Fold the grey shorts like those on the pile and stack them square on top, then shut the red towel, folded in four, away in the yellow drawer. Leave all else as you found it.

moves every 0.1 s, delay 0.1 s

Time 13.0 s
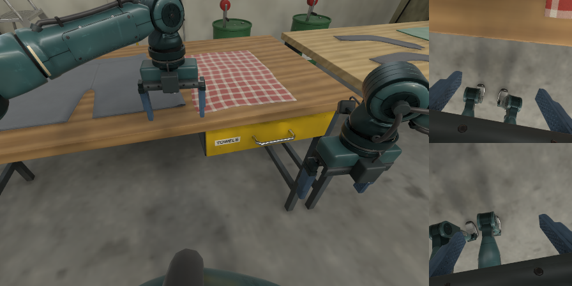C543 R557589310500600500599500511110e624545278 L477576354500600499599500511110e423531303 E494543

hold
E510497
E536489
E568478
E595470
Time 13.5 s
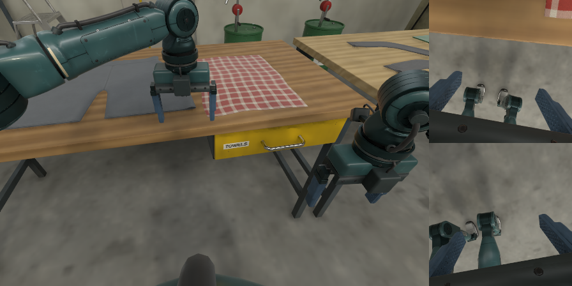C541 R563589305500600500600500502110e627546267 L487576355500600499600500503110e429532309 E498541

E606466
E597469
E569478
hold
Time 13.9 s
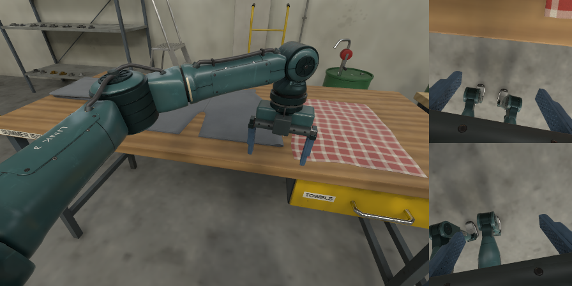C533 R589592270500600500592500460110e632549209 L541579348500600499592500461110e469535330 E523534

hold
hold
hold
hold
hold
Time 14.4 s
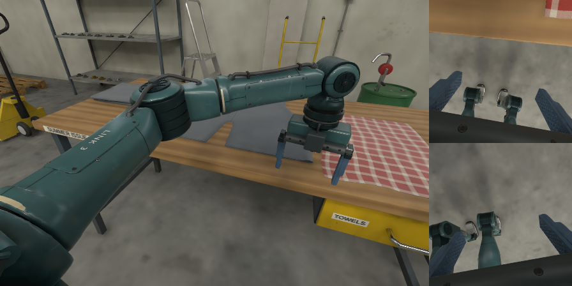C532 R592593262500600500588500452110e629549198 L551580344500600499588500453110e478535332 E528532

hold
L497500499
L494501499
L489502498
L485503496
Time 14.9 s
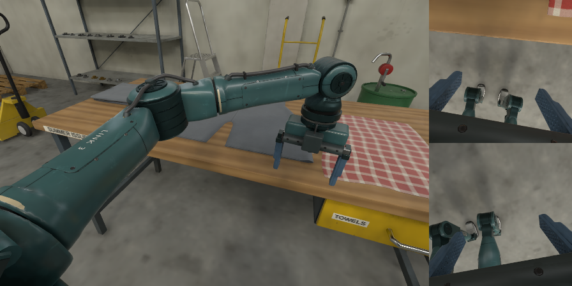C532 R592593262500600500588500452110e629549198 L549580343500600499588500453110e477535332 E528532

L480503495
L476504494
L472505493
L469505493
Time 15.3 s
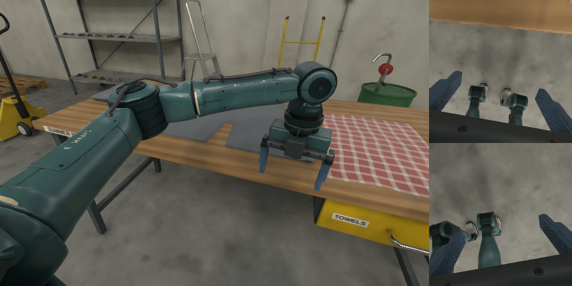C532 R592593262500600500588500452110e629549198 L540582341500600500588500453110e467537335 E528532

L466505492
L463506491
L462506491e460501500
L461506491
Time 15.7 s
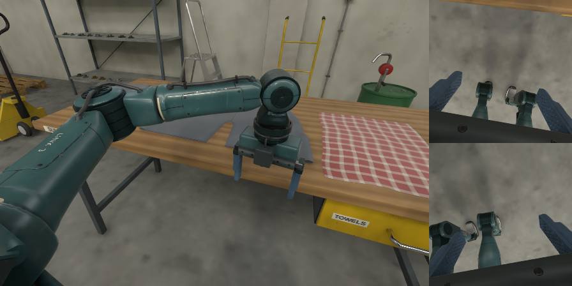C532 R592593262500600500588500452110e629549198 L524584337500600500588500453110e452539337 E528532

L460506491
L459507491
L459507491
L460506491
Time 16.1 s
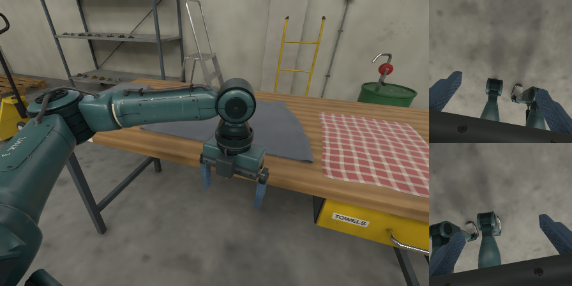C532 R592593262500600500588500452110e630549198 L506587333500600500588500453110e434541335 E528532

L462506491
L463506491
L465506492
L468505492
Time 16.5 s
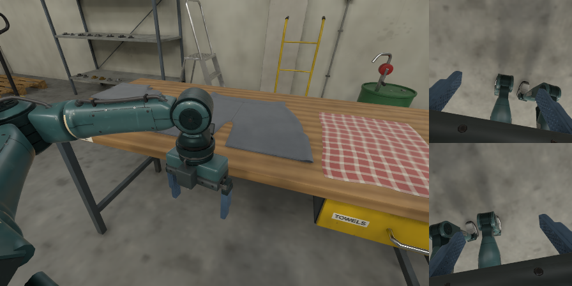C532 R592593262500600500588500452110e629549198 L489590329500600500588500453110e417543329 E528532

L471505493
L474504494
L479503495
L483503496
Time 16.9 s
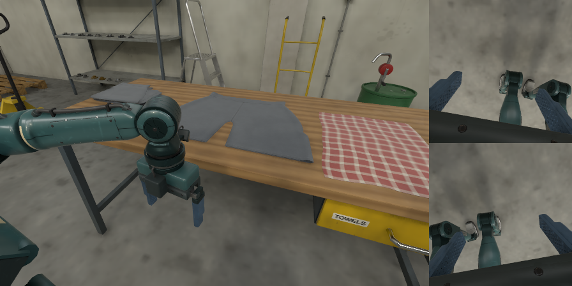C532 R592593262500600500588500452110e630549198 L477592326500600500588500453110e403544320 E528532

L488502498
L492501499
hold
hold
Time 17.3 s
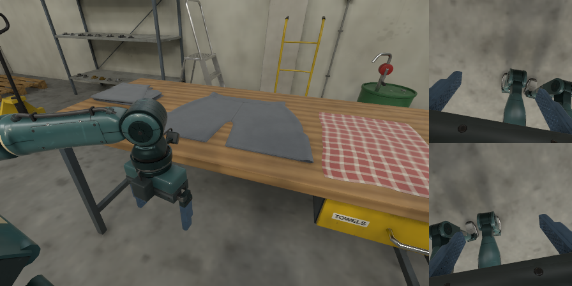C532 R592593262500600500588500452110e630549198 L472592325500600500588500453110e398544316 E528532

hold
L500501500
hold
Re500497499 Le499495499
R500501500
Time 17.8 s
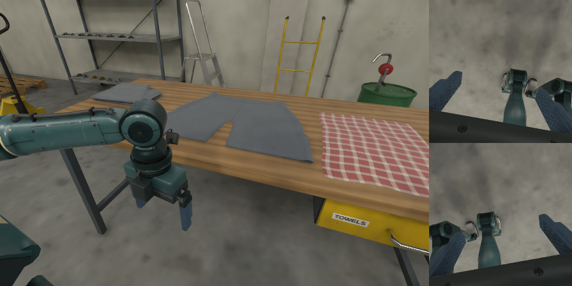C532 R592593262500600500588500452110e629549198 L472593325500600499588500453110e398544316 E528532

Re500494498 Le499492499
Re500492498 Le499491499
Re499490498 L500500500e499490499
Re499490498 Le499491500
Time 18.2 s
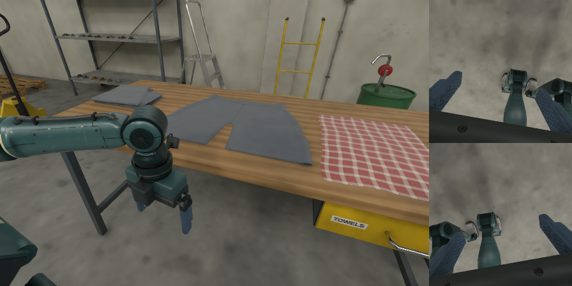C532 R592596262500600500588500452110e629550197 L472596325500600500588500453110e398544315 E528532

Re499489499 Le500489500
Re500489499 Le500488500
Re500489499 Le500488500
Re499489499 Le500489500
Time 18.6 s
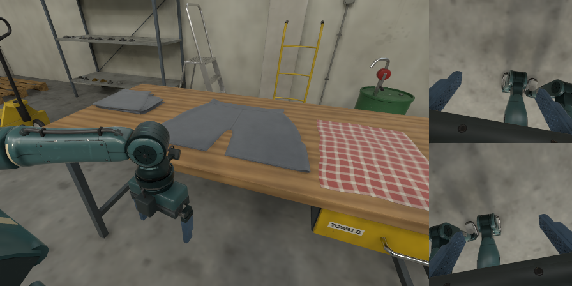C532 R592603262500600500588500453110e629552197 L472603325500600499588500453110e398546315 E528532

Re499487499 Le501486500
Re499485499 Le501484501
Re499485500 Le501484501
Re499485500 Le501485501
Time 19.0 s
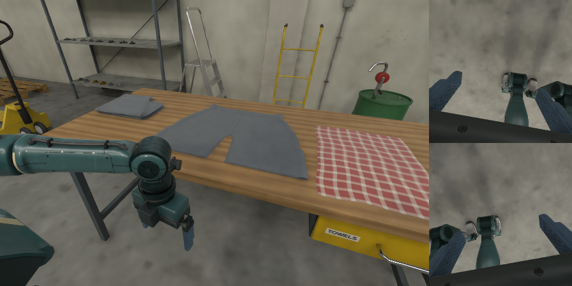C532 R592611262500600500588500452110e629555196 L472611325500600499588500453110e398548316 E528532

Re499485500 Le502485501
R499500500e499485501 Le502484502
Re499486501 L501500500e503484502
Re499486501 Le503485502
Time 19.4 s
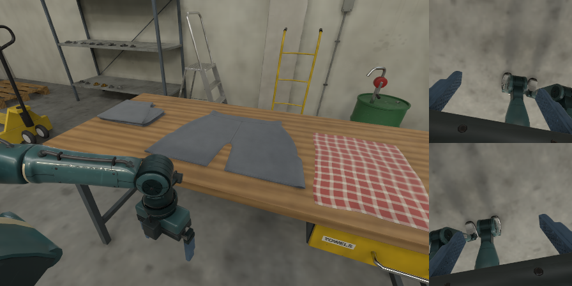C532 R592621262500600500588500453110e628558197 L472621325500600500588500453110e399551316 E528532

Re499485501 Le503485502
Re499485502 Le503485502
Re499486502 Le503485502
Re499486502 L500500499500501500500e503486502
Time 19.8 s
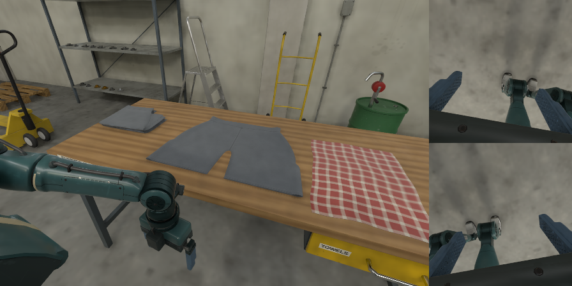C532 R592631262500600500588500452110e628561198 L472630325500600500588500453110e401554317 E528532

Re499486502 Le504486502
R500499500e498487502 Le504486502
Re498489502 L500499500e504488502
Re499491502 Le503490501
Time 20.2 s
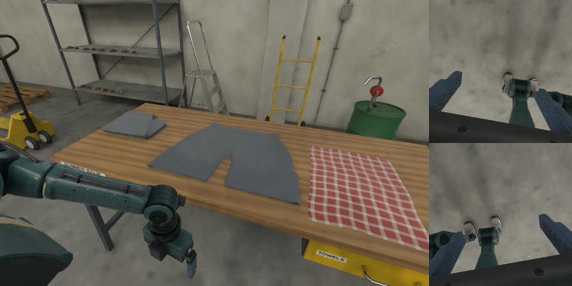C532 R592640262500600500588500452110e627564199 L472640325499600500588500453110e403557319 E528532

Re499492501 Le502492501
hold
R500499500e500494501 Le502494501
Re500494501
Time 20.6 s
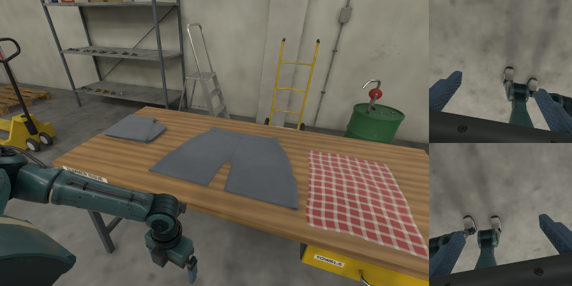C532 R592646262500600500588500452110e627567200 L472645325500600500588500453110e404559319 E528532

hold
Re500498500 Le500498500
hold
hold
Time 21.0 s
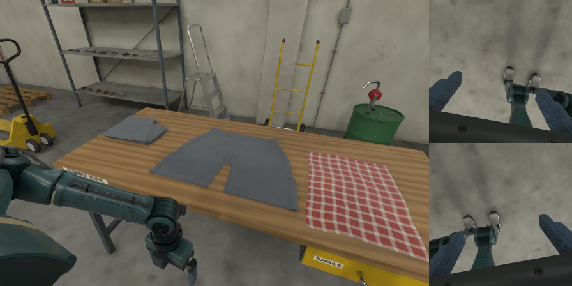C532 R592648262500600500588500453110e626567200 L472647325500600500588500453110e405560319 E528532

hold
hold
E499503
E493521
E482551
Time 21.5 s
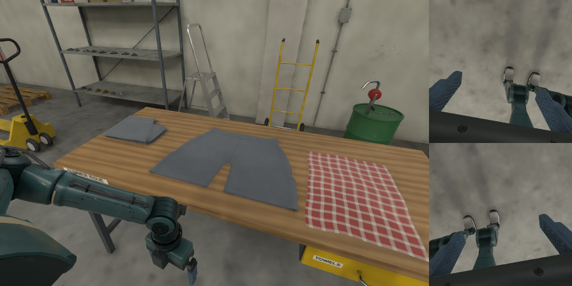C532 R592648262500600500588500453110e626567201 L472647325500600500588500453110e405560319 E528532

E470583
E463605
E461609
E467594
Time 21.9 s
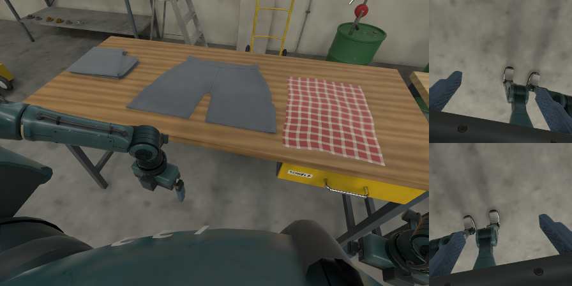C553 R587640277500600500593500464110e629560220 L460640324500600500593500464110e394552311 E521553

E478562
hold
hold
hold
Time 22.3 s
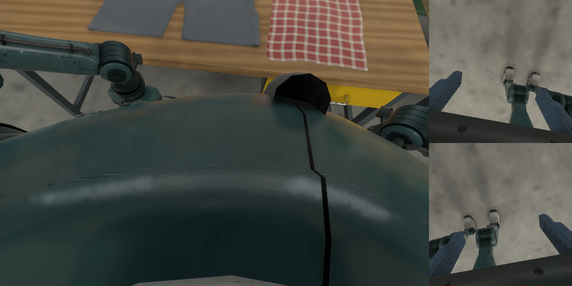C568 R583636290500600500596500473110e629555237 L451636324500600500596500473110e387548305 E515568

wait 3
E500499
E500485
E500458
E500429
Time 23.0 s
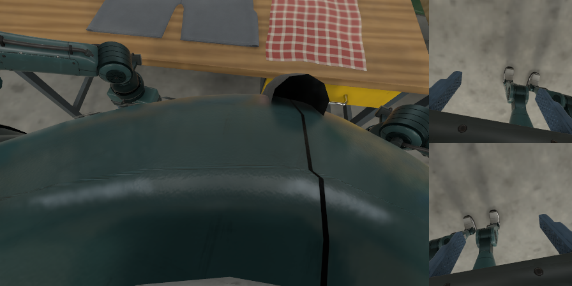C567 R582636290500600500596500473110e629556237 L451636324500600500596500473110e387548304 E515567

E500411
E500414
E500438
hold
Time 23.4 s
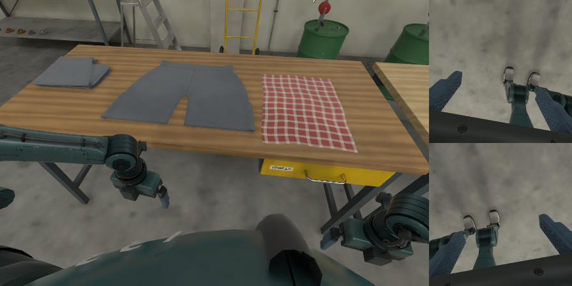C546 R582643284500600500596500473110e629562232 L451642318500600500596500474110e387555298 E515546

hold
hold
hold
hold
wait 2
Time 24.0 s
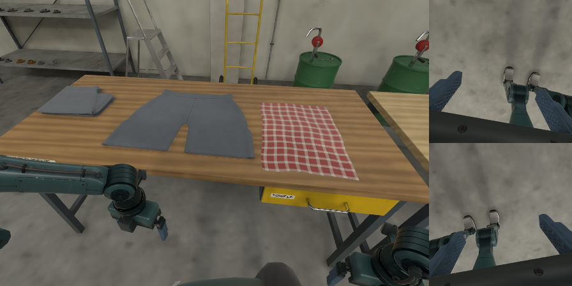C542 R582644284500600500596500473110e629563231 L451644318500600500596500474110e387556297 E515542

B500501500
B501503501
B502506501
B504510501
B505513502
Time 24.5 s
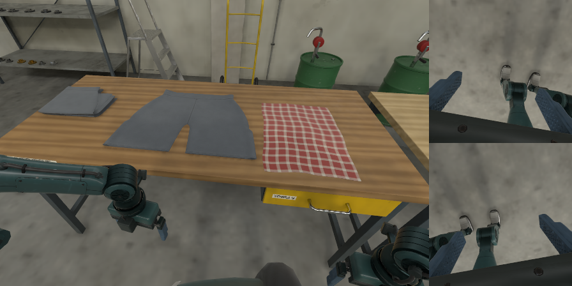C542 R582644284500600500596500473110e630563231 L451644318500600500596500474110e387556297 E515542

B505516503
B506518503
B507521503
B508523504
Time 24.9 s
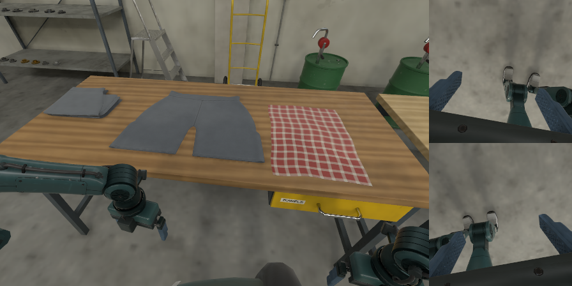C542 R582644284500600500596500473110e630563230 L451644318500600500596500474110e388556297 E515542

B508526505
B509528505
B510530505
B511532505
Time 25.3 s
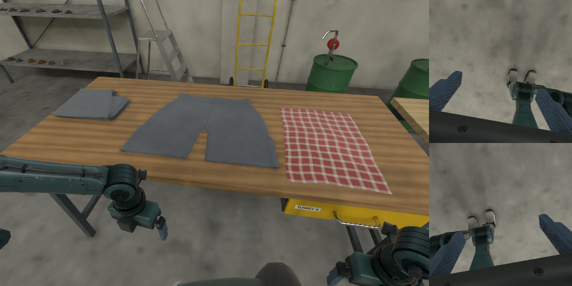C542 R582644284500600500596500473110e631563230 L451644318500600500596500474110e388556297 E515542

B511534505
B512535506
B512536506
R500500500 B512537506
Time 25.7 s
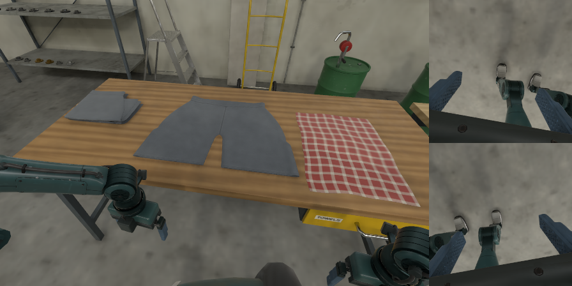C542 R582644284500600500596500473110e631563229 L451644318500600500596500474110e389556297 E515542

B512538506
B513538506
B513538506
B513538507
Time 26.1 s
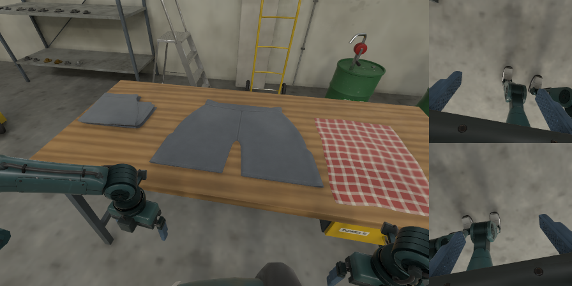C542 R582644284500600500596500473110e631563229 L451644318500600500596500474110e389556296 E515542

B513539507
B513538506
B512537506
B512536506
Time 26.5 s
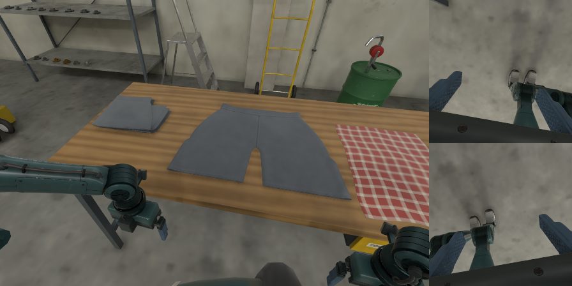C542 R582644283500600500596500473110e631563229 L451644317500600499596500474110e389556296 E515542

B512535506
B511534506
B510532505
B510530505
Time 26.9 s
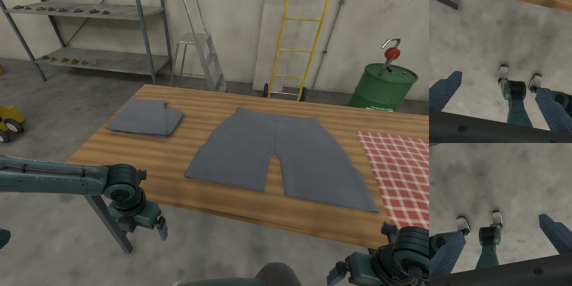C542 R582644283500600500596500473110e631563229 L451644317500600499596500474110e389556296 E515542

B510528505
B509526504
B508523503
B507521503
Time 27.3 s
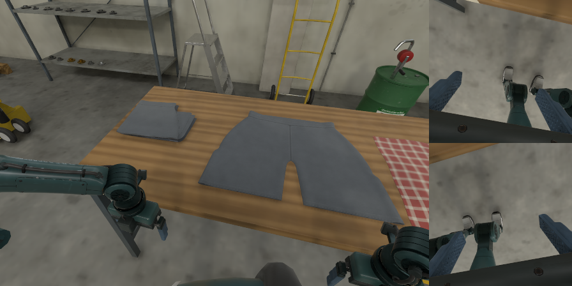C542 R582644283500600500596500473110e631563230 L451644317500600499596500474110e388556297 E515542

B506518503
B505515503
B504513503
B503510502
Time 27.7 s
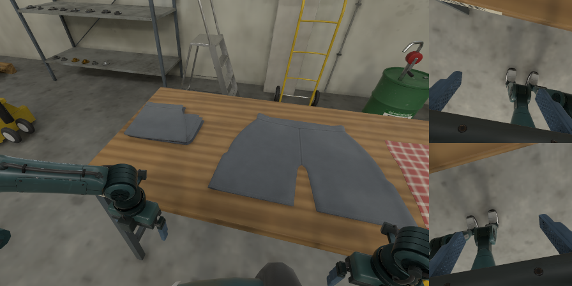C542 R582644283500600500596500473110e630563230 L451644318500600499596500474110e388556297 E515542

B502507501
hold
hold
hold
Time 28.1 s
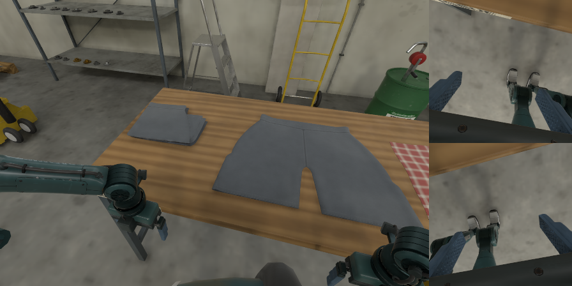C542 R582644283500600500596500473110e629563231 L451644318500600499596500474110e387556297 E515542

hold
hold
R500499500e501502499 Le499502499
Re501504499 L500499500e498504499
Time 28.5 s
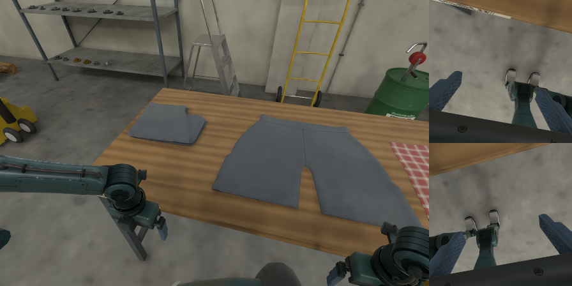C542 R582644283500600500596500473110e629563231 L451644318500600500596500474110e387556297 E515542

Re502506499 Le497505498
Re502507499 Le497507498
Re501507498 Le497508497
Re501508498 Le497509497
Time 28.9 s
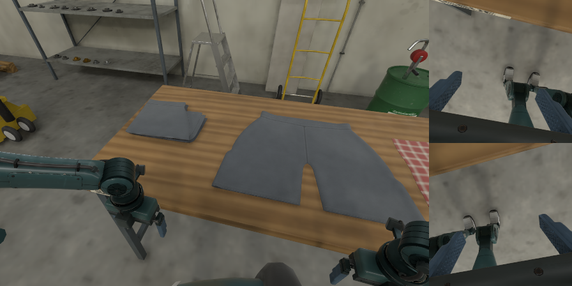C542 R582639284500600500596500473110e630561230 L451638318500600500596500474110e386553297 E515542

Re502510498 Le497510498
Re502512498 Le496511497
Re502512498 Le496512497
Re502512498 Le497513497
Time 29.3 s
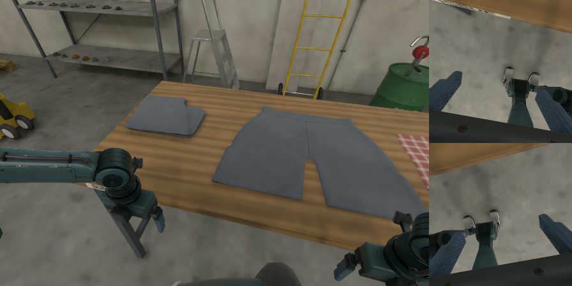C542 R582632284500600500596500473110e631558229 L451631318500600500596500474110e384551295 E515542

Re502512498 Le497513497
Re502512499 Le497513497
Re502514499 Le497514497
Re501515499 Le497515497
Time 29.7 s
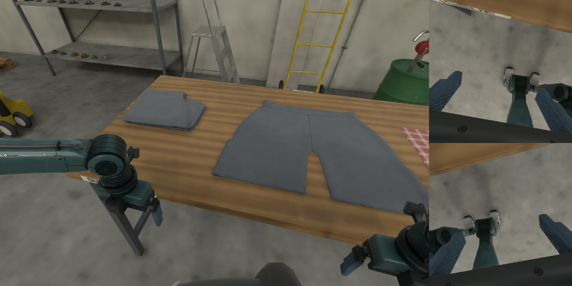C542 R582623283500600500596500473110e632554228 L451622317500600500596500474110e383548294 E515542

Re501514499 Le498515497
Re501513500 Le498513498
Re501514500 Le498514498
Re501515500 Le498515498
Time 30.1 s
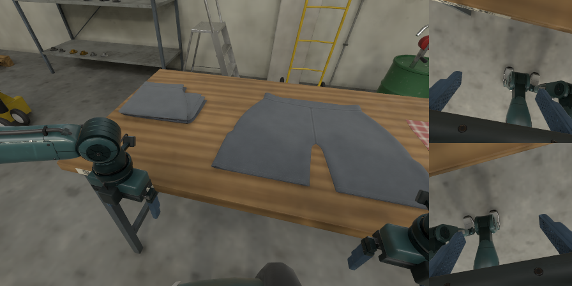C542 R582614283500600500596500473110e632552228 L451613318500600500596500474110e382545293 E515542

R501500500e501515500 Le499516499
Re501515501 Le499517499
R500501500e500515501 L499501500e499515499
Re500513502 Le500512499
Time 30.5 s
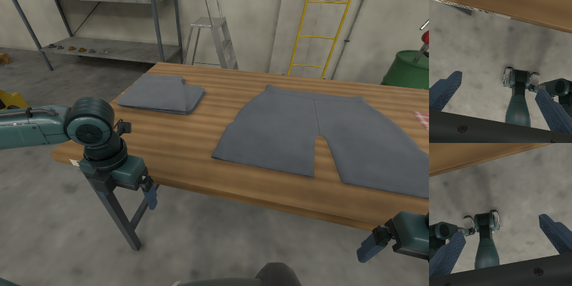C542 R582604283500600500596500473110e633549228 L451604317500600500596500474110e381542292 E515542

Le501511500
Re500508501 Le500510500
hold
Re499506502 Le500506501
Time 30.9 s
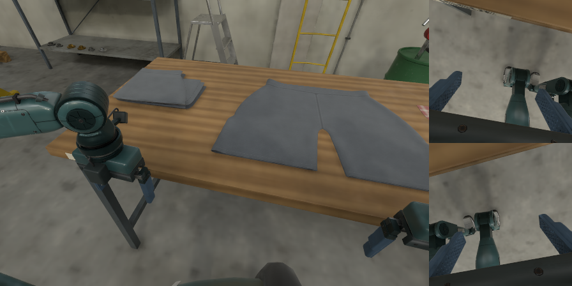C542 R582598283500600500596500473110e633547228 L451598317500600499596500474110e381541292 E515542

R500501501
hold
hold
hold
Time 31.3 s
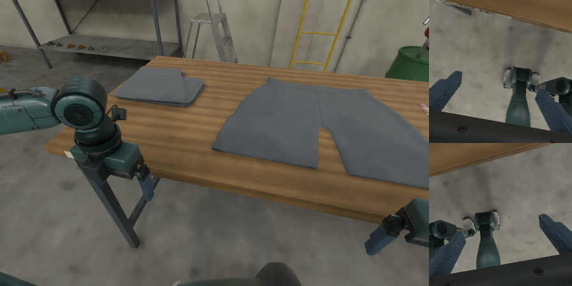C542 R582597284500600500596500473110e633548228 L451596318500600499596500474110e381542292 E515542

R496498501500499500500 L502494504501500500500
R491495503501499499497 L505487507502500500496
R488493505502498499500 L507482510503500499500
R487492505502498500500 L508480511504500499500
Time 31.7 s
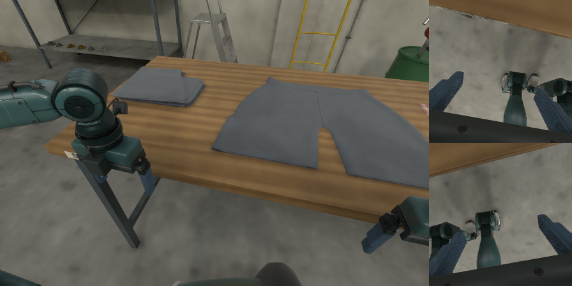C542 R580595285501600501597499475107e632548231 L452593320500600502596500473106e381541293 E515542

R485492505502498500500 L509478512504500499500
R483491506502497500496 L511477514505499499495
R481490507502497500500 L513478516505499499500
R480490506502497500500 L514481518505500499496
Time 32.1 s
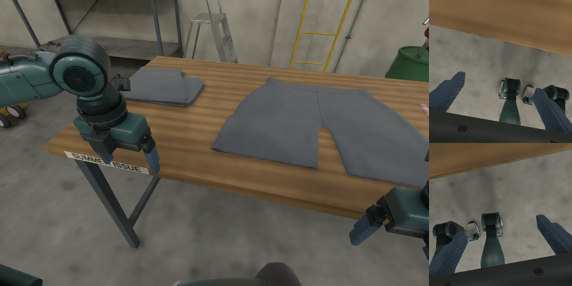C542 R573591287501600505598500479103e631548238 L457583325502600509597500474101e385539297 E515542

R478490506503496500500 L516487519506500498500
R477489507503496499495 L517492520506500498497
R476490507503497499500 L519494521506500498500
R475490507503497500497 L522495522506500498496
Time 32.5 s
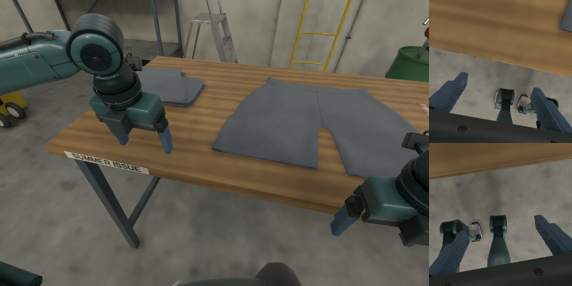C542 R563586290502600509599500484098e627548249 L464577334504598517597500474094e390537304 E515542

R475491506503496500500 L524495523506500499500
R474492507503496500497e485491527 L525496523506500499495e521495517
R473493507503496500500e482488527 L526496523507500498500
R472493506503495500496e483488525 L527495524507500498496
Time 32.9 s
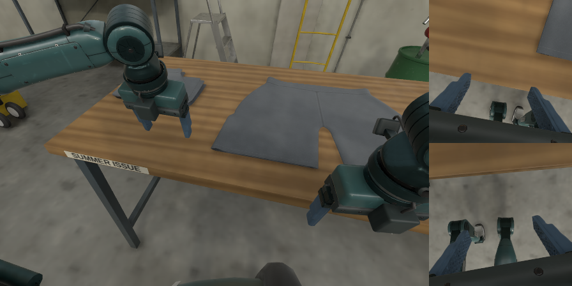C542 R551582293502599514599500489092e621545262 L475575344506596526597501474085e399535311 E515542

R472495506504495500500e481490524 L529496524506501498500
R473497507504495500495 L531496524506501498496
R472497506505494501500 L532497525507500498500
R472497505506493501495 L533497525507500498496
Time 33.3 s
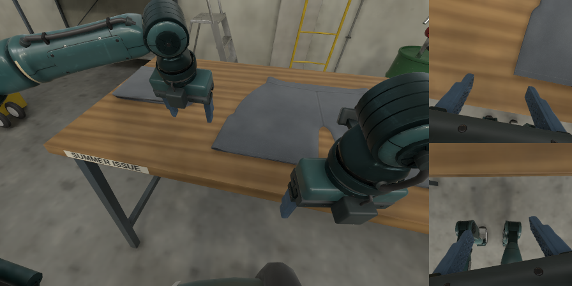C542 R539580296501598519600500497083e612541273 L488572355509593535597501474077e410534318 E515542

R472498505506493501500 L533497524506500498500
R472498504506493501495 L533498523506500498497
R473498503505493501500 L533498523506500498500
R473498503505494501496 L533498523506500498497e529498507
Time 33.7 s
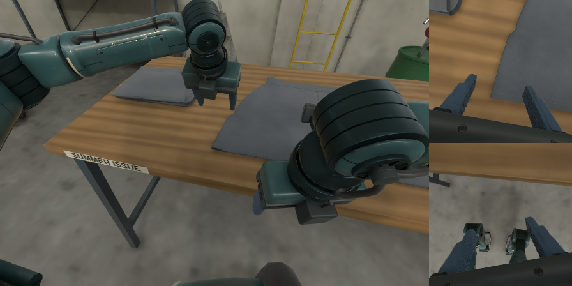C542 R526579298497596528600501508073e603540281 L503572366511590543597500474070e423534323 E515542

R474498503505494501500 L533499522506500498500e531497506
R476499502505494501496 L532498521506500498497e529497504
R478499501505495501500 L531498520505501499500
R479499501504495501497 L529498519505501499500
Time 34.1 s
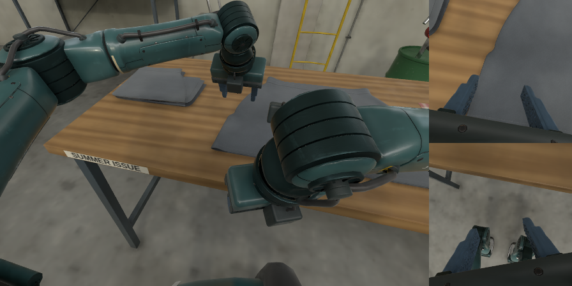C542 R515578299493594535599501517065e593539287 L517571376513586550597500474064e437533326 E515542

R480499501504495501500 L527499517505500499500
R482499501504496500500 L524500515504500499496
R485500500503497500500 L521500513503500498500
R488500500502497501500 L517500511503500499500
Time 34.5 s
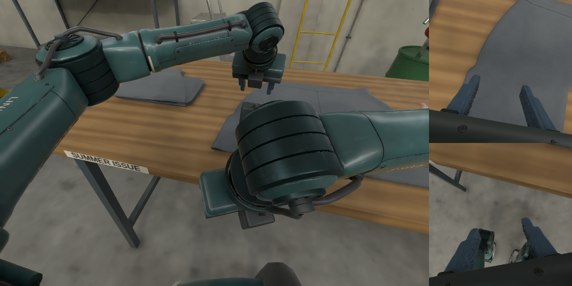C542 R506578299491591540597500524062e585537291 L529570383514582555597501474060e450533326 E515542

R493500500 L510500506
R498500500501499500497
R500500500500500500497
L500500500
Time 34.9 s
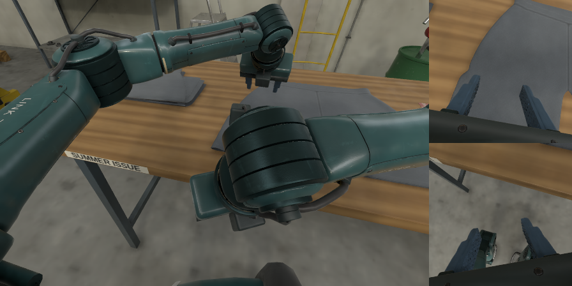C542 R504578299489591541597500526059e583537292 L532570385515581557597501474060e456534326 E515542

hold
hold
hold
B503500500
B513500500
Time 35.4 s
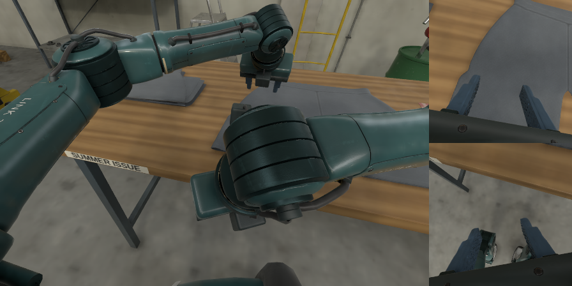C542 R504578299489591541597500526059e583537292 L532570385515581557597501474060e455534326 E515542

R500500501 B526500500
B539499500
B549498500
B556498500
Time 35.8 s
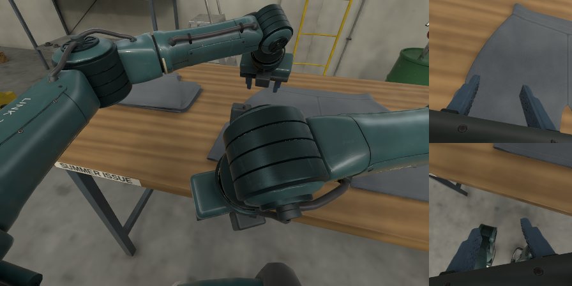C542 R504578300489591541597500526059e582537290 L533570385515581557597501474060e455534323 E515542

B559499500
B560499500
B557498500
B550498500
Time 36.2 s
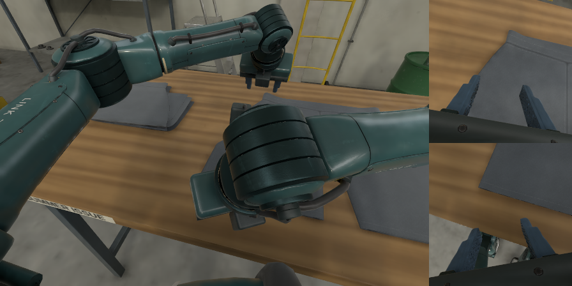C542 R504578299489591540597500526059e582537289 L532570385515581557597501474060e455534323 E515542

B541499500
B530499500
B517500500
hold
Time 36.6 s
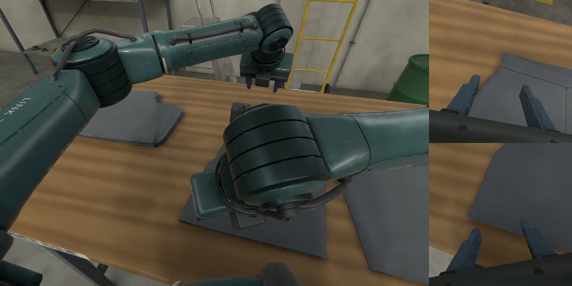C542 R504578299489591540597500526059e583537291 L532571385515581557597501474060e455534324 E515542

hold
hold
hold
hold
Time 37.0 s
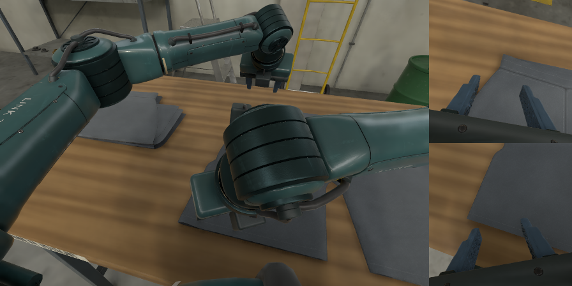C542 R504578300489591540597500526059e583537292 L532570385515581557597501474060e455534326 E515542

hold
R495502503 L503503504
R491504506501500500500 L507507508
R488505507 L510511510501500500500
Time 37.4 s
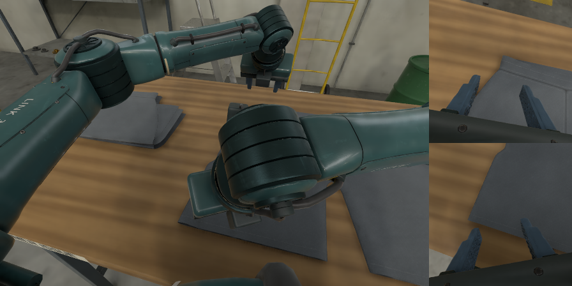C542 R502578301489591541597500526059e582537292 L533571387515581557597501474060e456534326 E515542

R486507508501500501500 L511513512
R484509509502500501500 L512516513501500499500
R485511509 L512517514
R486513507502500501500 L511519514502500499500
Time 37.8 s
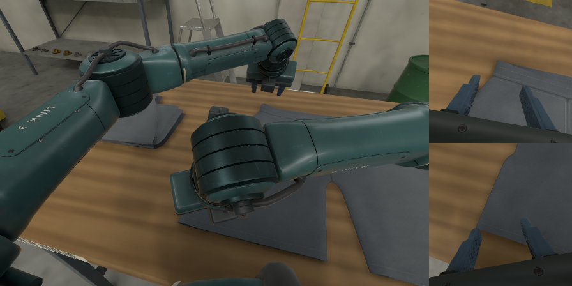C542 R496582304489590543597500525059e577539294 L538578392515580558597500474060e463537325 E515542

R487514506 L510520513
R489515506502499500500 L509521511
R492515505 L508520510501500499500
R494515503501500501500 L506520509
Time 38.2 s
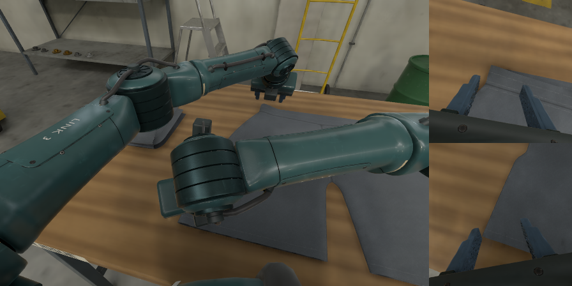C542 R491588307488589545597499526059e572541295 L543587398516579559597500474060e472542322 E515542

R494516502 L505518507
R496514501500500500500 L504516505
R498511501 L502513504
R499507500 L501507502
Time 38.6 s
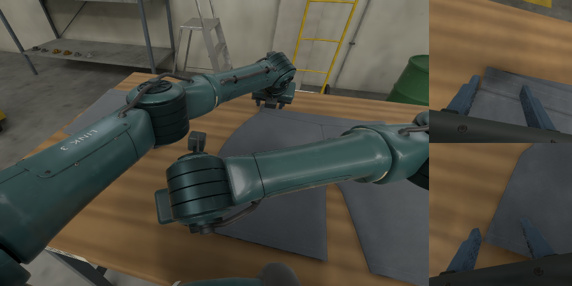C542 R489595308488588545597500526059e570545296 L544594400516579559597500474060e478547319 E515542

hold
hold
L500500500
hold
R500502500 L500503500
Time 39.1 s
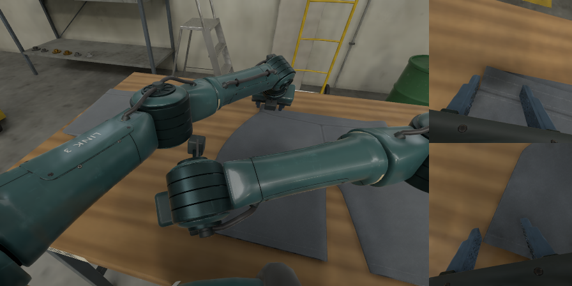C542 R489596308488588545597500526059e569546296 L545596401516579559597500474060e480548318 E515542

R500505501 L500505500
R501507501 L500507501
R501508501 L500507501
R500507501 L500507500
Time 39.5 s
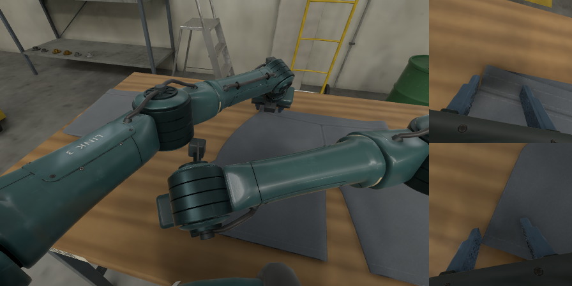C542 R489598308488588545597500526059e570546295 L545598401516579559597500474060e480549318 E515542

R500506501 L500506500
hold
R500501500
hold
hold
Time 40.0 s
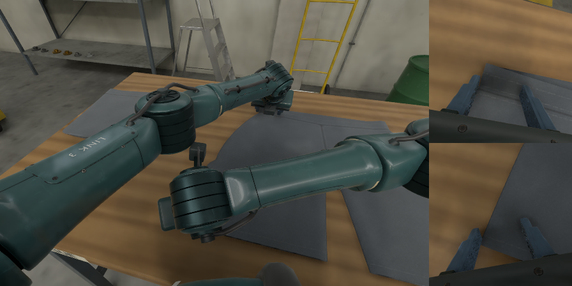C542 R489600309488588545597500526059e570548295 L545600401516579559597500474060e481550317 E515542

R500502500 L500502500
R500503500 L500504500
R500503500
hold
hold
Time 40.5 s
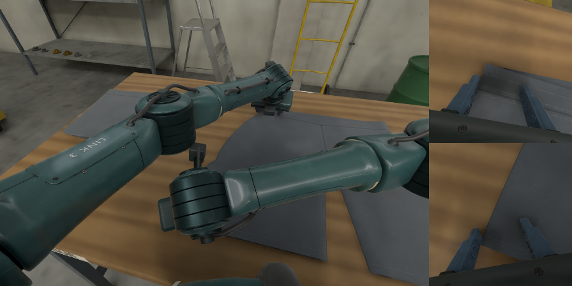C542 R489600309488588546597500526059e570548296 L545600401516579560597500474060e481550318 E515542

R501503500499500500495 L501503499500500501494
R502503501499500500490 L502503499500500501490
R502503501
R503503501500500501490 L501503500499500500493
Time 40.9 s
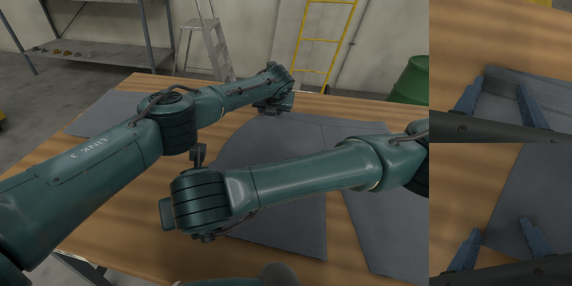C542 R489600309488588546597500526059e570548296 L545600401516578560597500474050e482550317 E515542

R503503501
R502503500499500500490 L500503500500500501495
R502503500 L501503500
R502503500499500501491 L501503500500500500494
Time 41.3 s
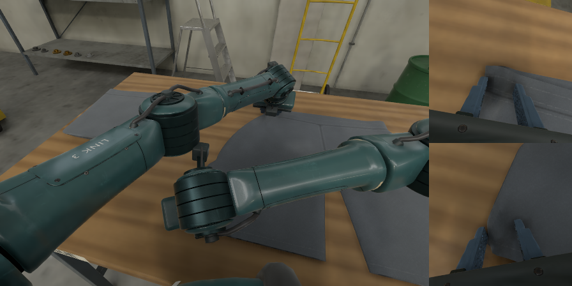C542 R490600309488588546597499526041e571548295 L546600401516578560597500474039e483550317 E515542

R502503500 L502503499499500500500
R501503500499500500495 L501503500499500501495
R502503500 L502503500
R502503500499500500495 L501503500500500500495
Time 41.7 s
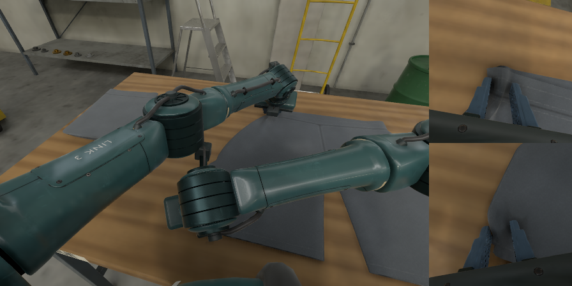C542 R491600310488588546597499526029e572547295 L547600400516579560596500474029e484550316 E515542

R502503500 L501503500
R502503500499500501494 L501503500500499500494
hold
R502503500499499500494 L501503500500500501495
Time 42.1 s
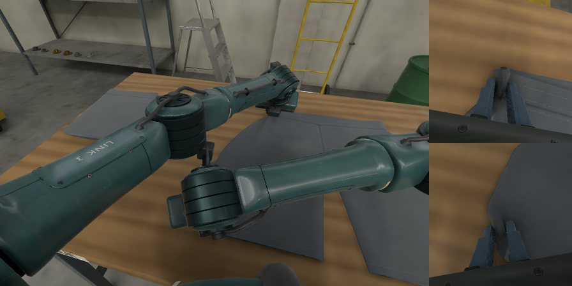C542 R492600310488588546597500525018e573547295 L548600400516578560597500474018e485550315 E515542

R502504500 L502503500
R502503500499500500493 L503503500499500500493
R504503500499500500494e504507498 L504503499499500500493
R504503501e506506498 L504504499
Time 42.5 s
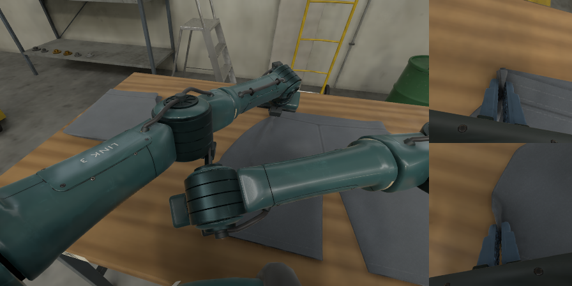C542 R493600310488588546597499526005e574547295 L549600400516579560597500474008e488550314 E515542

Re504502499
R502503500
hold
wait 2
R503499500 L501502500
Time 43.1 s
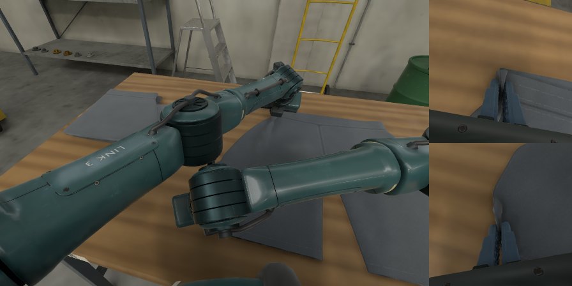C542 R494601310488588546597500526006e575549294 L550600400516579560597500474008e492549311 E515542

R505494499498501500500 L501501499500500499500
R505488499 L501499499501500499500
R504484499499501499500 L499498500
R506482498498501499500 L500496500501500500500
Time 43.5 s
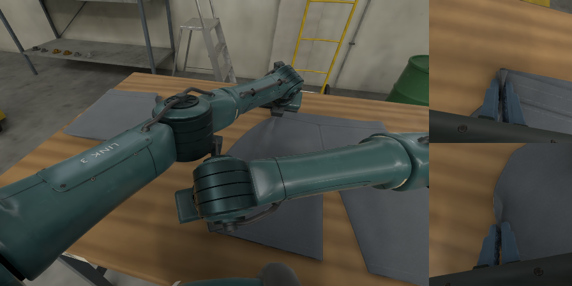C542 R496597310488589544597500525005e577547294 L550600399516578560597500474007e489550313 E515542

R508481498498501500500 L500494499502500500500
R509481498498501500500 L500493499502500499500
R510480498498502499500 L500494500502500499500
R511479498497503499500 L501494500
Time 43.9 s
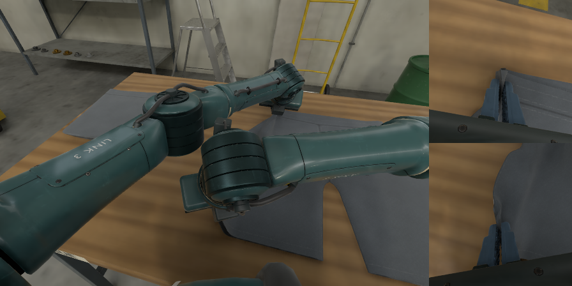C542 R499588309490590542597500523005e579542293 L550597399517576562597500474007e485549316 E515542

R513478497496504499500 L502493499502500500500
R515478496495504499500 L502492499502500499500
R516479496494505499500 L501493500502500499500
R517480497494505499500 L501493500
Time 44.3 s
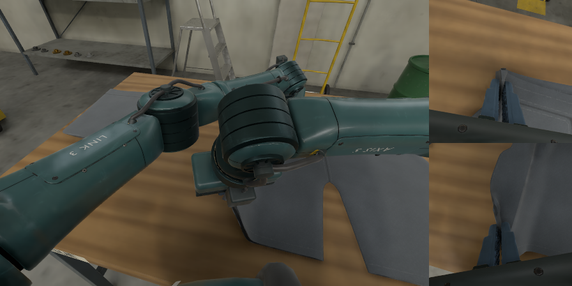C542 R505578307493593536598500518005e583537292 L551594399518574564597500474007e483548317 E515542

R518480496494505499500 L502493499501500500500e499493501
R518481496494505499500e512485493 L502493499502500500500
R518482496494506499500e513478491 L502493499
R518483496494506499500e512482491 L502493499501500499500
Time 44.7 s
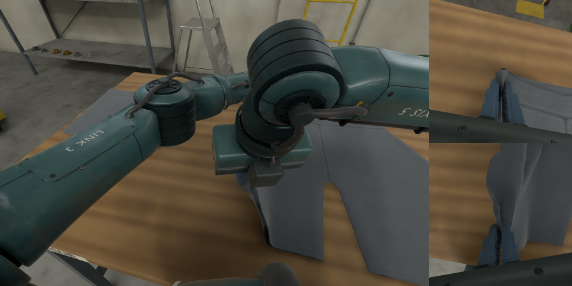C542 R513569305497596528600501510005e588531289 L552591398518573566597500474007e482546318 E515542

R518485496494507499500e512489492 L503494499501500499500
R517487496495507500500e511488491 L502495499501500500500
R516488496495506500500e512483489 L502495499501500500500
R515490496495506500500e511487490 L502495499502500500500
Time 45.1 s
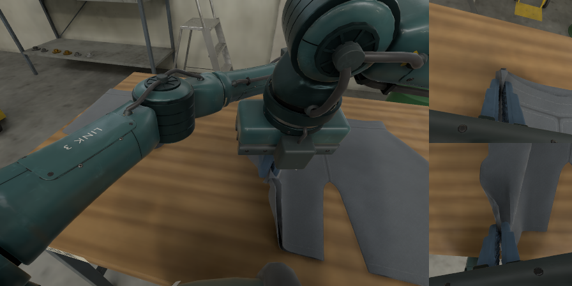C542 R521563303499598520600501500005e594524285 L553588398518572567597500474007e481544318 E515542

R514491497496505499500e509492492 L502496499
R512492497497504499500e507493493 L502497500
R509494497497503500500e507493493 L502497500501500499500
R505497498498502500500
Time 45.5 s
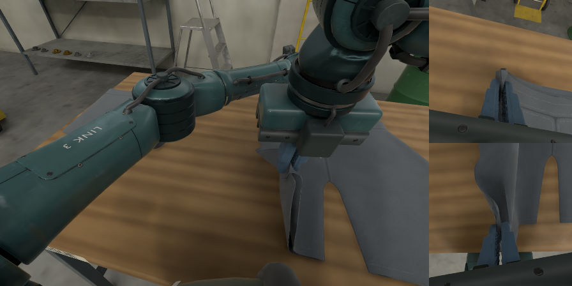C542 R527559302501599515600500492005e598520281 L553586397518571568597500474007e482544318 E515542

L500499500500500500500
R500500500
hold
hold
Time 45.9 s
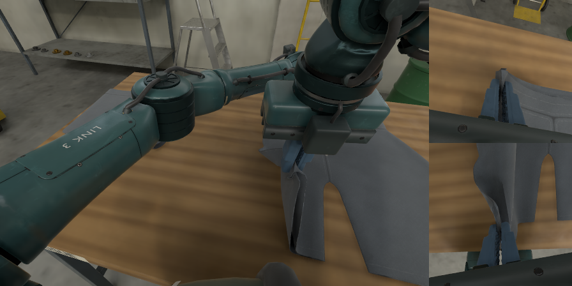C542 R528558302501599514600500491005e599519280 L554586397518571568597500474007e481543318 E515542

hold
hold
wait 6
B499497500
B499492500
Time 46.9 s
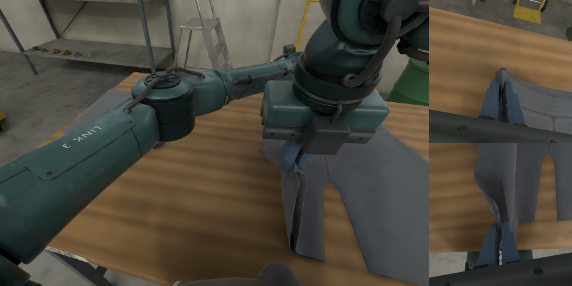C542 R528559302501599514600500491005e599519280 L554586397518571568597500474007e481543318 E515542

L500500500 B500486500
B501482500
B500478500
B500475500
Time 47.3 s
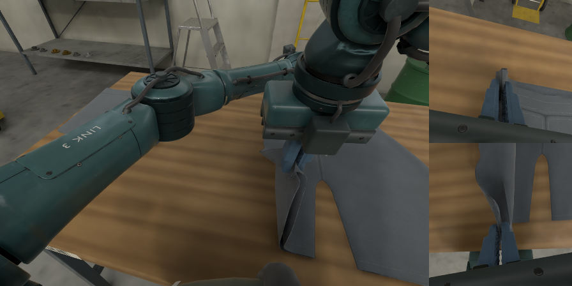C542 R528559302501599514600500491005e599519280 L554586397519571568597500474007e481543318 E515542

B500472500
B500469500
B500466500
B500465501
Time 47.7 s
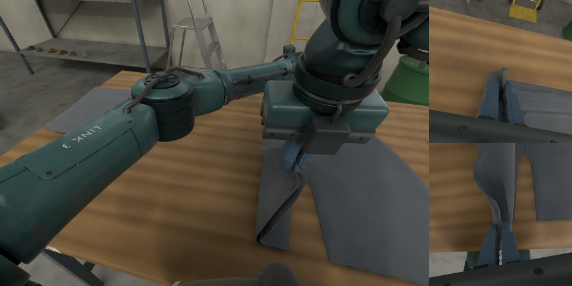C542 R528559302501599514600500491005e599519280 L554586397518571568597500474007e481543318 E515542

B500464501
B500464500
B500464500
B500465500
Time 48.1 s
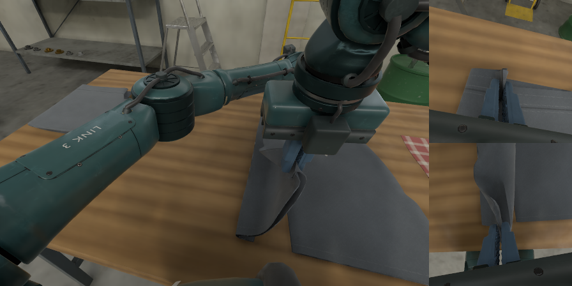C542 R528559302501599514600500491005e599519280 L554586397518571568597500474007e481543318 E515542

B500466500
B500468500
B500471500
B501474500
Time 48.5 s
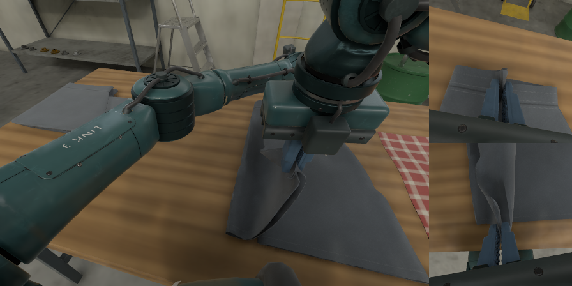C542 R528559302501599514600500491005e599519280 L553586397518571568597500474007e481543318 E515542

B501478500
B500482500
B500486500
B500490500
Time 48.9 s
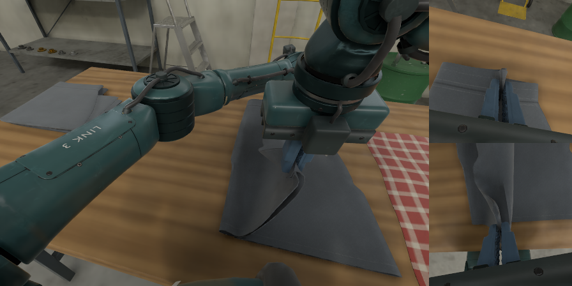C542 R528559302501599514600500491005e599519280 L553586397518571568597500474007e481543318 E515542

hold
hold
hold
hold
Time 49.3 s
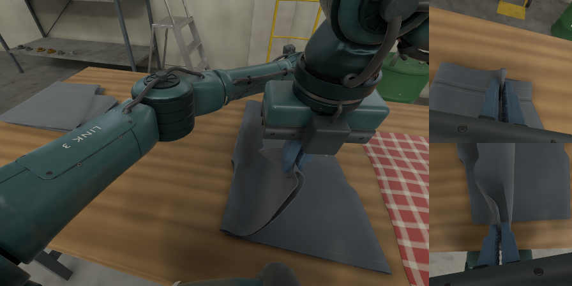C542 R528559302501599514600500491005e599519280 L554586397518571568597500474007e481543318 E515542

hold
hold
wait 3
R504502499500501501500
R508505498500502502500 L501501500
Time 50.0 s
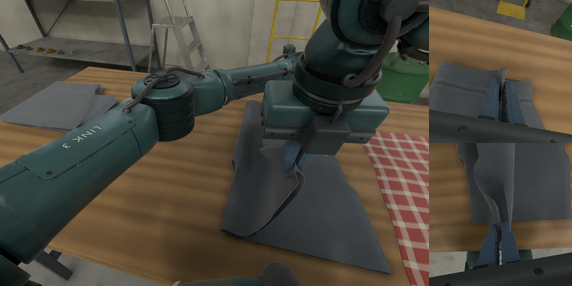C542 R528559302501599514600500491005e599519280 L554586397518571568597500474007e481543318 E515542

R511507497499503503500 L502502500
R512508497499503504500 L502503500501500500500
R513510496500504504500 L501503500
R515511496500504504500 L502503500
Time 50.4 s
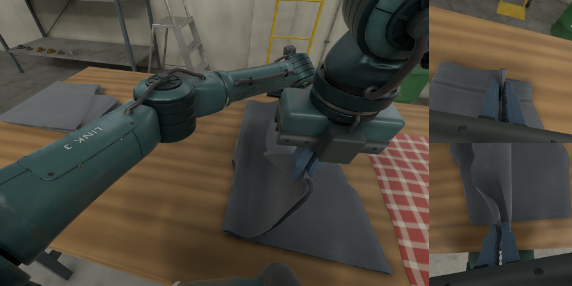C542 R532562301497599513599504487005e605522277 L554587397518570569597500474007e482544318 E515542

R516512496499504505500 L502503500
R517513496499505505500 L502504500501500499500
R517514495499505505500 L501504500
R517515495499505505500 L501504500
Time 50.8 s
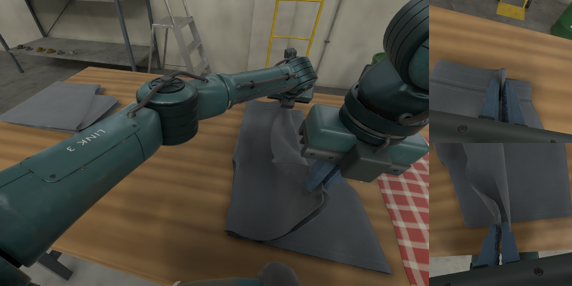C542 R539567299491599513597511481005e614528270 L555588397519570569597500474007e483545317 E515542

R518516496499506505500 L502504500
R518517496499507506500 L502504500
R518517495498508506500 L502504500
R517518495498508505500 L502504500
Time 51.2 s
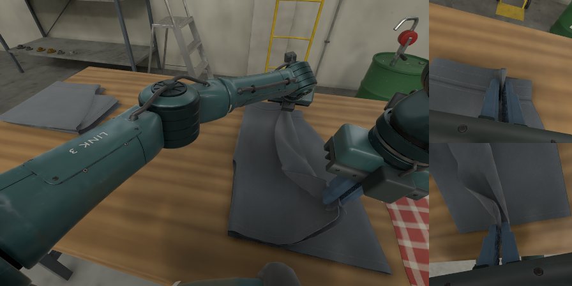C542 R547574297484598513594519472005e623535259 L555590397519569570597500474007e483546317 E515542

R516518496498507505500 L501504500
R516518496498507505500 L501504500
R515518496498507505500 L501504500
R513518496498507505500 L501504501
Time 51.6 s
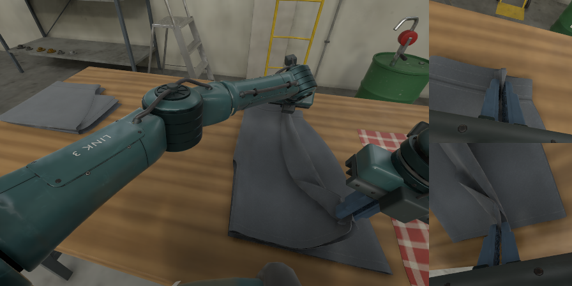C542 R554582295477597512588526460005e628541247 L556592397519569570597500474007e485547316 E515542

R512517497498507504500 L501504501
R510515497499506503500 L501503500
R509514498499506503500 L501503500
R508513498498506503500 L500503500
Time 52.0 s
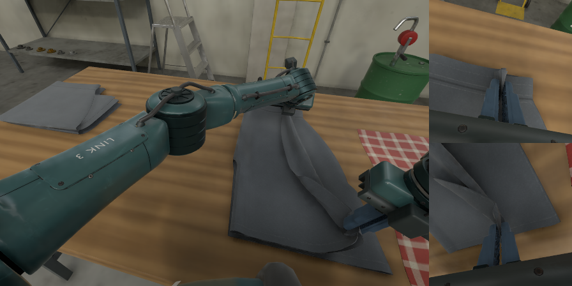C542 R560590294472595513582530451005e631545238 L557594397519569569597500474007e486548315 E515542

R506511498498505502500 L500502500
R504508498499504501500 L500502501
R503505499
hold
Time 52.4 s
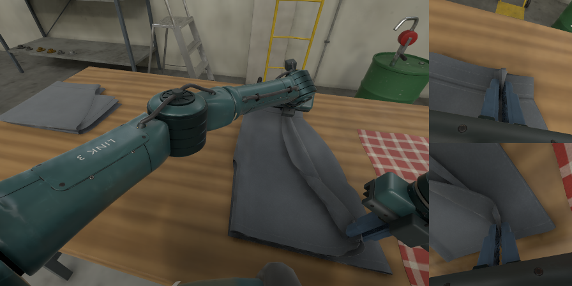C542 R562595293470595513577532444005e632546233 L557595397519569570597500474007e486549315 E515542

R500500500
hold
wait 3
R502500499500500499504 L502500500500500500506
R503500498500500498513 L503499500500500499511
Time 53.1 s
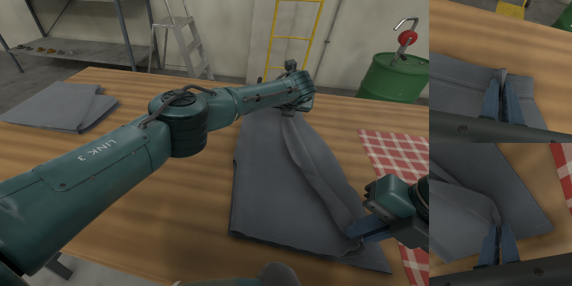C542 R563595293470595513576532444005e632546233 L557595397519569569597500474007e486549315 E515542

R504500497499500498500 L504499499499500498500
R504499497499500498510 L504499499499500498510
R504499498499500498500 L505499498500500498500
R504500498500500498509 L505499498500500498509
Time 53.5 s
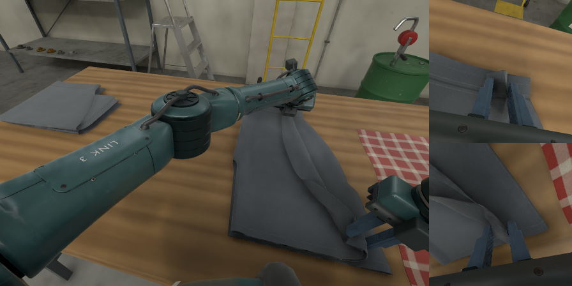C542 R564595292473596512577529444027e632546232 L558594397520570569597497474027e488548314 E515542

R504500498500500498500 L504500499
R504500497499500498509 L504500499499500498509
R504500497499500498500 L504499499
R504500498499500498500 L504499499500500498500
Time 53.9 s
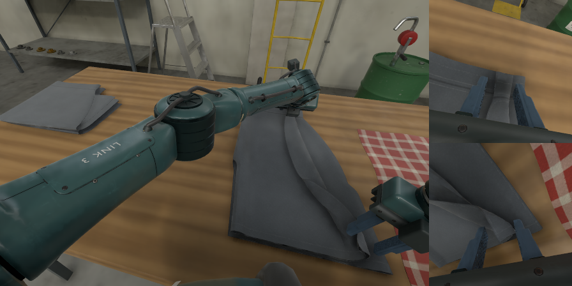C542 R566595291476596512578526443044e632545232 L560594396522569568596494474044e489549313 E515542

hold
R501500500500500499500 L500500500500500500500
hold
hold
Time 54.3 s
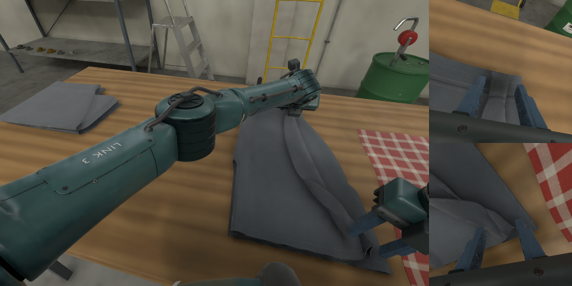C542 R567595290478597511579524443045e633545231 L561594396523569568596493474045e489549313 E515542

hold
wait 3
R499496500501498499500e499495503 L500497499499501500500
R499491501501497498497 L499493498499501500497
R499487502502496497500 L497490497499502500500
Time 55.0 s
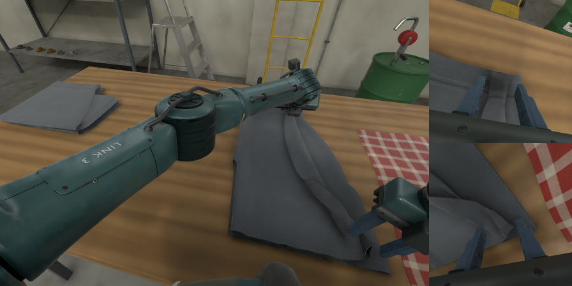C542 R567594290479597511580524444045e632544232 L561593396524570568596493474045e489548313 E515542

R498486503502495496500 L496489496498502500500
R497488504503494495500 L496490495497502500500
R497490505503493495495 L496492494497503500496
R495494506503493494500 L495495493498503500500
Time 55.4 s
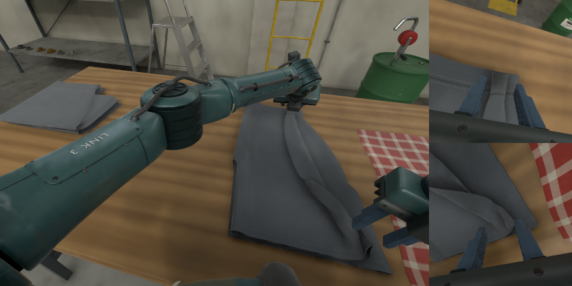C542 R566589292484598513585521451042e632542236 L560589394526571565595492471042e484546317 E515542

R493499508504493494496 L493498492498503499495
R491501510505492495500 L492500490498504499500e477498510
R490500512505491495496 L490501488497504500495e477497509
R488501514504491494500 L489501486497504500500e478498509
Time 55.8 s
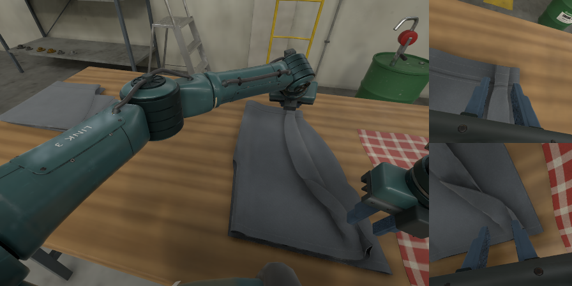C542 R563587295490598518591516463033e630542243 L557588390530573562594490466033e475545321 E515542

R486501516504491494496 L489502485498504500495
R485501517505491494500 L489503485498504500500
R484501517505492494496 L489503485497504500495
R484502518505492495500 L489503486497504499500
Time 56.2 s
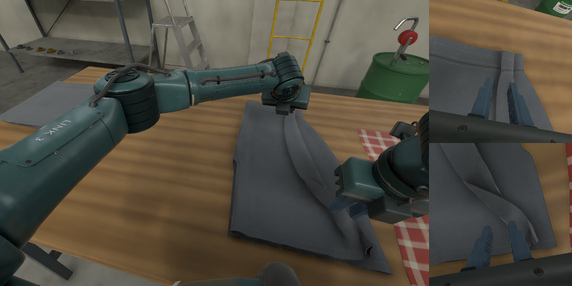C542 R557588302497597523597509477025e625541254 L552588384533575557591489461023e464545324 E515542

R485502518505491495496 L490503486498504499483
R486502516505491495500 L491503488498504500500
R487502515505492495483 L493504490497503500500
R488503514504493495500 L494506492498503500500
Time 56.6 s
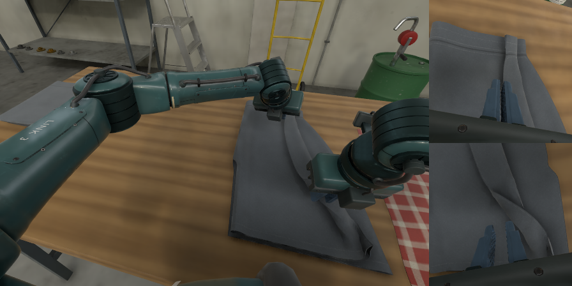C542 R551588310501595530599502490017e619541264 L548589378537577552589487456000e456546326 E515542

R490503513504493495500 L495508493498503499500
R492508511503494496500 L496510494498502499500
R493513509503495497500 L497510495498501499500
R494514508502496498500 L498509496499501499500e495502500
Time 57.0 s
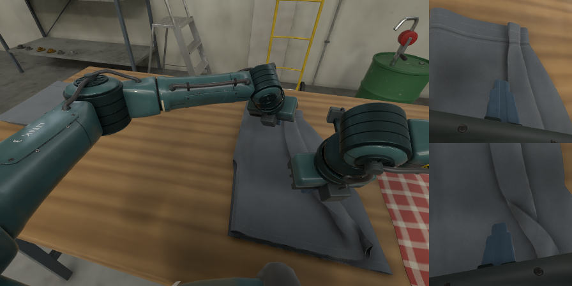C542 R546591315505593536600495500000e614542271 L545592374540578548587484453000e452548326 E515542

R495512506502497498500 L498508497499501500500
R497507503 L499504499499501500500
R500503501500499500500
L500500500
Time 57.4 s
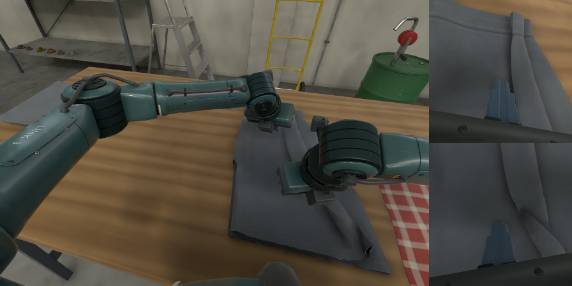C542 R544596318506592539600492505000e612544273 L545596373541578547586483452000e450549326 E515542

R500500500500500500500
hold
R500503500 L500503500
R500506500 L500505500
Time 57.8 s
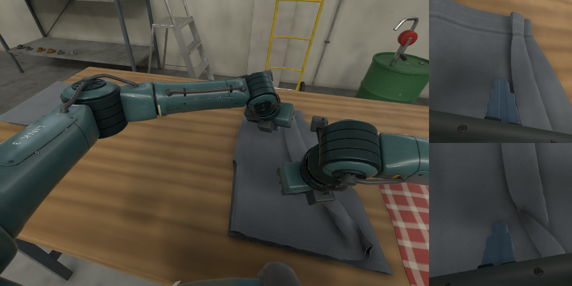C542 R544596318506592539600492505000e612545273 L545596373541578546586483452000e450549326 E515542

R500507500 L500507500
R500506500 L500506500
hold
hold
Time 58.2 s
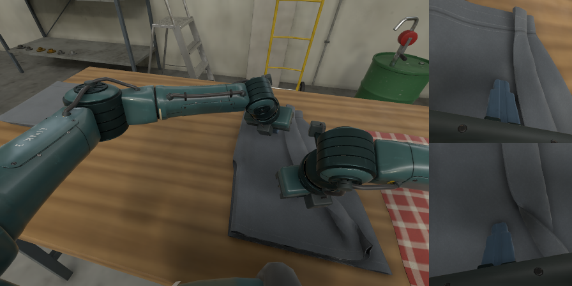C542 R544599318506592538600492505000e612546273 L545599373541578546586483452000e450551326 E515542

L500500500
hold
R501501500 L501500500
R505501500 L505500500
R510500499 L509500500
R513500499 L510500500500500499500
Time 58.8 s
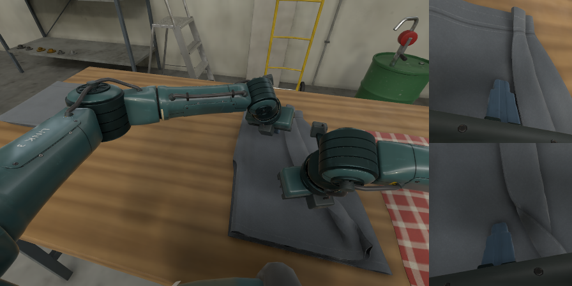C542 R546599318506592538599492505000e613546272 L546599373541578546586483452000e451551326 E515542

R513500500 L510500500
R512500501 L510500500
R512500500 L511500500
R512500500 L511500500500500499500
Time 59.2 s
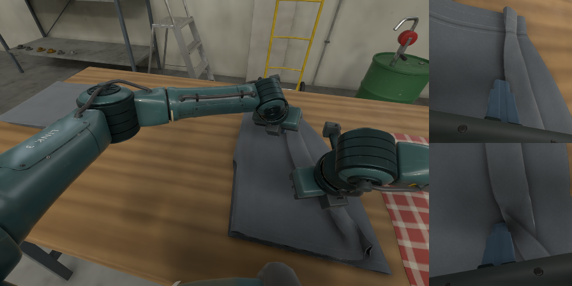C542 R551599318506592538600492505000e617546268 L550599373542578546586482452000e456551325 E515542

R512500500 L511500500
R512500500 L510500500500500499500
R513500500 L510500500
R513500500 L510500500
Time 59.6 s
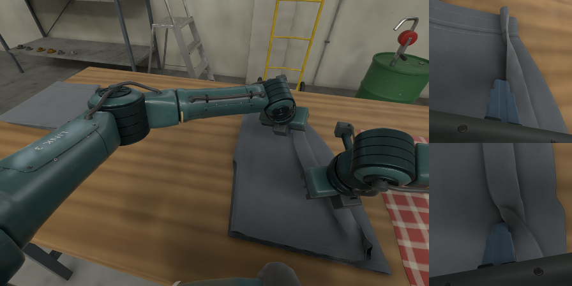C542 R557599318506592538600492505000e620545263 L555599373543577546586481452000e460552325 E515542

R512500500 L511500500500500499500
R512500500 L510500500
R512500500 L510500500
R513500500 L510500500
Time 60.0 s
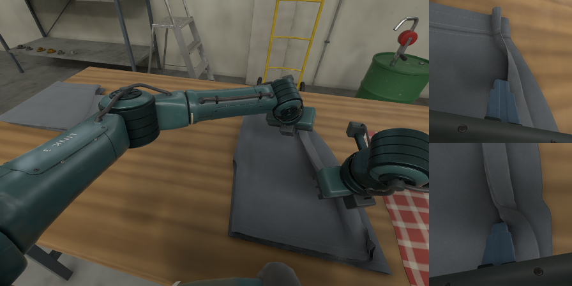C542 R562599318506592538600492505000e623545258 L560599373544577546585480452000e465552323 E515542

R512500501 L510500500499500499500e511497498
R507500500 L506500501
R502500500 L502499500
hold
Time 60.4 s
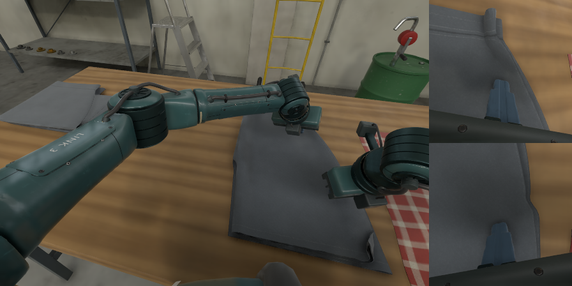C542 R566599318506592538600492505000e625545255 L563599373545577545585479452000e469551322 E515542

hold
hold
R499496498499502500500 L497495499500502501500
R499491495498504500500 L495489497499504502500
R498489494497505500500 L493485497499505502500
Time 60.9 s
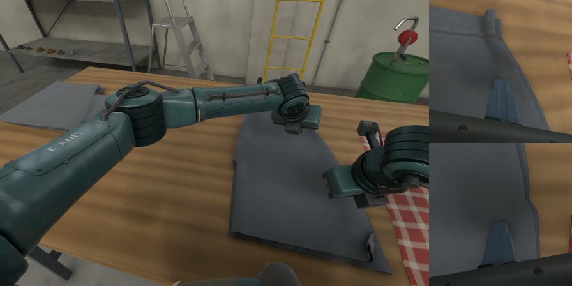C542 R566598317506593537600492503000e625544255 L562597373545578544585480451000e468551323 E515542

R498490494497505501500e498491504 L492484496499505502515
R498491493497505501500 L491486496498506503500
R498492492497505500500 L491488495498507503516
R498495492496506500500 L489490495499507504500
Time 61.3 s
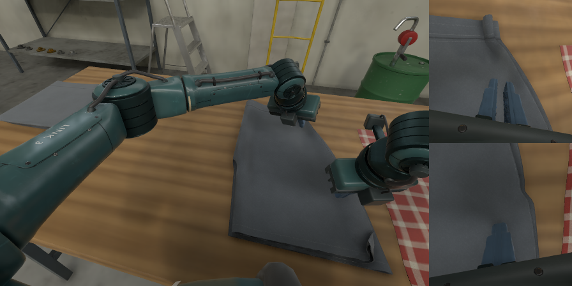C542 R565593314508594533600493496000e624541256 L559590371545580539581482444016e464547324 E515542

R497498491496507501500 L488492494499507505503
R497499489496509503500 L487493495499508505500
R496500487495511503500 L487492495499509505504
R495501486494513503500 L485492495500509505500
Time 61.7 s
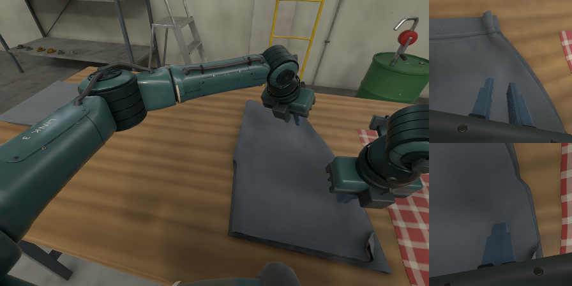C542 R564592310509596526599495484000e624540258 L553587369544584532574486435025e459545325 E515542

R494501485495513504500 L485493494500510505504
R495501483495513504500 L483493495499510505500
R495500482495513504500 L483492495499510506505
R495500484494513504500 L482493495499510506500
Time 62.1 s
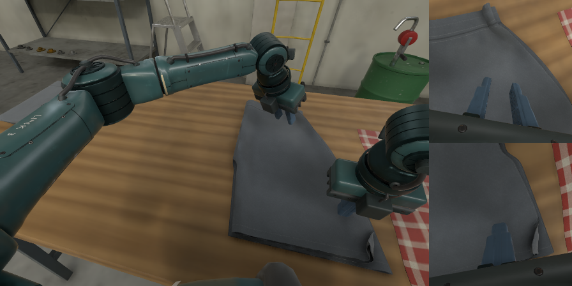C542 R561592303508598516594498465000e623541258 L546583366542587525564491424033e454543326 E515542

R495501485494513503500 L483494494499511506504e489492501
R496501487495512503500e499499501 L482495494499511506500e490491501
R497502489495511503500e502500498 L482495494499511506505
R499506491496509503500e501505497 L482495494499511506500
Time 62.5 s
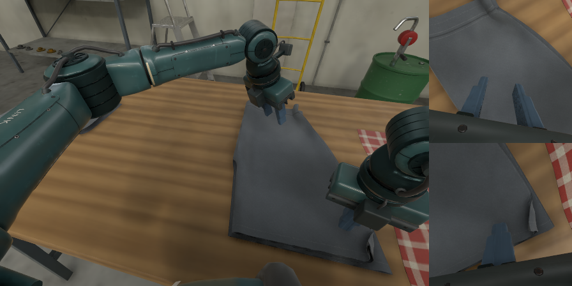C542 R559593296505600507585500447000e623541258 L538580364537591518551496414042e449539327 E515542

R500511492497507503500e503508494 L483495494499511507504
R501514493497506502500e504506494 L484496494499511507500
R502513493497506502500e503506494 L485497493499511506505
R504508493498505502500 L485497493499511506500
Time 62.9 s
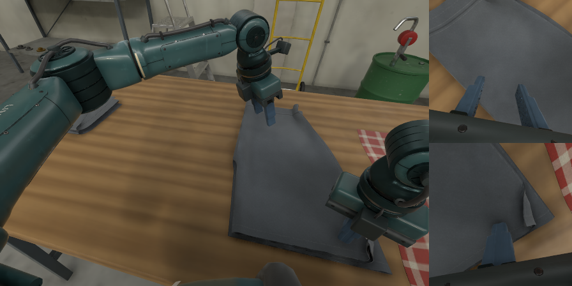C542 R560598293501600501579500438000e624543256 L531578361531595510536499407051e446537327 E515542

R506504493 L486497492499511506504
R509502493 L489498491499511506500
R511501493 L490499492499511506504
R512500492 L492500491499510507500
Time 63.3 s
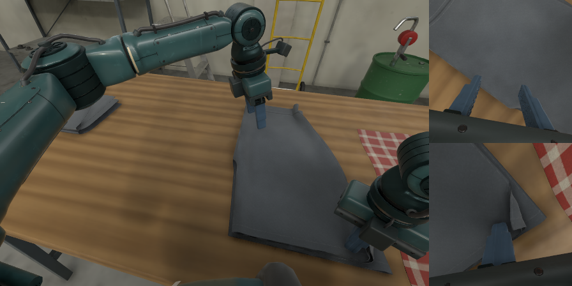C542 R563600290500600500577500436000e627545251 L525577357524597504519500402060e444536327 E515542

R511500492 L493500491499510506500
R511500491 L495501491500510505500
R511500491 L495502491500510505504
R511500492 L496504491500510506500
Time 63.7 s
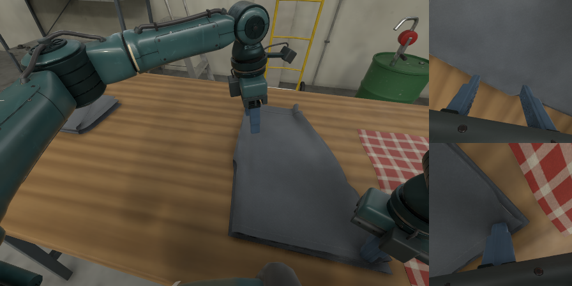C542 R568600286500600500577500436000e629544244 L522577353515599501504500400064e444535327 E515542

R510500493 L497505491501509505500
R509500494 L497505492501508504500
R508499495500501500500 L497505493500508504504
R507497497500503500500 L498506492500508504500
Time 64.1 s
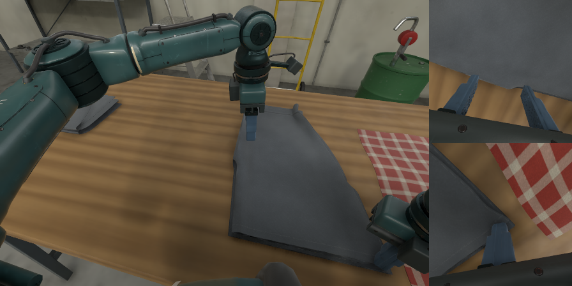C542 R572600283500600500577500436000e631544238 L521579349508600500490501401068e445534327 E515542

R506493499499504500500 L499506492500507504500
R506488501499505500500 L500506494500506503500
R506485503500506499500 L500506495500506503500
R505482504500505499500 L500505495500505503500
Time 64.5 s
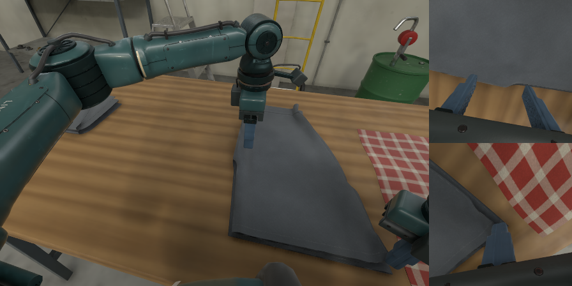C542 R575596283500600500572500431000e632543234 L520582346503600500479500402068e447535327 E515542

R504482504500504500500 L500503495501504502503
R503489503500503500500 L500502497
hold
hold
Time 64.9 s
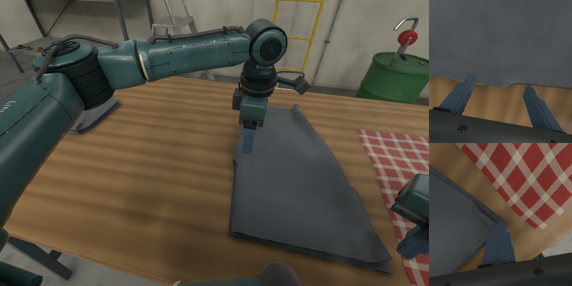C542 R577589284500600500568500427000e632541234 L520583345500600500474501403071e448535327 E515542

hold
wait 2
R499497511502497499500
R498494523504494498500
R498493528505493497500e493494521
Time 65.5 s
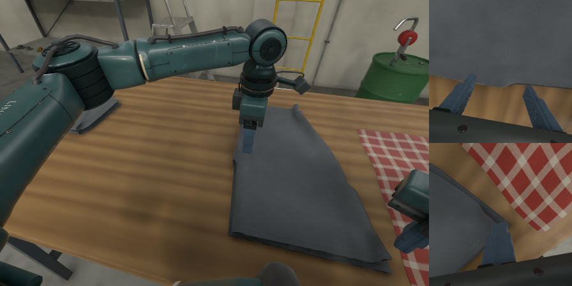C542 R576589288501600502570500429000e632541236 L520583345501600500474501403071e448535327 E515542

R498493529505493496500
R498493529505492496500
R497493530505492497500
R497494531505492497500
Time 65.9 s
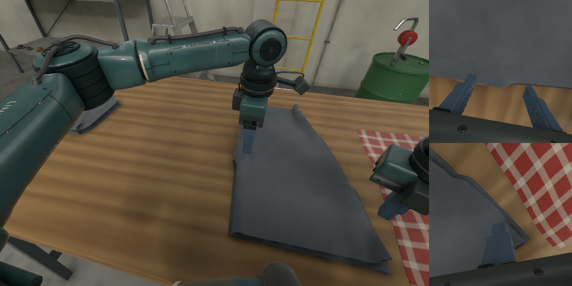C542 R575586300506599509578501438000e629539245 L520584345501600500474501403071e448536327 E515542

R496495532505492497500
R495495533506492496500
R495496533506492496500
R495497534506491497500
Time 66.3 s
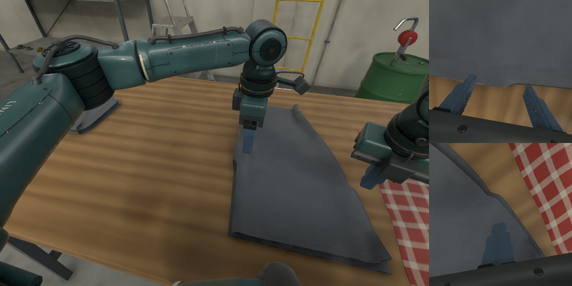C542 R573583315510598518585501448000e625538255 L520584345501600500474500403071e448536327 E515542

R495497535506491497500
R494498535506492496500
R493499536506492497500
R491501538506492498500
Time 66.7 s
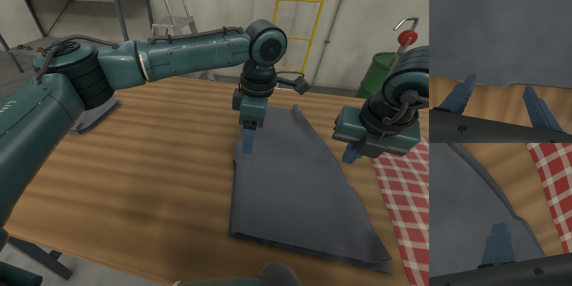C542 R571582330512595528592500460000e620538263 L520584345501600500474501403071e448536327 E515542

R490502541507493498500
R488502543508493498500e483498519
R487503545508493498500e481500520 Le501497500
R487503546508493499500
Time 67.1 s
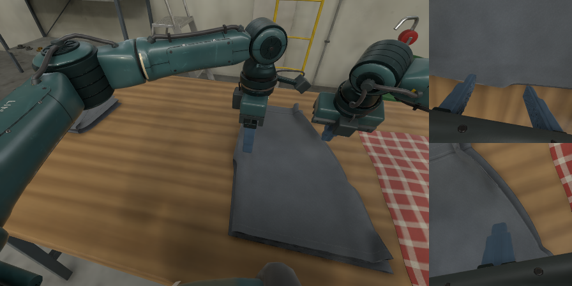C542 R566582349511592539596501470000e613537272 L520583345500600500474500403071e448535327 E515542

R486504546508493499500
R486506545508493498500
R486506543508492498500
R488506540508492499500
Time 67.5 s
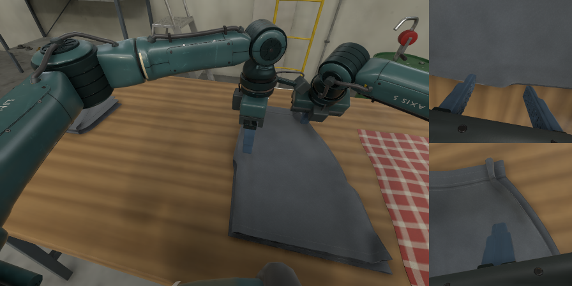C542 R560585369509586549598501481000e603540281 L520584345500600500474500403071e448535326 E515542

R490506537508493499500
R492507532507493499500
R494508527507493499500
R497509523505496499500
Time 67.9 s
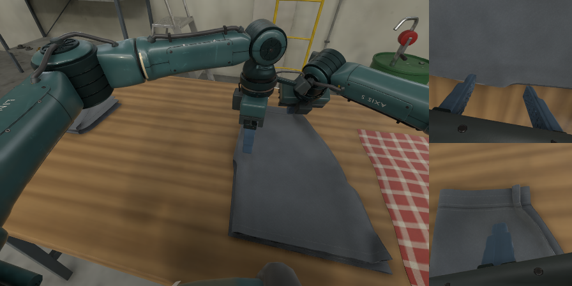C542 R556588385504581559600500493000e593543287 L520583345501600500474501403071e448535327 E515542

R499510519
R499512516501500500500
R500513515
R501512512501500500500
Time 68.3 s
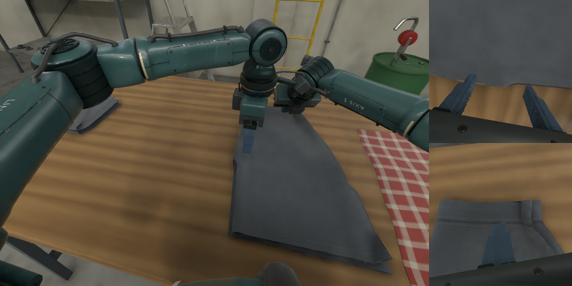C542 R556593393504579562600499495000e586546291 L520583345501600500474501403071e448535327 E515542

R501511510
R503509506501500500500
R506506503
R510504501
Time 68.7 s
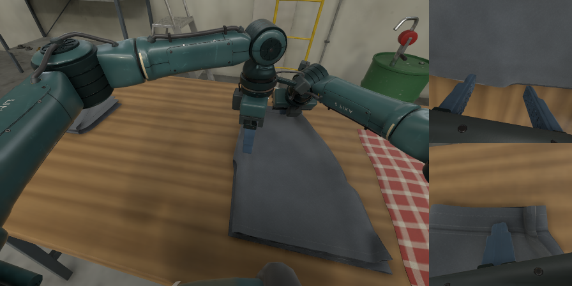C542 R557597397504578562600499495000e581549292 L520583345501600500474500403071e448535327 E515542

R512503499
R514502498500501500500
R515501497
R515501497500501500500
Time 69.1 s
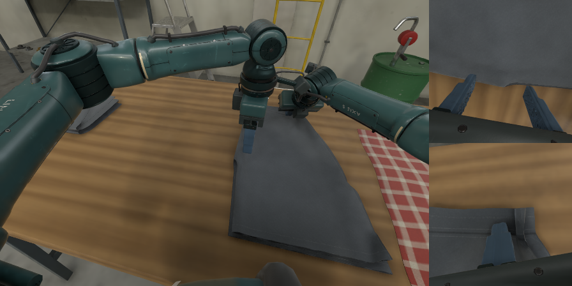C542 R562598396504578563600500494000e584550291 L520583345501600500474500403071e448535327 E515542

R516500497500502500500
R515500496
R515500496500501500500
R512501496500501500500
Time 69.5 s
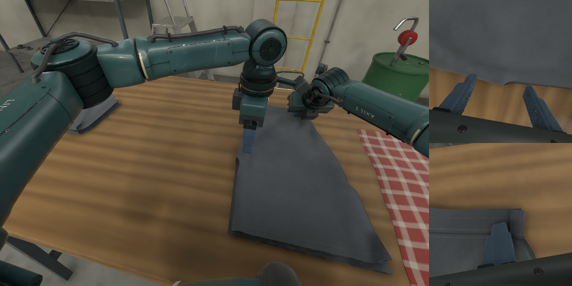C542 R569598395505578563600500492000e588549289 L520583345501600500474500403071e448535327 E515542

R510500496500502500500
R510497495499503500500
R509493494498504500500
R506489493498505500500
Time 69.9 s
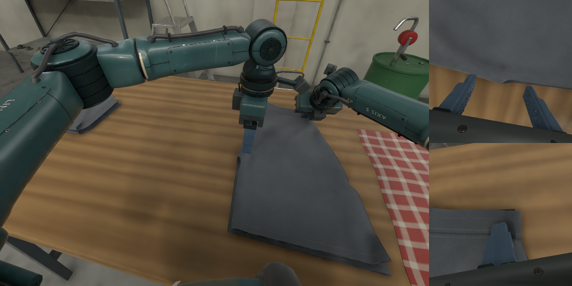C542 R574597392507578562599500489000e592549287 L520583345501600500474500403071e448535327 E515542

R505486492499504500500
R504484492499504500500
R503485492499504500500
R501491495
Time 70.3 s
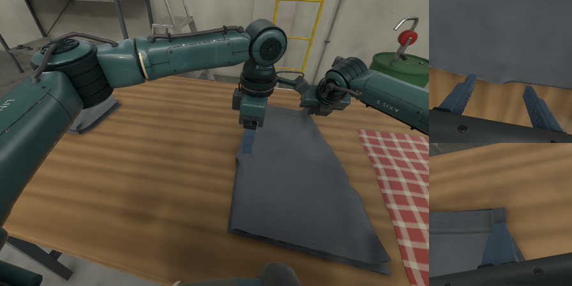C542 R576591389511579560598500482000e595546286 L520583345501600500474500403071e448535327 E515542

R500498498
hold
R500500500
R500500499499501501500
R501498497498502502500
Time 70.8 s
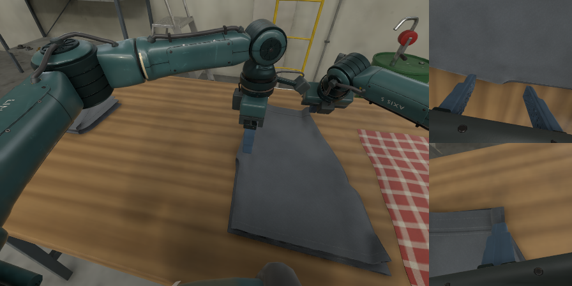C542 R576590388512580559598499481000e597544285 L520583345501600500474500403071e448535327 E515542

R501496494498504502500
R502496491497505502500
R502496489496506503500
R502495488496507504500
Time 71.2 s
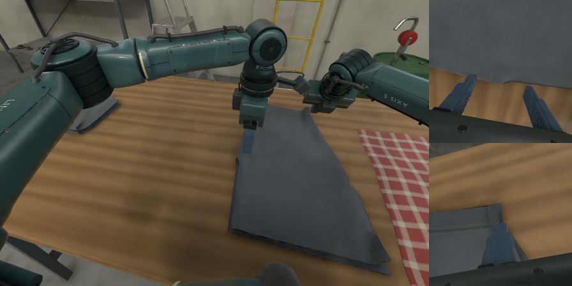C542 R576589385512582556597502476000e597543285 L520583345501600500474500403071e448535327 E515542

R502495487496508504515
R502495487495508505500
R502494486494509505520
R502494485494510505500
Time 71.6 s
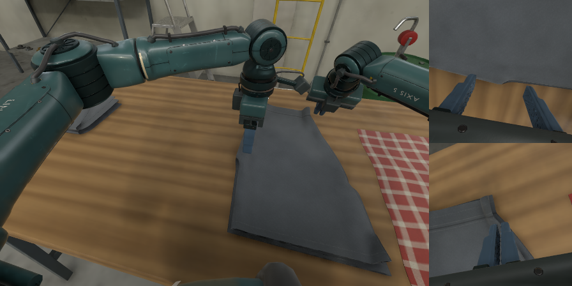C542 R577586380513586549593506464009e599541284 L520583345501600500474500403071e448535327 E515542

R502494484494510505508
R502495483494510506500
R501495483494510506506
R501495483493511506500
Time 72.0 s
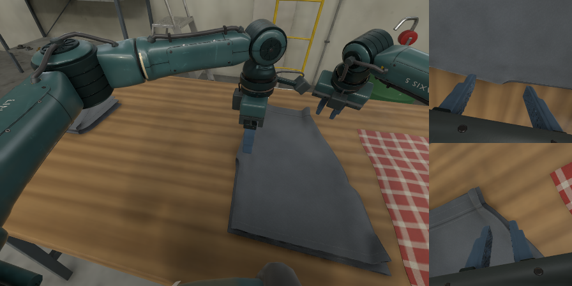C542 R578584373512591539586510450026e601539282 L520583345501600500474500403071e448535327 E515542

R501496482493512506507
R500497482493512506500
R500497482493512507506
R499497481493512507500
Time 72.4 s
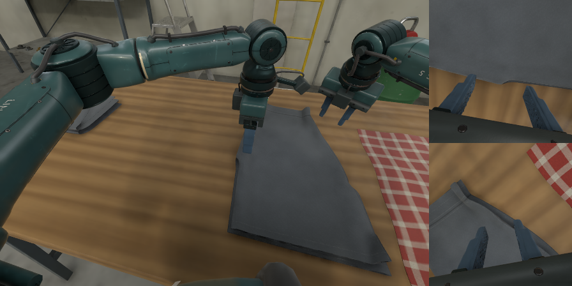C542 R578582365509596528574512434039e603538281 L520583345501600500474500403071e448535327 E515542

R499498481492512507506
R498499482493513507500
R497500482494514507503
R497501482495514507500
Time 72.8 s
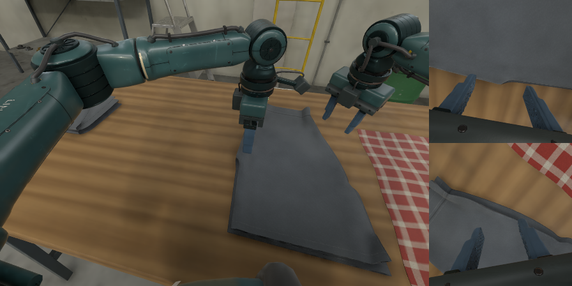C542 R578581356502599516559512420051e605538279 L520583345501600500474500403071e448535327 E515542

R497501482496514507504
R496502481496514507500
R496503480496515506503
R496503481497515506500
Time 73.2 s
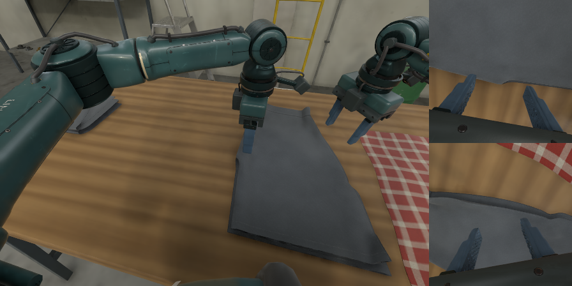C542 R576581348494599510539511408058e610540275 L520583345501600500474500403071e448535327 E515542

R495503482497514507503
R495504482497514507500
R495504483497514506504
R496504485497514506500 L500502500
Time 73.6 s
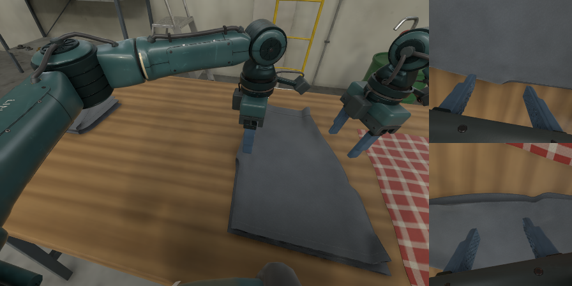C542 R574583340487599508516510402064e615543270 L520583345501600500474500403071e448535327 E515542

R496504486497514506503 L500504501
R496505488497513506500 L500506501500501501500
R497505490497513506500 L501507501
R497505493497513506500 L501508500500501500500
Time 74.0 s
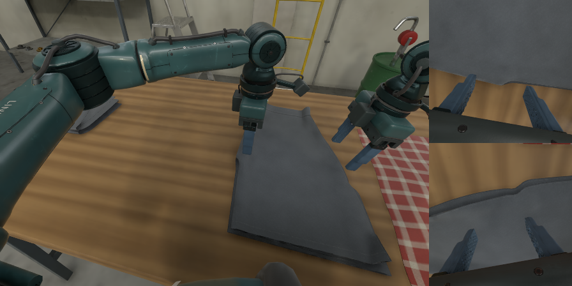C542 R572585334479598507494506400071e619545265 L520585345500600500474500403071e448535327 E515542

R498505495497512505504 L501509500
R498506496498509504500 L500509501
R499506498499506503500 L501510501500501500503
R499508499499503502500 L501510501
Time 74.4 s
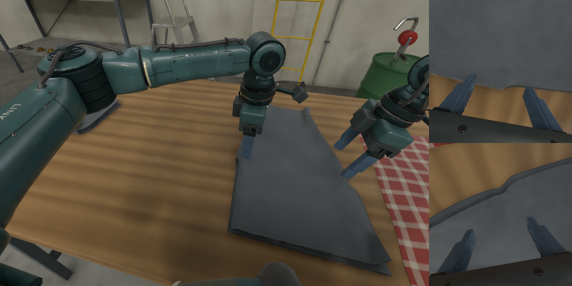C542 R571587331473596508476501403075e621547262 L521589345500600500473500404071e448537327 E515542

R500510499500502501500 L501510501
R500511499 L501509501
R500510499500501501500 L501509500500501500500
R500510500 L500508501
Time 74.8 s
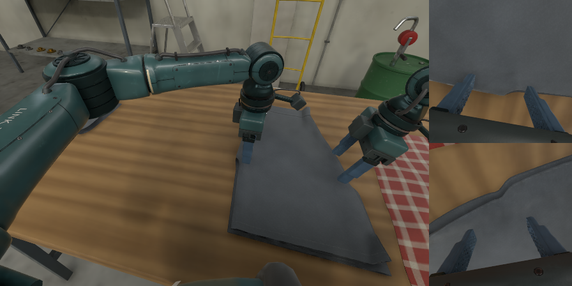C542 R571591331472596508472500404075e621549260 L521593346500600500472500404074e449540327 E515542

R500510500 L501507501
R500509500500501500500 L501506501
R500508500 L500505500500501500500
L500503500
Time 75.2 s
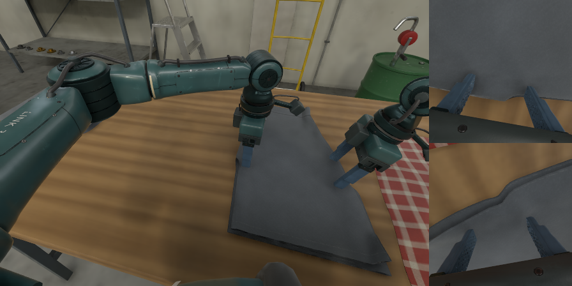C542 R571595331471595508471500404075e621551260 L521597346500600500471500404074e449542327 E515542

hold
hold
R500502500 L500502500
R500505500 L500505500
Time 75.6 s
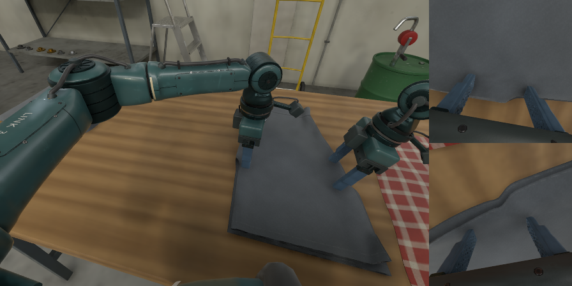C542 R571597331471595509471500404075e621552260 L521597346500600500470500404074e449542327 E515542

R500507500 L500507500
R500506500 L500506500
R500505500 L500506500
R500505500 L500506500
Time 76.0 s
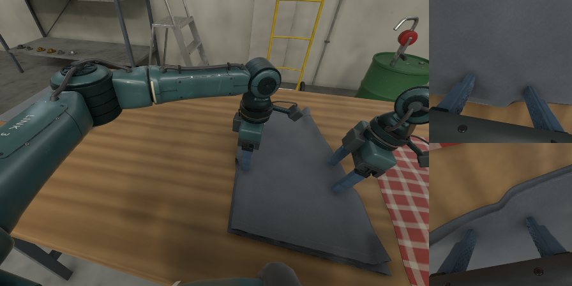C542 R571599331471595509471500404075e621553259 L521600346500600500470500404074e449543327 E515542

R500504500
hold
R500503500500500500500
hold
R500502500500500500493 L500502500500500500495
hold
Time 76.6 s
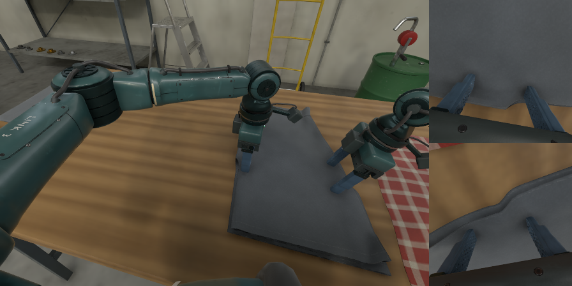C542 R571600331471595509471500404075e621553259 L521601346500600500471500404074e449544327 E515542

hold
L500503500
R500503500500500500495 L500503500499500500494
hold
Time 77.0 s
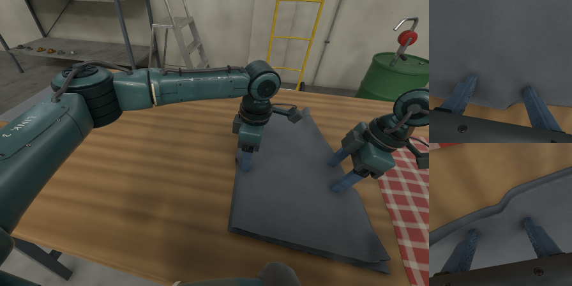C542 R571600331471595509471500404065e621553259 L521601346500600500471500404066e449544327 E515542

L500502500500500500500
hold
hold
R500502500499500500494 L500502500500500500494
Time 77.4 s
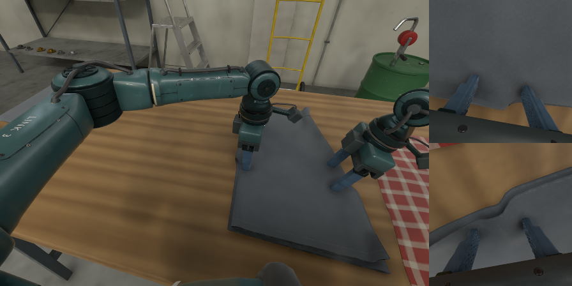C542 R571600331471595509471501404064e621553259 L522601346500600500471500404064e449544327 E515542

hold
R500503500500500500500
R500503499500500500494 L499502500500500500495
hold
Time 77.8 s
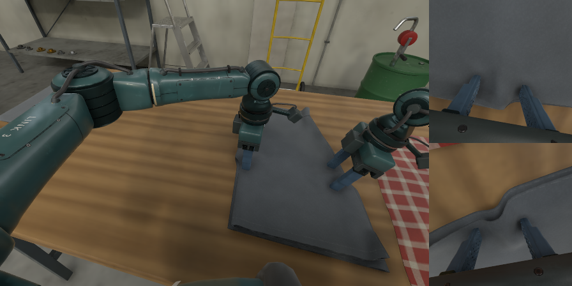C542 R571600331471595509471500404055e621553259 L522601346500600500471500404055e449544327 E515542

L500503501
R501502500500500500495 L500503501500500500494
hold
hold
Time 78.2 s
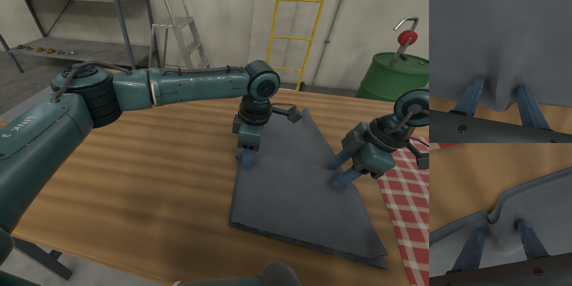C542 R571600331470595509471500404049e622553259 L522601346501600500470500404049e449544327 E515542

R500503500499500500494 L499502500500500501494
hold
hold
R500502500500500500494 L500502500500500500495
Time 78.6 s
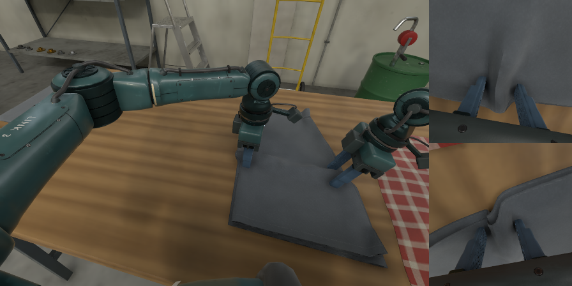C542 R571600331470595509471500404043e621553259 L521601346500600500470500404043e449544327 E515542

hold
hold
R500503499500500500495 L500502500500500500494
hold
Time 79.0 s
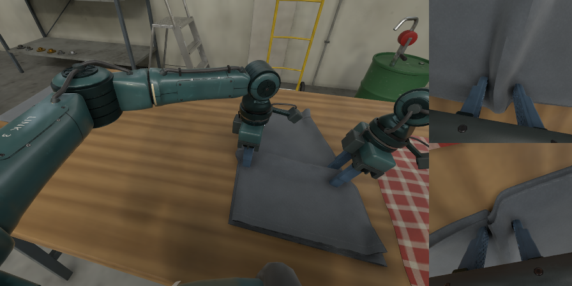C542 R571600331470595509471500404034e621553259 L521601346500600500470500405035e449544327 E515542

hold
R501503500499500499494 L500503501499499500494
hold
R500503500 L500502500500500500500
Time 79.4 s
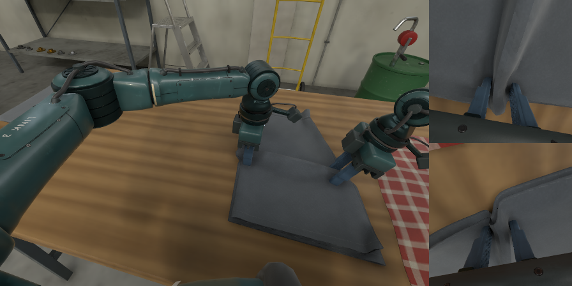C542 R571600331471595509471500404028e622553259 L522601346500600500471500404028e449544327 E515542

hold
R500503500500500500494 L500503500500500500495
hold
hold
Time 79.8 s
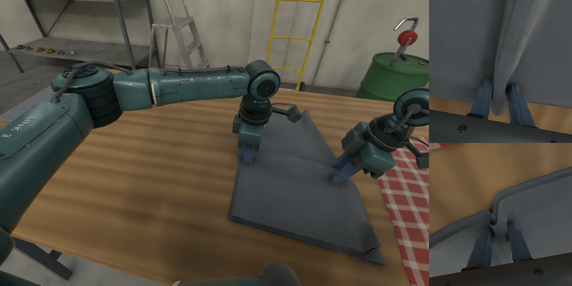C542 R571600331471595510471501404023e621553259 L522601346501600500471500404024e449544327 E515542

hold
R500503499499500500494 L499502500500500500493
hold
hold
hold
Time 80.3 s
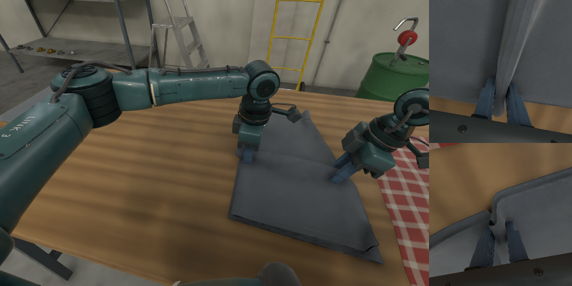C542 R571600331471595509471500404018e621553259 L521601346501600500471501404017e449544327 E515542

R501504500500500500491 L500503500499500501491
R501504500500500500491 L500503500499500501491
R500504499499500500494 L500503500500500500494
R500504499499500500494 L500503500500500500494
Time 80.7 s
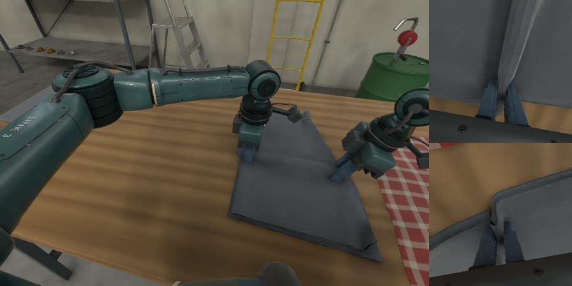C542 R571600331470595510471501404009e622553259 L522601346500600500471500404012e449544327 E515542

L499503500500500500495
hold
hold
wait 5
R500500499 L500499500
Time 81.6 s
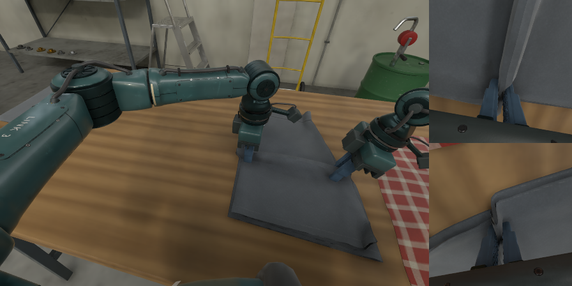C542 R571600331470595510471501404008e622553259 L522601346501600501471501404009e449544327 E515542

R500496499 L500495500
R500491500 L500490499
R500486500 L499486499e501489501
R500484500 L499483500
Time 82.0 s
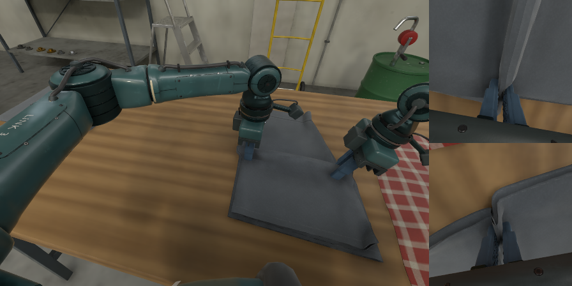C542 R571597331470595509471500404008e621552259 L521598346500600500471500404009e449543327 E515542

R500483500 L500482500
R500482500 L500482500
R500481500 L500481500
R500481500 L500480500
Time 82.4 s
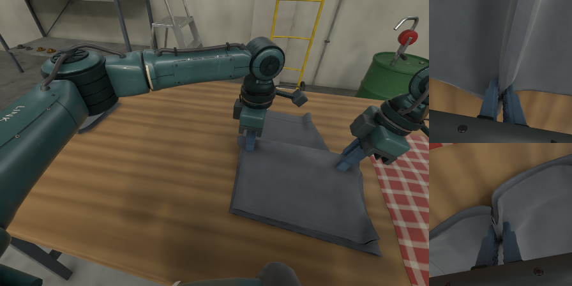C542 R571589331470595509471500404008e622549260 L521590346501600500471500404009e449538327 E515542

R500481500 L500481500
R500481500 L500482500
R500482500 L500482500
R500484500 L500484500
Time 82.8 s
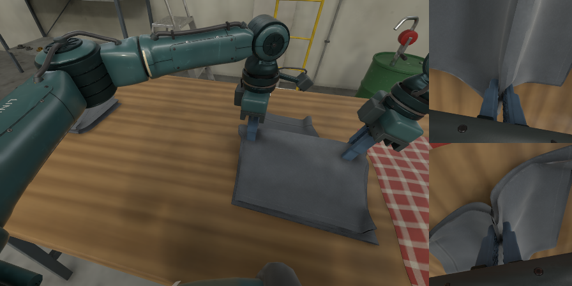C542 R571580331470595509471500404008e621546261 L521581346501600500471500404009e449534326 E515542

R500486500 L500486500
R500488501 L500488500
R500491500 L500491500
R500495500 L500495500
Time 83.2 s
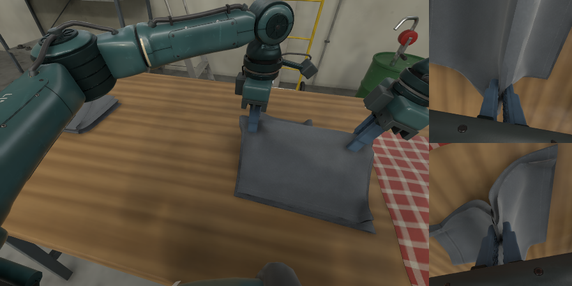C542 R571574331470595509471500404008e621543262 L521575346501600500471500404009e450531326 E515542

hold
hold
hold
hold
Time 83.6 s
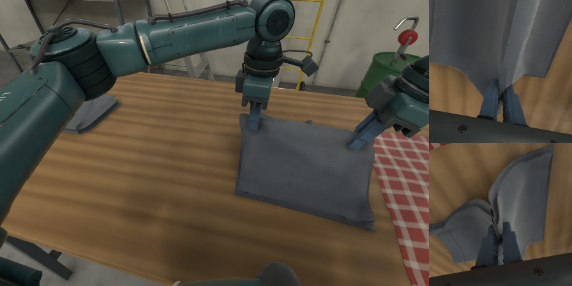C542 R571574331470595509471500404008e621543262 L521574346501600500471500404009e450531326 E515542

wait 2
R500495500 L499495500
R500490500501500499500 L499490500501500500500
R501487500502500499500 L500486500502500500500
R501485500502500499500 L500485500502499500500e501490499
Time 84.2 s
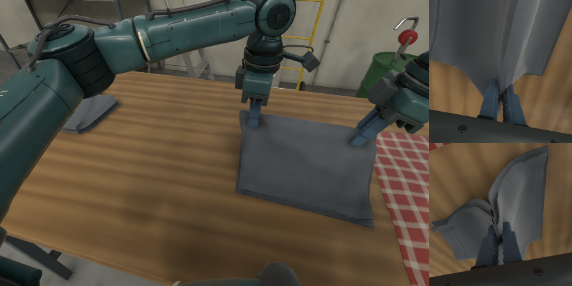C542 R571571331471595510471501404008e621542262 L521572346501600501471501404009e450530326 E515542

R501483501503500500500 L500483500502499499500e498487498
R500481501503500500500 L500481500503500499500
R500480501503500499500 L500480500503500499500
R500478501503499499500 L500478500503500499500
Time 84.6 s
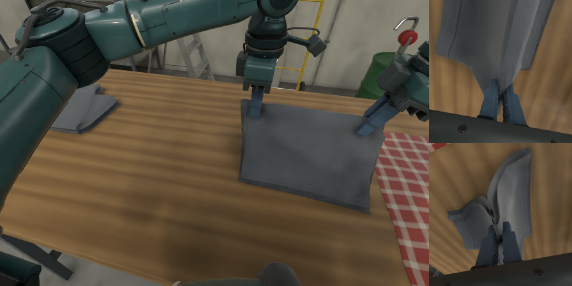C542 R571563331472595514471505404008e621539262 L521564346502600505471506404009e449525325 E515542

R500478500503499499500 L500478501503499499500
R500477501503500499500 L500477501503499499500
R501476501503500499500 L500477500503500500500
R500476501504499499500 L500476500504500500500
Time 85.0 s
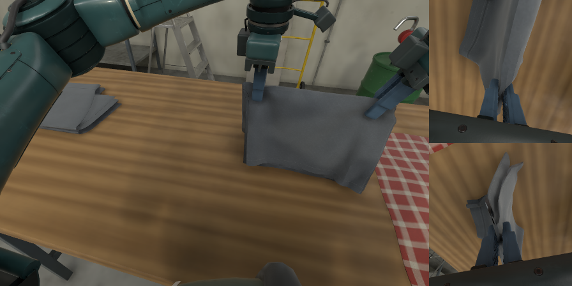C542 R571553331473595518472510405008e620535263 L521554346503599510472510404009e449520324 E515542

R500477501505499498500 L500476501505499499500
R501476502506500498500 L500477502506499498500
R501477503507500498500 L500477502507500498500
R501478503508500498500 L501478502508500498500
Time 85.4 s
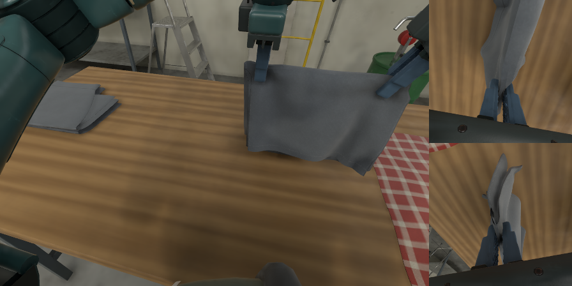C542 R571543332475594525473519406008e619530263 L521544347505598518473518405009e450515322 E515542

R501479504509499498500 L501479503509499498500e496486495
R501479504508499498500 L501480503508499498500e496487495
R501480504507500498500 L500480503507500498500e498490496
R501482505507500498500 L500482503507500498500e497491496
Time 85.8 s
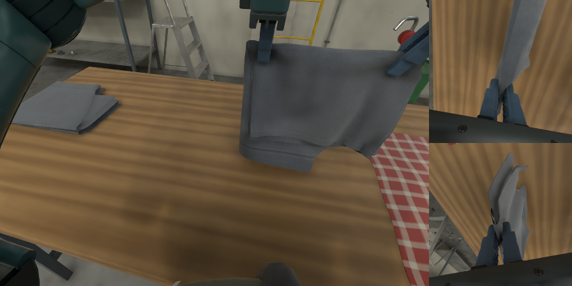C542 R572534334478591536475531408008e619527263 L522535348508595529475530408009e449510321 E515542

R501485504507499498500 L500484502507499498500
R501486503506500498500 L501486502506499498500
R501488503505500499500 L501488502505500498500
R500490503504500499500 L500491501504500499500
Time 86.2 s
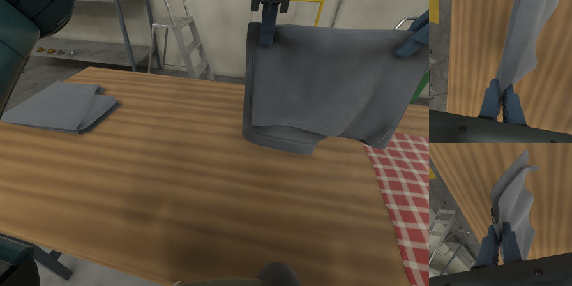C542 R572527335480587545476540411008e619524262 L522528349511592538476540411009e448506319 E515542

R501494501 L500494501
hold
hold
hold
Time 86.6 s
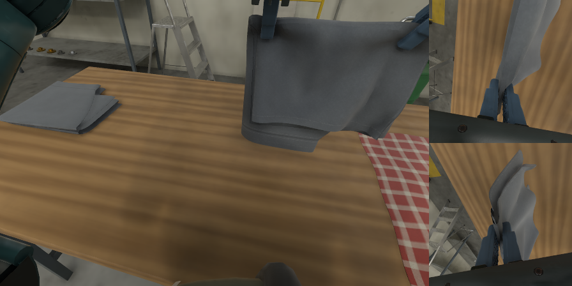C542 R572525336481586547476542412008e618523262 L522526350511591541477542412009e448505318 E515542

hold
hold
hold
hold
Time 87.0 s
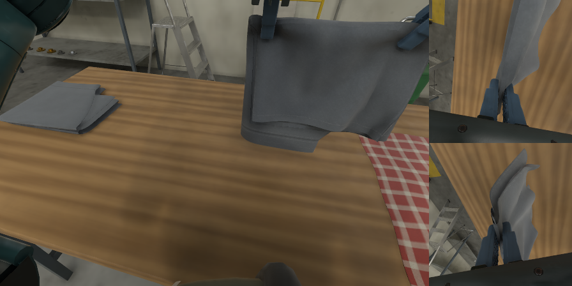C542 R572525336481586547476542412008e618523262 L522526350511591541477542412009e448505318 E515542

hold
hold
hold
hold
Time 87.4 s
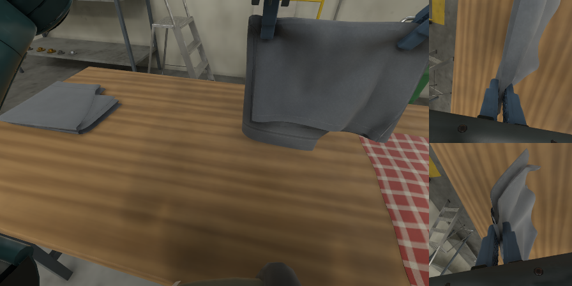C542 R572525336481586547476542412008e618523262 L522526350511591541477542412009e448505318 E515542

hold
hold
hold
hold
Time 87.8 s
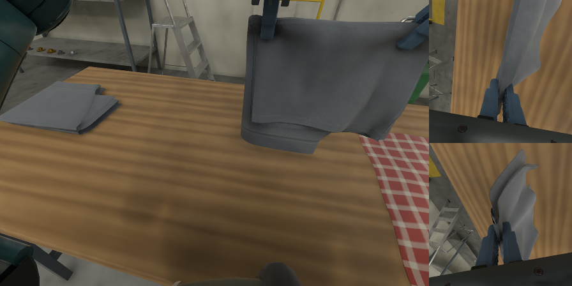C542 R572525336481586547476542412008e618523262 L522526350511591541477542412009e448505318 E515542

hold
hold
hold
hold
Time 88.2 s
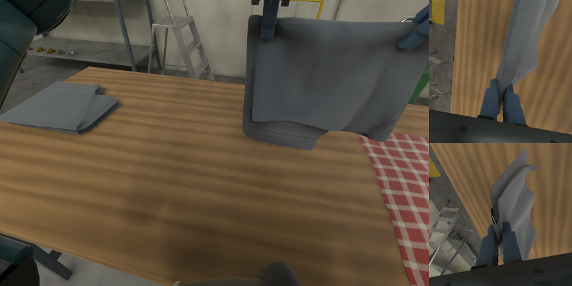C542 R572525336481586547476542412008e618523262 L522526350511591541477542412009e448505318 E515542

hold
hold
hold
hold
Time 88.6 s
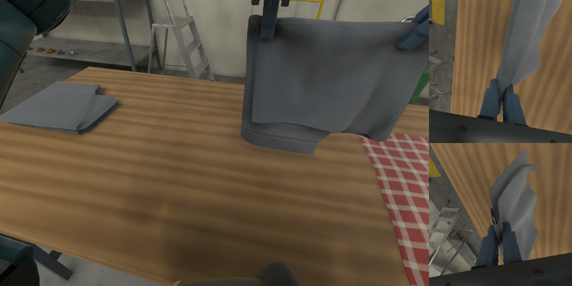C542 R572525336481586547476542412008e618523262 L522526350511591541477542412009e448505318 E515542

hold
hold
hold
hold
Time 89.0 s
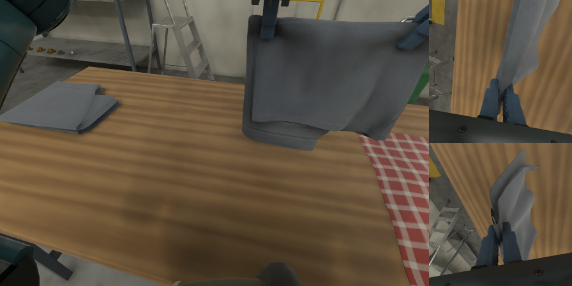C542 R572525336481586547476542412008e618523262 L522526350511591541477542412009e448505318 E515542

hold
hold
hold
hold
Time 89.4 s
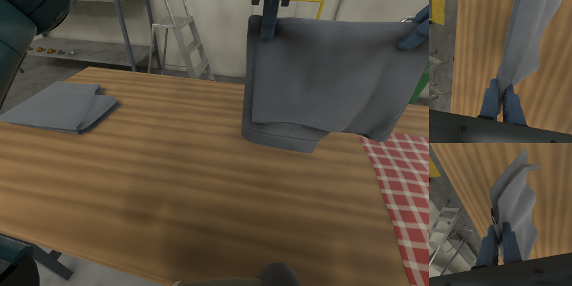C542 R572525336481586547476542412008e618523262 L522526350511591541477542412009e448505318 E515542

hold
hold
B500502500
B500505500
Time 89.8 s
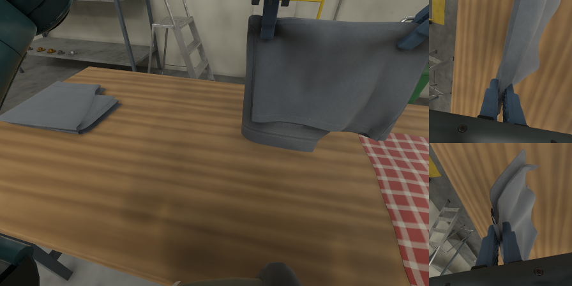C542 R572525336481586547476542412008e618523262 L522526350511591541477542412009e448505318 E515542

L499500500 B500508500
B500511500
B500513500
B500516500
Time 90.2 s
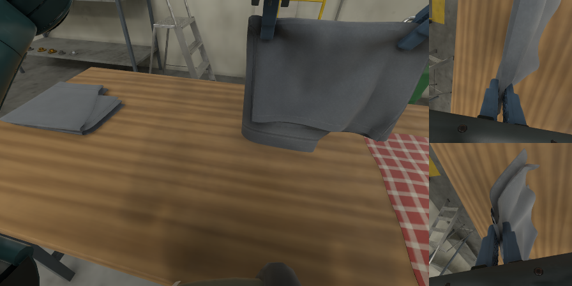C542 R572525336481586547476542412008e619523262 L522526349511591541477542412009e448505318 E515542

B500518500
B500521500
B500523500
B499525499
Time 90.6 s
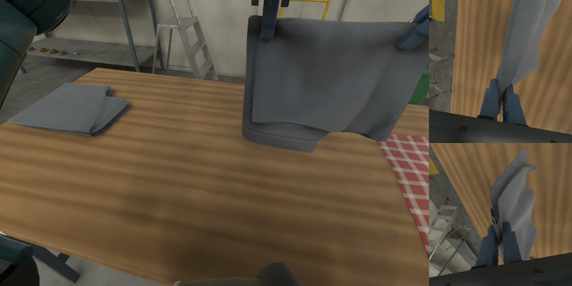C542 R572525336481586547476542412008e620523262 L522526350511591541477542412009e449505318 E515542

B499527499
B500529500
B500531500
B500533500
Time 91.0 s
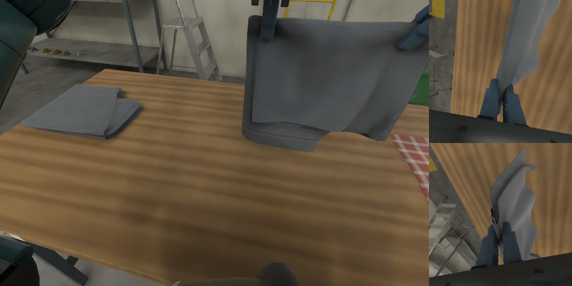C542 R572525336481586547476542412008e620523262 L522526350511591541477542412009e449505318 E515542

B500534500
B500535500
B500536499
B499537499
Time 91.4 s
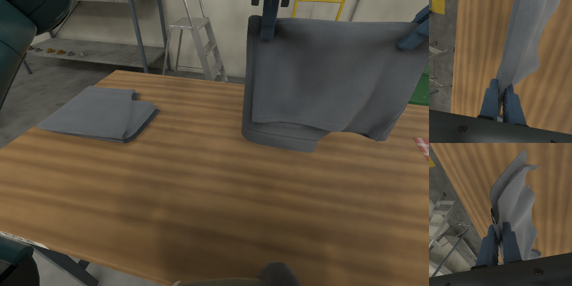C542 R572525336481586547476542412008e620523262 L522526350511591541477542412009e450505318 E515542

B499538500
B500539500
B500539500
B500539499
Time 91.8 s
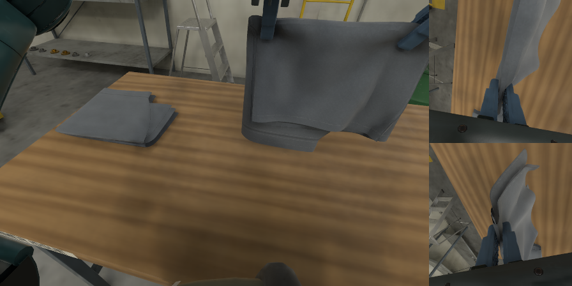C542 R572525336481586547476542412008e621523262 L522526350511591541477542412009e450505318 E515542

B500539499
B500538500
B499538500
B499537500
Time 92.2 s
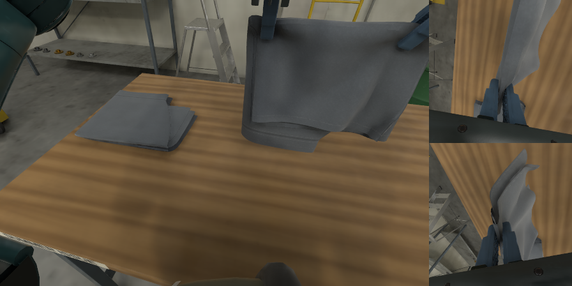C542 R572525336481586547476542412008e620523262 L522526350511591541477542412009e450505318 E515542

B500536500
B500535500
B500534499
B500533499
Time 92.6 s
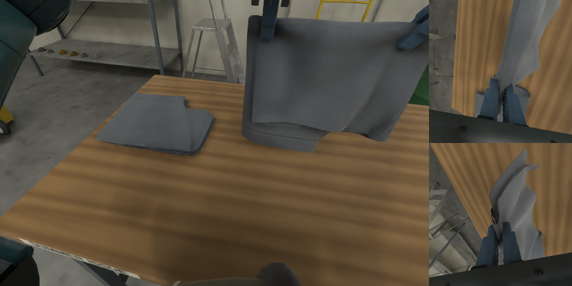C542 R572525336481586547476542412008e620523262 L522526349511591541477542412009e449505318 E515542

B500532500
B499530500
B499527500
B500525500
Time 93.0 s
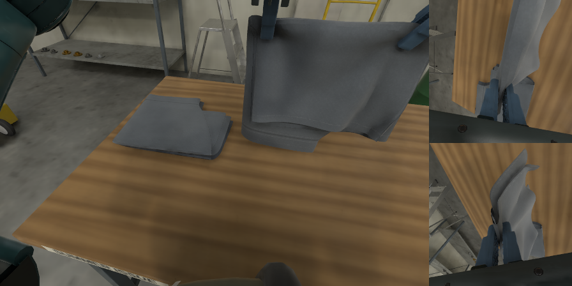C542 R572525336481586547476542412008e620523262 L522526350511591541477542412009e449505318 E515542

B500523500
B500521499
B500519500
B500516500
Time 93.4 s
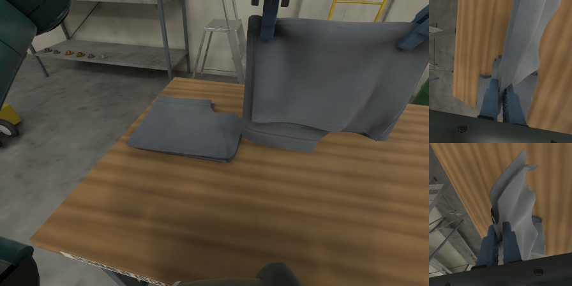C542 R572525336481586547476542412008e619523262 L522526350511591541477542412009e449505318 E515542

B500513500
B500510500
B500508500
B500506500
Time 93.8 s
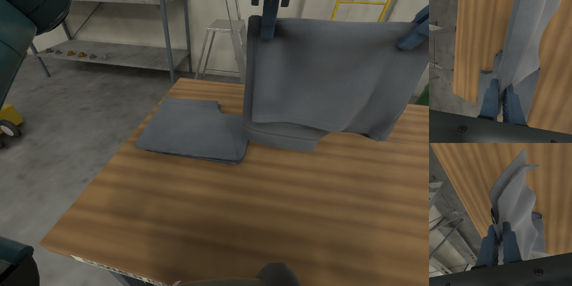C542 R572525336481586547476542412008e619523262 L522526350511591541477542412009e448505318 E515542

hold
hold
hold
hold
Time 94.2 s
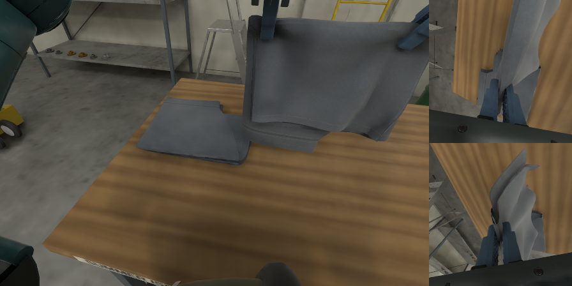C542 R572525336481586547476542412008e618523262 L522526350511591541477542412009e448505318 E515542

hold
hold
hold
hold
hold
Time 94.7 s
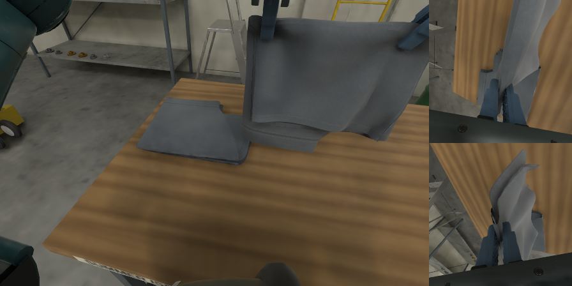C542 R572525336481586547476542412008e618523262 L522526350511591541477542412009e448505318 E515542

hold
R496499504501500500500 L496499504501500500500
R491499508502499500500 L491499508502500500500
R488498511503499500500 L488498511503500499500
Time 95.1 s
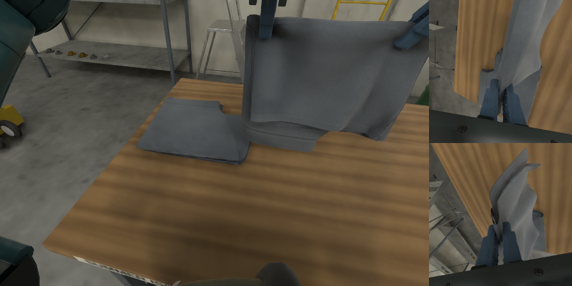C542 R571525337481586547476543413008e618523263 L521526351511590542477543413009e447505319 E515542

R487498513504499500500 L487498512504499499500
R486498515505499500500 L486497513504499499500
R484498516505499500500 L484498515504500499500
R483498518505499500500 L482498517504500499500
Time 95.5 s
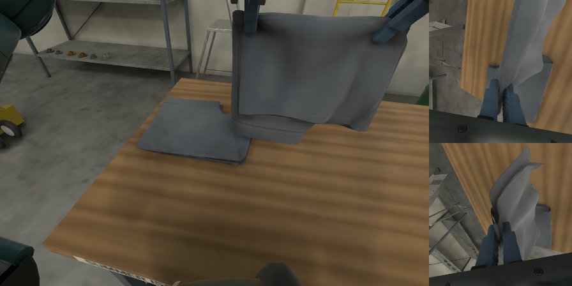C542 R565525343480583552478548415008e615523267 L515525356512588546478548415008e442507319 E515542

R482498519505498500500 L482498518505499499500
R481498521506498500500 L482498520506499499500
R481498522506499500500 L481498521506500499500
R480498523506499500500 L480498522505500498500
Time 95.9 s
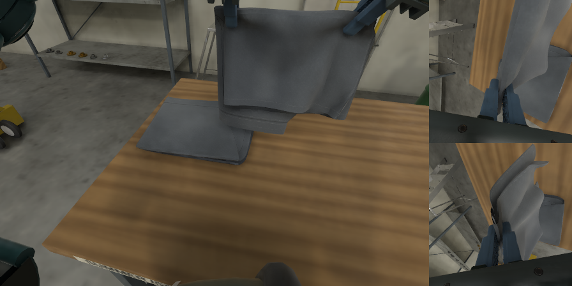C542 R557524352479579558480554419008e610523272 L507525365513584553479555419008e434509319 E515542

R480498524507498500500 L480498522506499498500e483503498
R480498524507498500500 L480497523507499499500
R480498525507498500500 L480497524506499499500
R480498526507498500500 L479499525506499498500
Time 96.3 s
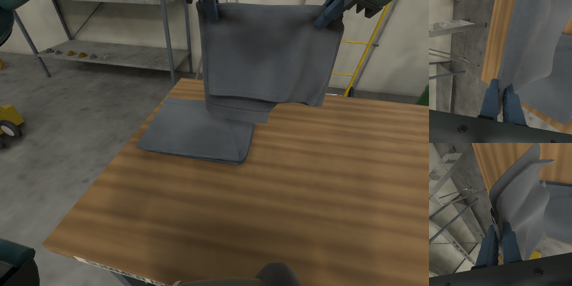C542 R548523363477573564482562423008e603522278 L498524375514579560481562424008e427511319 E515542

R480499526507498501500 L480499525507499498500
R481499526507498501500 L481498525507499499500
R482499527508498500500 L481499526507499499500
R482500527509497500500 L481501526508500498500
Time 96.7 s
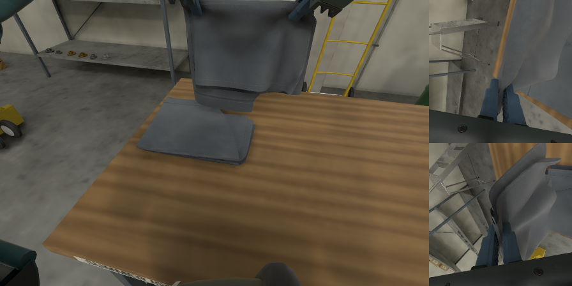C542 R539523375475566571484569429008e595523284 L489524387515572568484569430008e421515318 E515542

R482501527509497500500 L482502526508500498500
R483502527508497500500 L483502526508499498500
R484503526508497500500 L484503525508499499500e491506498
R484504525508498500500 L485504525507499499500
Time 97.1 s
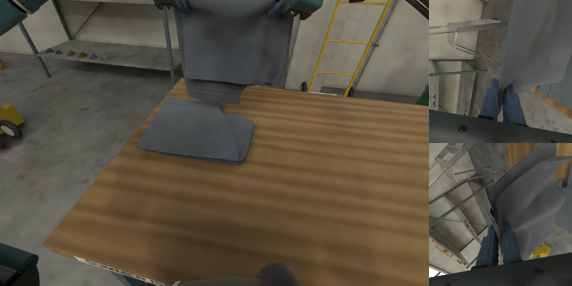C542 R532524388472558577487577437008e586525289 L481525398516564575486577438008e416519318 E515542

R486504525508498500500 L485503524507499498500
R487505524507498500500 L486505523507500498500
R488505523506498500500 L487505522507500499500
R489504521506498500500 L488505520506499499500
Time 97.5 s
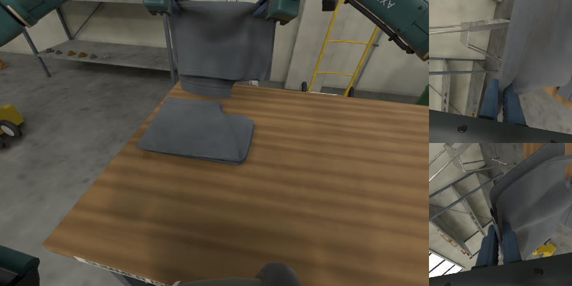C542 R525527399469550581490583445008e578527293 L475527409517555582489583446008e413522317 E515542

R490504520506498501500 L490504519505499499500
R491504518506498501500 L491504518505499499500
R492504516505499500500 L493504516505500499500
R493502514504499500500 L493503513504500499500
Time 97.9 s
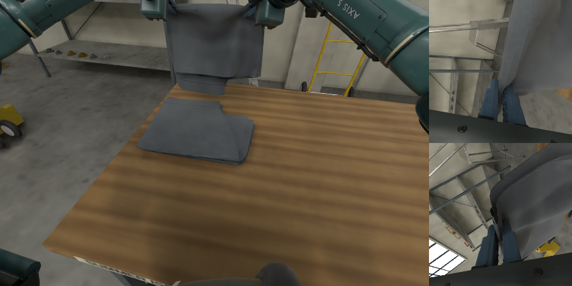C542 R521529407467543584491587452008e568529295 L470529418517549586490587452008e413526318 E515542

R494501511504499500500 L494503510504500499500
R497501506 L497501506
hold
R501499500
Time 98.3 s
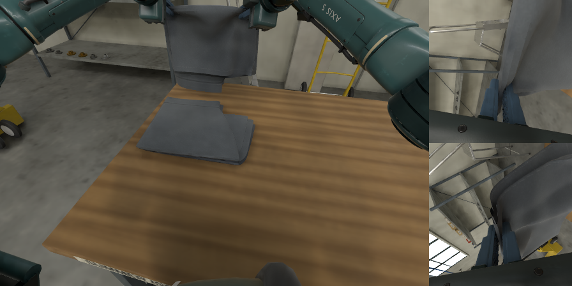C542 R519530411466540585491589455008e561529296 L468531421517545587491589456008e413528318 E515542

R501500500 L500500499
R500504500 L500505499
R500509499499500500500 L500510499499499500500
R500512498 L500512499
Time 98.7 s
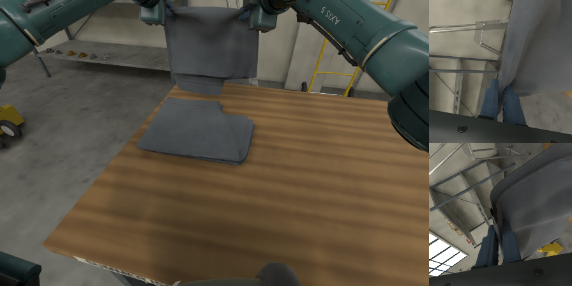C542 R519531411466540585491589455008e561530296 L468532421517546587491589455008e413528318 E515542

R500513497499500501500 L500512498499500500500
R500514497 L499513497499500500500
R499513496499500500500 L499514496499500500500
R499514495498500500500 L499514495498500500500
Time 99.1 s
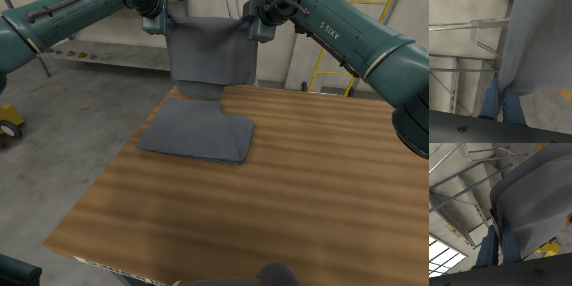C542 R519537410466541585491588454008e564533296 L468538420517547586491588453008e412530318 E515542

R499514494498500500500 L498513494498500500500e494501497
R499514492498501500500 L498514492498500501500
R498514490497501500500 L498513491498500501500
R498514489497501500500 L498513489497500500500
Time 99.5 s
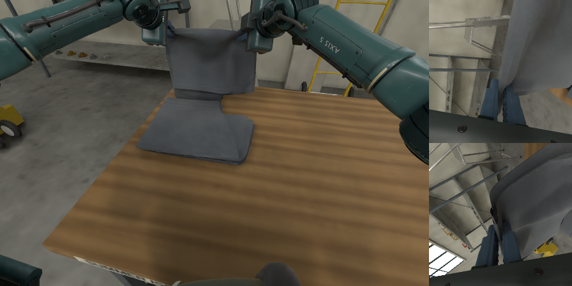C542 R518544407467544583490586450008e568536296 L468545417516551585490586450008e409532317 E515542

R498512488498501500500 L498513488497500500500
R498511488498501500500 L497512488498500501500
R497510488497501500500 L498510488498500501500
R498509488497501500500 L498509488498500500500
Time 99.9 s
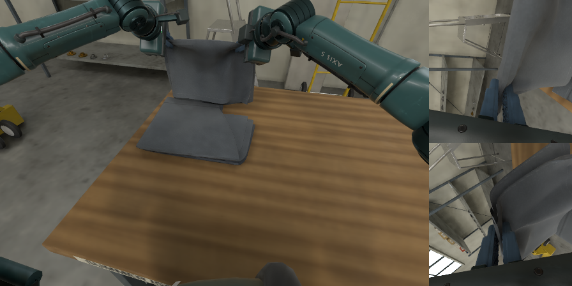C542 R517549402468547582490584447008e573539295 L467550412516554583490584447008e406533315 E515542

R498508487498501500500 L498508488498500500500
R498507487498501499500 L497507488498500501500
R497506488498501499500 L497506488498500501500
R498505488498501500500 L498505488498500500500
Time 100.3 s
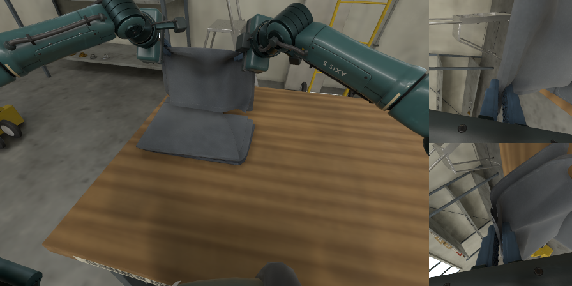C542 R516553397470551581489582444008e577540294 L466553407516556581489583445008e402535313 E515542

R499504489498501500500 L498504489498500500500
R499502494 L499502494
hold
R500500500 L500500500499500500500
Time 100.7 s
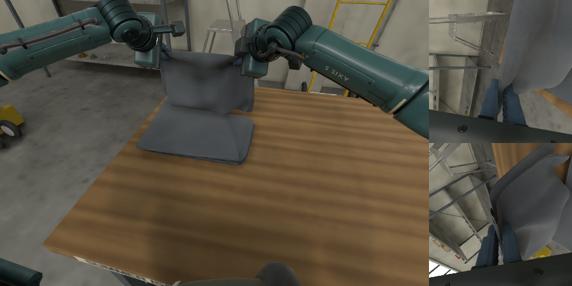C542 R516554393471552580489581443008e580541293 L465555403516558580489581443008e400535312 E515542

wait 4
L500500500
hold
hold
R499500494499500500500 L499500495
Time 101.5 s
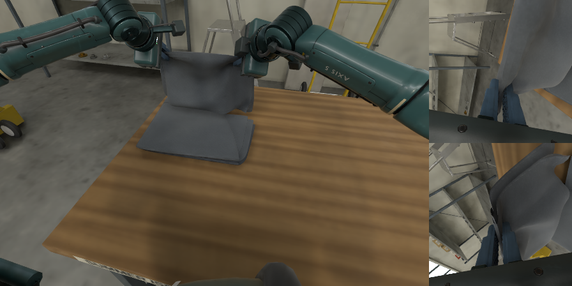C542 R516554393471552580489581443008e579541293 L465555403516559579489581442008e400535312 E515542

R498501489 L498501489499500500500
R498501487499501499500 L497501487
R497502487498501499500 L497502487498500500500
R497502486498501500500 L497503486
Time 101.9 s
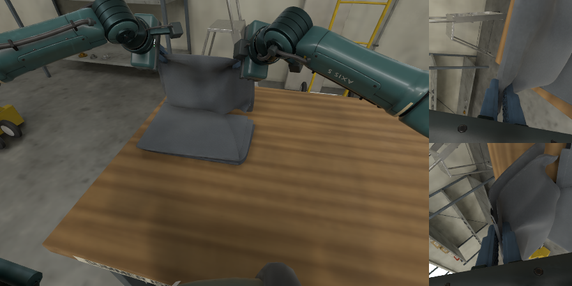C542 R515555388472554579489580441008e581541293 L464555399516560579489580441008e398535310 E515542

R498503485498501500500 L497503485498500501500
R498504485498501500500 L497504485
R497505485498501499500 L497504485498500500500e491497492
R496505485498501499500 L497505485498500500500
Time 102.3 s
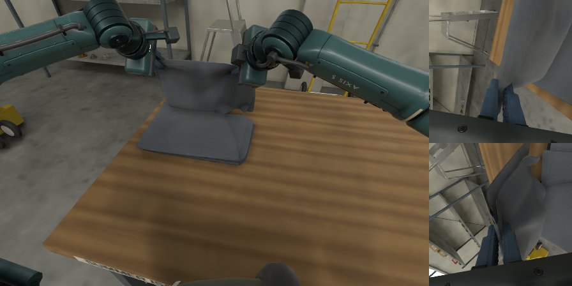C542 R514556382473556578488579439008e584541292 L463557392515562577488578439008e395535307 E515542

R497505485498501500500 L497505485498500500500
R498506485498501500500 L497507485498500501500
R497506486498501499500 L497507486498500501500
R497507487498501499500 L498507487
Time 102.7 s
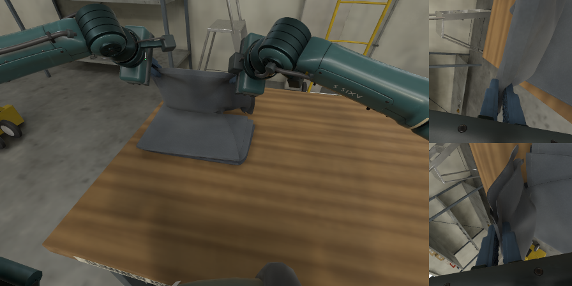C542 R512559375475559577488577437008e586542291 L461560385515564575488577437008e391535304 E515542

R498508487498501499500 L498508488499500500500
R499509488 L497509489498500500500
R498508489499501500500 L498509489498500500500
R498509490498501500500 L498509490
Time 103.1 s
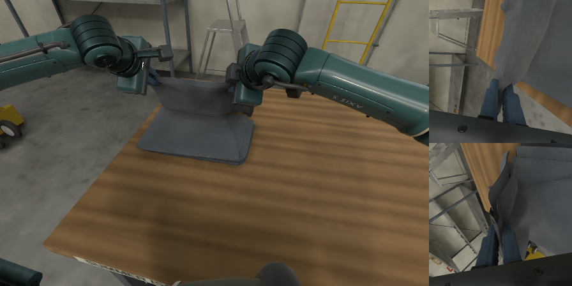C542 R511563370477561576488576436008e587543290 L460564380515566574488575435008e389536302 E515542

R498508492 L498508492499500500500
R499504495 L499504495
R500501498 L500501498
hold
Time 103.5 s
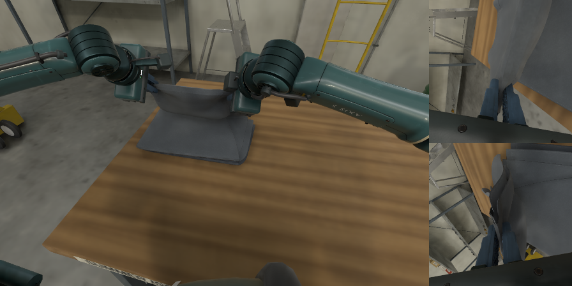C542 R511565367477562575487575435008e588545290 L460566377515567573488575435008e387537300 E515542

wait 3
R500501497 L500502497
R499504495500501499500 L499504494
R498506493 L498506492
R498507491 L498507491501500500500
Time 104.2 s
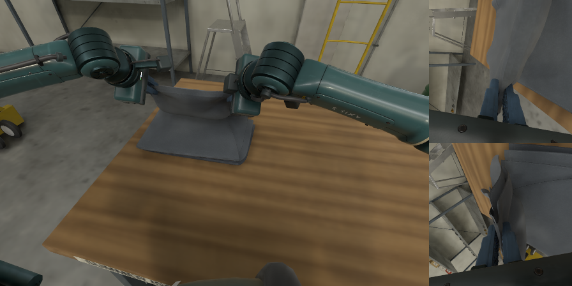C542 R510566366478562575487575435008e588545290 L460567376515567573488574434008e387538300 E515542

R499509489501500500500 L498509490
R498510488501500499500 L498510488
R498511488 L498511488501499500500
R498513488501501499500 L498512488
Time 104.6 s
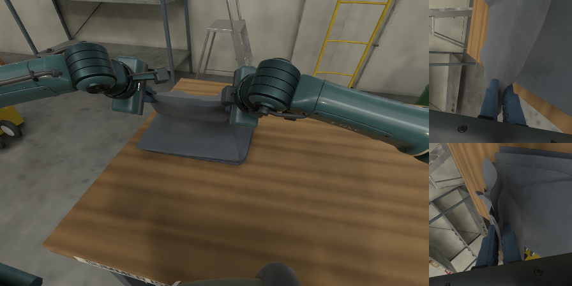C542 R509570362479562576488575435008e589547289 L459571372515566574488575435008e384539297 E515542

R498514488 L498514487501500500500
R498514488 L497515487
R498515489501500499500 L497515488501500499500
R498515489501501499500 L498515489
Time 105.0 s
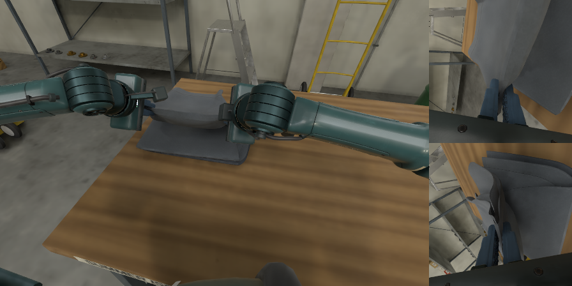C542 R509576356480561577488576436008e589551288 L458577366514565575488576437008e382541294 E515542

R498515490501501499500 L498515490501500500500
R498515491 L499515490501500500500
R498515491501500499500 L499515491501499500500
R498514493501501499500 L499514492
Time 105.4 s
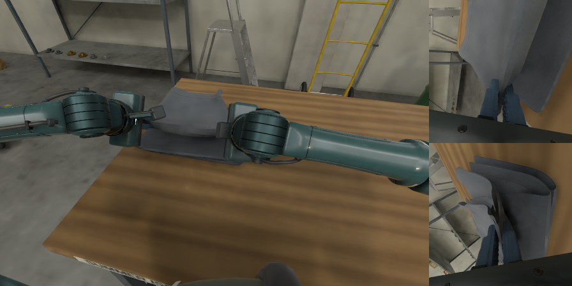C542 R508583352482560578489577438008e589555288 L457584362514563576488578438008e380543291 E515542

R499513494 L498513493
R499511494501500499500 L499511494501500499500
R500509496 L499509496
R499507497 L499507497
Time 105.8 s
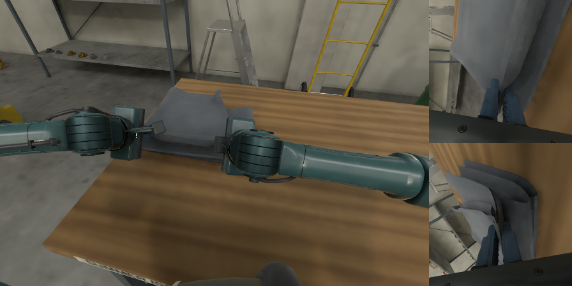C542 R507589349484559579489579439008e589558287 L456590359514562577489579439008e380545290 E515542

L500504498
R500501499
hold
hold
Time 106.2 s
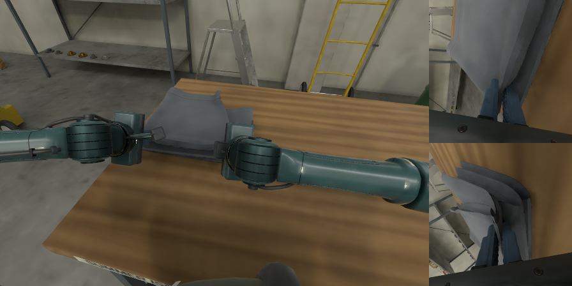C542 R507591349484559579489579440008e589560287 L456592358514562578490579439008e379545289 E515542

hold
R499501498 L499500498
R498501496 L498501496
R497501495 L497501495
R497501494 L497501495
R497501494 L497501495
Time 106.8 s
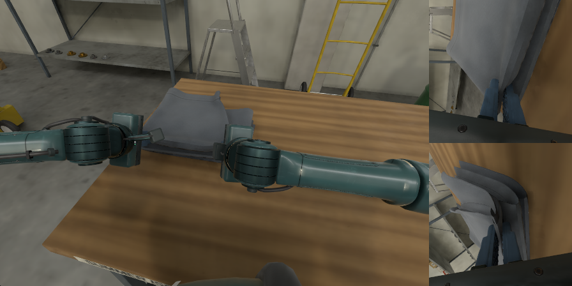C542 R506591348484559579489579440008e588560287 L456592357514562578490579439008e379545288 E515542

R497501496 L497501495
hold
hold
hold
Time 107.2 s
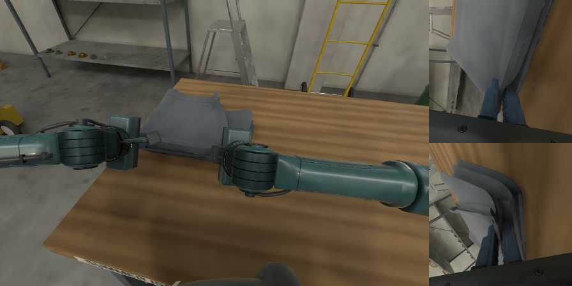C542 R505591346484559579489579440008e588560287 L455592355514561578490579440008e378545287 E515542

hold
R500499501500500500510 L500500501500500501510
R500497502500500500519 L500498502500500501519
R501496503 L500496503
R501497503499500500510 L500497502499500500517
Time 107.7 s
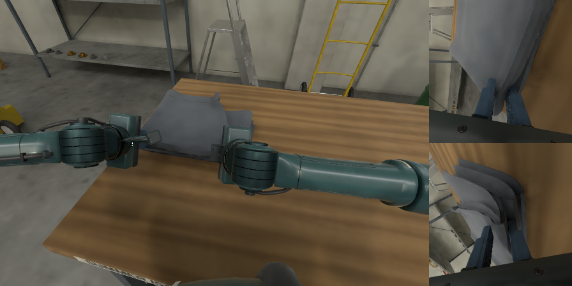C542 R505590346484558580489579440027e588560287 L455591356514561578489579440021e378545287 E515542

R501496503 L500499502
R500497503 L500499501
R500497502
hold
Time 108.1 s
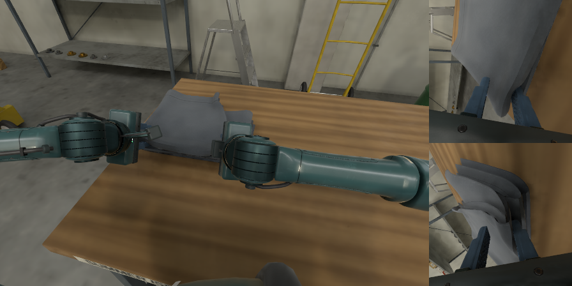C542 R506589348484559579489579439034e588559288 L455590357514562577489579439033e378544288 E515542

R499499495499500500500 L499500498498500500500
R497500490497501500500 L498500494496500500500
R496499487495501500500 L497500490494500501500
R496499486494501500500 L497499489493500502500
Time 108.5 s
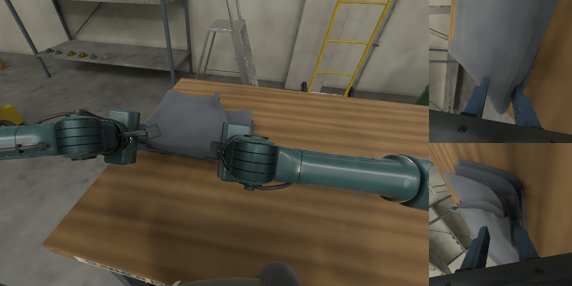C542 R505589345485562577489577437034e587559288 L454590355514565575489576436034e378544287 E515542

R497499486493501500500 L497499489493499502500
R498498487492501500500 L497498489492500501500
R500497488492501500500 L497497490491500502500
R501497488491501500500 L496497490490500502500
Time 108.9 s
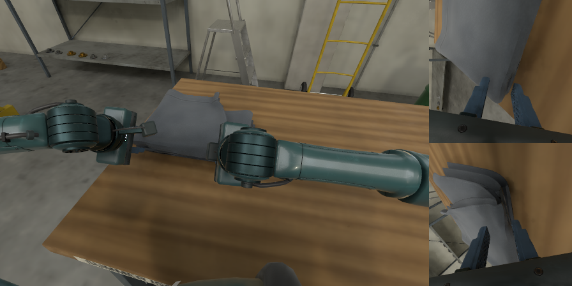C542 R504588339485570570488569429034e586558289 L453589350512574567487568427034e377543286 E515542

R502496488491501500500 L497497491489500502500
R503495488491501500500 L496496491489500502500
R505495488490501500500 L497496491490501502500
R506495489490502499500 L497495491490500502500
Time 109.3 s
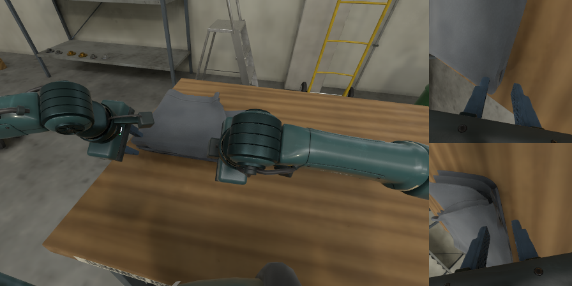C542 R505586333486579560486558420034e586556289 L451587345510584554485554417034e377541286 E515542

R507495490491502499500 L497494492489500502500
R507494490491501500500 L497494493490500502500
R508494491491501500500e503498499 L497494494491500502500e503493506
R508494492492502500500e502494500 L498494495491500502500
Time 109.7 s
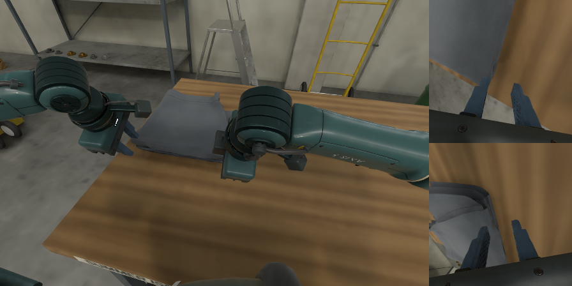C542 R508583328488587548485547413034e586553289 L450585342508591540483541410034e378540288 E515542

R508494493493501500500 L498494497492500502500
R508494494494501500500 L499495497493500501500
R507495495495501500500 L499495498494500501500
R506496497495501499500 L499495499495500501500
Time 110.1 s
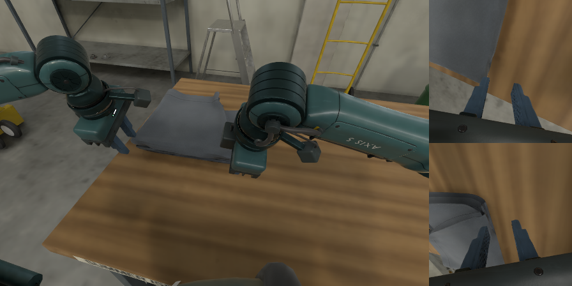C542 R511580325488591539483537409034e588551289 L450582340506596529483529406034e380538291 E515542

R503498499
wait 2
R500500500
hold
B500499500
B500498500
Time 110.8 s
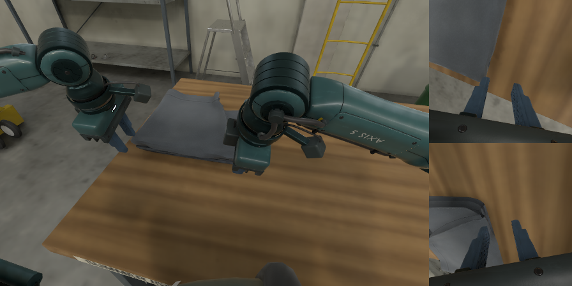C542 R512580325489593536483534408034e589550289 L449581340505597526482526405034e381538292 E515542

B500496500
B500494500
B500493500
B500492500
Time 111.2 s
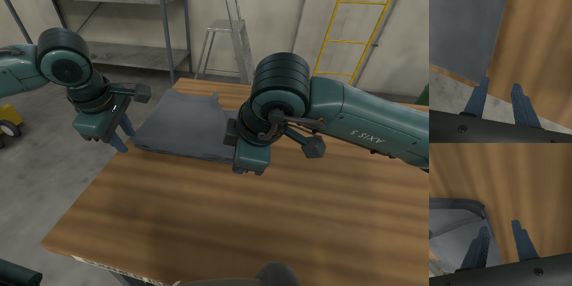C542 R512580325489593536483534408034e589550289 L450581340505597526482526405034e381538292 E515542

B499490500
B499488500
B500487500
B500485500
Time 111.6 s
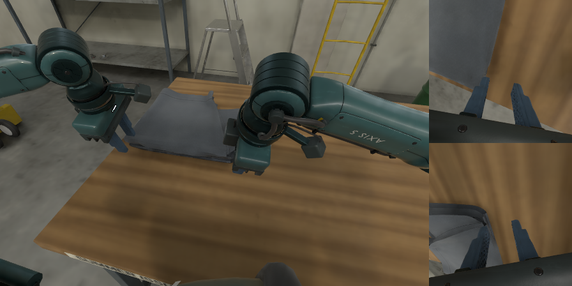C542 R512580325489593536483534408034e589550289 L449581340505596526482526405034e381538292 E515542

B500484500
B499483501
B499481501
B499479500
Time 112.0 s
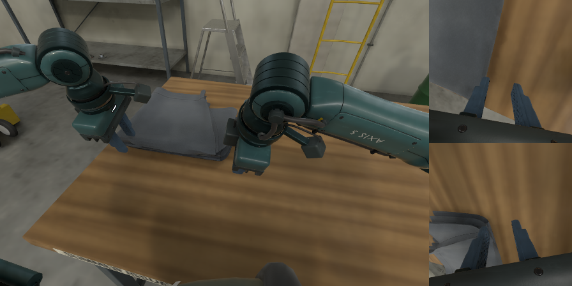C542 R512580325489593536483534408034e588550289 L449581340505597526482526405034e381538292 E515542

B500478500
B500477500
R500500500 B499476500
B499475500
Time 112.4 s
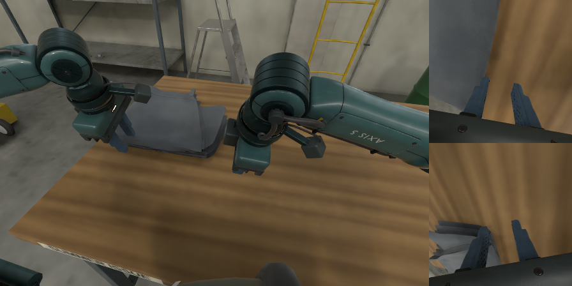C542 R512580325489593536483534408034e589550289 L450581340505596526482526405034e381538292 E515542

B499474501
B499472501
B499471500
B499470500
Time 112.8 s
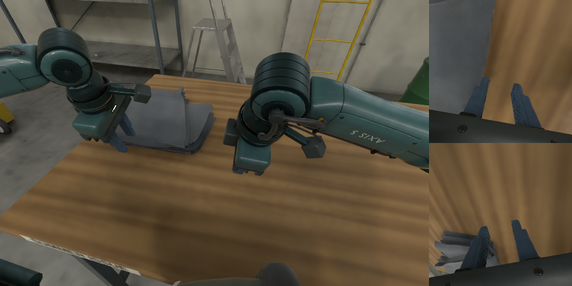C542 R513580325489593536483534408034e589550289 L450581340505597526482526405034e381538292 E515542

B500469500
B500468500
B499467500
B499466501
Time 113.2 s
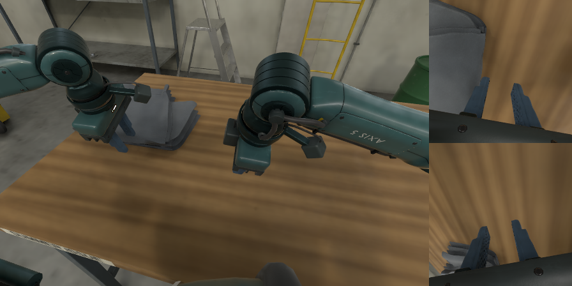C542 R513580325489593536483534408034e589550289 L449581340505596526482526405034e381538292 E515542

B499465501
L500500500 B499464500
B499464500
B499464501
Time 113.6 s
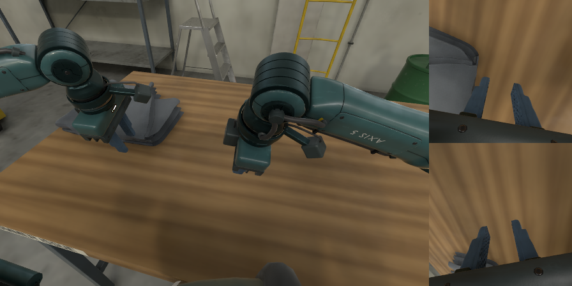C542 R513580325489593536483534408034e589550289 L449581340505597526482526405034e381538292 E515542

B499463501
B499462500
B499461500
B499461500
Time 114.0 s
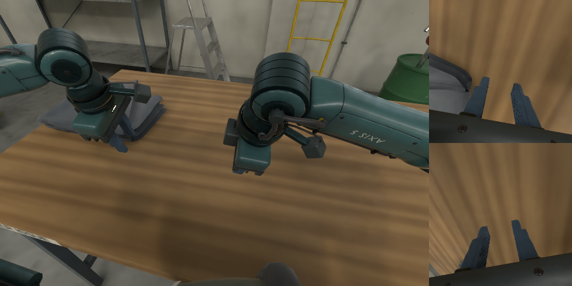C542 R513580325489593536483534408034e589550289 L449581340505596526482526405034e381538292 E515542

B499461501
B498460501
B498460500
B499460500
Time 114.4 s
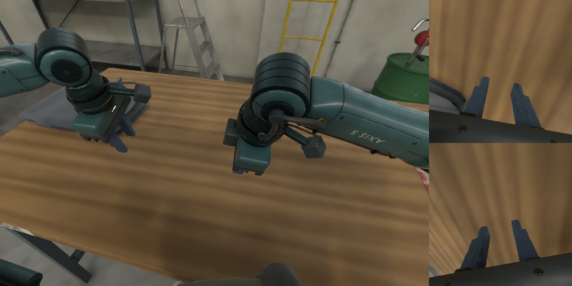C542 R513580325489593536483534408034e589550289 L449581340505597526482526405034e381538292 E515542

B499460500
B499460501
B499460501
B499460500
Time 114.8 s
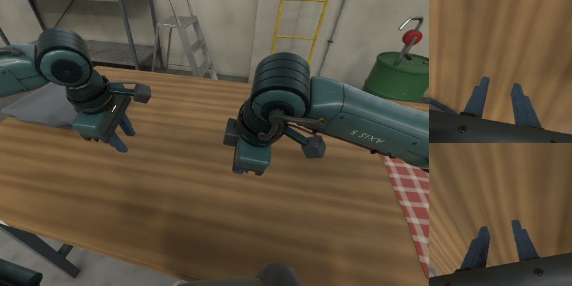C542 R512580325489593536483534408034e589550289 L449581340505596526482526405034e381538292 E515542

B499460500
B499460501
B499460501
B499461500
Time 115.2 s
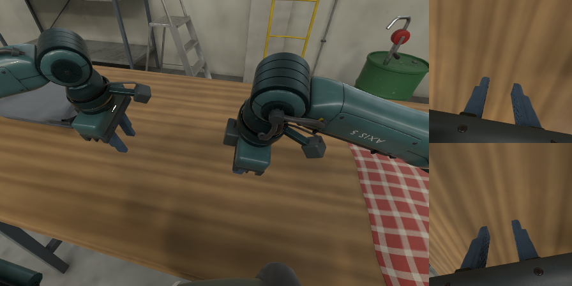C542 R512580325489593536483534408034e589550289 L449581340505596526482526405034e381538292 E515542

B499461500
B499461500
B499462501
B499463501
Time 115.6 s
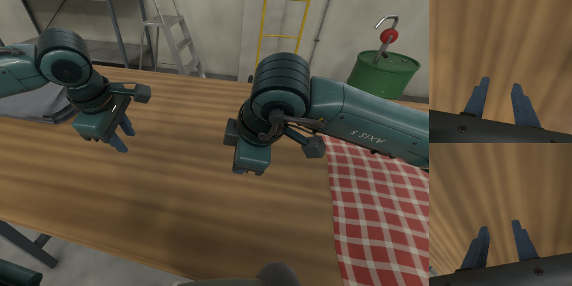C542 R513580325489593536483534408034e589550289 L449581340505596526482526405034e381538292 E515542

B499463500
B499464500
B499464500
B499465501
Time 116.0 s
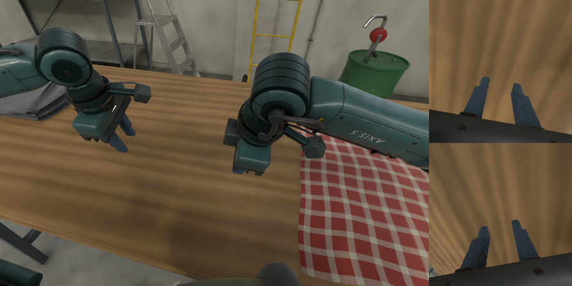C542 R512580325489593536483534408034e588550289 L449581340505596526482526405034e381538292 E515542

B499466501
B499467500
B499468500
B499469500
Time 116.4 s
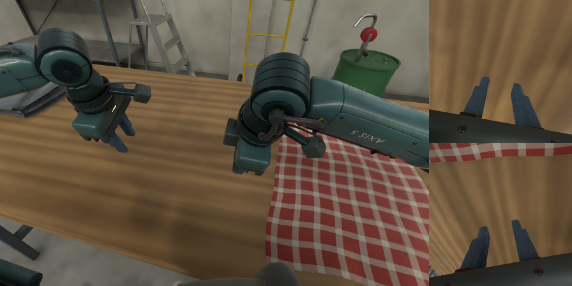C542 R513580325489593536483534408034e589550289 L449581340505596526482526405034e381538292 E515542

B499470500
B499471500
B499472501
B499473501
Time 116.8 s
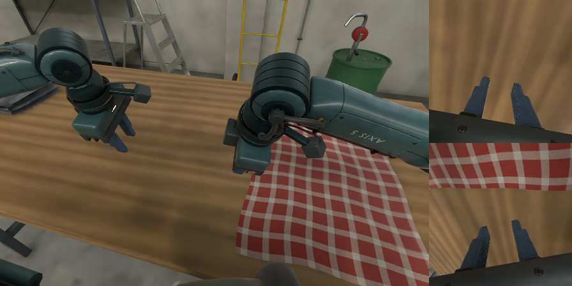C542 R512580325489593536483534408034e589550289 L449581340505596526482526405034e381538292 E515542

B499475500
B500476500
B500477500
B499478500
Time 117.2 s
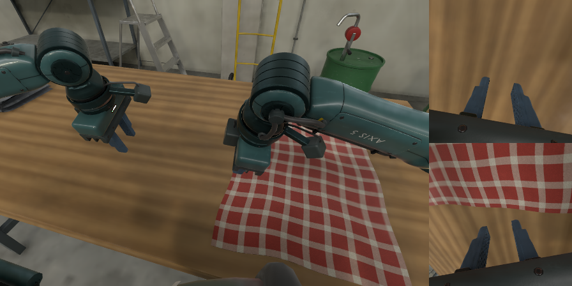C542 R513580325489593536483534408034e589550289 L449581340505596526482526405034e381538292 E515542

B499480500
B500481501
B500482501
B499484500
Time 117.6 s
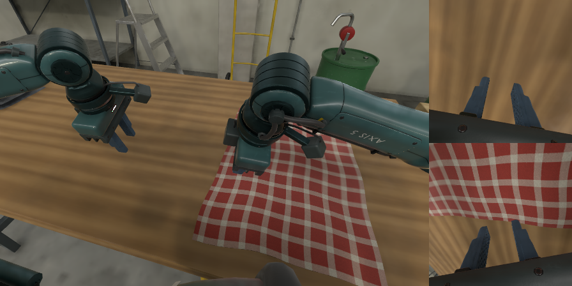C542 R513580325489593536483534408034e589550289 L449581340505596526482526405034e381538292 E515542

B499486500
B500487500
B500488500
B500490500
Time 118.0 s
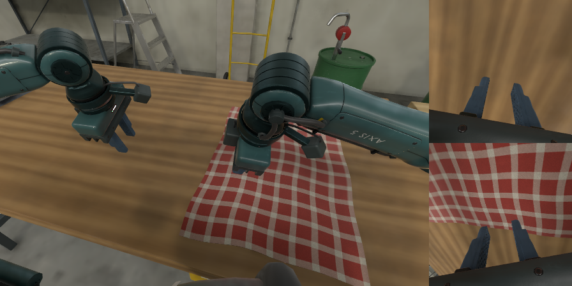C542 R513580325489593536483534408034e589550289 L449581340505596526482526405034e381538292 E515542

B500491500
B500493500
B499495500
B499496500
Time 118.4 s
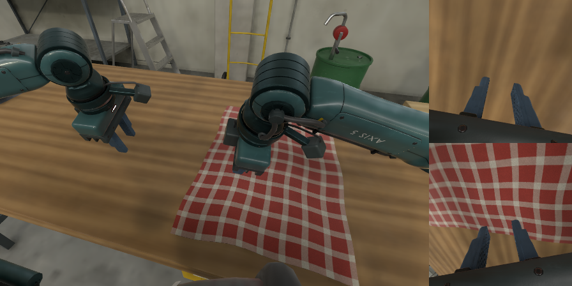C542 R512580325489593536483534408034e588550289 L449581340505597526482526405034e381538292 E515542

hold
hold
hold
hold
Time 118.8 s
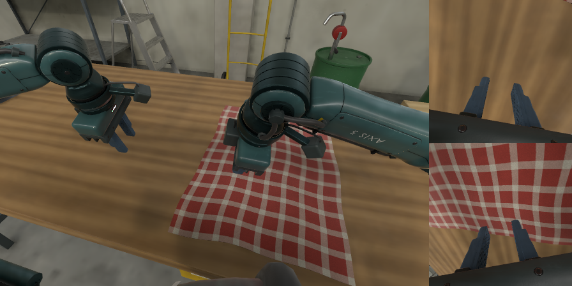C542 R512580325489593536483534408034e588550289 L449581340505596526482526405034e381538292 E515542

hold
R504498503500498499500 L504499497499498500500
R509497506500496498503 L508498495499496499503
R512496509500496497500 L510498493498495499500
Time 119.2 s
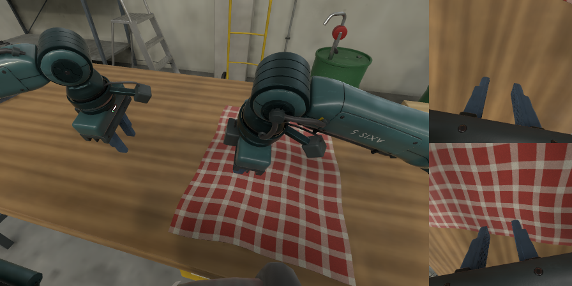C542 R513579325490593536484534407034e589550289 L450581339505597525484526405034e381537292 E515542

R513495510500495496500 L511498492498494499500
R514495510500494495500 L513498491498494499500
R515495511500494495500 L514497490497493499500
R516495512500493495500 L515497489497492498500
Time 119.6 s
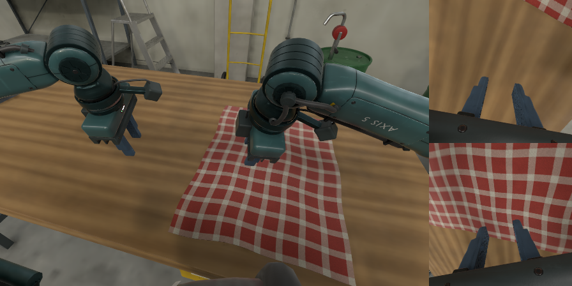C542 R519577329492593535493535407037e592547288 L455580336504597523492523403037e384537296 E515542

R516495513500492495503 L516498489497492498504
R517496513500492495500 L517498489496492498500
R518496514500492494500 L517498488496491498500
R517496515500492494500 L518498487496490498500
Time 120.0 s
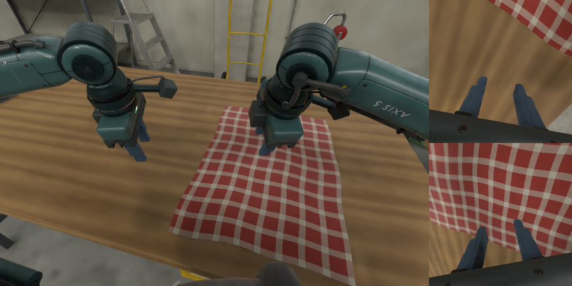C542 R526575335495594534507535407040e595545286 L462579331504598519505518402041e388536302 E515542

R517496515500491494504 L519498487496490498503
R517497515500491493500 L520498487496490498500
R516497516500491493500 L520499486496489498500e515495513
R515497516500490493500 L520499486496489498500e515492512
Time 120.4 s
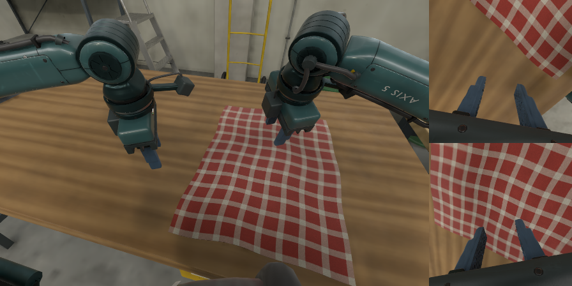C542 R534574341500594534523533408044e596542286 L471578325504599513521512403044e395535308 E515542

R514498515500490493504 L520499486496489498505e516495512
R513498515500490492500 L521499486496489497500
R511498515500489492500 L521500486495489497500
R510499515500489493500 L520500487496488498500
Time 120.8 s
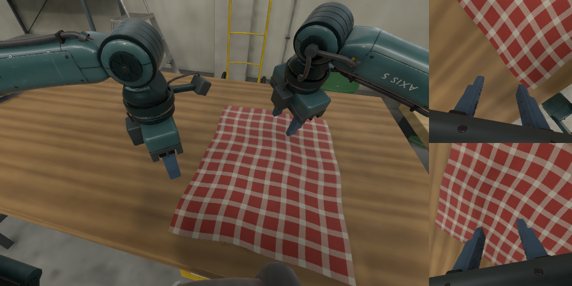C542 R540572348505594534541529413048e596539286 L480577319506599509538506408049e402532313 E515542

R509500515501490493503 L520500487496488498500
R507500514502490493500 L520500487497488499500
R505501514502489493500 L519501487498488500503
R505502515502489493500 L519502487499488501500
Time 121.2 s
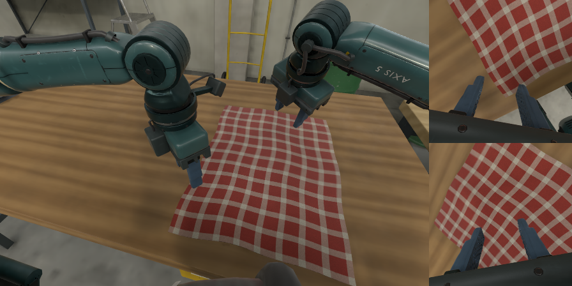C542 R544572355510593536557524422051e594537287 L489577313507600504554500416049e411531318 E515542

R504503515503489493500 L519503488499487501500
R504504514503490493500 L518503489499487500500
R503505513502490494500 L518503489499488500500e523493506
R501506513502490494500 L517504489499489501500
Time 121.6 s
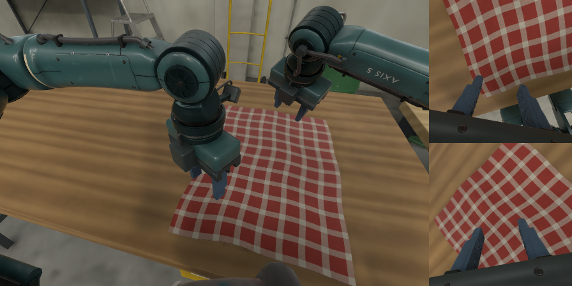C542 R546574361514590541572520433051e592536288 L497578308505600504570499428052e422530322 E515542

R500507512503490494503 L517504489499489501500
R500508512503490494500 L516505489499489500500
R500508512502491494500 L515505490499489500500
R499508511502491494500 L514505491499489500500
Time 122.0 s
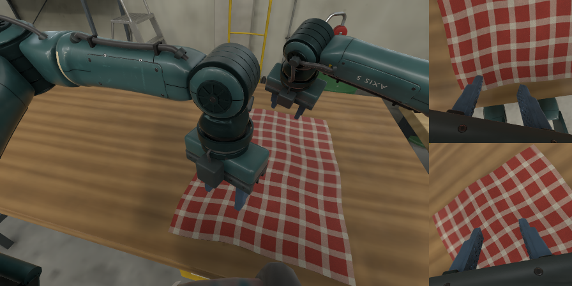C542 R547577367515587547583515446054e591537288 L505580303503600503581500442052e432528325 E515542

R498508510502491495500 L514505491499490500503
R497508509502492495500 L514505491499491500500
R496508509502493495500 L512505492499491501500
R496508508502493496500 L511505493499492501500
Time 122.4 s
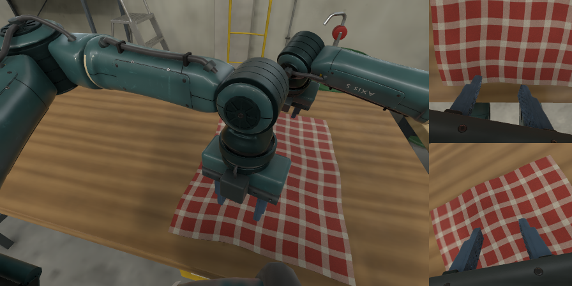C542 R546580372516585551590508458054e589538290 L511583299502600502590499455055e441528326 E515542

R496508507502493496500 L510505494499492500500
R496508507501494496500 L509505494499493500500
R496507506501494496500 L508504495499494500500
R496506505501495497500 L508503496500494500500
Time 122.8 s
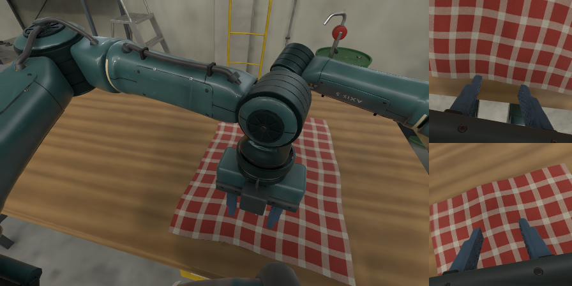C542 R544584375516582554595503467054e587540291 L515585296500600501594500467055e447529326 E515542

R497505504501496498500 L507503496500495500500
R498503502
hold
hold
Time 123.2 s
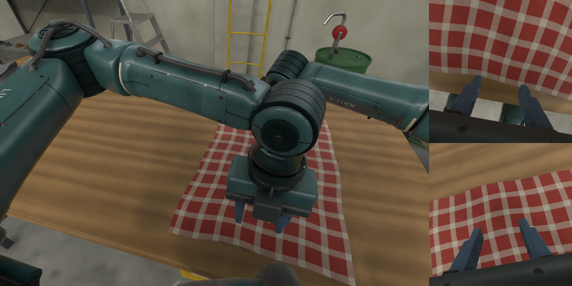C542 R543586377516581556596500473054e586541291 L518586294500600500596500473055e450529326 E515542

hold
R502501505 L501503500
R503502509 L501506501
R504504512 L501509502
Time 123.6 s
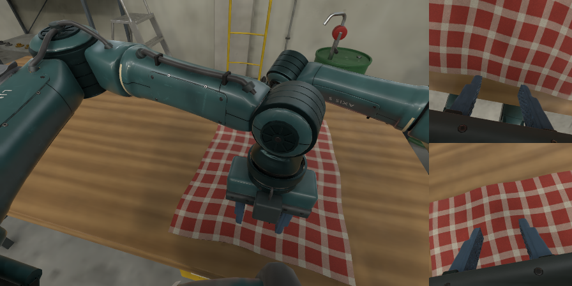C542 R544586378516581556596500473054e585541291 L518587294500600500596500473055e450530326 E515542

R505505514500501500500 L501510502
R506508514 L502511502
R505509513 L502512503500501500500
R505511512 L502513503
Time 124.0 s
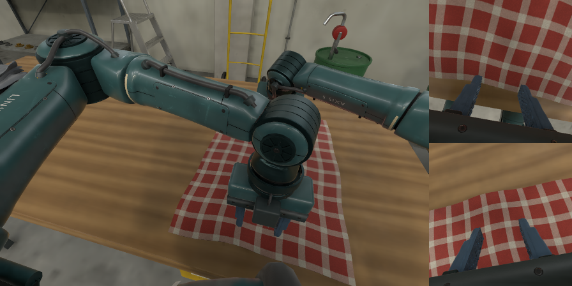C542 R546589384516581556596500472054e582542293 L519592295500600500596500473055e451532326 E515542

R504512511501501500500 L502512502
R504512509 L502511503
R502512507 L502510503
R501512504 L501509501500501500500
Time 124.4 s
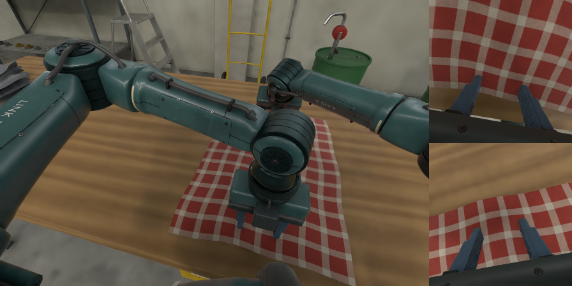C542 R547594389517581556596500471054e578545294 L520597297500600500596500472055e451535326 E515542

R502510503 L501507501
R501505501
R500502500
L500500500
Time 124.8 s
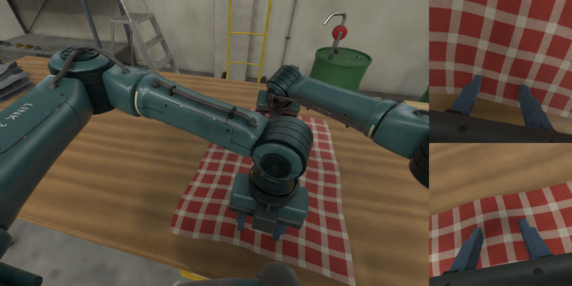C542 R548598390517581557596500471054e576547294 L520599297500600500596500471055e452537326 E515542

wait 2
R500502500 L500502500
R500504500 L500504500
R500505500 L500505500
R500504500 L500505500
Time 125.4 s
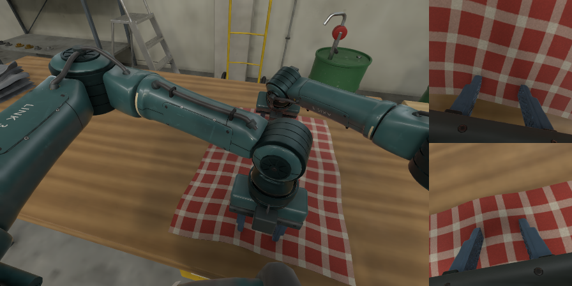C542 R548599390517581557596500471054e576548294 L520600297500600500596500472055e452537326 E515542

R500504500 L500505500
R500504500 L500505500e501498500
R500504500 Le500498500
hold
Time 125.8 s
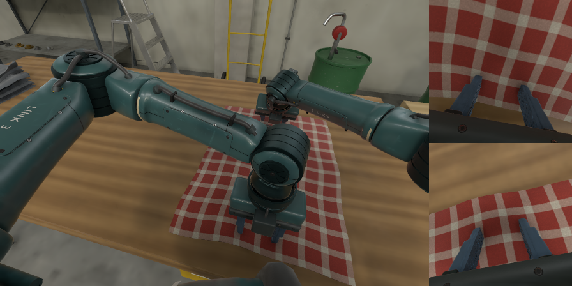C542 R548600390517580557596500471054e576548294 L520602297500600500596500472055e452538327 E515542

hold
hold
R500505500499500500495 L500503500500500500494
hold
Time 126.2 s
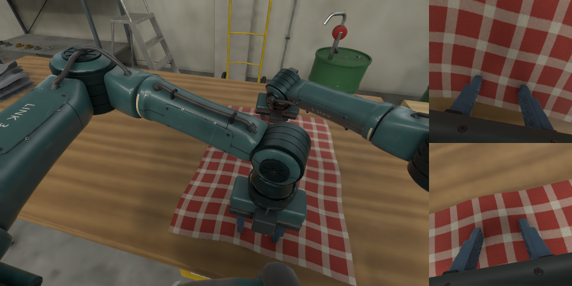C542 R548599390517580557596500471054e576548294 L520601297500600500596500472055e452537327 E515542

hold
hold
R500504500499500500495 L500502501499500500495
hold
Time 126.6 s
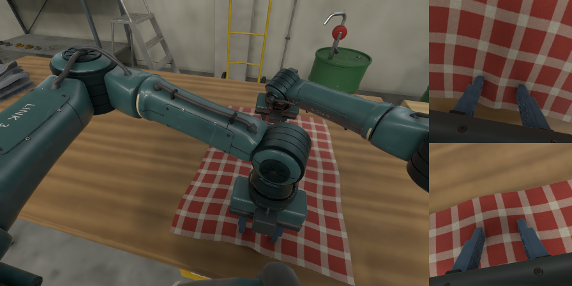C542 R548600390517580557596500471049e576548294 L520601297500600500596500472049e452537327 E515542

hold
hold
R501505500499500500494 L500503500500500500494
hold
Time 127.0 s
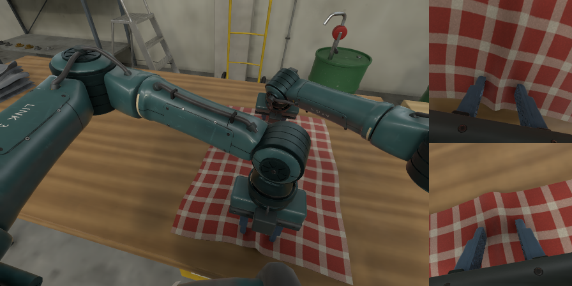C542 R548599390517581557596500471045e576548294 L520601297500600500596500472045e452537327 E515542

hold
R500504500499500500495 L500502500500500500495
hold
hold
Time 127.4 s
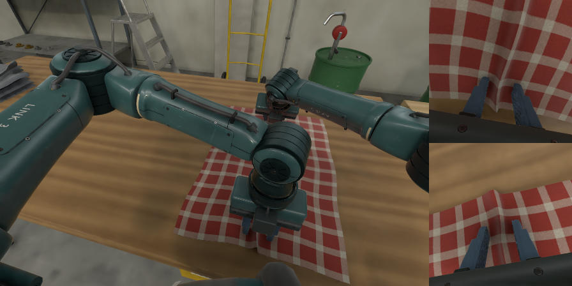C542 R548599390517581557596500472034e576548294 L520601297500600500596500472034e452537327 E515542

hold
R501504500500500500494 L500503500500500500494
hold
hold
hold
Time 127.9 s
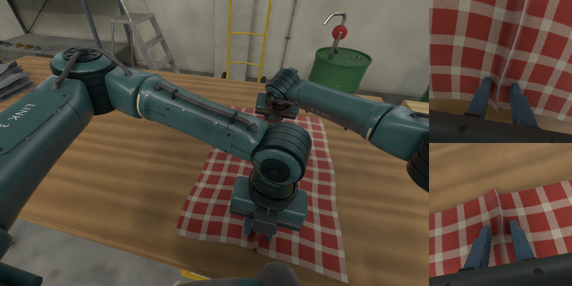C542 R548599390517580557596500472028e576548294 L520601297500600500596500472029e452537327 E515542

R501505500499500500495 L499502500500500500495
hold
hold
hold
R501504500499500500494 L500503501500500500495
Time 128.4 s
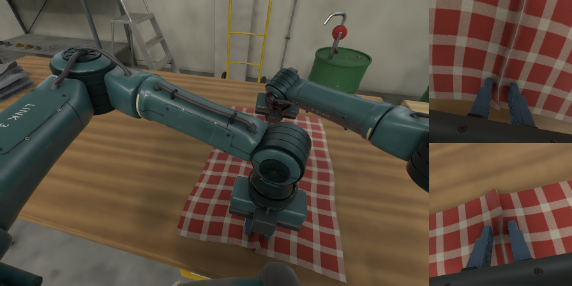C542 R548599390517580557596500472024e576548294 L520601297500600500596500472024e452537327 E515542

hold
hold
hold
R500505500499500500495 L500502500500500500494
hold
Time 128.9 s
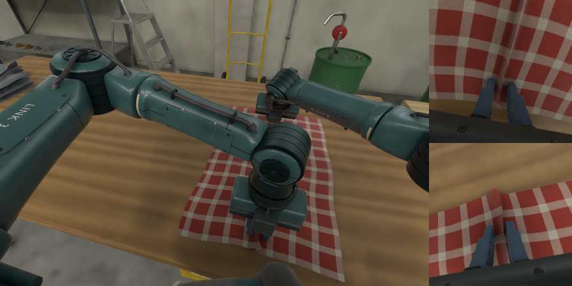C542 R548599390517581557596500472015e576548294 L520601297500600500596500472015e452537327 E515542

hold
R501504499500501500493 L500503500499500500493
R501504499500501500493 L500503500499500500493
R501505500499500500500 L500503500500500500500
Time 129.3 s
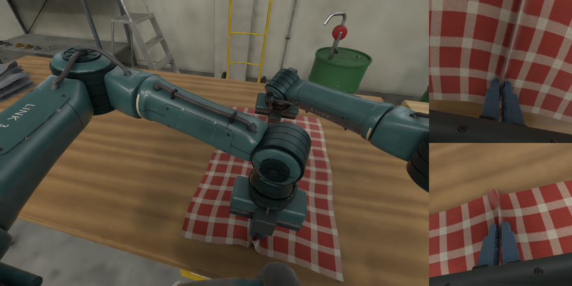C542 R548599390517580557596500471006e576548294 L520601297500600500596500472005e452537327 E515542

hold
hold
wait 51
R501500500 L500498500
R501496500 L500494500
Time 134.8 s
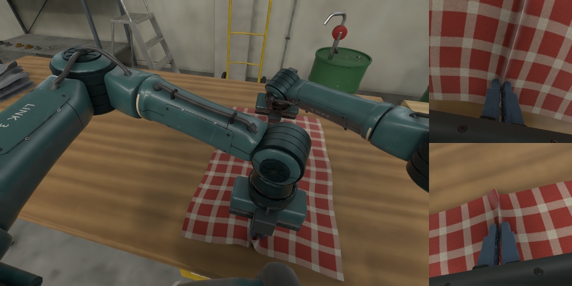C542 R548599390517580557596500472005e576548294 L520601297500600500596500472005e452537327 E515542

R500490500500500500495 L500489501500500500495
R499485500 L500486500
R499484501 L500485500
R500483501 L500484500
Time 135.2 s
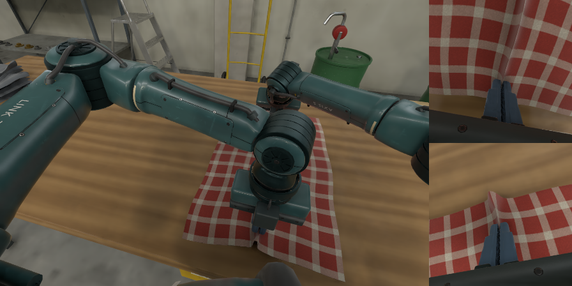C542 R548595390517581557596500472002e576546294 L520596297500600500596500472002e452535326 E515542

R500482500 L500482500
R500480500 L500481500
R500479500 L500479500
R500479500 L500478500
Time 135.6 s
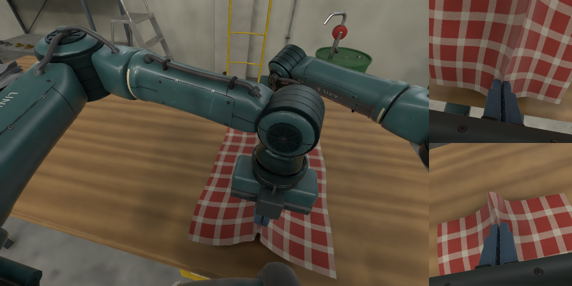C542 R547586390517581557596500472002e576542294 L520588297500600500596500472002e451531326 E515542

R500477500 L500477500
R500476500 L500476500
R500473500 L500474499e500483497
R501472499 L501473499
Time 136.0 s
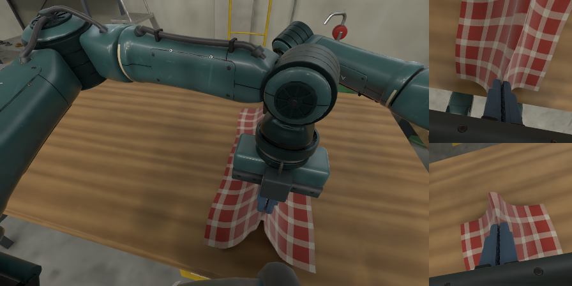C542 R548576390517581557596500472002e576537294 L520577297500600500596500472002e451526325 E515542

R501472499501500500500 L501473499
R501474499 L501474498
R501476499 L502476498
R503478498 L503479498
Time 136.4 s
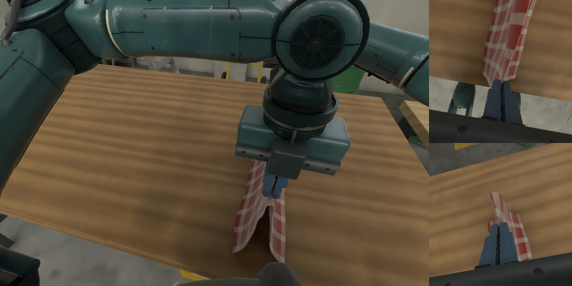C542 R548564389517580557596500472002e576531294 L521566296500600500596500472002e451519324 E515542

R507482496501500499500 L507483496
R511485494e512497496 L511486494
R518489491501500500500 L517488491
R522492489501500500500 L522491489
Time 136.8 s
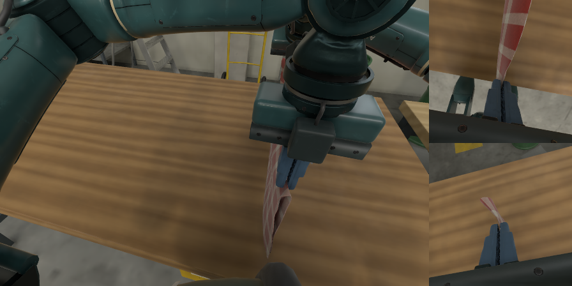C542 R551556387517579558596500472002e579527292 L524558294500600500596500472002e455515322 E515542

R523494490 L523495489
R521497491 L521498491
R519500493 L519500493
R519501494 L519501494
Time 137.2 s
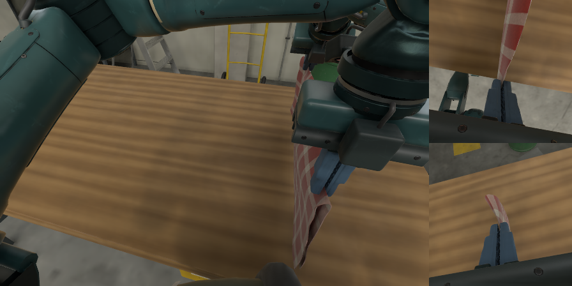C542 R561554383517579559596500472002e589527288 L534556290500600500596500471002e465513319 E515542

R518501495 L518501495
R517501496 L517501495
R515502496 L515502496
R515502497 L514502497
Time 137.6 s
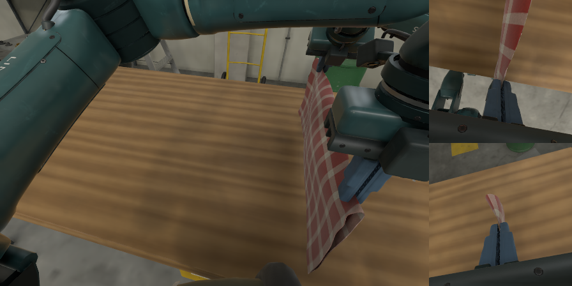C542 R569555380517579559596500472002e595527285 L542556287500600500596500472002e473512316 E515542

R513502498 L513502497
R510502498 L510502498
R505501499 L505501499
R502500500
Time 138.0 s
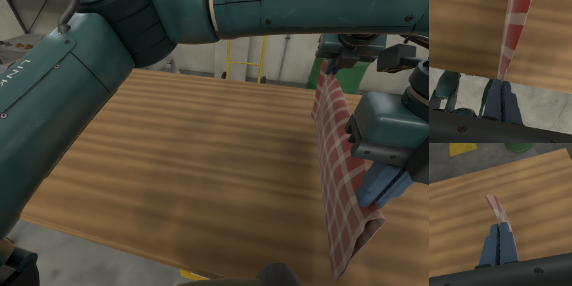C542 R574555379517579559596500472002e599528283 L547557287500600500596500472002e478513314 E515542

L500500500
hold
hold
R500500500
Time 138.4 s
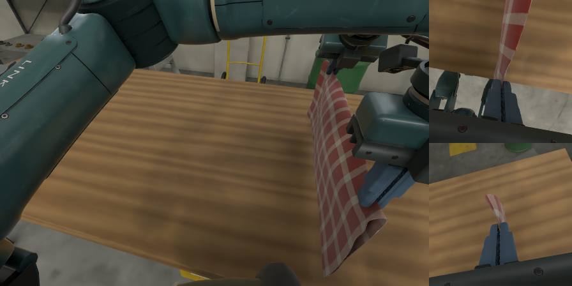C542 R574555379517579559596500472002e599528282 L547557287500600500596500472002e478513314 E515542

hold
hold
hold
hold
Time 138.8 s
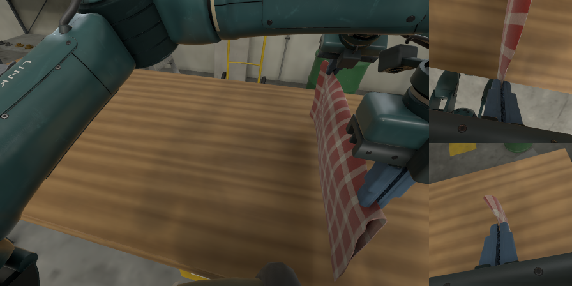C542 R574555379517579559596500472002e599528282 L547557287500600500596500472002e478513314 E515542

hold
hold
hold
hold
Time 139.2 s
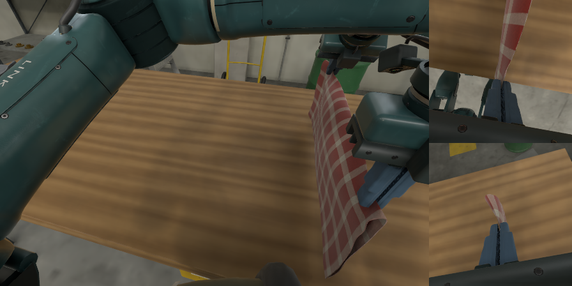C542 R574555379517579559596500472002e599528282 L547557287500600500596500472002e478513314 E515542

hold
hold
hold
hold
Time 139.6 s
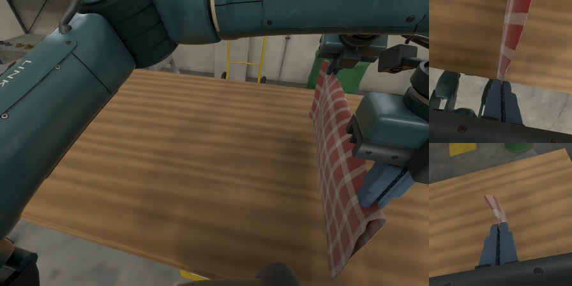C542 R574555379517579559596500472002e599528282 L547557287500600500596500472002e478513314 E515542

hold
hold
hold
hold
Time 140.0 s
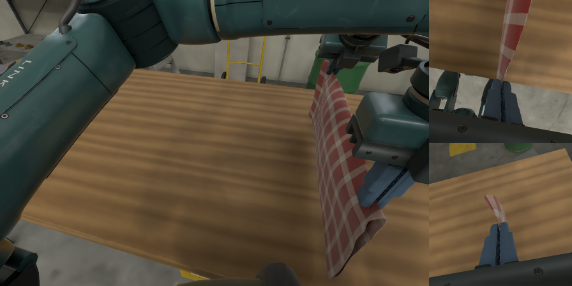C542 R574555379517579559596500472002e599528282 L547557287500600500596500472002e478513314 E515542

hold
hold
hold
R500501500 L500501500
R498504500 L498504500500500499500
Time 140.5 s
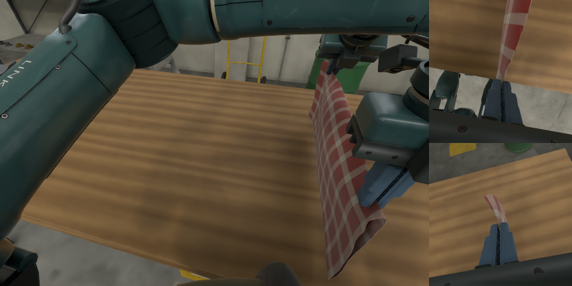C542 R574555379517579559596500472002e599528282 L547557287500600500596500472002e478513314 E515542

R496508500500500499500 L496508500
R494510500500500498500 L494510500499500498500e491502505
R493511500500500498500 L493511500499500498500
R492511501500500498500 L492511501499500498500
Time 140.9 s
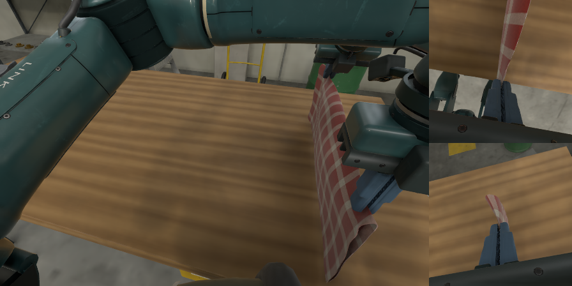C542 R573558379519579559596498472002e599529283 L545560286502600499596498471002e476514316 E515542

R490512501499500498500 L490511501499500497500
R488511502499500497500 L488511501499500496500
R486509502500500495500 L486509502499500496500
R484508503500500495500 L484508503498500495500
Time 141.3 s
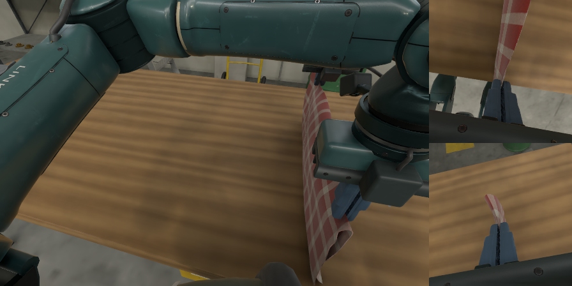C542 R568563380521579558596495472002e596531285 L541565287506600498596493472002e470517319 E515542

R481508503499500495500 L481508503498500494500
R480508504499500495500 L480507504498500494500
R480508504499500494500 L480507504498500494500
R480509504500500494500 L481509505498500494500
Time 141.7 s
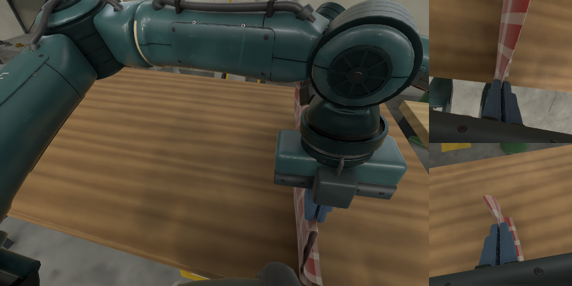C542 R561567381528577557595487472002e589531289 L533569288515599496595484472002e458521323 E515542

R481511505500500494500 L482511505498500494500
R483513505500500494500 L483513504498500494500
R484515504500499494500 L483515504498500494500
R484516504500499494500 L484516504498500494500
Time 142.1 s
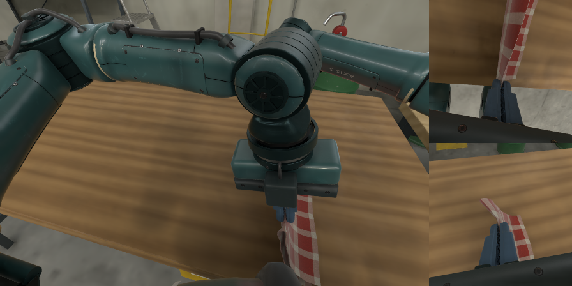C542 R552572383535575557593478472002e579533293 L525574290525597493593475473002e444528326 E515542

R485517504500500494500 L485516504498500493500
R485517504500500495500 L486517504498500494500
R487517504499499495500 L487517504498500494500
R488516503499499495500 L488517503499500495500
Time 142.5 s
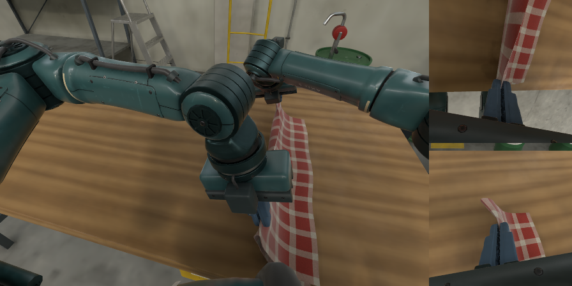C542 R545579385541572557591470473002e570536296 L518581292534594490590465474002e430536325 E515542

R488516503500500496500 L488516503499500496500
R489516503500500496500 L489516503499500496500
R491516503500499496500 L490516503499500496500e477509492
R491515502500499497500 L492515502499500496500e481509492
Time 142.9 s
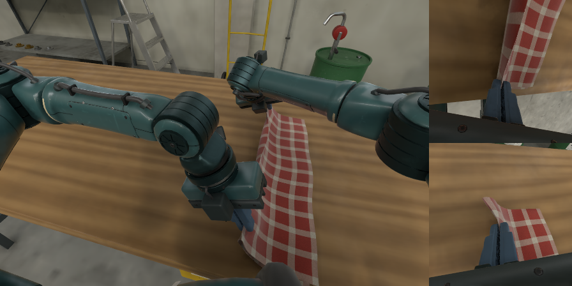C542 R540587387545569556589463473002e561540297 L513589294541591489587458474002e419543322 E515542

R492515501500500497500 L493514502499500496500
R494513502500500497500 L493513502499500497500
R494512502499500498500 L494512501499500498500
R495510501499500498500 L496511501499500498500
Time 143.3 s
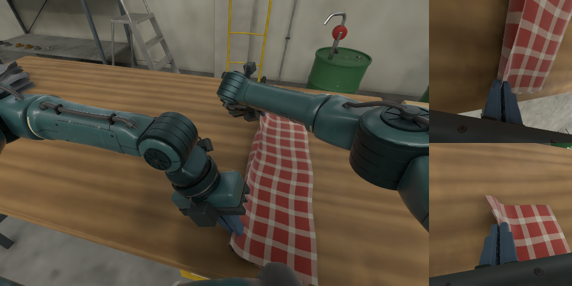C542 R537593388548567556587459474002e554544297 L509595295546588488584453475002e411547318 E515542

R496509501500500498500 L496509501500500498500
hold
hold
L500500500
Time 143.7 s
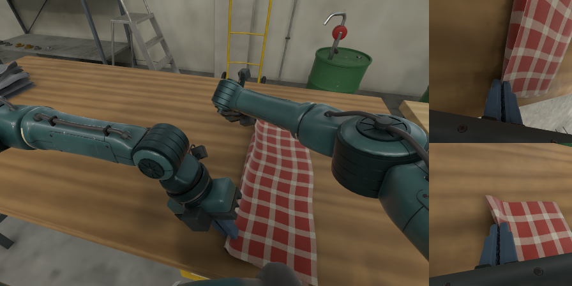C542 R535597388550566556586457474002e549547296 L508599295548587487583450475002e408550316 E515542

hold
R500500500500500500514 L500500500500500500514
hold
R501499500500500501524 L501499500500500500522
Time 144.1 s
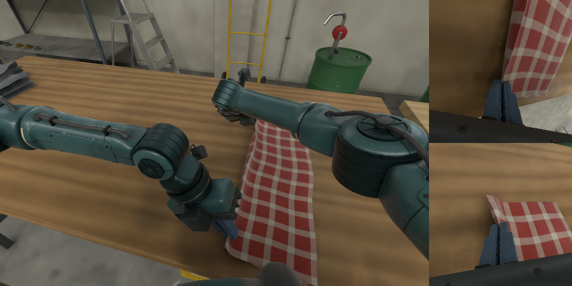C542 R535597388550566556586457474004e549547296 L508599295548587487583451475006e408550316 E515542

R501498500 L501498500
R500498500 L500498500500500501500
R500498500 L500498500
R500498499500500501500 L500497500500500501500
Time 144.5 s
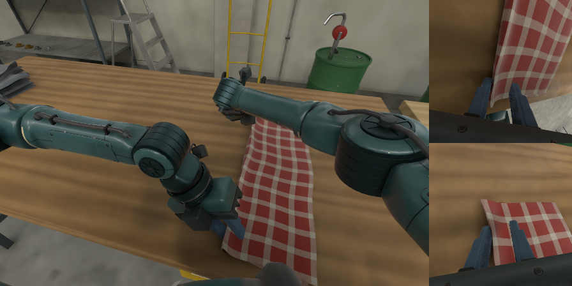C542 R536596388549567556587458474028e550547296 L508598295547587487584451475028e408550317 E515542

R498495498501500502500 L499495501501501502500
R497491498501500503500 L497491502502501504500
R496488497500500504500 L496489502502501505500
R495487497500500505500 L495488502502501505500
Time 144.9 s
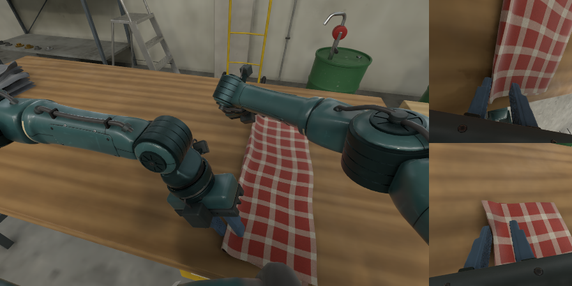C542 R535594387547568556588460474028e553545297 L507596296544589488585454474028e410547318 E515542

R494487497501501505500 L495487503502501505500
R494488497501501505500 L495487503502501505500
R495488497501500504500 L495488503501501505500
R497489497500500504500 L496490502501501505500
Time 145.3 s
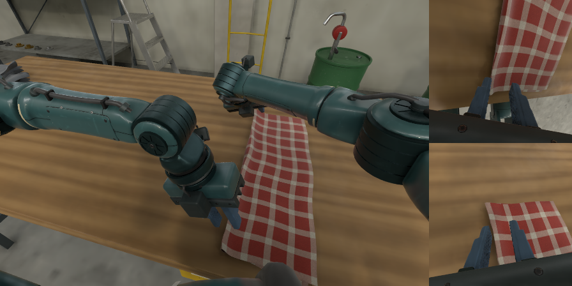C542 R532588386542571557591467473028e556541297 L505590297537592490588462471028e412542319 E515542

R498494498 L498495501
R499498500
hold
L500500500
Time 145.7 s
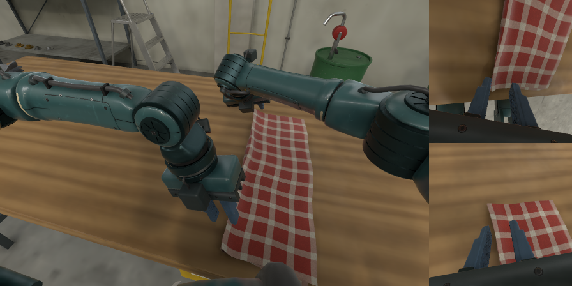C542 R531585385540572557592471473028e557539297 L504587297533594491589466470028e413540320 E515542

R501500499500500500503 L500499500500500500503
R506498497500501502500 L500499501501502500500
R513496494500503503500 L500498502501503501500
R517495492500504504500 L501497502501504502500
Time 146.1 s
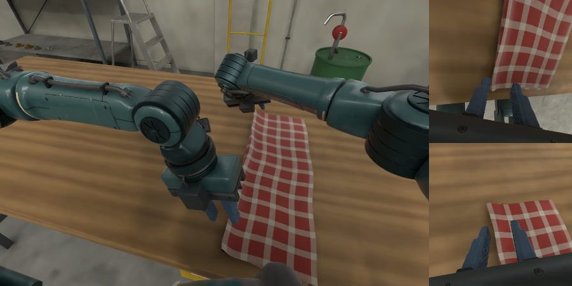C542 R532585385539572557592472472031e559539297 L504587297533594491589466469031e413540320 E515542

R519494491500505505500e525499497 L501496502502505501500
R522493489500505506500 L501496502502505501500
R523493487499506507500 L501496503502506502504
R524492487499506507503 L501496504502506502500
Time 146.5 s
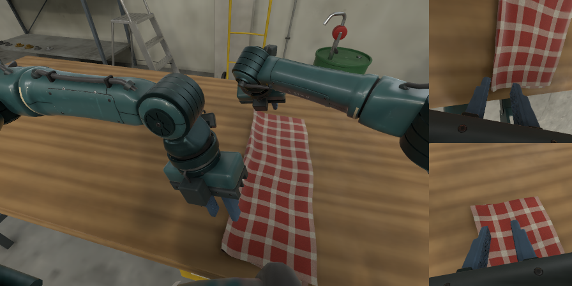C542 R541582380538575554592479466031e571538295 L504586298530595491587469462031e415539320 E515542

R525492486499507507504 L501495505502507502505
R527491485500507508500 L501495505503507502500
R528492484499507508500 L502495506503507502500
R528492483499508509500 L502496507503508503500e509491502
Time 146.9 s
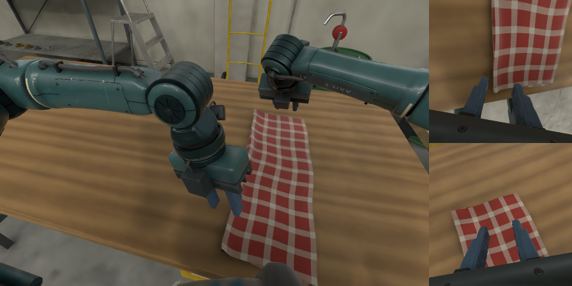C542 R552578374534580550590489457035e584536291 L505583300526596491583473452036e417537321 E515542

R527492482499508509503 L502496508503508503504
R528492481499508509500 L503496508503508503500
R528493481499509509500 L503495509503509503500
R527494481499509510500 L503496510503509503500
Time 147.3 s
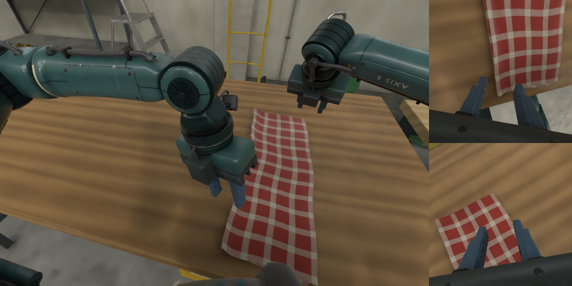C542 R564574366528584546584501447038e598535285 L506581304521597493578479441040e421533322 E515542

R526495481499509510503 L504497510503509502504
R526496481501510510500 L504498510503510502500
R525496481503512509500 L504499512504510503500
R525496481504513509500 L504499512503511503500
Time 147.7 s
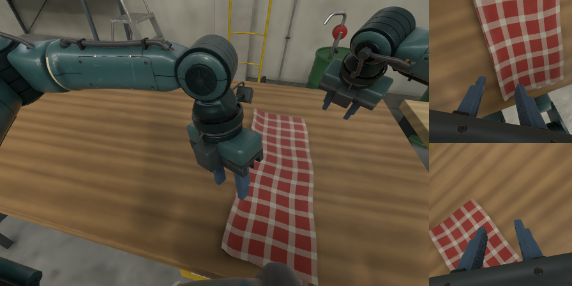C542 R576571357521588542575514435041e610536275 L507579308517598494569484429044e425532323 E515542

R524496480504514509500 L505500512503512503504
R523497480504514509500 L507500512503514502500
R522497480505514508503 L508500512502516502500
R521497479505514508500 L510500512502516502500
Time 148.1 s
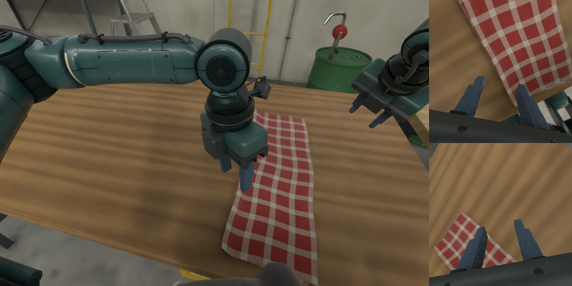C542 R587570348518588544557528423041e619538264 L510579314512599496554490416048e429532325 E515542

R520496478505513509503 L512500513502516502504
R519497478504513509500 L513500513502516502500
R518498479504513508500 L514501513502516501500
R517498479504513508500 L514501514502515501500
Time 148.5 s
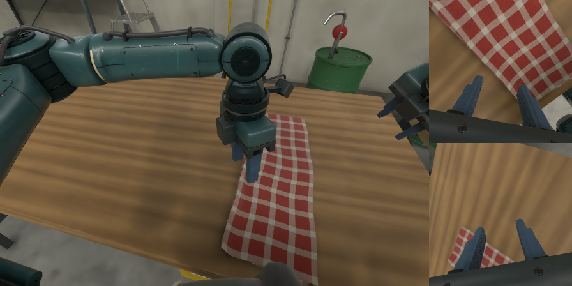C542 R595568339516587548535540415045e627539252 L515579319508600496532494405052e436532326 E515542

R515498479504512508500 L515501514502515502504
R514498480504512507500 L516501514502514502500
R513498481504512507503 L516501513501513502500e519496500
R511499481504511507500 L515500513501513501500
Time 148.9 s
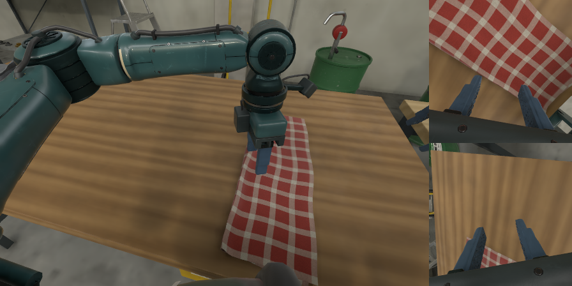C542 R602567329515585551513549414045e631540239 L522580325504600497509497400056e445532326 E515542

R510499482504510506500 L516500513502512501500
R509499483503509506500 L515501512502511501500
R509499485503508506500 L514501511501511501503
R507499486503508505500 L512501510501510501500
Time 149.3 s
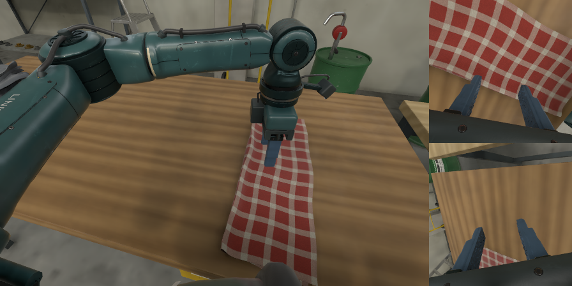C542 R607567321515583553494555416048e633541228 L528580331502600498490498401056e453532326 E515542

R506500487502507504500 L511501510502508501500
R505500489502506504500 L510501509502507501500
R504500491502505503500 L509501507501506500500
R502500494501503502500 L505500504500504500500
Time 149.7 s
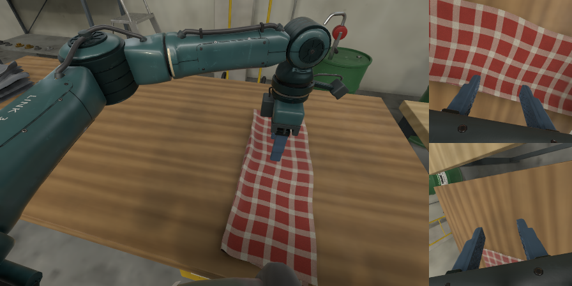C542 R610567316515582555481557420048e634541220 L533581335500600500477500403059e460532325 E515542

L501500501
hold
hold
L501505501500500500503
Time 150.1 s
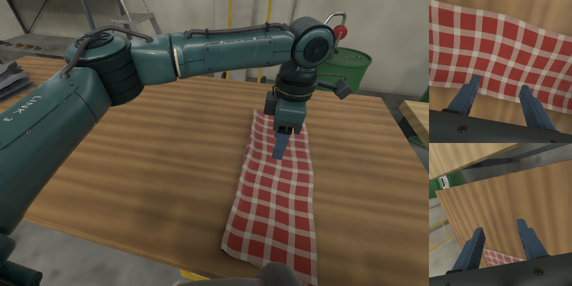C542 R610567314515582556478558421048e634540218 L535581336500600500473500404059e461532325 E515542

L501510501
L501514501
L501516501
L501519501
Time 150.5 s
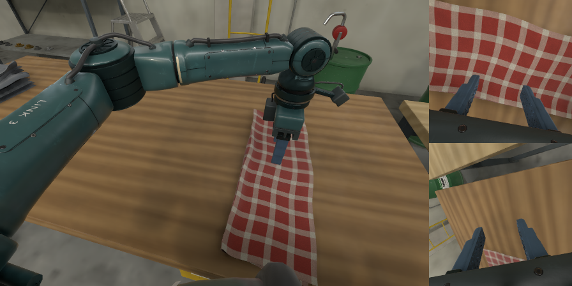C542 R610567314515582555478557421048e634540218 L535586337500600500473500404062e461534325 E515542

L501520502
L502519502
L502517501500500500503e501506500
L501514501e500504501
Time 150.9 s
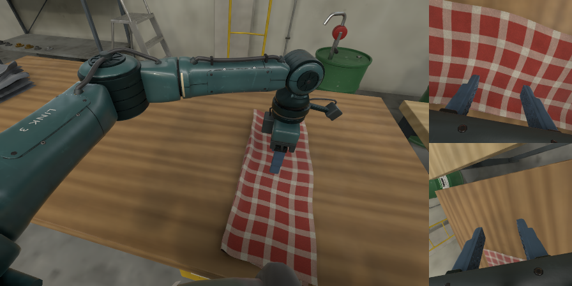C542 R610567314515582555478557421048e634541218 L536594337500600500473499404062e462539325 E515542

L500512501e500504500
hold
L500501500
hold
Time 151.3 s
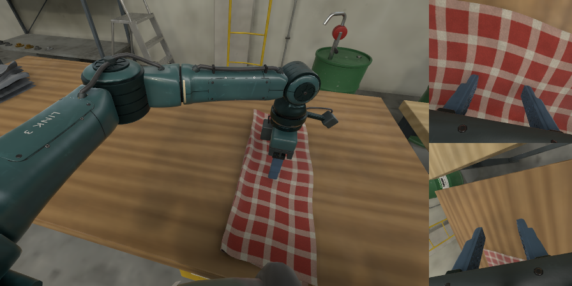C542 R610567314515582555478557421048e634540218 L536598338500600500473500404065e462541325 E515542

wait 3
L500502500
L500505500
L500506500
L501506500
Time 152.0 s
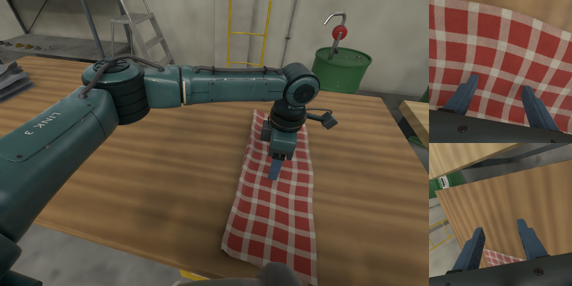C542 R610567314515582555478557421048e634540218 L536600338500600500473500404065e462541325 E515542

L501506500
L500505500
L500503500
hold
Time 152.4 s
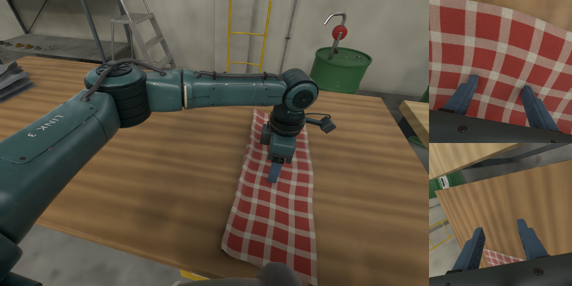C542 R610567314515582555478557421048e634540218 L536602338500600500473500404065e463542325 E515542

hold
L500502500500500500494
hold
hold
hold
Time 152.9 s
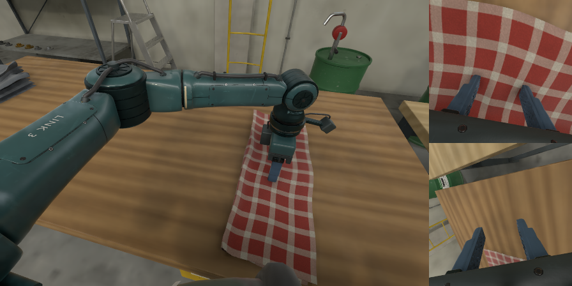C542 R610567314515582555478558421048e634540218 L536602338500600500473500404059e463542325 E515542

L499502500500500500495
hold
hold
hold
L500502500500500500495
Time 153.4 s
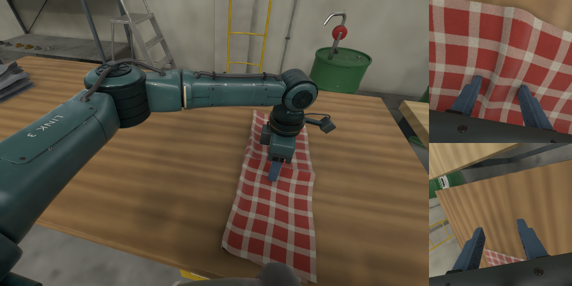C542 R610567314515582555478557421048e634540218 L536602338500600500473500404055e462543325 E515542

hold
hold
hold
L500502500500500500494
hold
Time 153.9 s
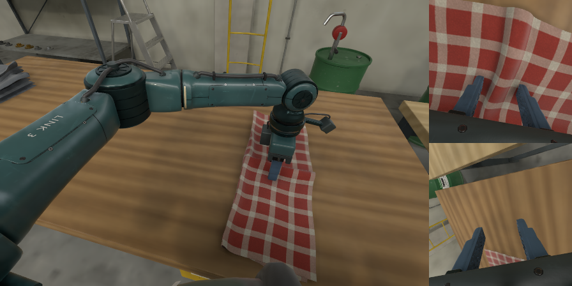C542 R610567314515582555478558421048e634540218 L536602338500600500473500404050e462543325 E515542

hold
hold
L500502501500500500495
hold
hold
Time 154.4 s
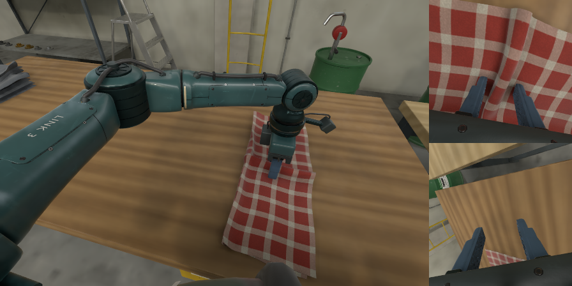C542 R610567314515582555478558421048e634540218 L536602338500600500473500404040e463543325 E515542

hold
L500502500501500500495
hold
hold
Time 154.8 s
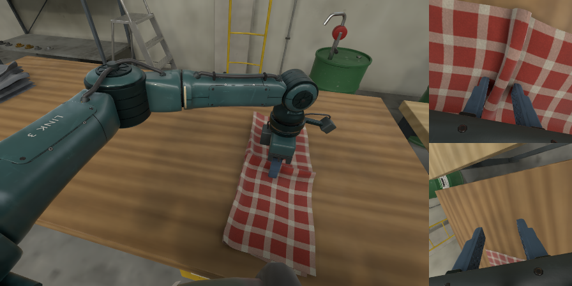C542 R610567314515582555478558421048e634540218 L536602338500600500473500404035e463543325 E515542

hold
L500502500500500500494
hold
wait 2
L499502500500500500495
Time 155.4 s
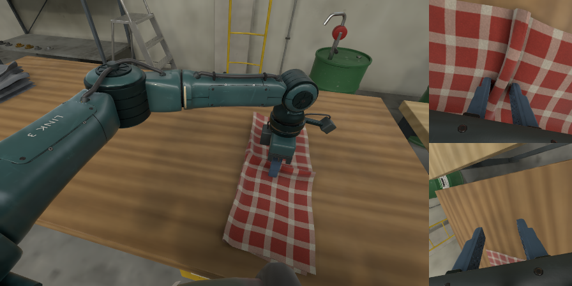C542 R610567314515582555478558421048e634540218 L536602338500600500473500404029e462542325 E515542

hold
L500502501
hold
L500502500500500500495
hold
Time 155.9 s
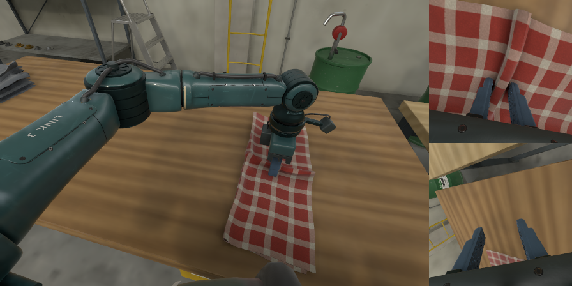C542 R610567314515582556478558421048e634540218 L536602338500600500473500404025e462543325 E515542

hold
hold
L500502500500500500494
hold
hold
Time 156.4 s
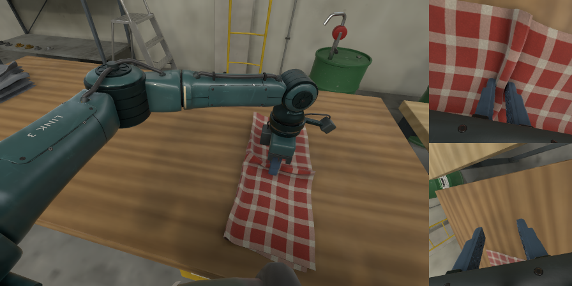C542 R610567314515582555478558421048e634540218 L536602338500600500473500404015e462543325 E515542

hold
L499502500500500500493
L499502500500500500493
L500502500500500500495
L500502500500500500495
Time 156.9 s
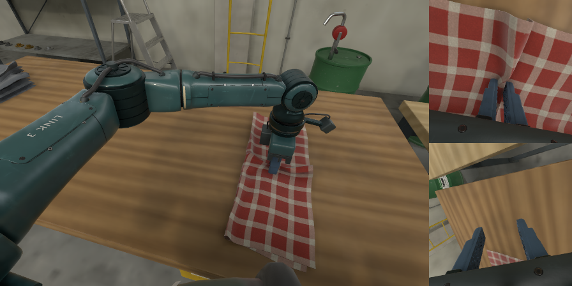C542 R610567314515582555478557421048e634540218 L536602338500600500473500404011e462543325 E515542

L500502499500500500495
L500502499499500500495
hold
hold
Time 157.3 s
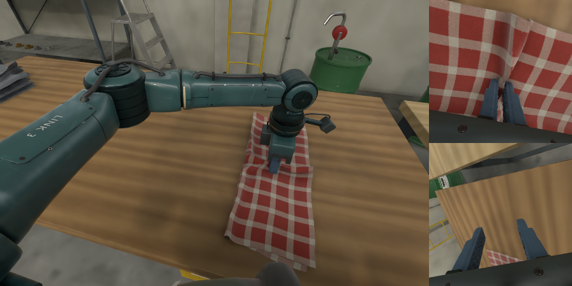C542 R610567314515582555478557421048e634540218 L536602338501600500473500404009e462543325 E515542

L499502499500500501500
hold
L500502500
hold
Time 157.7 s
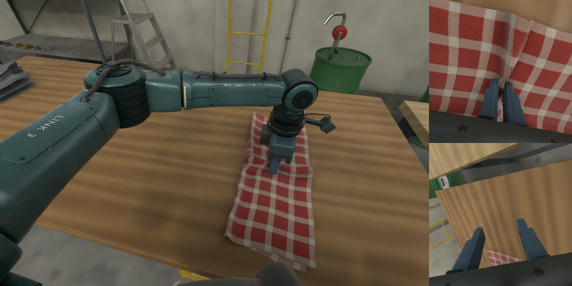C542 R610567314515582555478557421048e634540218 L536602338500600500473500404009e462543325 E515542

hold
L500498499
L500493499
L500489500
L499486500
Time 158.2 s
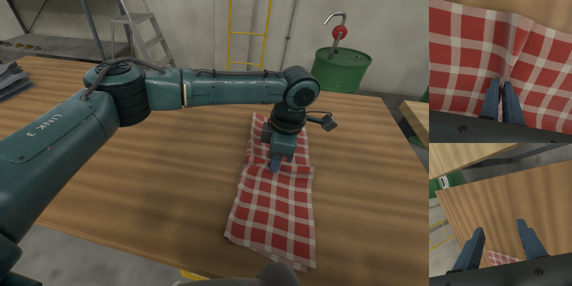C542 R610567314515582555478557421048e634540218 L536600338500600500473500404003e463542325 E515542

L499484500
L500482500
L500481500
L500480500
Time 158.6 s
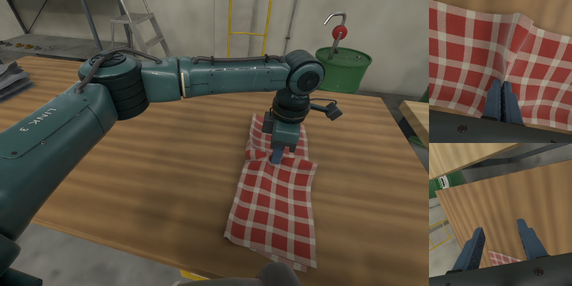C542 R610567314515582555478557421048e634540218 L536592338500600500473500404003e462539325 E515542

L500479500
L501478500e502487499
L500477500e500484498
L500476500
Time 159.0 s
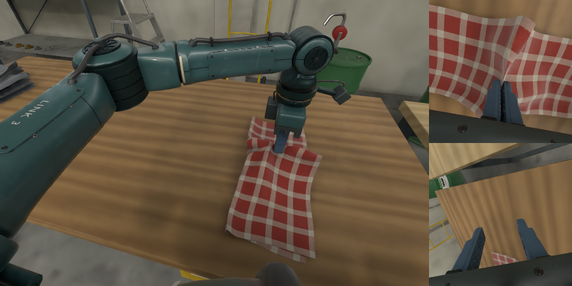C542 R610568314515582555478557421048e634541218 L536583338500600500473500404003e463534325 E515542

L500476500
L500475500
L500475500
L500475500
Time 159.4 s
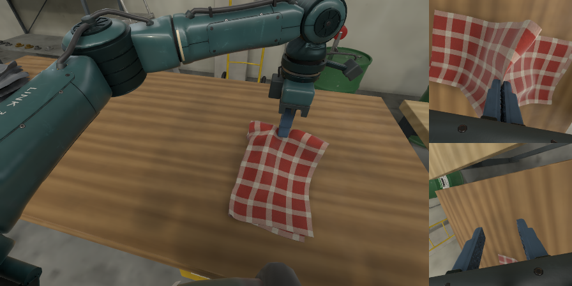C542 R610567314515582556478558421048e634540218 L536571338500600500473500404003e463527324 E515542

L500476500
L500476500
L500477500
L500477500
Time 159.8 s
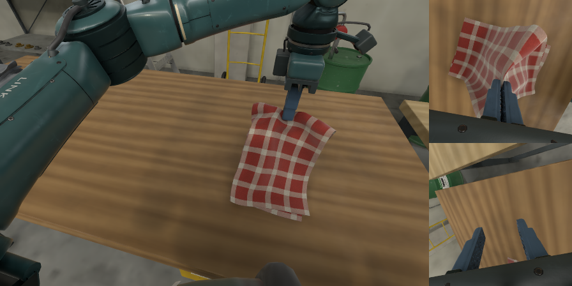C542 R610567314515582555478557421048e634540218 L536560338500600500473500404003e464522322 E515542

L500479500
L500479500e504487496
L500481500e502485495
L500482500e502484494
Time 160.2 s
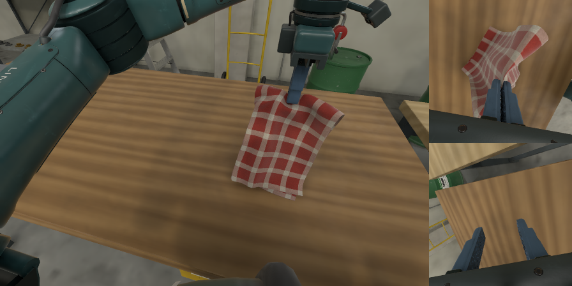C542 R610567314515582555478557421048e634541218 L536551338500600500473500404003e466518320 E515542

L500484500e502485494
L500486500e501487494
L500488500e502492496
L500490500
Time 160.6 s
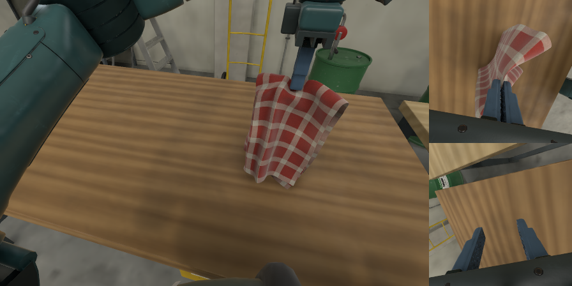C542 R610567314515582555478557421048e634540218 L536544338500600500473500404003e467511318 E515542

L500494500
hold
hold
hold
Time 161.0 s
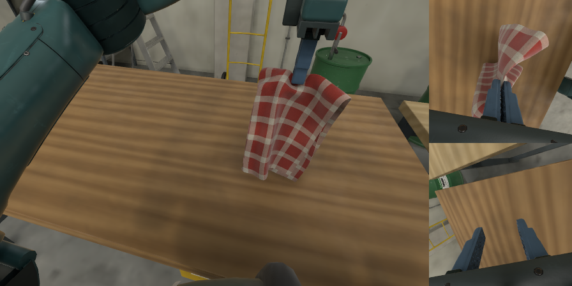C542 R610567314515582555478557421048e634540218 L536542338500600500473500404003e468510317 E515542

hold
hold
hold
hold
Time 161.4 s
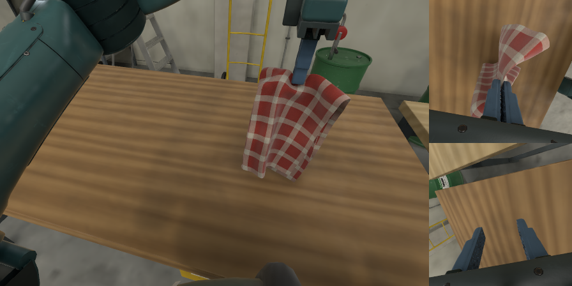C542 R610567314515582555478557421048e634540218 L536542338500600500473500404003e468510317 E515542

hold
hold
hold
hold
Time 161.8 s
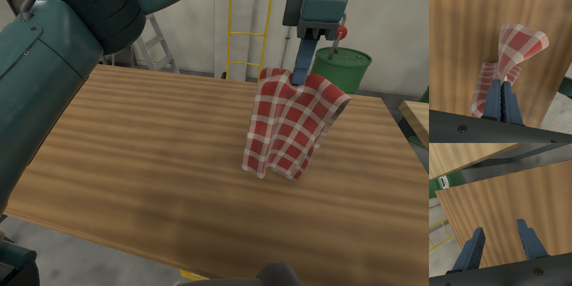C542 R610567314515582555478557421048e634540218 L536542338500600500473500404003e468510317 E515542

hold
hold
E492500
E472499
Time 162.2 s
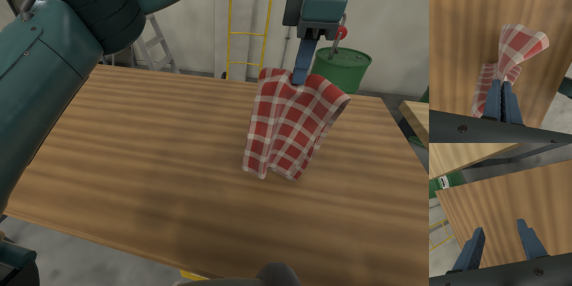C542 R610567314515582555478557421048e634540218 L536542338500600500473500404003e467510317 E515542

E444498
E414498
E387498
E365497
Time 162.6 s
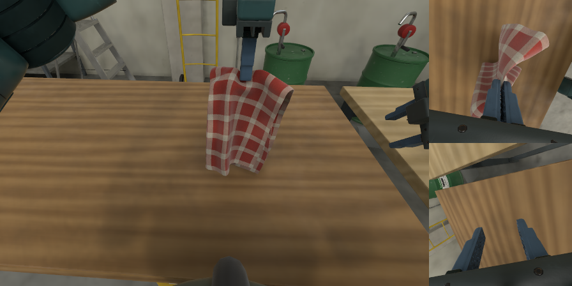C541 R585567340500582557500557418048e632541253 L507543343500600500499500400003e446510306 E500542

E349497
E341497
E341497
E348497
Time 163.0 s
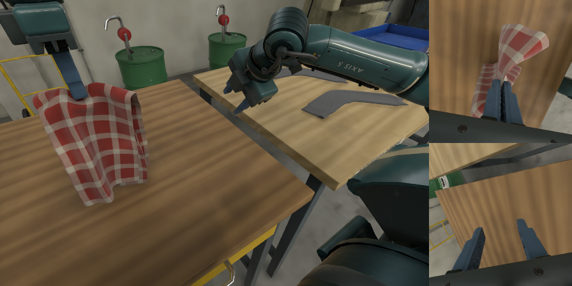C541 R499568369465582545550557435048e589541329 L435543323500600500560500420003e410511257 E462541

E363497
E385497
E412498
E444499
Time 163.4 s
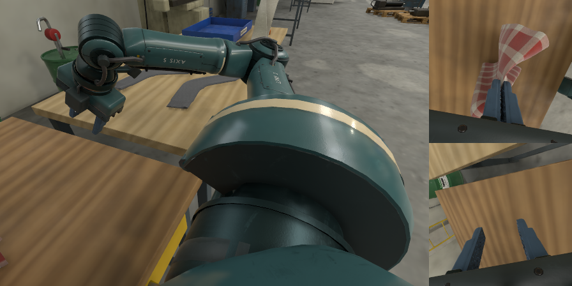C540 R421568345445582518578557474048e518541362 L393543272500600500595500467003e410511202 E428540

hold
hold
hold
hold
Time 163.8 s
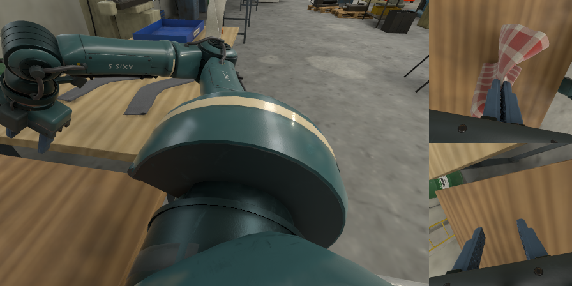C540 R405568332443582510580557485048e499541364 L388543256500600500598500481003e414511190 E420540

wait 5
E507500
E528501
E557503
E589504
E617506
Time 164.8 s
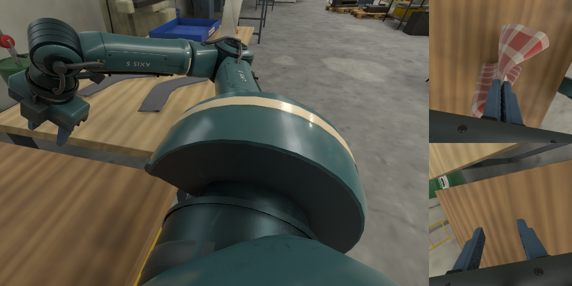C540 R416568341445582516579557477048e513541363 L392543267500600500596500471003e411511199 E426540

E638507
E651508
E653508
E646507
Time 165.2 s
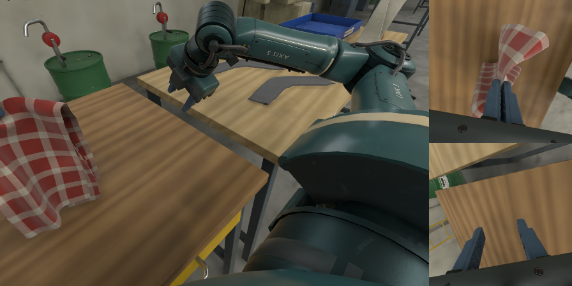C542 R489567368462582543554557439048e582541335 L429543319500600500566500425003e408510251 E458542

E629506
E603505
E571503
hold
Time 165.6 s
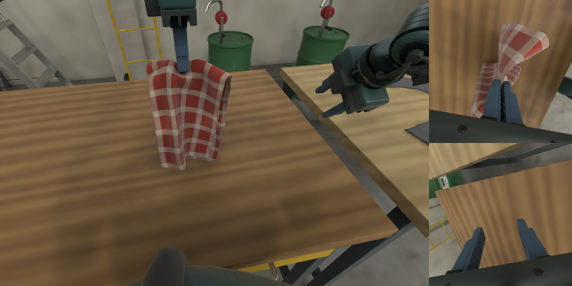C543 R569567351492582557511557419048e628540271 L491542344500600500512500401003e436510298 E492544

hold
hold
hold
hold
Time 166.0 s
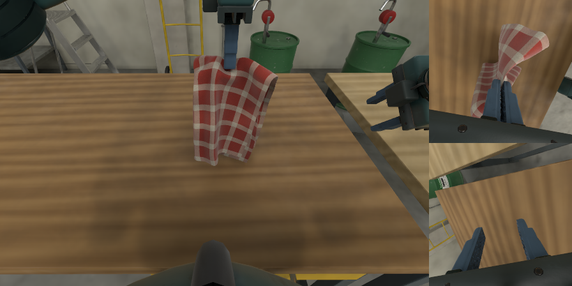C544 R584567340500582557500557418048e632540254 L506542344500600500499500400003e446510306 E500544

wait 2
B499500500
B494499500
B485497500
B476495500
B468494500
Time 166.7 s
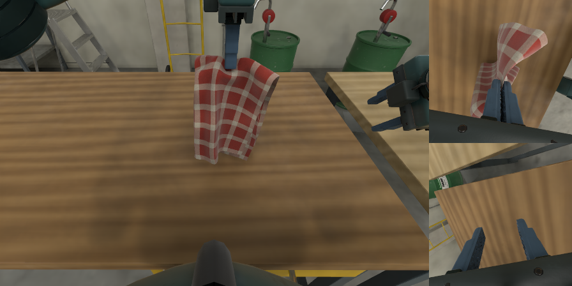C544 R585567340500582557500557418048e632540253 L507542344500600500499500400003e446509306 E500544

B460493500
B453492500
B448490500
B443489500
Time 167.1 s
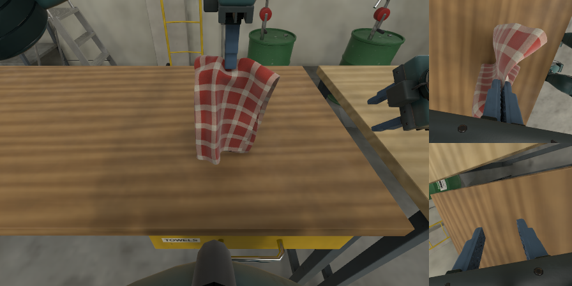C544 R585567340500582557500557418048e632540253 L507542344500600500499500400003e446510306 E500544

B439489500
B436489500
B434488500
B433487500
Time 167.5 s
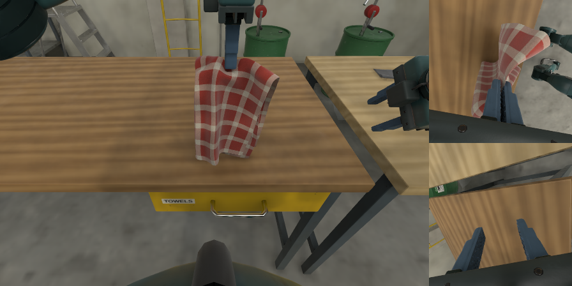C544 R585567340500582557500557418048e632540254 L507542344500600500499500400003e446510306 E500544

B433487500
B435488500
B438489500
B442489500
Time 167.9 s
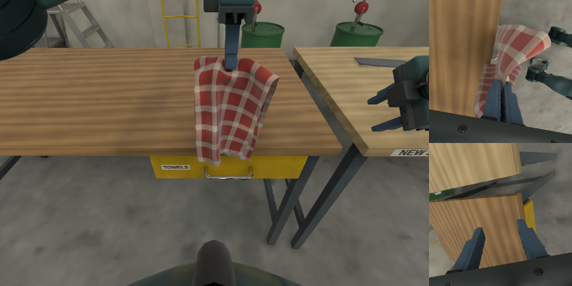C544 R584567340500582558500558418048e632540254 L507542344500600500499500400003e446510306 E500544

B447490500
B452491500
B458493500
B466494500
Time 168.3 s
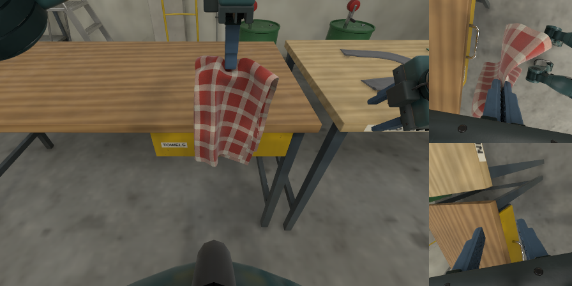C544 R584567340500582558500558418048e632540254 L507542344500600500499500400003e446510306 E500544

B474495500
B482496500
B491498500
hold
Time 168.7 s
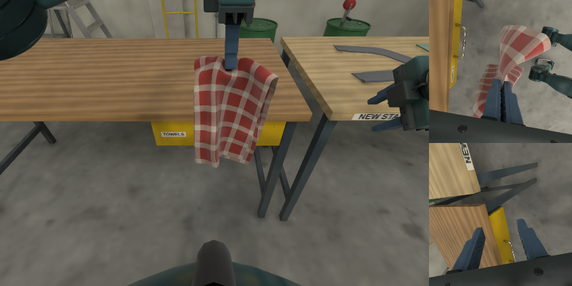C544 R584567340500582558500558418048e632540254 L507542344500600500499500400003e446510307 E500544

hold
hold
hold
hold
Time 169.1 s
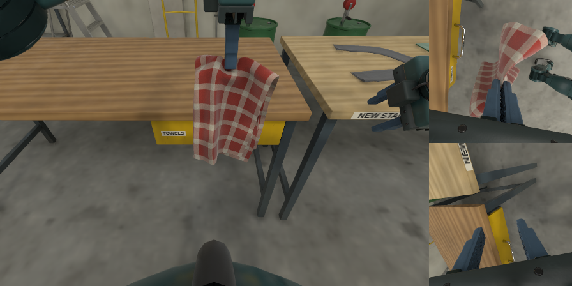C544 R585567340500582557500557418048e632540253 L506542344500600500499500400003e446510306 E500544

hold
hold
hold
hold
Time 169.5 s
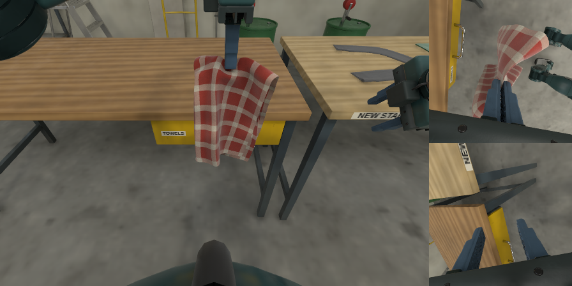C544 R585567340500582557500557418048e632540254 L507542344500600500499500400003e446510306 E500544

hold
hold
hold
hold
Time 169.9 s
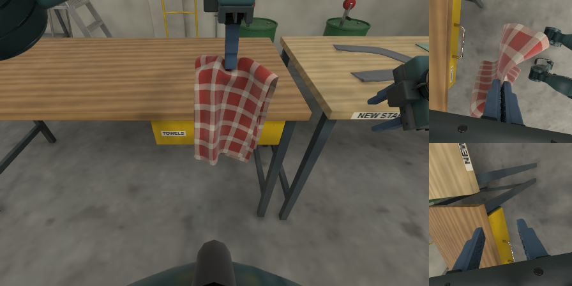C544 R584567340500582557500557418048e632540254 L507542344500600500499500400003e446510306 E500544

R497504501501500500500 L500498500500498500500
R493507501 L500497500500496500500
R490509501502500500500 L500496500500494499500
R489511502502500500500 L499496500500493499500
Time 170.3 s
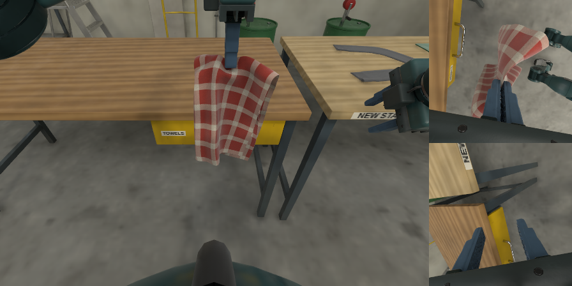C544 R583568341500581558500558419048e632540254 L507541344500600500502500400003e446509306 E500544

R489512502502500500500 L499495501501493499500
R488512502503500500500 L500495501501492500500
R486513503503500500500 L500494500500491500500
R484514504503500500500 L499494500500491499500
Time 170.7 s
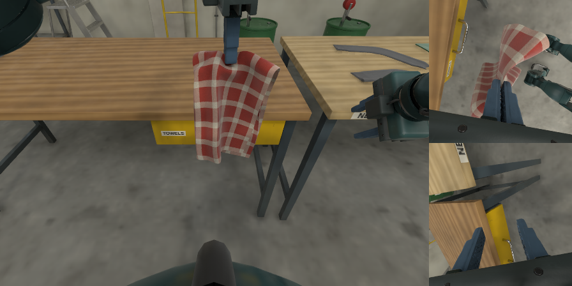C544 R578573342500579561500561421048e631542256 L506539344501600501513501401003e446508306 E500544

R483515504503500500500 L499494501500490499500
R483515504504500500500 L499494501500490499500
R483516504504500500500 L500494500501489499500
R482516504504500500500 L499494501501488499500
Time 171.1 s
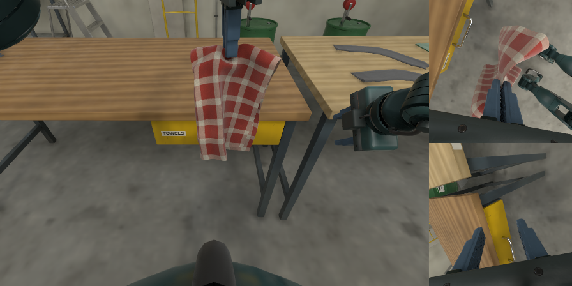C544 R571580344501576565500565424048e629545262 L506536344502600501528500404003e446507305 E500544

R480517505504499500500 L499494501501488499500
R479517506504500501500 L499494501500488499500
R479517506504500500500 L499494501500488499500
R479517506504500500500 L499495501500488499500e499494497
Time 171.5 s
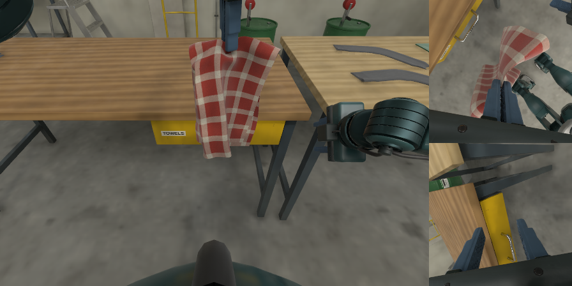C544 R562587346500572570499570428048e626550268 L506534344503600502545501411003e445506305 E500544

R479517507505500500500 L499495500501487499500
R478516507505500500500 L499495500501487499500
R477516507504500500500e485513518 L499496501501487499500
R477516507504500500500 L499496502500487498500
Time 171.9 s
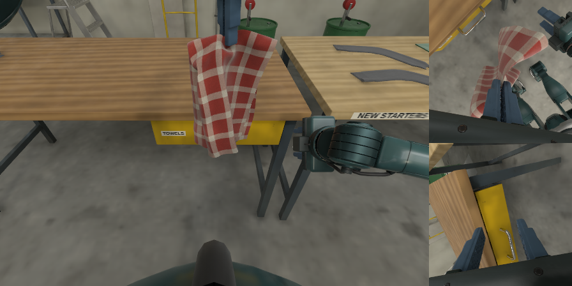C544 R552595349500567575500575433048e620557276 L505532345504600504562501421003e445504304 E500544

R477515508505500500500 L499496501500487498500
R477515507504500500500e483507518 L499496501501488498500
R479513505503500500500e483479527 L499497501501489499500
R482510505503500500500e482458532 L499498501500491499500
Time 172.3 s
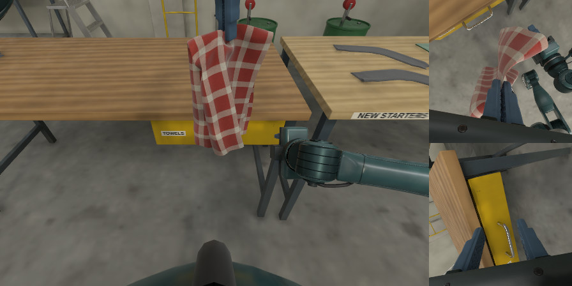C544 R542602352501562579500579438048e612562284 L505530345506600506576499435003e444503303 E500544

R486510505503500500500e476451532 L499498500500491499500
R484512506503500500500e465452533 L499498501501490498500
R481513508503500500500e455460531 L499497501501489498500
R480514510503500500500e452471526 L498497501500488498500
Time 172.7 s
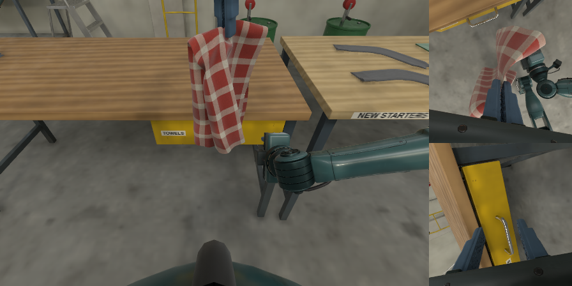C544 R534606355500557582500582443048e600542299 L504529346507599508585498447003e443502303 E500544

R480513510503500500500e455484520 L499498501500488498500
R479512509503500500500e461495515 L499498502500488498500
R479511509503500500500e466503511 L499498501501488498500
R480511509503500500500e472506508 L499498501501489499500
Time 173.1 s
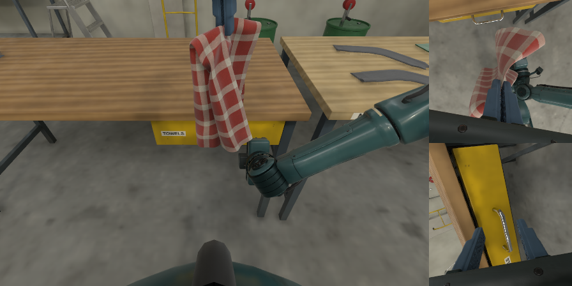C544 R525613360500553585500585447048e581535308 L504529346508599509593496464003e442501302 E500544

R480511509503500500500e474509506 L499498502500490499500
R481509509503500500500e475509505 L499498501500490498500e498496498
R482509508503500500500e478509504 L498499501501491498500
R483507508503500500500e479509503 L499499501501491499500
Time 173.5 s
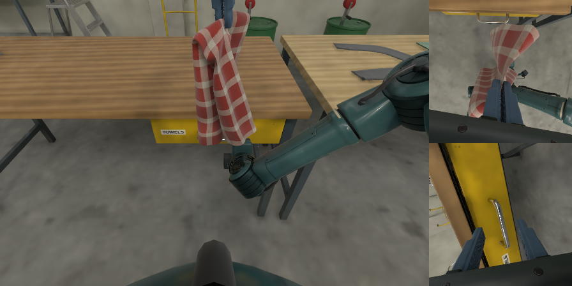C544 R516616364500548588500588452048e569537311 L503526347508599511598494480003e441499301 E500544

R485509507502500500500e482510502 L499500501500492499500e501501500
R486506508502500500500e485509501 L499499501500493499500e500501501
R487505507502500500500e487509500 L499499501501493499500
R489505506502500500500e487507500 L499500501501494499500
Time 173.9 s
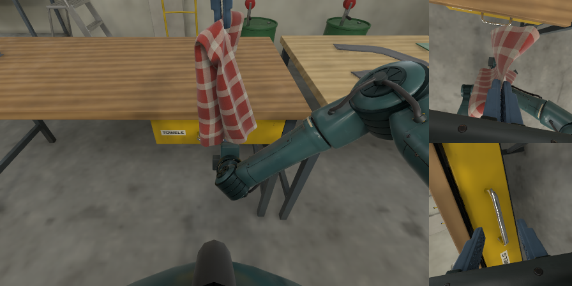C544 R509620368501545589500589455048e561541312 L503526347509599513599492492003e440499301 E500544

R491504504502500500500 L499501500500495499500
R494503502
hold
R499500500
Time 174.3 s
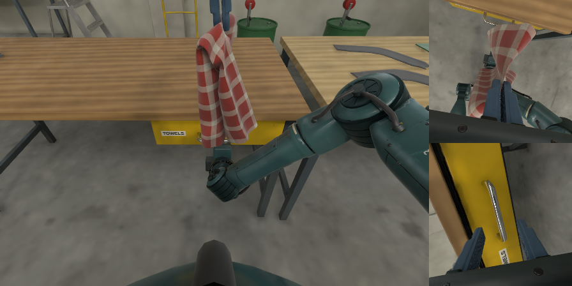C544 R505622370501542591500591458048e556545312 L502527347509599514600491499003e439499301 E500544

hold
hold
hold
hold
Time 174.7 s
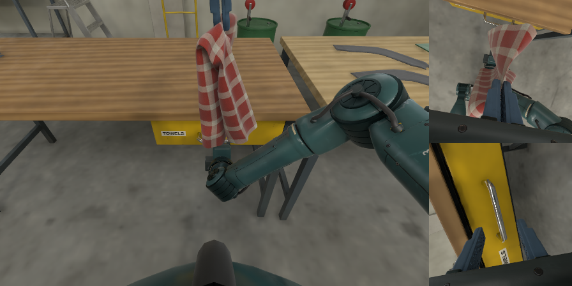C544 R505622370501542591500591458048e556545312 L502527347509599514600491499003e439499301 E500544

hold
hold
hold
hold
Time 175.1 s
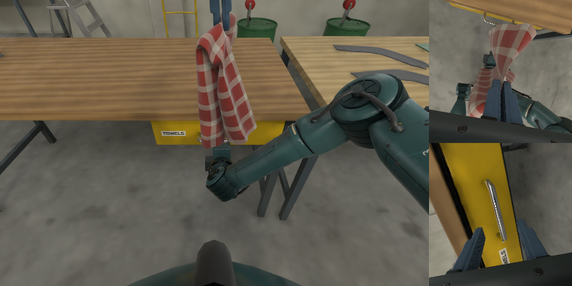C544 R505622370501542591500591458048e556545312 L502527347509599514600491499003e439499301 E500544

hold
hold
hold
hold
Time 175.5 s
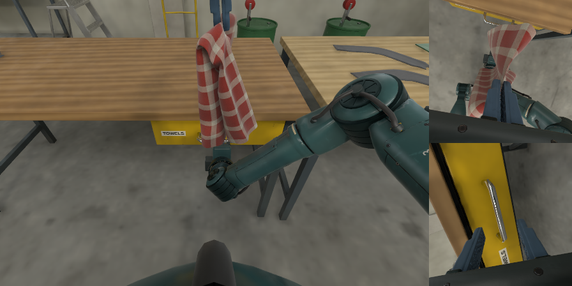C544 R505622370501542591500591458048e556545312 L502527347509599514600491499003e439499301 E500544

hold
hold
hold
R499501504
R498502507500500500497
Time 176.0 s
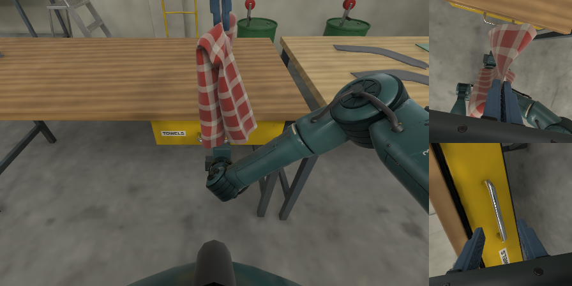C544 R505622370501542591500591458048e556545312 L502527347509599514600491499003e439499301 E500544

R497504510
R496504512500500500494
R496505514
R496505515
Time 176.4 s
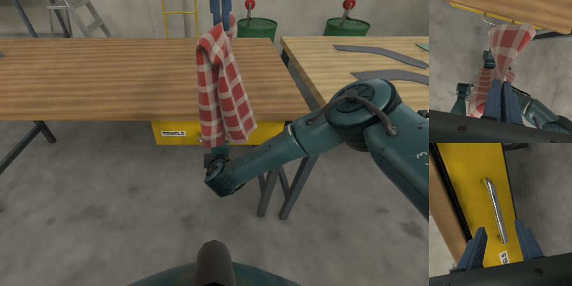C544 R504624374501542591500591458042e554547312 L502527347509599514600491499003e439499301 E500544

R497506516
R498506516
R499507516
R500507515500499500497
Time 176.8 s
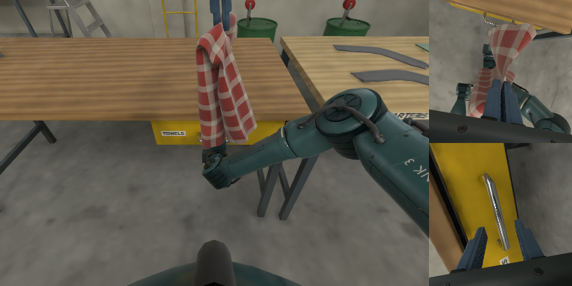C544 R503626381501542591500591458042e552550311 L502527347509599514600491499003e439499301 E500544

R500506514500499500497
R500506512
R500506510
R501504508
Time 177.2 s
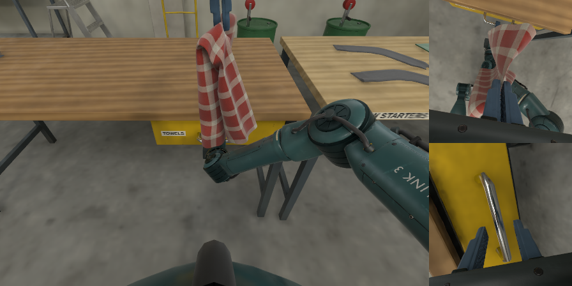C544 R503629388500543591500591457039e550554310 L502527347509599514600491499003e439499301 E500544

R501502504
hold
hold
R500500500500500501461
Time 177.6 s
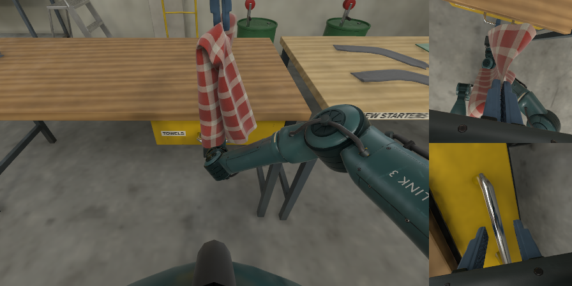C544 R503630390500542591500591458039e549556310 L502527347509599514600491499003e439499301 E500544

hold
hold
hold
hold
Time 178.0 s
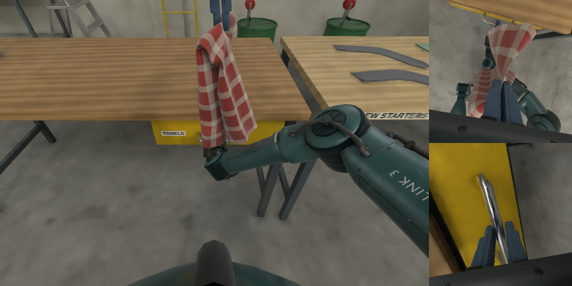C544 R503630390500542591500591458014e549556310 L502527347509599514600491499003e439499301 E500544

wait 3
R500501497
R500501495
R500501493 L500499500
R500501492
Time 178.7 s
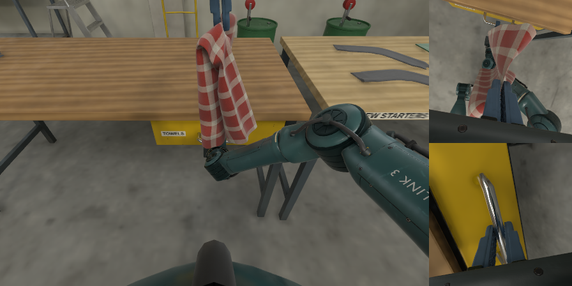C544 R503630389500542591500591458014e549556310 L502527347509599514600491499003e439499301 E500544

R500501492
R500501493e498496501
R500501493
R500501492
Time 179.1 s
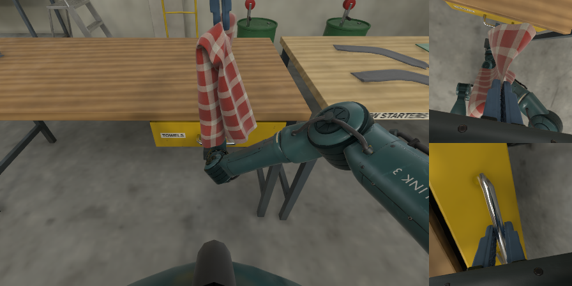C544 R503630387500542591500591458014e550554310 L502527347509599514600491499003e439499301 E500544

hold
hold
hold
R500501494
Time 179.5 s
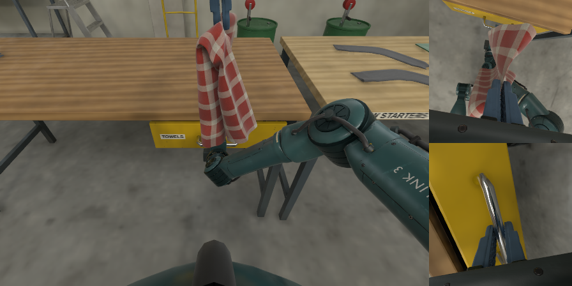C544 R503630385500542591500591458014e550554311 L502527347509599514600491499003e439499301 E500544

R500501489
R500501485
R500501483e499495501
R500501481e499493501
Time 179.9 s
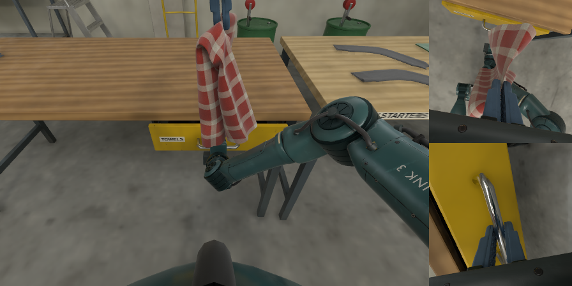C544 R503630381500542591500591458014e551553311 L502527347509599514600491499003e439499301 E500544

R500501480e499495501
R500501478e498496501
R500501477e497496501
R500501475
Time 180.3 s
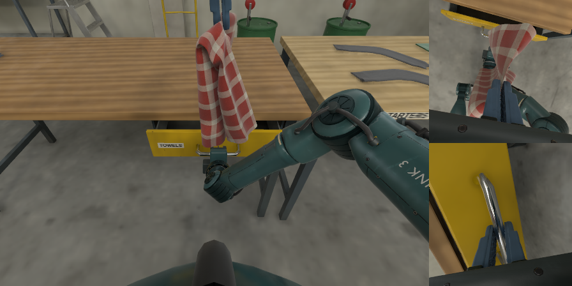C544 R503630373500542591499591458014e550550311 L502527347509599514600491499003e439499301 E500544

R500500475
R500500474
R500500475e496496500
R500500475
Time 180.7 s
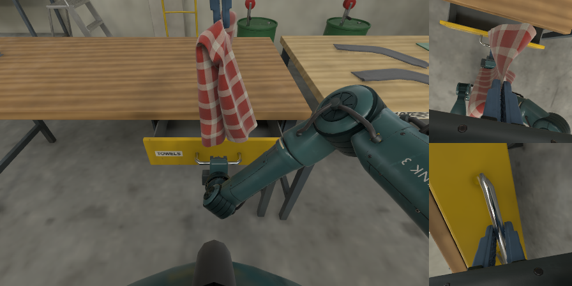C544 R503629362500542591499591458014e551549311 L502526347509599514600491499003e440499301 E500544

R500500475
R500500475
R500500476
R500500478
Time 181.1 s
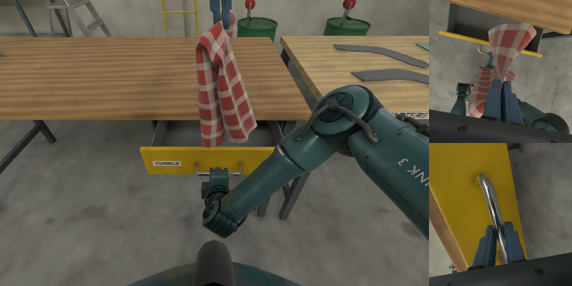C544 R502630352500542591500591458014e549549311 L502527347509599514600491499003e440499301 E500544

R500500479e494501499
R500500481
R500500482
R500500485
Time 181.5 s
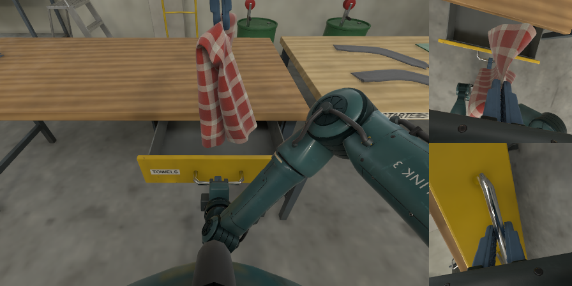C544 R502630344500542591500591458014e548550311 L502527347509599514600491499003e439499301 E500544

R500500488
R500500492
hold
hold
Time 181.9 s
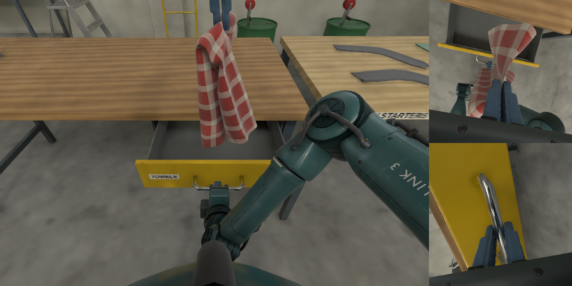C544 R502630340500542591500591458014e547551311 L502527347509599514600491499003e439499301 E500544

hold
R500500495
R500500491
R500500488
R500500488
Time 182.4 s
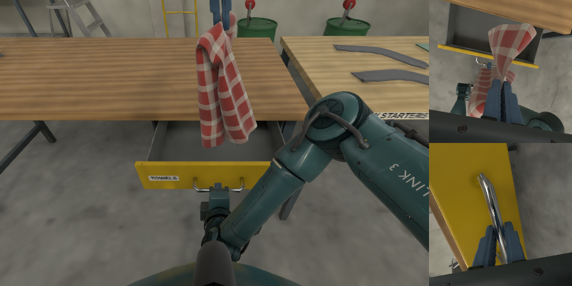C544 R502630338500542591500591458014e547551311 L502527347509599514600491499003e439499301 E500544

R500500489
R500500489
R500500489
R500500489
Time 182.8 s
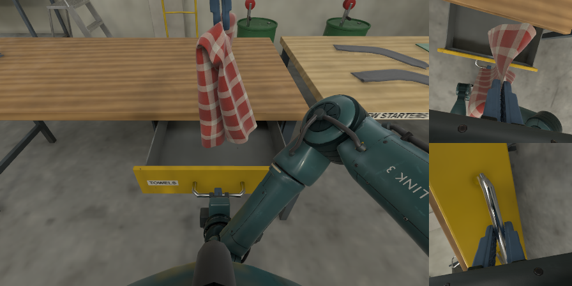C544 R502630334500542591500591458014e546552310 L502527347509599514600491499003e439499301 E500544

R500500489
R500500489
hold
R500499496
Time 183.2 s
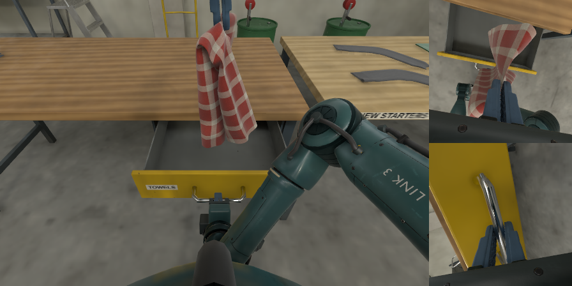C544 R502630330500542591500591458014e545553310 L502527347509599514600491499003e439499301 E500544

hold
hold
R500499495
R500499491
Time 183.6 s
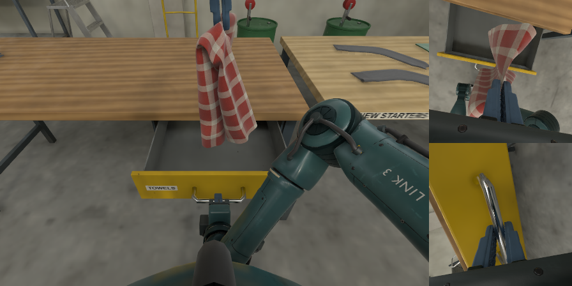C544 R502630330500542591500591458014e545553310 L502527347509599514600491499003e439499301 E500544

R500499488
R500499489
R500499489
R500499489
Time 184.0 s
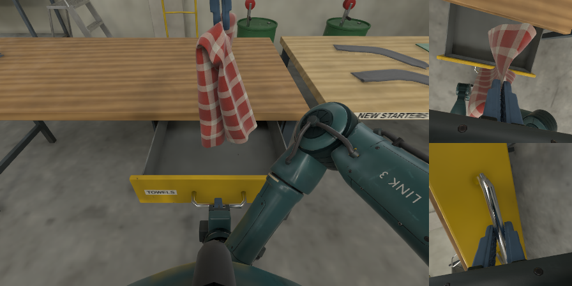C544 R502630326500542591500591458014e545555310 L502527347509599514600491499003e439499301 E500544

R500499489
R500499489
R500499489
R500499490
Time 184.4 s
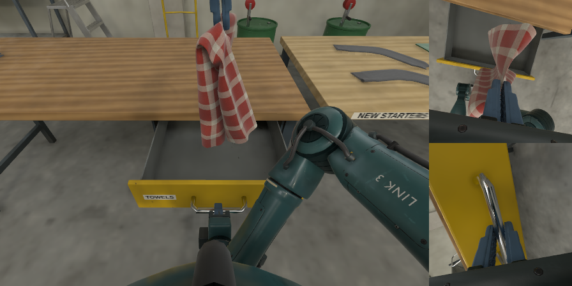C544 R502630322500542591500591458014e543556309 L502527347509599514600491499003e439499301 E500544

R500499493
hold
hold
hold
L507502502501499499500
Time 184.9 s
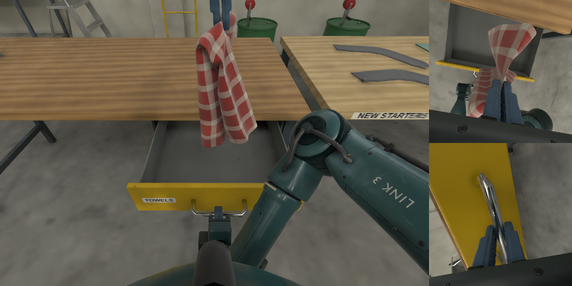C544 R502630320500542591500591458014e543557309 L502527347509599514600491499003e439499301 E500544

L515505504501499498500
L518507505501500498500
L518507505502500498500
L519508505503500497500
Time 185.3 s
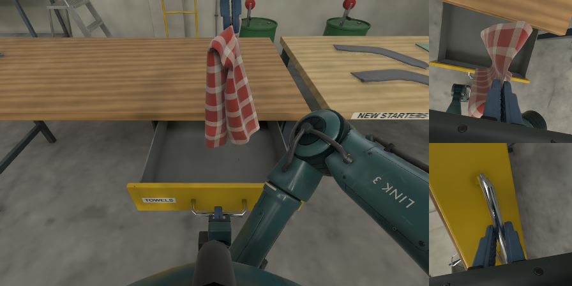C544 R502630320500542591500591458014e543557309 L508529349511598515599489500003e443501302 E500544

L519509506502500497500e510503500
L519511506502500497500
L520511506502499496500
L520513506502499496500
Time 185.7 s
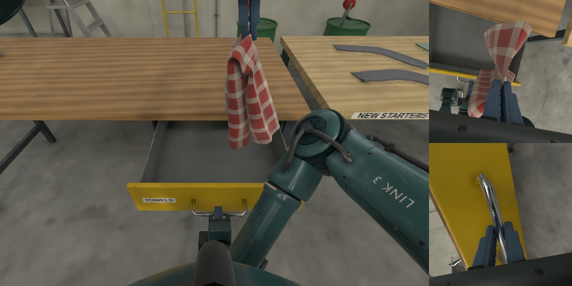C544 R502630320500542591500591458014e543557309 L516533352515597518599485499003e448502303 E500544

L519513505503500496500
L519515505503500497500
L519516505503500497500
L518517505502500496500
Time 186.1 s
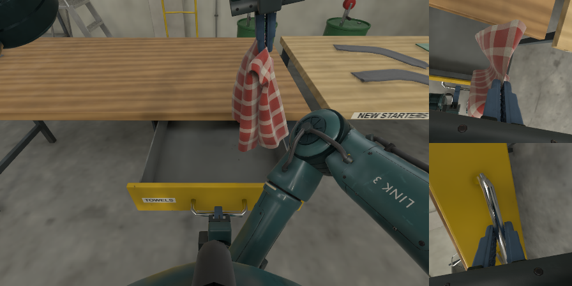C544 R502630320500542591500591458014e543557309 L525539354520596522598480500003e453506304 E500544

L517517505502499496500
L518519505502499496500
L518521505502500496500
L517524504501500496500e506511503
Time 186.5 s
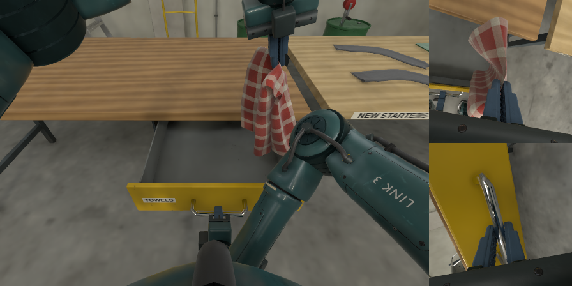C544 R502630320500542591500591458014e543557309 L533548357525594525597475500003e456511306 E500544

L516525504501500496500
L514525503502500496500
L510526503502499496500
L505528502501500497500
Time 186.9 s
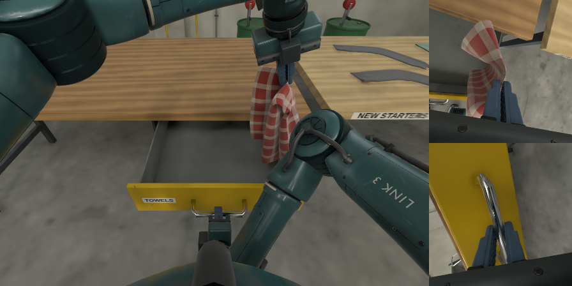C544 R502630320500542591500591458014e543557309 L540559359530592526595469499003e459517307 E500544

L502529501500500498500
L500530501
L500530500e498512503
L500527500e498511502
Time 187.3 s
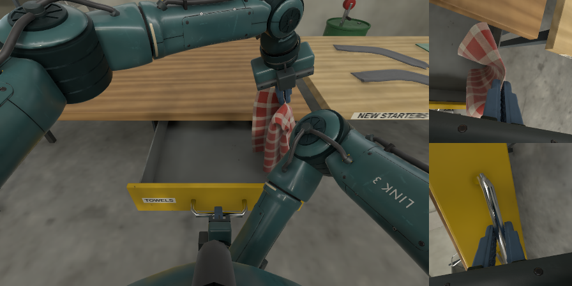C544 R502630320500542591500591458014e543557309 L541572359533591527594466500003e457524309 E500544

L498522500e497510502
L490516500498501500500e491508503
L482512501497501500500e483505503
L475510501497501500500
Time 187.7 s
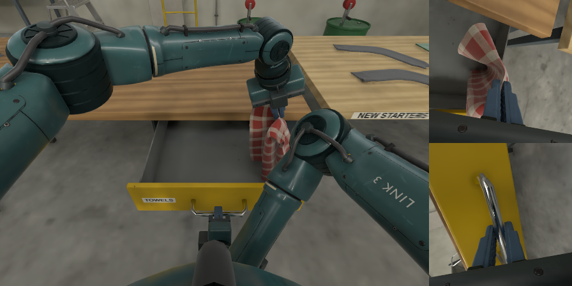C544 R502630320500542591500591458014e543557309 L539582360533591526594466500003e455528310 E500544

L471509501496501500500
L472508501496502499500
L475507500497502499500
L477506500498501499500
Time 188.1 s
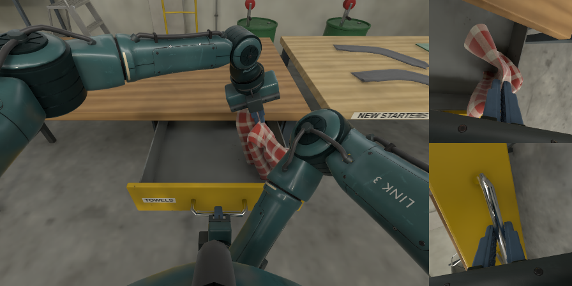C544 R502630320500542591500591458014e543557309 L528586360534592520594465500003e444531312 E500544

L478506501497501499500
L479506501497501499500
L481505500498501498500e481501498
L482503500498500498500e483501498
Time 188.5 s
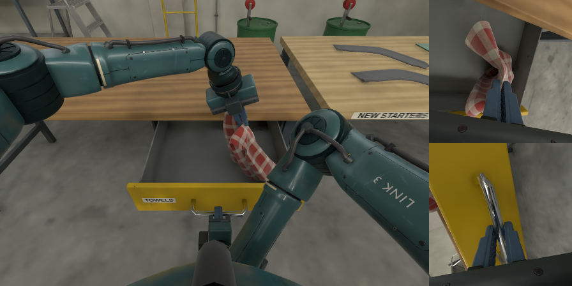C544 R502630320500542591500591458014e543557309 L518589361536592516593464499003e435534312 E500544

L482503501498501499500e485504498
L483503501497501499500
L485503500
L491502500
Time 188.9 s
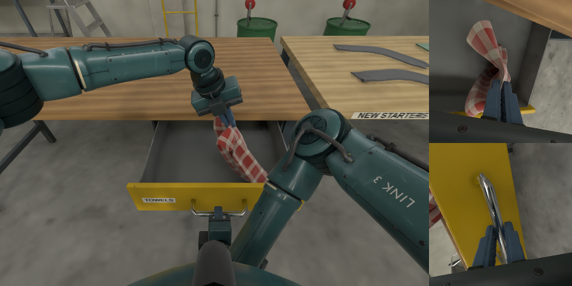C544 R502630320500543591500591457014e543557309 L510591361538591513592461499003e428535311 E500544

hold
hold
hold
hold
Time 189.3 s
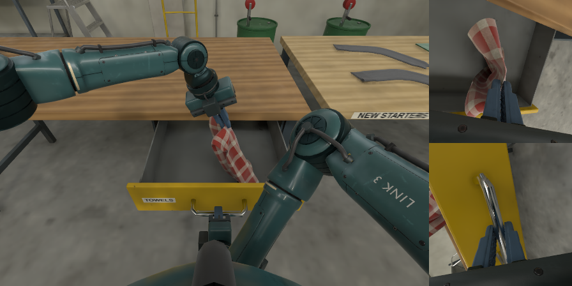C544 R502630320500543591500591457014e543557309 L507591361538592512592461500003e426536310 E500544

hold
hold
L500499499
hold
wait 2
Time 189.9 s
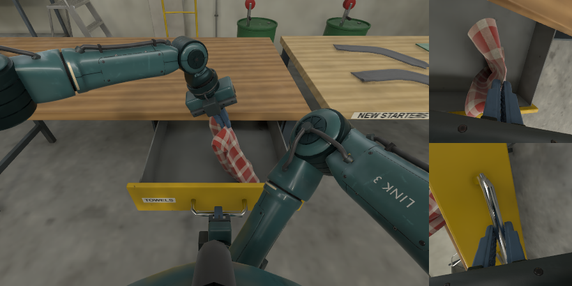C544 R502630320500543591500591457014e543557309 L507591361538592512592461500003e426535310 E500544

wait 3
L496502500499500499500
L492504500
L489506500499501499500
L488507500499501498500
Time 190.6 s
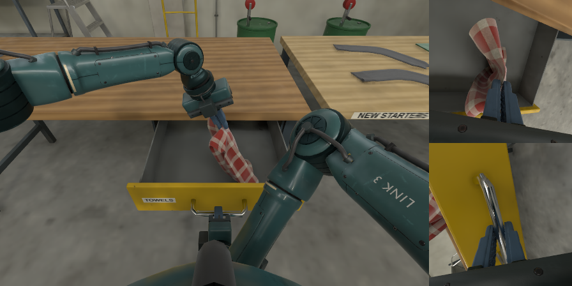C544 R502630320500543591500591457014e543557309 L505592361539591511592461500003e424536310 E500544

L486509500
L485510500499501499500
L485511500498501498500
L484513501498501498500
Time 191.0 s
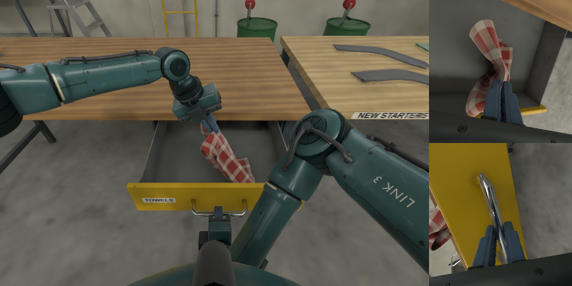C544 R502630320500543591500591457014e543557309 L499597361542590509591458499003e419540309 E500544

L484514500498501498500
L485515500e489507495
L486516500499500498500e492507497
L486517500498501498500
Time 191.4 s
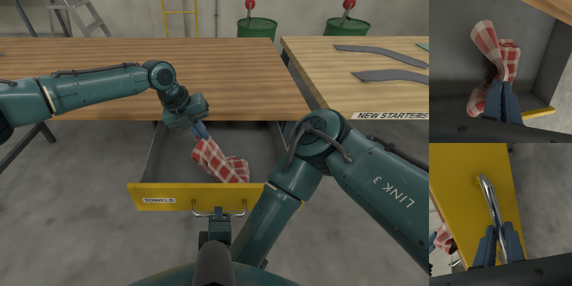C544 R502630320500543591500590457014e543557309 L492603361544589506590456499003e414544307 E500544

L486519500
L487520500499500499500
L488520500499501499500
L489521500499501498500
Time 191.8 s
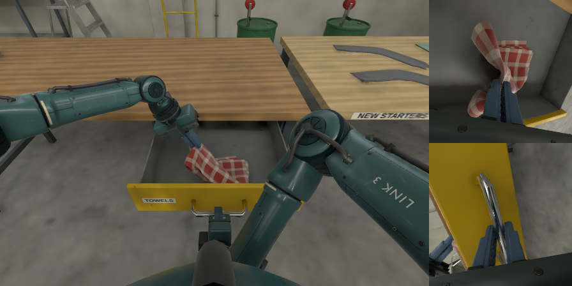C544 R502631320500543590500590457014e543557309 L486612361546589504589454500003e411549305 E500544

L490521500
L491521499499500499500
L492520500
L494520500499501499500
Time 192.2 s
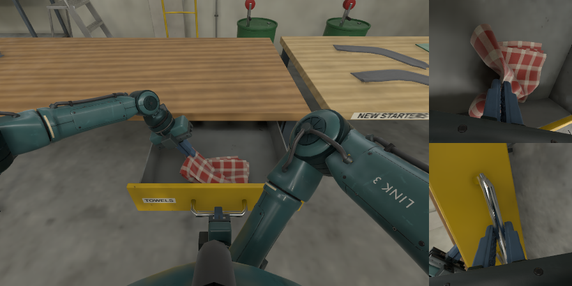C544 R502631320500543590500590457014e543557309 L482622361548588502588452500003e410555303 E500544

L496519500
L496517500499500499500e503507500
L496515500
L497514500
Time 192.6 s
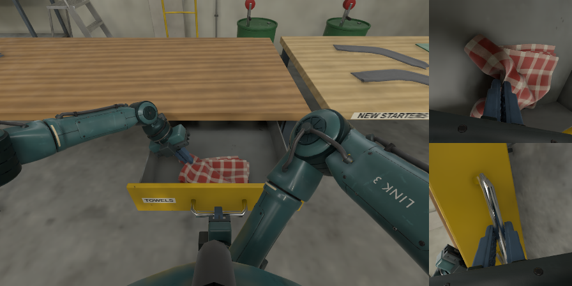C544 R502630320500543590500590457014e543557309 L479630361549587500587451500003e411559303 E500544

L499512499
L499510500500500499500
L499506500
hold
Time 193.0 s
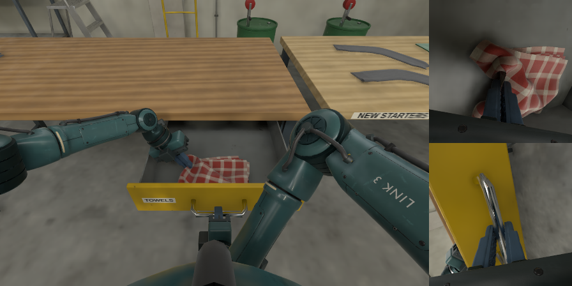C544 R502630320500543590500590457014e543557309 L479635361550587500587450500003e412562302 E500544

hold
L500500500500500501513
L500500500500500501527
hold
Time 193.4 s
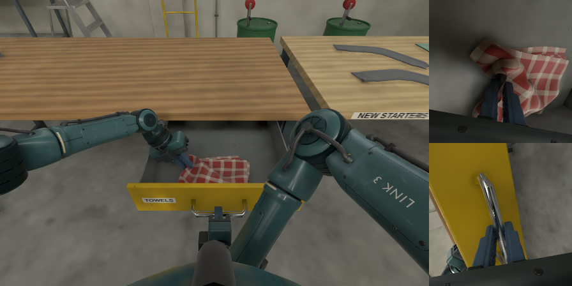C544 R502630320500543590500590457014e543557309 L479635361550587500587450500013e412563302 E500544

L500500500500500501500
hold
L500498500500500501500
L497494500500500502500
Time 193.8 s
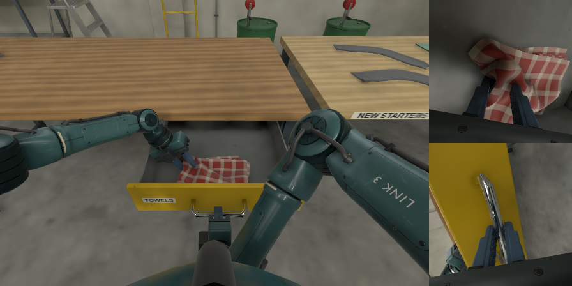C544 R502630320500543590500590457014e543557309 L479635361549587500587451500030e412562303 E500544

L495490500500500503500
L493486500500500505500
L493483500500500506500
L495481500500500506500
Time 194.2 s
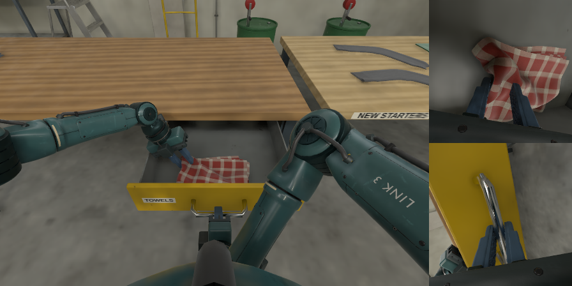C544 R502630320500543590500590457014e543557309 L476630361543590500590457500030e411559303 E500544

L496479499500500506508
L498477498500500506500e499478504
L500475497500501506516e501479504
L502473496500501506500e501481503
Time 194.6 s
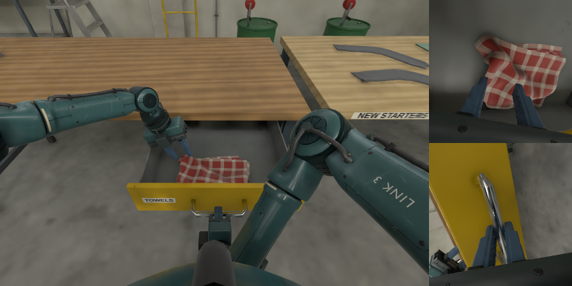C544 R502630320500543590500590457014e543557309 L475620361535594500594465500043e410551304 E500544

L504472495500500506508
L506472493499500506500
L506473492499500506509
L506475492500500506500
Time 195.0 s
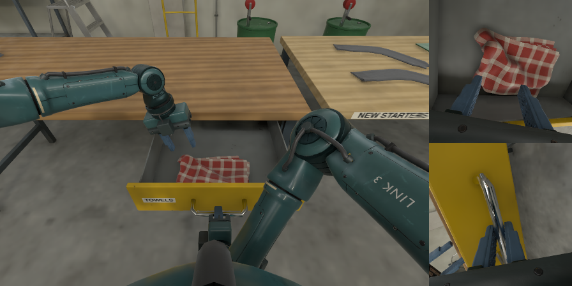C544 R502630320500543590500590457014e543557309 L477608358526597500597474499059e411542306 E500544

L508477491499500505513
L509479489498500504500
L509481487497501503514
L510483485497501503500e507487502
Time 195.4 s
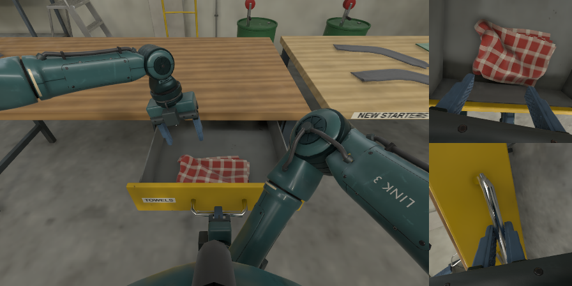C544 R502630320500543591500591457014e543557309 L480598354519598498598481500080e413536307 E500544

L511486484497501503510e508486502
L510487485497500502500e507490502
L509489486497500501506
L508491488498501501500
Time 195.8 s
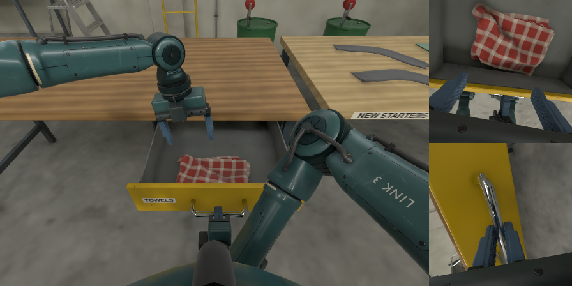C544 R502630320500543591500591457014e543557309 L485592347515599493599485500099e416531307 E500544

L507493490498501501500
L504496494499500501500
L501499498
hold
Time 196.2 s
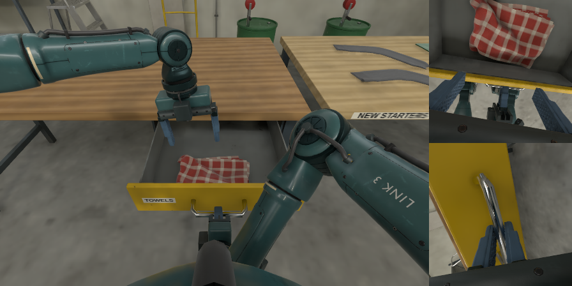C544 R502630320500543591500591457014e543557309 L487589344514599491599486499101e417529308 E500544

hold
L500501501500503500500
L501502503501506500497
L501502504501508500500
L501503504502510501500
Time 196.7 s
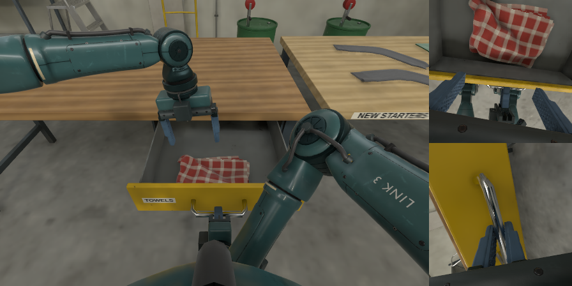C544 R502630320500543591500591457014e543557309 L487590344513599491599486495100e418530308 E500544

L501504505502511501500
L501505506502512501500
L501505506502513500500
L501506506502514500500
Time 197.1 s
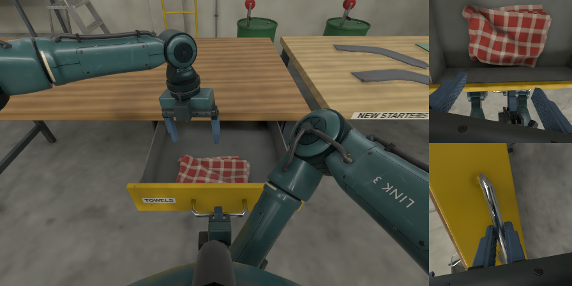C544 R502630320500543591500591457014e543557309 L488592347511599492597488478098e421531309 E500544

L500507506503515501497
L500508507503515501500
L501509507503516501500
L501509507503516501500e507502502
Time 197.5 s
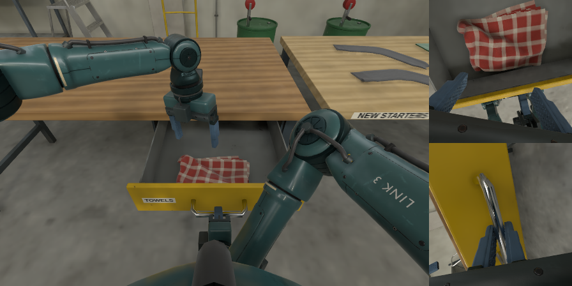C544 R502630320500543591500591457014e543557309 L488595350508599493589489456095e423533310 E500544

L501510506503517501500e507502502
L501511506503517501496e505504501
L501512507503517501500
L501512507503518501500
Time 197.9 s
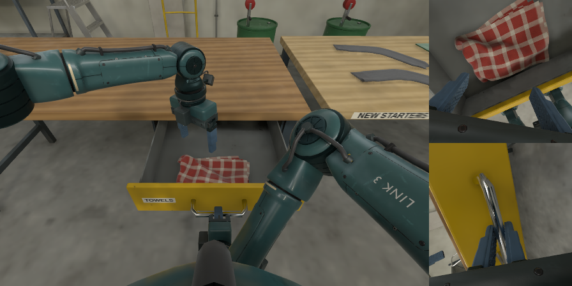C544 R502630320500543591500591457014e543557309 L488599353506600496575493434091e426535310 E500544

L500512506503518500500
L500512505503518500497
L500513505502517501500
L501514505502515501500
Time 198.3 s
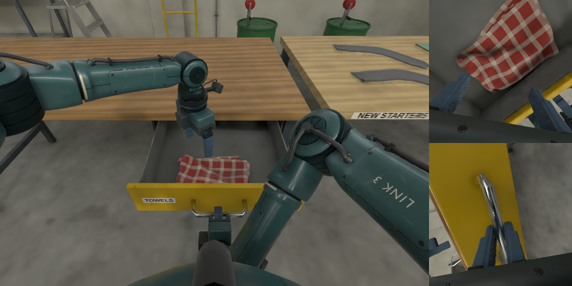C544 R502630320500543591500591457014e543557309 L489605355504600499554497416088e428538311 E500544

L501514504501514501500
L500515504501513501500
L500515504501512501500
L500516503500511501497e506505500
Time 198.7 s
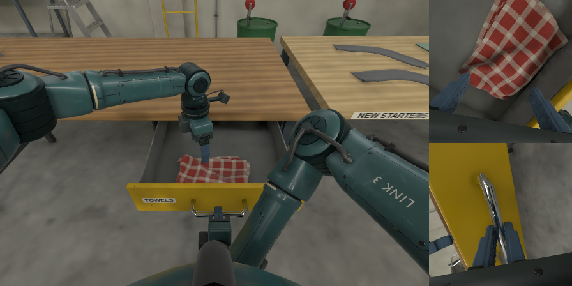C544 R502630320500543590500590457014e543557309 L489611358503600500534499406088e430542311 E500544

L500516502500511501500
L500515502500510501500
L500515502500510501500
L500514503501509500500
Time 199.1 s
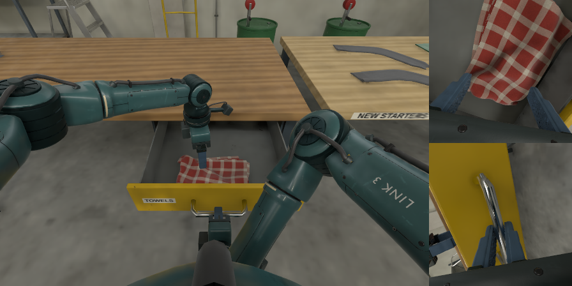C544 R502631320500543590500590457014e543557309 L489619359501600499517499402085e433546312 E500544

L500513502501508500500
L500512501500507501500
L500510501500506501500
L500508501500505500500
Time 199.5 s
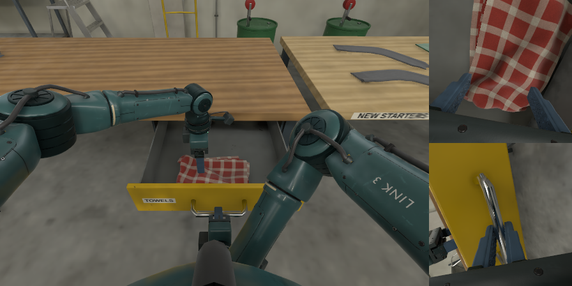C544 R502631320500543590500590457014e543557309 L489625360500600500504500400085e435549311 E500544

L500505500500503500500
hold
hold
L500501501
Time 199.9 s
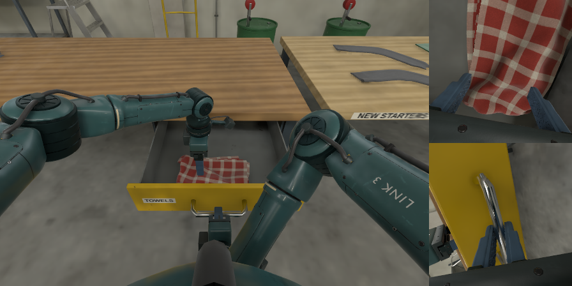C544 R502631320500543590500590457014e543557309 L489627360500600499499499400085e436551311 E500544

L500504501
L501508500
L501511500
L501513500
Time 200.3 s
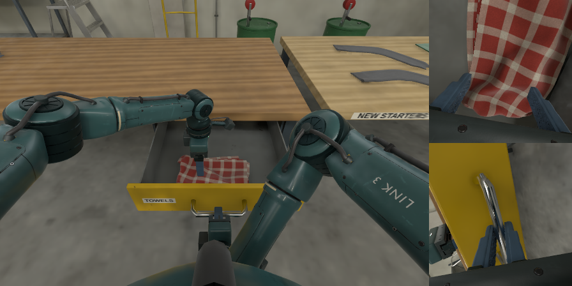C544 R502631320500543590500590457014e543557309 L489629360500600500500500400085e437552311 E500544

L501513501
L501513501
L501512501
L501509500
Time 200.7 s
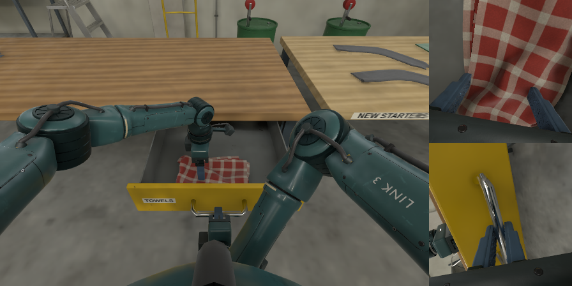C544 R502631320500543590500590457014e543557309 L489635361500600499500499400085e439556311 E500544

L501505500
L500502500
hold
hold
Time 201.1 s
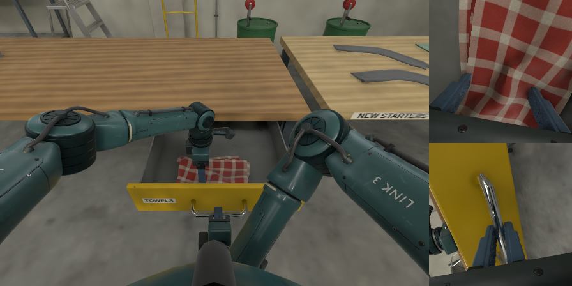C544 R502631320500543590500590457014e543557309 L490638361500600499500499400085e441558310 E500544

L500502500
L500504500
L500505500
L500504500
L500502500501500500497
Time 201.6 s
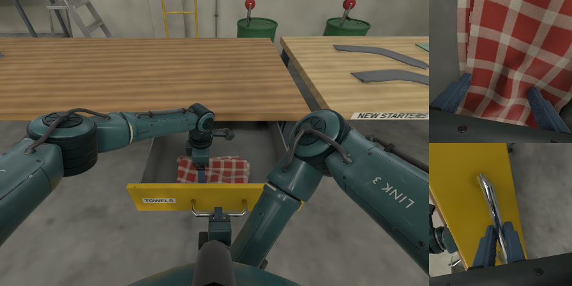C544 R502631320500543590500590457014e543557309 L489639361500600499500499400085e441558310 E500544

L500501500501500500496
L500501500500500500500
L500501500500500500503
hold
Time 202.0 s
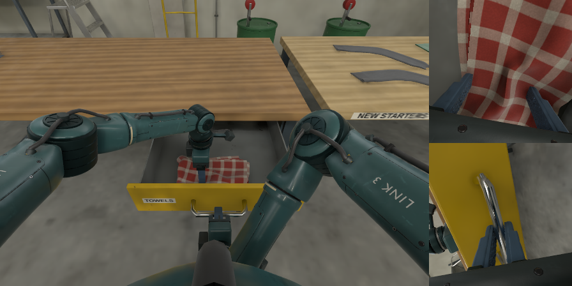C544 R502631320500543590500590457014e543557309 L490640361500600500500500400081e441559310 E500544

hold
hold
hold
L499503499
L499505499
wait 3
L500503499
L500502499500500500506
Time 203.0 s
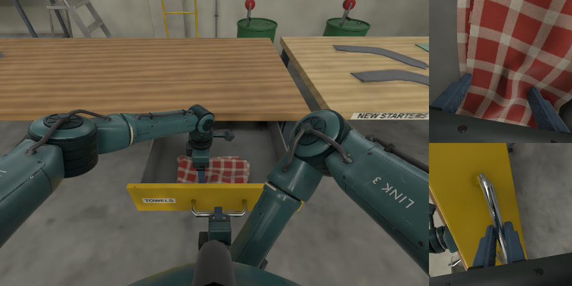C544 R502631320500543590500590457014e543557309 L490640361500600500500500400084e441559310 E500544

L499502500
hold
hold
hold
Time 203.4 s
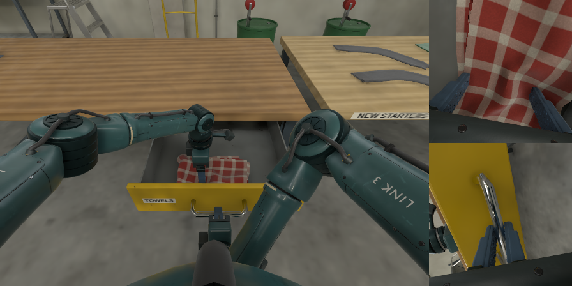C544 R502631320500543590500590457014e543557309 L490640361500600500500500400089e441559310 E500544

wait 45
L500502500500500500505
hold
hold
hold
L500502500500500500505
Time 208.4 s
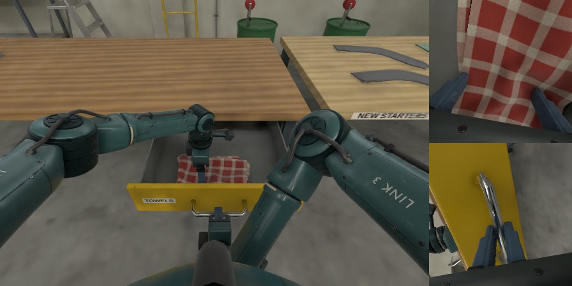C544 R502631320500543590500590457014e543557309 L490640361500600500500500400094e441559310 E500544

hold
L500502500500500500505
hold
L500502500500500501507
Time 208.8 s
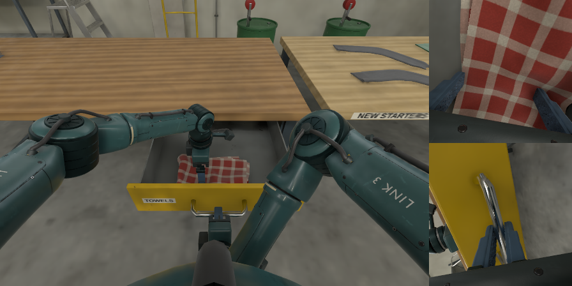C544 R502631320500543590500590457014e543557309 L490640362500600500500500400104e441559310 E500544

hold
L500502500
hold
L500502501
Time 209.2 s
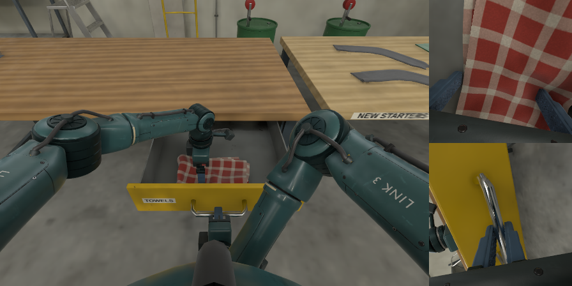C544 R502631320500543590500590457014e543557309 L489640362500600500500500400110e442559310 E500544

hold
hold
hold
L500495501e498494502
L500489501e496490503
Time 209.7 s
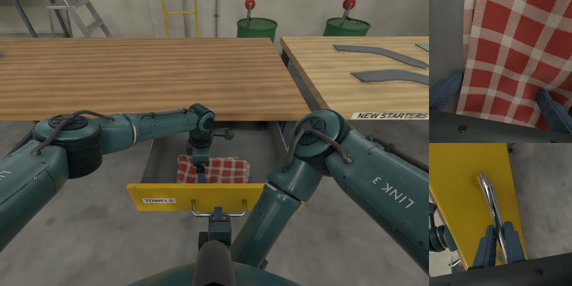C544 R502631320500543590500590457014e543557309 L489640362500600499500499400110e443559310 E500544

L500483502e494488502
L500479501
L500475501
L499473500
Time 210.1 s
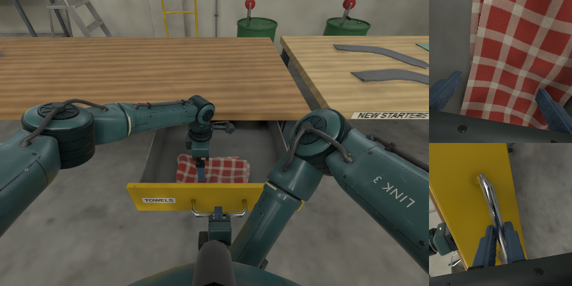C544 R502630320500543590500590457014e543557309 L490633362500600500500500400110e441554311 E500544

L497471499
L496470498
L494469497
L492469496e486481500
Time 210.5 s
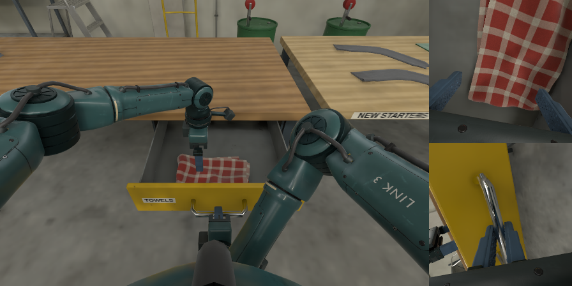C544 R502630320500543590500590457014e543557309 L488620362500600500500500400110e436547312 E500544

L491469496e484479498
L490470495e484481497
L488472495499500501500e486484497
L487474495499500502500e488486497
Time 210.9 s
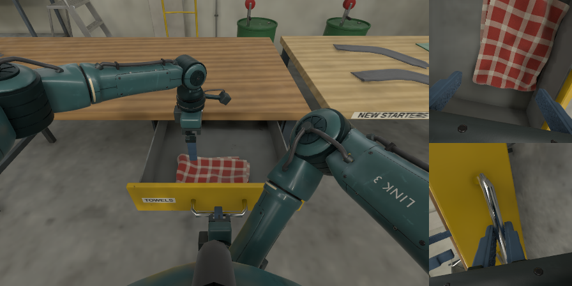C544 R502630320500543590500590457014e543557309 L484606360500600500500500400110e429539311 E500544

L485477494500500503500e488486497
L484479493500500503500e487485496
L483482493500500503500
L484484494
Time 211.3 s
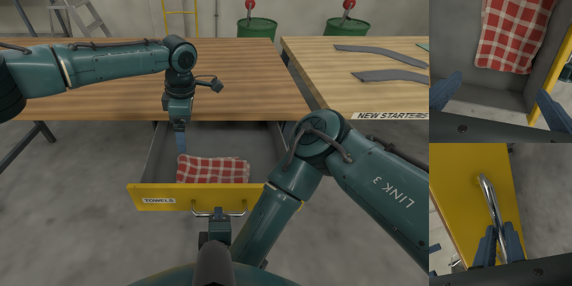C544 R502630320500543590500590457014e543557309 L478596358496600500500500400110e423532310 E500544

L486487494500500502500
L489490495
L493494498
hold
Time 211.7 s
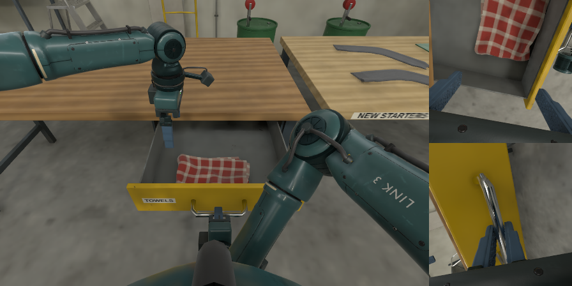C544 R502630320500543590500590457014e543557309 L472590355493600501500501400110e418529308 E500544

hold
hold
R500499502 L497500497500499500500
R500499505 L494500493500497500500
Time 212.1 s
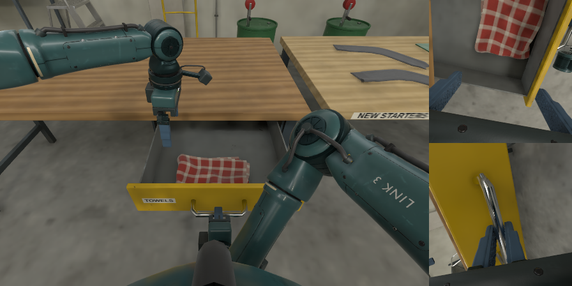C544 R502630320500543590500590457014e543557309 L471589355493600500500500400110e417529307 E500544

R500499509 L492499491500495500500
R500499513 L491499491500495500500
R500499515 L489499489500494499500
R500499517 L488499488500493499500
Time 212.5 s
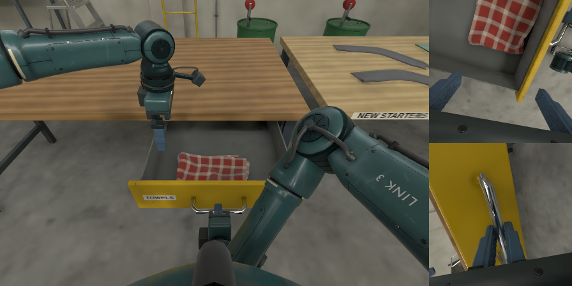C544 R502630323500543590500590457014e544556309 L467589351493600500507501400110e413528306 E500544

R500499519 L487498487500493500500
R500499520 L486498486500493500500
R500499521 L485498485500492499500
R500499523 L484498484500491499500
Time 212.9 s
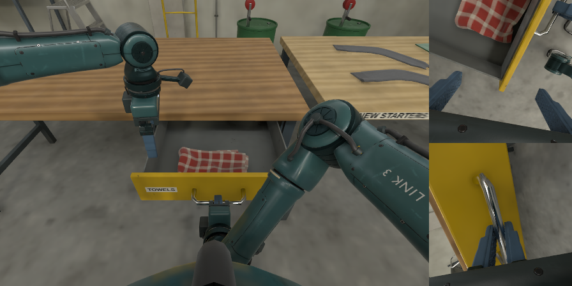C544 R502630330500543590500590457014e545554310 L461588345494600500518501402110e405528302 E500544

R500500525 L484498484500491499500e482495487
R500500526e500493501 L484499484500491499500
R500500526 L483499483499491499500
R500500526 L482498483499491499500
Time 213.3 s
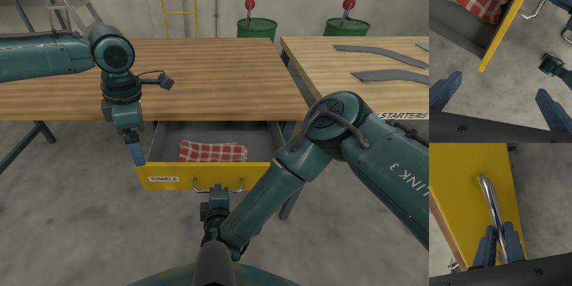C544 R502630339500543590500590457014e547551311 L454587338496600500532501405110e396526296 E500544

R500500527 L483498483500491499500
R500500527 L483498483500491500500
R500500527 L483498483500491500500
R500500528 L483498483500491499500
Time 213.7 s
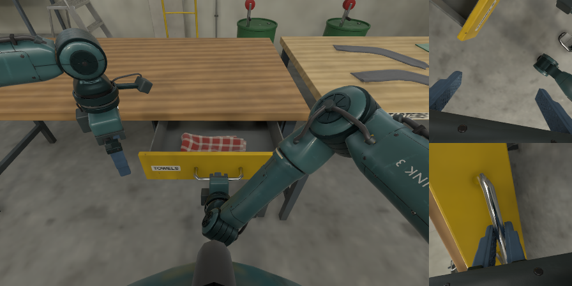C544 R502630350500543590500590457014e549549311 L446586330497600500545501411110e387527289 E500544

R500500528 L483498484500491499500
R500500527 L484499485500491499500
R500500526 L485499485500492499500
R500500526 L486498486500493500500
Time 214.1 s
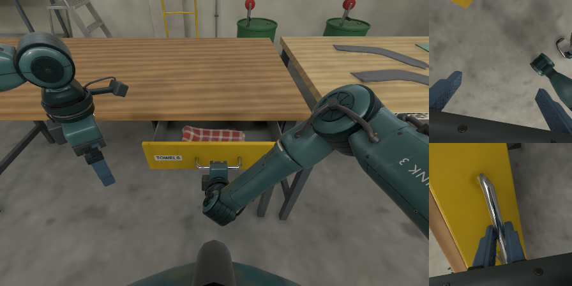C544 R502630361500543590500590457014e550548312 L439586322499600500557501418110e380528280 E500544

R500500525 L487498487500493500500
R500501524 L487499488499493499500
R500501523e496500499 L488499489499494499500
R500501522 L490499490500495500500
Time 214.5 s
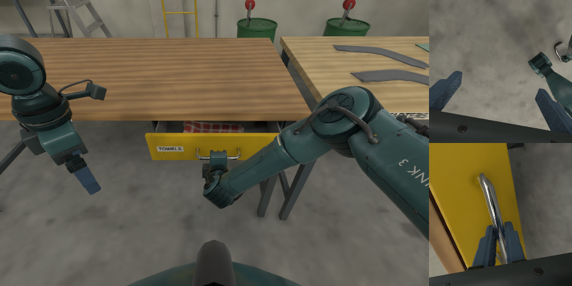C544 R503630371500543590500590457014e550549312 L433585317500600500565500424110e375530272 E500544

R500501520 L492500492500495500500
R500501518 L493500493500496500500
R500501516
R500501515
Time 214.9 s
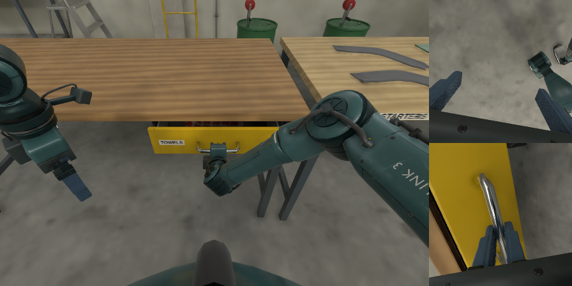C544 R503631379500543590500590457014e548551311 L430585313500600500570501429110e372531266 E500544

R500501514
R500501512
R500501509
R500501507e501506500
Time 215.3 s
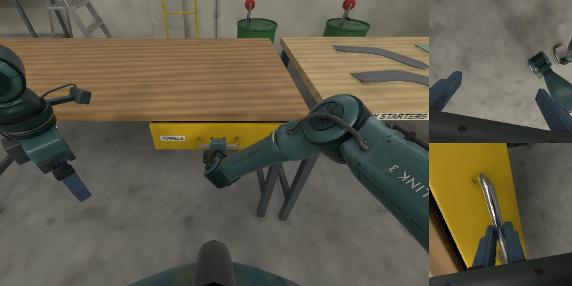C544 R503631385500543590500590457014e547552311 L430585313500600500570501429110e372531266 E500544

R500501507e503508500
R500501506e503508500
R500501506e500505500
R500501506e498504500
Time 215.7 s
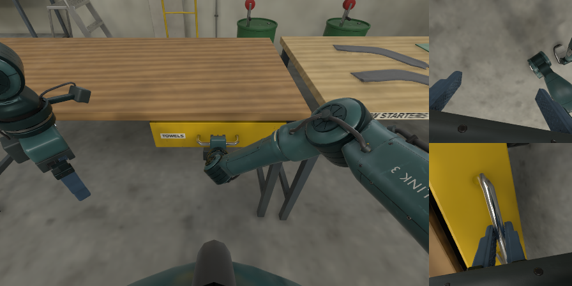C544 R503630387500543591500591457014e549553311 L430584313500600500570501429110e372531266 E500544

R500501506e498504500
R500501506e499502499
R500501506e499502499
R500501505e498504500
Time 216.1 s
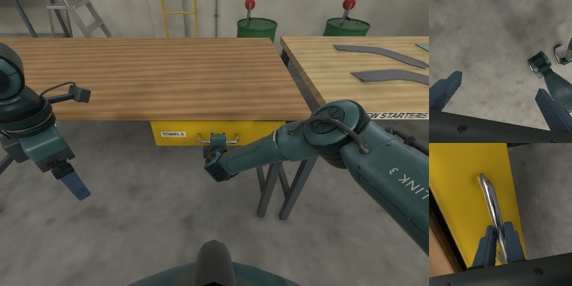C544 R503630389500543591500591458014e548554311 L430584313500600500570501429110e372531266 E500544

R500501503
hold
L499500500
hold
R500501501500500500526
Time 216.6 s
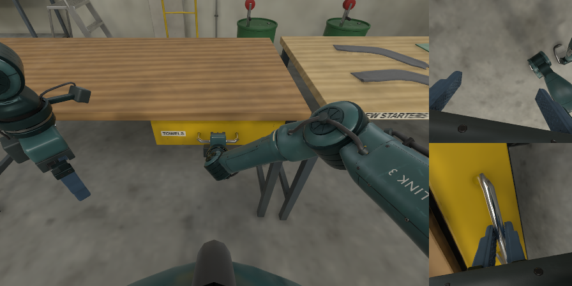C544 R503630390500543591500591457014e548555310 L430584313500600500570500429110e372531266 E500544

hold
R500501499
hold
R499499498
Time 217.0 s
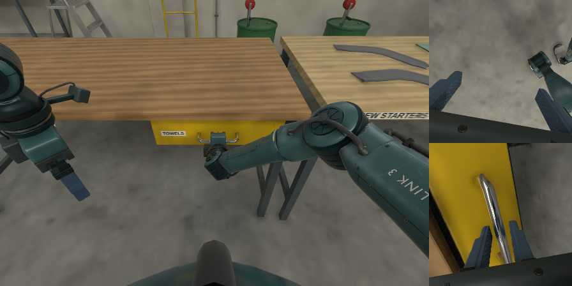C544 R503630390500543590500590457031e548555310 L430584313500600500570500429110e372531266 E500544

R499497494
R499495488
R500493484
R500492483
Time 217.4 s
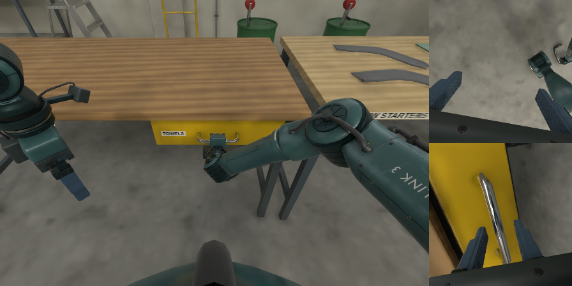C544 R503629387500543590500590457040e549553311 L430584313500600500570500429110e372531266 E500544

R501491482
R502489481500500500509
R505489480498500500500
R509488480496500499518
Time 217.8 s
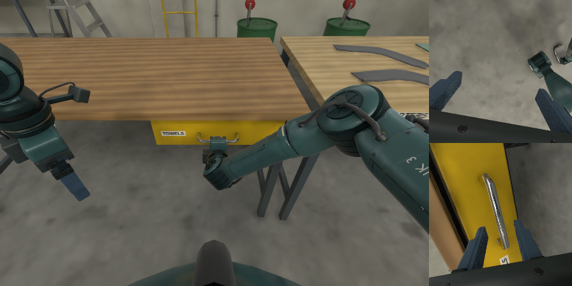C544 R503625378500543590500590457040e553548312 L430584313500600500570500429110e372531266 E500544

R514487480496500499500
R518486479496501500527e518477500 Le500500500
R522485479495501500500
R525485480495500500521
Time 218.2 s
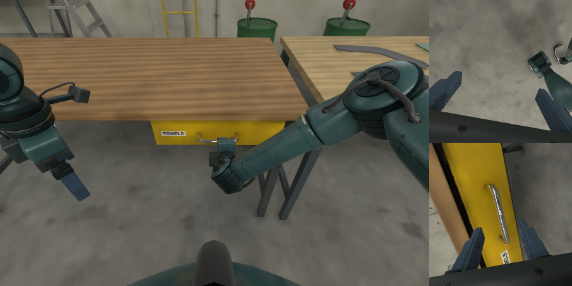C544 R508619369500548588500588452055e560539312 L430584313500600500570500429110e371531266 E500544

R526485481495500500500
R526485481495500500509e531483493
R525486481494500500500e539491490
R524486482493500500506e541494487
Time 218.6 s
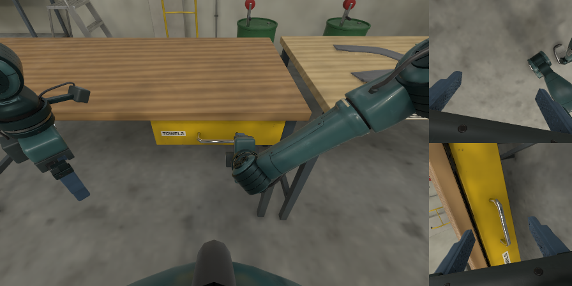C544 R520612360500554584500584446082e573530310 L430584313500600500570500429110e372531266 E500544

R524486483493501500500e540495485
R524485483494501500506e536494484
R525486484494500500500e536497481
R524488485493500500505e536498479
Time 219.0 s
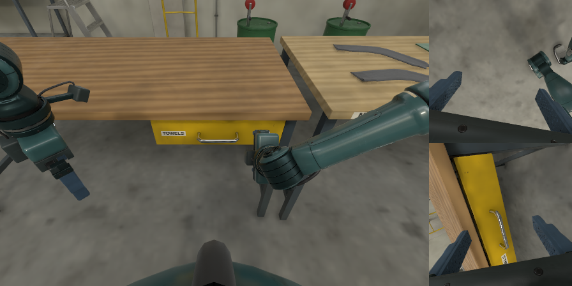C544 R530605352500563578499578437094e591527303 L430584313500600500570500429110e372531266 E500544

R523488486494500500500e535501477
R522488487494500500505e530500477
R522490489494500499500e526500478
R521489490495500499504e525502477
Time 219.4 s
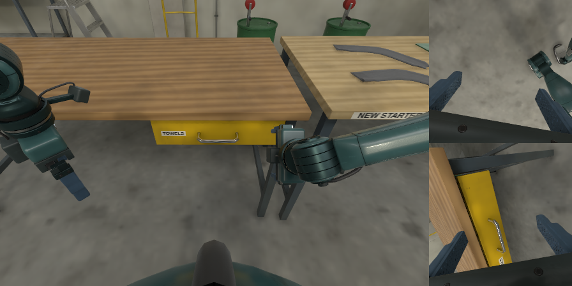C544 R541600345500570571499571430104e606526293 L430584313500600500570500429110e372531266 E500544

R519491491496500500500
R516492492496500500500
R514493493496500500500
R512495495497500500500
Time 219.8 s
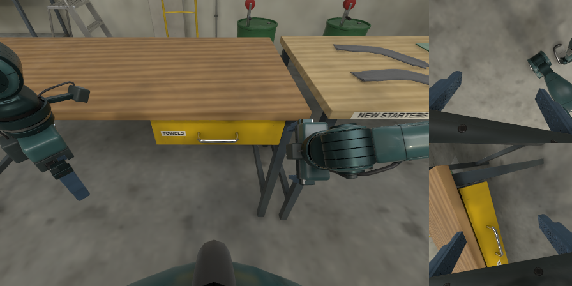C544 R549595341500575566500566425108e615526284 L430584313500600500570500429110e371531266 E500544

R508497497
hold
hold
hold
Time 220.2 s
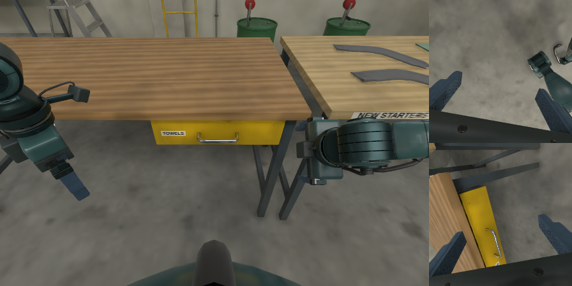C544 R553594339500577564500564423108e618525279 L430584313500600500570500429110e372531266 E500544

hold
hold
R500500501
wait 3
E509496
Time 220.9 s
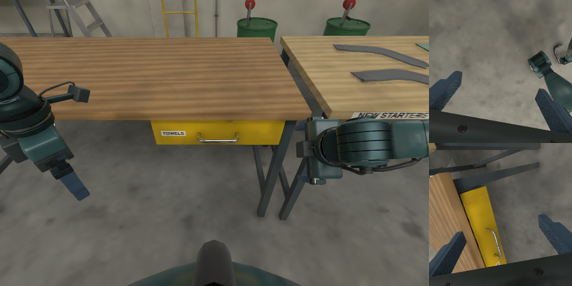C544 R553594340500577564500564423108e618525280 L430584313500600500570500429110e372531266 E500544

E533484
E565468
E592454
E602449
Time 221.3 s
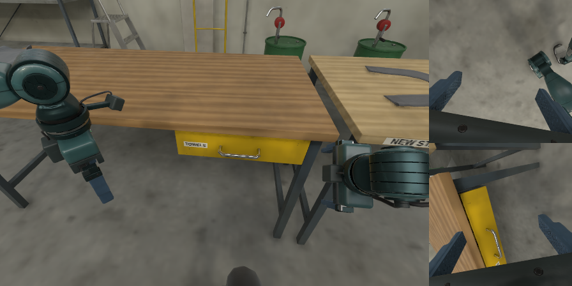C539 R570596328511576563487564425108e625527258 L445586323500600500557500418110e380532286 E510539

E591455
E562470
hold
hold
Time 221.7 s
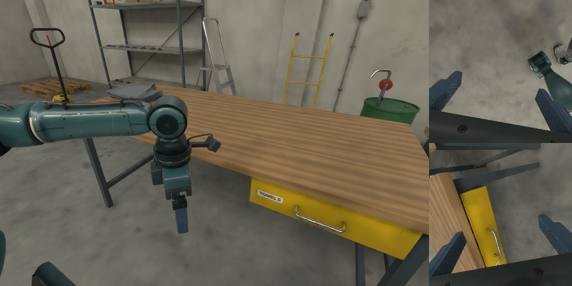C529 R601600295533576555461564434108e627531210 L482590335500600500524500403110e408536324 E531529

hold
hold
hold
hold
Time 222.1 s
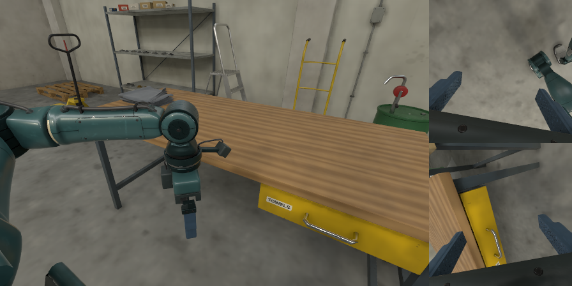C528 R603600292534576555459564435108e627531207 L485590335500600500522500402110e410537326 E532528

hold
hold
hold
hold
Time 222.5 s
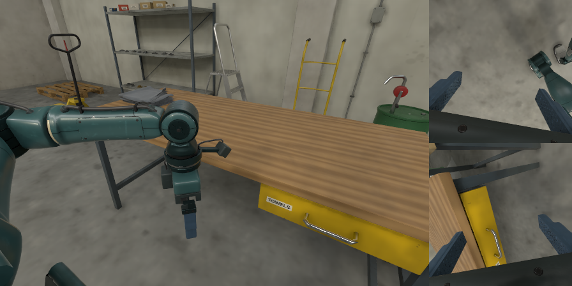C528 R603600292534576554459564435108e627531207 L485590335500600500522500402110e410537326 E532528

hold
hold
hold
hold
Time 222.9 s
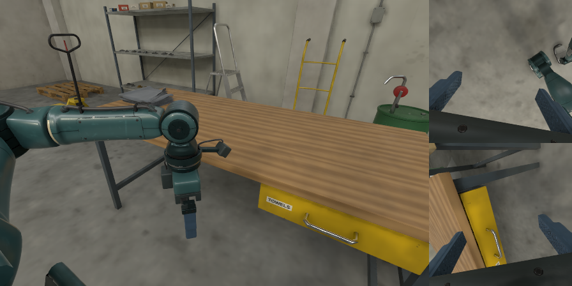C528 R603600292534576555459564435108e627531207 L485590335500600500522500402110e410537326 E532528

done
